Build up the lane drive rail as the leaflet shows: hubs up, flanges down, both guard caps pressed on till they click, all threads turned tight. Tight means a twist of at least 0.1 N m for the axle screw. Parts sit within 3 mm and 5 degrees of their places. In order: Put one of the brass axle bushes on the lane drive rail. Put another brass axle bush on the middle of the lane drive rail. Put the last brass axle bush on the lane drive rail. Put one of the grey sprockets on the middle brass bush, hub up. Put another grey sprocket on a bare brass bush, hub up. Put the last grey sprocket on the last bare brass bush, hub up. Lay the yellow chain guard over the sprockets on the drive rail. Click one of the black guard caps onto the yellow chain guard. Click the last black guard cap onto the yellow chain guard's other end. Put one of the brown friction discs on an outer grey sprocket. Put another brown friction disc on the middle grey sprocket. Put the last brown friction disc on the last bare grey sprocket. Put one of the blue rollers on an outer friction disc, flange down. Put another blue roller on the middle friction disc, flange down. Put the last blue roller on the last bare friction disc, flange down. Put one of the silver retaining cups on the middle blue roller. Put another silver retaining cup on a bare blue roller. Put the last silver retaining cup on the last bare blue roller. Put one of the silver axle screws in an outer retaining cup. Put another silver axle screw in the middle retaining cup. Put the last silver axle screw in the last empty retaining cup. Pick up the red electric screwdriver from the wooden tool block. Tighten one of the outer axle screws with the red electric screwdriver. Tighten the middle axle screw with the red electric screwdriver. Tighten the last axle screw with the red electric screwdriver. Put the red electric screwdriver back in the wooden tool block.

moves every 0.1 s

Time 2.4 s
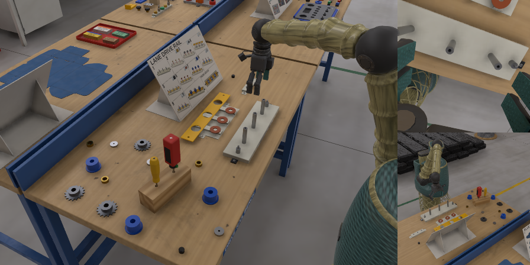C539 R555693556500600499542501591112e607602453

hold
R500499500
R500495500e500496500
R500491500e500490500
R500486499e500485500
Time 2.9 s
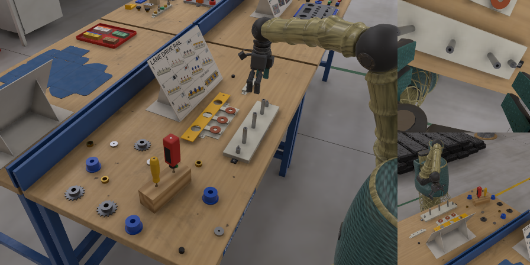C539 R555690556500600499542501591112e608600453

R500483499e500482500
R500479500e500480500
R500475500e501479500
R500474500e502479500
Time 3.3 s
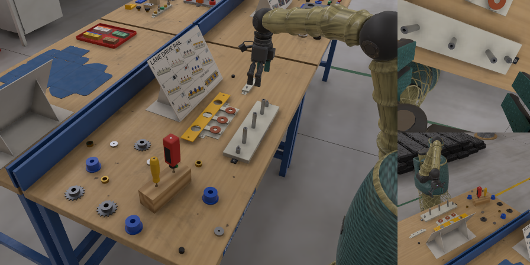C539 R555681556500600499542501591112e608591453

R500477500e501480500
R500480500e500480500
R500480499e499480500
R500479499e500479500
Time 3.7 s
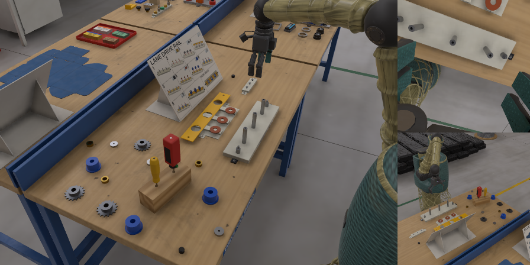C539 R555672556500600499542501591112e608583453

R500478499e500479500
R500480500e500479500
R500479500e500479500
R500480500e500479500
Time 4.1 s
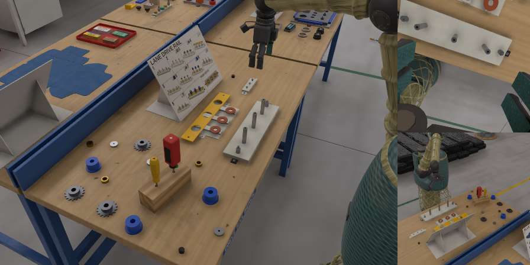C539 R555663556500600499542501591112e608574453

R500478500e500479500
R500479499e500479500
R500479499e500479500
R500480500e500479500
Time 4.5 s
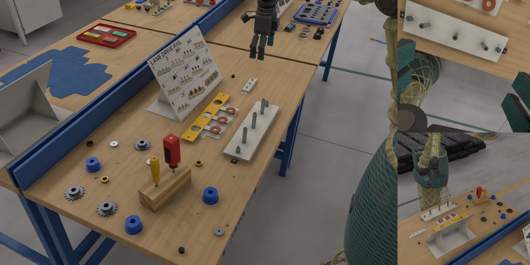C539 R555654556500600499542501591112e608564453

R500479500e500479500
R500478500e500479500
R500479500e500479500
R500480499e500479500
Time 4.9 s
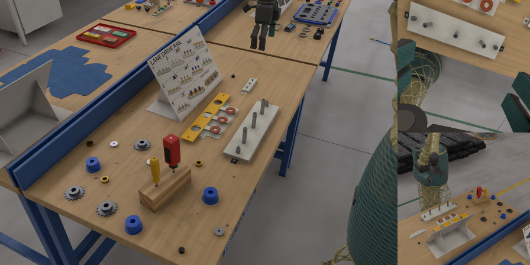C539 R555645556500600499542501591112e608555453

R500479499e500479500
R500479500e500479500
R500478500e500479500
R500479500e500479500
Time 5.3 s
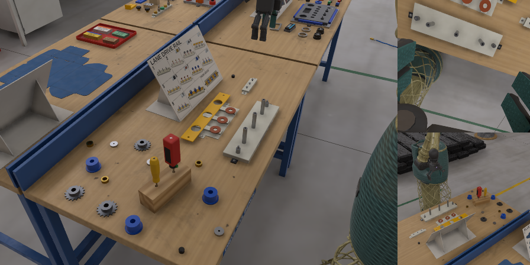C539 R555636556500600499542501591112e608546453

R500479500e500479500
R500479499e500479500
R500481499e499479500
R500485499e498480500
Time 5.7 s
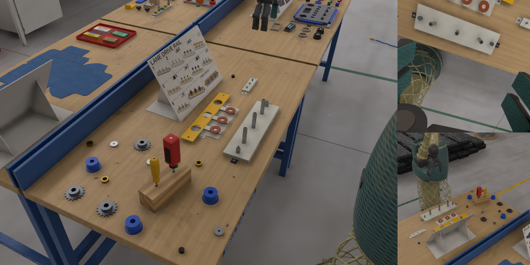C539 R555627556500600499542501591112e608537453

R500489500e498485501
R500494500e499492500
hold
hold
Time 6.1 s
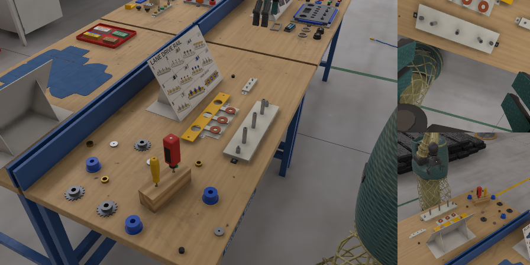C539 R555624556500600499542501591112e607533453

hold
hold
R501502499499500499500
R501506498499501499500e502499505
R501510497498501498500e503498509
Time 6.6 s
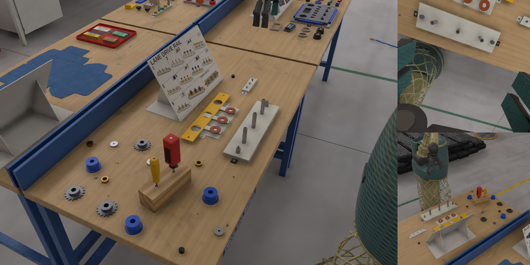C539 R555625555501600498543501590112e608533454

R503513495497502497500e503498511
R503517494496502496500e503498514
R503520492496502495500e504498517
R504522491495502494500e505498520
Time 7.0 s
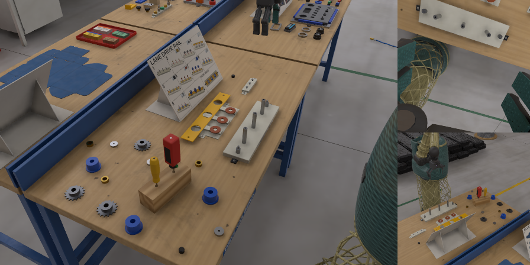C539 R556631553506600494545503589112e609532460

R505524489495502494500e506498522
R506526487495502493500e507498525
R506527485495502493500e508498528
R506527484495502492500e508499530
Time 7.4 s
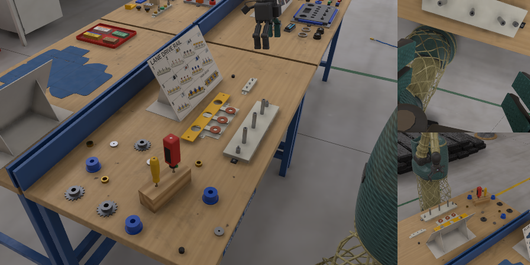C539 R559644547517597485549505587112e612531470

R507527482495502492500e509500532
R507527480495501492500e510501534
R507525479496500492500e511502536
R507524478497500492500e512503537
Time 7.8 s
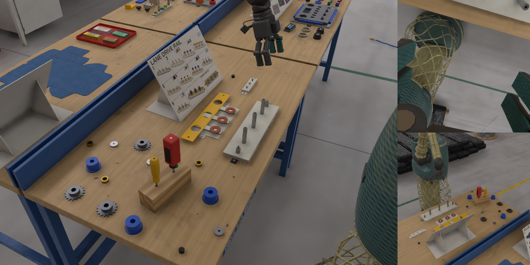C539 R562656539529593478551504586112e616531484

R506522477497500492500e513505538
R506520477498499493500e514506539
R506518477499498494500e516507539
R505515477500498495500e517508539
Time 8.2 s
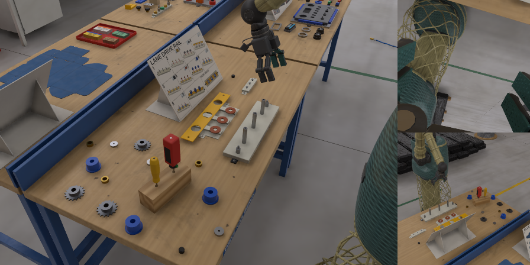C539 R564665529539589477549501587112e622534500

R504512477501498496500e517509540
R503509478502498498500e518510540
R503508479503497499500e519512539
R502506480503497501500e519514538
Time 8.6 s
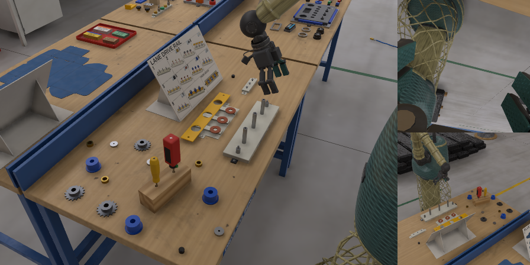C539 R566669520544588482546495589112e629538516

R500503482503498502500e519515537
R498500483504499503500e519516536
R497499484504499505500e520518535
R496497486504499507500e520518533
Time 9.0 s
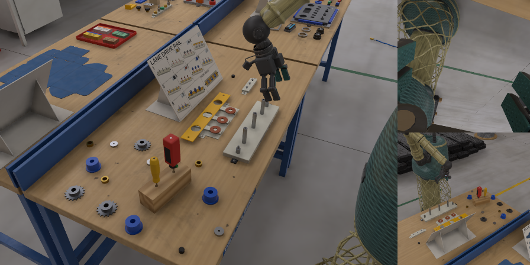C539 R565670513540591489543491590112e637545531

R496495487504500507500e520518531
R495494488504501508500e519518529
R495493489503501509500e518519528
R494492491503502509500e518519526
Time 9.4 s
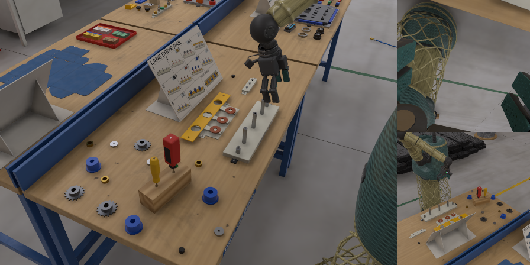C539 R563668508529595495545491589112e645552543

R494491492503502509500e516519524
R494491492502502509500e516517521
R495490493501503509500e515516519
R495491494501503509500e514516517
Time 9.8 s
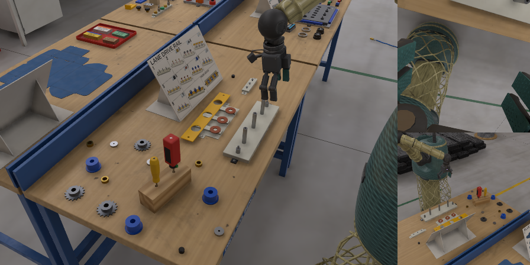C539 R561664505518598498548493587112e652560552

R495491496501503508500e512515515
R496491497501503507500e511513513
R497492497501502506500e510511511
R498493497500502505500e508509509
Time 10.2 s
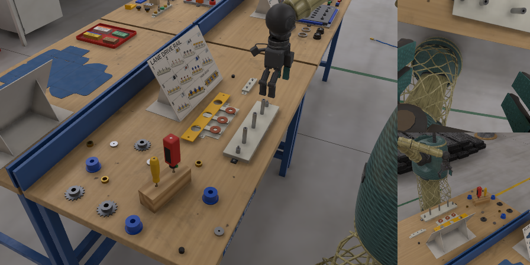C539 R559660503505600500553497585112e656565558

R498494498500502504500e506508507
R498496499500501503500e504505505
R498498499500500502500e503503503
Re501502501
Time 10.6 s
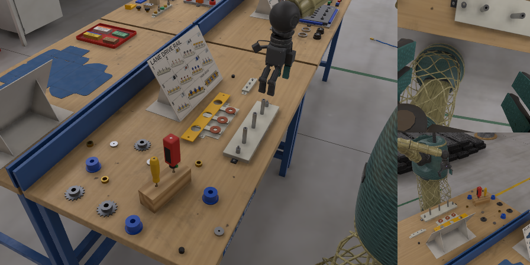C539 R558658503500600500554500584112e658567560

hold
hold
hold
B502500504
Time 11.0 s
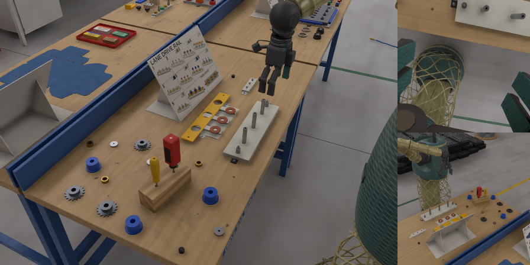C539 R558658503500600500554500584112e659568560

B506500513
B510500525
R497500499 B515501537
B520501548
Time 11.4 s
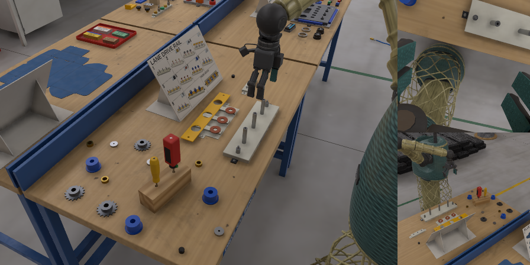C539 R545658496500600500546500589112e643568562

R498500498 B524501557
B528502565
B530502571
B532502574
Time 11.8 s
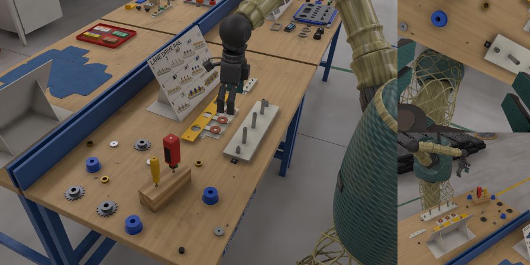C539 R516658476500600500528500596112e602568560

R500500498 B533502577
B533502578
B532502576
B531502573
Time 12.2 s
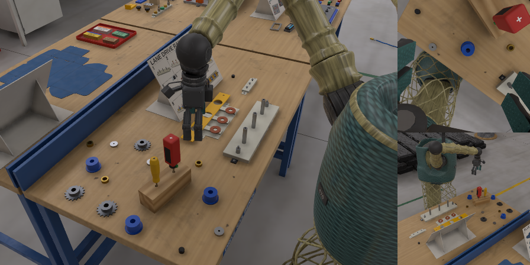C539 R490658447501600500505500600112e554567548

B529502567
B525502559
R501499500 B521501549
R502499501500500501500 B517501538
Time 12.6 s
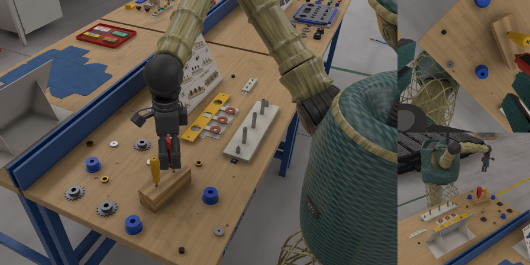C539 R475658422501600500489500599112e519567531

B512501528
B507501516
R501499501 B502500503
R502499502 B500500492
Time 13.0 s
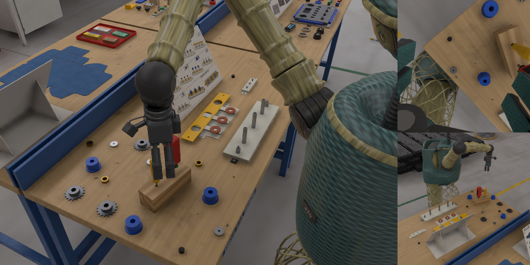C539 R472659416500600500485500599112e510567526

B500500481
B500500470
R500500500 B499500460
R501499501 B499500451
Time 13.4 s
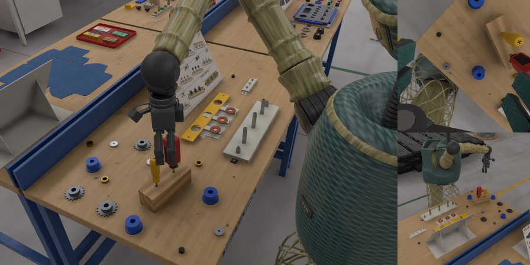C539 R474658431500600500495500600112e520567534

B500500443
R501499500500501500500 B500500436
R500500500 B500500430
B500500425
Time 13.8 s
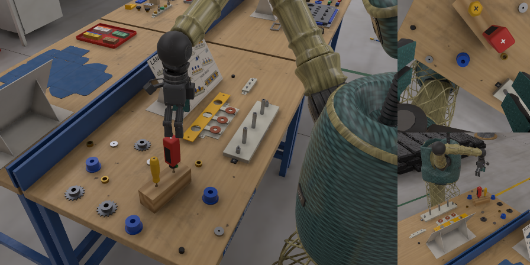C539 R482658457500600500516500599112e546567549

B500500422
B500500420
B500500419
R500500499 B500500421
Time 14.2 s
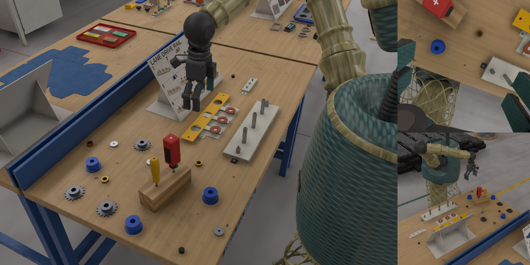C539 R498658487500600500539500592112e582568560

B500500424
B500500428
B500500433
B500500440
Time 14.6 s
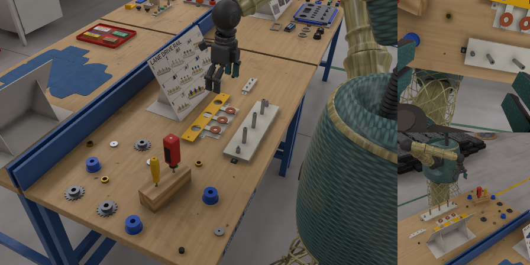C539 R518658509500600500557500582112e617568563

B500500448
R499500499 B500500457
R498500499 B500501467
B500501477
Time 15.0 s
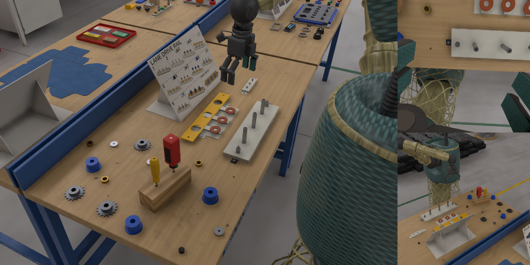C539 R531658519500600500566500575112e638568561

B500501488
R498500498500499500500
hold
hold
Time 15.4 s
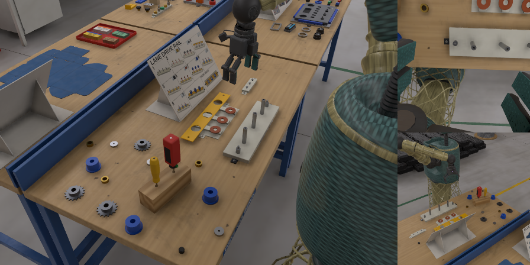C539 R532658520500600500567500574112e640567560

R501499500
R501499500
hold
hold
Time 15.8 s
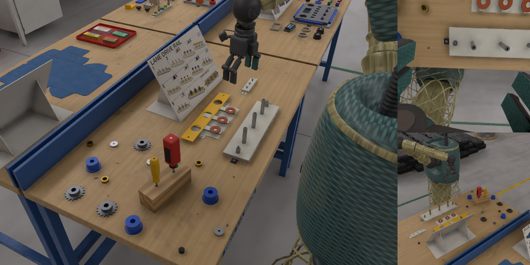C539 R532658520500600500567500574112e641567560

R494507496 B500500500
R489515493
R484527490
R481537489e462500501
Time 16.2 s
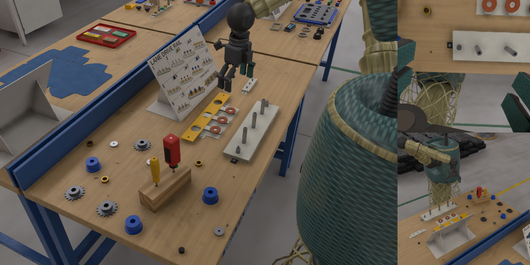C539 R527667517500600500567500574112e633566560

R480543488e457503502
R480545488500500501460e455504501
R480545487500500501460e453505499
R479545487500500501460e452507498
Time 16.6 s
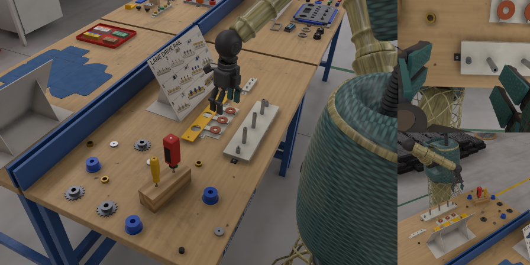C539 R518686512501600500567499574072e613567560

R479545487500500501462e451510496
R479545488e451512495
R479545488e451514494
R479545487e451516493
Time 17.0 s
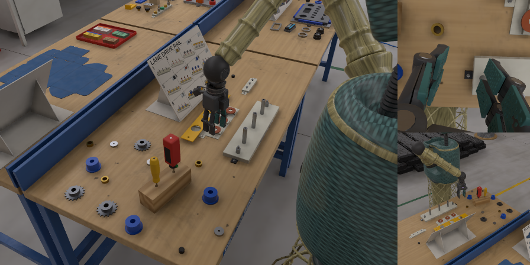C539 R509706507500600500567499574049e591572558

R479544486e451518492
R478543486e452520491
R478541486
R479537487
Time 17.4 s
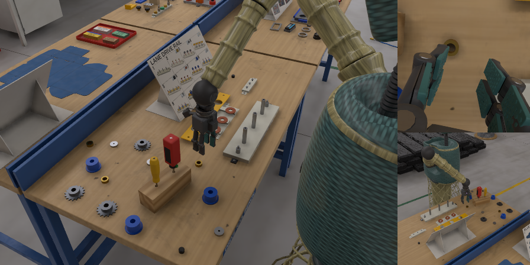C539 R501722502500600500567499574049e570580554

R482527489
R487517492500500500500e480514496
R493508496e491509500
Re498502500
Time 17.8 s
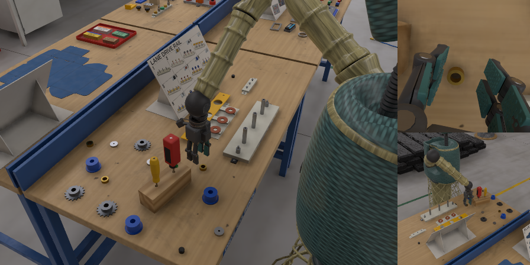C539 R495731498501600500567499574049e560586551

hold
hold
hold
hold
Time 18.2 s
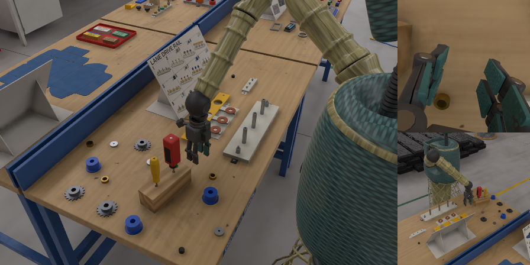C539 R495731498500600500567500574049e560586551

hold
hold
R503494496
R507489491
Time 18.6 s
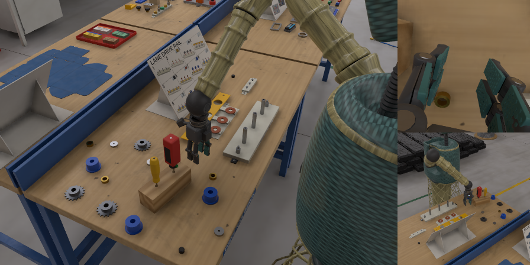C539 R496729497500600500567500574049e560585550

R514492482
R519499474e494491488
R521505470e490493487
R520507472
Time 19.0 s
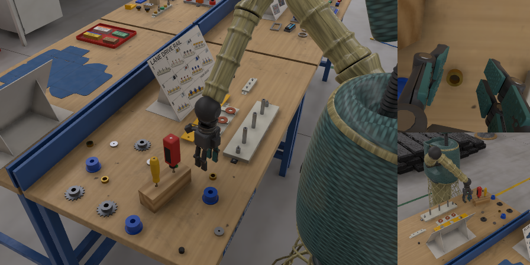C539 R503729488500600501567499574049e558581545

R517506479499500500500
R512503485
R506502493
R501501498
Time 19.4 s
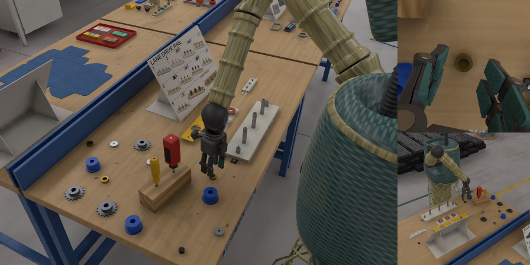C539 R508730481500600500567500574049e555579541

hold
hold
R501506499
R502513499e491507499
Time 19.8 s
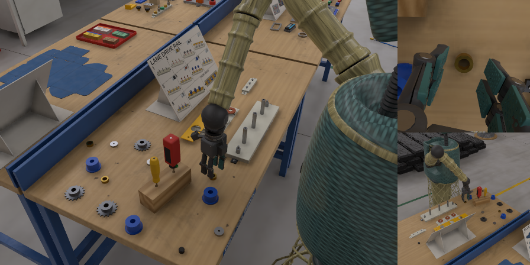C539 R509732481500600500567500574049e554579541

R501516499e489510499
R501515500e490509498
R501514500e490508497
R500511499e492507497
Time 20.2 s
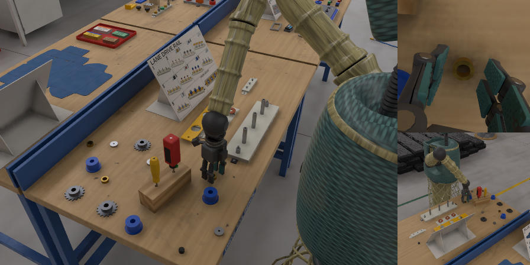C539 R509739481500600500567500574049e549583540

R500506499e496504499
R500502500
hold
R500500500500500500467
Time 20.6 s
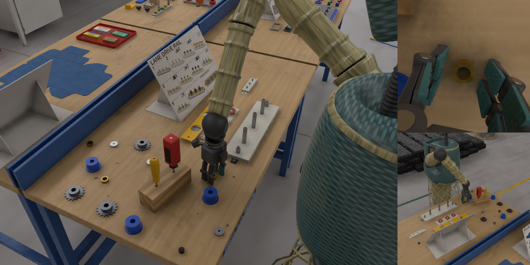C539 R509740481500600500567500574049e548584540

hold
hold
hold
hold
hold
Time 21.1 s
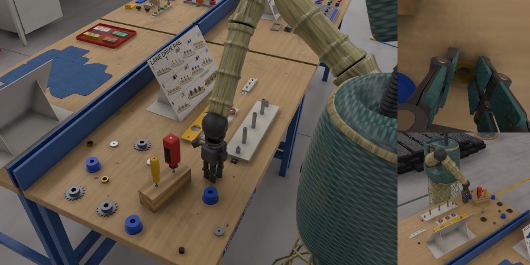C539 R509740481500600500567500574024e548584540

R503490503
R506479509
R511470520499500501500e540482521
R517467530498500502500e555484532
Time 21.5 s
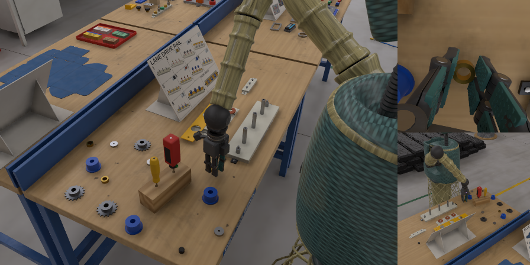C539 R511732485499600499567501574024e558579544

R520467537497500503500e565486536
R522470540497500503500e570490535
R522472541497500502500e573496533
R523474542497500502500e576502531
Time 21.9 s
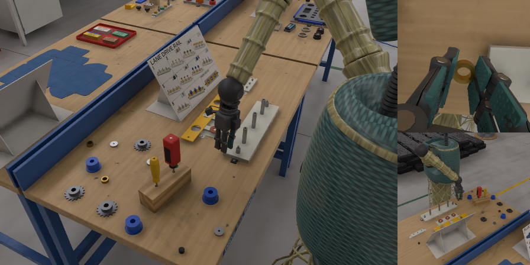C539 R521719502495600494567508574024e588575559

R523477543497500502500e577507529
R524480545498500502500e577513526
R524486545498500502500e573518522
R523492542498500502500e566521518
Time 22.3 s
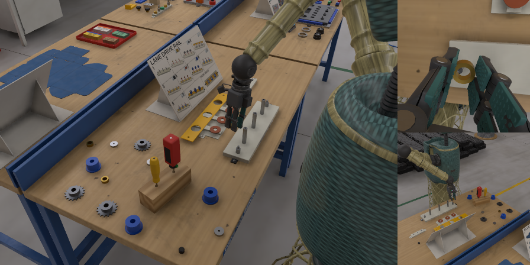C539 R531710521490599489566515574024e622581571

R518499533498500502500e548519512
R512503523e529514507
R505503511
hold
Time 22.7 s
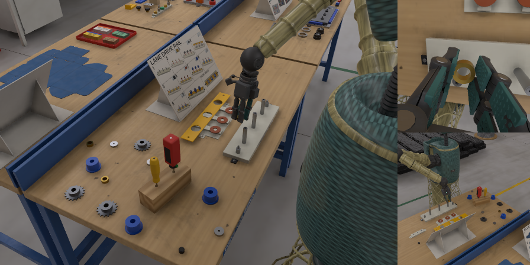C539 R537711531488598487566518573024e638588575

hold
hold
hold
R505502495499500501500
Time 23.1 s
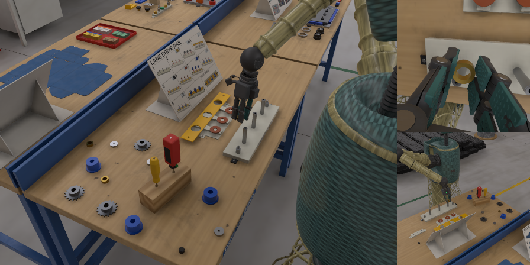C539 R537710531488599487566517573024e637587574

R510503489
R512505486
R511506487e502501501
R507508491500500500500
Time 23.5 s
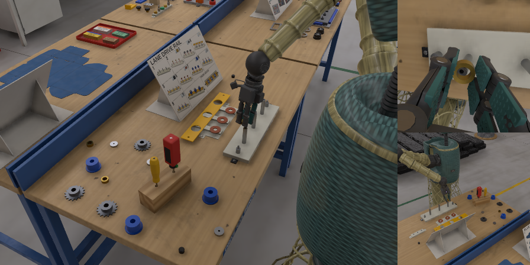C539 R541713526487598487566518573024e639587574

R505509495
R502507498
R500504499
R500503500
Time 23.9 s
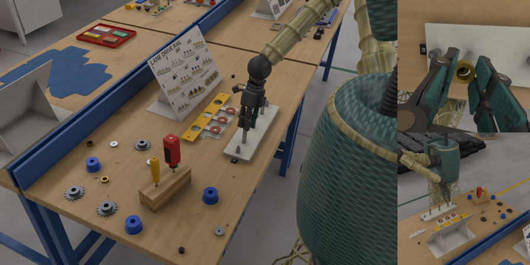C539 R543716525487598486566519573024e638588575

R501503500
R500503500
R499503499
R498503498501500499500
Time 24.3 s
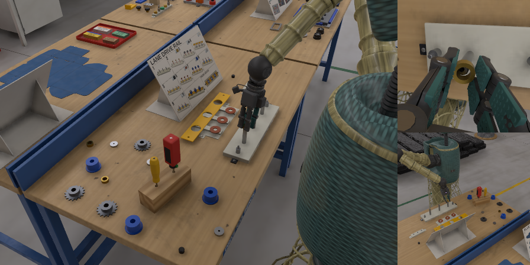C539 R543716525487598486565519573024e637588575

R497503497502500498500
R497504497506500495500
R498502498509500492500
R498501498508500493500e465481487
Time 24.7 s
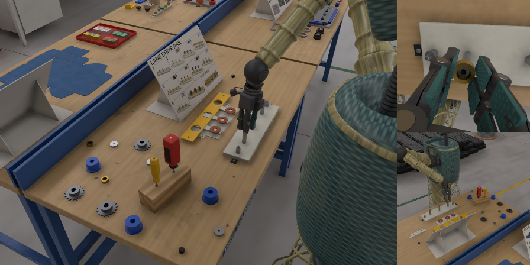C539 R542717524492599492566511574024e625581571

R499501499506500495500
hold
hold
R500500499
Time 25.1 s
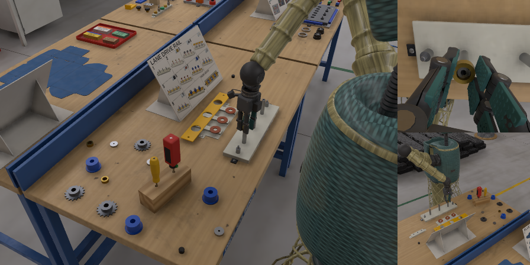C539 R542718524499600499567502575024e619578569

hold
R500501500
R500507500
R500515500e489508504
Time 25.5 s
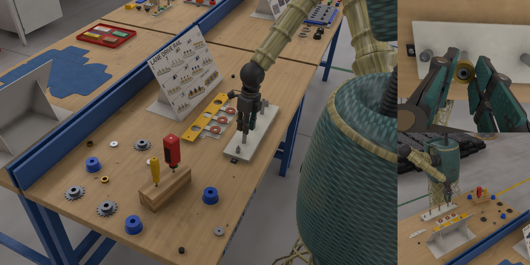C539 R542719524499600499567502575024e618579569

R499522500e484511505
R500526500e481513505
R500526500e481513505
R500523500e484513505
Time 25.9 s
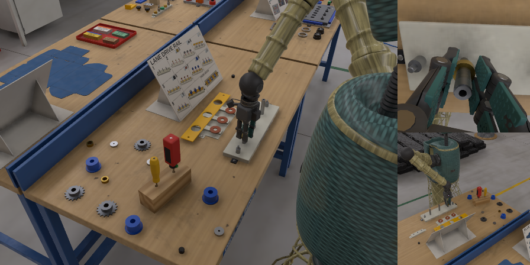C539 R542730524499600499567501575024e610584571

R500517500
R500511500500500500525
hold
hold
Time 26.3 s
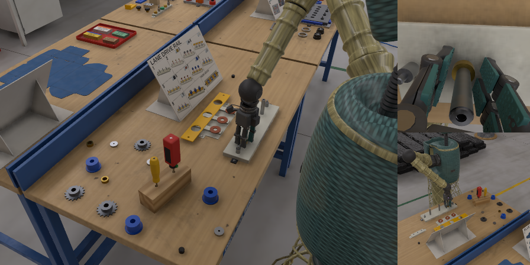C539 R542735524499600499567501575049e606587572

hold
hold
hold
R500489499
R500478499
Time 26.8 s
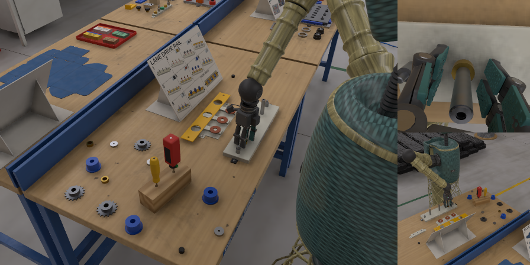C539 R542734524499600499567501575049e607586572

R500466499e524483494
R499461500e529483494
R492461504e525485493
R481467507e512488493
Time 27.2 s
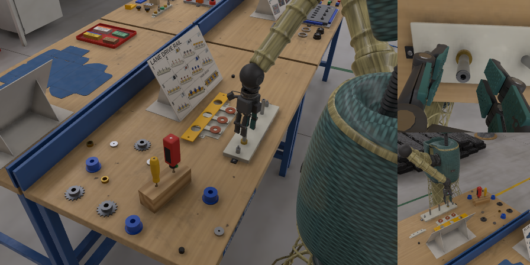C539 R541718525498600499567502575049e618578569

R465479504e486493493
R453491498e462497493
R448500492e450500492
R448504489e448503490
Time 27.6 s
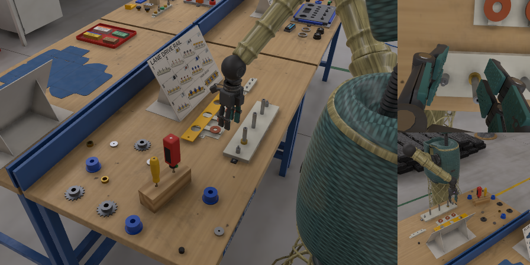C539 R523712525499600499567501575049e606577566

R449506487e448506489
R449507486e450508489
R449508485e452509488
R450509484e453511486
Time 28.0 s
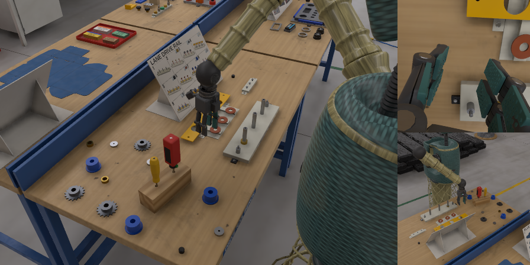C539 R501715519500600499567501575049e583580561

R451509483e455513485
R451509483e456514484
R451510482e457515483
R451510481e458517482
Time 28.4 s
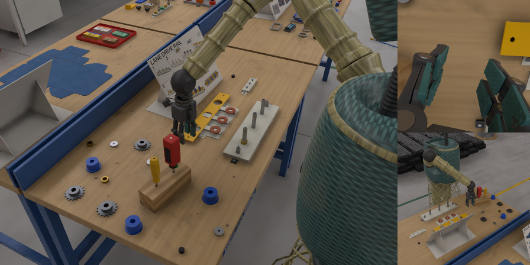C539 R480719512500600499567501575049e564586554

R452510481e459519481
R452510481e461519480
R452510480e462521479
R452510480500500500500e463522478
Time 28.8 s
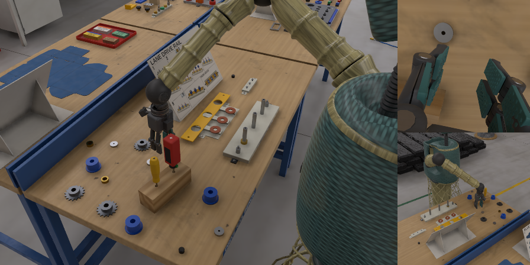C539 R462723505500600499567501575049e547594545

R452510479e464522476
R453510478e465523475
R454509477e467523474
R454509477e468524472
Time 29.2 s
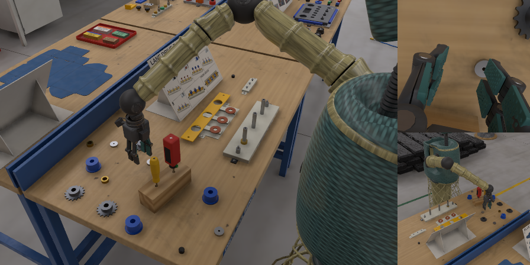C539 R439728494501600499567500575049e531604535

R454509476e469526471
R454508475501500501500e470527469
R457506475e472526468
R461505475e476523468
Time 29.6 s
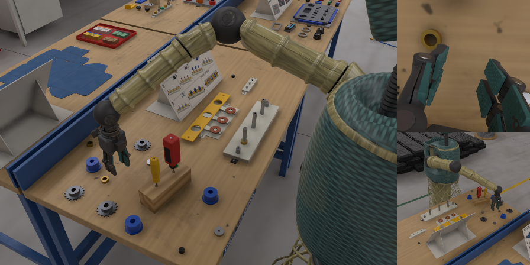C539 R419731484501600499566500575049e518616522

R470503480e482518474
R480501486e488512482
R490500494
hold
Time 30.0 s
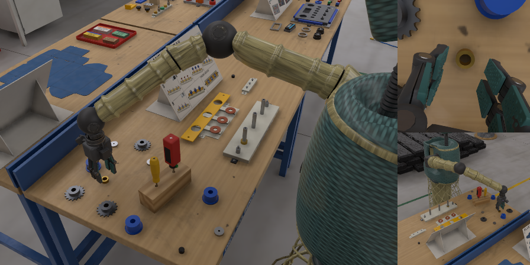C539 R410732477501600500567500575049e512622513

hold
hold
R499509502
R498518503
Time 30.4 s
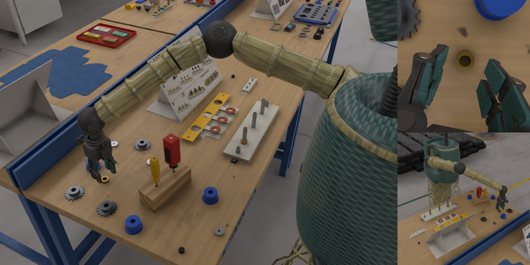C539 R409733478500600500567500575049e512623513

R498521502
R499517501
R500509500
hold
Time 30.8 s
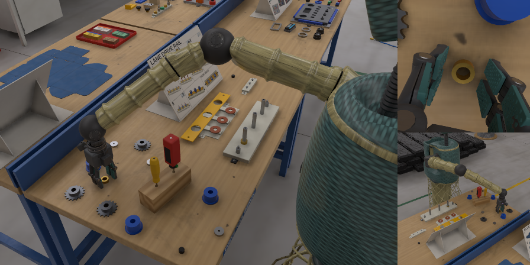C539 R409740478500600500567500575050e510627512

hold
R501500500500500500467
hold
hold
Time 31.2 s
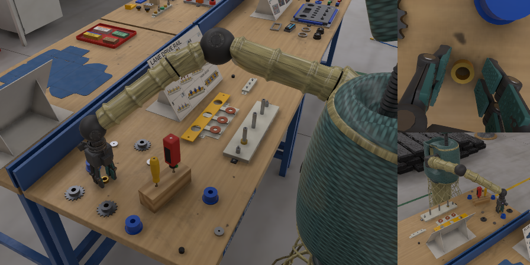C539 R409740478500600500567500575033e511627513

hold
hold
hold
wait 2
R506492503
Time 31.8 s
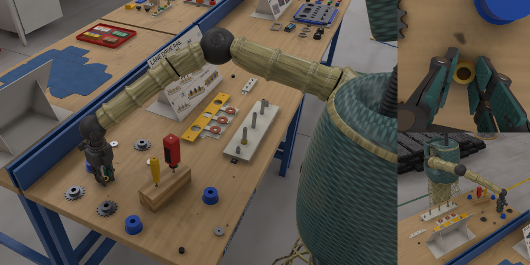C539 R409740478500600500566500575024e511627513

R515485507e511482515
R528481515e519474526
R540483521e526469533
R546484525499500500500e531467537
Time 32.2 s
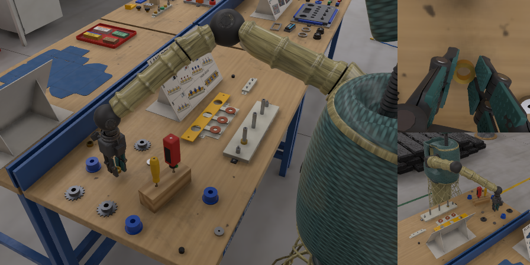C539 R423733485499600500567501575024e518616522

R547486526498500500500e534469537
R548488526498500500500e535472535
R548488526498500500500e537474534
R549488526e538476532
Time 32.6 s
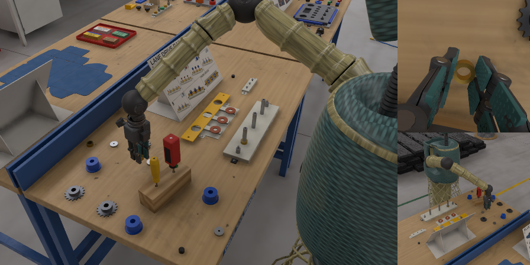C539 R443727496497600497566504575024e534603537

R549489526499500500500e540478531
R549490526498500500500e541481530
R549490526498500500500e543482529
R549491526499500500500e544484528
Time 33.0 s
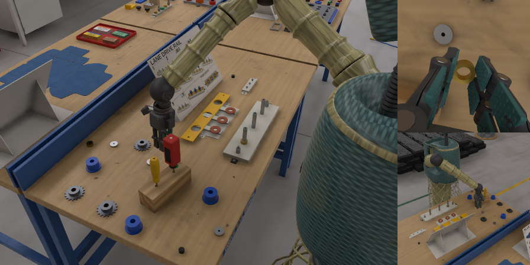C539 R465723507495600495566506575024e552594550

R549491526499500500500e546486527
R548491526499500501500e548488526
R548491526498500501500e550490525
R549492527e551492523
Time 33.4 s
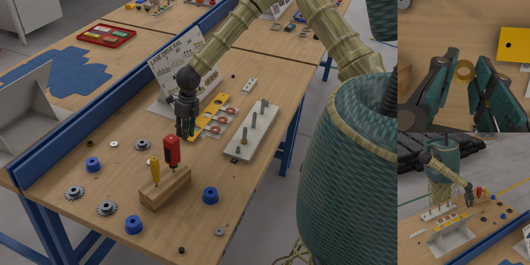C539 R485719518493600493566510574024e573588561

R549492527499500500500e553494522
R549493526499500500500e556497521
R549493526499500500500e558499519
R549493527499500500500e561502518
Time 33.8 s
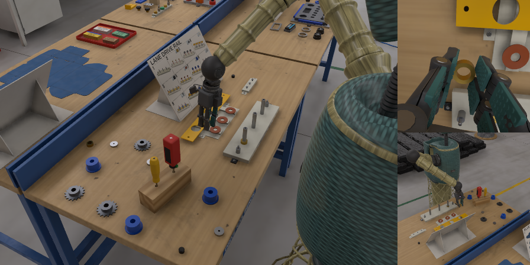C539 R507716529492599491566512574024e597586570

R549493527499500500500e563504516
R549494527499500500500e565507514
R549494527499500500500e568511512
R550495527499501500500e571516509
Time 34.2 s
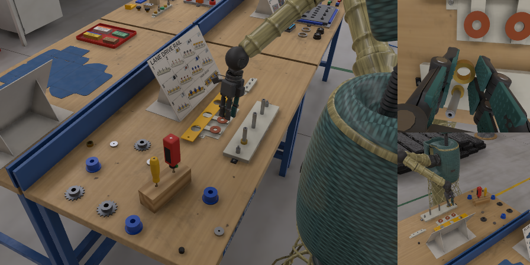C539 R525713539490599489566515574024e627590576

R550496527499501500500e572521506
R548496526499500500500e571525503
R544497524499500500500e567528500
R535499519e552527499
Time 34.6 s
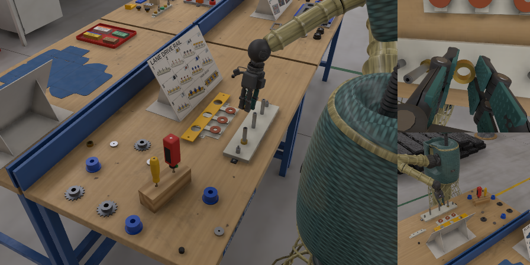C539 R546712549488598487566518573024e658601578

R524500513e534518498
R512500507
hold
hold
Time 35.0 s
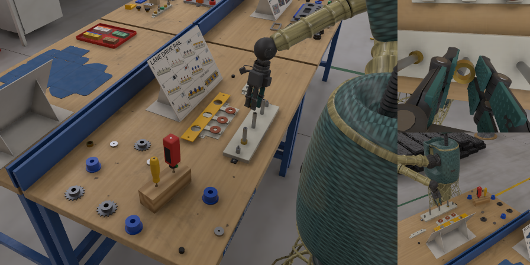C539 R552712553488598487566517573024e668607577

R500499500500500500500
hold
R500500499
R501501496500500501500
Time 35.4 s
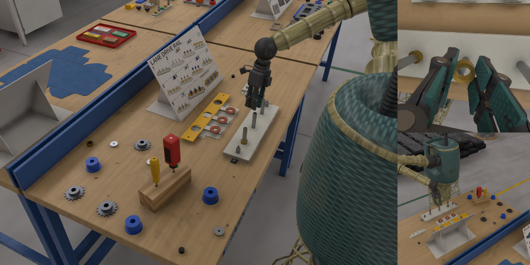C539 R552712553488598487566518573024e668607577

R504502492
R506504491500500501500
R506506492
R504507495
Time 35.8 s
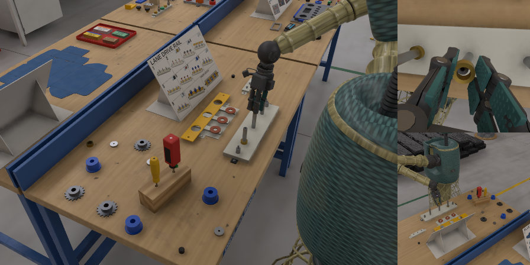C539 R555714549487598487566518573024e670608577

R503506497
R502505498
R500504499
R500503500
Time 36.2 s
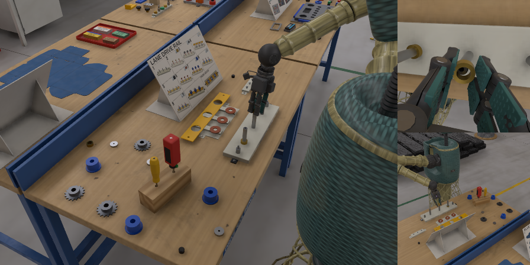C539 R555716549487598487566518573024e670609577

R500503500e501504501
R499503499e500504502
Re496500501
R498503498
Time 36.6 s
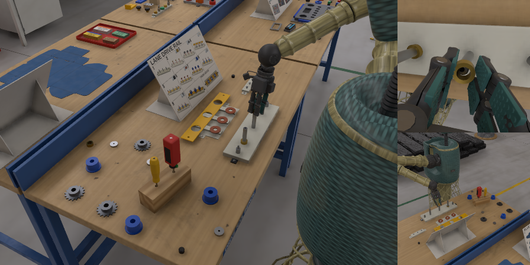C539 R555716549487598487566519573024e670610577

R497503497502500498500
R498504498506500494500
R498502498509500492500
R498501498509500493500
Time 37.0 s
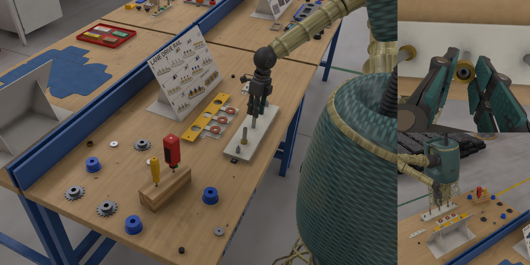C539 R554717548496600496567506574024e659600577

R499501499506500495500e476484498
hold
hold
hold
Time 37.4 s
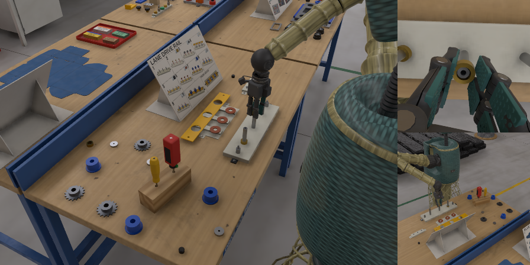C539 R554718548499600499567502574024e653596577

R499507500
R499515500
R500522500
R500526500e486509507
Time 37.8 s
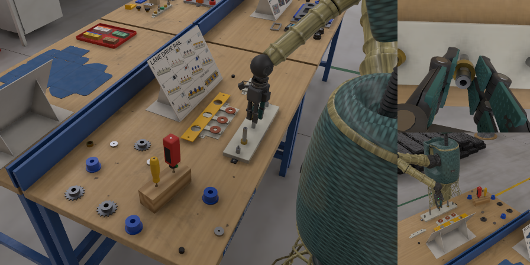C539 R554725548499600499567501574024e649597578

R500526500e486510507
R500523500e488510506
R500517500
R500510500500500500525
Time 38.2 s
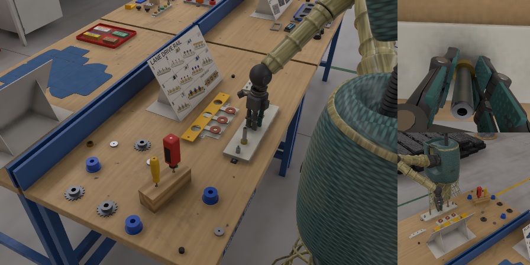C539 R554734548499600499567501574025e644601581

R500505500
hold
hold
hold
hold
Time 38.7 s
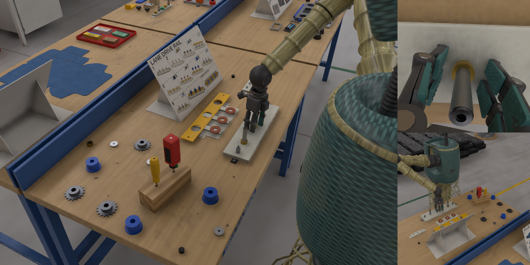C539 R554735548499600499567501574050e643601581

R499488499
R499476499e515492495
R500465499e521489492
R499460499e521488491
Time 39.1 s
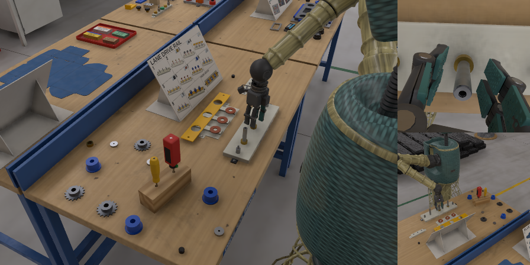C539 R554726548499600499567502574050e648598579

R489461498
R477467497
R462480495
R451492492500499500500e446484498
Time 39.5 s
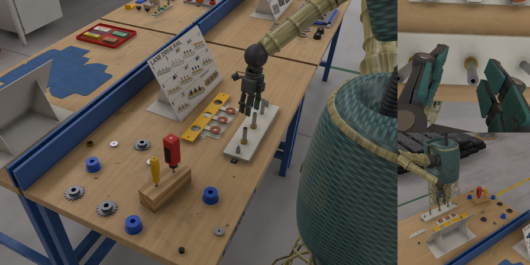C539 R545712547499600499567501574050e643590575

R446500492501498501500e440490498
R446503493e440494496
R446505493500498501500e442497495
R446506492500498502500e445500494
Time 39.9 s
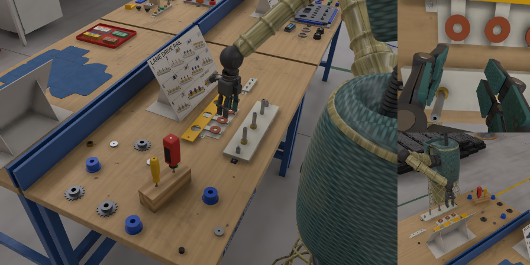C539 R522713544499600500565500576050e617586574

R446506492501498502500e447503493
R447507493501498502500e449506492
R447508493500498502500e450508491
R446508493500498502500e452510490
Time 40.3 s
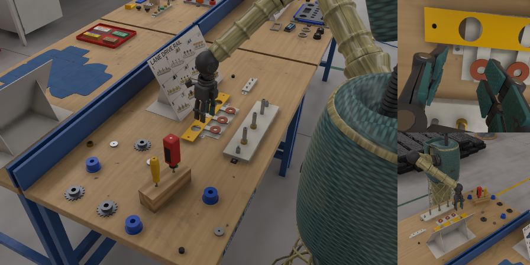C539 R499716541498600501563501578050e594588570

R446508493501498501500e453512489
R447508493501498501500e455514488
R447508493501498502500e457514487
R447509494501498502500e458516486
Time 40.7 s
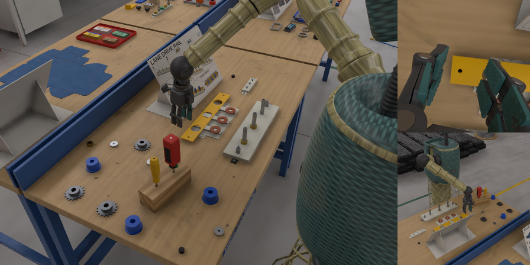C539 R476720538497600502560500580050e573594565

R447509494501497502500e459518485
R447509493e460519484
R447508494501498502500e461520483
R447508494501498502500e461522481
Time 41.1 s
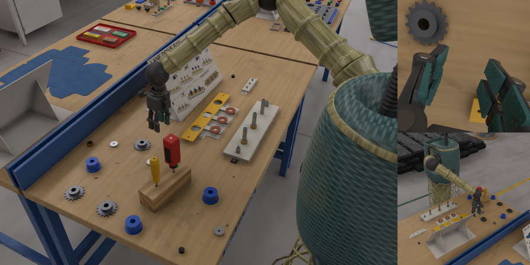C539 R453724536496600502558501582050e555603558

R447509494501498502500e462524480
R447509494502498502500e462525478
R447509494502498502500e463527477
R447508493501498502500e464529475
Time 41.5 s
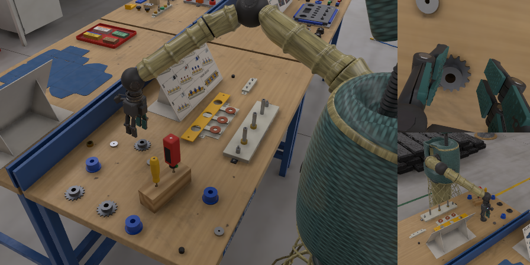C539 R430727533494600503555500584050e539614549

R447508494501498502500e464531472
R447508494501498502500e465533469
R447507495502498502500e464536465
R448506494e465539461
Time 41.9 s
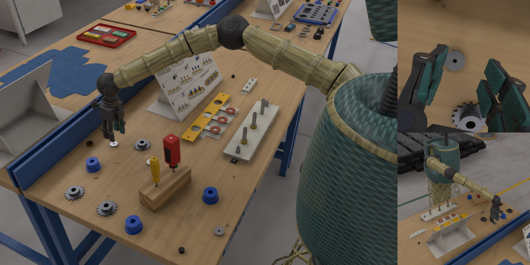C539 R407731530493600504552501585050e523629535

R451505495502499502500
R456504496502498502500
R464503497
R473502498501499501500
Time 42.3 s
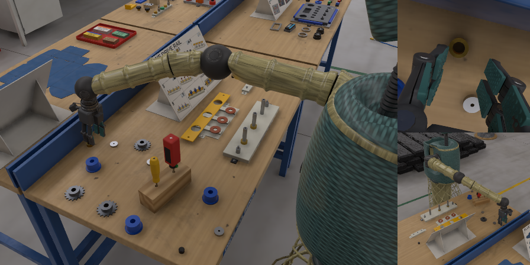C539 R388732528492600504550500586050e510646516

R484501500
R494500501
hold
hold
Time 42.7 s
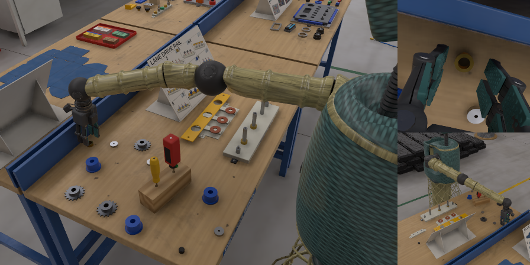C539 R384732528491600505550500587050e506653508

R499508501
R498516501
R499518500
R499514500
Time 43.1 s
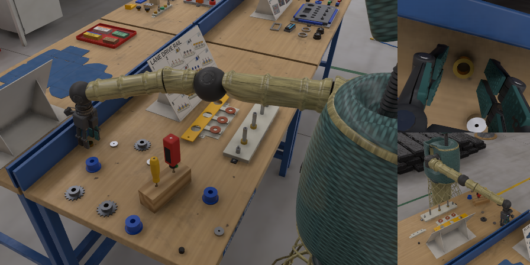C539 R384738528491600505550500587050e505658505

R500508500
hold
hold
R500500500500500500467
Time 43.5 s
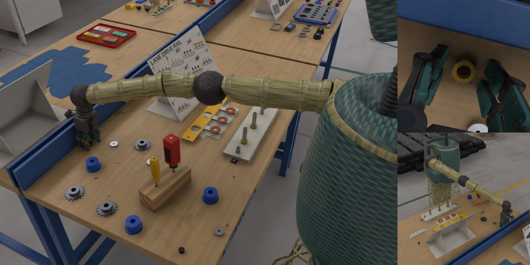C539 R383740528491599505550500587050e505660503

hold
hold
hold
hold
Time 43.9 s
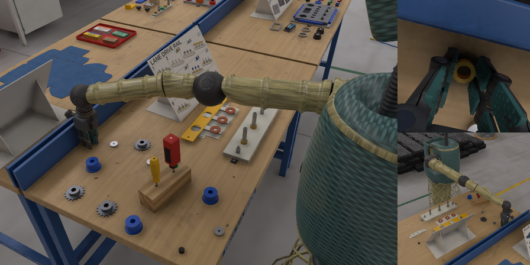C539 R383740528491600505550500587025e505661503

hold
R507493502
R516486504
R526482508
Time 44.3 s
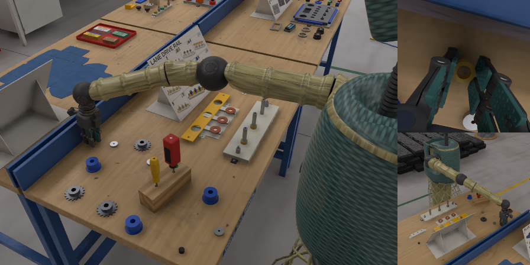C539 R386737529491599506550499587025e508651512

R533485508499499500500e527456552
R538487510499497500500e532459551
R545487511498493500500e537458550
R552487512498490500500e541463551
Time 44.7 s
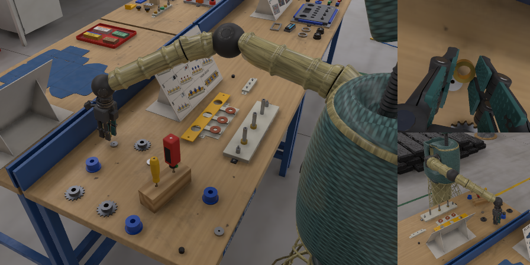C539 R406732533490599504544501590025e521632534

R553486513498489500500e544466547
R553489513497489500500e543472542
R552489513498488499500e544476538
R553489513498488499500e545480536
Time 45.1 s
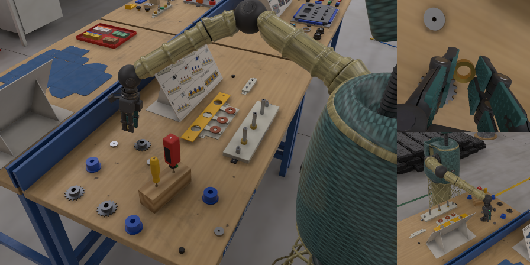C539 R428727539489599500528503596025e540619552

R554490513498489499500e546483534
R553490514498489500500e548486533
R553491514498488500500e548488530
R553492513498488499500e549491528
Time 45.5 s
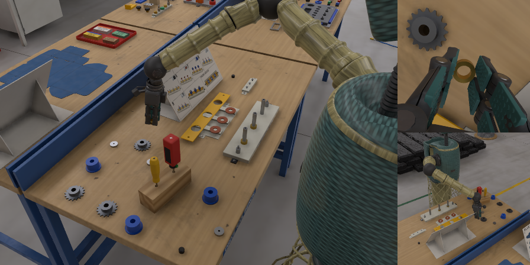C539 R451723545488599496511505599025e561612566

R553491513498488499500e550493526
R553491513498489499500e551495524
R554492514498489499500e552497522
R554492514498488499500e553499520
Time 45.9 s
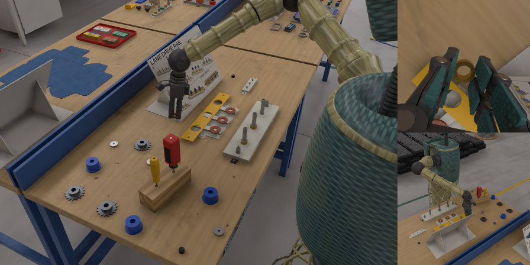C539 R474720550489599491495508600025e583609576

R554492513498488499500e554501518
R554492513499489499500e554503516
R553493513499489499500e554505514
R553493514498488499500e555506511
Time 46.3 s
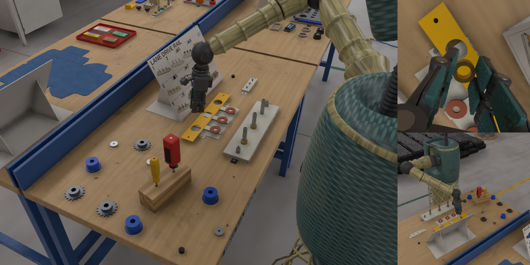C539 R497716555491599488478510597025e607610583

R554494513498488498500e555508509
R554494513499489498500e556510507
R554494513499489498500e557512505
R554494513498488498500e557516503
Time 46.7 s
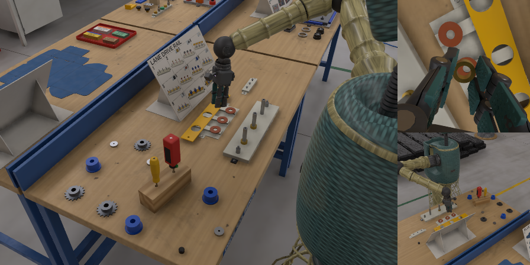C539 R520714561495599484462513592025e632615586

R554494514498488499500
R554495514499488499500
R554496513499489498500
R553496513499489497500
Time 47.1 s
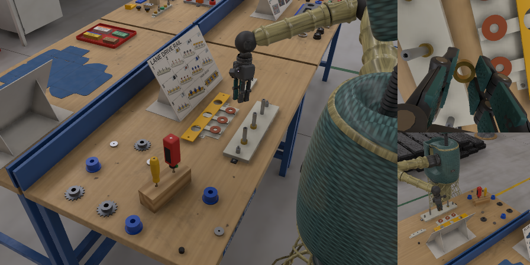C539 R544712567498598481448515584025e658623585

R551497513499489498500
R546498511499490498500
R535499508499492498500
R522499505500495498500
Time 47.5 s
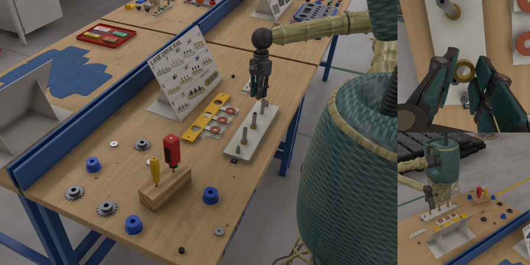C539 R561711571502598480437517576025e677635581

R509499502
R502499499
hold
hold
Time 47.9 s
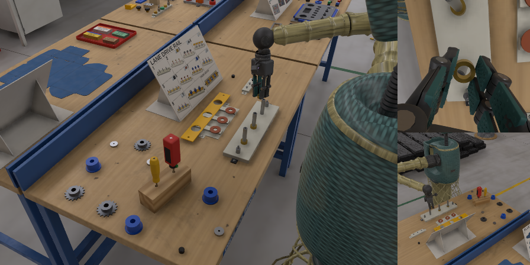C539 R562711571503598480437517576025e679637580

R504501502
R507503504
R508504504
R507504503
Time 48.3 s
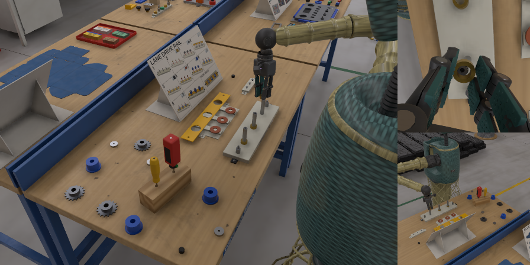C539 R565713573503598480437517576025e682639579

R504505502
R502505501
R501505501
R500504500
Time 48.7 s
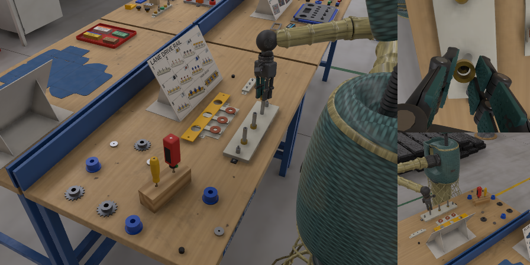C539 R566715574503598480437518576025e683641579

R499503500
R499503500
R500503499
R501503498
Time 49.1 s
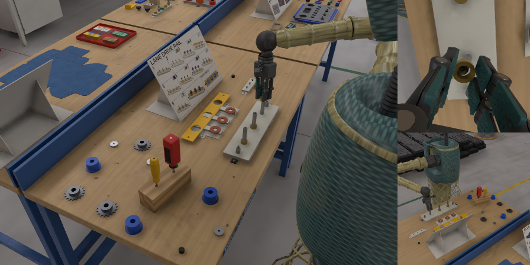C539 R566715573503598480437517576025e683641579

R502503497501500501500
R502503497502500502500
R502503497506500504500
R502501498509500507500
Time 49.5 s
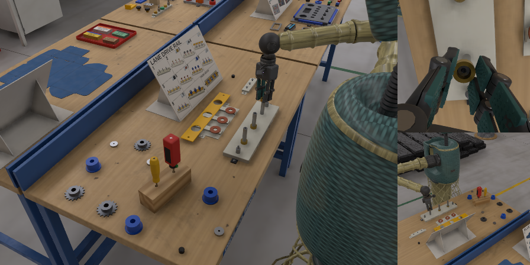C539 R567717573498599486436509576025e686644578

R501501498508500507500
R501501499505500505500
R500501499503500502500
hold
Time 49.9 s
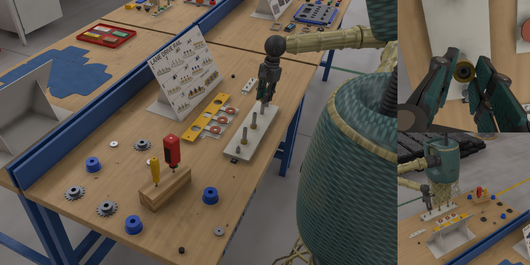C539 R567717572492599493436500577025e691650575

hold
hold
R500507500
R500516500
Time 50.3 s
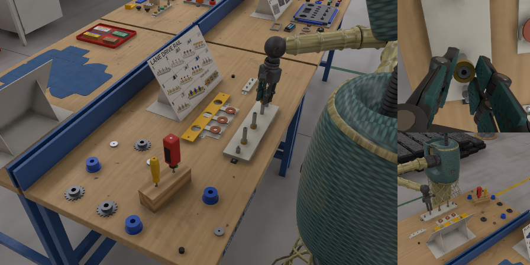C539 R567719572492599493436500577025e691650575

R500523500
R500526500
R500525500
R500523500
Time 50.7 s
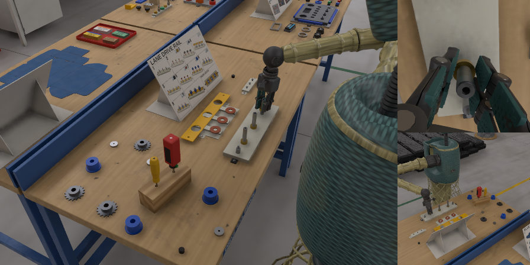C539 R567730572492599493436500577025e689649576

R500516500
R500511500500500500524
R500505500
hold
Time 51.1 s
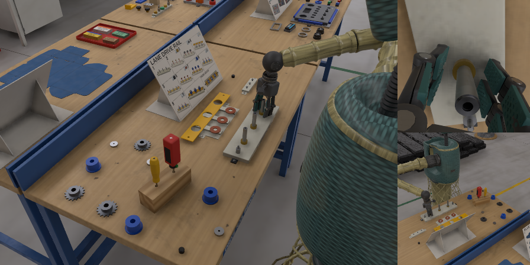C539 R567734573492599493436500577049e688648577

hold
hold
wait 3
R499499498
hold
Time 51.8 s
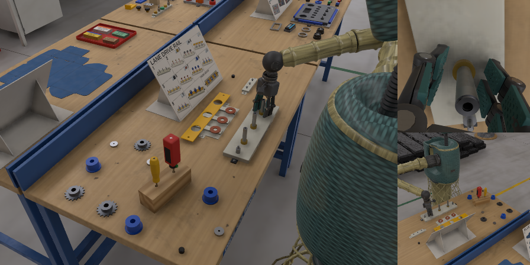C539 R567734572492599493436500577049e688648577

hold
hold
R500489500
R500476500
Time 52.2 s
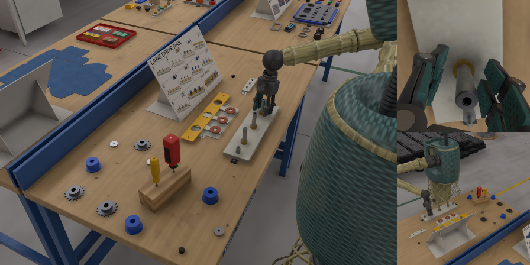C539 R567731572492599493436500577049e689648577

R500465499
R498460498
R489460495
R478466491
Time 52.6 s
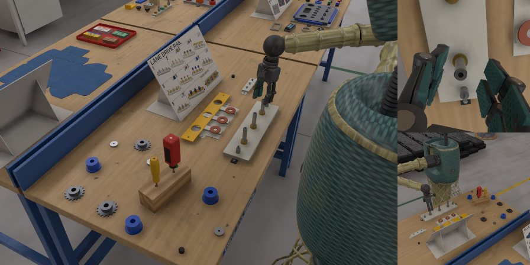C539 R564715571492599493436500577049e689647576

R463480486500504499500e462460516
R453493482500508499500e446454518
R448501480500511499500e437455517
R448503481501513500500e435457512
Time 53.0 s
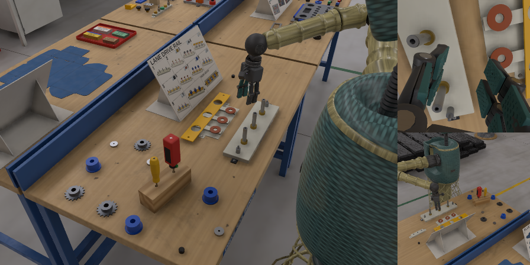C539 R544712564493600495446501584049e668629583

R449507481501514500500e435465509
R449507481500514500512
R448508481500514500500
R449509481500514500500e435481499
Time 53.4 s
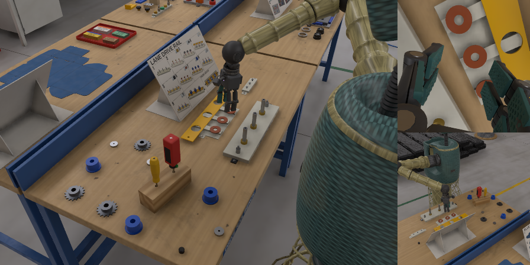C539 R522716557494600497465500594061e638615586

R449510480500514500500e435487496
R449510481500514500500e435490493
R449510481500514500500e438493491
R449510481500514500500e440496489
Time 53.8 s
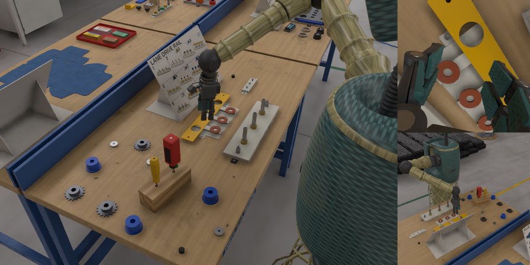C539 R500720549495600499485501599061e609610583

R450510481500514500500e441499486
R450510482501514500500e443501484
R450509482500514499500e444503482
R449509481500514499500e446505481
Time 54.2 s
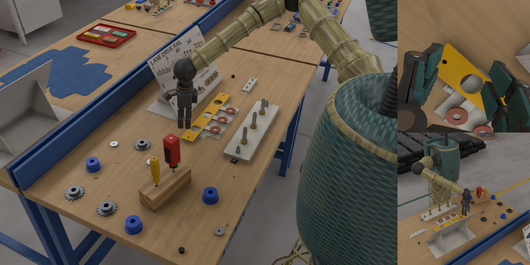C539 R482724542497600500503500600061e584610577

R449510481500514500500e448507479
R449510481500514500500e450509477
R450509482500514500500e452511476
R450507482500514500500e453512474
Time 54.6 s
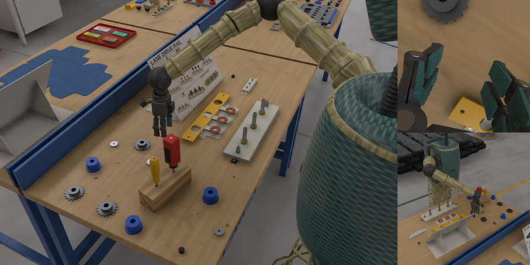C539 R457728533499600500526500597061e561614567

R451506483500514500500e457511473
R454505484500513500500e461513474
R464503488500510500500
R476502492500507500500
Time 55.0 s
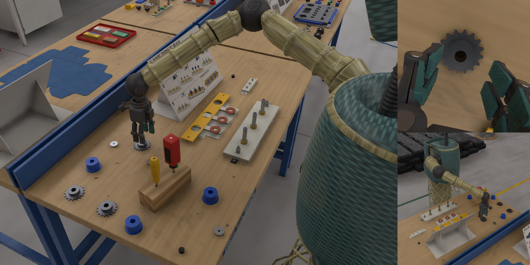C539 R439730527501600500542500591061e545619556

R488500496
R497499499500501501500
hold
R500500501
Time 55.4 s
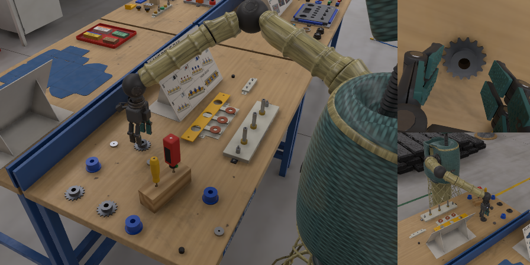C539 R438730526500600500544500590061e542619554

R500502500
R500509500
R501517500
R500520500e497513501
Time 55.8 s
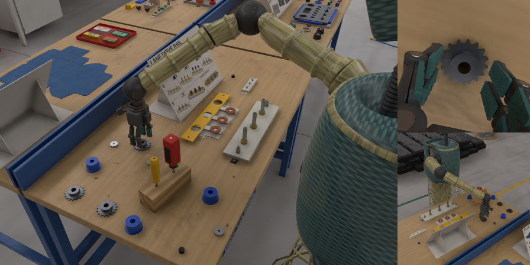C539 R438735526500600500544500590061e541621554

R500517501
R500509501
hold
R501500499
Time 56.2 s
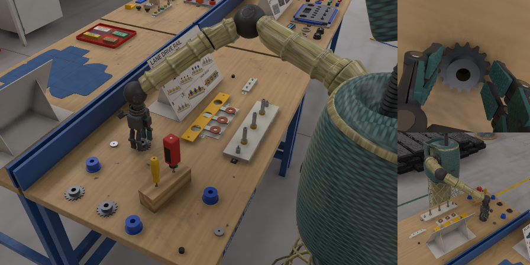C539 R438738526500600500544500590061e540624554

R501500499500500500467
R500500500
hold
hold
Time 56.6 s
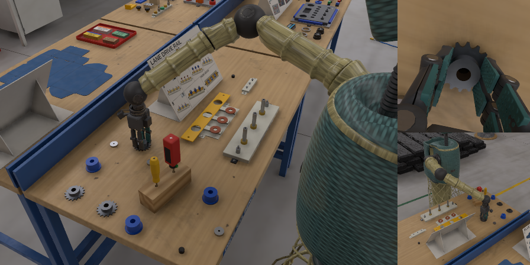C539 R438739526500600500544500590038e540624554

hold
hold
R506492501
R513485503
R525479508
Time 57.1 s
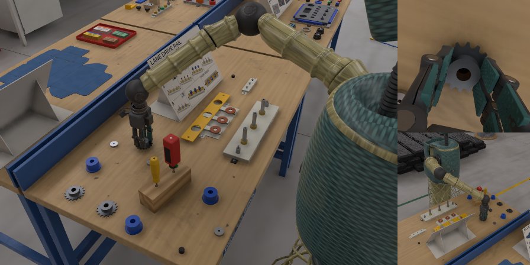C539 R439737527500600500544500590038e543621555

R537478511499500500500e534480522
R544479513498500501500e542482527
R547482513e545483526
R547483513498500500500
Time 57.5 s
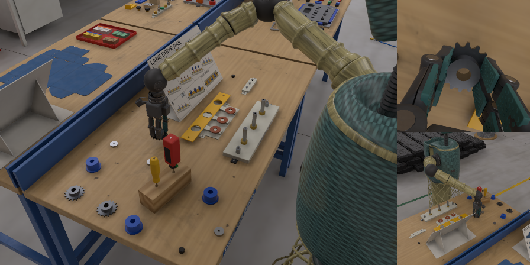C539 R458728532498600499544502590038e560613566

R547484513497500500500
R548485514497500500500e549489522
R548486514497500500500e551492521
R548486514498500500500e552494519
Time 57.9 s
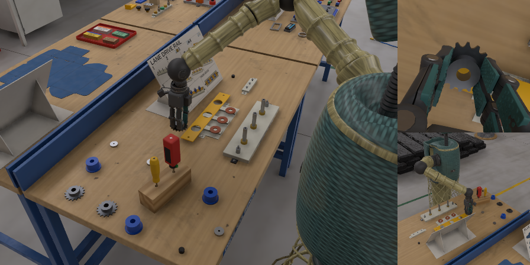C539 R479722538497600495544506590038e581607575

R548487514498500500500
R549487513498500500500
R549487513497500501500e557500514
R549488514e559505513
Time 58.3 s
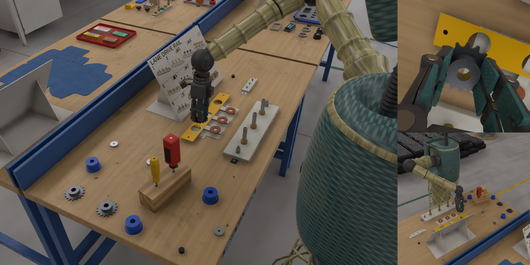C539 R500716544495600492543509590038e605606581

R549489515498500500500e560507511
R549490514498500500500e561509508
R549490514497500500500e562512505
R549490514498500500500e563516503
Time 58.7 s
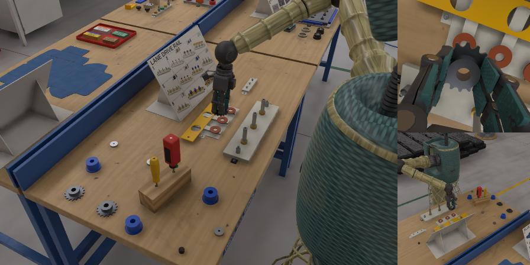C539 R521712550494599488543513589038e632610585

R549491514498500500500e564521501
R547493513498500500500
R544496512498500500500
R534497510
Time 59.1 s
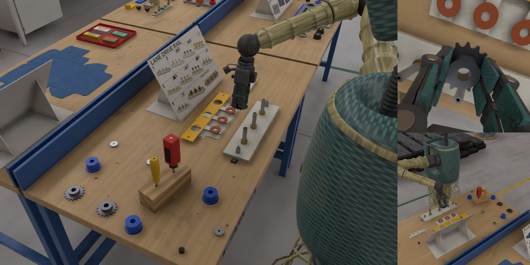C539 R538709555492599486543516589038e659620584

R523498506499500499500
R510498503
R503499501
hold
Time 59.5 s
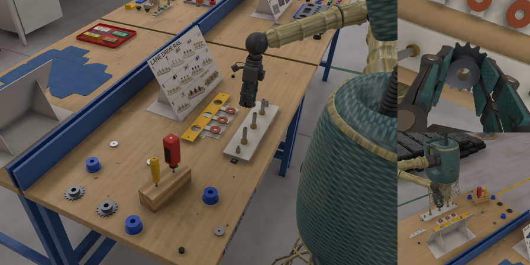C539 R547709557493599484543517589038e667625583

hold
R507500493
R513502486
R516504482
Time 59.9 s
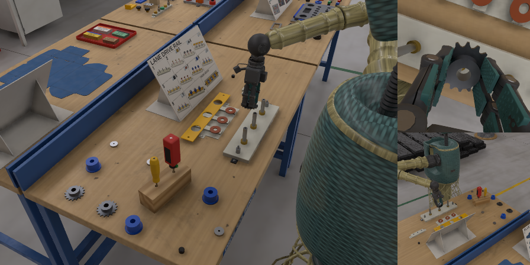C539 R550710554493599485543517589038e670627582

R515506484
R510507489
R506507494
R503506498
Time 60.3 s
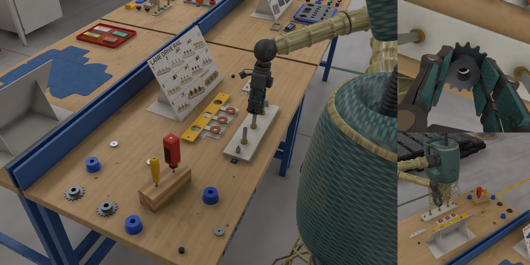C539 R554713550493599485543517589038e674630581

R501504499
R500503499
R500502499
R500502499
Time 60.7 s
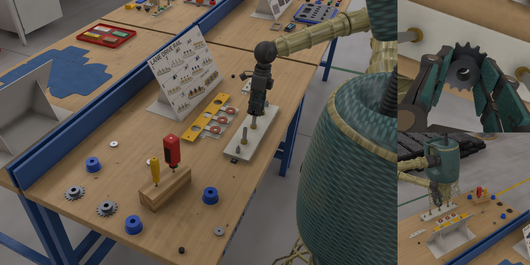C539 R555714549493599485543517589038e674631582

R499502498e500504501
R499502497e498502501
R498502496502500499500
R498502496507500497500
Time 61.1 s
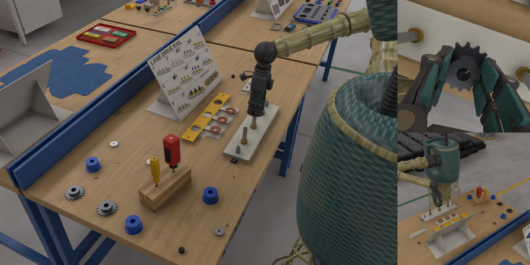C539 R555715549493599486543516589038e673631582

R498503496511500495500
R498501497510500495500
R499500498507500497500
R500499499503500499500
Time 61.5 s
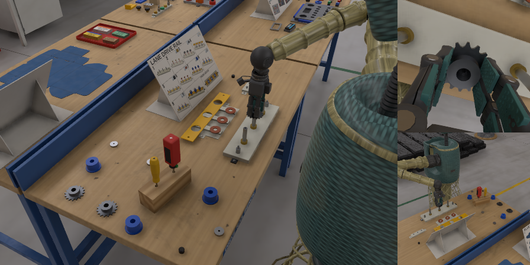C539 R554716548500600498544502590038e664623583

R500499500
hold
hold
R500509499
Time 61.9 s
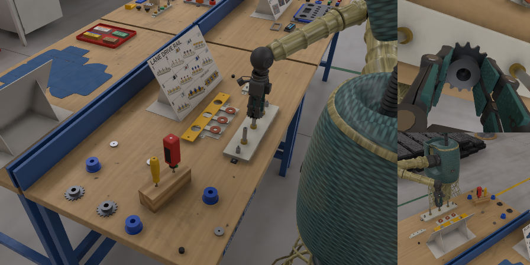C539 R554716548500600499544501590038e664622583

R500519499
R500526500
R500526500e490506503
R500521500e490506502
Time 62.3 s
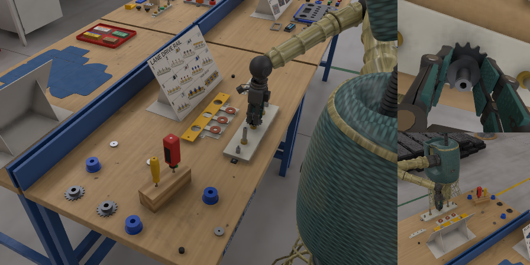C539 R554726548500600500544500590038e660624585

R500514500501500500523e494504502
R500506499
R500501499500500500500
hold
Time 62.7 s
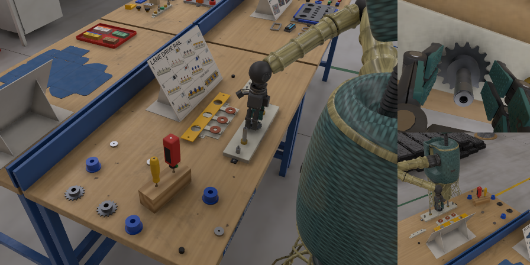C539 R554730548500600500544500590061e658625585

hold
hold
R497490502
R491481504
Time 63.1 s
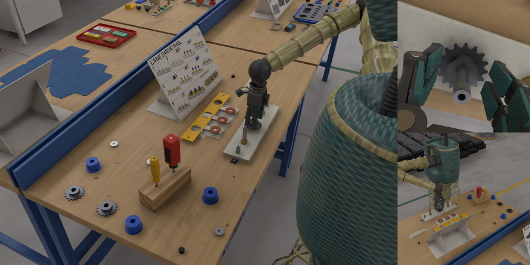C539 R553727549500600500544500590061e658624585

R475478505
R459481504e458475502
R449485497e444474501
R448489488e439476499
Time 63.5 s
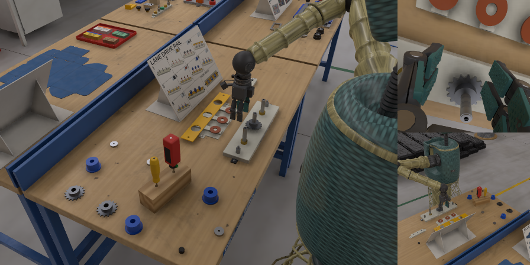C539 R536720549501600500544500590061e642615585

R449490481e438479496
R449492477e439482494
R449494474e441487492
R450496473
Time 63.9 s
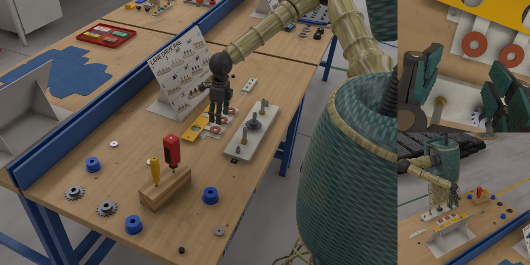C539 R516717541501600500544499590061e615606583

R452497472
R452497471e446493485
R453498469e448498485
R453498468e450499483
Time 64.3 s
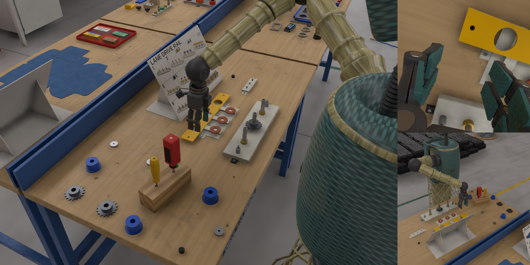C539 R493716527501600500544499590061e591603577

R454499468e451499480
R455500468e452501479
R455500467e453502477
R456500466e455504476
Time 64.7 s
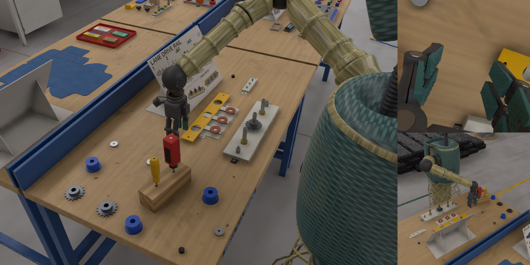C539 R473716513501600500544499590061e569603567

R456501465e457506475
R457502465e458506473
R457503465e459507471
R458503464e460509470
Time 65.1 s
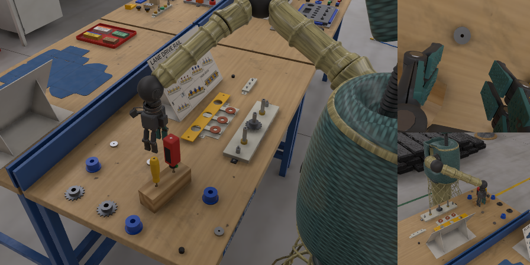C539 R454717498501600500544499590061e549606555

R459503463e462510469
R459503463e463511467
R460505462e464514466
R461506461e466514465
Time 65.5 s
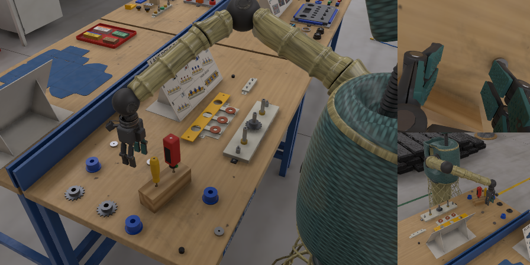C539 R439718484501600500544499590061e532612541

R463507460e467515463
R464508459e469515461
R467510457e471517460
R470512456500500501500e473518460
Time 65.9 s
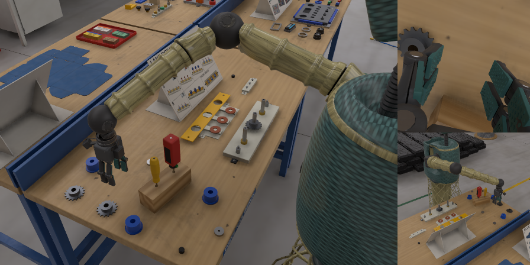C539 R423722466501600500544499590061e518619523

R477515456e477517462
R485517458e481515466
R495516467e488511477
R502512478
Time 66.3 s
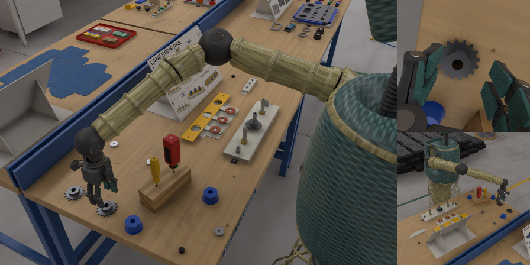C539 R416729448501600500544499590061e509626509

R504506491
R502502498
hold
hold
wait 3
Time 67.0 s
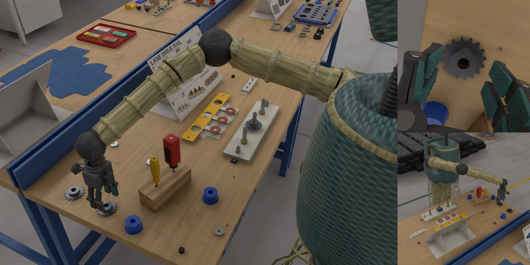C539 R417730446500600500544500590061e509626508

R501500501
hold
hold
hold
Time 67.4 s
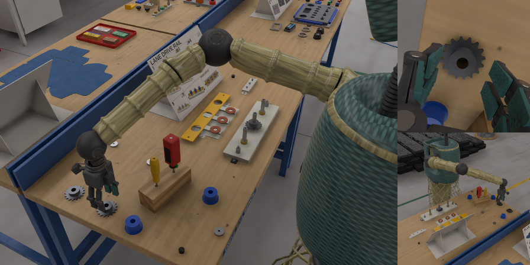C539 R417731446500600500544500590061e509626508

R500508499
R499517499
R499520499
R499516499
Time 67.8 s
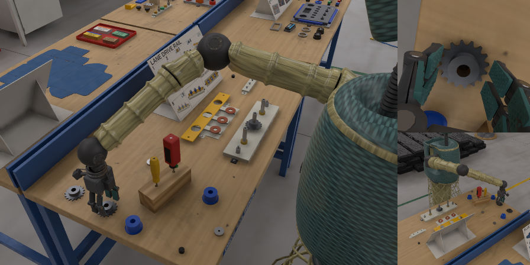C539 R417737446500600500544500590061e508629507

R500509500e499508501
hold
hold
R501500500500500500467
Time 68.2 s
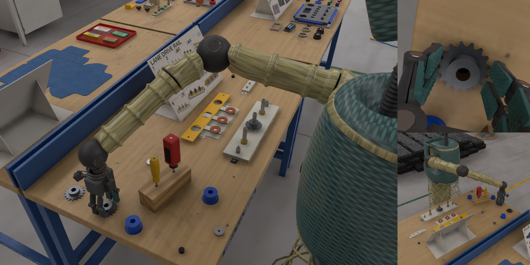C539 R417739446500600500544500590061e508631507

hold
hold
hold
hold
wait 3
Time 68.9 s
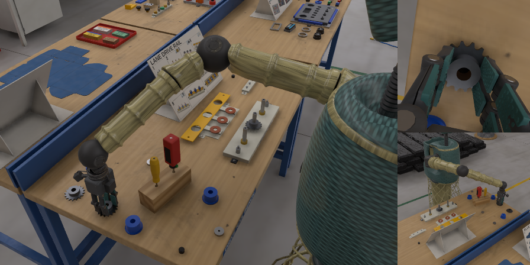C539 R417739446500600500544500590037e508631507

R503492506
R508485514
R516481527e515482528
R523481537499500500500e521481538
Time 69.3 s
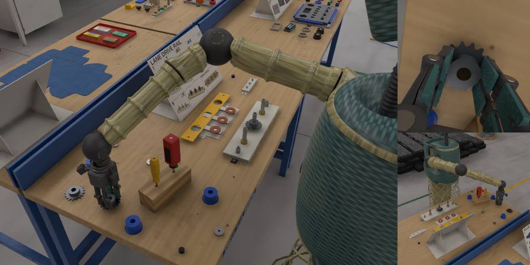C539 R421734452500600501544499590037e511626513

R526483542498500500500e526481543
R528484543498500500500e529481543
R530486543499500500500e531484543
R531486544499500500500
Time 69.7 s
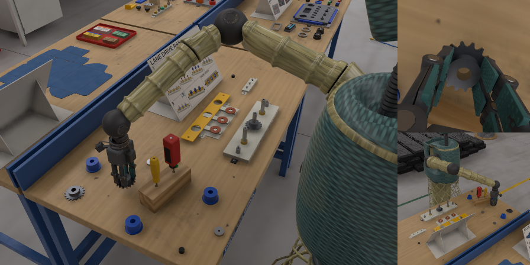C539 R432727470499600498544502590037e523618532

R532488543498500500500
R532487543498500500500e537487539
R534488541498500500500e539491539
R534488541e541491537
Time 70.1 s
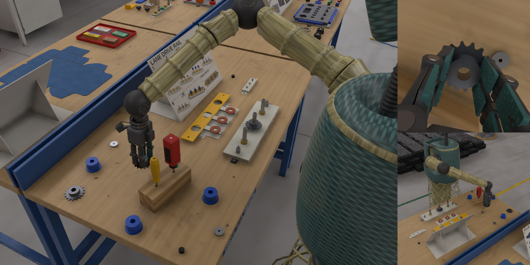C539 R447723488498600495544505590037e540612549

R535489540499500500500e542491535
R536489539498500501500e544493534
R537489538e546492532
R539490538498500500500e547494529
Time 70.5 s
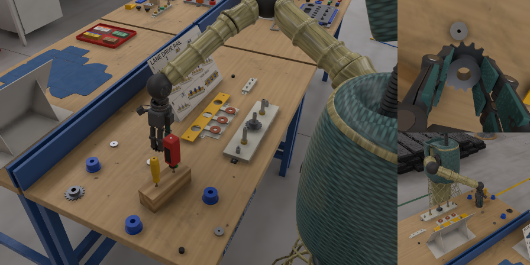C539 R462718505496600493544508590037e559608563

R540490537e549495528
R541490535499500500500e550497526
R542490533499500500500e552498524
R544491531498500500500e554500522
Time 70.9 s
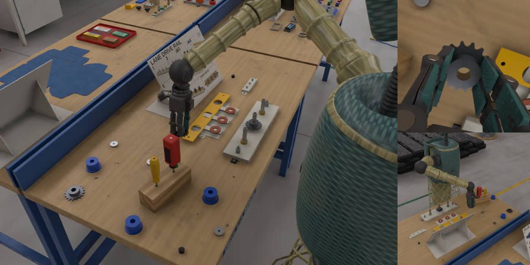C539 R480714520495599491544510589037e581607574

R546492528498500500500e556501520
R547492526498500500500e557502518
R549493522e557504515
R550493518499500500500e560506513
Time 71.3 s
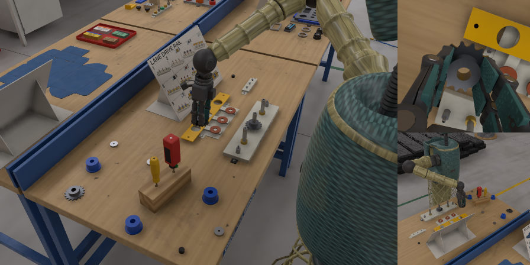C539 R500711531494599488544514589037e606608582

R552494513499500500500e561509511
R553494509498500500500
R552496503
R548498498499500500500
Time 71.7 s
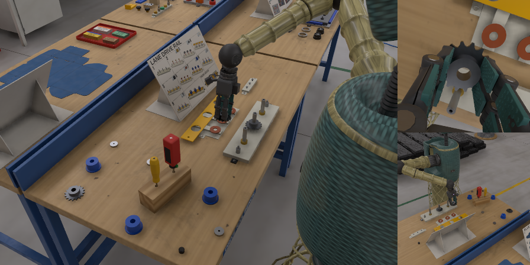C539 R520709535493599486543516589037e632612586

R537499495499500500500e541514501
R525499494
R513499496
hold
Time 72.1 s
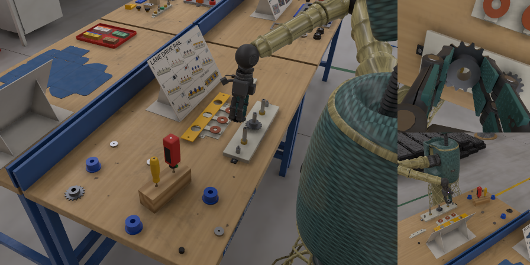C539 R535709533492598485543517588037e646617586

hold
hold
hold
R506501493
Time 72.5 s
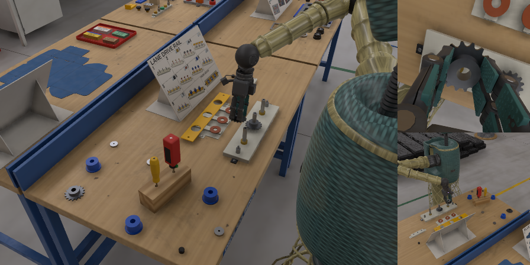C539 R535709533492599485543517589037e646617586

R513502485
R516504482
R515506484
R511507489499500500500
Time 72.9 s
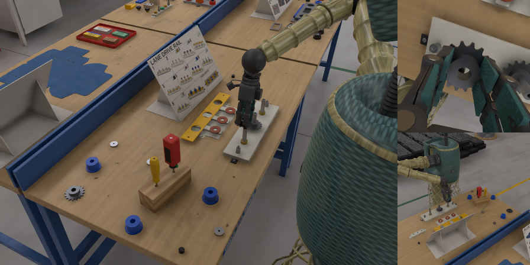C539 R541711526492599485543517589037e648618586

R506507494e503507501
R503506498e501506501
R501505499e498503500
R500503500e499503500
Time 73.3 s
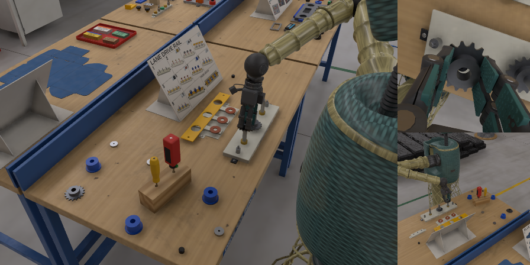C539 R543714525492598484543518588037e649620586

R500502500
R500502499
R499502498
R499502497501500499500
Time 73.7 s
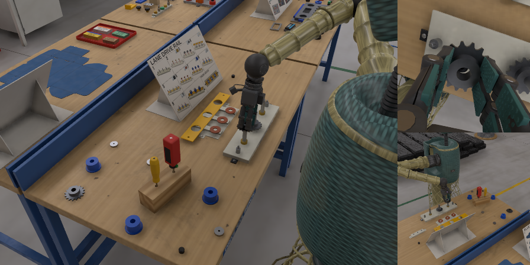C539 R543714525492598484543518588037e649620586

R498503496503500498500
R498503496507500496500
R499502497511500495500
R499500498510500495500
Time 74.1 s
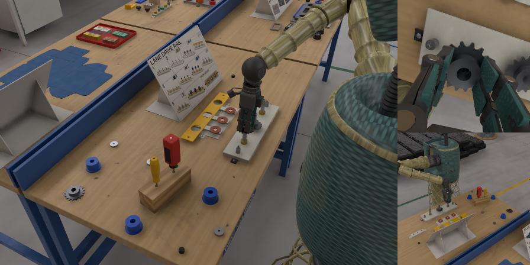C539 R542716524497600494544507590037e640614586

R499500498507500497500
hold
hold
hold
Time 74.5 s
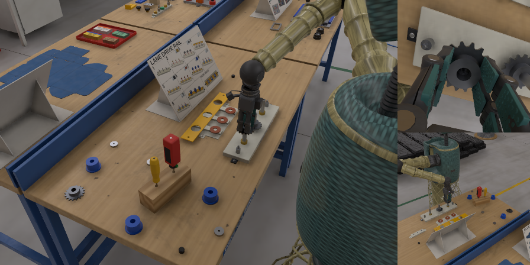C539 R542716524499600500544501590037e634611585

hold
hold
hold
R500499499
R500499498500500499500
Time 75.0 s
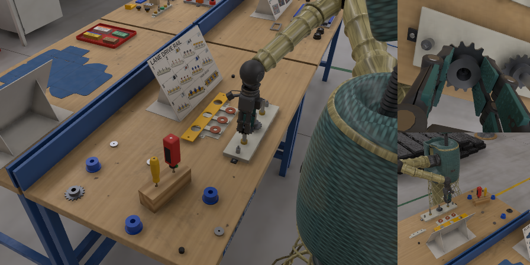C539 R542716524499600500544501590037e634611585

hold
hold
R500509499
R500519499e492510503
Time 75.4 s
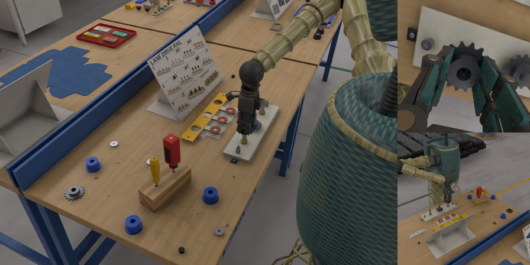C539 R542718524500600500544500590037e633611585

R500526499e490513504
R500527499e490512504
R500521499
R500514499500500501524
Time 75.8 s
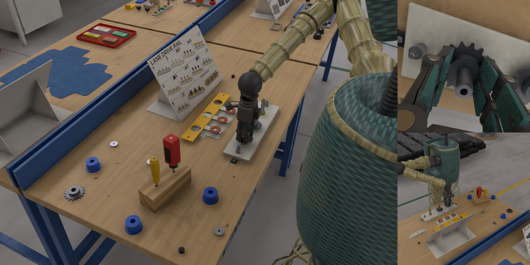C539 R542728524501600500544500590037e628616587

R500507499
hold
hold
hold
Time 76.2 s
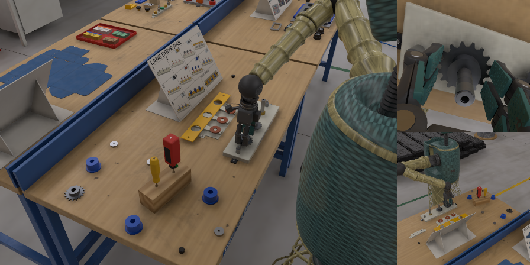C539 R542730523500600500544500590061e627616587

hold
R498491502
R494482506
R481479514e499491497
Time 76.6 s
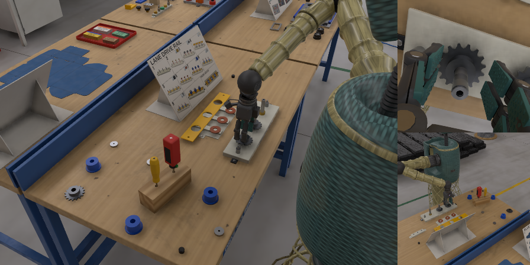C539 R540725525500600500544500590061e629614586

R466483519e485491497
R453488514e466489495
R448493506e454490493
R447496498e448492491
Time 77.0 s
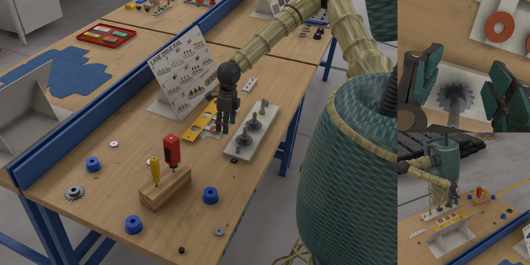C539 R520721531500600500544500590061e616610584

R447497493e447493489
R447499490e447497488
R447501489e449500487
R447503486e449502485
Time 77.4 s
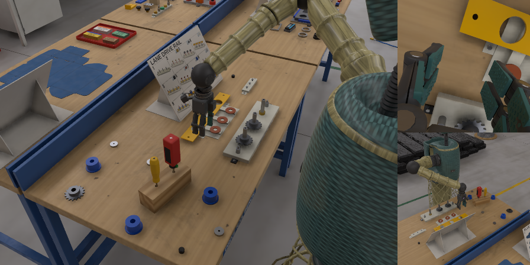C539 R497721527501600500544500590061e593608579

R448503485e450504483
R449503483e452505482
R449503482e454507481
R450503481e455508479
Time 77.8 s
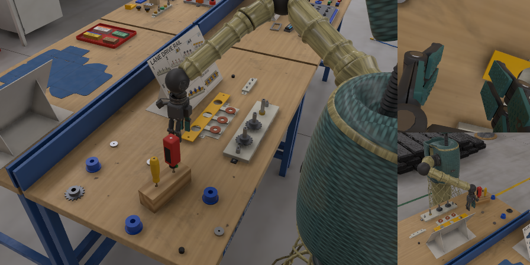C539 R475722520501600500544500590061e572610572

R450505480e456508477
R450504479e457510476
R451505478e458512475
R452505477e459513473
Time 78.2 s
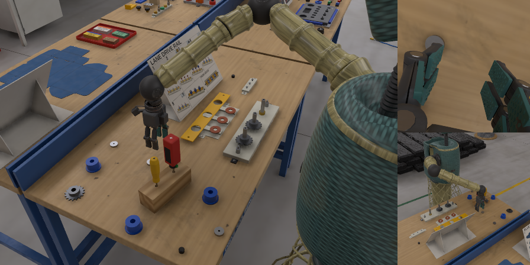C539 R456724512501600500544500590061e553615561

R452505477e460514471
R452505476e461514469
R452505475e462516468
R453505474e464516466
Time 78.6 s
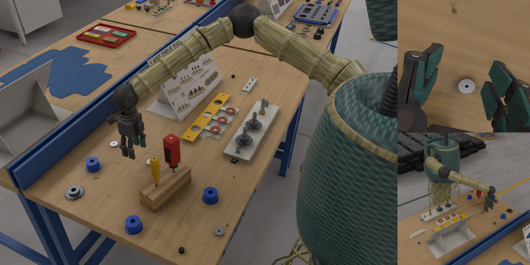C539 R432726500501600500544500590061e535621548

R454505473e465518464
R455505472e466519462
R455505471e467520459
R456505470e468521456
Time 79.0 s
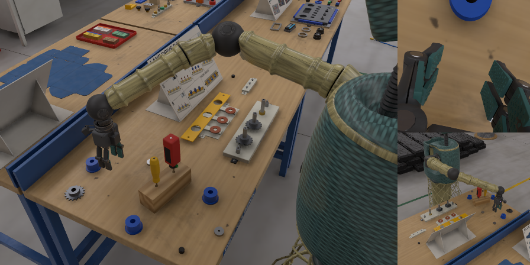C539 R412728488501600500544500590061e520630531

R457504468e469522453
R458504467e472522450
R460504466e473523446
R463503465e476524444
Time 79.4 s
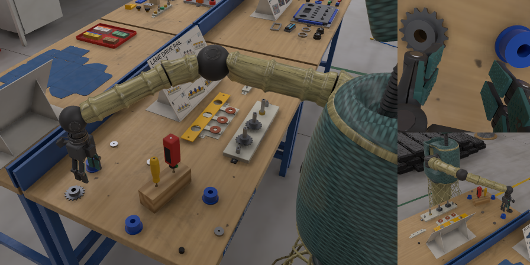C539 R394730474501600499544500590061e507640509

R467503466e479525443
R475502472
R484501481
R492500491
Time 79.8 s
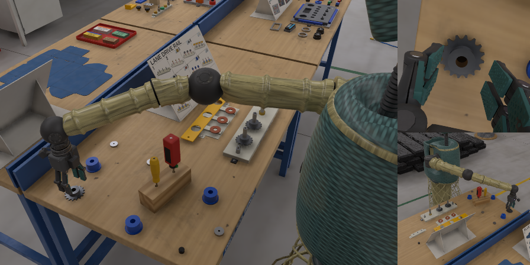C539 R385730464500600500544500590061e501649488

hold
R500500501500500500500
hold
hold
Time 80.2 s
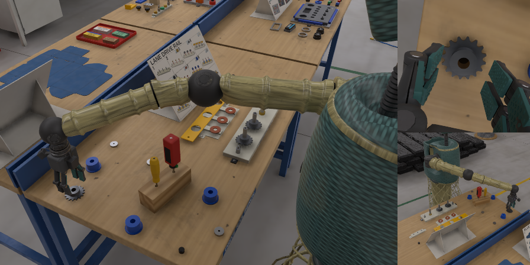C539 R384730463500600500544500590061e500650487

R499508500
R499517500
R499521499
R500517499
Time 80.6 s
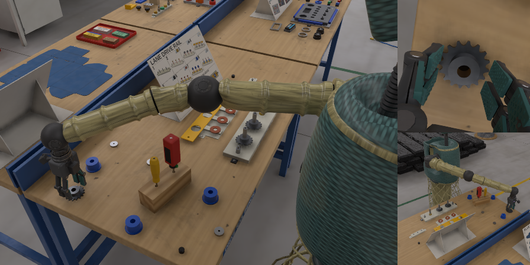C539 R384736463500600500544500590061e500654485

R500509500
hold
hold
R500499499500500500467
hold
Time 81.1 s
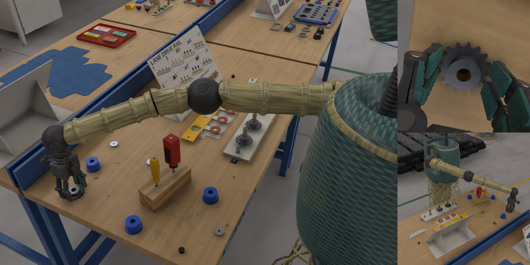C539 R384739463500600500544500590061e500655484

hold
hold
hold
hold
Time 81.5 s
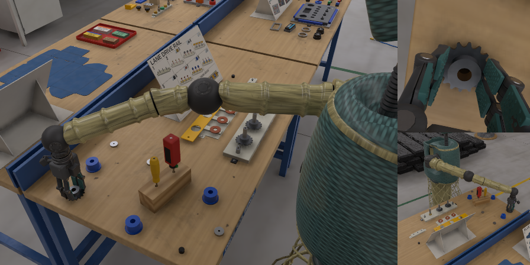C539 R384738463500600500544500590037e500655484

hold
hold
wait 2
R507493505
R515487511
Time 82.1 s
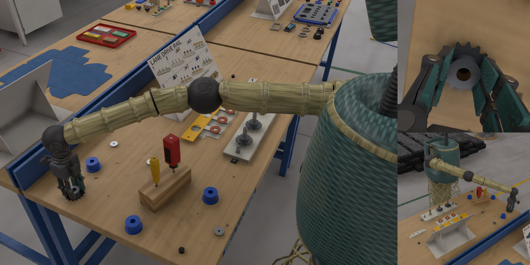C539 R385738463500600500544500590037e500653486

R527482520e514468555
R538482526e522466566
R544483531499500500500
R546485531498500500500
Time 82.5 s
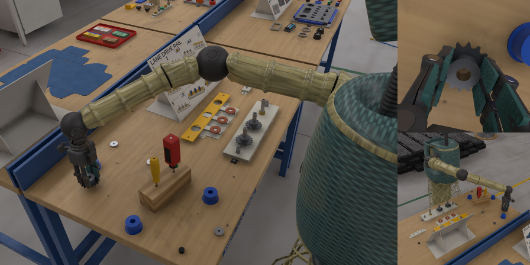C539 R400732474499600500544500590037e509638512

R546487531e532472556
R546488532e532478551
R546489532498500499500
R546489532498500500500
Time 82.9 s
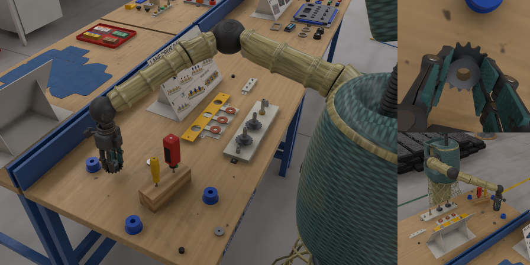C539 R419727487499600498544502590037e523627535

R546489532e538481543
R546490532499500500500e539485541
R546491532498500499500e541485538
R546491532498500499500e543486536
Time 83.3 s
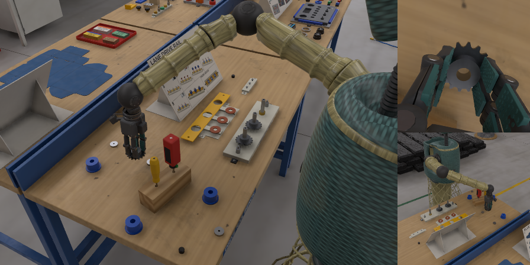C539 R439723500497600496544505590037e540619552

R546490531e544490535
R546490532499500500500
R546491533499500500500
R547492532499500500500e549493529
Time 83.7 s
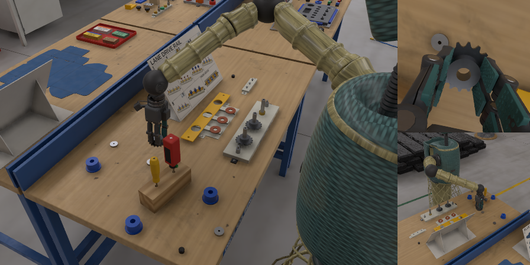C539 R459720514497600494544507590037e560614566

R547492531498500500500e551497528
R546492532e552497526
R546492533499500500500e553498523
R546492532499500500500e555499521
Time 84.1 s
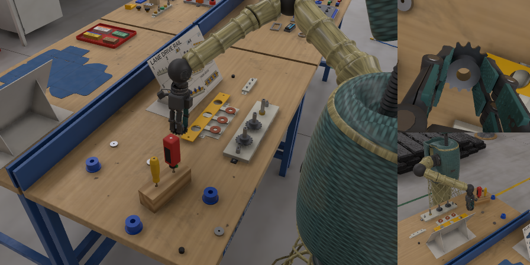C539 R479717527496600492544509589037e583613577

R547492531e556501519
R547492532499500500500e558503517
R546493532e558504514
R546494532499500500500e560507512
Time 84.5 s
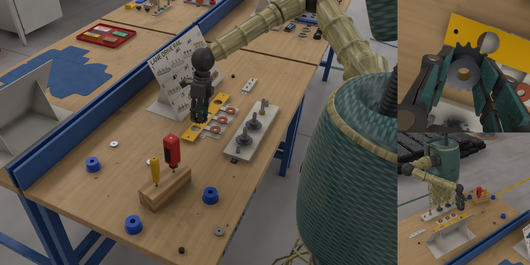C539 R499714541495599490544511589037e608614585

R546494532499500500500e560510509
R547494532499500500500e562513507
R547493532499500500500e562515504
R547494532499500499500
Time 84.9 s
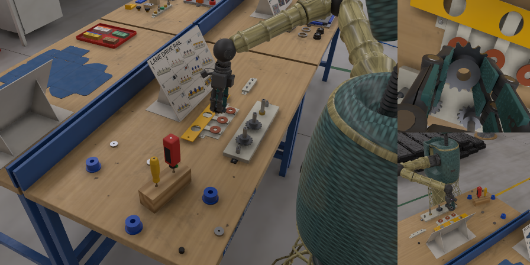C539 R519712554493599488544513589037e635620588

R547494532499500499500
R546494532499500500500
R547495532499500500500e558527493
R547496532499500500500
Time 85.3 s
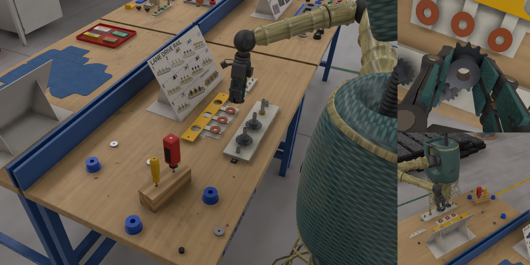C539 R539710568493599486543516589037e661629585

R545497531499500500500
R542497528
R533498522
R523498515500500499500
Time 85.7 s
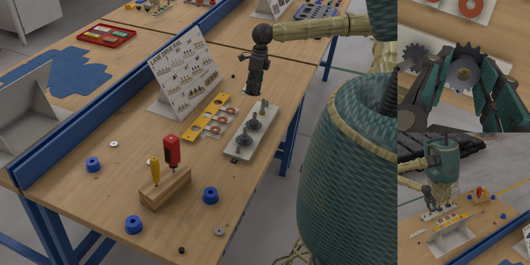C539 R556709579492599485543517589037e680641580

R511499508
R503499502
R500498499500500500500
R500498499
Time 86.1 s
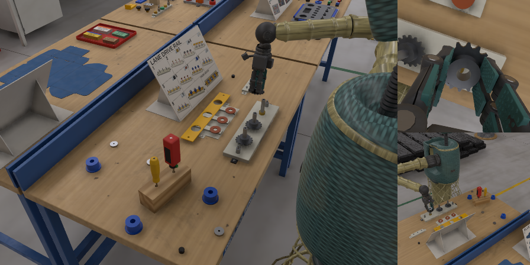C539 R559709581493599485543517588037e683643579

R501499499
R506501493
R512502486
R516503483
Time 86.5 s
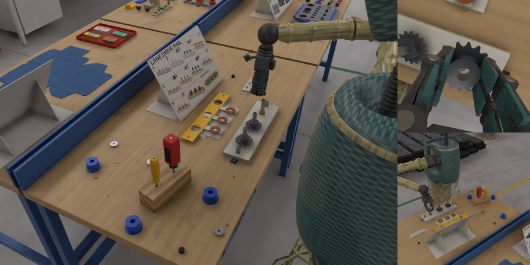C539 R562710578492598485543517588037e686645578

R515505484
R510507489
R506507494
R503506497
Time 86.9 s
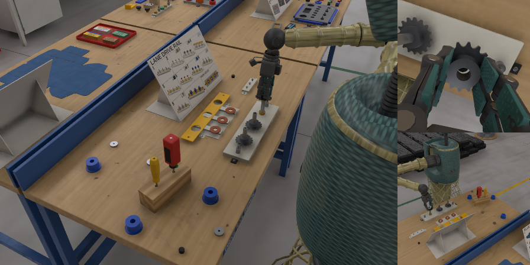C539 R567713574492598485543517589037e691650575

R501504499
R500503500
R500502500
R500501499
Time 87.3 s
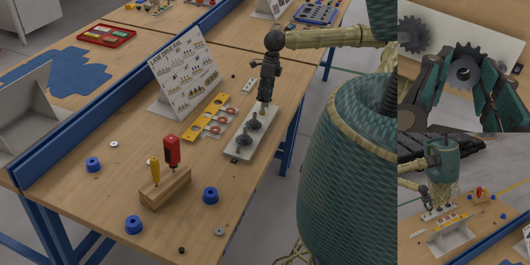C539 R567714574492598484543518588037e691650575

R499502498
R499502497501500499500
R498502496502500498500
R498502496507500497500
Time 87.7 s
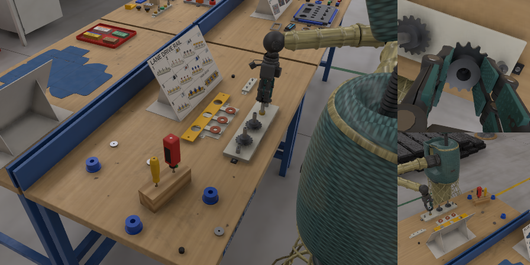C539 R567715573494599487544514589037e691649576

R499501497511500495500
R499500497510500495500
R499500498507500497500
hold
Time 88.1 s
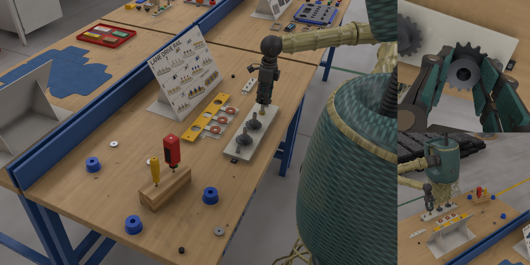C539 R566716572500600500544500590037e686646578

hold
R500499499
R500499499500500499500
hold
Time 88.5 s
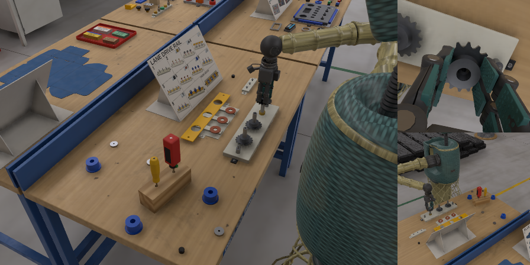C539 R566716572500600500544500590037e686646578

R500501500
R500509499
R500518499
R500525500
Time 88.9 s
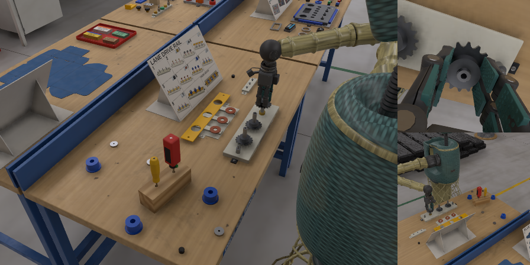C539 R566722572500600500544500590037e685646578

R500526500
R500521499
R500514499501500500524
R500506499
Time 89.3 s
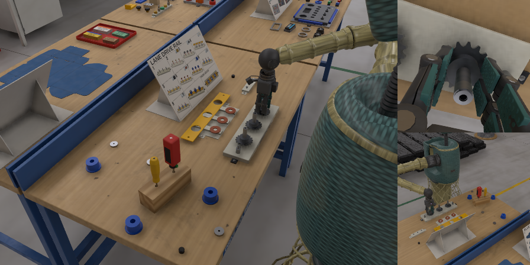C539 R566730572500600500544500590047e683645579

hold
hold
hold
hold
R498490500
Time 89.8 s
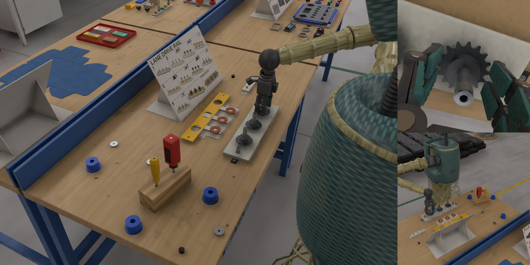C539 R567730572500600500544500590061e683645579

R494482500500498500500
R480483502500491500500
R464490504500484500500e460475514
R453498504500475500500e447471516
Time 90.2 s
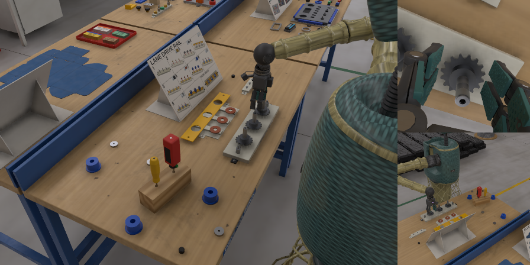C539 R561724573500600500536500593061e675639582

R451503503500468500511e443473514
R451504502501465500500e443478512
R451505501501465501500
R451507498500465501500
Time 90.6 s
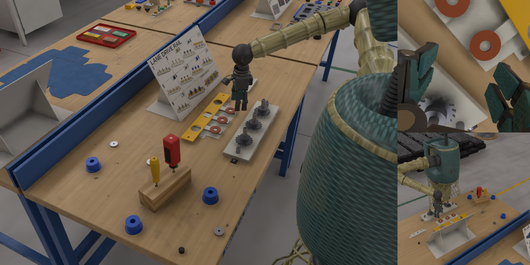C539 R537726575501600500483500599072e650629588

R451507497500465500500
R452507494500465500500e446493502
R452506492501465501500e451500501
R456506489501466501500
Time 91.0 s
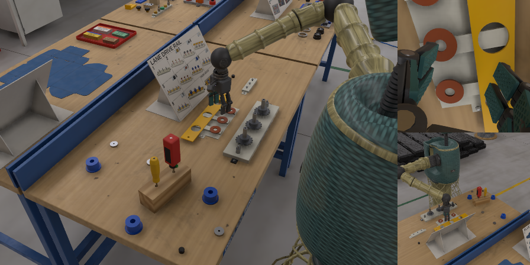C539 R519729573501600499441501581072e626625589

R461504486500469501500
R470502485500476501500
R481500488500484501500
R492500493500492501500
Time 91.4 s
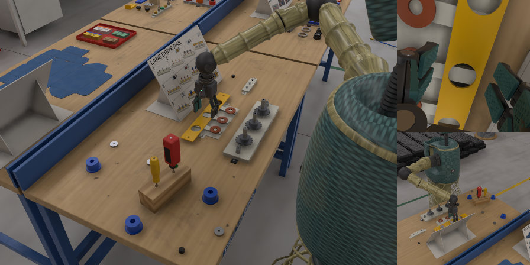C539 R503731567501600500413501549072e611624588

R498500498
hold
hold
R500507500
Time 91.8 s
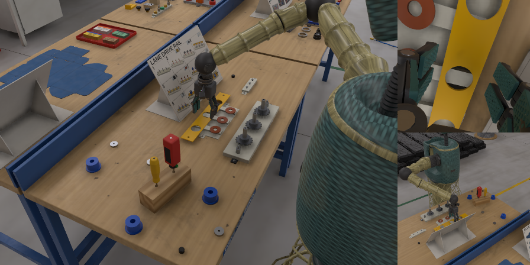C539 R503731567500600500412500547072e611624588

R500514501e497508501
R500516501e496509501
R500513500e498507501
R501508499
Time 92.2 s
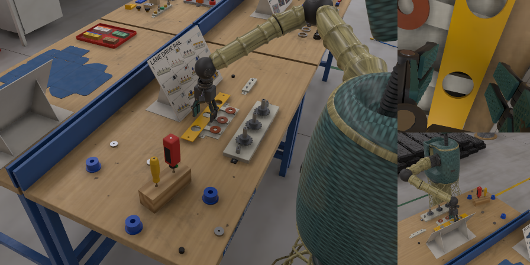C539 R503737567500600499412501547072e609627588

hold
hold
R500499499501499500474
hold
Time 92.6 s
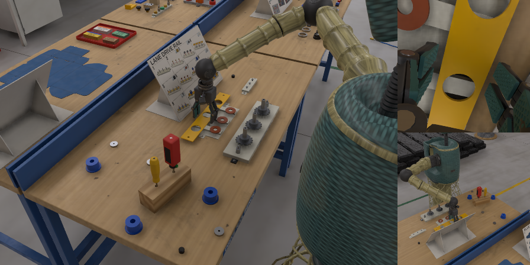C539 R503738567500600500412500547072e609627588

R499499500500500500500
R499500500
hold
hold
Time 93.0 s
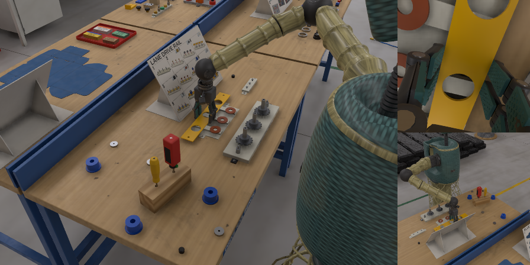C539 R503737567500600500412500547058e609627588

R502491498
R506481496
R518473491e523490501
R530471485e534491502
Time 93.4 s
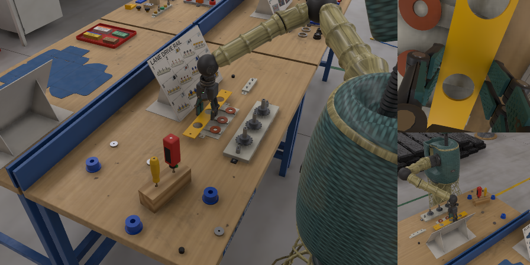C539 R505732566500600500412500547058e614624588

R537472481e539491501
R540474479e541494500
R541477478e543498500
R542478478e543500499
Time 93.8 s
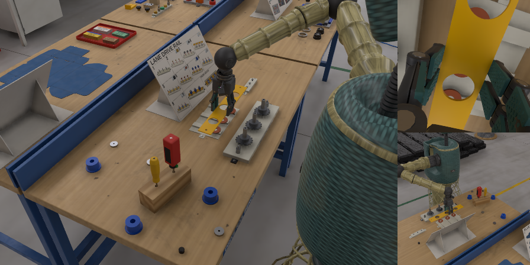C539 R523720557499600500412499547058e633622588

R543480478e543503498
R543482477500499499500
R543485477
R542490478
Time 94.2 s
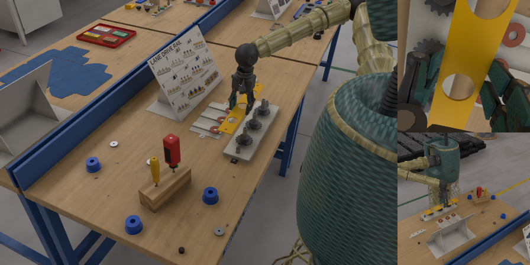C539 R541712547499600501411499546058e652624587

R532501483
R520512490
R508518495
R502516498e499509502
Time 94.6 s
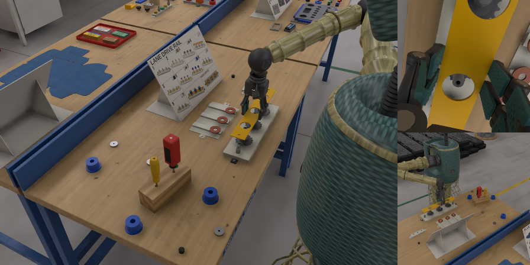C539 R551715542500600500411500546058e659628586

R500509499e497505501
hold
hold
hold
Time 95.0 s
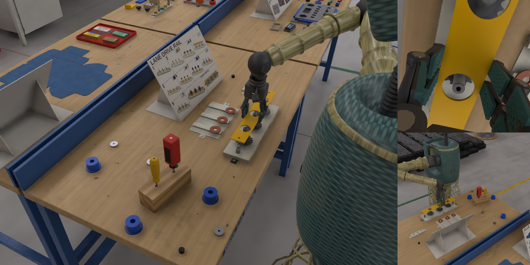C539 R551718542500600500411500546058e659629586

R500508500
R500516500500499500500
R500518500
R500516500
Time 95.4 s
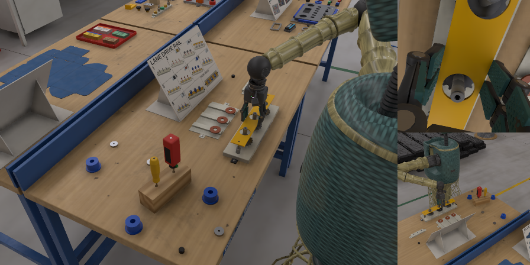C539 R551723542500600500411500545058e658630586

R500511499
R500506499
R501503499
R502501499
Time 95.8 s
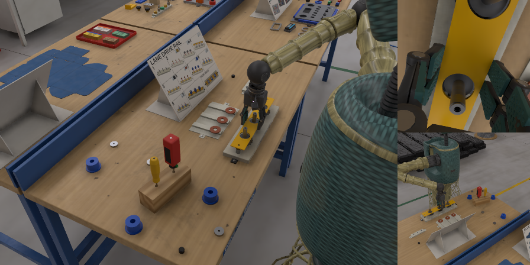C539 R551727542500600500411500545058e657631587

R500500499
R498500500
R497500501
R497501500
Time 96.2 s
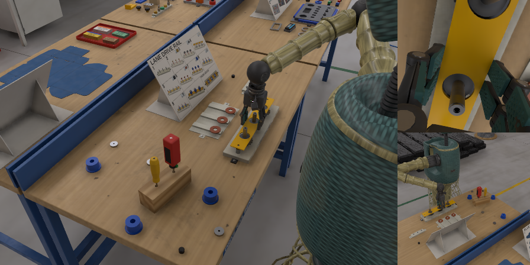C539 R551727542500600500411500545058e656631587

R499502500
R500503500
R501506500
R500508499
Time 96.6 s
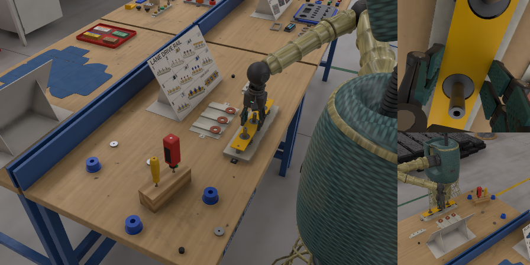C539 R551729542500600500411500545058e656631587

hold
hold
R500499500
hold
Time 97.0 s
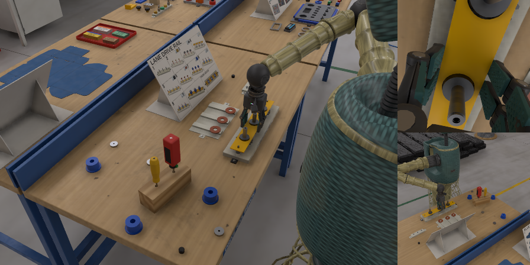C539 R551730542500600500411500545058e655631587

R500500500500500500518
hold
hold
hold
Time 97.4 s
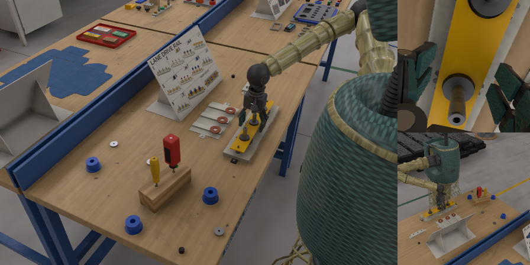C539 R551730543500600500411500545076e655631587

R499499499
hold
hold
hold
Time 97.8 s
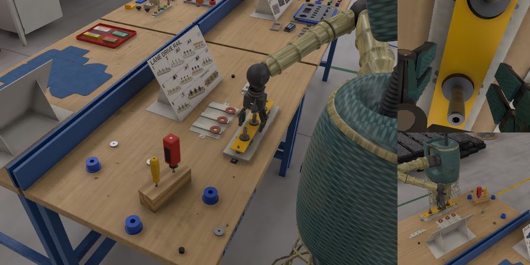C539 R551730542500600500411500545076e655631587

R500489499e504501499
R500477499e508498498
R500465499e511494497
R500459499e511492496
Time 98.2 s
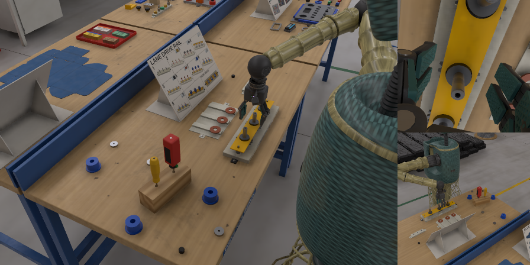C539 R551719542500600500411499545076e658630586

R500465499
R500475499
R500487500
hold
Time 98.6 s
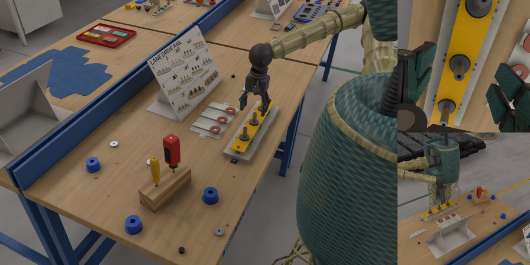C539 R551710542500600500411500545076e661628585

hold
hold
B500500495
B500500482
B500500467
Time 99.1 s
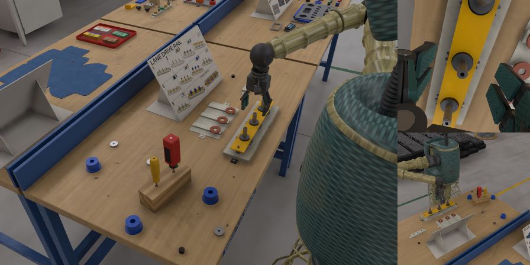C539 R554710544500600500412500547076e665628584

R502499500 B500500461
B500500468
R499500499 B500500484
hold
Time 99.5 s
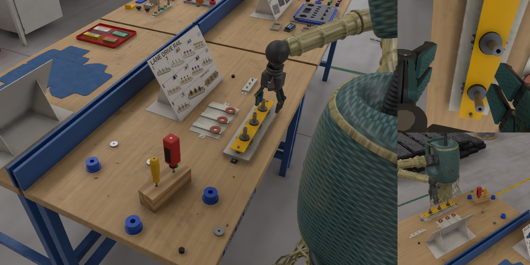C539 R567710548500600500416500555076e681628578

hold
hold
hold
hold
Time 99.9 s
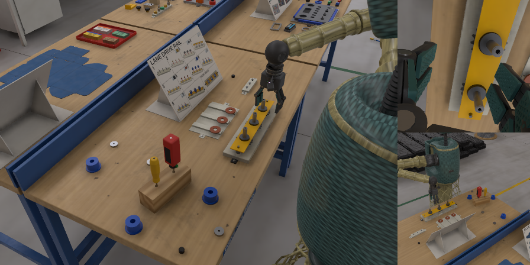C539 R567710548500600500416500555076e681628578

hold
hold
hold
R495497491
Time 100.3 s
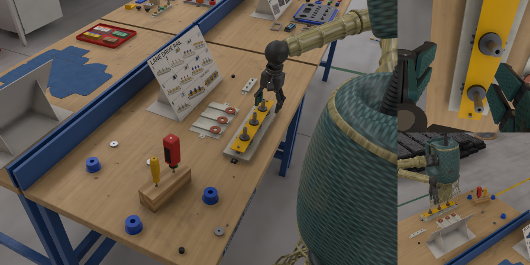C539 R567710548500600500416500555076e681628579

R488496480
R481498469500502500500
R476502460500504500500e453479509
R474505455500508500500e445479509
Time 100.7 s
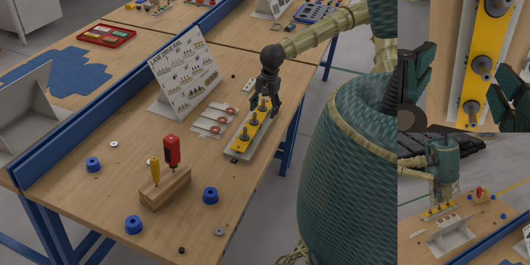C539 R559709536500600501418500557076e666620582

R474507454499513500500e439480506
R473508454499515500500e435482503
R473508453499515501500e434484500
R473508453499516501500e434487497
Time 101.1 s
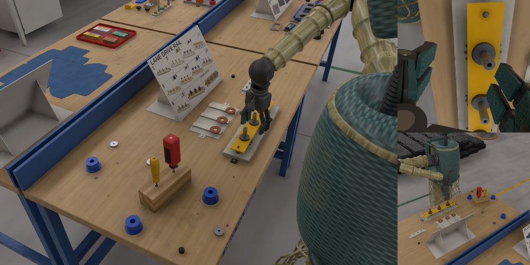C539 R548713517501600501431500573076e638612583

R473508454499516501464e434490494
R473509454499515501500e432493490
R473509454499515500500e432495487
R473509454499516500500e434498484
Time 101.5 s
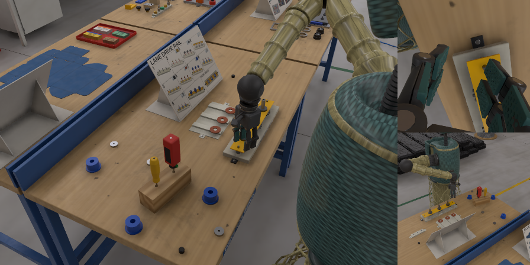C539 R537716497501600501450500586039e608607579

R473509453499516501500e436500481
R473509454499515501500e438501478
R473509454499515501500e440503475
R473509454499516501500e443505472
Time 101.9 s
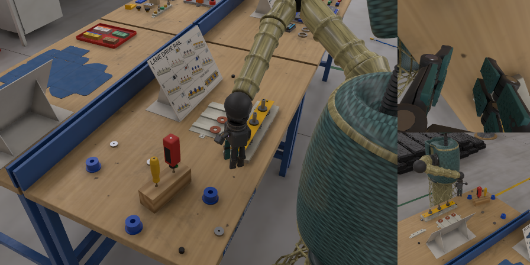C539 R527720480501600501468500595040e580607569

R473509454499516500500e445506470
R473508454499516500500e448507469
R473508454499515501500e451508467
R473508454499515501500e454509465
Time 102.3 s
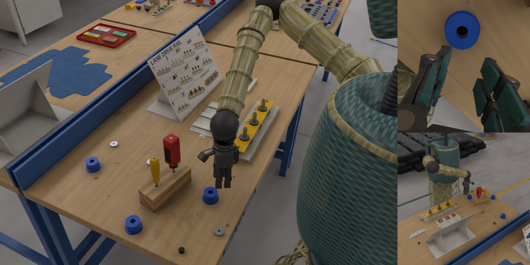C539 R514724458501600500494500600040e556610555

R473508454500516501500e456509464
R473508454500516501500e458511462
R473508455499516501500e462510461
R473507455499516500500e465509461
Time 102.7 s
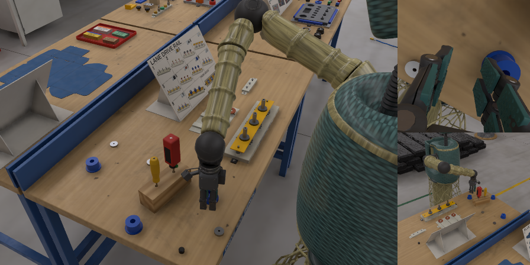C539 R502728439500600501517499598040e538614539

R473507454499515500500e467510460
R473506454500515501500e469512459
R473506455500515501500e472510458
R474504456499515501500e476509461
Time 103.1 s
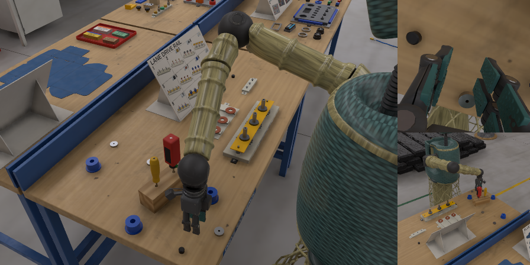C539 R490731419501600501539499592040e524619521

R476503459499514501500e480508464
R482502469499511501500e485506470
R487501479500507501500e491503481
R493499490500504501500
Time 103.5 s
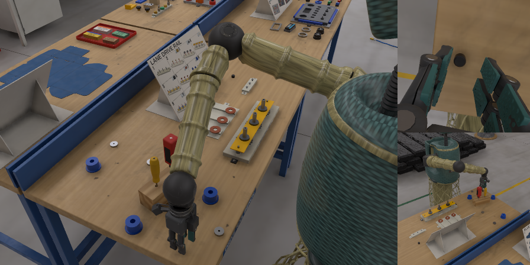C539 R482732405500600500554499584040e517621507

hold
hold
hold
hold
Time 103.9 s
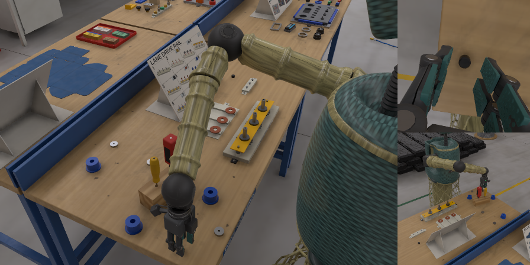C539 R482732404500600500555500584040e516621507

hold
hold
R500500501
hold
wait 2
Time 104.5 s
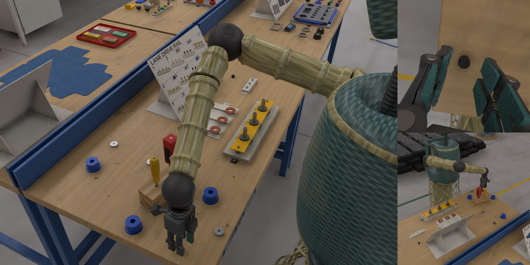C539 R482732405500600500555500584040e517621507

R500509500
R500517501
R500519501e497511500
R501515500e497512500
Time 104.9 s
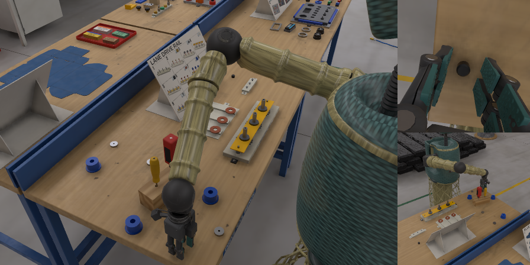C539 R482738405500600500555500584040e516624506

R501509500e498507499
R500503500e499502498
hold
R500500500500500500469
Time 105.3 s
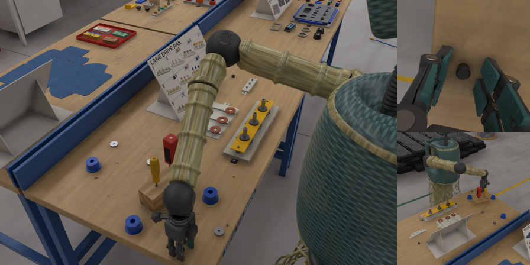C539 R482740405500600500555500584040e515626506

hold
hold
hold
hold
hold
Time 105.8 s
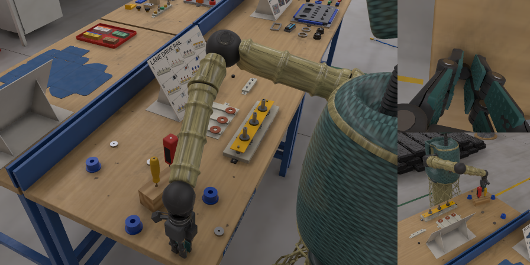C539 R482740405500600500555500584014e515626506

R503493505
R507485513
R513483527e515485527
R517485538e521486538
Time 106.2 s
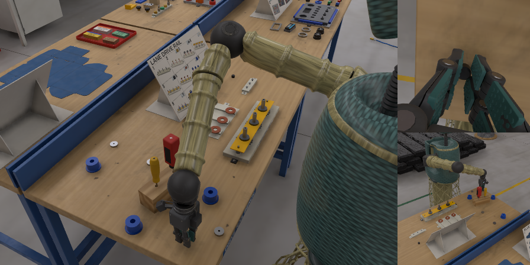C539 R486734413499600500555500584014e519621512

R520487545e525486542
R521489547e528485542
R522490546e530486541
R522491546e532488541
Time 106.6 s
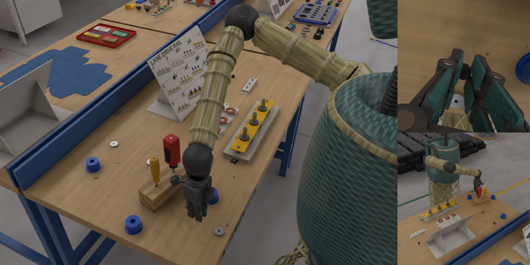C539 R495729433499600500555501584014e531615530

R521491548e534488540
R521492548e536489539
R522493548e539490538
R522493547e541491536
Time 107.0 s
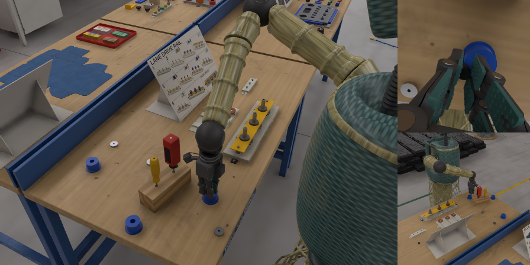C539 R505726453499600500555501584014e547611547

R522494547e543492535
R522494548e545493534
R521494548e547494532
R522495548e549496530
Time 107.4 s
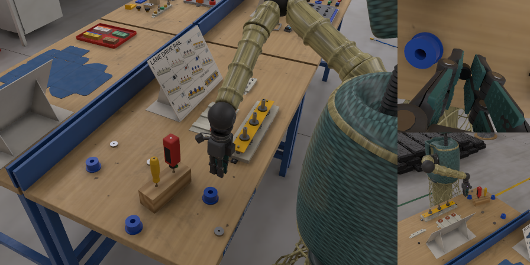C539 R514723474500600499555501584014e567608562

R522495548e551497528
R521495548e553499527
R521495548e554499524
R522496548e555500521
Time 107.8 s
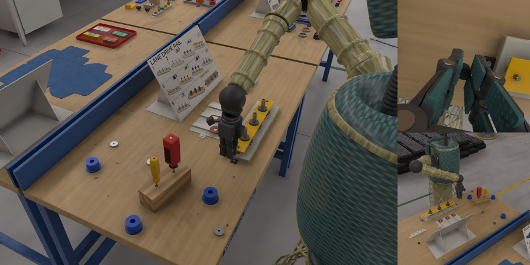C539 R524721494500600499555501584014e591608574

R521497546e553501517
R519498542e549503514
R515499533e537503509
R510499522e525502506
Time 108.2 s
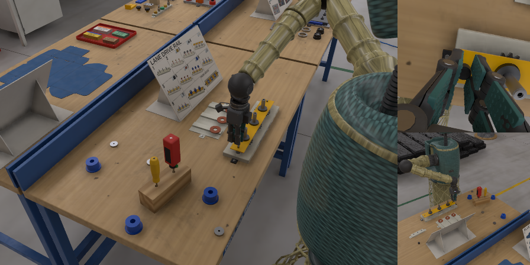C539 R532721510500600499555501584014e612609580

R504499510e511501502
R500500503
R499500500
hold
hold
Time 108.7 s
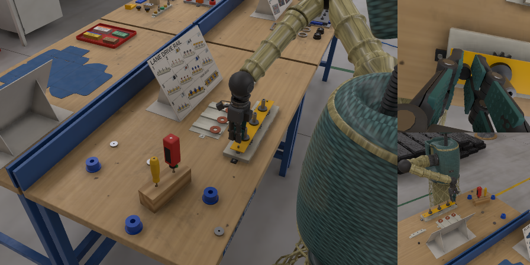C539 R532720512500600500555500584014e615609581

hold
R500500499
hold
R500500499
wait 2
R502501497
R504503494501500501500
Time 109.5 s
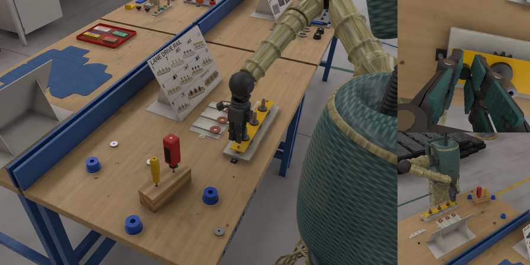C539 R532721511500600500555500584014e615609581

R505507494
R504510495
R503510497
R502508498
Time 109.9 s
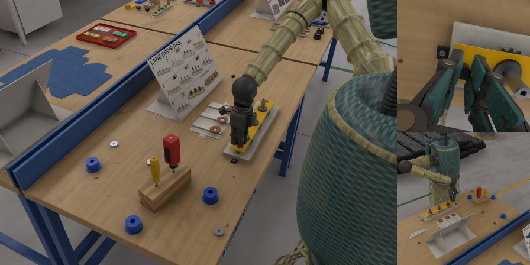C539 R534724509499600501555500584014e613610581

R501506499
R500505499
R499506500e498506502
R500507500e498507502
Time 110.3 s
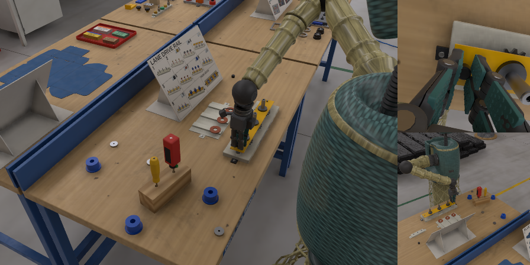C539 R534727509499600501555500584014e612612581

R500508500e498506502
R500506499
R500505499
hold
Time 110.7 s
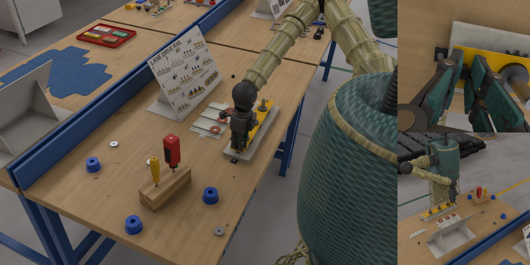C539 R534728509499600501555500584014e611613582

R500501499
R500498499
R500497499
hold
hold
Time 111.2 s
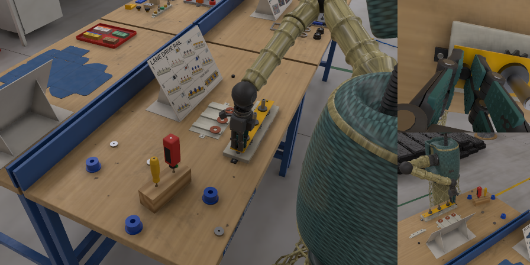C539 R534728509499600501555500584014e611613582

R500498499500500500525
R500499499
hold
hold
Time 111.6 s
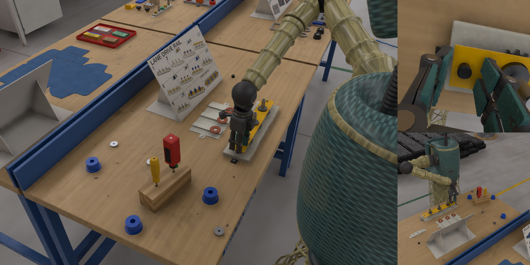C539 R534728509500600501555500584039e611612581

hold
hold
hold
R500490500
R500478500e511490499
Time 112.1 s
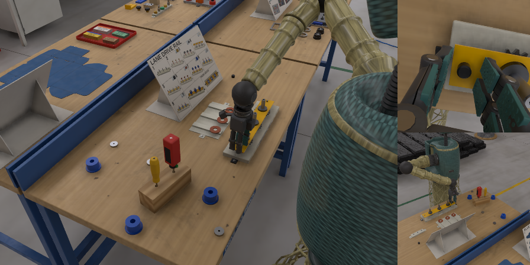C539 R534727509499600501555500584039e612611581

R500467501e517485498
R501463507e522483497
R501472524e532491501
R502485542500500500500e540502505
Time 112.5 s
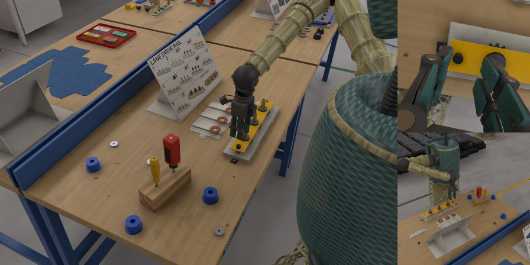C539 R535713514499600501555500584039e622606581

R502496552e539509506
R502502553500501500500e534512505
R502504552e530513504
R502505552501501499500e527513504
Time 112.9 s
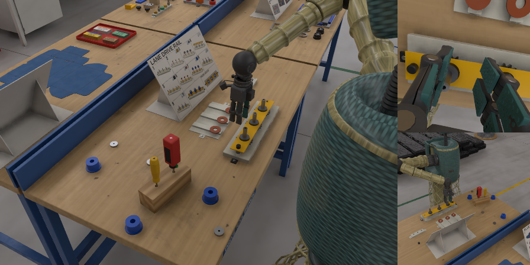C539 R536713533499600500555501583039e638611583

R502507552
R502509552501502500500
R502509552e517511502
R502508552501501500500e514512502
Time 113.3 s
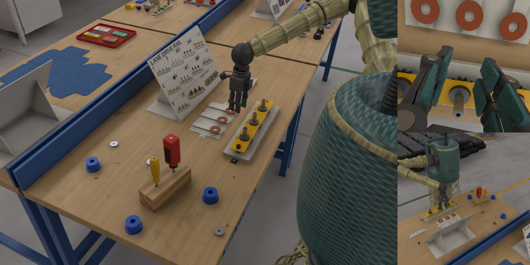C539 R537716556499600500557501582039e647616584

R502508552501501500500e510510501
R501509551e507509501
R501509551501501500500e505509502
R502509551501502500500e502509502
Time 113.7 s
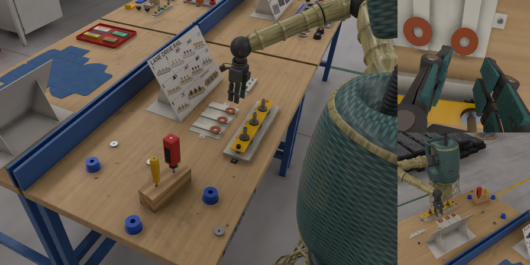C539 R538720581499600500558501582039e651620585

R502509551e500508502
R502510551501501500500e498508502
R502509551501501500500e495507502
R502509551e494507502
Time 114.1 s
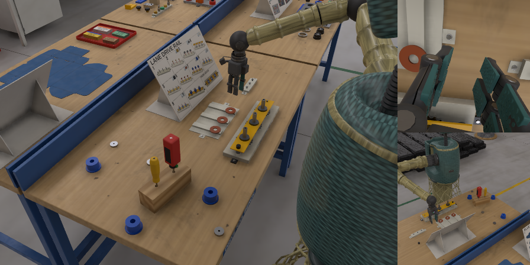C539 R539724601500600499559501580039e650624586

R501508552501501500500e490509503
R501508551501502500500e488509503
R501508551e486509503
R502508551501501500500e484509503
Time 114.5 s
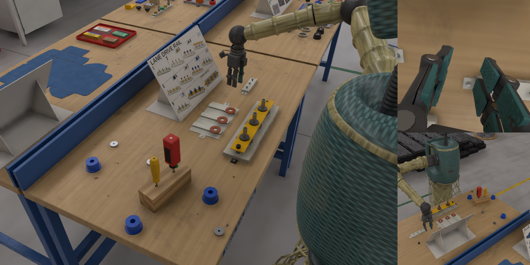C539 R540728626500600499561501579039e646628587

R502507551e482509503
R501506551501501500500e479511503
R500505549e478511502
R501504545502501500500e476511503
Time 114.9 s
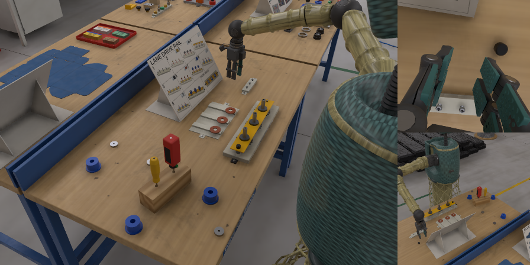C539 R541731648500600498562501579039e637633588

R500502535502501500500e482509501
R500500523
R499499511
hold
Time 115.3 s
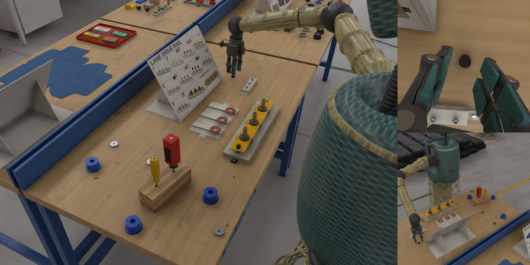C539 R542732660500600499563501578039e631636588

hold
hold
hold
hold
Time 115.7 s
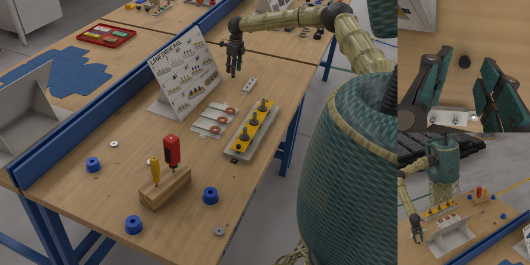C539 R541732660500600500563500578039e631635588

R500508500
R500517500
R500520500
R499516500
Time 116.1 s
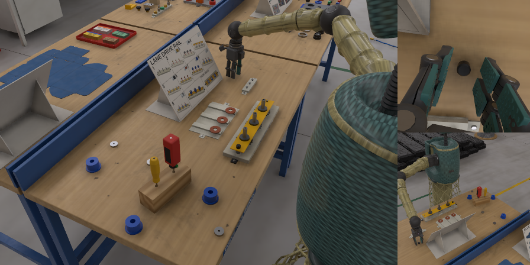C539 R541739660500600500563500578039e629638589

R500508499
R499501499
hold
R499499499500500500469
hold
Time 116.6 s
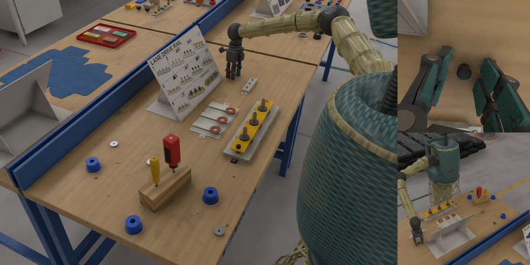C539 R541740660500600500563500578039e628639589

hold
hold
hold
hold
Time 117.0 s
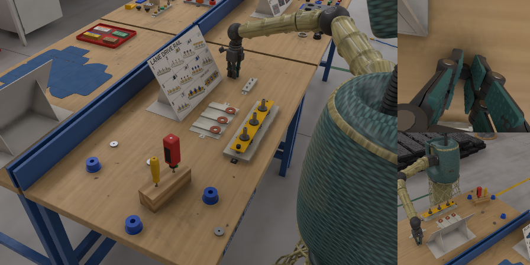C539 R541740660500600500563500578014e628639589

hold
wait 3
R503491494
R506482486e519491500
R512477472
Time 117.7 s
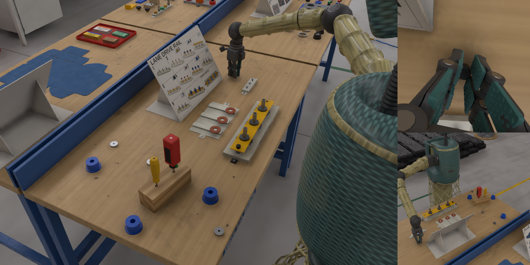C539 R542737657500600500563500578013e633637589

R518479460
R521482453
R522485451e545489494
R522487450e542495494
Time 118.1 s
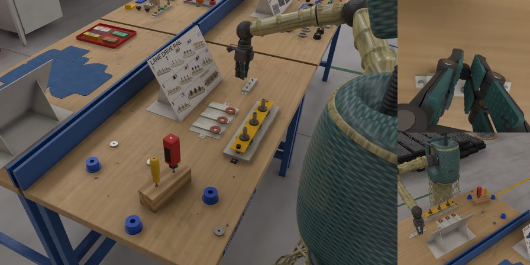C539 R551729639499600501563499578013e652630586

R522488450e540498493
R522489450e539500492
R522490449e538502491
R522491449e537504490
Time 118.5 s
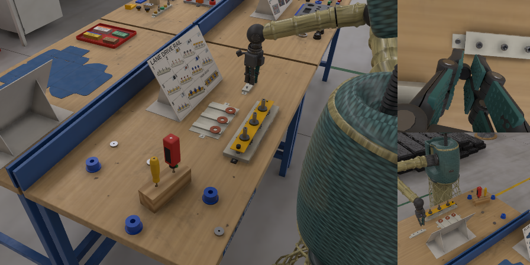C539 R559724620499600501563500578013e670629583

R522492449e535508490
R522493451e532510490
R520495454e530510490
R516497463e522509492
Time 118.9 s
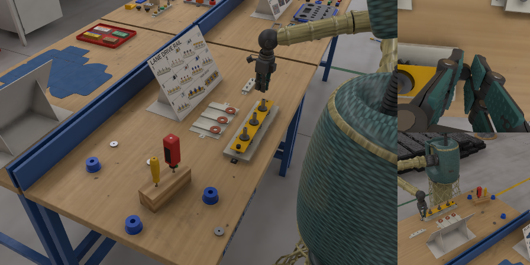C539 R569721597499600501563500578013e685633578

R511499475e514506495
R505500487e506503498
hold
hold
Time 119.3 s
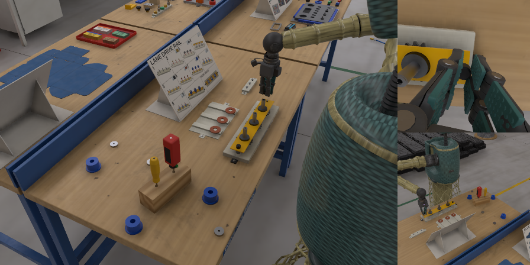C539 R572720590500600500562500578013e688635576

hold
R502501496
R504503493500501501500
R505507492
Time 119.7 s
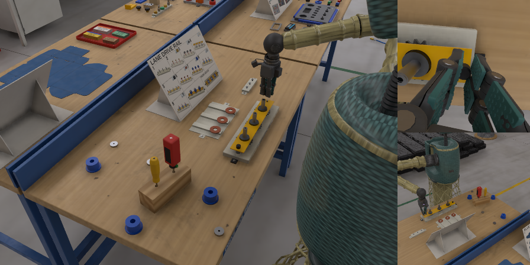C539 R573721589499600500563500578013e690636576

R504510493
R502510495
R501507497
R500505498
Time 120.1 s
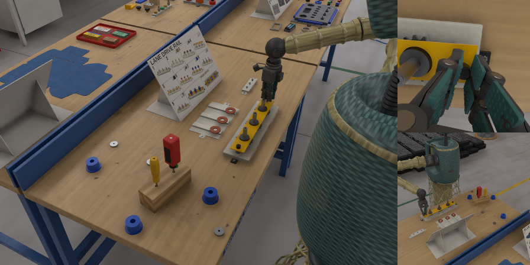C539 R574725587499600500563501577013e691637576

R500505499
R500506499
R500507499
R500508500
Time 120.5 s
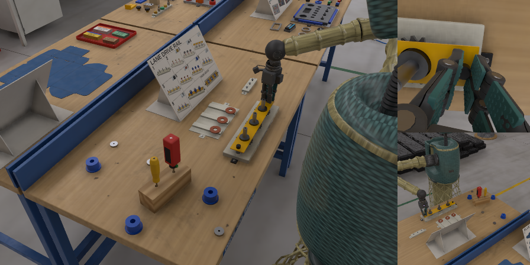C539 R574727586499600500563501577013e690637576

R500507500
R500505499
hold
R501501499
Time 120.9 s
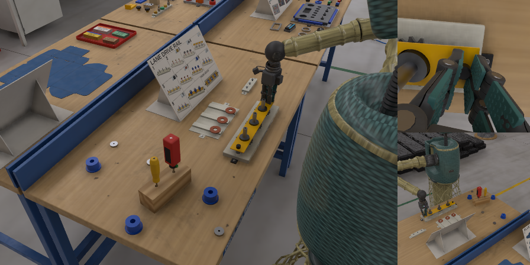C539 R574728586499600500563501577013e690637576

R501498499500500500500
R501497499
hold
hold
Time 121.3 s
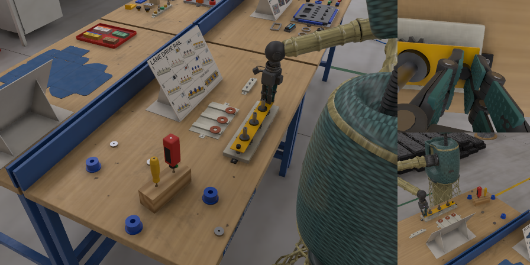C539 R574728586499600500563501577013e690637576

R500498499500500500526
R500499499
hold
R500500500
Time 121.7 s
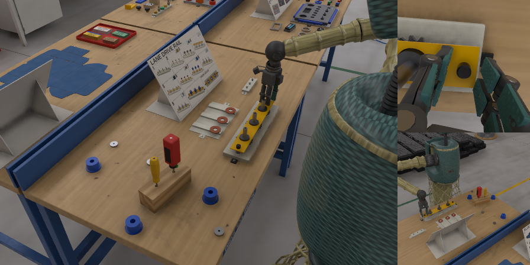C539 R574728586499600500563501577040e690637576

R500500500
hold
hold
hold
R499489502
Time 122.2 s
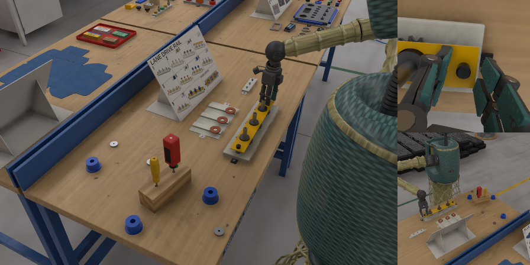C539 R574728587499600500563501577040e690637576

R496480506501499500500
R483478513500497500500
R468483518500496499522e466481512
R455495513500495499500
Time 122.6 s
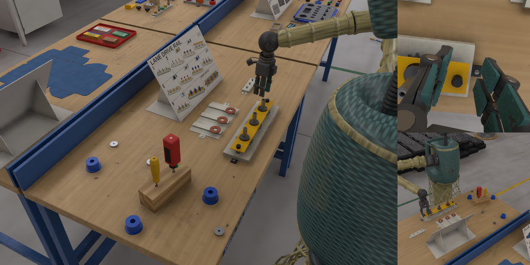C539 R565720593499600500560500580043e683632578

R449508502500494500500
R449515492500493500500
R451518485501493500500e443492512
R455518479501493500500
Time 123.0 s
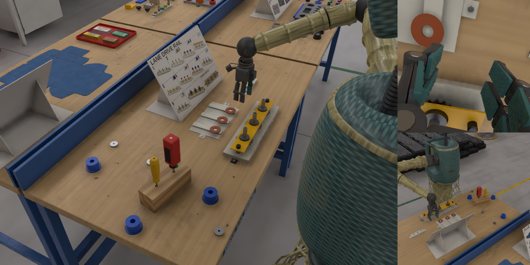C539 R544727589501600500551500586062e658625585

R461516475500494500500
R471509476500495501500
R482504480500497501500e481500501
R492501488
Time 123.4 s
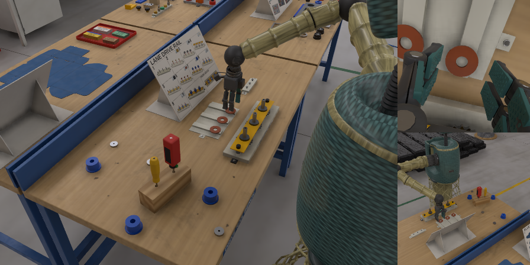C539 R533731580501600500546500589062e642623586

hold
hold
hold
R500507500
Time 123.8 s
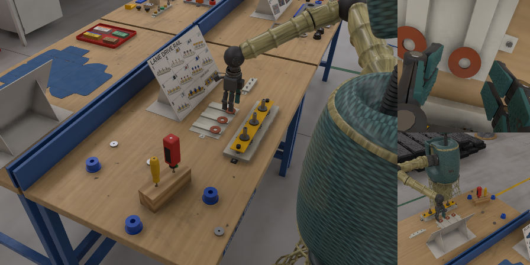C539 R532731580500600500546500589062e642624586

R500515501
R500518501
R500515500
R500507499
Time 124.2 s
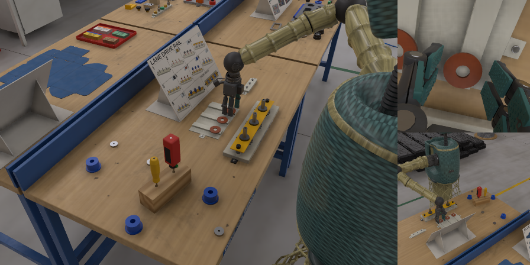C539 R532738581500600500546500589062e640626587

hold
hold
R499500499500499500475
hold
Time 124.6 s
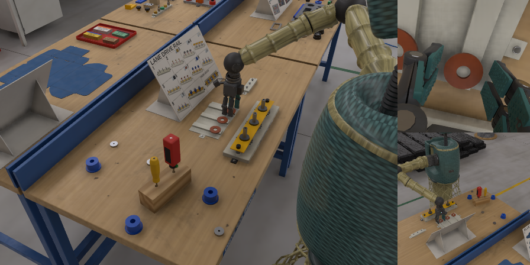C539 R532738580500600500545500589057e640626587

hold
hold
hold
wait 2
R500499499500500500490
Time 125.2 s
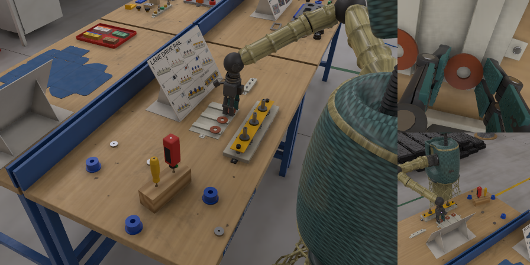C539 R532738580500600500545500589044e639626587

hold
hold
R500500500
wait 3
R501489499e507500500
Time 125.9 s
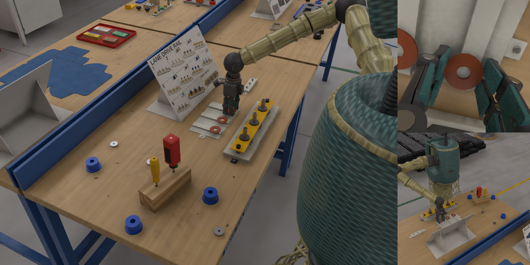C539 R532738581500600500545500589044e639626587

R504478498
R512467496497501501500
R521462495495501502500
R530463493494500503500e551500493
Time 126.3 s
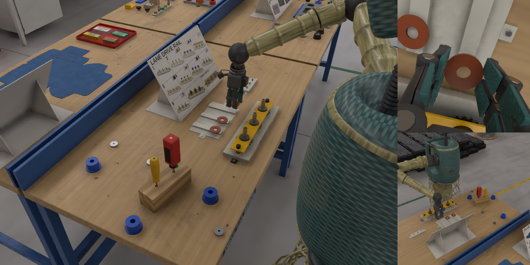C539 R537725579498600496546504589044e650623585

R537468492494500503500e557509492
R541474491493500503500
R540480491494500502500
R533488492495499501500
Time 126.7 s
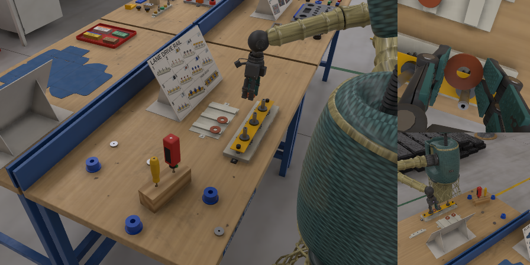C539 R554714576493599488546514588044e675628581

R522494494496499501500
R511498497498500500500
hold
hold
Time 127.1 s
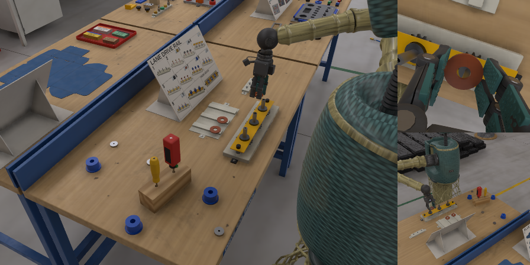C539 R560712574492598485545517588044e682631579

hold
R506501498
R512503497
R515505497
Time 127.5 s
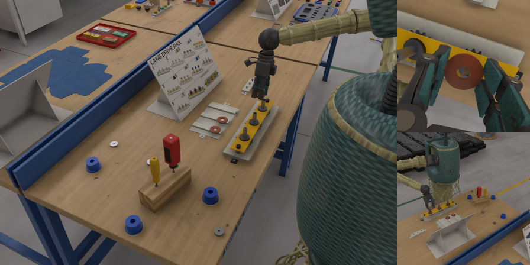C539 R561713574492599485545517588044e685632578

R514507498
R510508499
R506507499
R502506500
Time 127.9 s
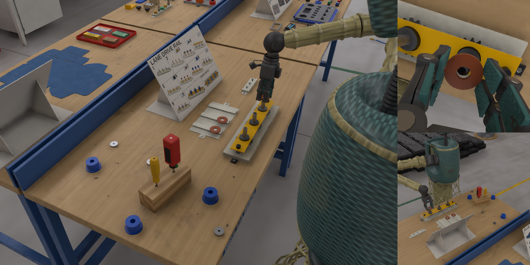C539 R567716573492598485545517588044e689635576

R500504500
R500503500
R500503500
R500502499
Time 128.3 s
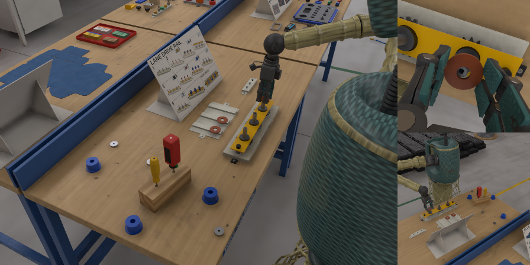C539 R567717573492598485545517588044e689636576

R499503498
R499503497501500499500
R498503496502500498500
R498503496507500496500
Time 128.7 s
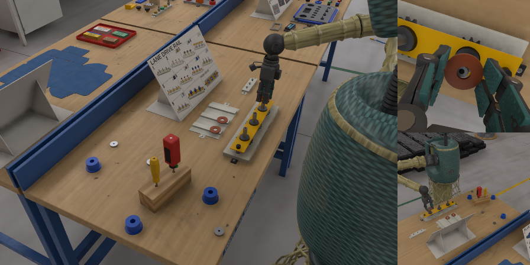C539 R567717573493599486545515588044e688635577

R499504497511500495500e488495504
R499504498510500495500
R499505498506500496500
hold
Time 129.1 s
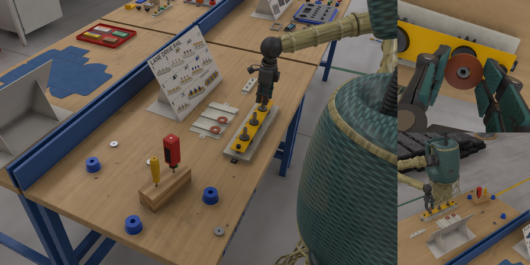C539 R567718572500600500546500589044e683632578

R500506499
hold
hold
R499496499
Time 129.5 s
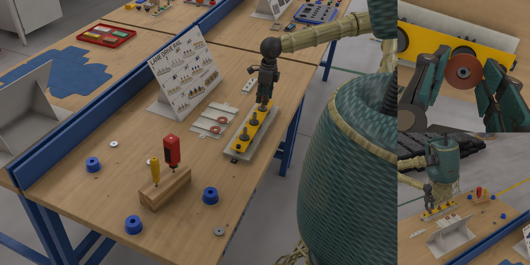C539 R566718572500600500546500589044e683632578

R497487500499500500500
R491485502494500503500
R485490503490500505500
R485495504490500505500
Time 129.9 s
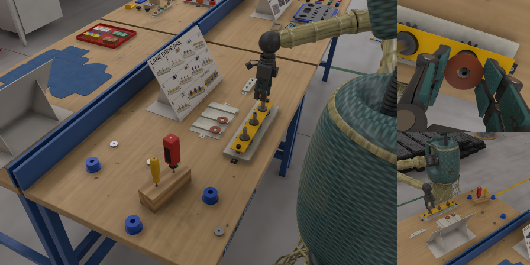C539 R563713573496600492546509589044e683631578

R488498504492500504500
R494499501496500503500
R498499500
hold
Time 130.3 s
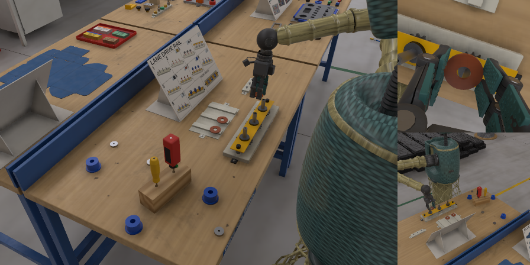C539 R560713574492599485545517588044e682631579

hold
R506501498499500500500
R512503497499500501500
R515505497
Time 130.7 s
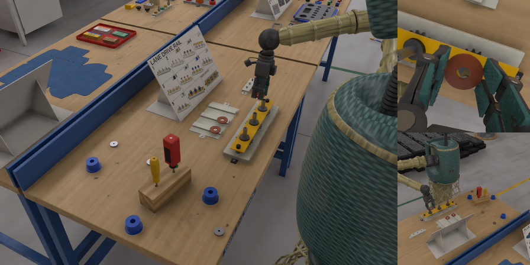C539 R562713574492598484545518588044e685633578

R513506497
R509507498
R505506499
R502505500
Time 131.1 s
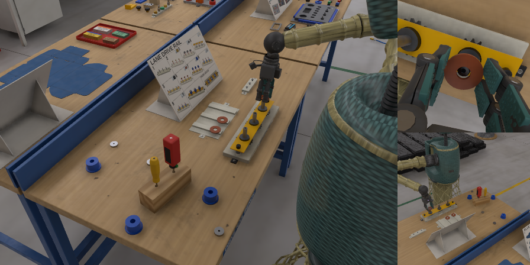C539 R567716573491598484545518588044e690636576

R501504500
R500504500
R500503500
R499503499
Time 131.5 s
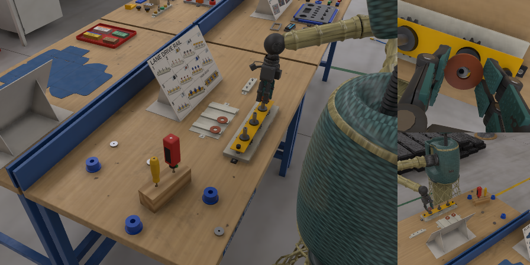C539 R567717573491598484545518588044e690636576

R499503498
R498503497
R498503496502500499500
R498504496507500496500
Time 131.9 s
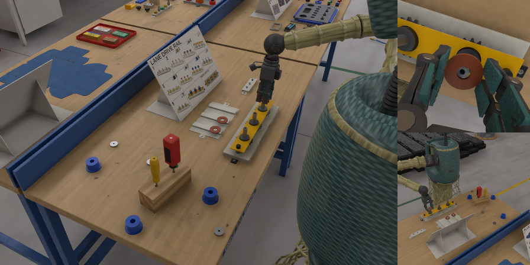C539 R567718573492599485545517588044e689635576

R499504497511500494500e487494505
R499502499510500495500
R499501499507500497500
hold
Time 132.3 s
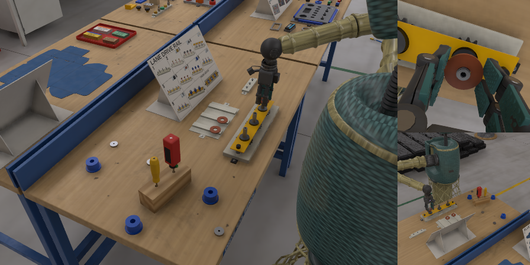C539 R566719572499600498545502589044e684633578

hold
hold
R500506499
R500513499
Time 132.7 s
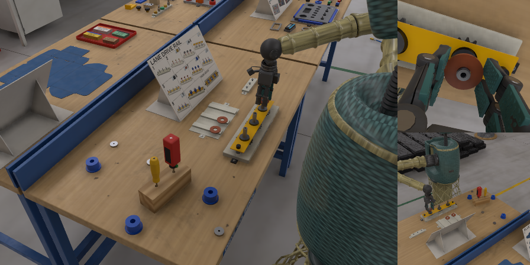C539 R566720572499600499546501589044e684633578

R500517500
R499517500
R500513499
R500509499500500500517
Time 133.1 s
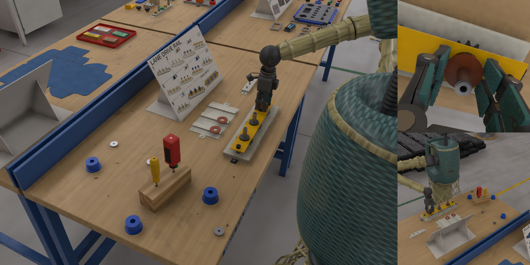C539 R566727572499600499545501589044e682634579

hold
R500501500
hold
hold
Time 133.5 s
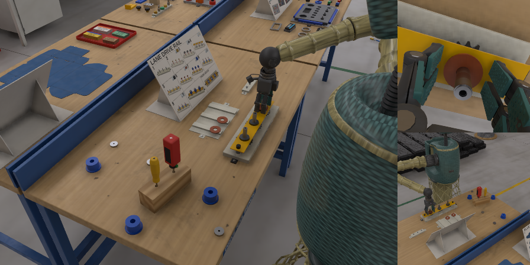C539 R566728572499600499545501589061e681634579

hold
R499491501
R497482503
R487478510
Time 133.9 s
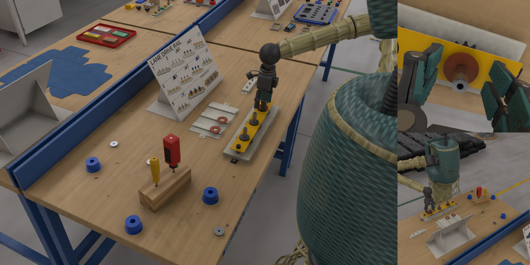C539 R566723573499600499545501589061e682633579

R475481516e478486506
R462491513e461483510
R455503505e449484512
R454511496501500499500e445486511
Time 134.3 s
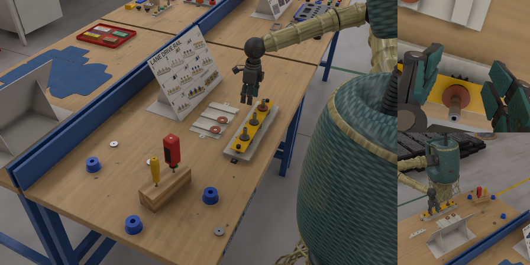C539 R549721578500600499545501589061e666626583

R455514489e445491509
R456516484e447495507
R458516481e450497505
R462515477e453497502
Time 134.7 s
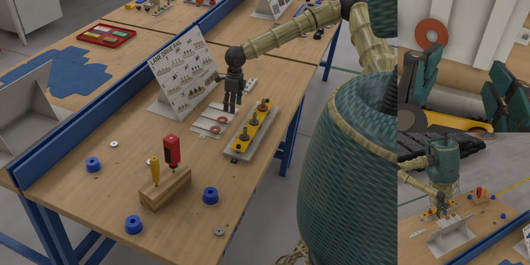C539 R531728572501600499546500589061e643623586

R468512475e459497500
R477507477e472500500
R486503483
R494501491
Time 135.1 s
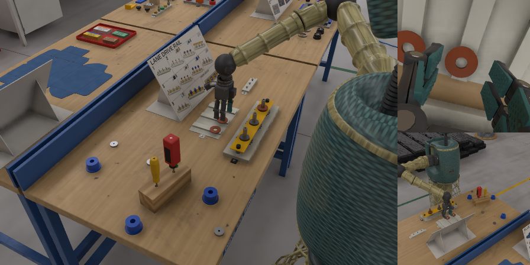C539 R522731564501600500546500589061e629622586

hold
hold
R500499499
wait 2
R500508499
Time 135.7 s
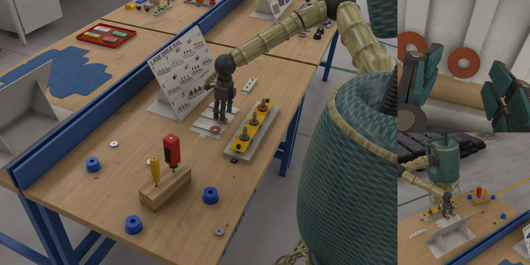C539 R522731563500600500546500589061e629622586

R500515499
R499517499
R499513499
R500507500
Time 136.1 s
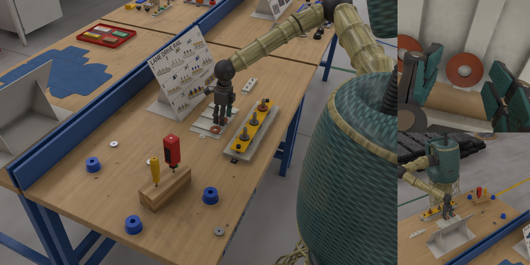C539 R522737563500600500546500589061e626624586

hold
hold
R500500499500500500475
hold
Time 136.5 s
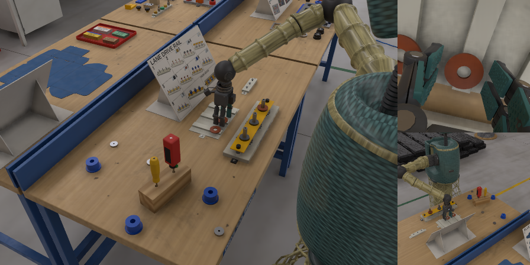C539 R522738563500600500546500589059e626625586

hold
hold
hold
hold
R502490499500500500490e507499500
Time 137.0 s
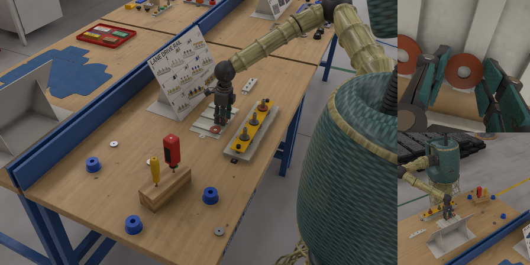C539 R522738563500600500546500589044e626625586

R506480497e515495500
R515470492498500501500e526491499
R522465487495500503500e540493499
R529465484493500503500e548497498
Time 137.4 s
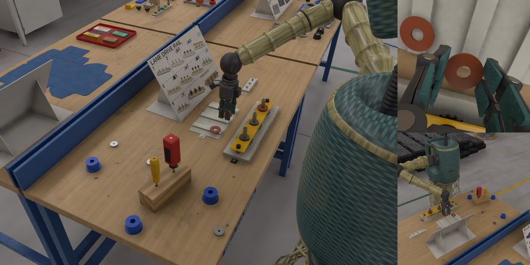C539 R528727560498600497546504589044e638622586

R534468482493500502500e551500497
R535473482493500502500
R533477482494500502500
R527485485495500502500
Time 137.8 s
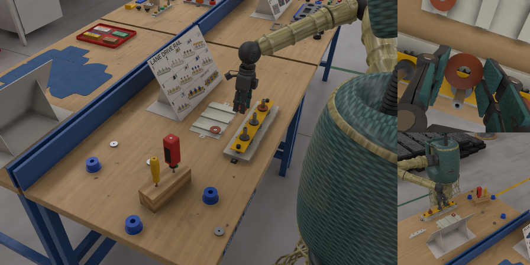C539 R542714553493599488545514588044e659623584

R519492489
R509497494498500500500
hold
R500500499
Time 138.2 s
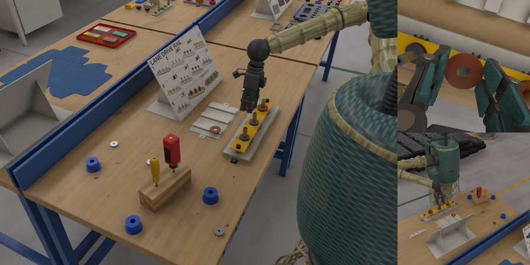C539 R547712550492598485545517587044e666624583

hold
hold
hold
R506501499
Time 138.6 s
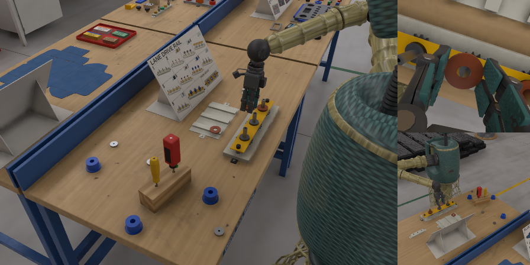C539 R547712550492598485545517587044e666624583

R512503498
R515505497e517511498
R514506498
R510507498
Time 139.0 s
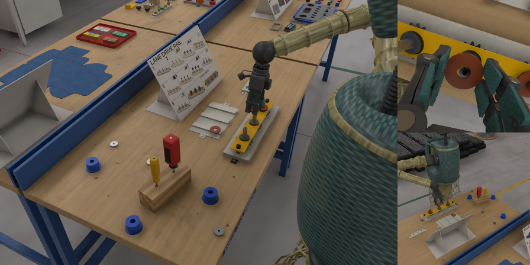C539 R553714549492598485545517587044e672628582

R506507499
R502506500
R501505500
R500504500
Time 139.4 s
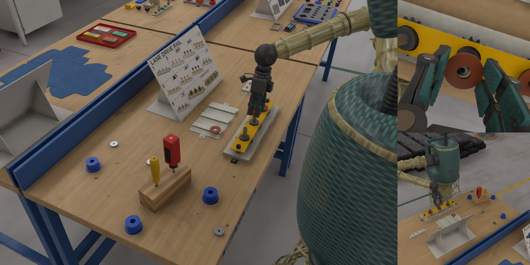C539 R555717549492598485545517588044e673629581

R500503500
R499502499
R499503498
R499503497501500499500
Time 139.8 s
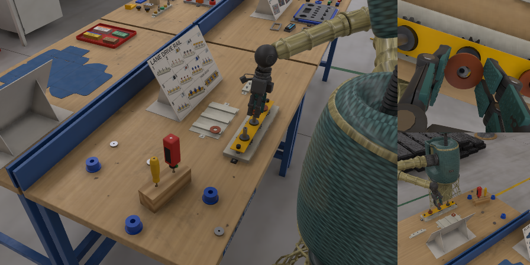C539 R555717549492598485545517587044e673629582

R498503496502500498500
R498503497507500496500
R499503498511500494500
R499502498510500495500
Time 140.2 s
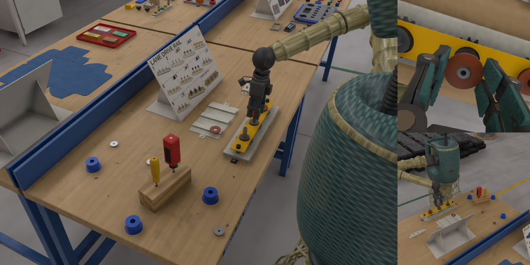C539 R554719548497600494546507589044e667625583

R499501499506500497500
R500500500503500498500
hold
R500500499
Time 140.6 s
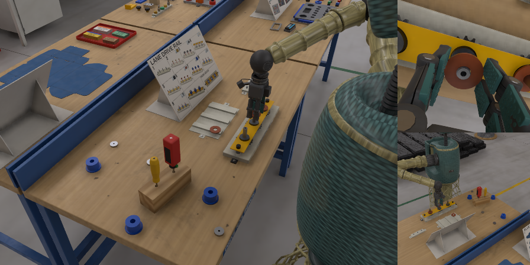C539 R554719548500600500546500589044e663623583

hold
R500501499
R500506500
R500513500
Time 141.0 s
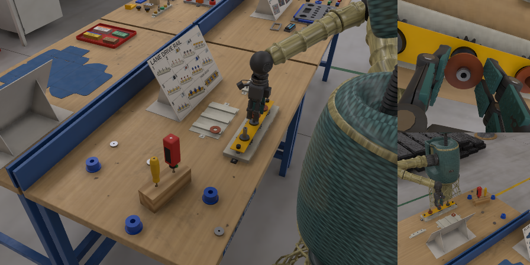C539 R554721548500600500546500589044e662623583

R500517500e495507502
R500517500e495507502
R500513499e497506502
R500509499500500501517
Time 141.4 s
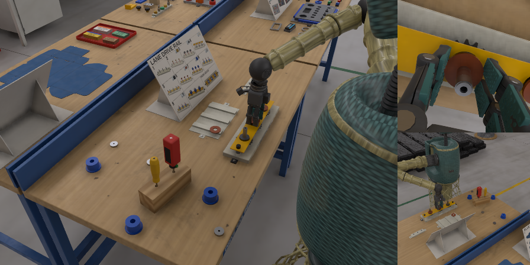C539 R554727548500600500546500589044e660626584

hold
R500501500
hold
hold
hold
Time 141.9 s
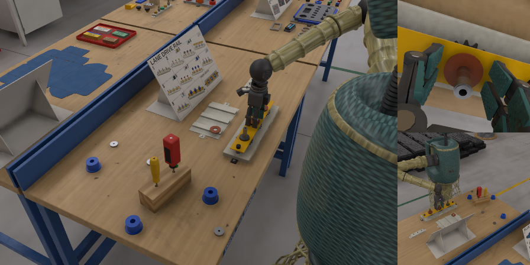C539 R554728548500600500546500589061e661626584

R499490499
R495482500
R481485504
R466495509e466491504
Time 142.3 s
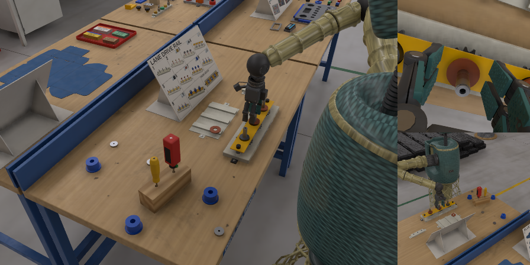C539 R551723549499600500546500589061e658623584

R456504510e452493504
R453510508e450496504
R454512503e448498502
R454512499e448499500
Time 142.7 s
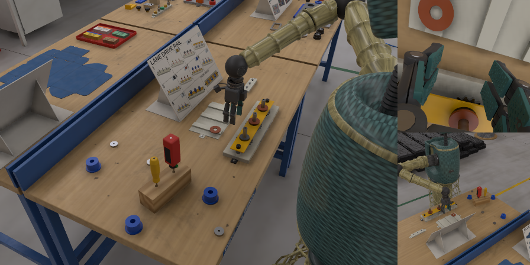C539 R529727552501600499546500589061e637621586

R456511493e452502499
R462510488e456502497
R473506486e468502497
R483502486
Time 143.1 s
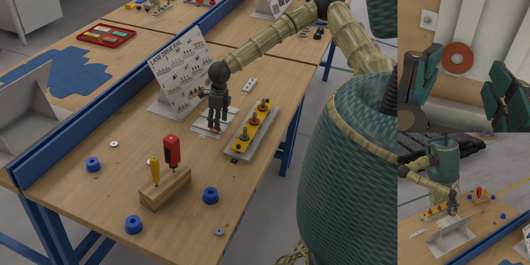C539 R516731548501600500546500589061e618622585

R492500492
hold
hold
hold
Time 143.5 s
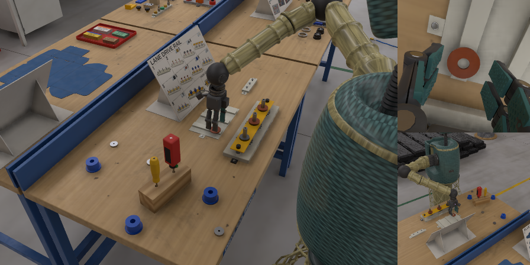C539 R514731547500600500546500589061e616621585

R500507499
R500515499
R500517500
R500514500
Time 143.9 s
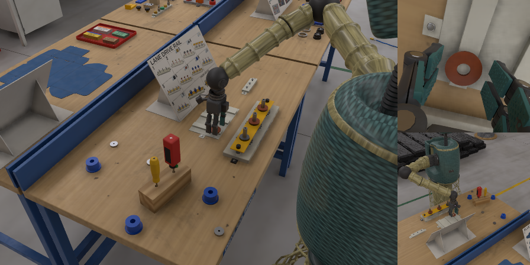C539 R514737547500600500546500589061e614623585

R500507499
R500502499
Re502503501
R500500500500500500475
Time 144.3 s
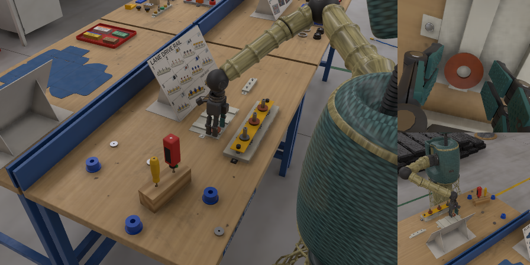C539 R514738546500600500546500589061e613624585

hold
hold
hold
hold
hold
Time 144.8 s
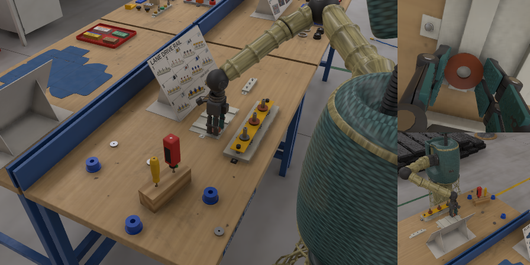C539 R514738547500600500546500589044e614625585

R502490498
R505479494
R512470487498500501500e521489501
R520466480495500502500e532492502
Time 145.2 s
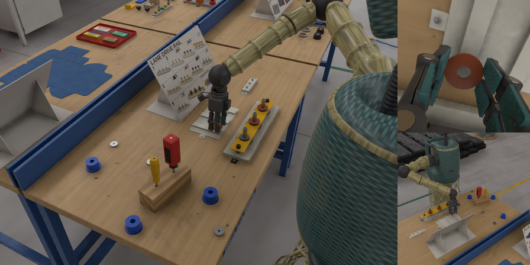C539 R516730544499600499546502589044e618621585

R526466476493500503500e539492502
R528468473493499503500e538494501
R528471472494499502500e537496501
R527477472494500502500e533499500
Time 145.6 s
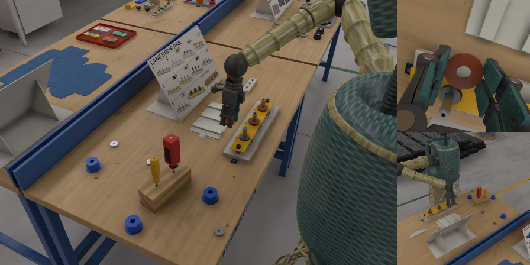C539 R528717533494599490545511588044e634618585

R522485478495500502500e527502500
R516492484496500501500
R508497492
R502499497
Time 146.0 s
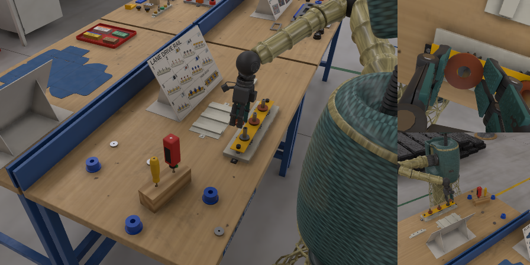C539 R535712526492599485545517588044e642619585

hold
hold
R506502499499500501500
R512504497498500502500
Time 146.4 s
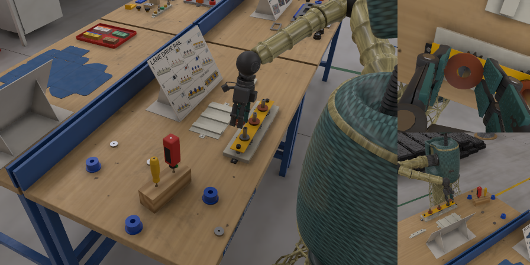C539 R536712525492598484545518588044e644619585

R515505497
R515506497
R510507498
R505508499
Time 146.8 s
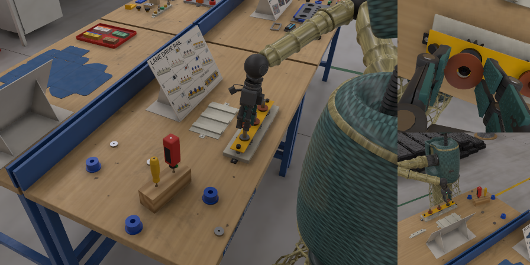C539 R541715525490598483545520587044e650622585

R502507500
R501505500
R500503500
R500502500
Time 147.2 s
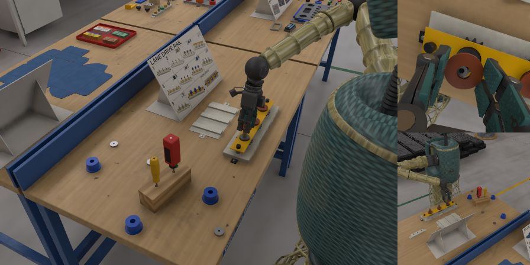C539 R542717525490598483545520587044e650623585

R500503499
R499503498
R499503497501500499500
R498503496503500499500
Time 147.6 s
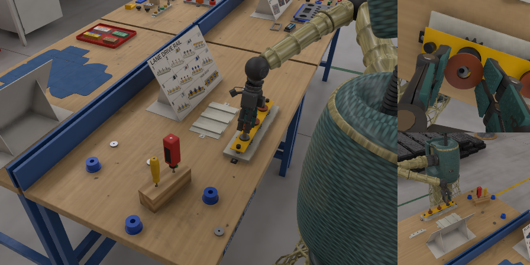C539 R542717525491598483545519587044e649622585

R498504496507500497500e480494500
R498504497510500494500
R499503499510500495500
R499501499507500497500
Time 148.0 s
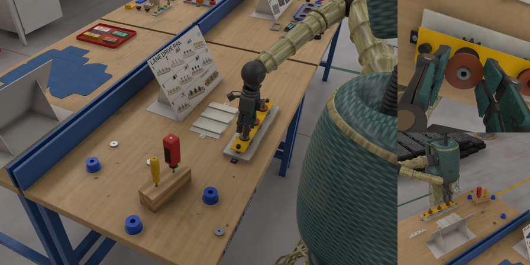C539 R542719524497600495545506589044e640618585

R500500499503500498500
R500500500501500499500
hold
hold
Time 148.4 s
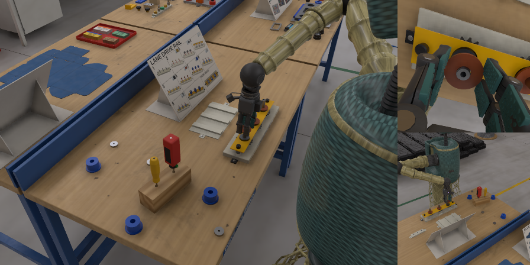C539 R542719524498600498545502589044e637617585

R500506499
R500513499
R500517500
R500517500e496511503
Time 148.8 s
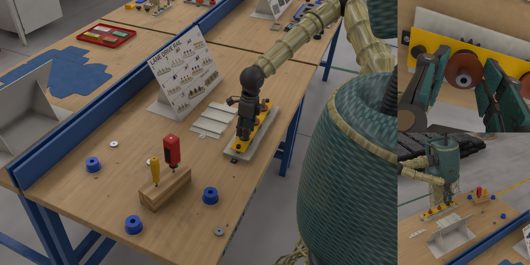C539 R542723524498600499545502589044e635618585

R500514500
R500509500500500500517
R500504500
hold
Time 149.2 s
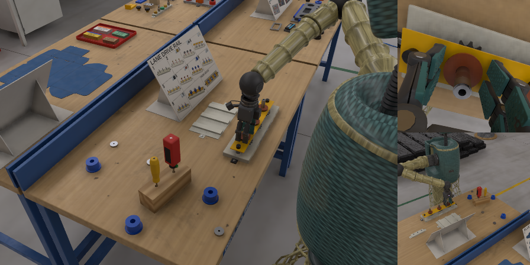C539 R542728524498600498545502589062e634621586

hold
hold
hold
R500488499
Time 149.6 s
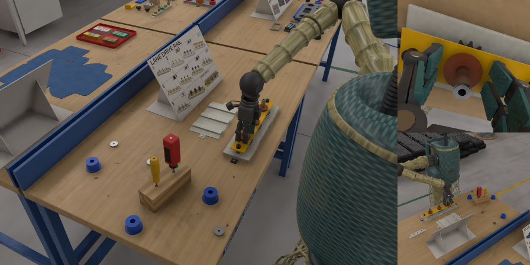C539 R542728524498600498545502589061e634621586

R499476498
R496465492e504484496
R492461484500501500500e496481495
R484471471e472479493
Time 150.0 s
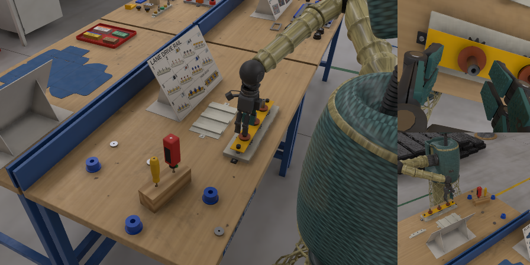C539 R540713519498600499546502589061e635614584

R477486458500502499508e449480491
R474500451500502499500e437485489
R474507450500502499500e434492487
R475511451500502500500e433497484
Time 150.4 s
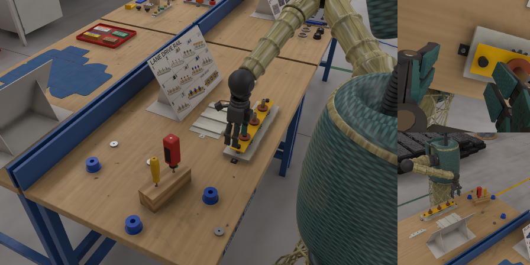C539 R529713499499600500549501587069e610607579

R476514452500502500500e435502483
R475516452499502500500
R475517452499502500500e438505476
R475517453500502500500e439508473
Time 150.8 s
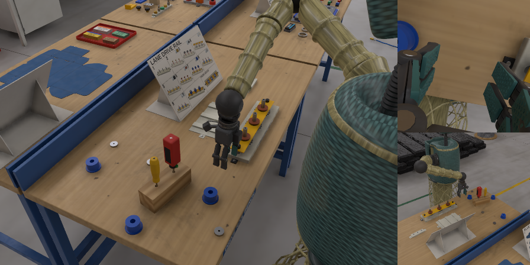C539 R518720479500600500552500586069e581608570

R475516453500502500500e442510471
R476515454499502500500e447510470
R478513457499502500500e454510471
R483508466e465508475
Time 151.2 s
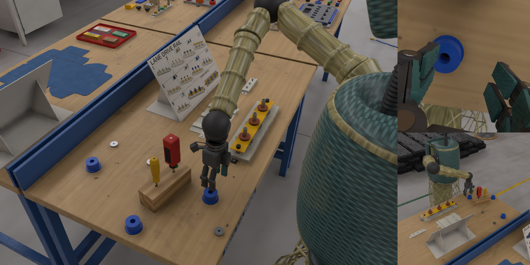C539 R508726461501600500554499584069e558612557

R489504476500501501500e478505484
R494501489
R498500496
hold
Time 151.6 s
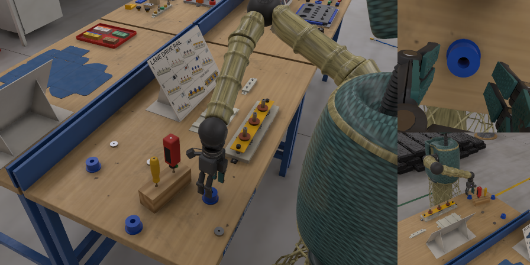C539 R506726456500600500555500584069e551613552

R500500500
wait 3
R500500501
hold
hold
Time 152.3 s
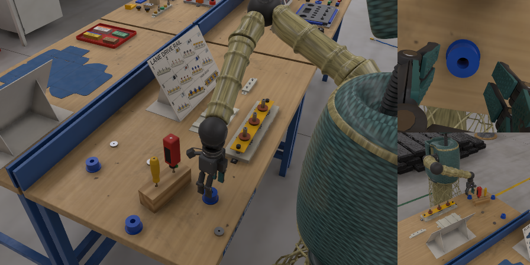C539 R506726456500600500555500584069e552613553

hold
R500508499
R499517499
R499520500e493514499
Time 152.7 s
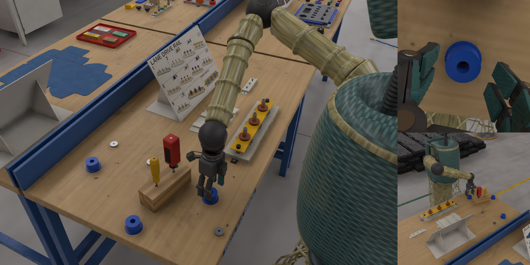C539 R506731456500600500555500584069e550615552

R500518500e495515501
R500516500
R500514499
R500508499
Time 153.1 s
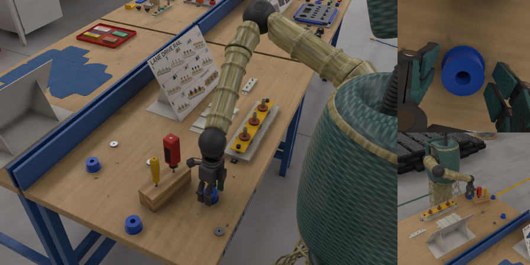C539 R506738456500600500555500584069e548620552

hold
hold
R500500500500500500467
hold
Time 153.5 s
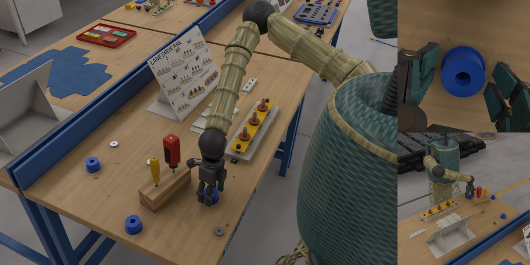C539 R506738456500600500555500584069e548620552

hold
hold
hold
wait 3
R502491505
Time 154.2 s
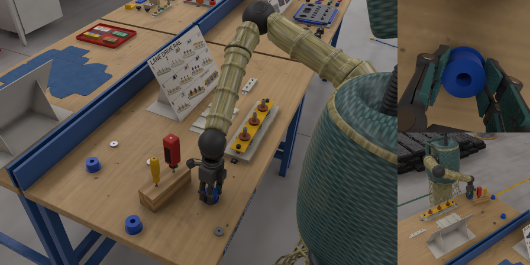C539 R506738456500600500555500584044e548620552

R505482511
R509477523499500501500e530486521
R513476534498500501500e543488530
R516477542497500501500e552489533
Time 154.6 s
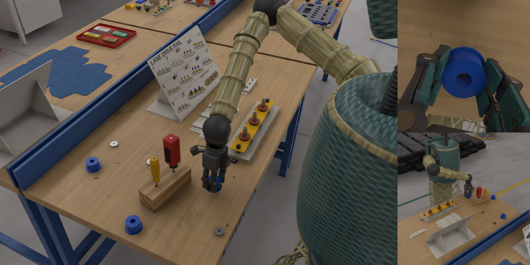C539 R509729466499600499555502584044e560614560

R518479544498500501500e556490533
R518481544498500501500e559493531
R518482544498500501500e561495528
R517482546498500501500e562497525
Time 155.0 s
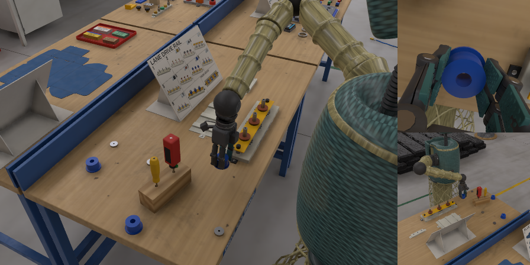C539 R517721485496600495555507584044e586611574

R518483546498500501500e564499523
R518485546498500501500e563502519
R518486546498500502500e565505516
R518487546497500502500e564507512
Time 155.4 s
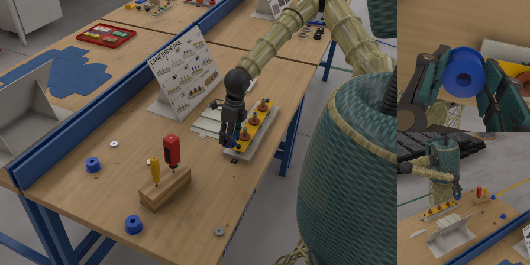C539 R524715502494599491554511583044e615612582

R518488547e560509509
R517490545498500501500e556511506
R516492541498500501500e550512503
R512495532e537509502
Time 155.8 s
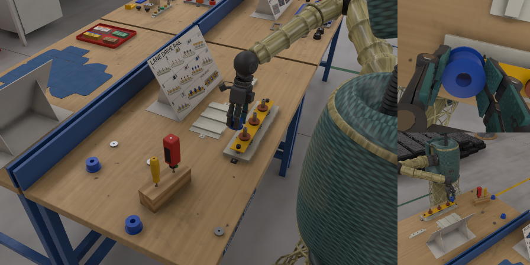C539 R533709524491599486554517583044e640617585

R508497522500501500500
R503499510500500500500
R500500502500500500500
hold
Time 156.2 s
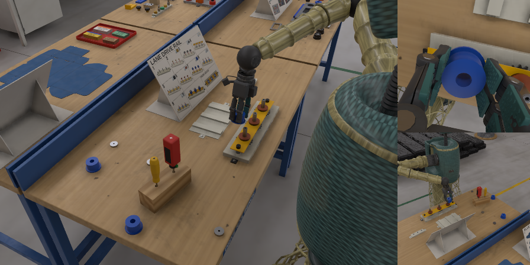C539 R535709530491598485554517582044e646619585

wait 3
R500499499
hold
R500499499
hold
hold
R506501495
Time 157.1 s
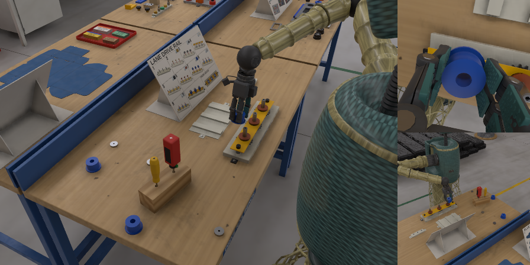C539 R535709529491599486554517582044e646619585

R513503491500500501500
R516505489
R515507491
R510508494
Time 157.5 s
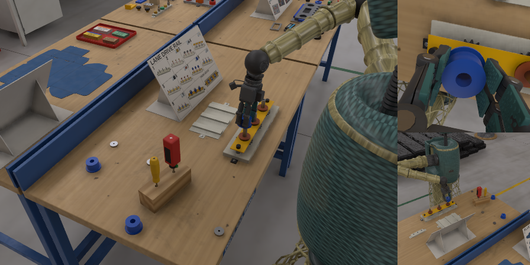C539 R542711525490598486554518582044e651620585

R505508496e504508502
R502506498e502507502
R501505500e501503501
R500504500
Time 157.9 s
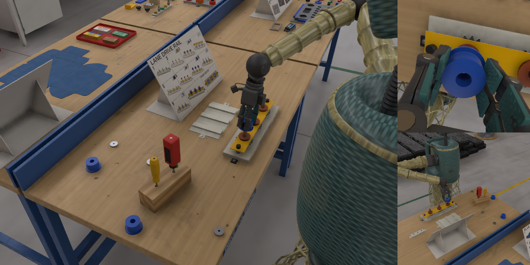C539 R543714525490598485554518582044e651622585

R500503500
R500502499
R499503498
R498503497501500499500
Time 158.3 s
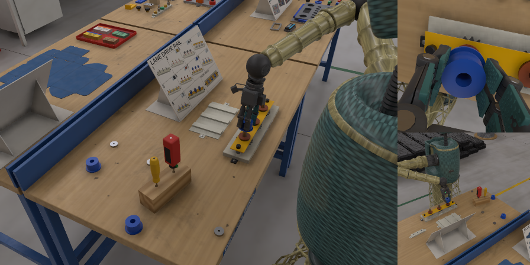C539 R543714525489598486554518582044e651622585

R498502497502500498500
R498502496506500495500
R498501497510500493500
R498501497509500494500
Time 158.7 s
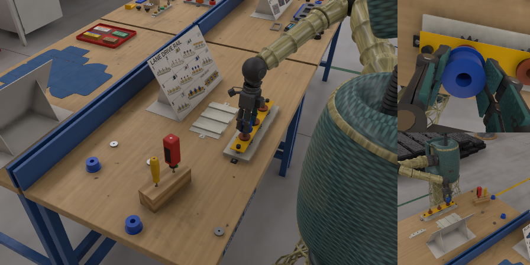C539 R542715524496600494555507583044e642618585

R499501498506500496500
hold
R500500499501500500500
hold
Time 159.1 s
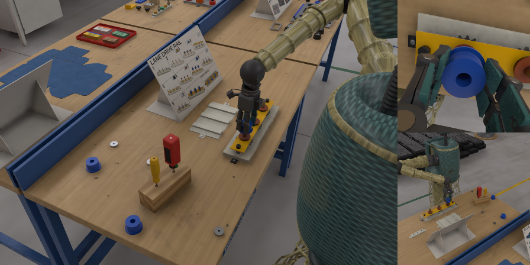C539 R542716524499600500555501584044e637615584

hold
R500509499e497507502
R500519500e494512503
R500520500
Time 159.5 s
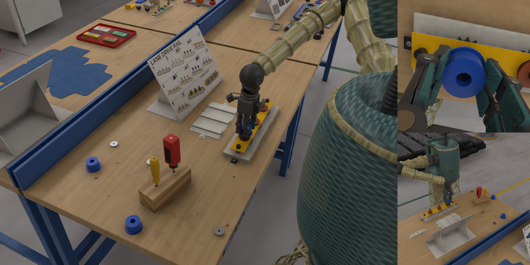C539 R542721524499600500555500584044e635617585

R500515499500500500525
R500507499
R500502499
hold
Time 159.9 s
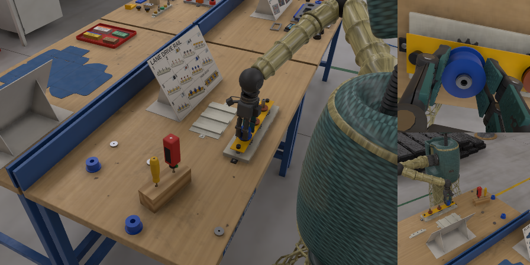C539 R542724524499600500555500584044e634619585

hold
hold
hold
hold
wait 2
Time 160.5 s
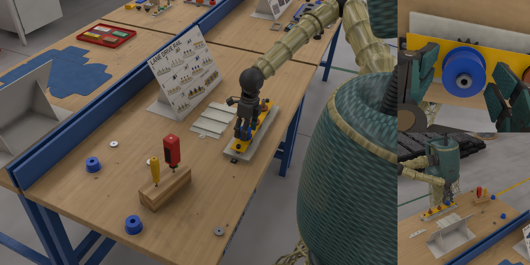C539 R542724523499600500555500584069e634619585

R500489500
R498479498
R491474486e490487496
R482476474e473485495
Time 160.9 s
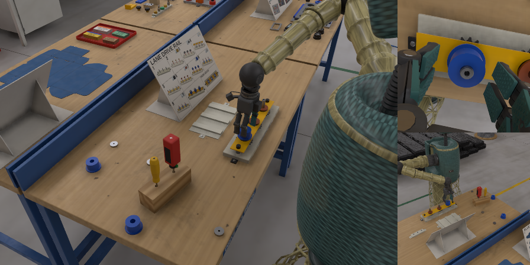C539 R540716521499600500555501584069e633615584

R474482464e455482492
R470488458e444484489
R469492456e442486487
R469493457499500500500e443488484
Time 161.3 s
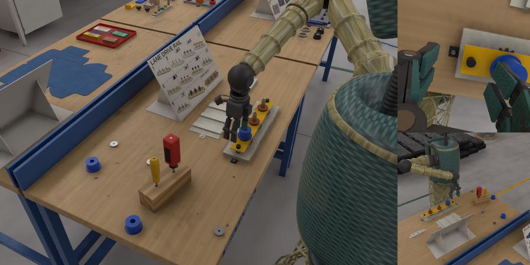C539 R528710505500600501555500584069e611608580

R468494457e444491482
R468496456e445492480
R467496457e446493476
R467496457e449493475
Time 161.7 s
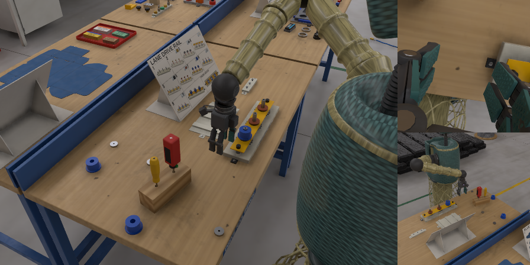C539 R514708487500600500555500584069e586604571

R467498457e450497473
R467498458e452500472
R466499459e454501471
R466499459e456502469
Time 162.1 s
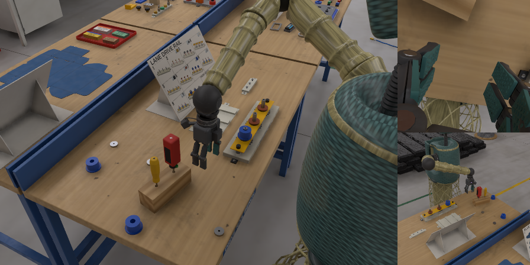C539 R500707469500600500555500584069e565603558

R466501459e458503468
R465501460e460505467
R464502461e461507466
R463504461e463509466
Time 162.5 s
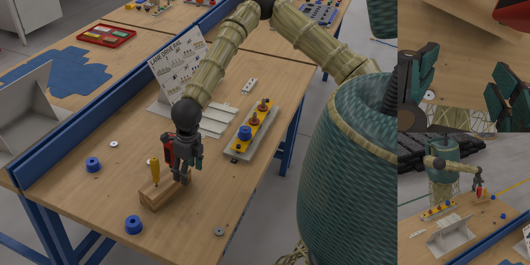C539 R485708451500600501555499584069e546605544

R463505462e465510465
R462507463e467511464
R461509466e469514465
R459511468e470517464
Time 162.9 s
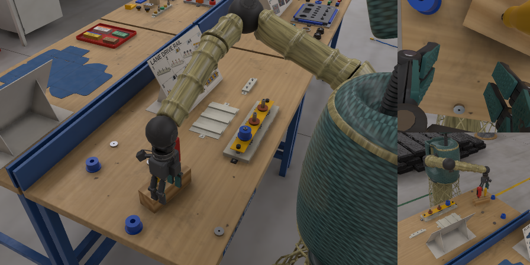C539 R468711435500600500555500584069e531610528

R458515472500500500500e472520465
R458519477e475523468
R460524486e479525474
R463527496e484525481
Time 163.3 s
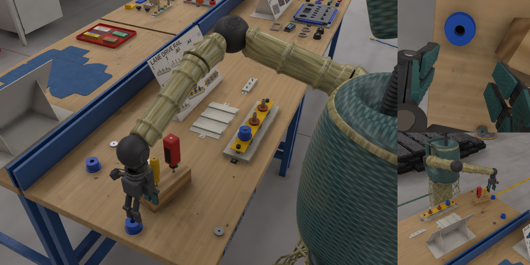C539 R450719425501600500555499584069e520620513

R473525504e490522490
R483518507
R492509506
R498503503
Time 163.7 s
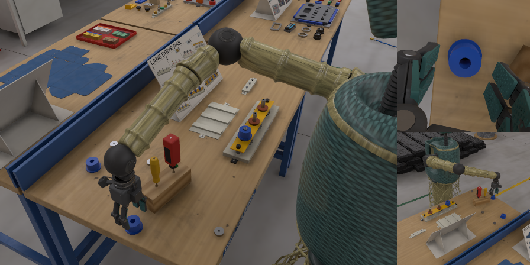C539 R442727426501600500555499584069e517626510

hold
hold
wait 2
R500500501
hold
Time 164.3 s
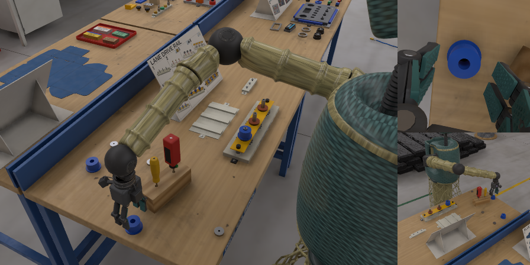C539 R442727427500600500555500584069e517626511

hold
hold
R501508500
R501516500
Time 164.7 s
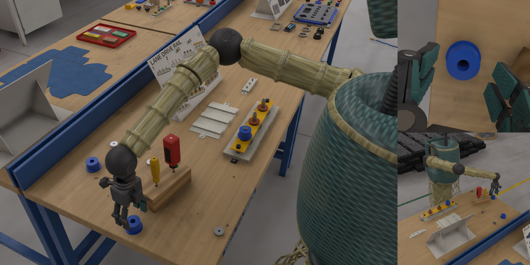C539 R442729427500600500555500584069e517627511

R500519500
R500517500e498512500
R501516500
R501513500
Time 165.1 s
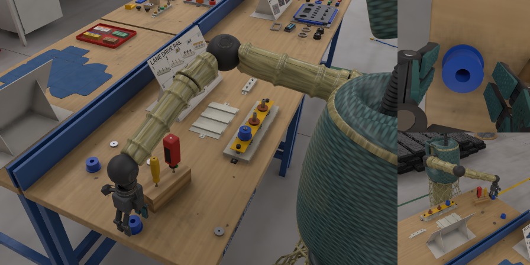C539 R442737427500600500555500584069e516631510

R500508500
hold
hold
R500499500500500500467
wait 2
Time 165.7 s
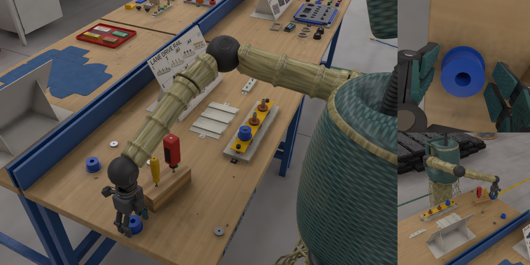C539 R442738427500600500555500584069e515632510

hold
hold
hold
hold
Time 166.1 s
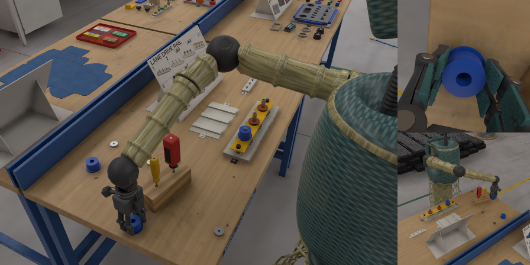C539 R442738427500600500555500584046e515632509

hold
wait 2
R501489499
R504477498e504487504
R516467496e508478509
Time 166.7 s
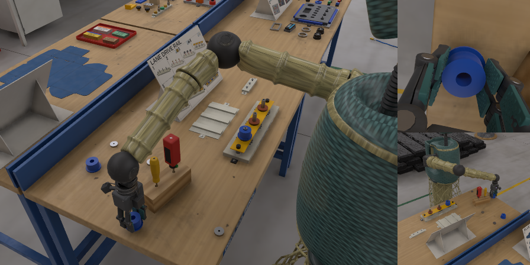C539 R444732426500600500555500584046e516629510

R528463495e512472513
R537463501499500500500e517469520
R542468510499500500500e522471528
R543474520498500500500e527474535
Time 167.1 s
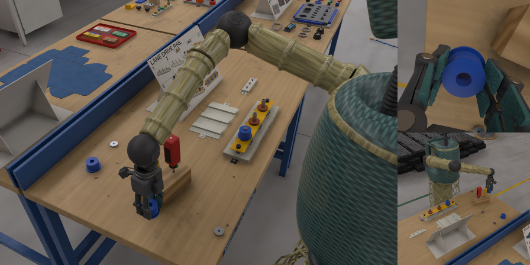C539 R460717428498600500555501584046e523616519

R543479526e530479538
R543483530498500499500e532483539
R543486533499500500500e535485540
R541489536499500500500e537488540
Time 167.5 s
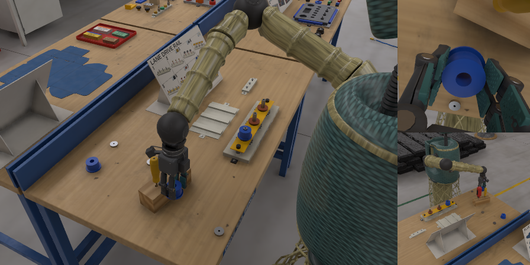C539 R478710441497600497555504584046e538608535

R540492538499500500500e539490540
R538494540499500500500e542493540
R538496541499500500500e544495539
R537496542498500500500e548497538
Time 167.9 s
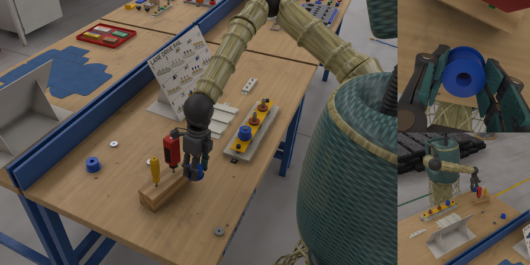C539 R493708456496600495554506584046e556604552

R536496543e550499537
R535499543e551501535
R534499544499500500500e554502532
R533500545e558506532
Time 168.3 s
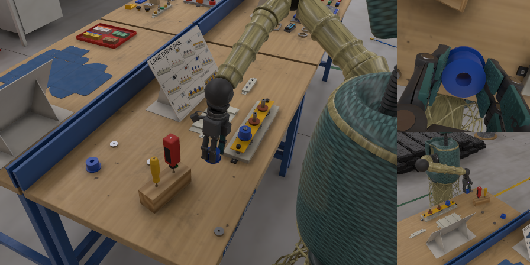C539 R510706477495600493554509583046e579604567

R533500546499500500500e560508530
R532501546499500500500e562510527
R530501547499500500500e563512523
R529501547499500500500e564513519
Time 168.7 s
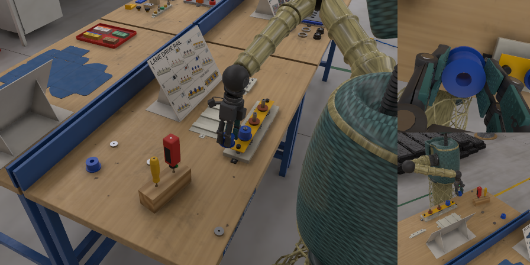C539 R523707497494599490554511583046e606609579

R528501548e564513516
R528502549499500500500e565516512
R527503549e564517509
R525503550499501501500e563518505
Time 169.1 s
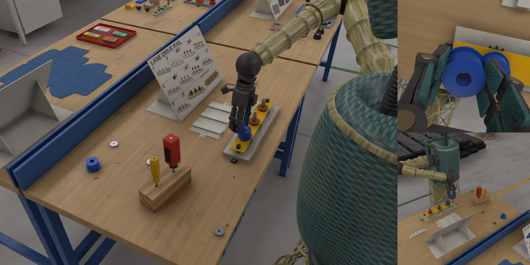C539 R535707517493599488554514583046e634616585

R523502551e559518502
R521502552500500500500e555518500
R519502552499500500500e548518497
R516502551499500500500e541516496
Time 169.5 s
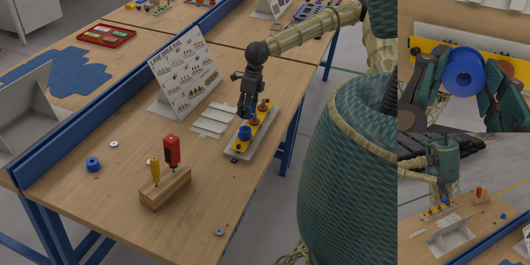C539 R543708536491599486554516583046e658624584

R513502548e533513496
R509501538500500500500
R504500526
R501500513
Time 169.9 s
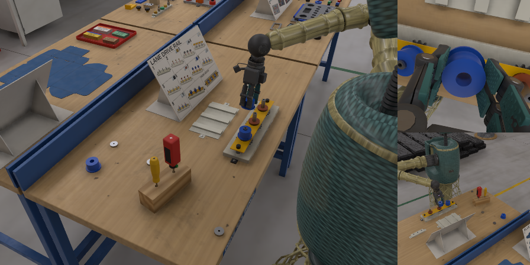C539 R547709554491598485554518583046e669629583

R500500504
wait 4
R499499499
hold
hold
hold
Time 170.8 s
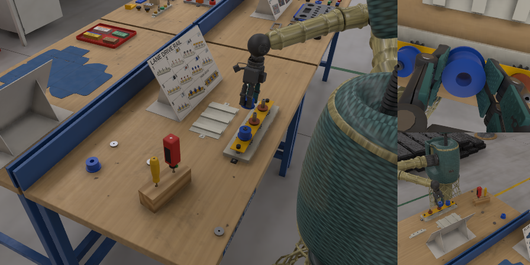C539 R547709554491599486554517583046e669628583

R506501495
R513503491500500501500
R516505489
R515506490
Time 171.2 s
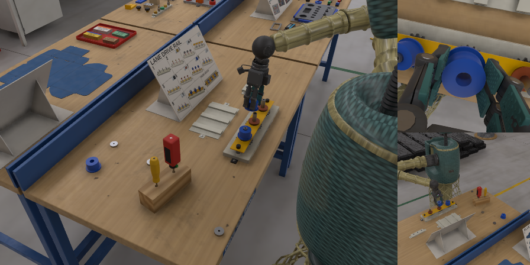C539 R552710551490598486554518583046e674630582

R510507493
R506508496
R503507498
R501504499
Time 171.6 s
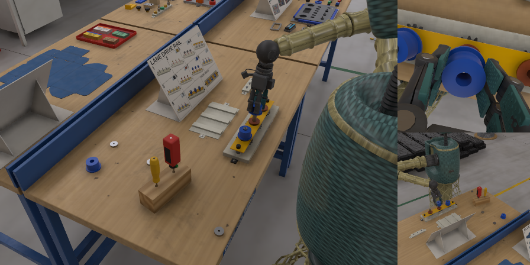C539 R555713549490598486554518583046e676632581

R500503500
R500503500
R499502499
hold
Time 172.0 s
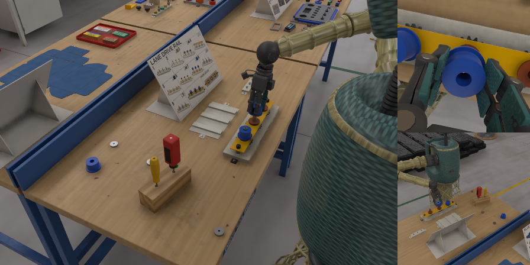C539 R555714549490598485554518582046e676632581

R498502498501500499500
R498502497502500498500
R498503496506500496500e485496504
R498502497510500494500
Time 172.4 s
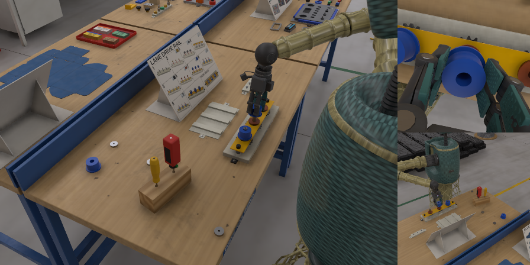C539 R555715548493599489554513583046e673631582

R498501497510500494500
R498501498507500496500
R499500499503500498500
hold
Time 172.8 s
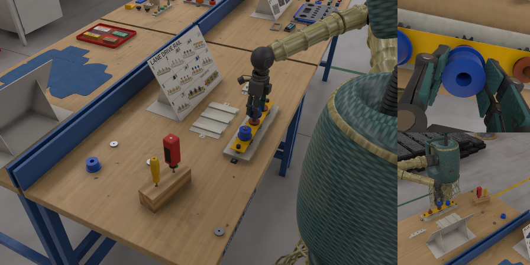C539 R554716548500600500554500584046e665627583

hold
R500510499
R500519499
R499520500
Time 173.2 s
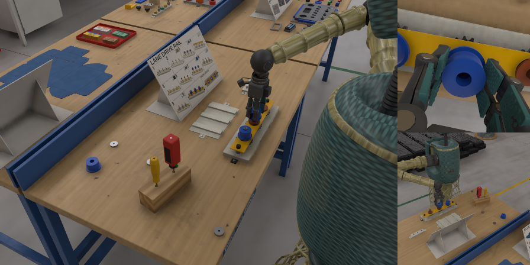C539 R554720548499600500555500584046e664628584

R500515499500500500523
R500507499
hold
hold
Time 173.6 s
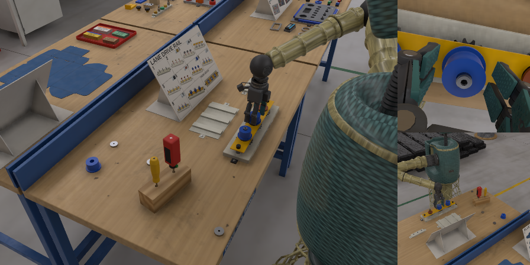C539 R554724548499600500555500584069e663629584

hold
hold
R500488500
R497477498e501495498
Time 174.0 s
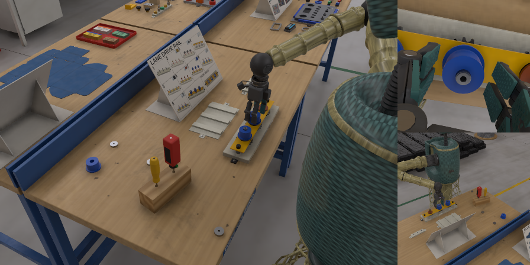C539 R554720548499600500555500584069e664628584

R482476493e485489502
R466484488e462484505
R453492485e445483505
R449499482e437485503
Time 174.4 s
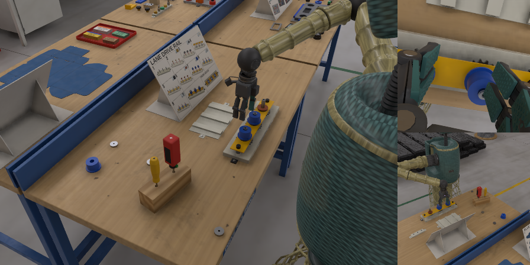C539 R539715543500600500555500584069e649623585

R448501481e435488500
R448503481e439491498
R447504482e440495495
R447504482e442497493
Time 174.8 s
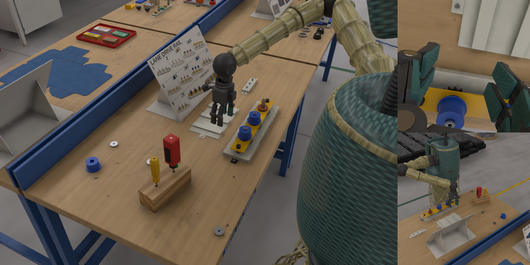C539 R516716535500600500555500584069e622618585

R447504482e444499491
R448505482e444502488
R448505482e446503486
R447505483e448504484
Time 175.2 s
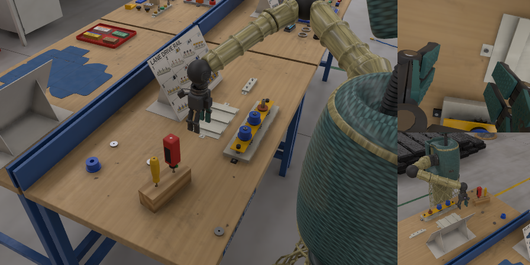C539 R496718529501600500555500584069e597619580

R448505483e449505482
R448506482e451507481
R448505482e453510480
R448505483e453510477
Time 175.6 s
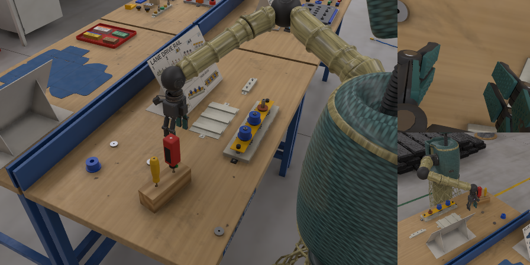C539 R471721520501600500555500584069e575622571

R448506483e456510476
R447505483500500501500e457511474
R448505483e457513472
R448505483e457513469
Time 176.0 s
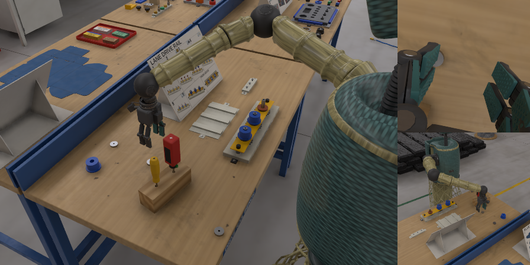C539 R448723513501600500555500584069e555627560

R448506483e458515467
R448505483e461517466
R448504484e461518463
R448505484e461518459
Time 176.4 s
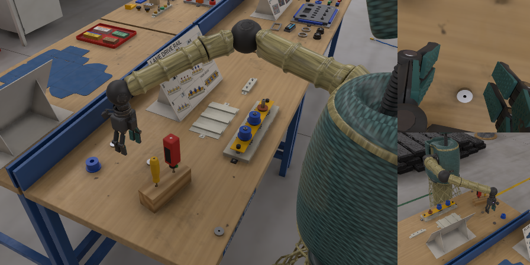C539 R428725506501600499554500584069e537634545

R448505484e462518455
R448504483e463520451
R450503484e464522447
R453502486e466522443
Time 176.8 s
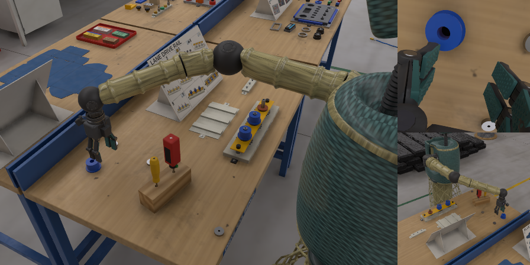C539 R406726499501600499554500584069e521643523

R463502489e475521451
R475501493e483513463
R488501498
R496499501
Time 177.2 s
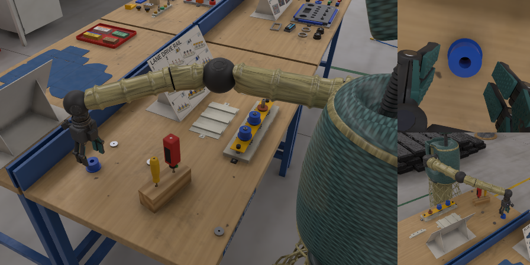C539 R394727495500600500554500584069e512650506

hold
hold
hold
hold
hold
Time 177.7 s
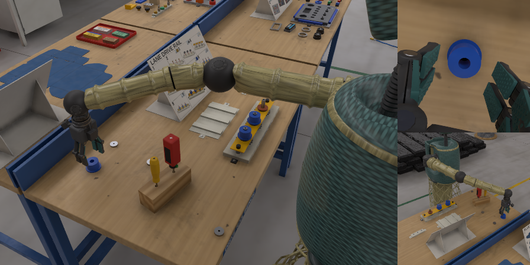C539 R394727495500600500554500584069e513649506

R501499501
hold
hold
R500500500
hold
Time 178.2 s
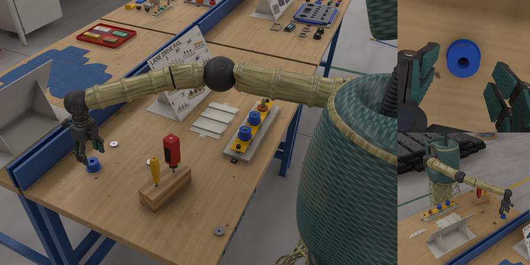C539 R394727496500600500554500584069e513649507

R500504500
R499512500
R499517500
R499519500
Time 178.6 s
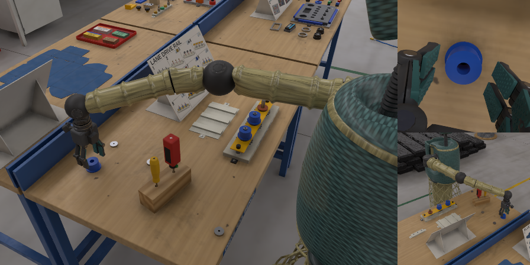C539 R394732496500600500555500584069e512652505

R500517500
R500515499
R500511499
hold
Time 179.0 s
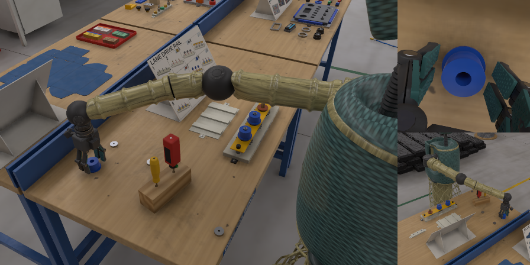C539 R394738496500600500554500584069e512656504

hold
R500499500500500500467
hold
R500500500
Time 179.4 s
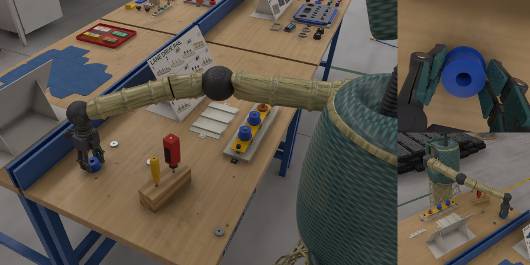C539 R394738495500600500554500584045e512656504

hold
hold
hold
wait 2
R507493503e504494515
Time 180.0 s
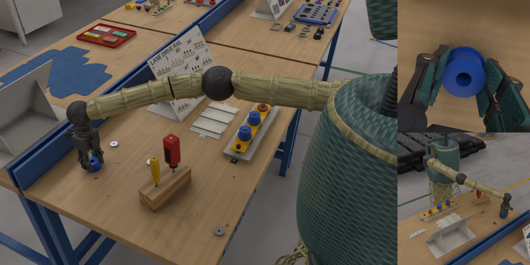C539 R394738496500600500554500584045e512656504

R516486508
R529482516
R541483521e529471559
R547484524e536473561
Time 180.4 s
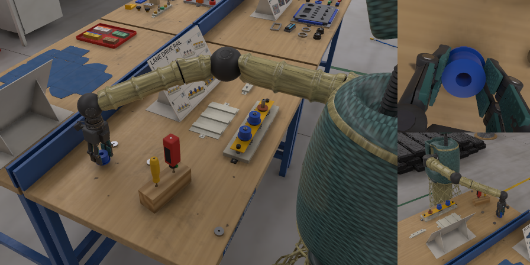C539 R403733500499600501555500584045e521645523

R548486525498500500500e538477557
R548487525e540481552
R549488525498500500500
R549489525497500500500
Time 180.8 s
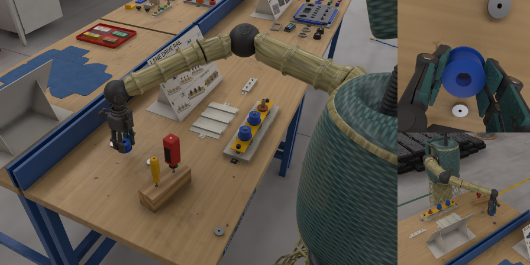C539 R426727512498600499555502584045e538636546

R550489525e543483540
R550490525498500499500e545488538
R549490525498500500500e545489535
R549491525e548490533
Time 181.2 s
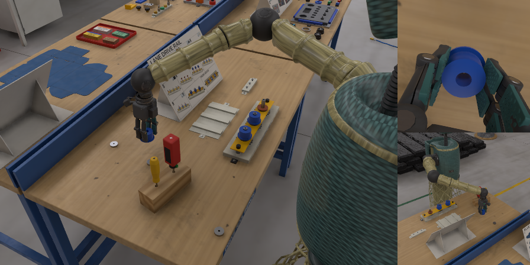C539 R447722522497600496555505584045e558629563

R550491525498500500500e548491530
R550491525e550491528
R549491526498500500500e551494526
R549492526e552494523
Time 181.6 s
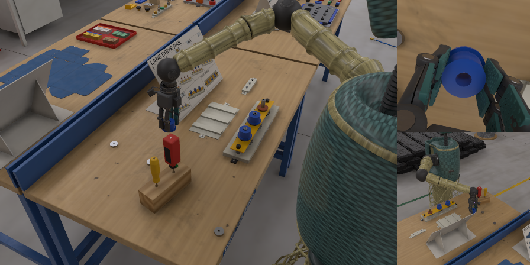C539 R466719531496600495554507584045e580626575

R550492525499500500500e554495521
R550492525499500500500e555497519
R550492525498500500500e555498516
R550493525e557499514
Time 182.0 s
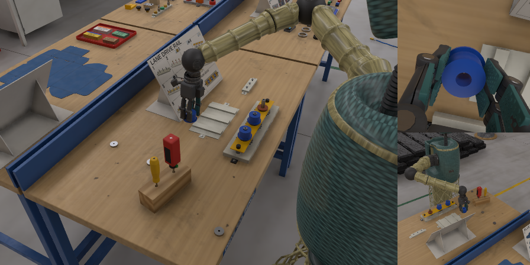C539 R490715543494600492555510583045e603624583

R550493525498500500500e556501511
R549493526e557503509
R550494526499500500500e557504506
R550494525499500500500e559507504
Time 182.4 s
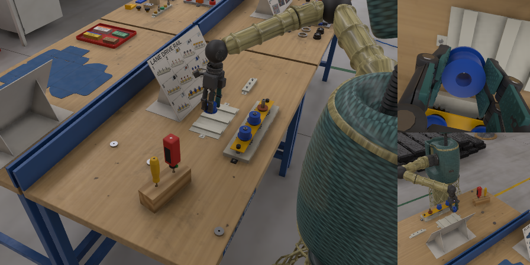C539 R511713554493599490554512583045e629625587

R550494525499500500500
R550494525498500500500
R550494525e559512496
R550495526499500500500
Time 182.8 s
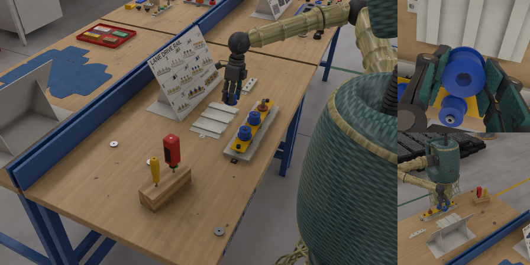C539 R533710565492599488554515583045e655629586

R550497525499500500500
R548497525499500500500
R545497523499500500500
R536498517
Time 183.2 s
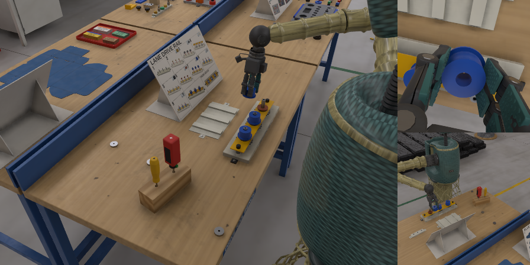C539 R551709574490599487554517582045e678635581

R525499512499499500500e524513492
R512500506
hold
hold
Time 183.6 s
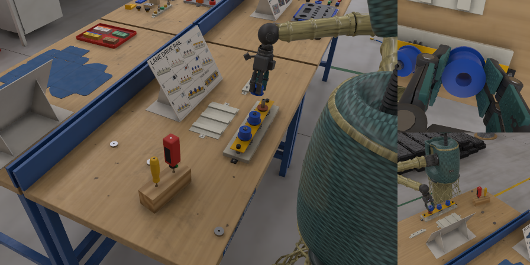C539 R560709578490598485553518583045e685638579

hold
hold
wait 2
R499499499
hold
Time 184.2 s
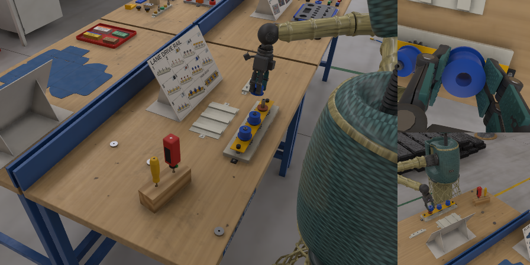C539 R560709578490598485554518583045e685638579

hold
hold
R507501495
R513503491500501501500
R516504489
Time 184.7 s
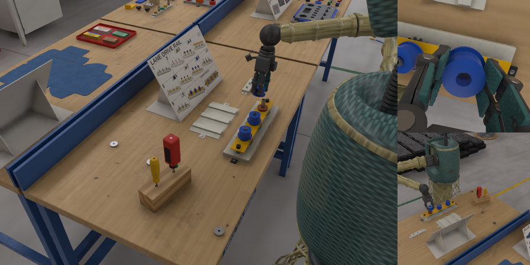C539 R561709577490598485554518583045e688639577

R515505490
R510507494
R505508496
R503506498
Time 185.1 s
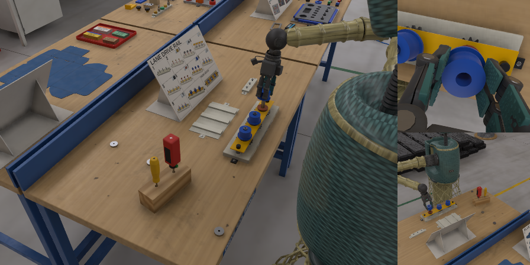C539 R567713573489598485554518582045e693642575

R501504499
R500503500
R500503500
R500502499
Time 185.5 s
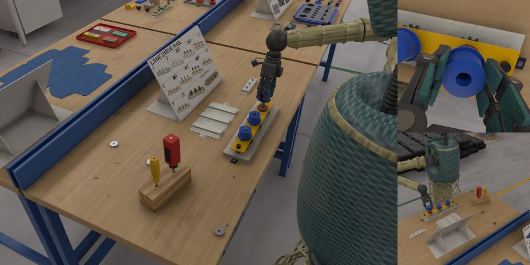C539 R567714574489598485554518582045e693642575

R499502498
R498502497501500499500
R498502496502500498500
R498502497506500496500
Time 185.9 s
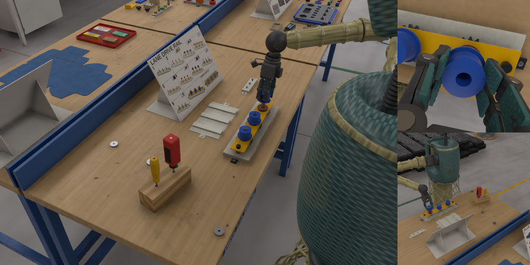C539 R567715573490599487554516582045e692642576

R498501497510500494500
R498500497510500494500
R498500498507500496500
hold
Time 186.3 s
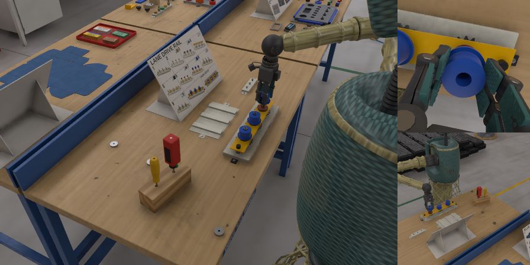C539 R566715572498600499555502584045e686639578

R500500500500500499500
hold
hold
R500509499
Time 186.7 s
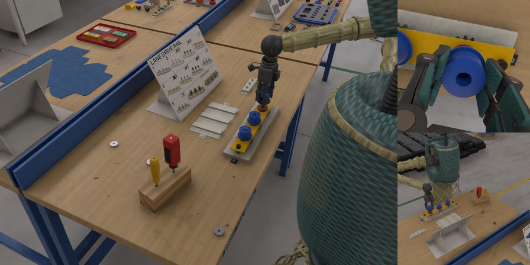C539 R566716572499600499555501583045e686639578

R500518499
R500520499
R500515499501500500525
R500507499
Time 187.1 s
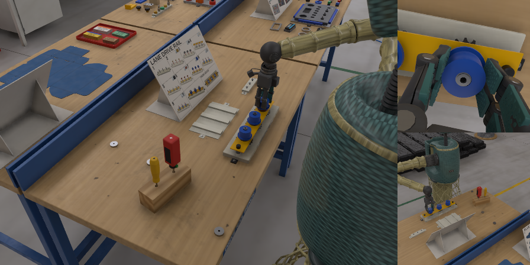C539 R567723572499600500555501583046e684640579

R500501499
hold
hold
hold
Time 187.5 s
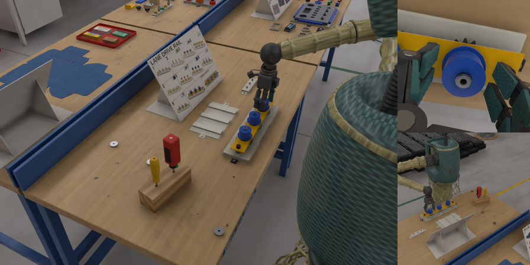C539 R567724572499600500555501583070e684640579

R499488499
R495477498e499499500
R481473494e485490505
R466475490e466483511
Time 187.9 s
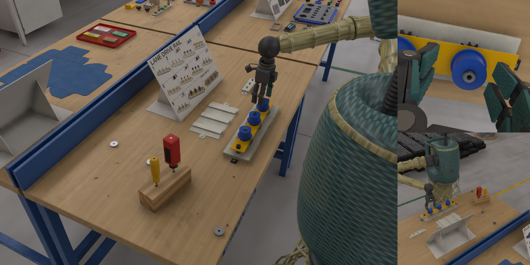C539 R561715571499600500555501584070e682638579

R454482487
R449492484
R448499483
R448502484
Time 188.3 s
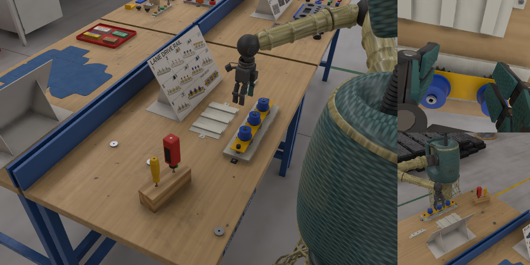C539 R540712564500600500555500583070e659629585

R447505484e442492506
R447506484500500501483e444497504
R447507484e443497501
R448507485e443496498
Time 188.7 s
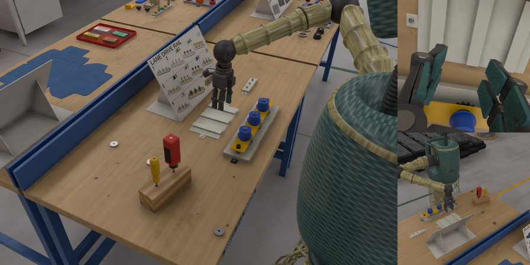C539 R517714558500600500555500583053e633626587

R448509485e445499496
R448509485e446502494
R448510485e447504492
R448509485e446504489
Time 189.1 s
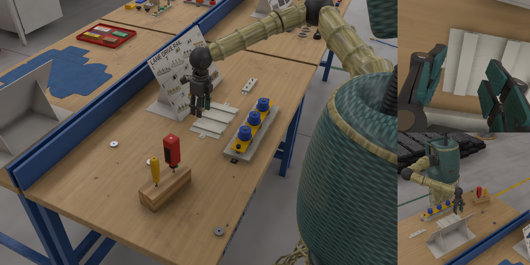C539 R495719552500600500555500583053e609626584

R449510484e447506487
R448510485500499501500e448508485
R449510485e449509483
R449510485500500501500e451509481
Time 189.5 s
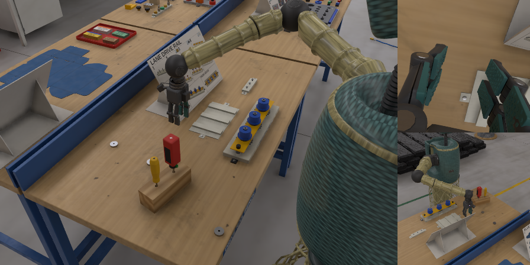C539 R472723545500600500554500584053e586629578

R449511485e451512479
R448511486e452514477
R448510486e454513475
R449510486e455514473
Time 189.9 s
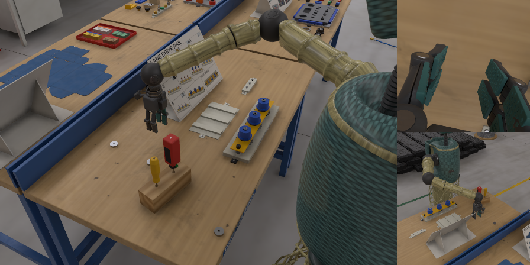C539 R450727539500600499555500584053e565634568

R449509486e454516470
R449510485e455517467
R448509485e456519464
R449508486501500500500e458519460
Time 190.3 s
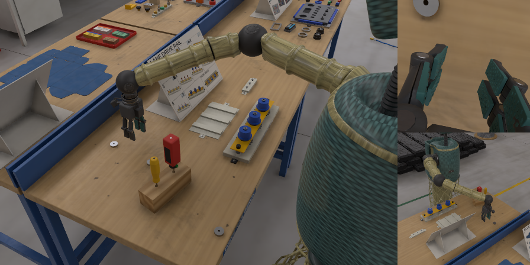C539 R428731532500600499555500584053e545642554

R450506487e458519456
R454505488
R464504490
R475501494
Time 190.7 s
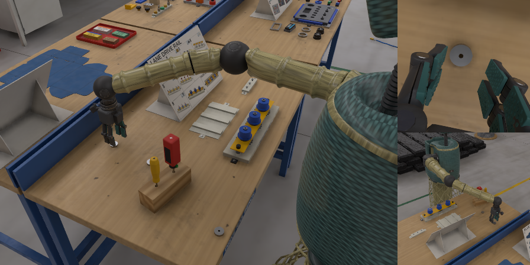C539 R410733527501600499555500584053e528649535

R488500498
hold
hold
hold
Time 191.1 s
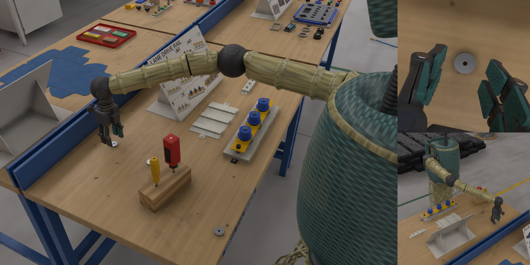C539 R408733527500600500555500584053e525650531

hold
hold
R500500501
R500500502
hold
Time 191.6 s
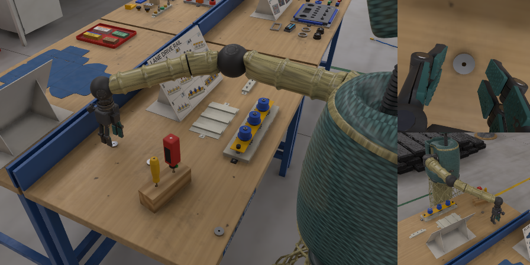C539 R408733527500600500555500584053e525650531

hold
hold
R501507500
R501514500
R500517500
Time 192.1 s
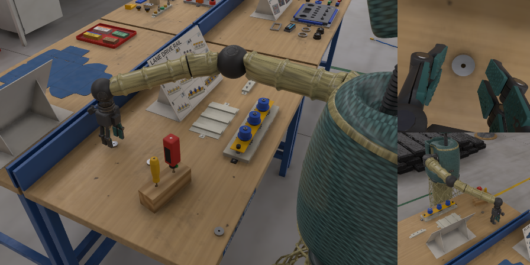C539 R408736527500600500555500584053e525652531

R499513500
R500508499
hold
hold
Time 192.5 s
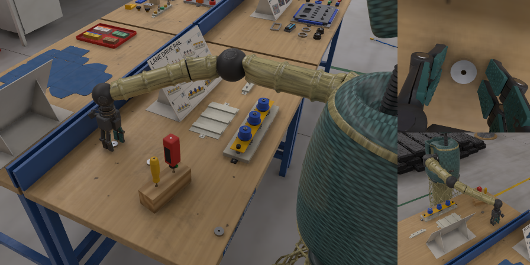C539 R408740527500600500555500584053e525654530

R500499500500500500468
hold
hold
hold
hold
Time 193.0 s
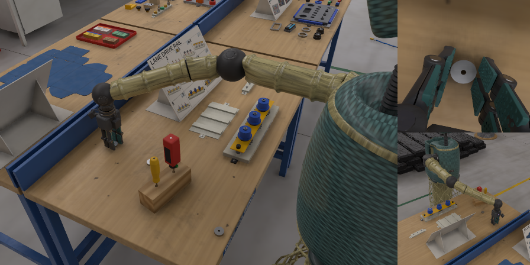C539 R408740527500600500555500584029e525654530

hold
hold
hold
R507492501e509496512
R516485502
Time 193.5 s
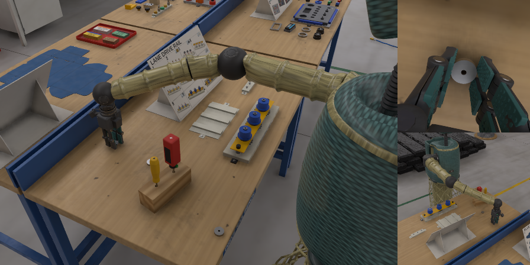C539 R410738528500600501555499584029e526653532

R530481506
R542481508499500500500
R549484509498500500500e543476547
R551485509497500500500e546481545
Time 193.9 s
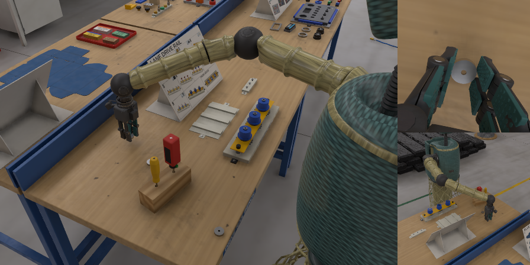C539 R428731531499600500555501584029e541643550

R552486510497500500500e546482541
R552487509498500500500e546485537
R552487509498500500500
R553488509498500500500
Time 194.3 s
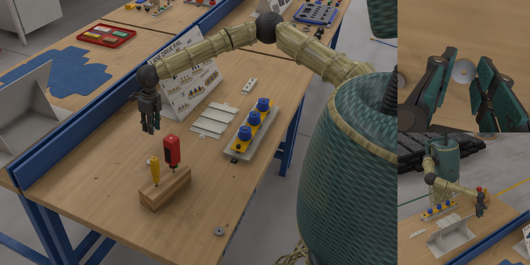C539 R450726535497600498555504584029e561635566

R553489509498500500500e548488528
R553490509498500500500e549492526
R553490510497500500500e549492523
R553490510e551492521
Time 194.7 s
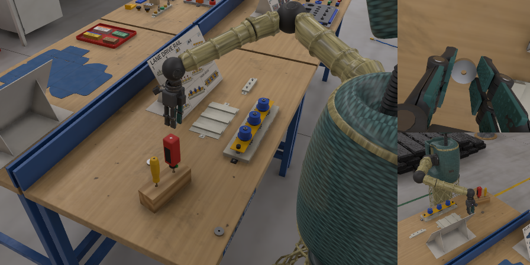C539 R473721539495600495555507583029e582630577

R553490509498500500500e552494519
R553491509498500500500e554495517
R553492509e555497515
R553492510498500500500e555498512
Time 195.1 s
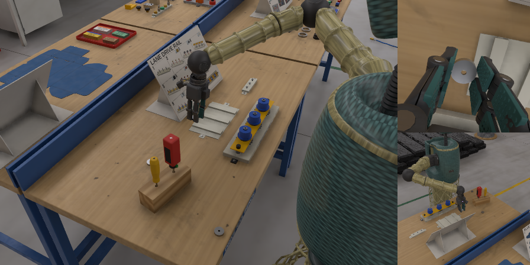C539 R493718542494600493555509583029e606628584

R553492509e557499510
R554492509498499500500e557500507
R554493509498499500500e559502505
R554494509498500500500e559505502
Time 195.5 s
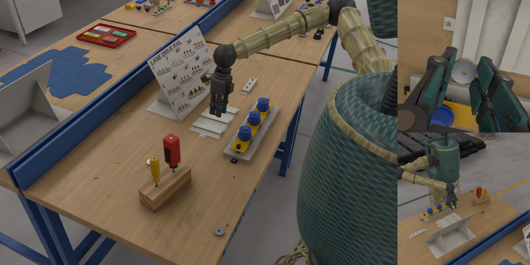C539 R516714546493599491554512583029e631628587

R554494510498500500500e560507499
R553494510498500500500e562510497
R551495509e559510494
R548497508499500500500e554510491
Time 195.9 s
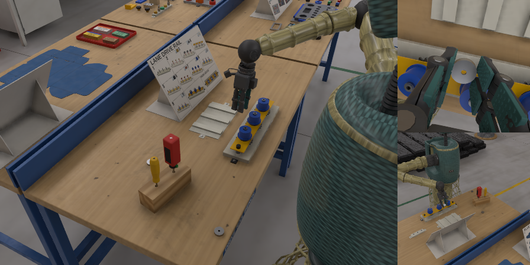C539 R541712550491599489554514583029e657632586

R537498506e544511492
R526499504499500499500
R513500502499500499500
hold
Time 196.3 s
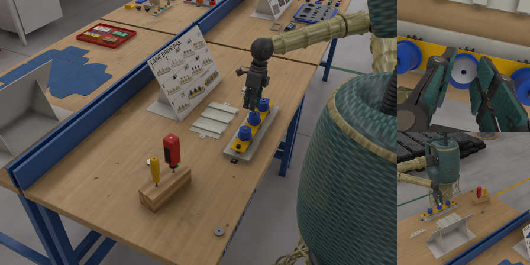C539 R550711552491599487554516583029e671636583

hold
hold
hold
hold
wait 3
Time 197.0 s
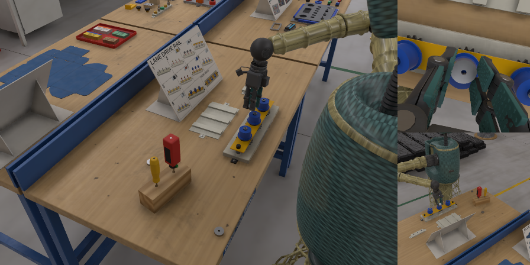C539 R550711552491599487554516583029e671636583

R504501496
R508502494
R509504493
R509505493
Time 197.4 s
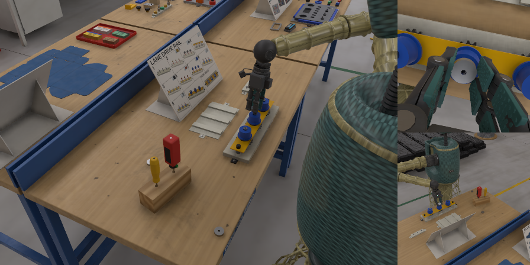C539 R553712550491599487554516583029e674636582

R506506496
R504506498
R502505499
R501504500
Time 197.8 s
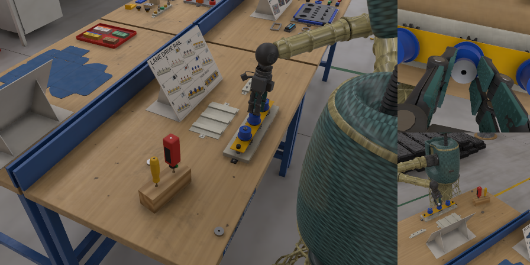C539 R555715549491599487554516583029e675637582

R500503500
R500503500
R499503499
R499503498
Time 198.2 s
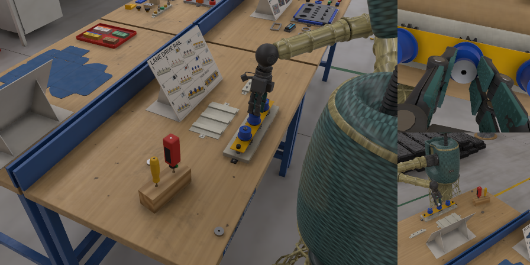C539 R555716549491599487554516583029e675638582

R498503497501500499500
R498503496502500498500
R498503496506500496500
R499501498509500494500
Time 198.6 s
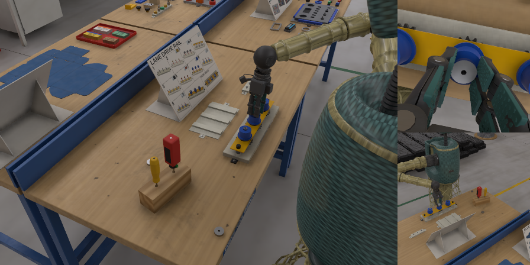C539 R554717548494599492555510583029e672636583

R499500498508500495500
R499500498505500496500
hold
hold
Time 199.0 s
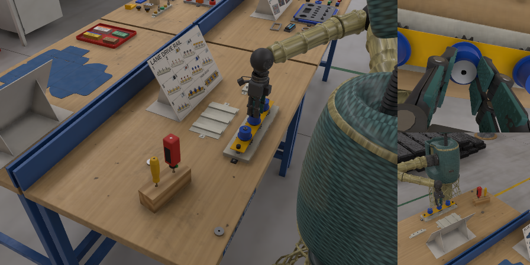C539 R554717548500600500555500584029e666633584

R500500499500500500500
hold
R500500499500500500524
hold
hold
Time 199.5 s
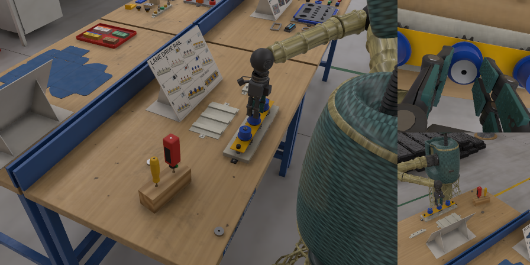C539 R554717548500600500555500584047e666633584

hold
R499499500
hold
hold
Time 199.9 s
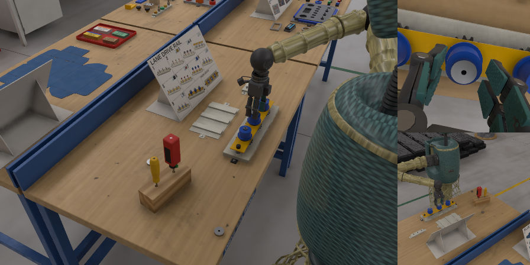C539 R554717548500600500555500584053e666633584

hold
R499490495
R497481488e495495500
R491480473e482491502
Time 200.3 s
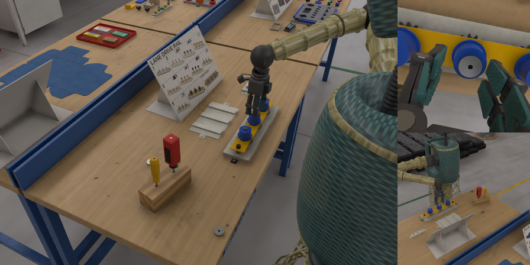C539 R553712544500600500555500584053e665632584

R486485459e468486504
R482493451e456485505
R482500448e449486504
R482506447e445489503
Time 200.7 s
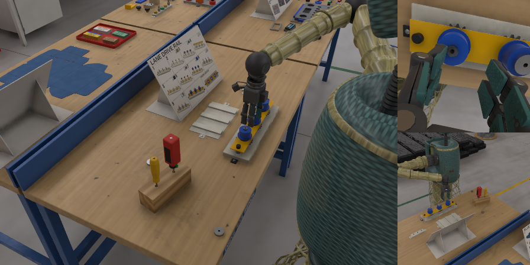C539 R546710523500600501555499584053e648626586

R482508447e442492501
R482510447e439494498
R482511448e437496495
R483513448e435499492
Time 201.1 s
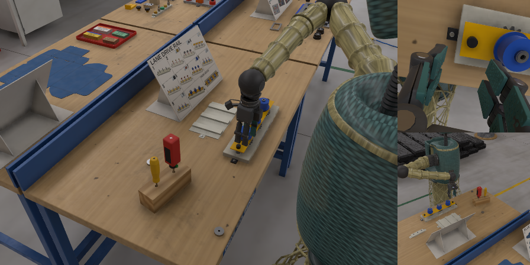C539 R539713504500600501555499584053e621623586

R483514448e434500488
R483514448e434504485
R483513448e434506481
R483513448e435507477
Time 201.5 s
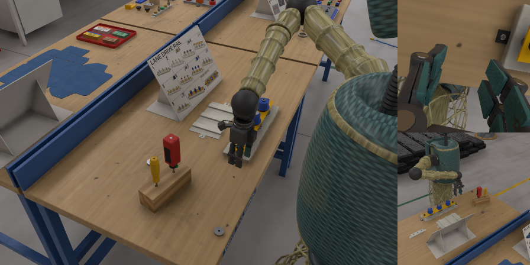C539 R531720479500600501555499584053e591623579

R483515448e437509475
R482514448e437511469
R482514448e440512467
R483514448e444513466
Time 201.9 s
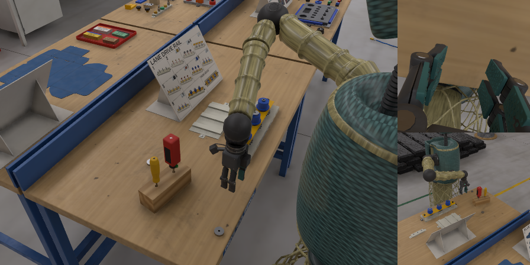C539 R524726457500600501555499584053e563627566

R483513449e448514464
R482512449e450513460
R483512448e454514460
R483510449e458513459
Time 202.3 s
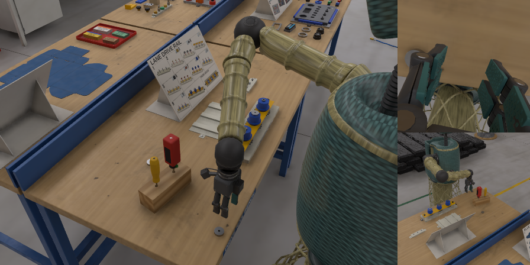C539 R516731435500600501555499584053e541633549

R484508453e464512461
R487504463e474508470
R491502475
R495500488
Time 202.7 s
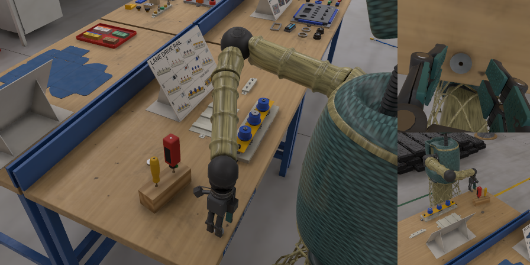C539 R512733422500600501555499584053e529636534

R499500496499500500500
R500500500
hold
hold
hold
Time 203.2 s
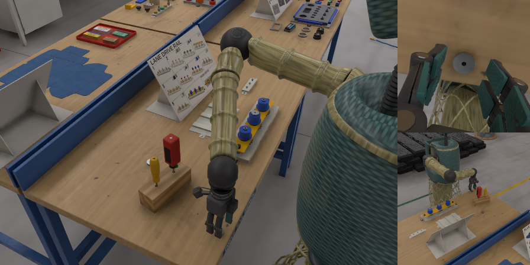C539 R511733421500600500555500584053e528636534

R500507500
R500515500
R500516500e498513499
R500513500
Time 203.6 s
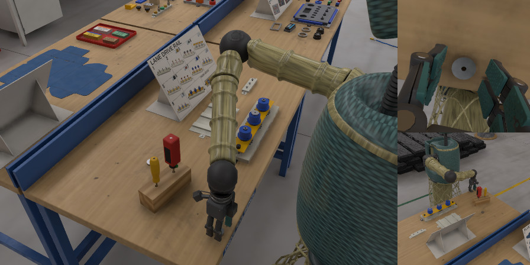C539 R511738421500600500555500584053e527639533

R500508500
hold
hold
R500499500500500500467
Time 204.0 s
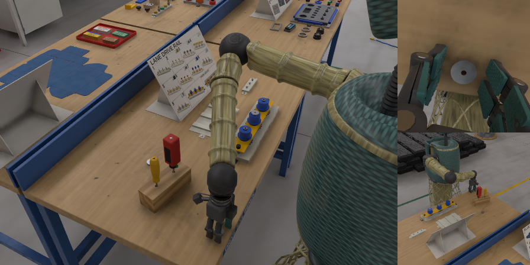C539 R511740421500600500555500584053e527641533

hold
hold
hold
hold
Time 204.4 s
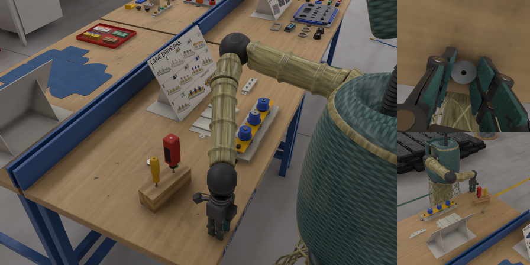C539 R511740421500600500555500584029e527641533

hold
R502492506
R504484514
R507480528499500501500e524485530
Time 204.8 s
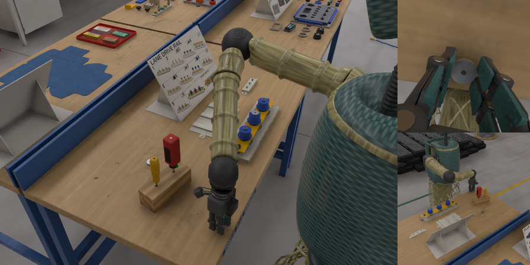C539 R512735425500600500555500584029e530638536

R510480541e534486539
R512481549499500501500e543485546
R512483550499500501500e547485545
R512484550498500500500e552487544
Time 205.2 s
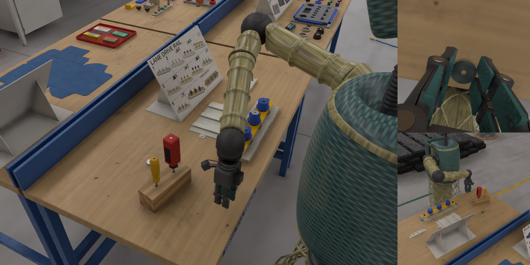C539 R517727446498600497555503584029e548632555

R512485551498500500500e556489542
R512486552499500501500e558491539
R513487551499500501500e561492537
R512487551499500501500e563494533
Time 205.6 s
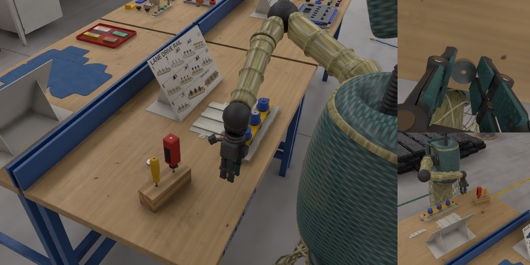C539 R523721468496600494555507583029e573628572

R512488551499500501500e565495529
R512489552499500501500e566497525
R512489552499500501500e566500521
R512489552499500501500e566501517
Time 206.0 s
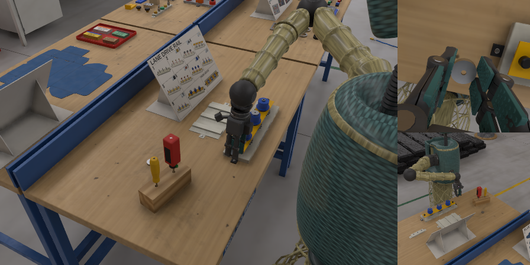C539 R528717488494599492554510583029e603627583

R513490552499500501500e566503513
R513491552498500501500e563505508
R512492552e560506506
R511493550499500501500e555508503
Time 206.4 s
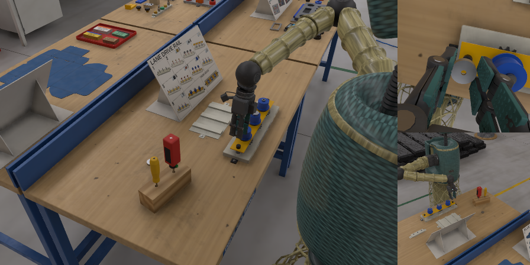C539 R534713513492599488554514583029e631629588

R511495546499500501500e548507500
R509496537e536504499
R506498524500500500500e522504499
R502499512
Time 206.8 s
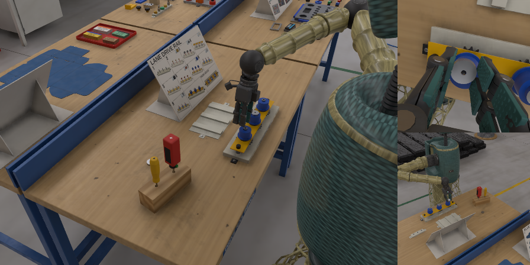C539 R538711527491599487554516583029e648632587

hold
hold
hold
R503502496
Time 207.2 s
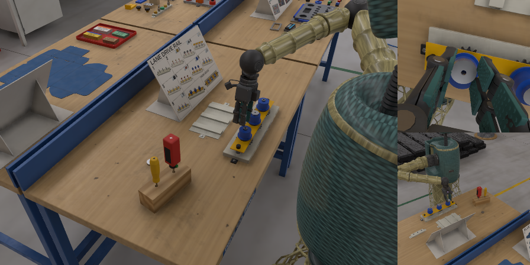C539 R538711527491599487554515583029e649632587

R507503494
R509504494
R509505494
R507507496
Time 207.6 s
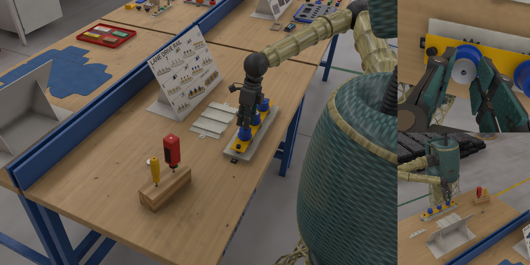C539 R542714525491599487554515583029e651632587

R504506498
R501505499
R500504500
R500504500
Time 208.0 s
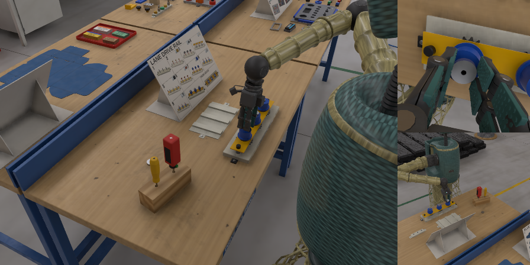C539 R542716525491599487554515583029e651633587

R500503500
R500503499
R499503499
R499503498501500499500
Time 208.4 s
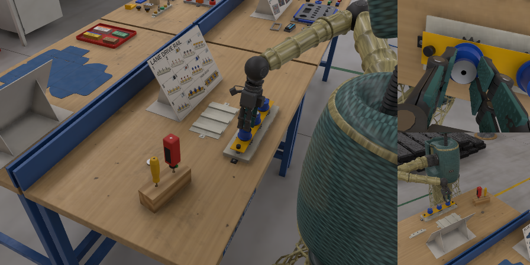C539 R542716525491599487554515583029e651633587

R498503497502500498500
R498503497506500496500e480496501
R498503497509500494500
R498503498508500495500
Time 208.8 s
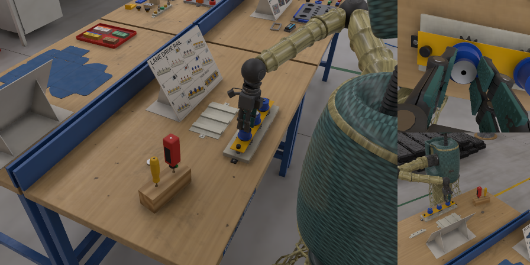C539 R542716524498600497554504584029e644631588

R499503498505500496500
R500502499503500498500
hold
hold
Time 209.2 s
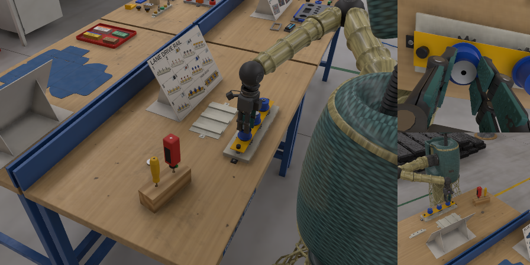C539 R542717524500600500555500584029e639629587

R500500499500500500524
hold
hold
hold
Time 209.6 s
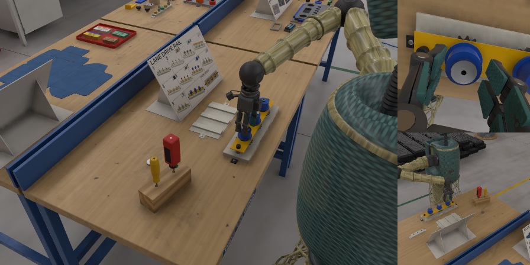C539 R542717524500600500554500584053e639629587

hold
hold
R493492498
R485485496
R470487492e468492498
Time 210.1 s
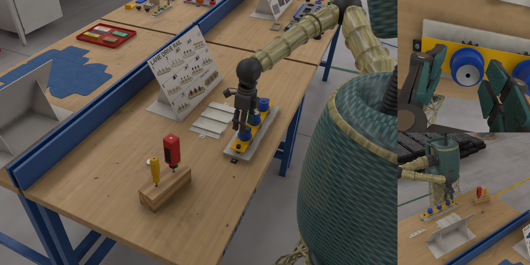C539 R539714523500600500555500584053e636627587

R457494488e452494497
R450501487e445495495
R449505487e445499493
R450509486e446501491
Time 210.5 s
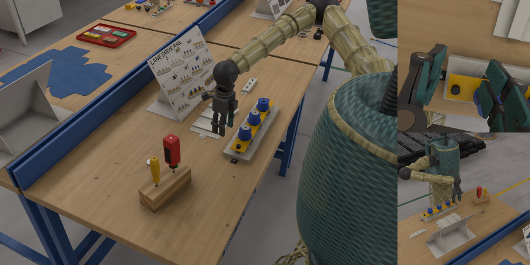C539 R516714517501600500555499584053e614625585

R450510486e446503488
R449512487e449505487
R449512487e450508485
R450513487e452511484
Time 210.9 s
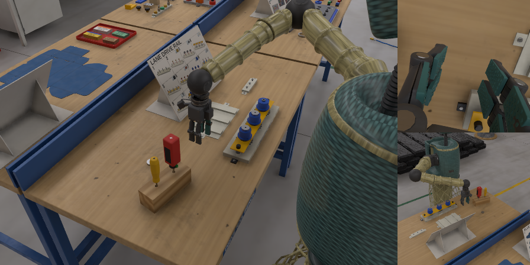C539 R497718513501600500555499584053e591627580

R450514487e456511484
R450515488e456511481
R451515488e458512480
R451515487e458514478
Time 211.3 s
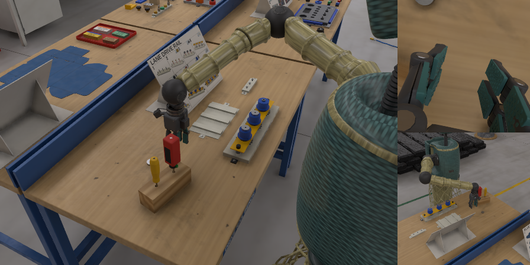C539 R473725507501600500554499584053e571632571

R451516487e460515477
R453516488e461514475
R457515489e467514477
R466510492
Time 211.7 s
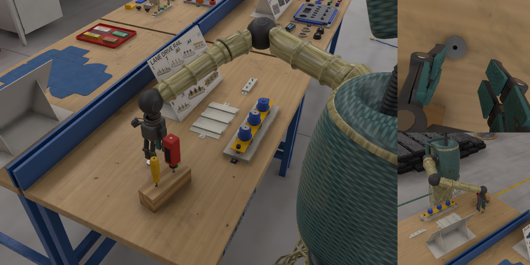C539 R455731502501600500555499584053e554639561

R477507495
R489503498
R497502500
hold
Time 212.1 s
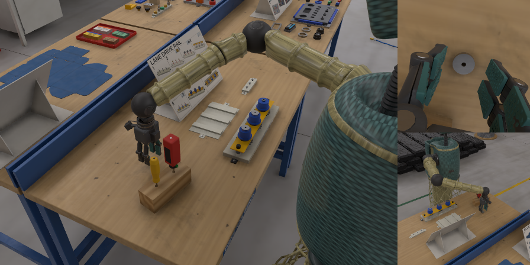C539 R449733501500600500555500584053e549640557

hold
R500507500
R500514500
R500516500e499510500
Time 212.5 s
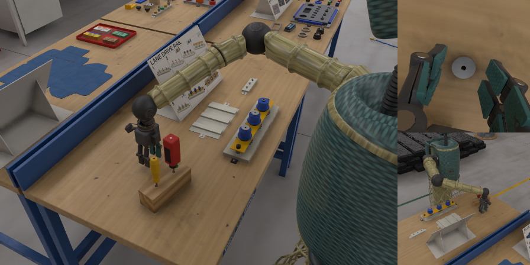C539 R449737501500600500554500584053e548641557

R500513500e500512501
R501508500e499508500
Re500501500
hold
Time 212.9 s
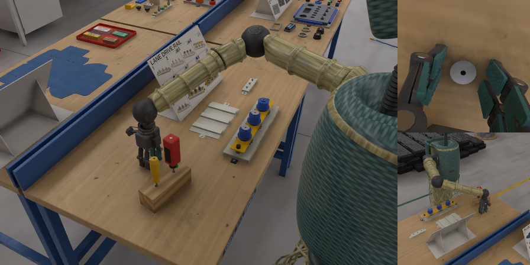C539 R449740501500600500554500584053e548644557

R500499499500500500467
hold
hold
hold
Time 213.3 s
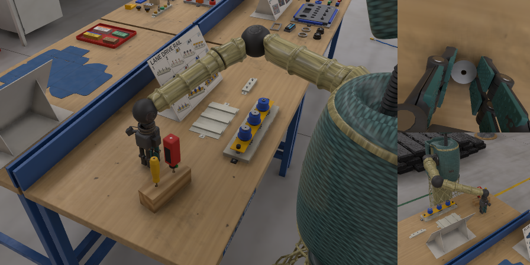C539 R449740501500600500554500584029e548644557

hold
hold
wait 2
R506492504
R514484509
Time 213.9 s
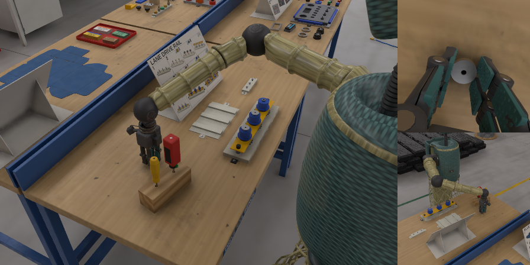C539 R451738502500600501554500584029e549643558

R526480518e526486520
R537482525499500500500e538489528
R542484529498500500500e546488531
R544485530498500500500e549489530
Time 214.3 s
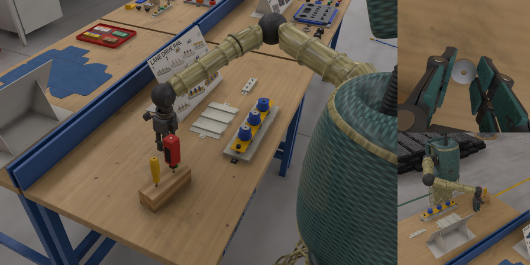C539 R466730512499600499554502584029e564637568

R545486529498500500500e551490528
R545486530498500500500e551493525
R545488530498500500500e553494523
R545489531e555495521
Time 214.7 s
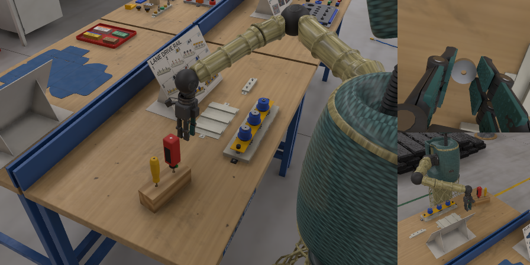C539 R483725523497600497554504584029e587634579

R545489531499500500500e555497518
R545489530498500500500e558497516
R545490530498500501500e559498513
R546490531e559499510
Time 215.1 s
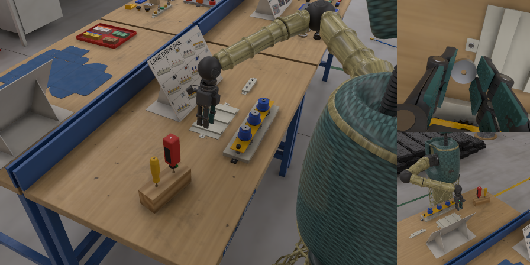C539 R505720538495600494554508584029e612633586

R546490531499500500500e561501508
R545490531498500500500e561504505
R545491531498500500500e561505502
R546492531498500500500e559504498
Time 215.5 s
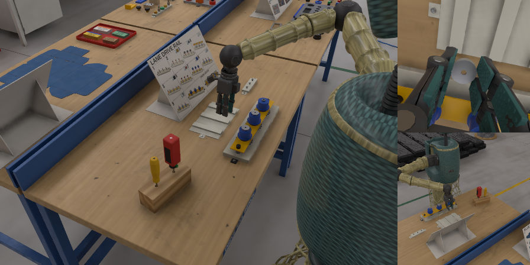C539 R525716551494599491554511583029e639634588

R546492531e559506496
R546492530499500500500e557507493
R546493530498500501500e557509490
R545494531e556511488
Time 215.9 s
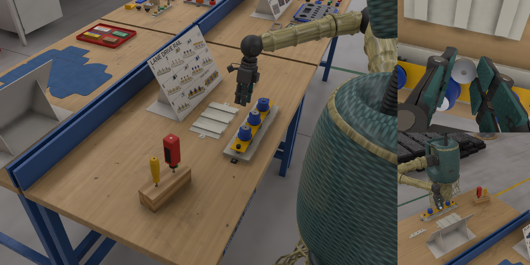C539 R545713564492599489554514583029e664637585

R544495530499500500500e551513487
R541496528499500500500
R532498522499500500500
R522500514
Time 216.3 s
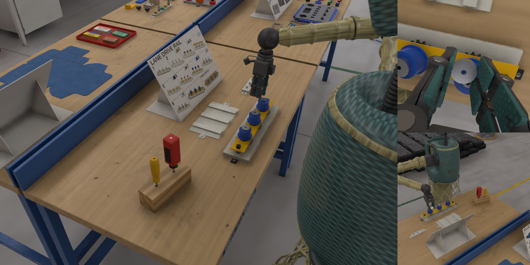C539 R560711574491599487554516583029e684642579

R510499507
R503499502
hold
R499500499500500500500
R500500499
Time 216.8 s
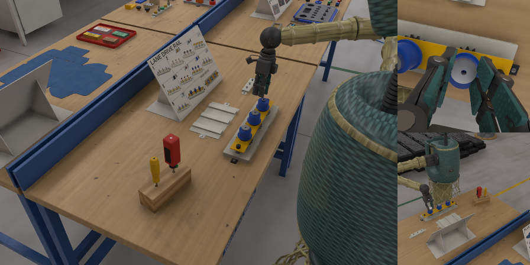C539 R562711576492599487554515583029e687642578

R503501497
R507502495
R509503494
R509505494
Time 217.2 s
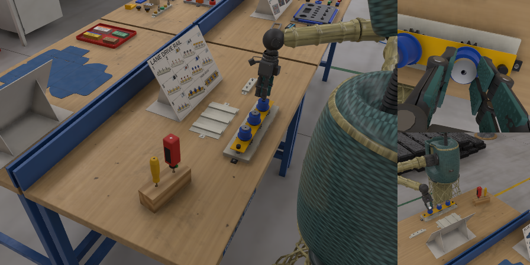C539 R566713574491599487554515583029e690643577

R506506496
R504506498
R502505499
R501504499
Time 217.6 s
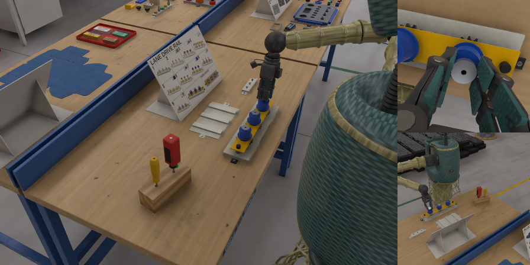C539 R567715573491599487554516583029e691644576

R500504499
R499503500
R499502499
R499503498
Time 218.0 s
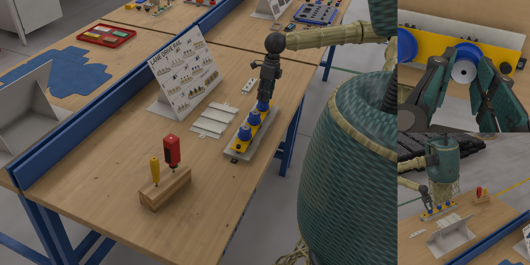C539 R567716573491599487554516583029e691644576

R498503497
R498502497502500498500
R498502497506500496500
R498502497509500494500
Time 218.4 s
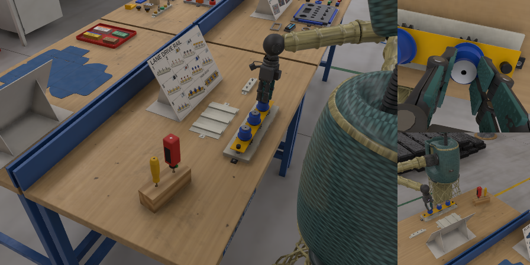C539 R567717572495600493554509583029e689644577

R498502498509500495500
R499499499506500496500
hold
hold
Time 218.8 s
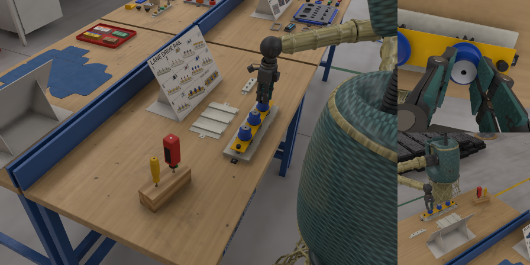C539 R566717572500600500555500584029e685642579

hold
R500500499500500500524
hold
hold
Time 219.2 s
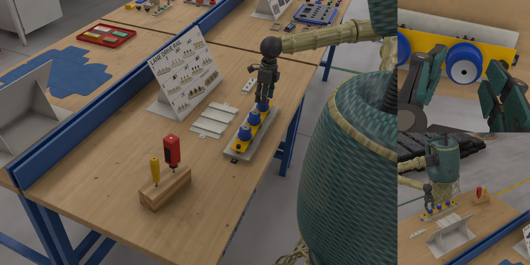C539 R566717572500600500555500584053e685642579

hold
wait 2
R499491506
R499483515
R498486530
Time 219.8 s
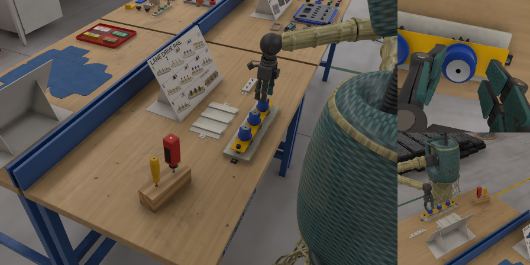C539 R566713575500600500555500584053e686641578

R496494545500500500475e497500501
R495502553e492502503
R496507554e490502504
R496510553e487498505
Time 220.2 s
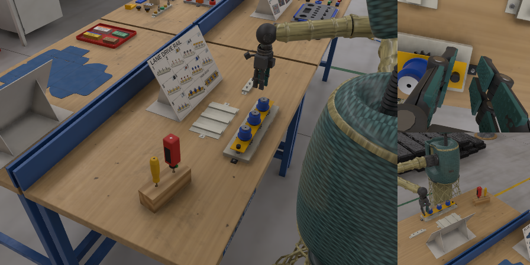C539 R565714597500600499555501584028e683641579

R496512553e484501506
R496514553
R495516552
R495517552502500500500
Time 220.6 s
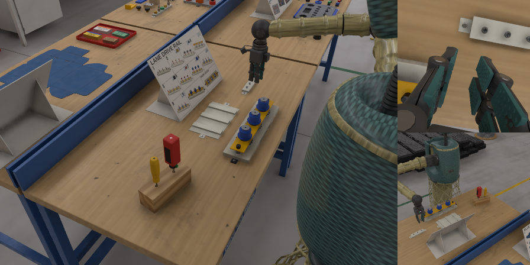C539 R563720620500600499555501584028e676641582

R496517551
R496516550
R496516546e475506507
R497514536e481508505
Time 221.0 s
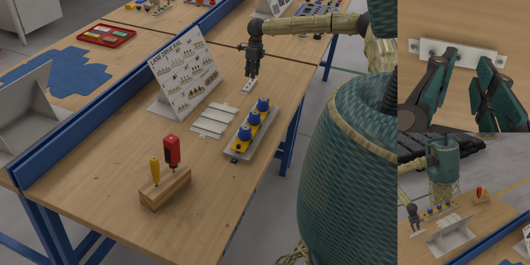C539 R562727641500600499555501584028e665642585

R498510524
R498504511
R499500502
hold
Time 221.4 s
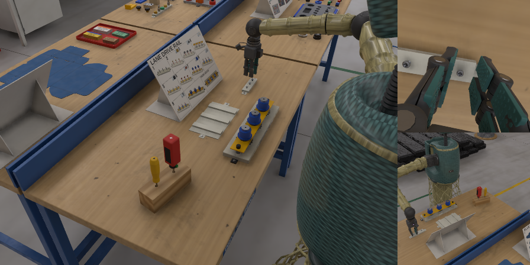C539 R561730648500600500555500584028e661644586

hold
hold
hold
R500507500
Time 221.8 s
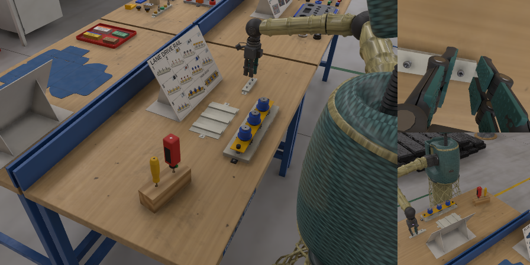C539 R561730648500600500555500584028e661644586

R500515500
R499517499
R499514499
R500508499
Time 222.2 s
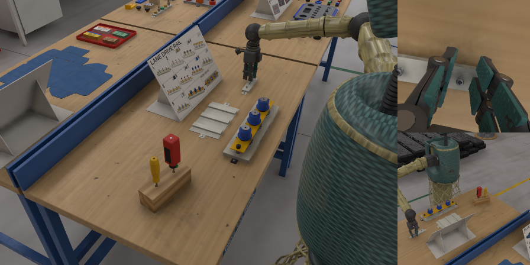C539 R561736648500600500555500584028e659645587

hold
hold
R500499499500500500472
hold
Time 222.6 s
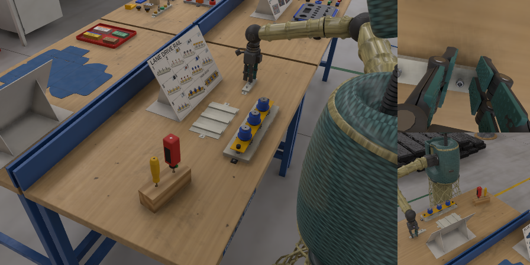C539 R561737648500600500555500584023e659645587

hold
hold
hold
hold
R499489500
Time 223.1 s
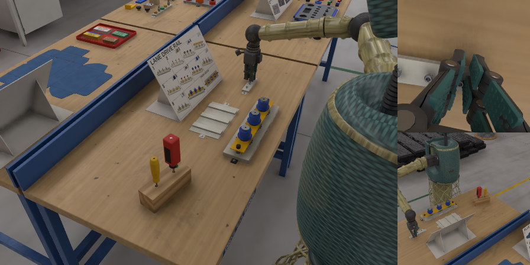C539 R561737648500600500555500584009e659645587

R499479497
R500472484
R501471470e521495495
R502474460
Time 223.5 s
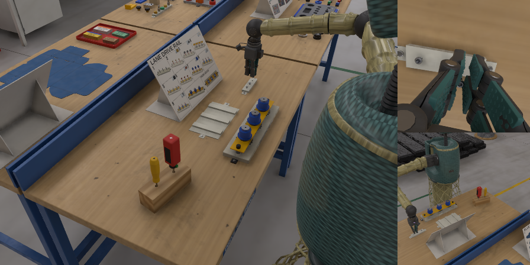C539 R561727642500600501555500584009e665642585

R501479455
R501483453
R500484451
R501485450
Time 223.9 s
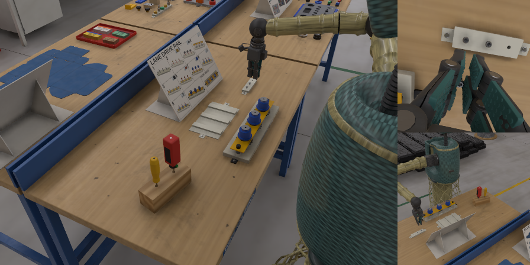C539 R562719622500600501555499584009e674640583

R501485450e515501495
R501487450
R501488450
R501489450
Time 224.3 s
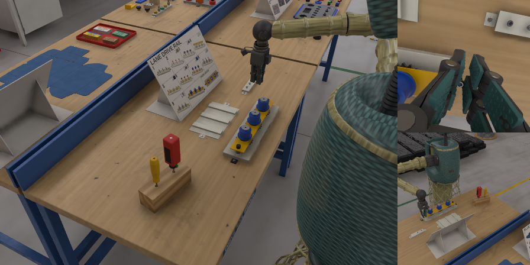C539 R562713601500600501555499584009e680640580

R501490449
R501492451
R500494455
R500496465e501502500
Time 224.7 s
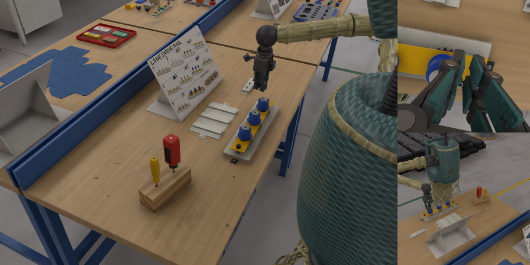C539 R563709581500600501555499584009e683639579

R500499476
R501500488
R500500496
hold
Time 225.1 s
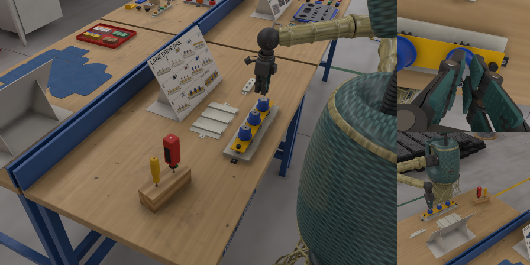C539 R563709575500600500555500584009e683640579

hold
R500503499
R500506499
R500507499
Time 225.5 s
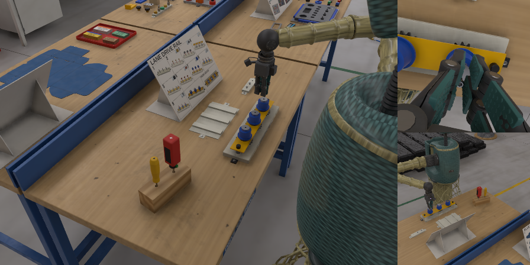C539 R563711574500600500555500584009e683640580

R499506500
R499505500
R500504499
R500504499
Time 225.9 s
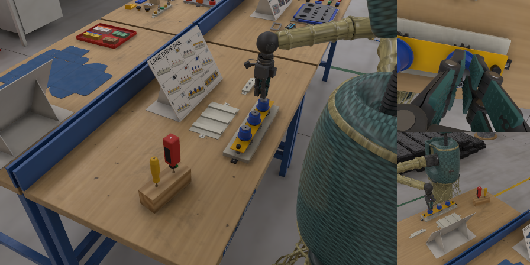C539 R563713574500600500555500584009e682641580

R500503500
R500502500
hold
hold
hold
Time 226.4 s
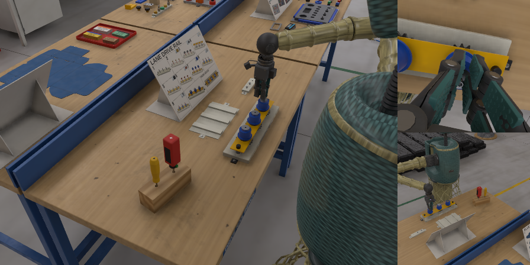C539 R563714575500600500555500584009e682641580

R499501499
R499503499
R500503499
R500502500500500500519
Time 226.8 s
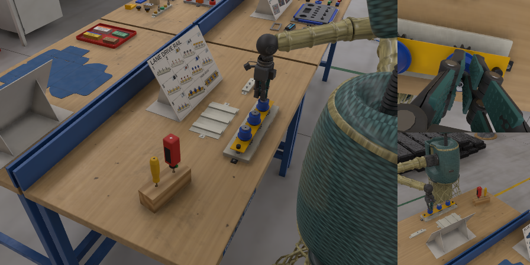C539 R563715574500600500555500584009e682641580

hold
hold
hold
hold
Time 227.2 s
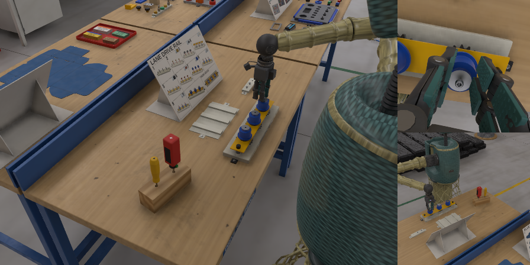C539 R563715575500600500555500584029e682641580

hold
R499492503
R499485510
R497486524
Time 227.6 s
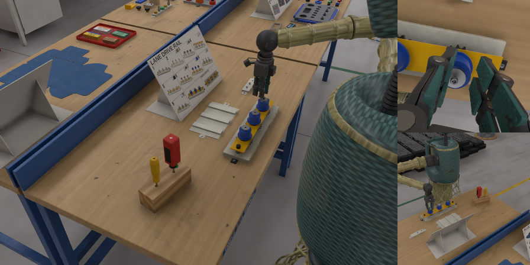C539 R563711578500600500555500584029e682640580

R496494538
R495503545
R495509548e490504504
R495512547
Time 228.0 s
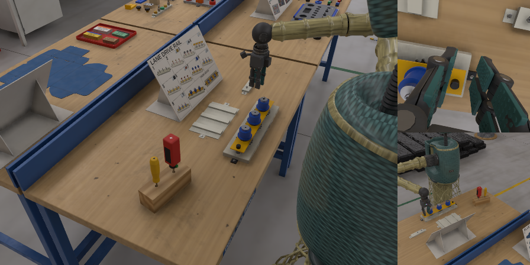C539 R561713598500600499555500584029e679640581

R495514546
R495515546
R494517546
R494518545
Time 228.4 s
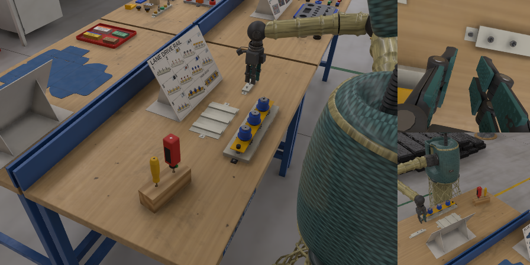C539 R559720618500600499555501584029e673640583

R495518545
R495517542e482507505
R496516538e481507505
R497513529
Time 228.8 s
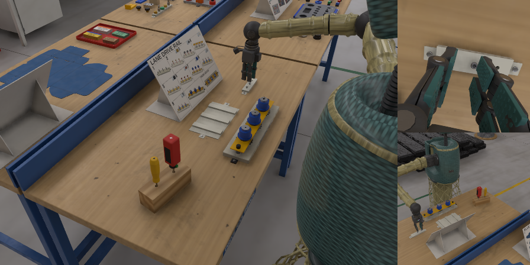C539 R557728635500600499555501584029e664642586

R497508520
R498504509
hold
hold
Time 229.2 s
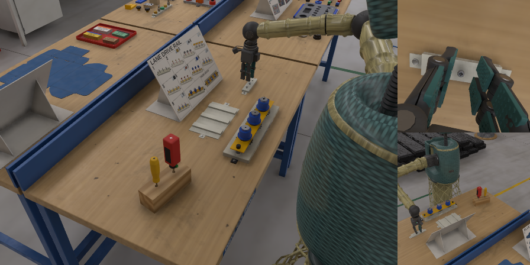C539 R557730639500600500555500584029e661643586

hold
R499507500
R500514500
R500517499
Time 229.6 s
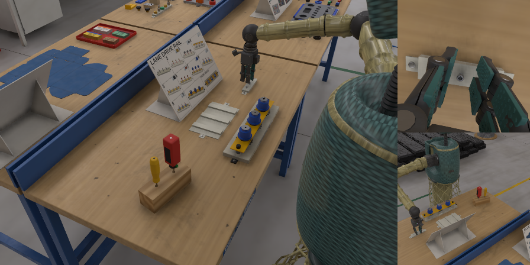C539 R557734639500600500555500584029e660644587

R500514499
R500507499
hold
hold
R499499500500500500472
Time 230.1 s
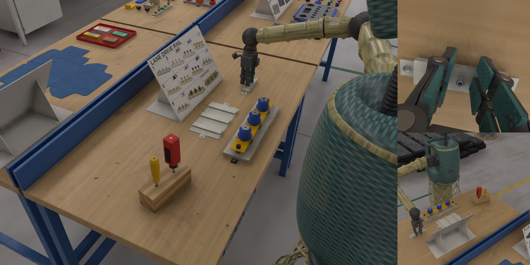C539 R557737639500600500555500584029e660644587

hold
hold
hold
hold
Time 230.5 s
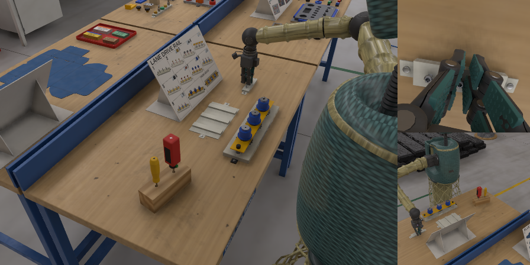C539 R557737639500600500555500584010e659644587

R500499499
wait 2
R500488499
R499478496e505496499
R498472482e512494497
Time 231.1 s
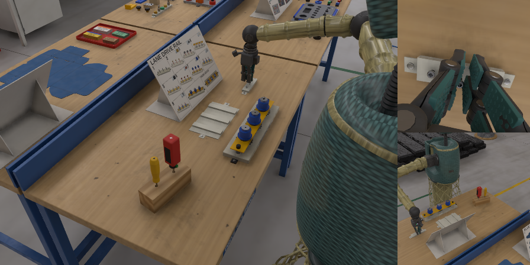C539 R557732639500600500555500584009e661643586

R498474467e516494496
R497477457
R496480451
R497484449
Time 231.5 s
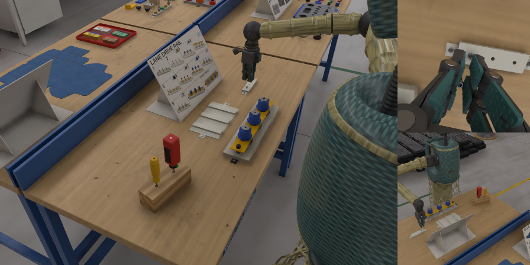C539 R555722622500600501555499584009e667641585

R497486448
R496487448e508499498
R496488448e507499498
R496489448e503498499
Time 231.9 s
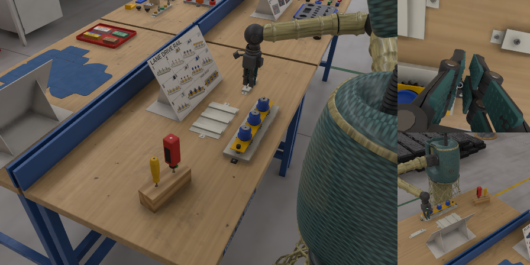C539 R554717601500600501555499584009e672639583

R497489447e502497499
R496489447e499496500
R496491446
R496491446
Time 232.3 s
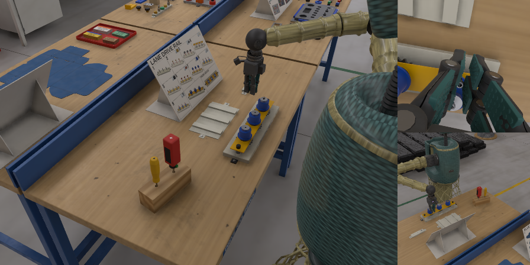C539 R552712578500600501555499584009e672638583

R496492447
R496494449
R496496452e486496503
R497498463e489499503
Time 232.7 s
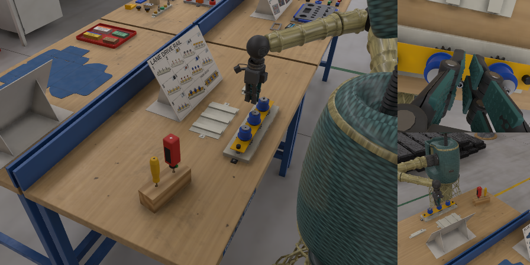C539 R551709559500600501555499584009e667635584

R498499475
R499499487
R500500495
hold
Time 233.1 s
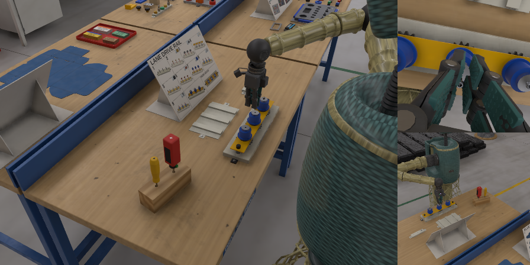C539 R551709550500600500555500584009e664634585

hold
R499503500
R499507500
R500508500
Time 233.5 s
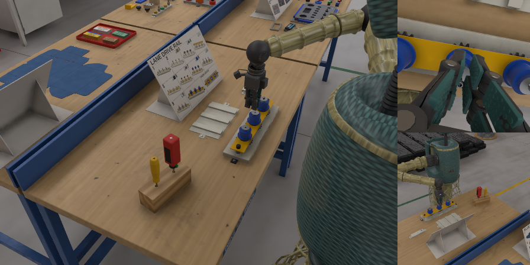C539 R550710550500600500555500584009e664634585

R500506500
R500505499
R500504499
R500504499
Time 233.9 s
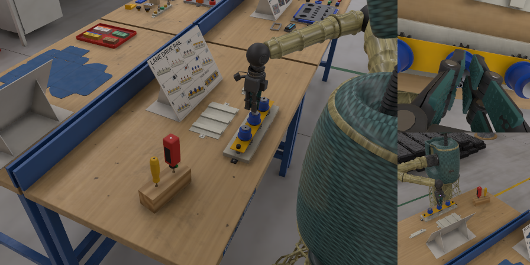C539 R550713550500600500555500584009e664635585

R500503499
hold
R499501500
hold
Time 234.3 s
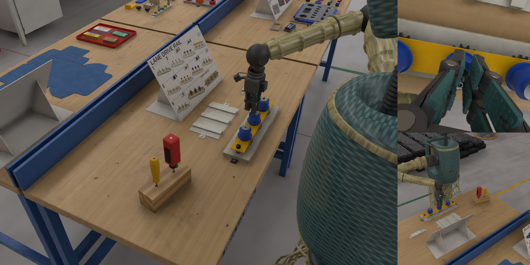C539 R550714550500600500555500584009e664635585

hold
R500501499
R500503499
R500503499
R500502500500500500519
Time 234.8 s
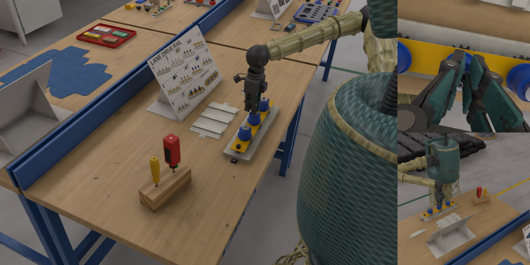C539 R550715550500600500555500584009e663636585

hold
R500500499
hold
hold
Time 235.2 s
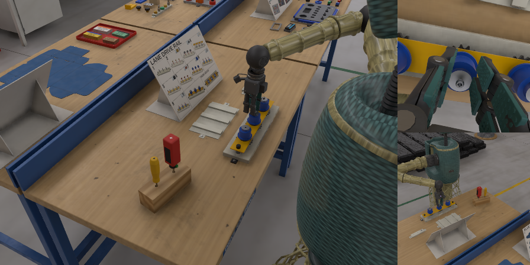C539 R550715550500600500555500584029e663636585

hold
R500490501
R500482506
R500486523e511501498
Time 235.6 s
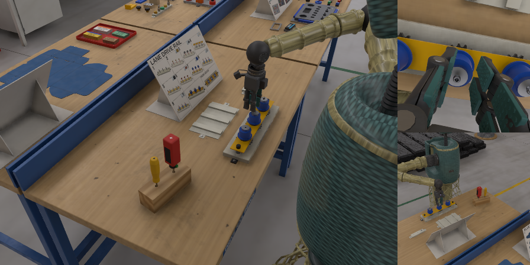C539 R550711552500600500555500584029e664634585

R501496540
R501504549
R500508551
R500510550
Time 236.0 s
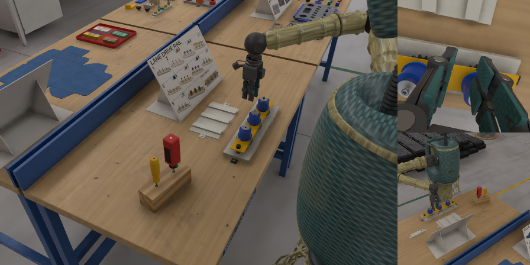C539 R551713574500600499555500584029e669636584

R501511550e504508500
R501512550
R501514551
R500514550
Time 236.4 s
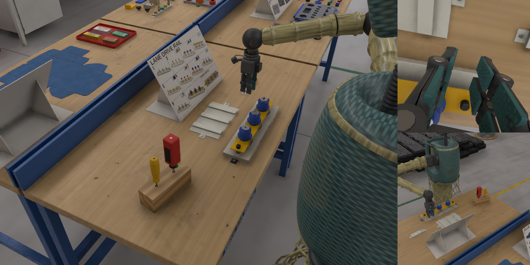C539 R551718596500600499555501584029e669639584

R500514549
R500515549e493505502
R501515549e490507503
R501515547e489505503
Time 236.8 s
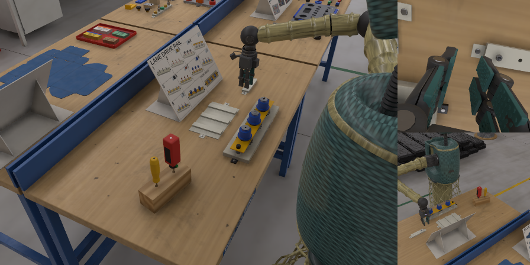C539 R552725617500600499555501584029e666641585

R500514543e488503503
R499511533e488505503
R499507522
R500503511
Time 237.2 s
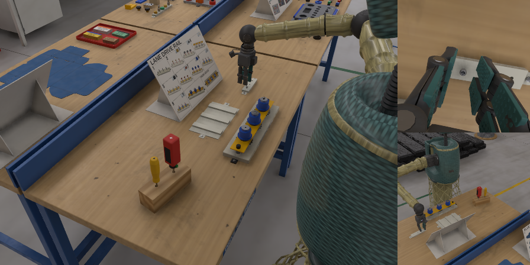C539 R552730630500600499555501584029e661642586

hold
hold
hold
hold
hold
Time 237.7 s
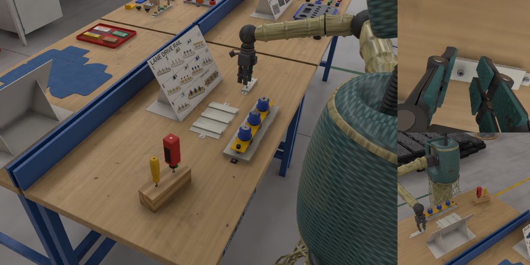C539 R552730630500600500555500584029e660642586

R499507499
R499515499
R499518500
R500514500
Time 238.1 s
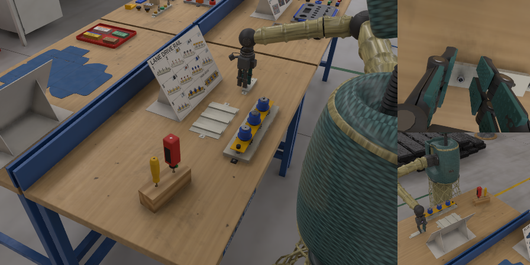C539 R552735630500600500555500584029e659644587

R500507499
hold
R500499499
R500499500500500500472
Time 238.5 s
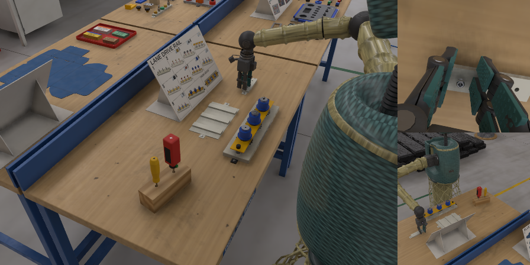C539 R552737630500600500555500584029e659644587

hold
hold
hold
hold
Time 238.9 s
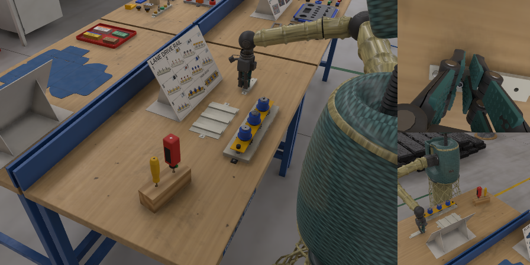C539 R552737630500600500555500584010e659644587

hold
R500489499
R499477495
R497471480e509495498
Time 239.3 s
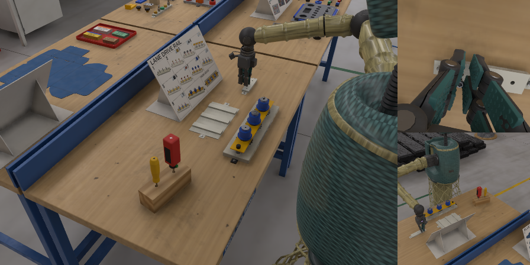C539 R552731629500600500555500584009e660642587

R495472464
R494475454
R493479450
R493482448
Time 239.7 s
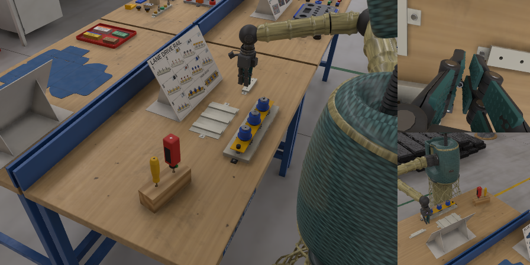C539 R549721609500600501555499584009e665639585

R493484447e502497499
R493485447
R493486447
R492487446
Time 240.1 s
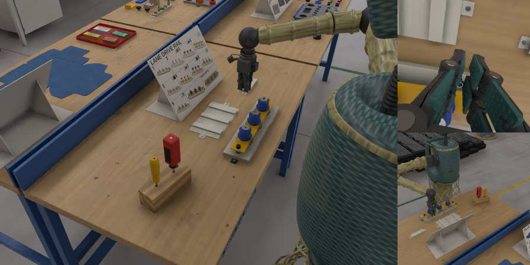C539 R546714587500600501555499584009e665637585

R492488445e492494501
R492489445e490496502
R493490446e486493502
R492492446e484492503
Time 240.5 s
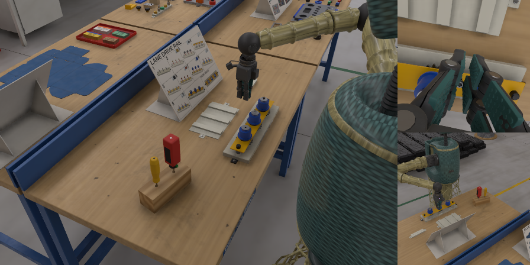C539 R543710564500600501555499584009e661634585

R492493445e480493503
R492494444e476492503
R492496444e473491503
R492499447e469491502
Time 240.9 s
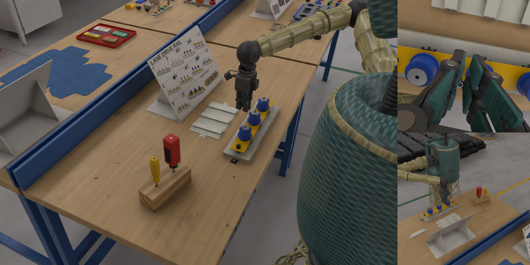C539 R540707541500600501555499584009e651630587

R493502451e470492502
R495504461e476496502
R496504473
R498502486
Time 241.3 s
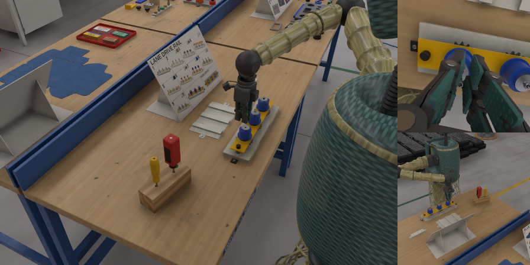C539 R538709526500600501555499584009e639628587

R499501496
hold
hold
R500503500
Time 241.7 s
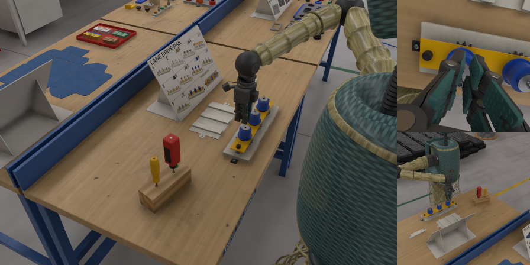C539 R538709526500600500555500584009e639628587

R500507500
R500508500
R500506500
R499505500
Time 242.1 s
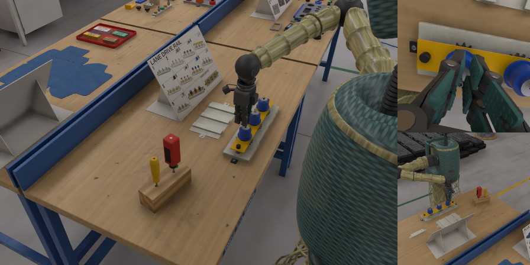C539 R538712526500600500555500584009e638629587

R499504499
R500504499
R500504500
R500502500
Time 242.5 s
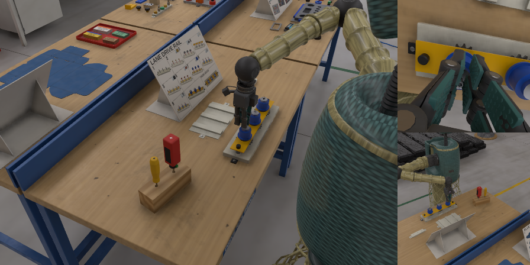C539 R538714526500600500555500584009e638630588

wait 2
R500501499
R500503499
R500504500
R500502500500500500519
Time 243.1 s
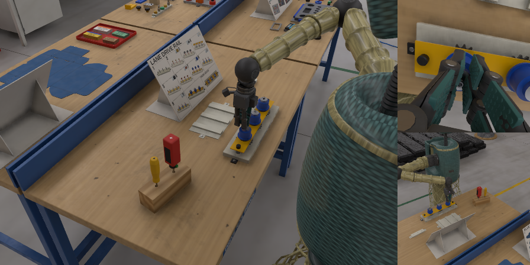C539 R538715526500600500555500584010e637630588

hold
R500500500
hold
hold
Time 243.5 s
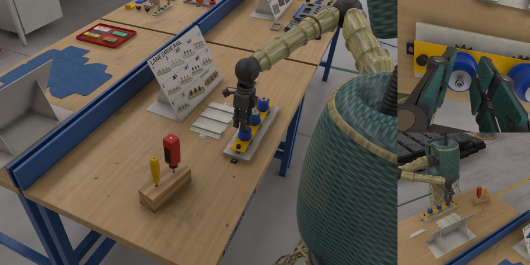C539 R538715526500600500555500584029e638630588

hold
R499490498e501498500
R496480496e500494500
R487474488500496500500e485487498
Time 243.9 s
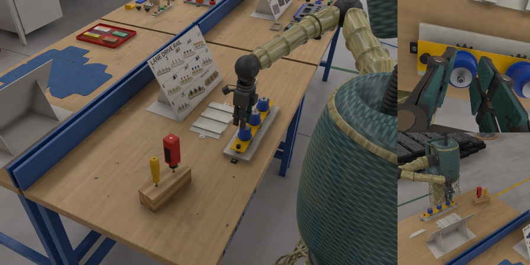C539 R538711525500600500555500584029e638629588

R476473480500491500500e468483496
R469474473500484500500e459482495
R466475470500478500537e454483493
R466477470500475500500e453485491
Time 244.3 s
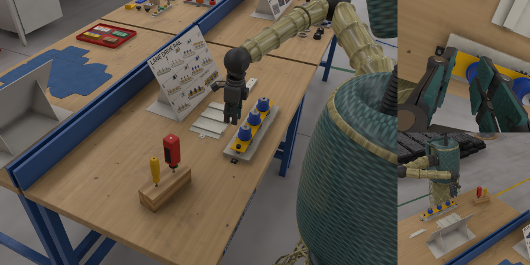C539 R525700515500600500535500594030e621621585

R466479470500475500500e453487489
R465480470500475500500e453489487
R464480469500475500500e454490486
R464481469500475501500e455491484
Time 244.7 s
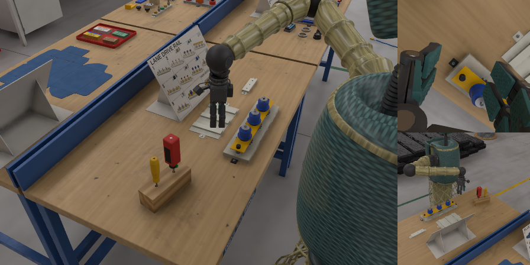C539 R510691503501600500497500600066e600616580

R464482469500475501500e456492483
R464484469500475500500e456493481
R464485468500475500500e456496479
R463485468500475501500e458499479
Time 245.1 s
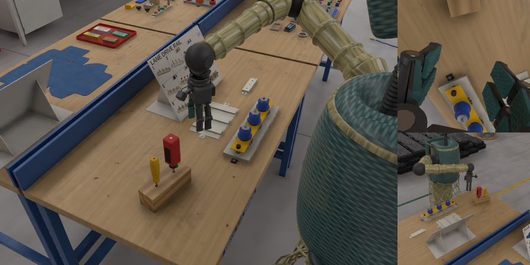C539 R494684489501600500460500592066e581613572

R463486468500475501500e458499477
R465489470500477500500e461499477
R468492472500479500500e465501478
R475495478500483501500e474502482
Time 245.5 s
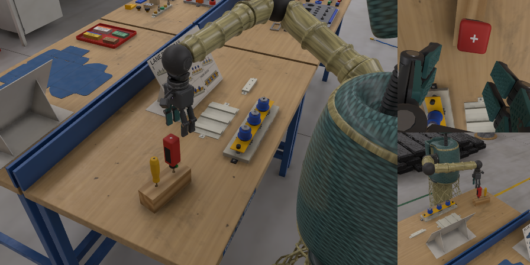C539 R479679477501600500431501572066e563613562

R483497485500489501500e483502488
R492499493500495501500
hold
hold
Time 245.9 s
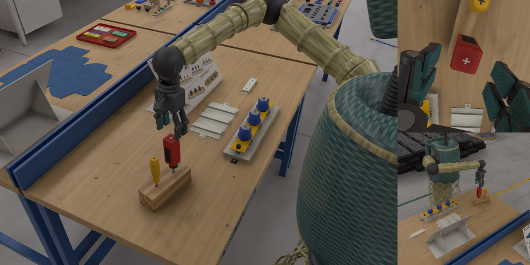C539 R474678473500600500424500565066e558613558

hold
R499507500
R498515501500499500500
R499523501e497512502
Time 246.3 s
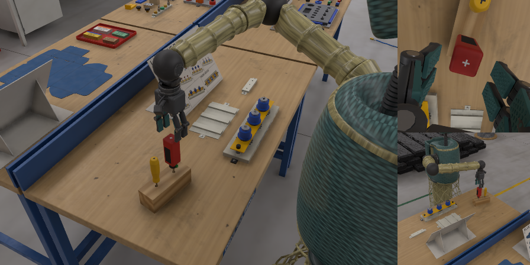C539 R474680473500600500424500565066e558615558

R499526501e497515503
R500528500e497516503
R500526500e497514502
R500521499e498511502
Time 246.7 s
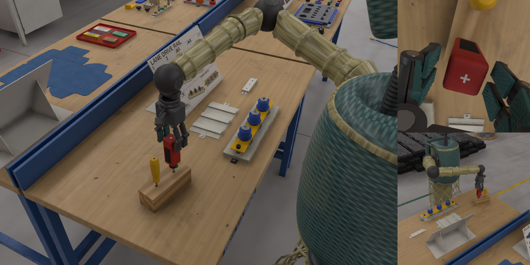C539 R474691473500600500423500564066e556621559

R500516500e498508501
R500508500
hold
R500500499
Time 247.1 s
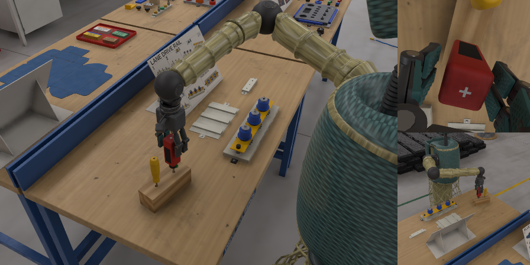C539 R474697473500600500423500564066e556623560

R500500500500500500463
R500500500
hold
hold
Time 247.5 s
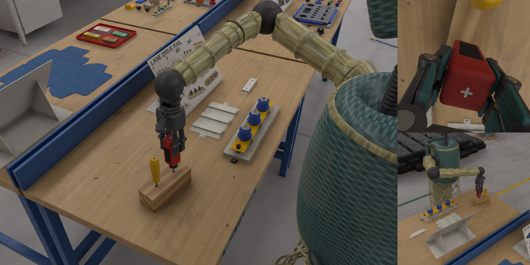C539 R474697473500600500423500564042e556623560

hold
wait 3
R500489500
R500478499e503489499
R500466499e505484499
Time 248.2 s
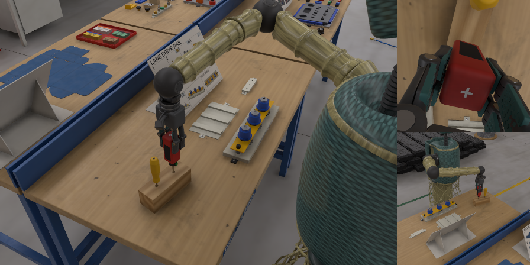C539 R474694473500600500423500564042e556621559

R502460500e507480499
R507458504e512481503
R514463510
R525474519
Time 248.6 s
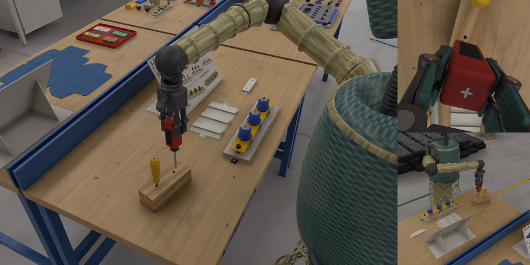C539 R477677475500600500423500564042e561613560

R535483527e538494523
R540489531e544501527
R541491532e546500525
R541493531e548501524
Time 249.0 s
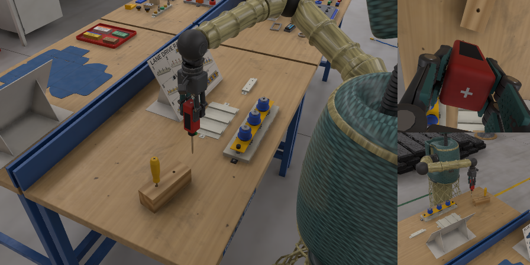C539 R493671488499600500423500564042e580611571

R541494530e549504523
R542495530e550504520
R542496531e552504518
R541496531e553505516
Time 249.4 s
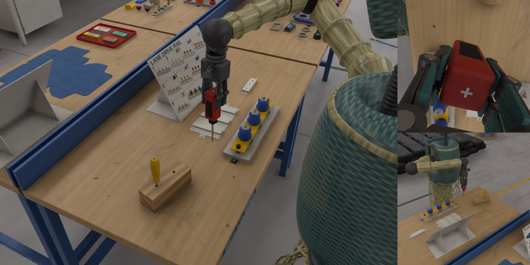C539 R509669499500600500423500564042e602613580

R541496531e554507514
R541497531e556510513
R541497531e556511510
R540498530e555511507
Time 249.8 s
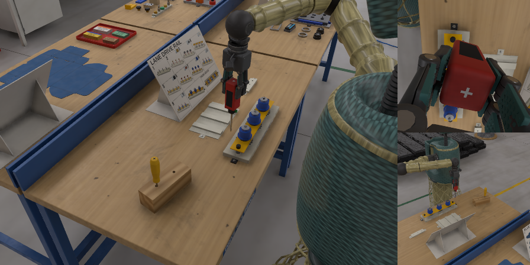C539 R529668514499600500423500564042e626617585

R537498527e551511504
R528499521e539510502
R519499514
R508500507
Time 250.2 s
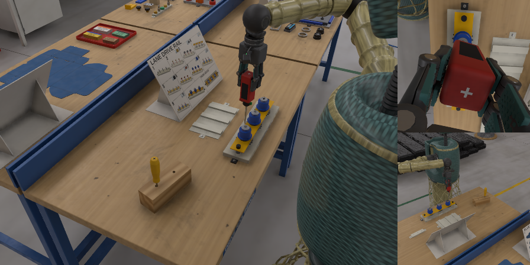C539 R541668523500600500423500564042e644621586

R502499501
hold
hold
R501503502500501501500
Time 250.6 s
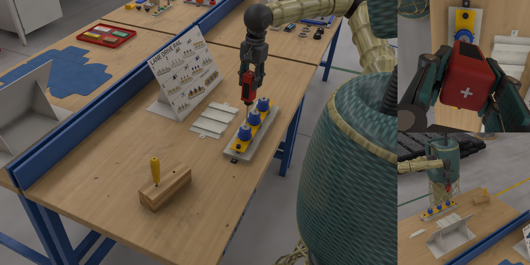C539 R542668524500600500423500564042e644621586

R502506504500501502500
R502506503
R501505501
R500504499
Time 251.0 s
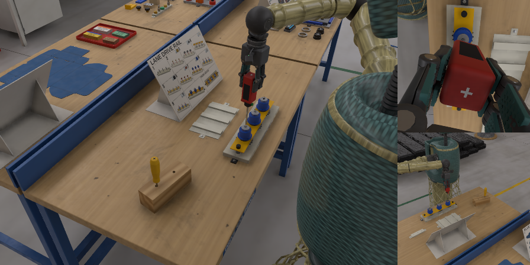C539 R543670525498600500424499565042e647623586

R499503499
R500502499
R500502499
R500503499
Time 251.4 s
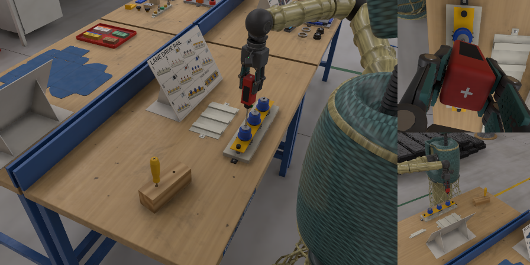C539 R543672525498600500424498565042e647623586

R500503499500500500500
R500504500
R499505500
hold
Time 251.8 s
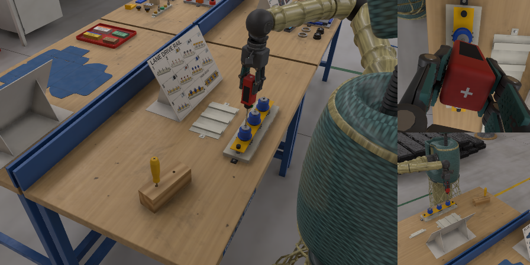C539 R543672525498600501424498565042e647623586

hold
hold
R500505500
hold
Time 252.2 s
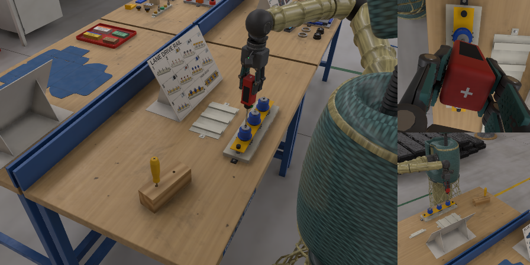C539 R543672525498600501424498565042e647623586

hold
R499505500
hold
hold
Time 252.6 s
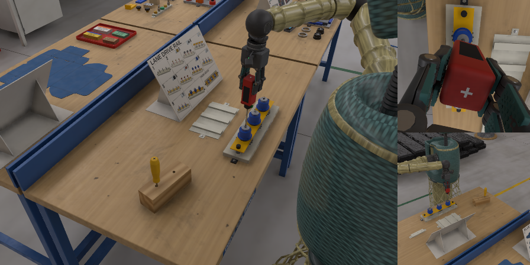C539 R543672525498600501424498565042e647623586

hold
R500505500
hold
R499505500
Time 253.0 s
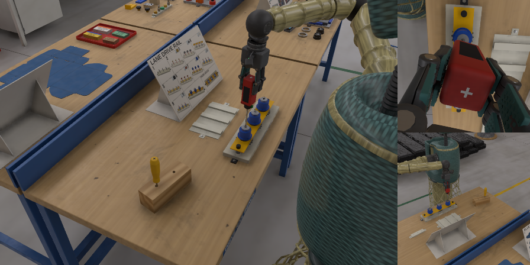C539 R543673525498600501424498565042e647624586

R499505500
hold
hold
R500505500
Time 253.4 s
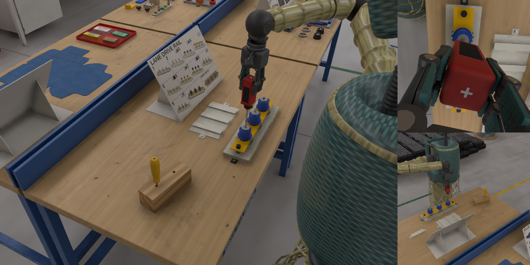C539 R543673525498600501424498565042e647624586

hold
R499505500
hold
R499505500
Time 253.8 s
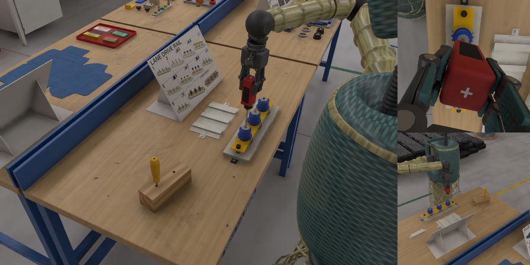C539 R543673525498600500424498565042e647624586

hold
R500506500
hold
hold
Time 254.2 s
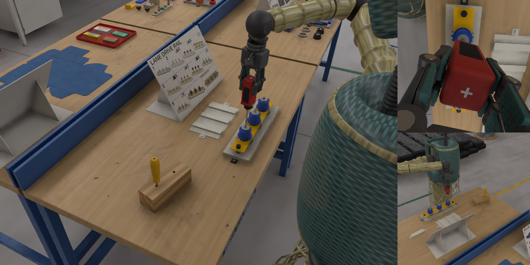C539 R543673525498600501424498565042e647624586

hold
R499505500
hold
hold
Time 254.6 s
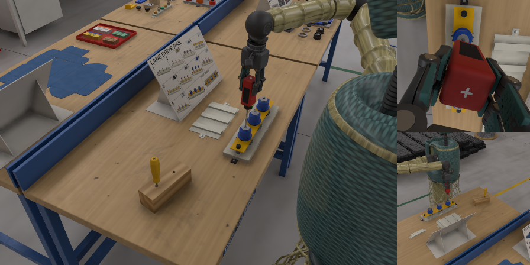C539 R543673525498600500424498565042e647624586

hold
hold
R500504500500500500500
hold
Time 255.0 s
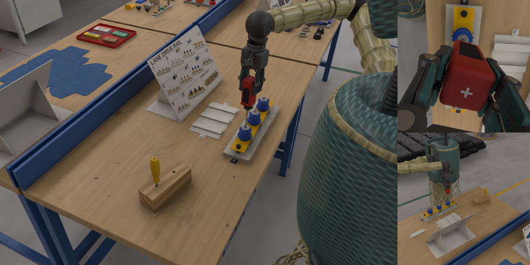C539 R543674525498600501423498564042e647624586

hold
hold
hold
R499504500
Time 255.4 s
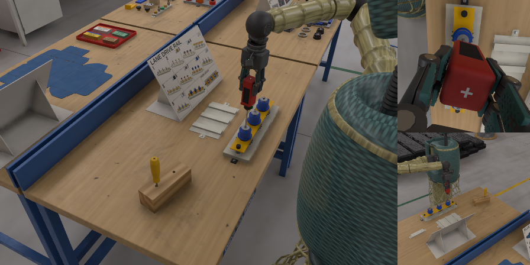C539 R543674525498600501423498563042e647624586

hold
hold
hold
hold
hold
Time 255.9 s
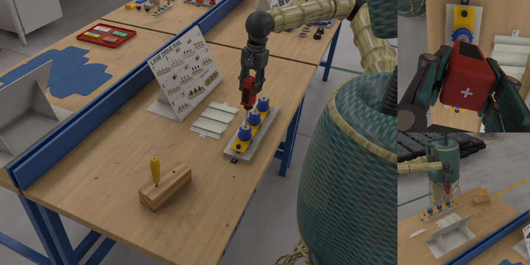C539 R543674525498600501422498563042e647624586

R500496500
R500487501e502498500
R504476508e507496498
R509467517e517494497
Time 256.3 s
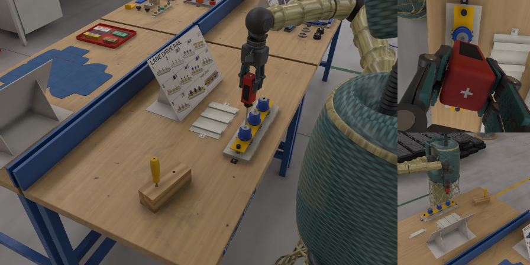C539 R543669528498600500423499564042e648624586

R516475527e528500497
R518497534
R518506538
R517506534
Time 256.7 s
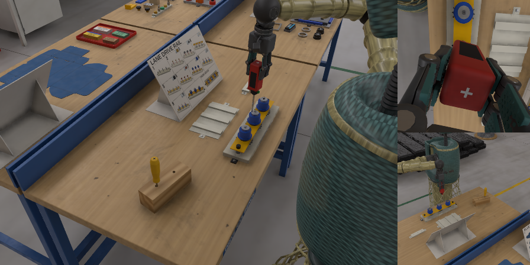C539 R551667542498600500424499564042e662627584

R513503523
R508500515
R503500508
hold
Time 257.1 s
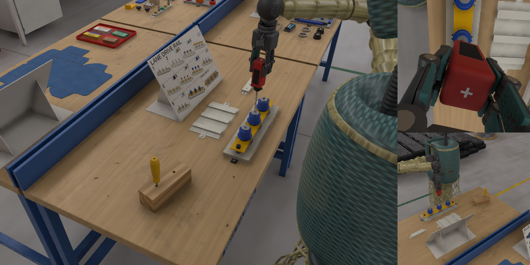C539 R554668548498600500424499564042e669629583

R500499499
hold
hold
hold
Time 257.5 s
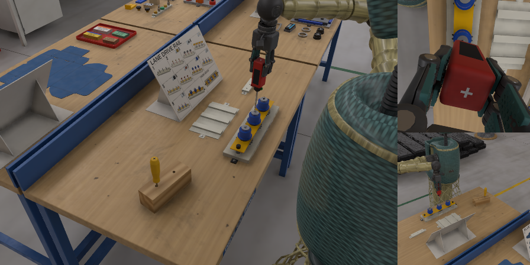C539 R554668548498600500424498564042e669629583

R501501502
R502504504
R502505502
R501504500e501507501
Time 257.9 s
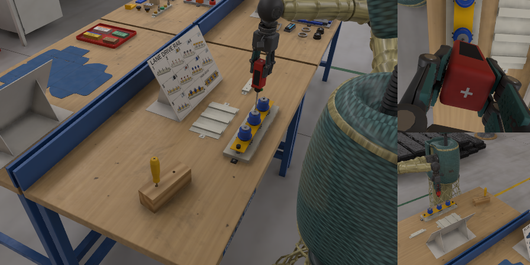C539 R555670549498600500424498564042e670630583

R500504499e500506501
R499504499
R499502499
R500502499
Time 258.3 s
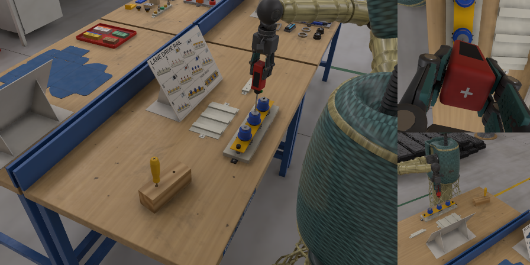C539 R555672549498600500424499564042e670632583

R500503499
R500503499
R499504499
R499505500
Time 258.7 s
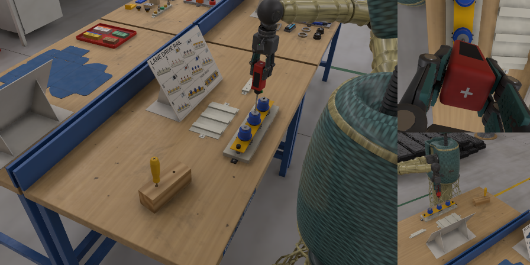C539 R555672549498600501424498564042e670632583

hold
hold
hold
hold
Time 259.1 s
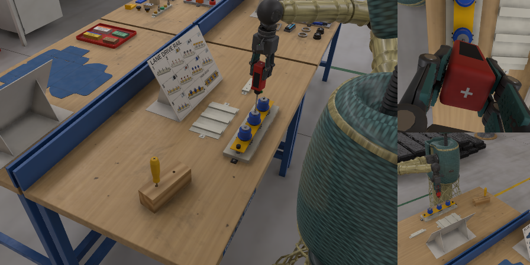C539 R555672549498600501423498564042e670632583

R500504499
hold
hold
R499505500
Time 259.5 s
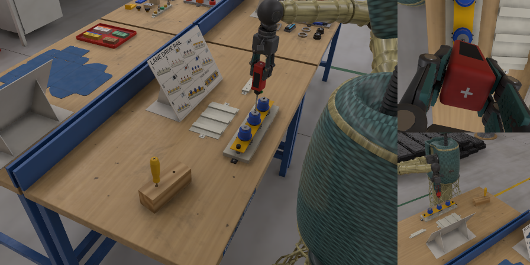C539 R555673549498600501423498564042e670632583

hold
hold
hold
hold
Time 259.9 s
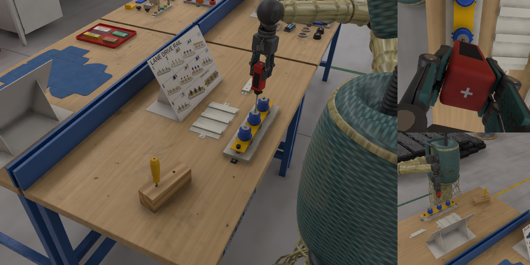C539 R555673549498600501423498564042e670632583

R500505499
hold
hold
R499505500
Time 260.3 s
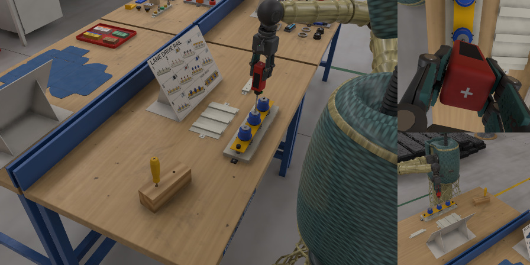C539 R555673549498600501423498564042e670632583

hold
hold
hold
R500505499
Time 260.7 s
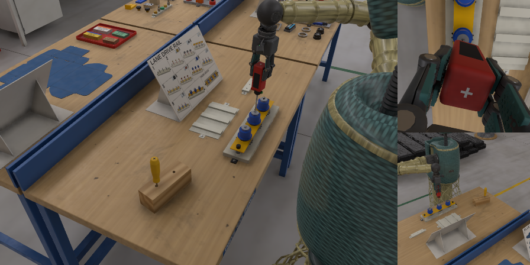C539 R555673549498600501423498564042e670632583

hold
hold
R499505500
hold
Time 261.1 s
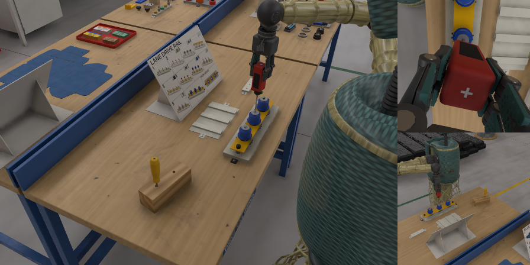C539 R555673549498600501423498564042e670632583

hold
hold
hold
hold
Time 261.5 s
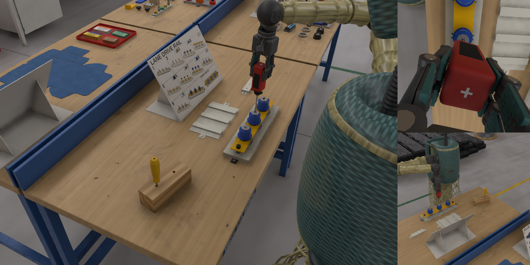C539 R555673549498600501423498564042e670632583

hold
hold
hold
hold
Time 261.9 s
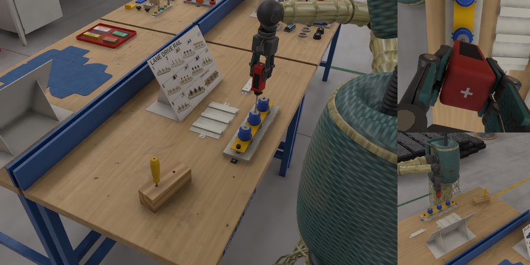C539 R555674549498600501423498564042e670632583

hold
R500504499
hold
hold
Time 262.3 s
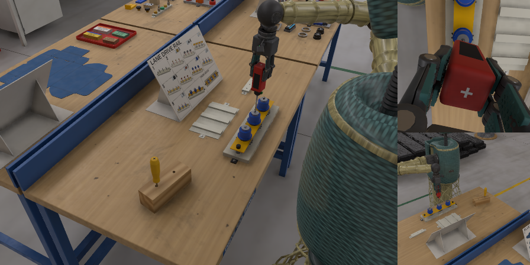C539 R555674549498600501423498564042e670632583

R499504500
hold
hold
hold
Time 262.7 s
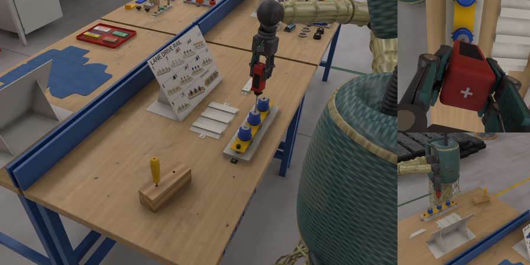C539 R555674549498600501422498563042e670632583

hold
R500496500
R500487501
R504476508
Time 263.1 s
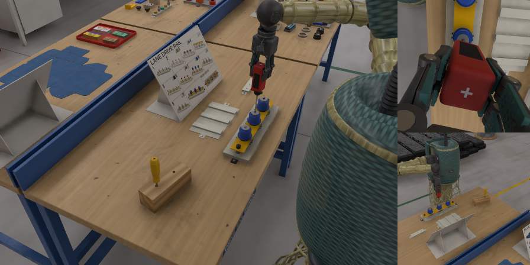C539 R555674550499600499422499563042e670632583

R509467516
R516473526
R518496534
R518506539e522515494
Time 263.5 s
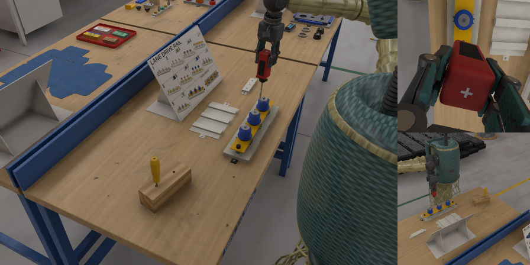C539 R562666562498600500424499564042e678632580

R516507535
R513504524501500500500
R508500514
R503499505
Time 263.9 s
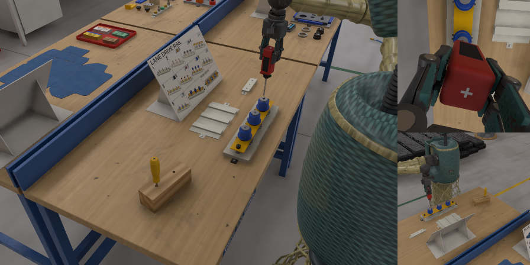C539 R567668572498600500423498564042e685637578

R500499501
hold
hold
hold
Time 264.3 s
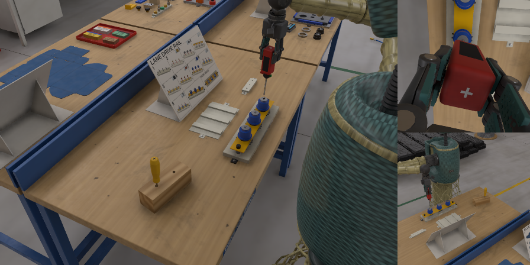C539 R567668572498600501423498564042e685637578

hold
R498498498
hold
R499498498
hold
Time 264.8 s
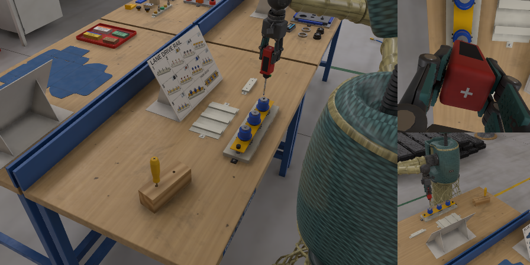C539 R567668572498600500424498564042e685637578

hold
hold
R502501502
R503504504
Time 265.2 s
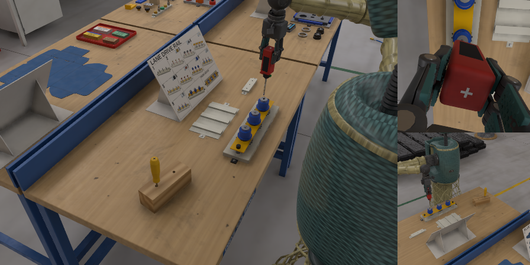C539 R567669573498600501424498564042e685637578

R502505503
R501504500
R500504499
R500503499
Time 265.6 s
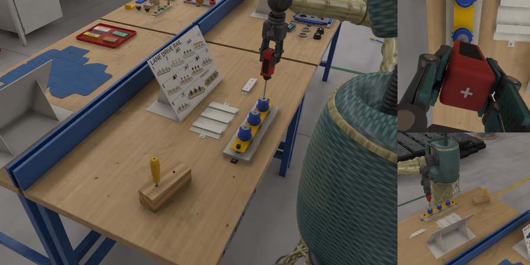C539 R567671573498600501423498564042e686638578

R500503499
R499503499
R499502499
R499503499500500500500
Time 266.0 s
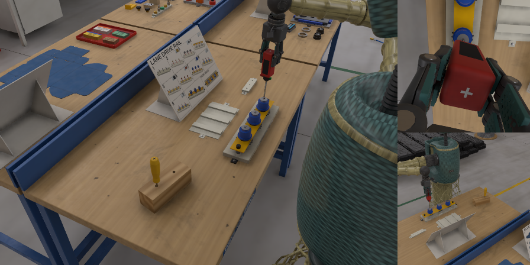C539 R567672573499600501424498564042e686638578

R500504499
hold
hold
R499505500
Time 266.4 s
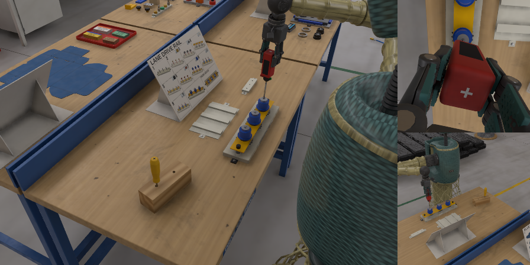C539 R568672573498600501424498564042e686638578

hold
hold
hold
hold
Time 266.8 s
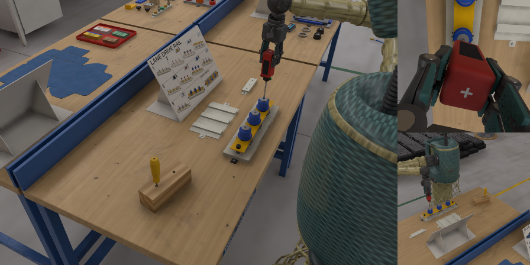C539 R567672573499600501423498564042e686638578

hold
R499505499
hold
hold
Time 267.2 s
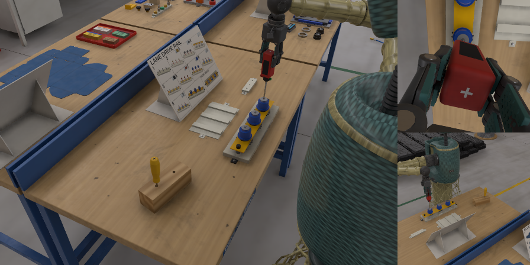C539 R567673573499600501424498564042e686638578

hold
hold
hold
R500505500
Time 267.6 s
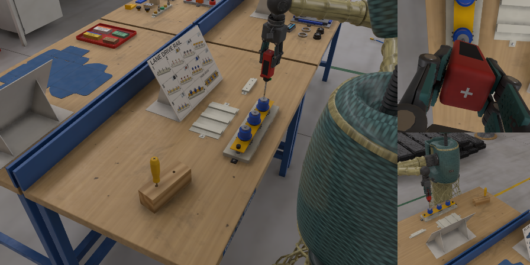C539 R567673573499600501423498564042e686638578

hold
hold
hold
R499505499
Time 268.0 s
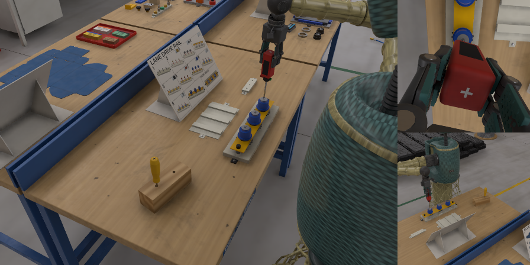C539 R567673573498600501424498564042e686638578

hold
hold
hold
hold
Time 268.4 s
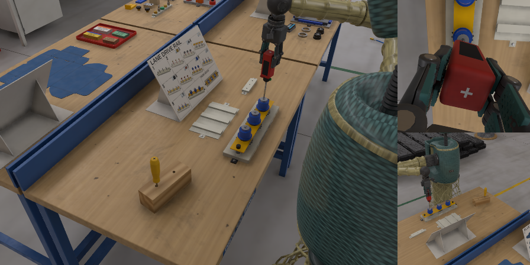C539 R567673573499600501424498564042e686638578

R500505500
hold
hold
hold
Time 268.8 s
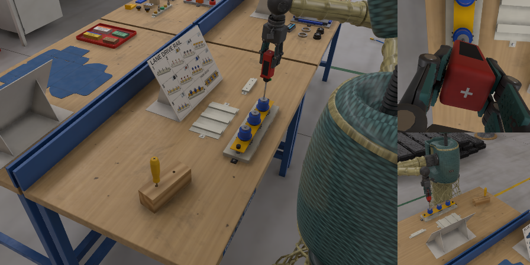C539 R568673573498600501424498564042e686638578

hold
R499504499
hold
hold
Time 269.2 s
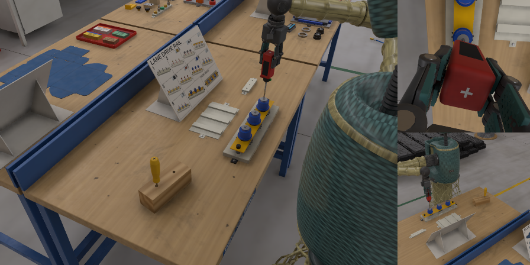C539 R567673573499600501424498564042e686638578

hold
hold
hold
hold
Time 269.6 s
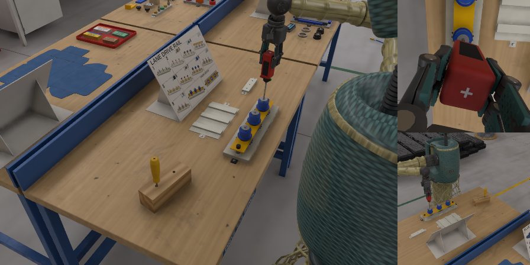C539 R567674573499600501423498564042e686638578

hold
hold
hold
hold
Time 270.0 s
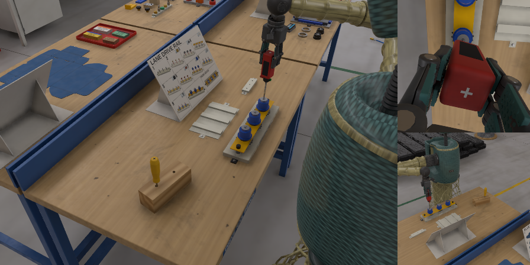C539 R567674573499600501423498564042e686638578

hold
R500504500
hold
hold
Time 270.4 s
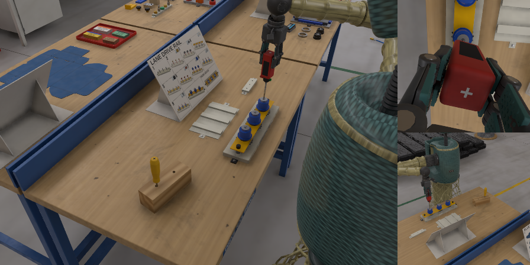C539 R567674573499600501422498563042e686638578

hold
R500493499
R497483497
R487477486
R476472472
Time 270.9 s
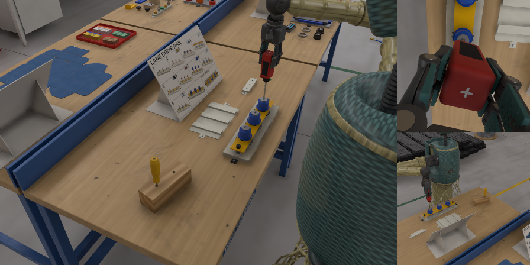C539 R566673573501600501422500563042e683637579

R464471458e464484511
R459490452
R456502453
R458504456
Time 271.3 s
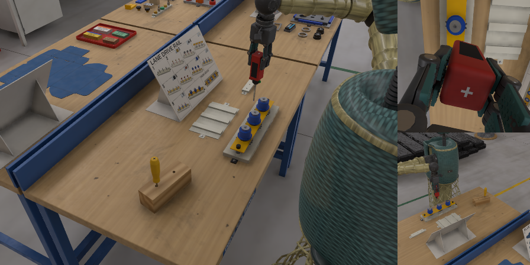C539 R551667556499600501424498565042e664628584

R463504457e466495506
R466504460e465496505
R468506465e461493503
R470507469e456491501
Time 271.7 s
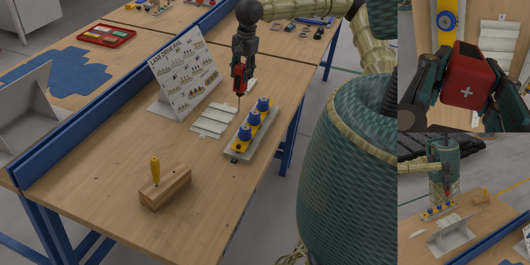C539 R534669537499600502424498564042e644624586

R468506465e451491499
R463504459e448490497
R462504457e448490495
R463505458e448491492
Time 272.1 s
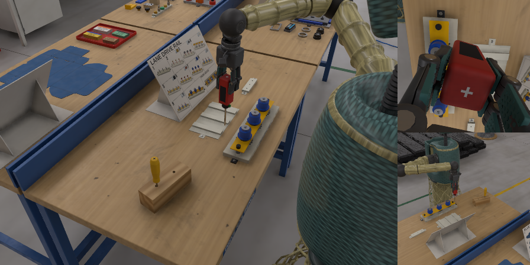C539 R519671522499600501424498564042e622620585

R466505462e448493490
R466505463e448495488
R464504461e449493485
R463504459e448494482
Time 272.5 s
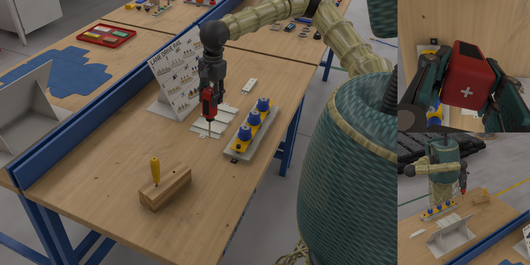C539 R504674505499600501424498565042e599617580

R464504460e450496481
R465504461e451497479
R465504462e453497477
R464503461e454497475
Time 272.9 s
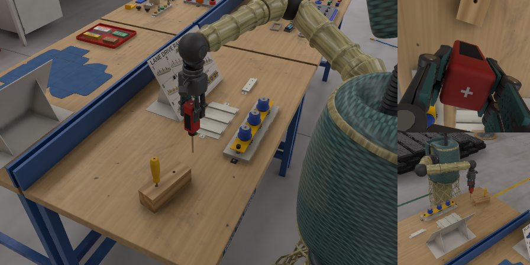C539 R491676491499600501424498564042e577615570

R465502462e457498474
R468501465e461498474
R476500473499500501500
R483499482
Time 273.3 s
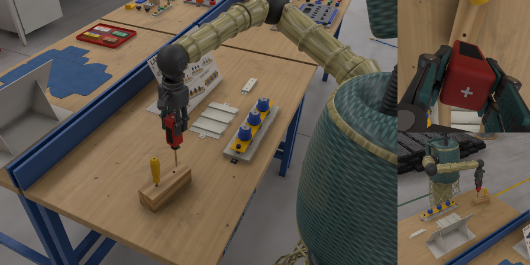C539 R475677474499600501424499565042e560614560

R492499492
hold
hold
hold
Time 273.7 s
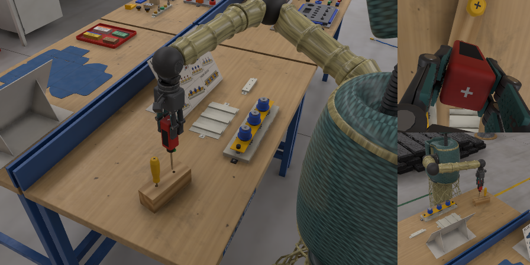C539 R473677472498600500424498564042e558614558

hold
R500499500
R501499501
hold
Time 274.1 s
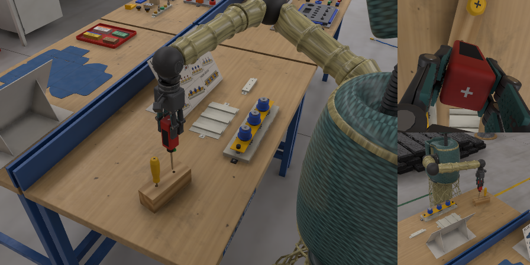C539 R473677472498600501424498564042e558614558

hold
hold
R501502500
R503505501
R502506501e500506502
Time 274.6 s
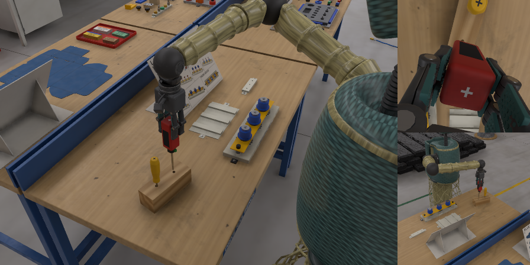C539 R474678472498600501424498564042e558614559

R501506501e499506501
R500507500e498505500
R500506499
R500506499
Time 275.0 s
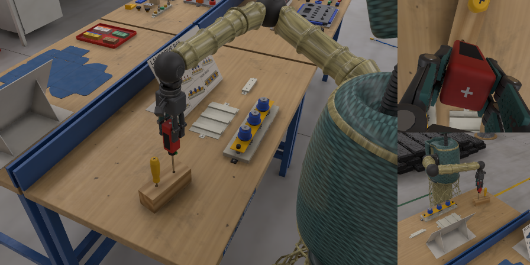C539 R474682473498600501424498564042e558616559

R500505500
hold
hold
R501499499
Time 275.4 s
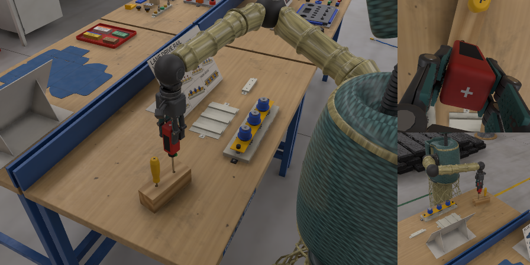C539 R474684473498600500424498564042e558617559

hold
hold
hold
R500508500
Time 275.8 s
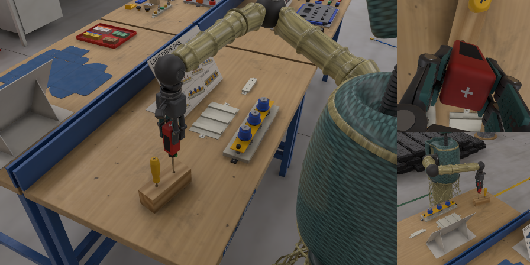C539 R474684473498600501424498564042e558617559

R500518500e497511501
R500525500e496515501
R500526500e496514501
R500520499e497511501
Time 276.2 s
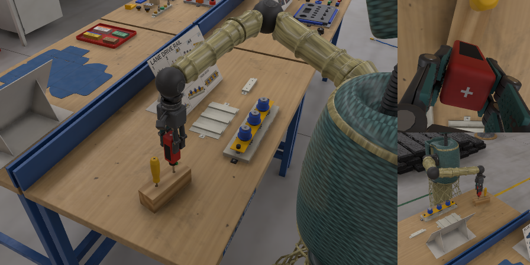C539 R474695473499600500424499564042e557622560

R500513499500500500524e498506500
R500507500e499504500
hold
hold
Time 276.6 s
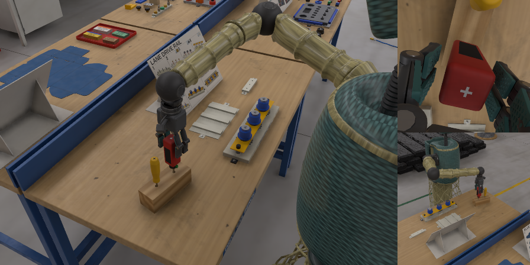C539 R474697473499600501424499565066e556624560

hold
hold
R500489499
R500476499500500500540e503487499
R501461499500500500540e505481498
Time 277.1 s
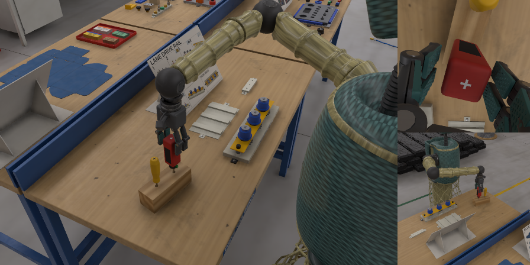C539 R474693473498600500424499564067e557622560

R501452500500500500540e506477497
R500449500500500500529e506475496
R500452499e505476495
R500463499e503482495
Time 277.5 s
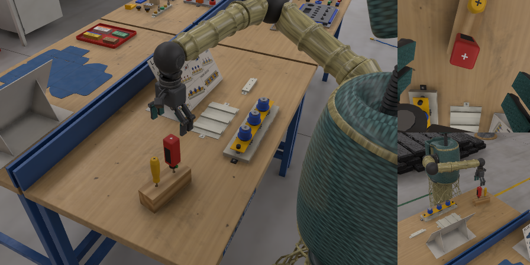C539 R474672473498600500424498565112e559611558

R500474499e502488496
R500487500
hold
hold
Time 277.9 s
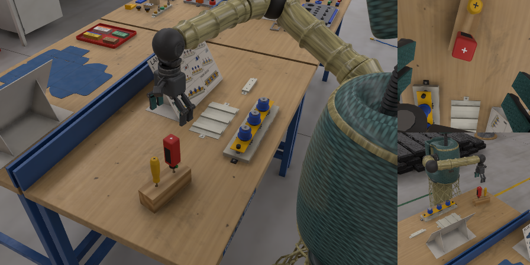C539 R474665473498600500424499564112e560608557

hold
hold
hold
hold
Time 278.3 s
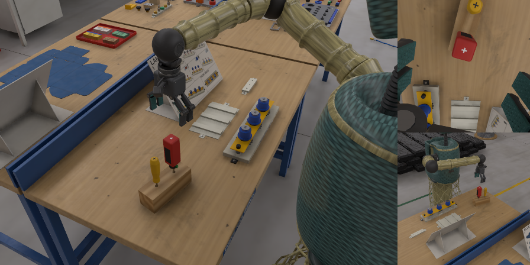C539 R474665473499600500424499565112e560608557

hold
hold
hold
hold
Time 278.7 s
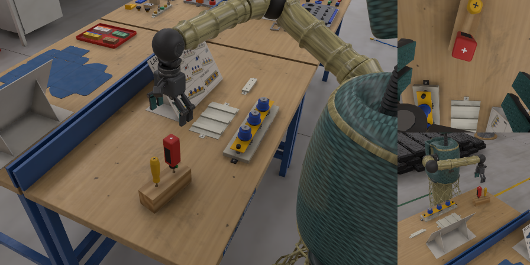C539 R474665473499600500424499565112e560608557

done
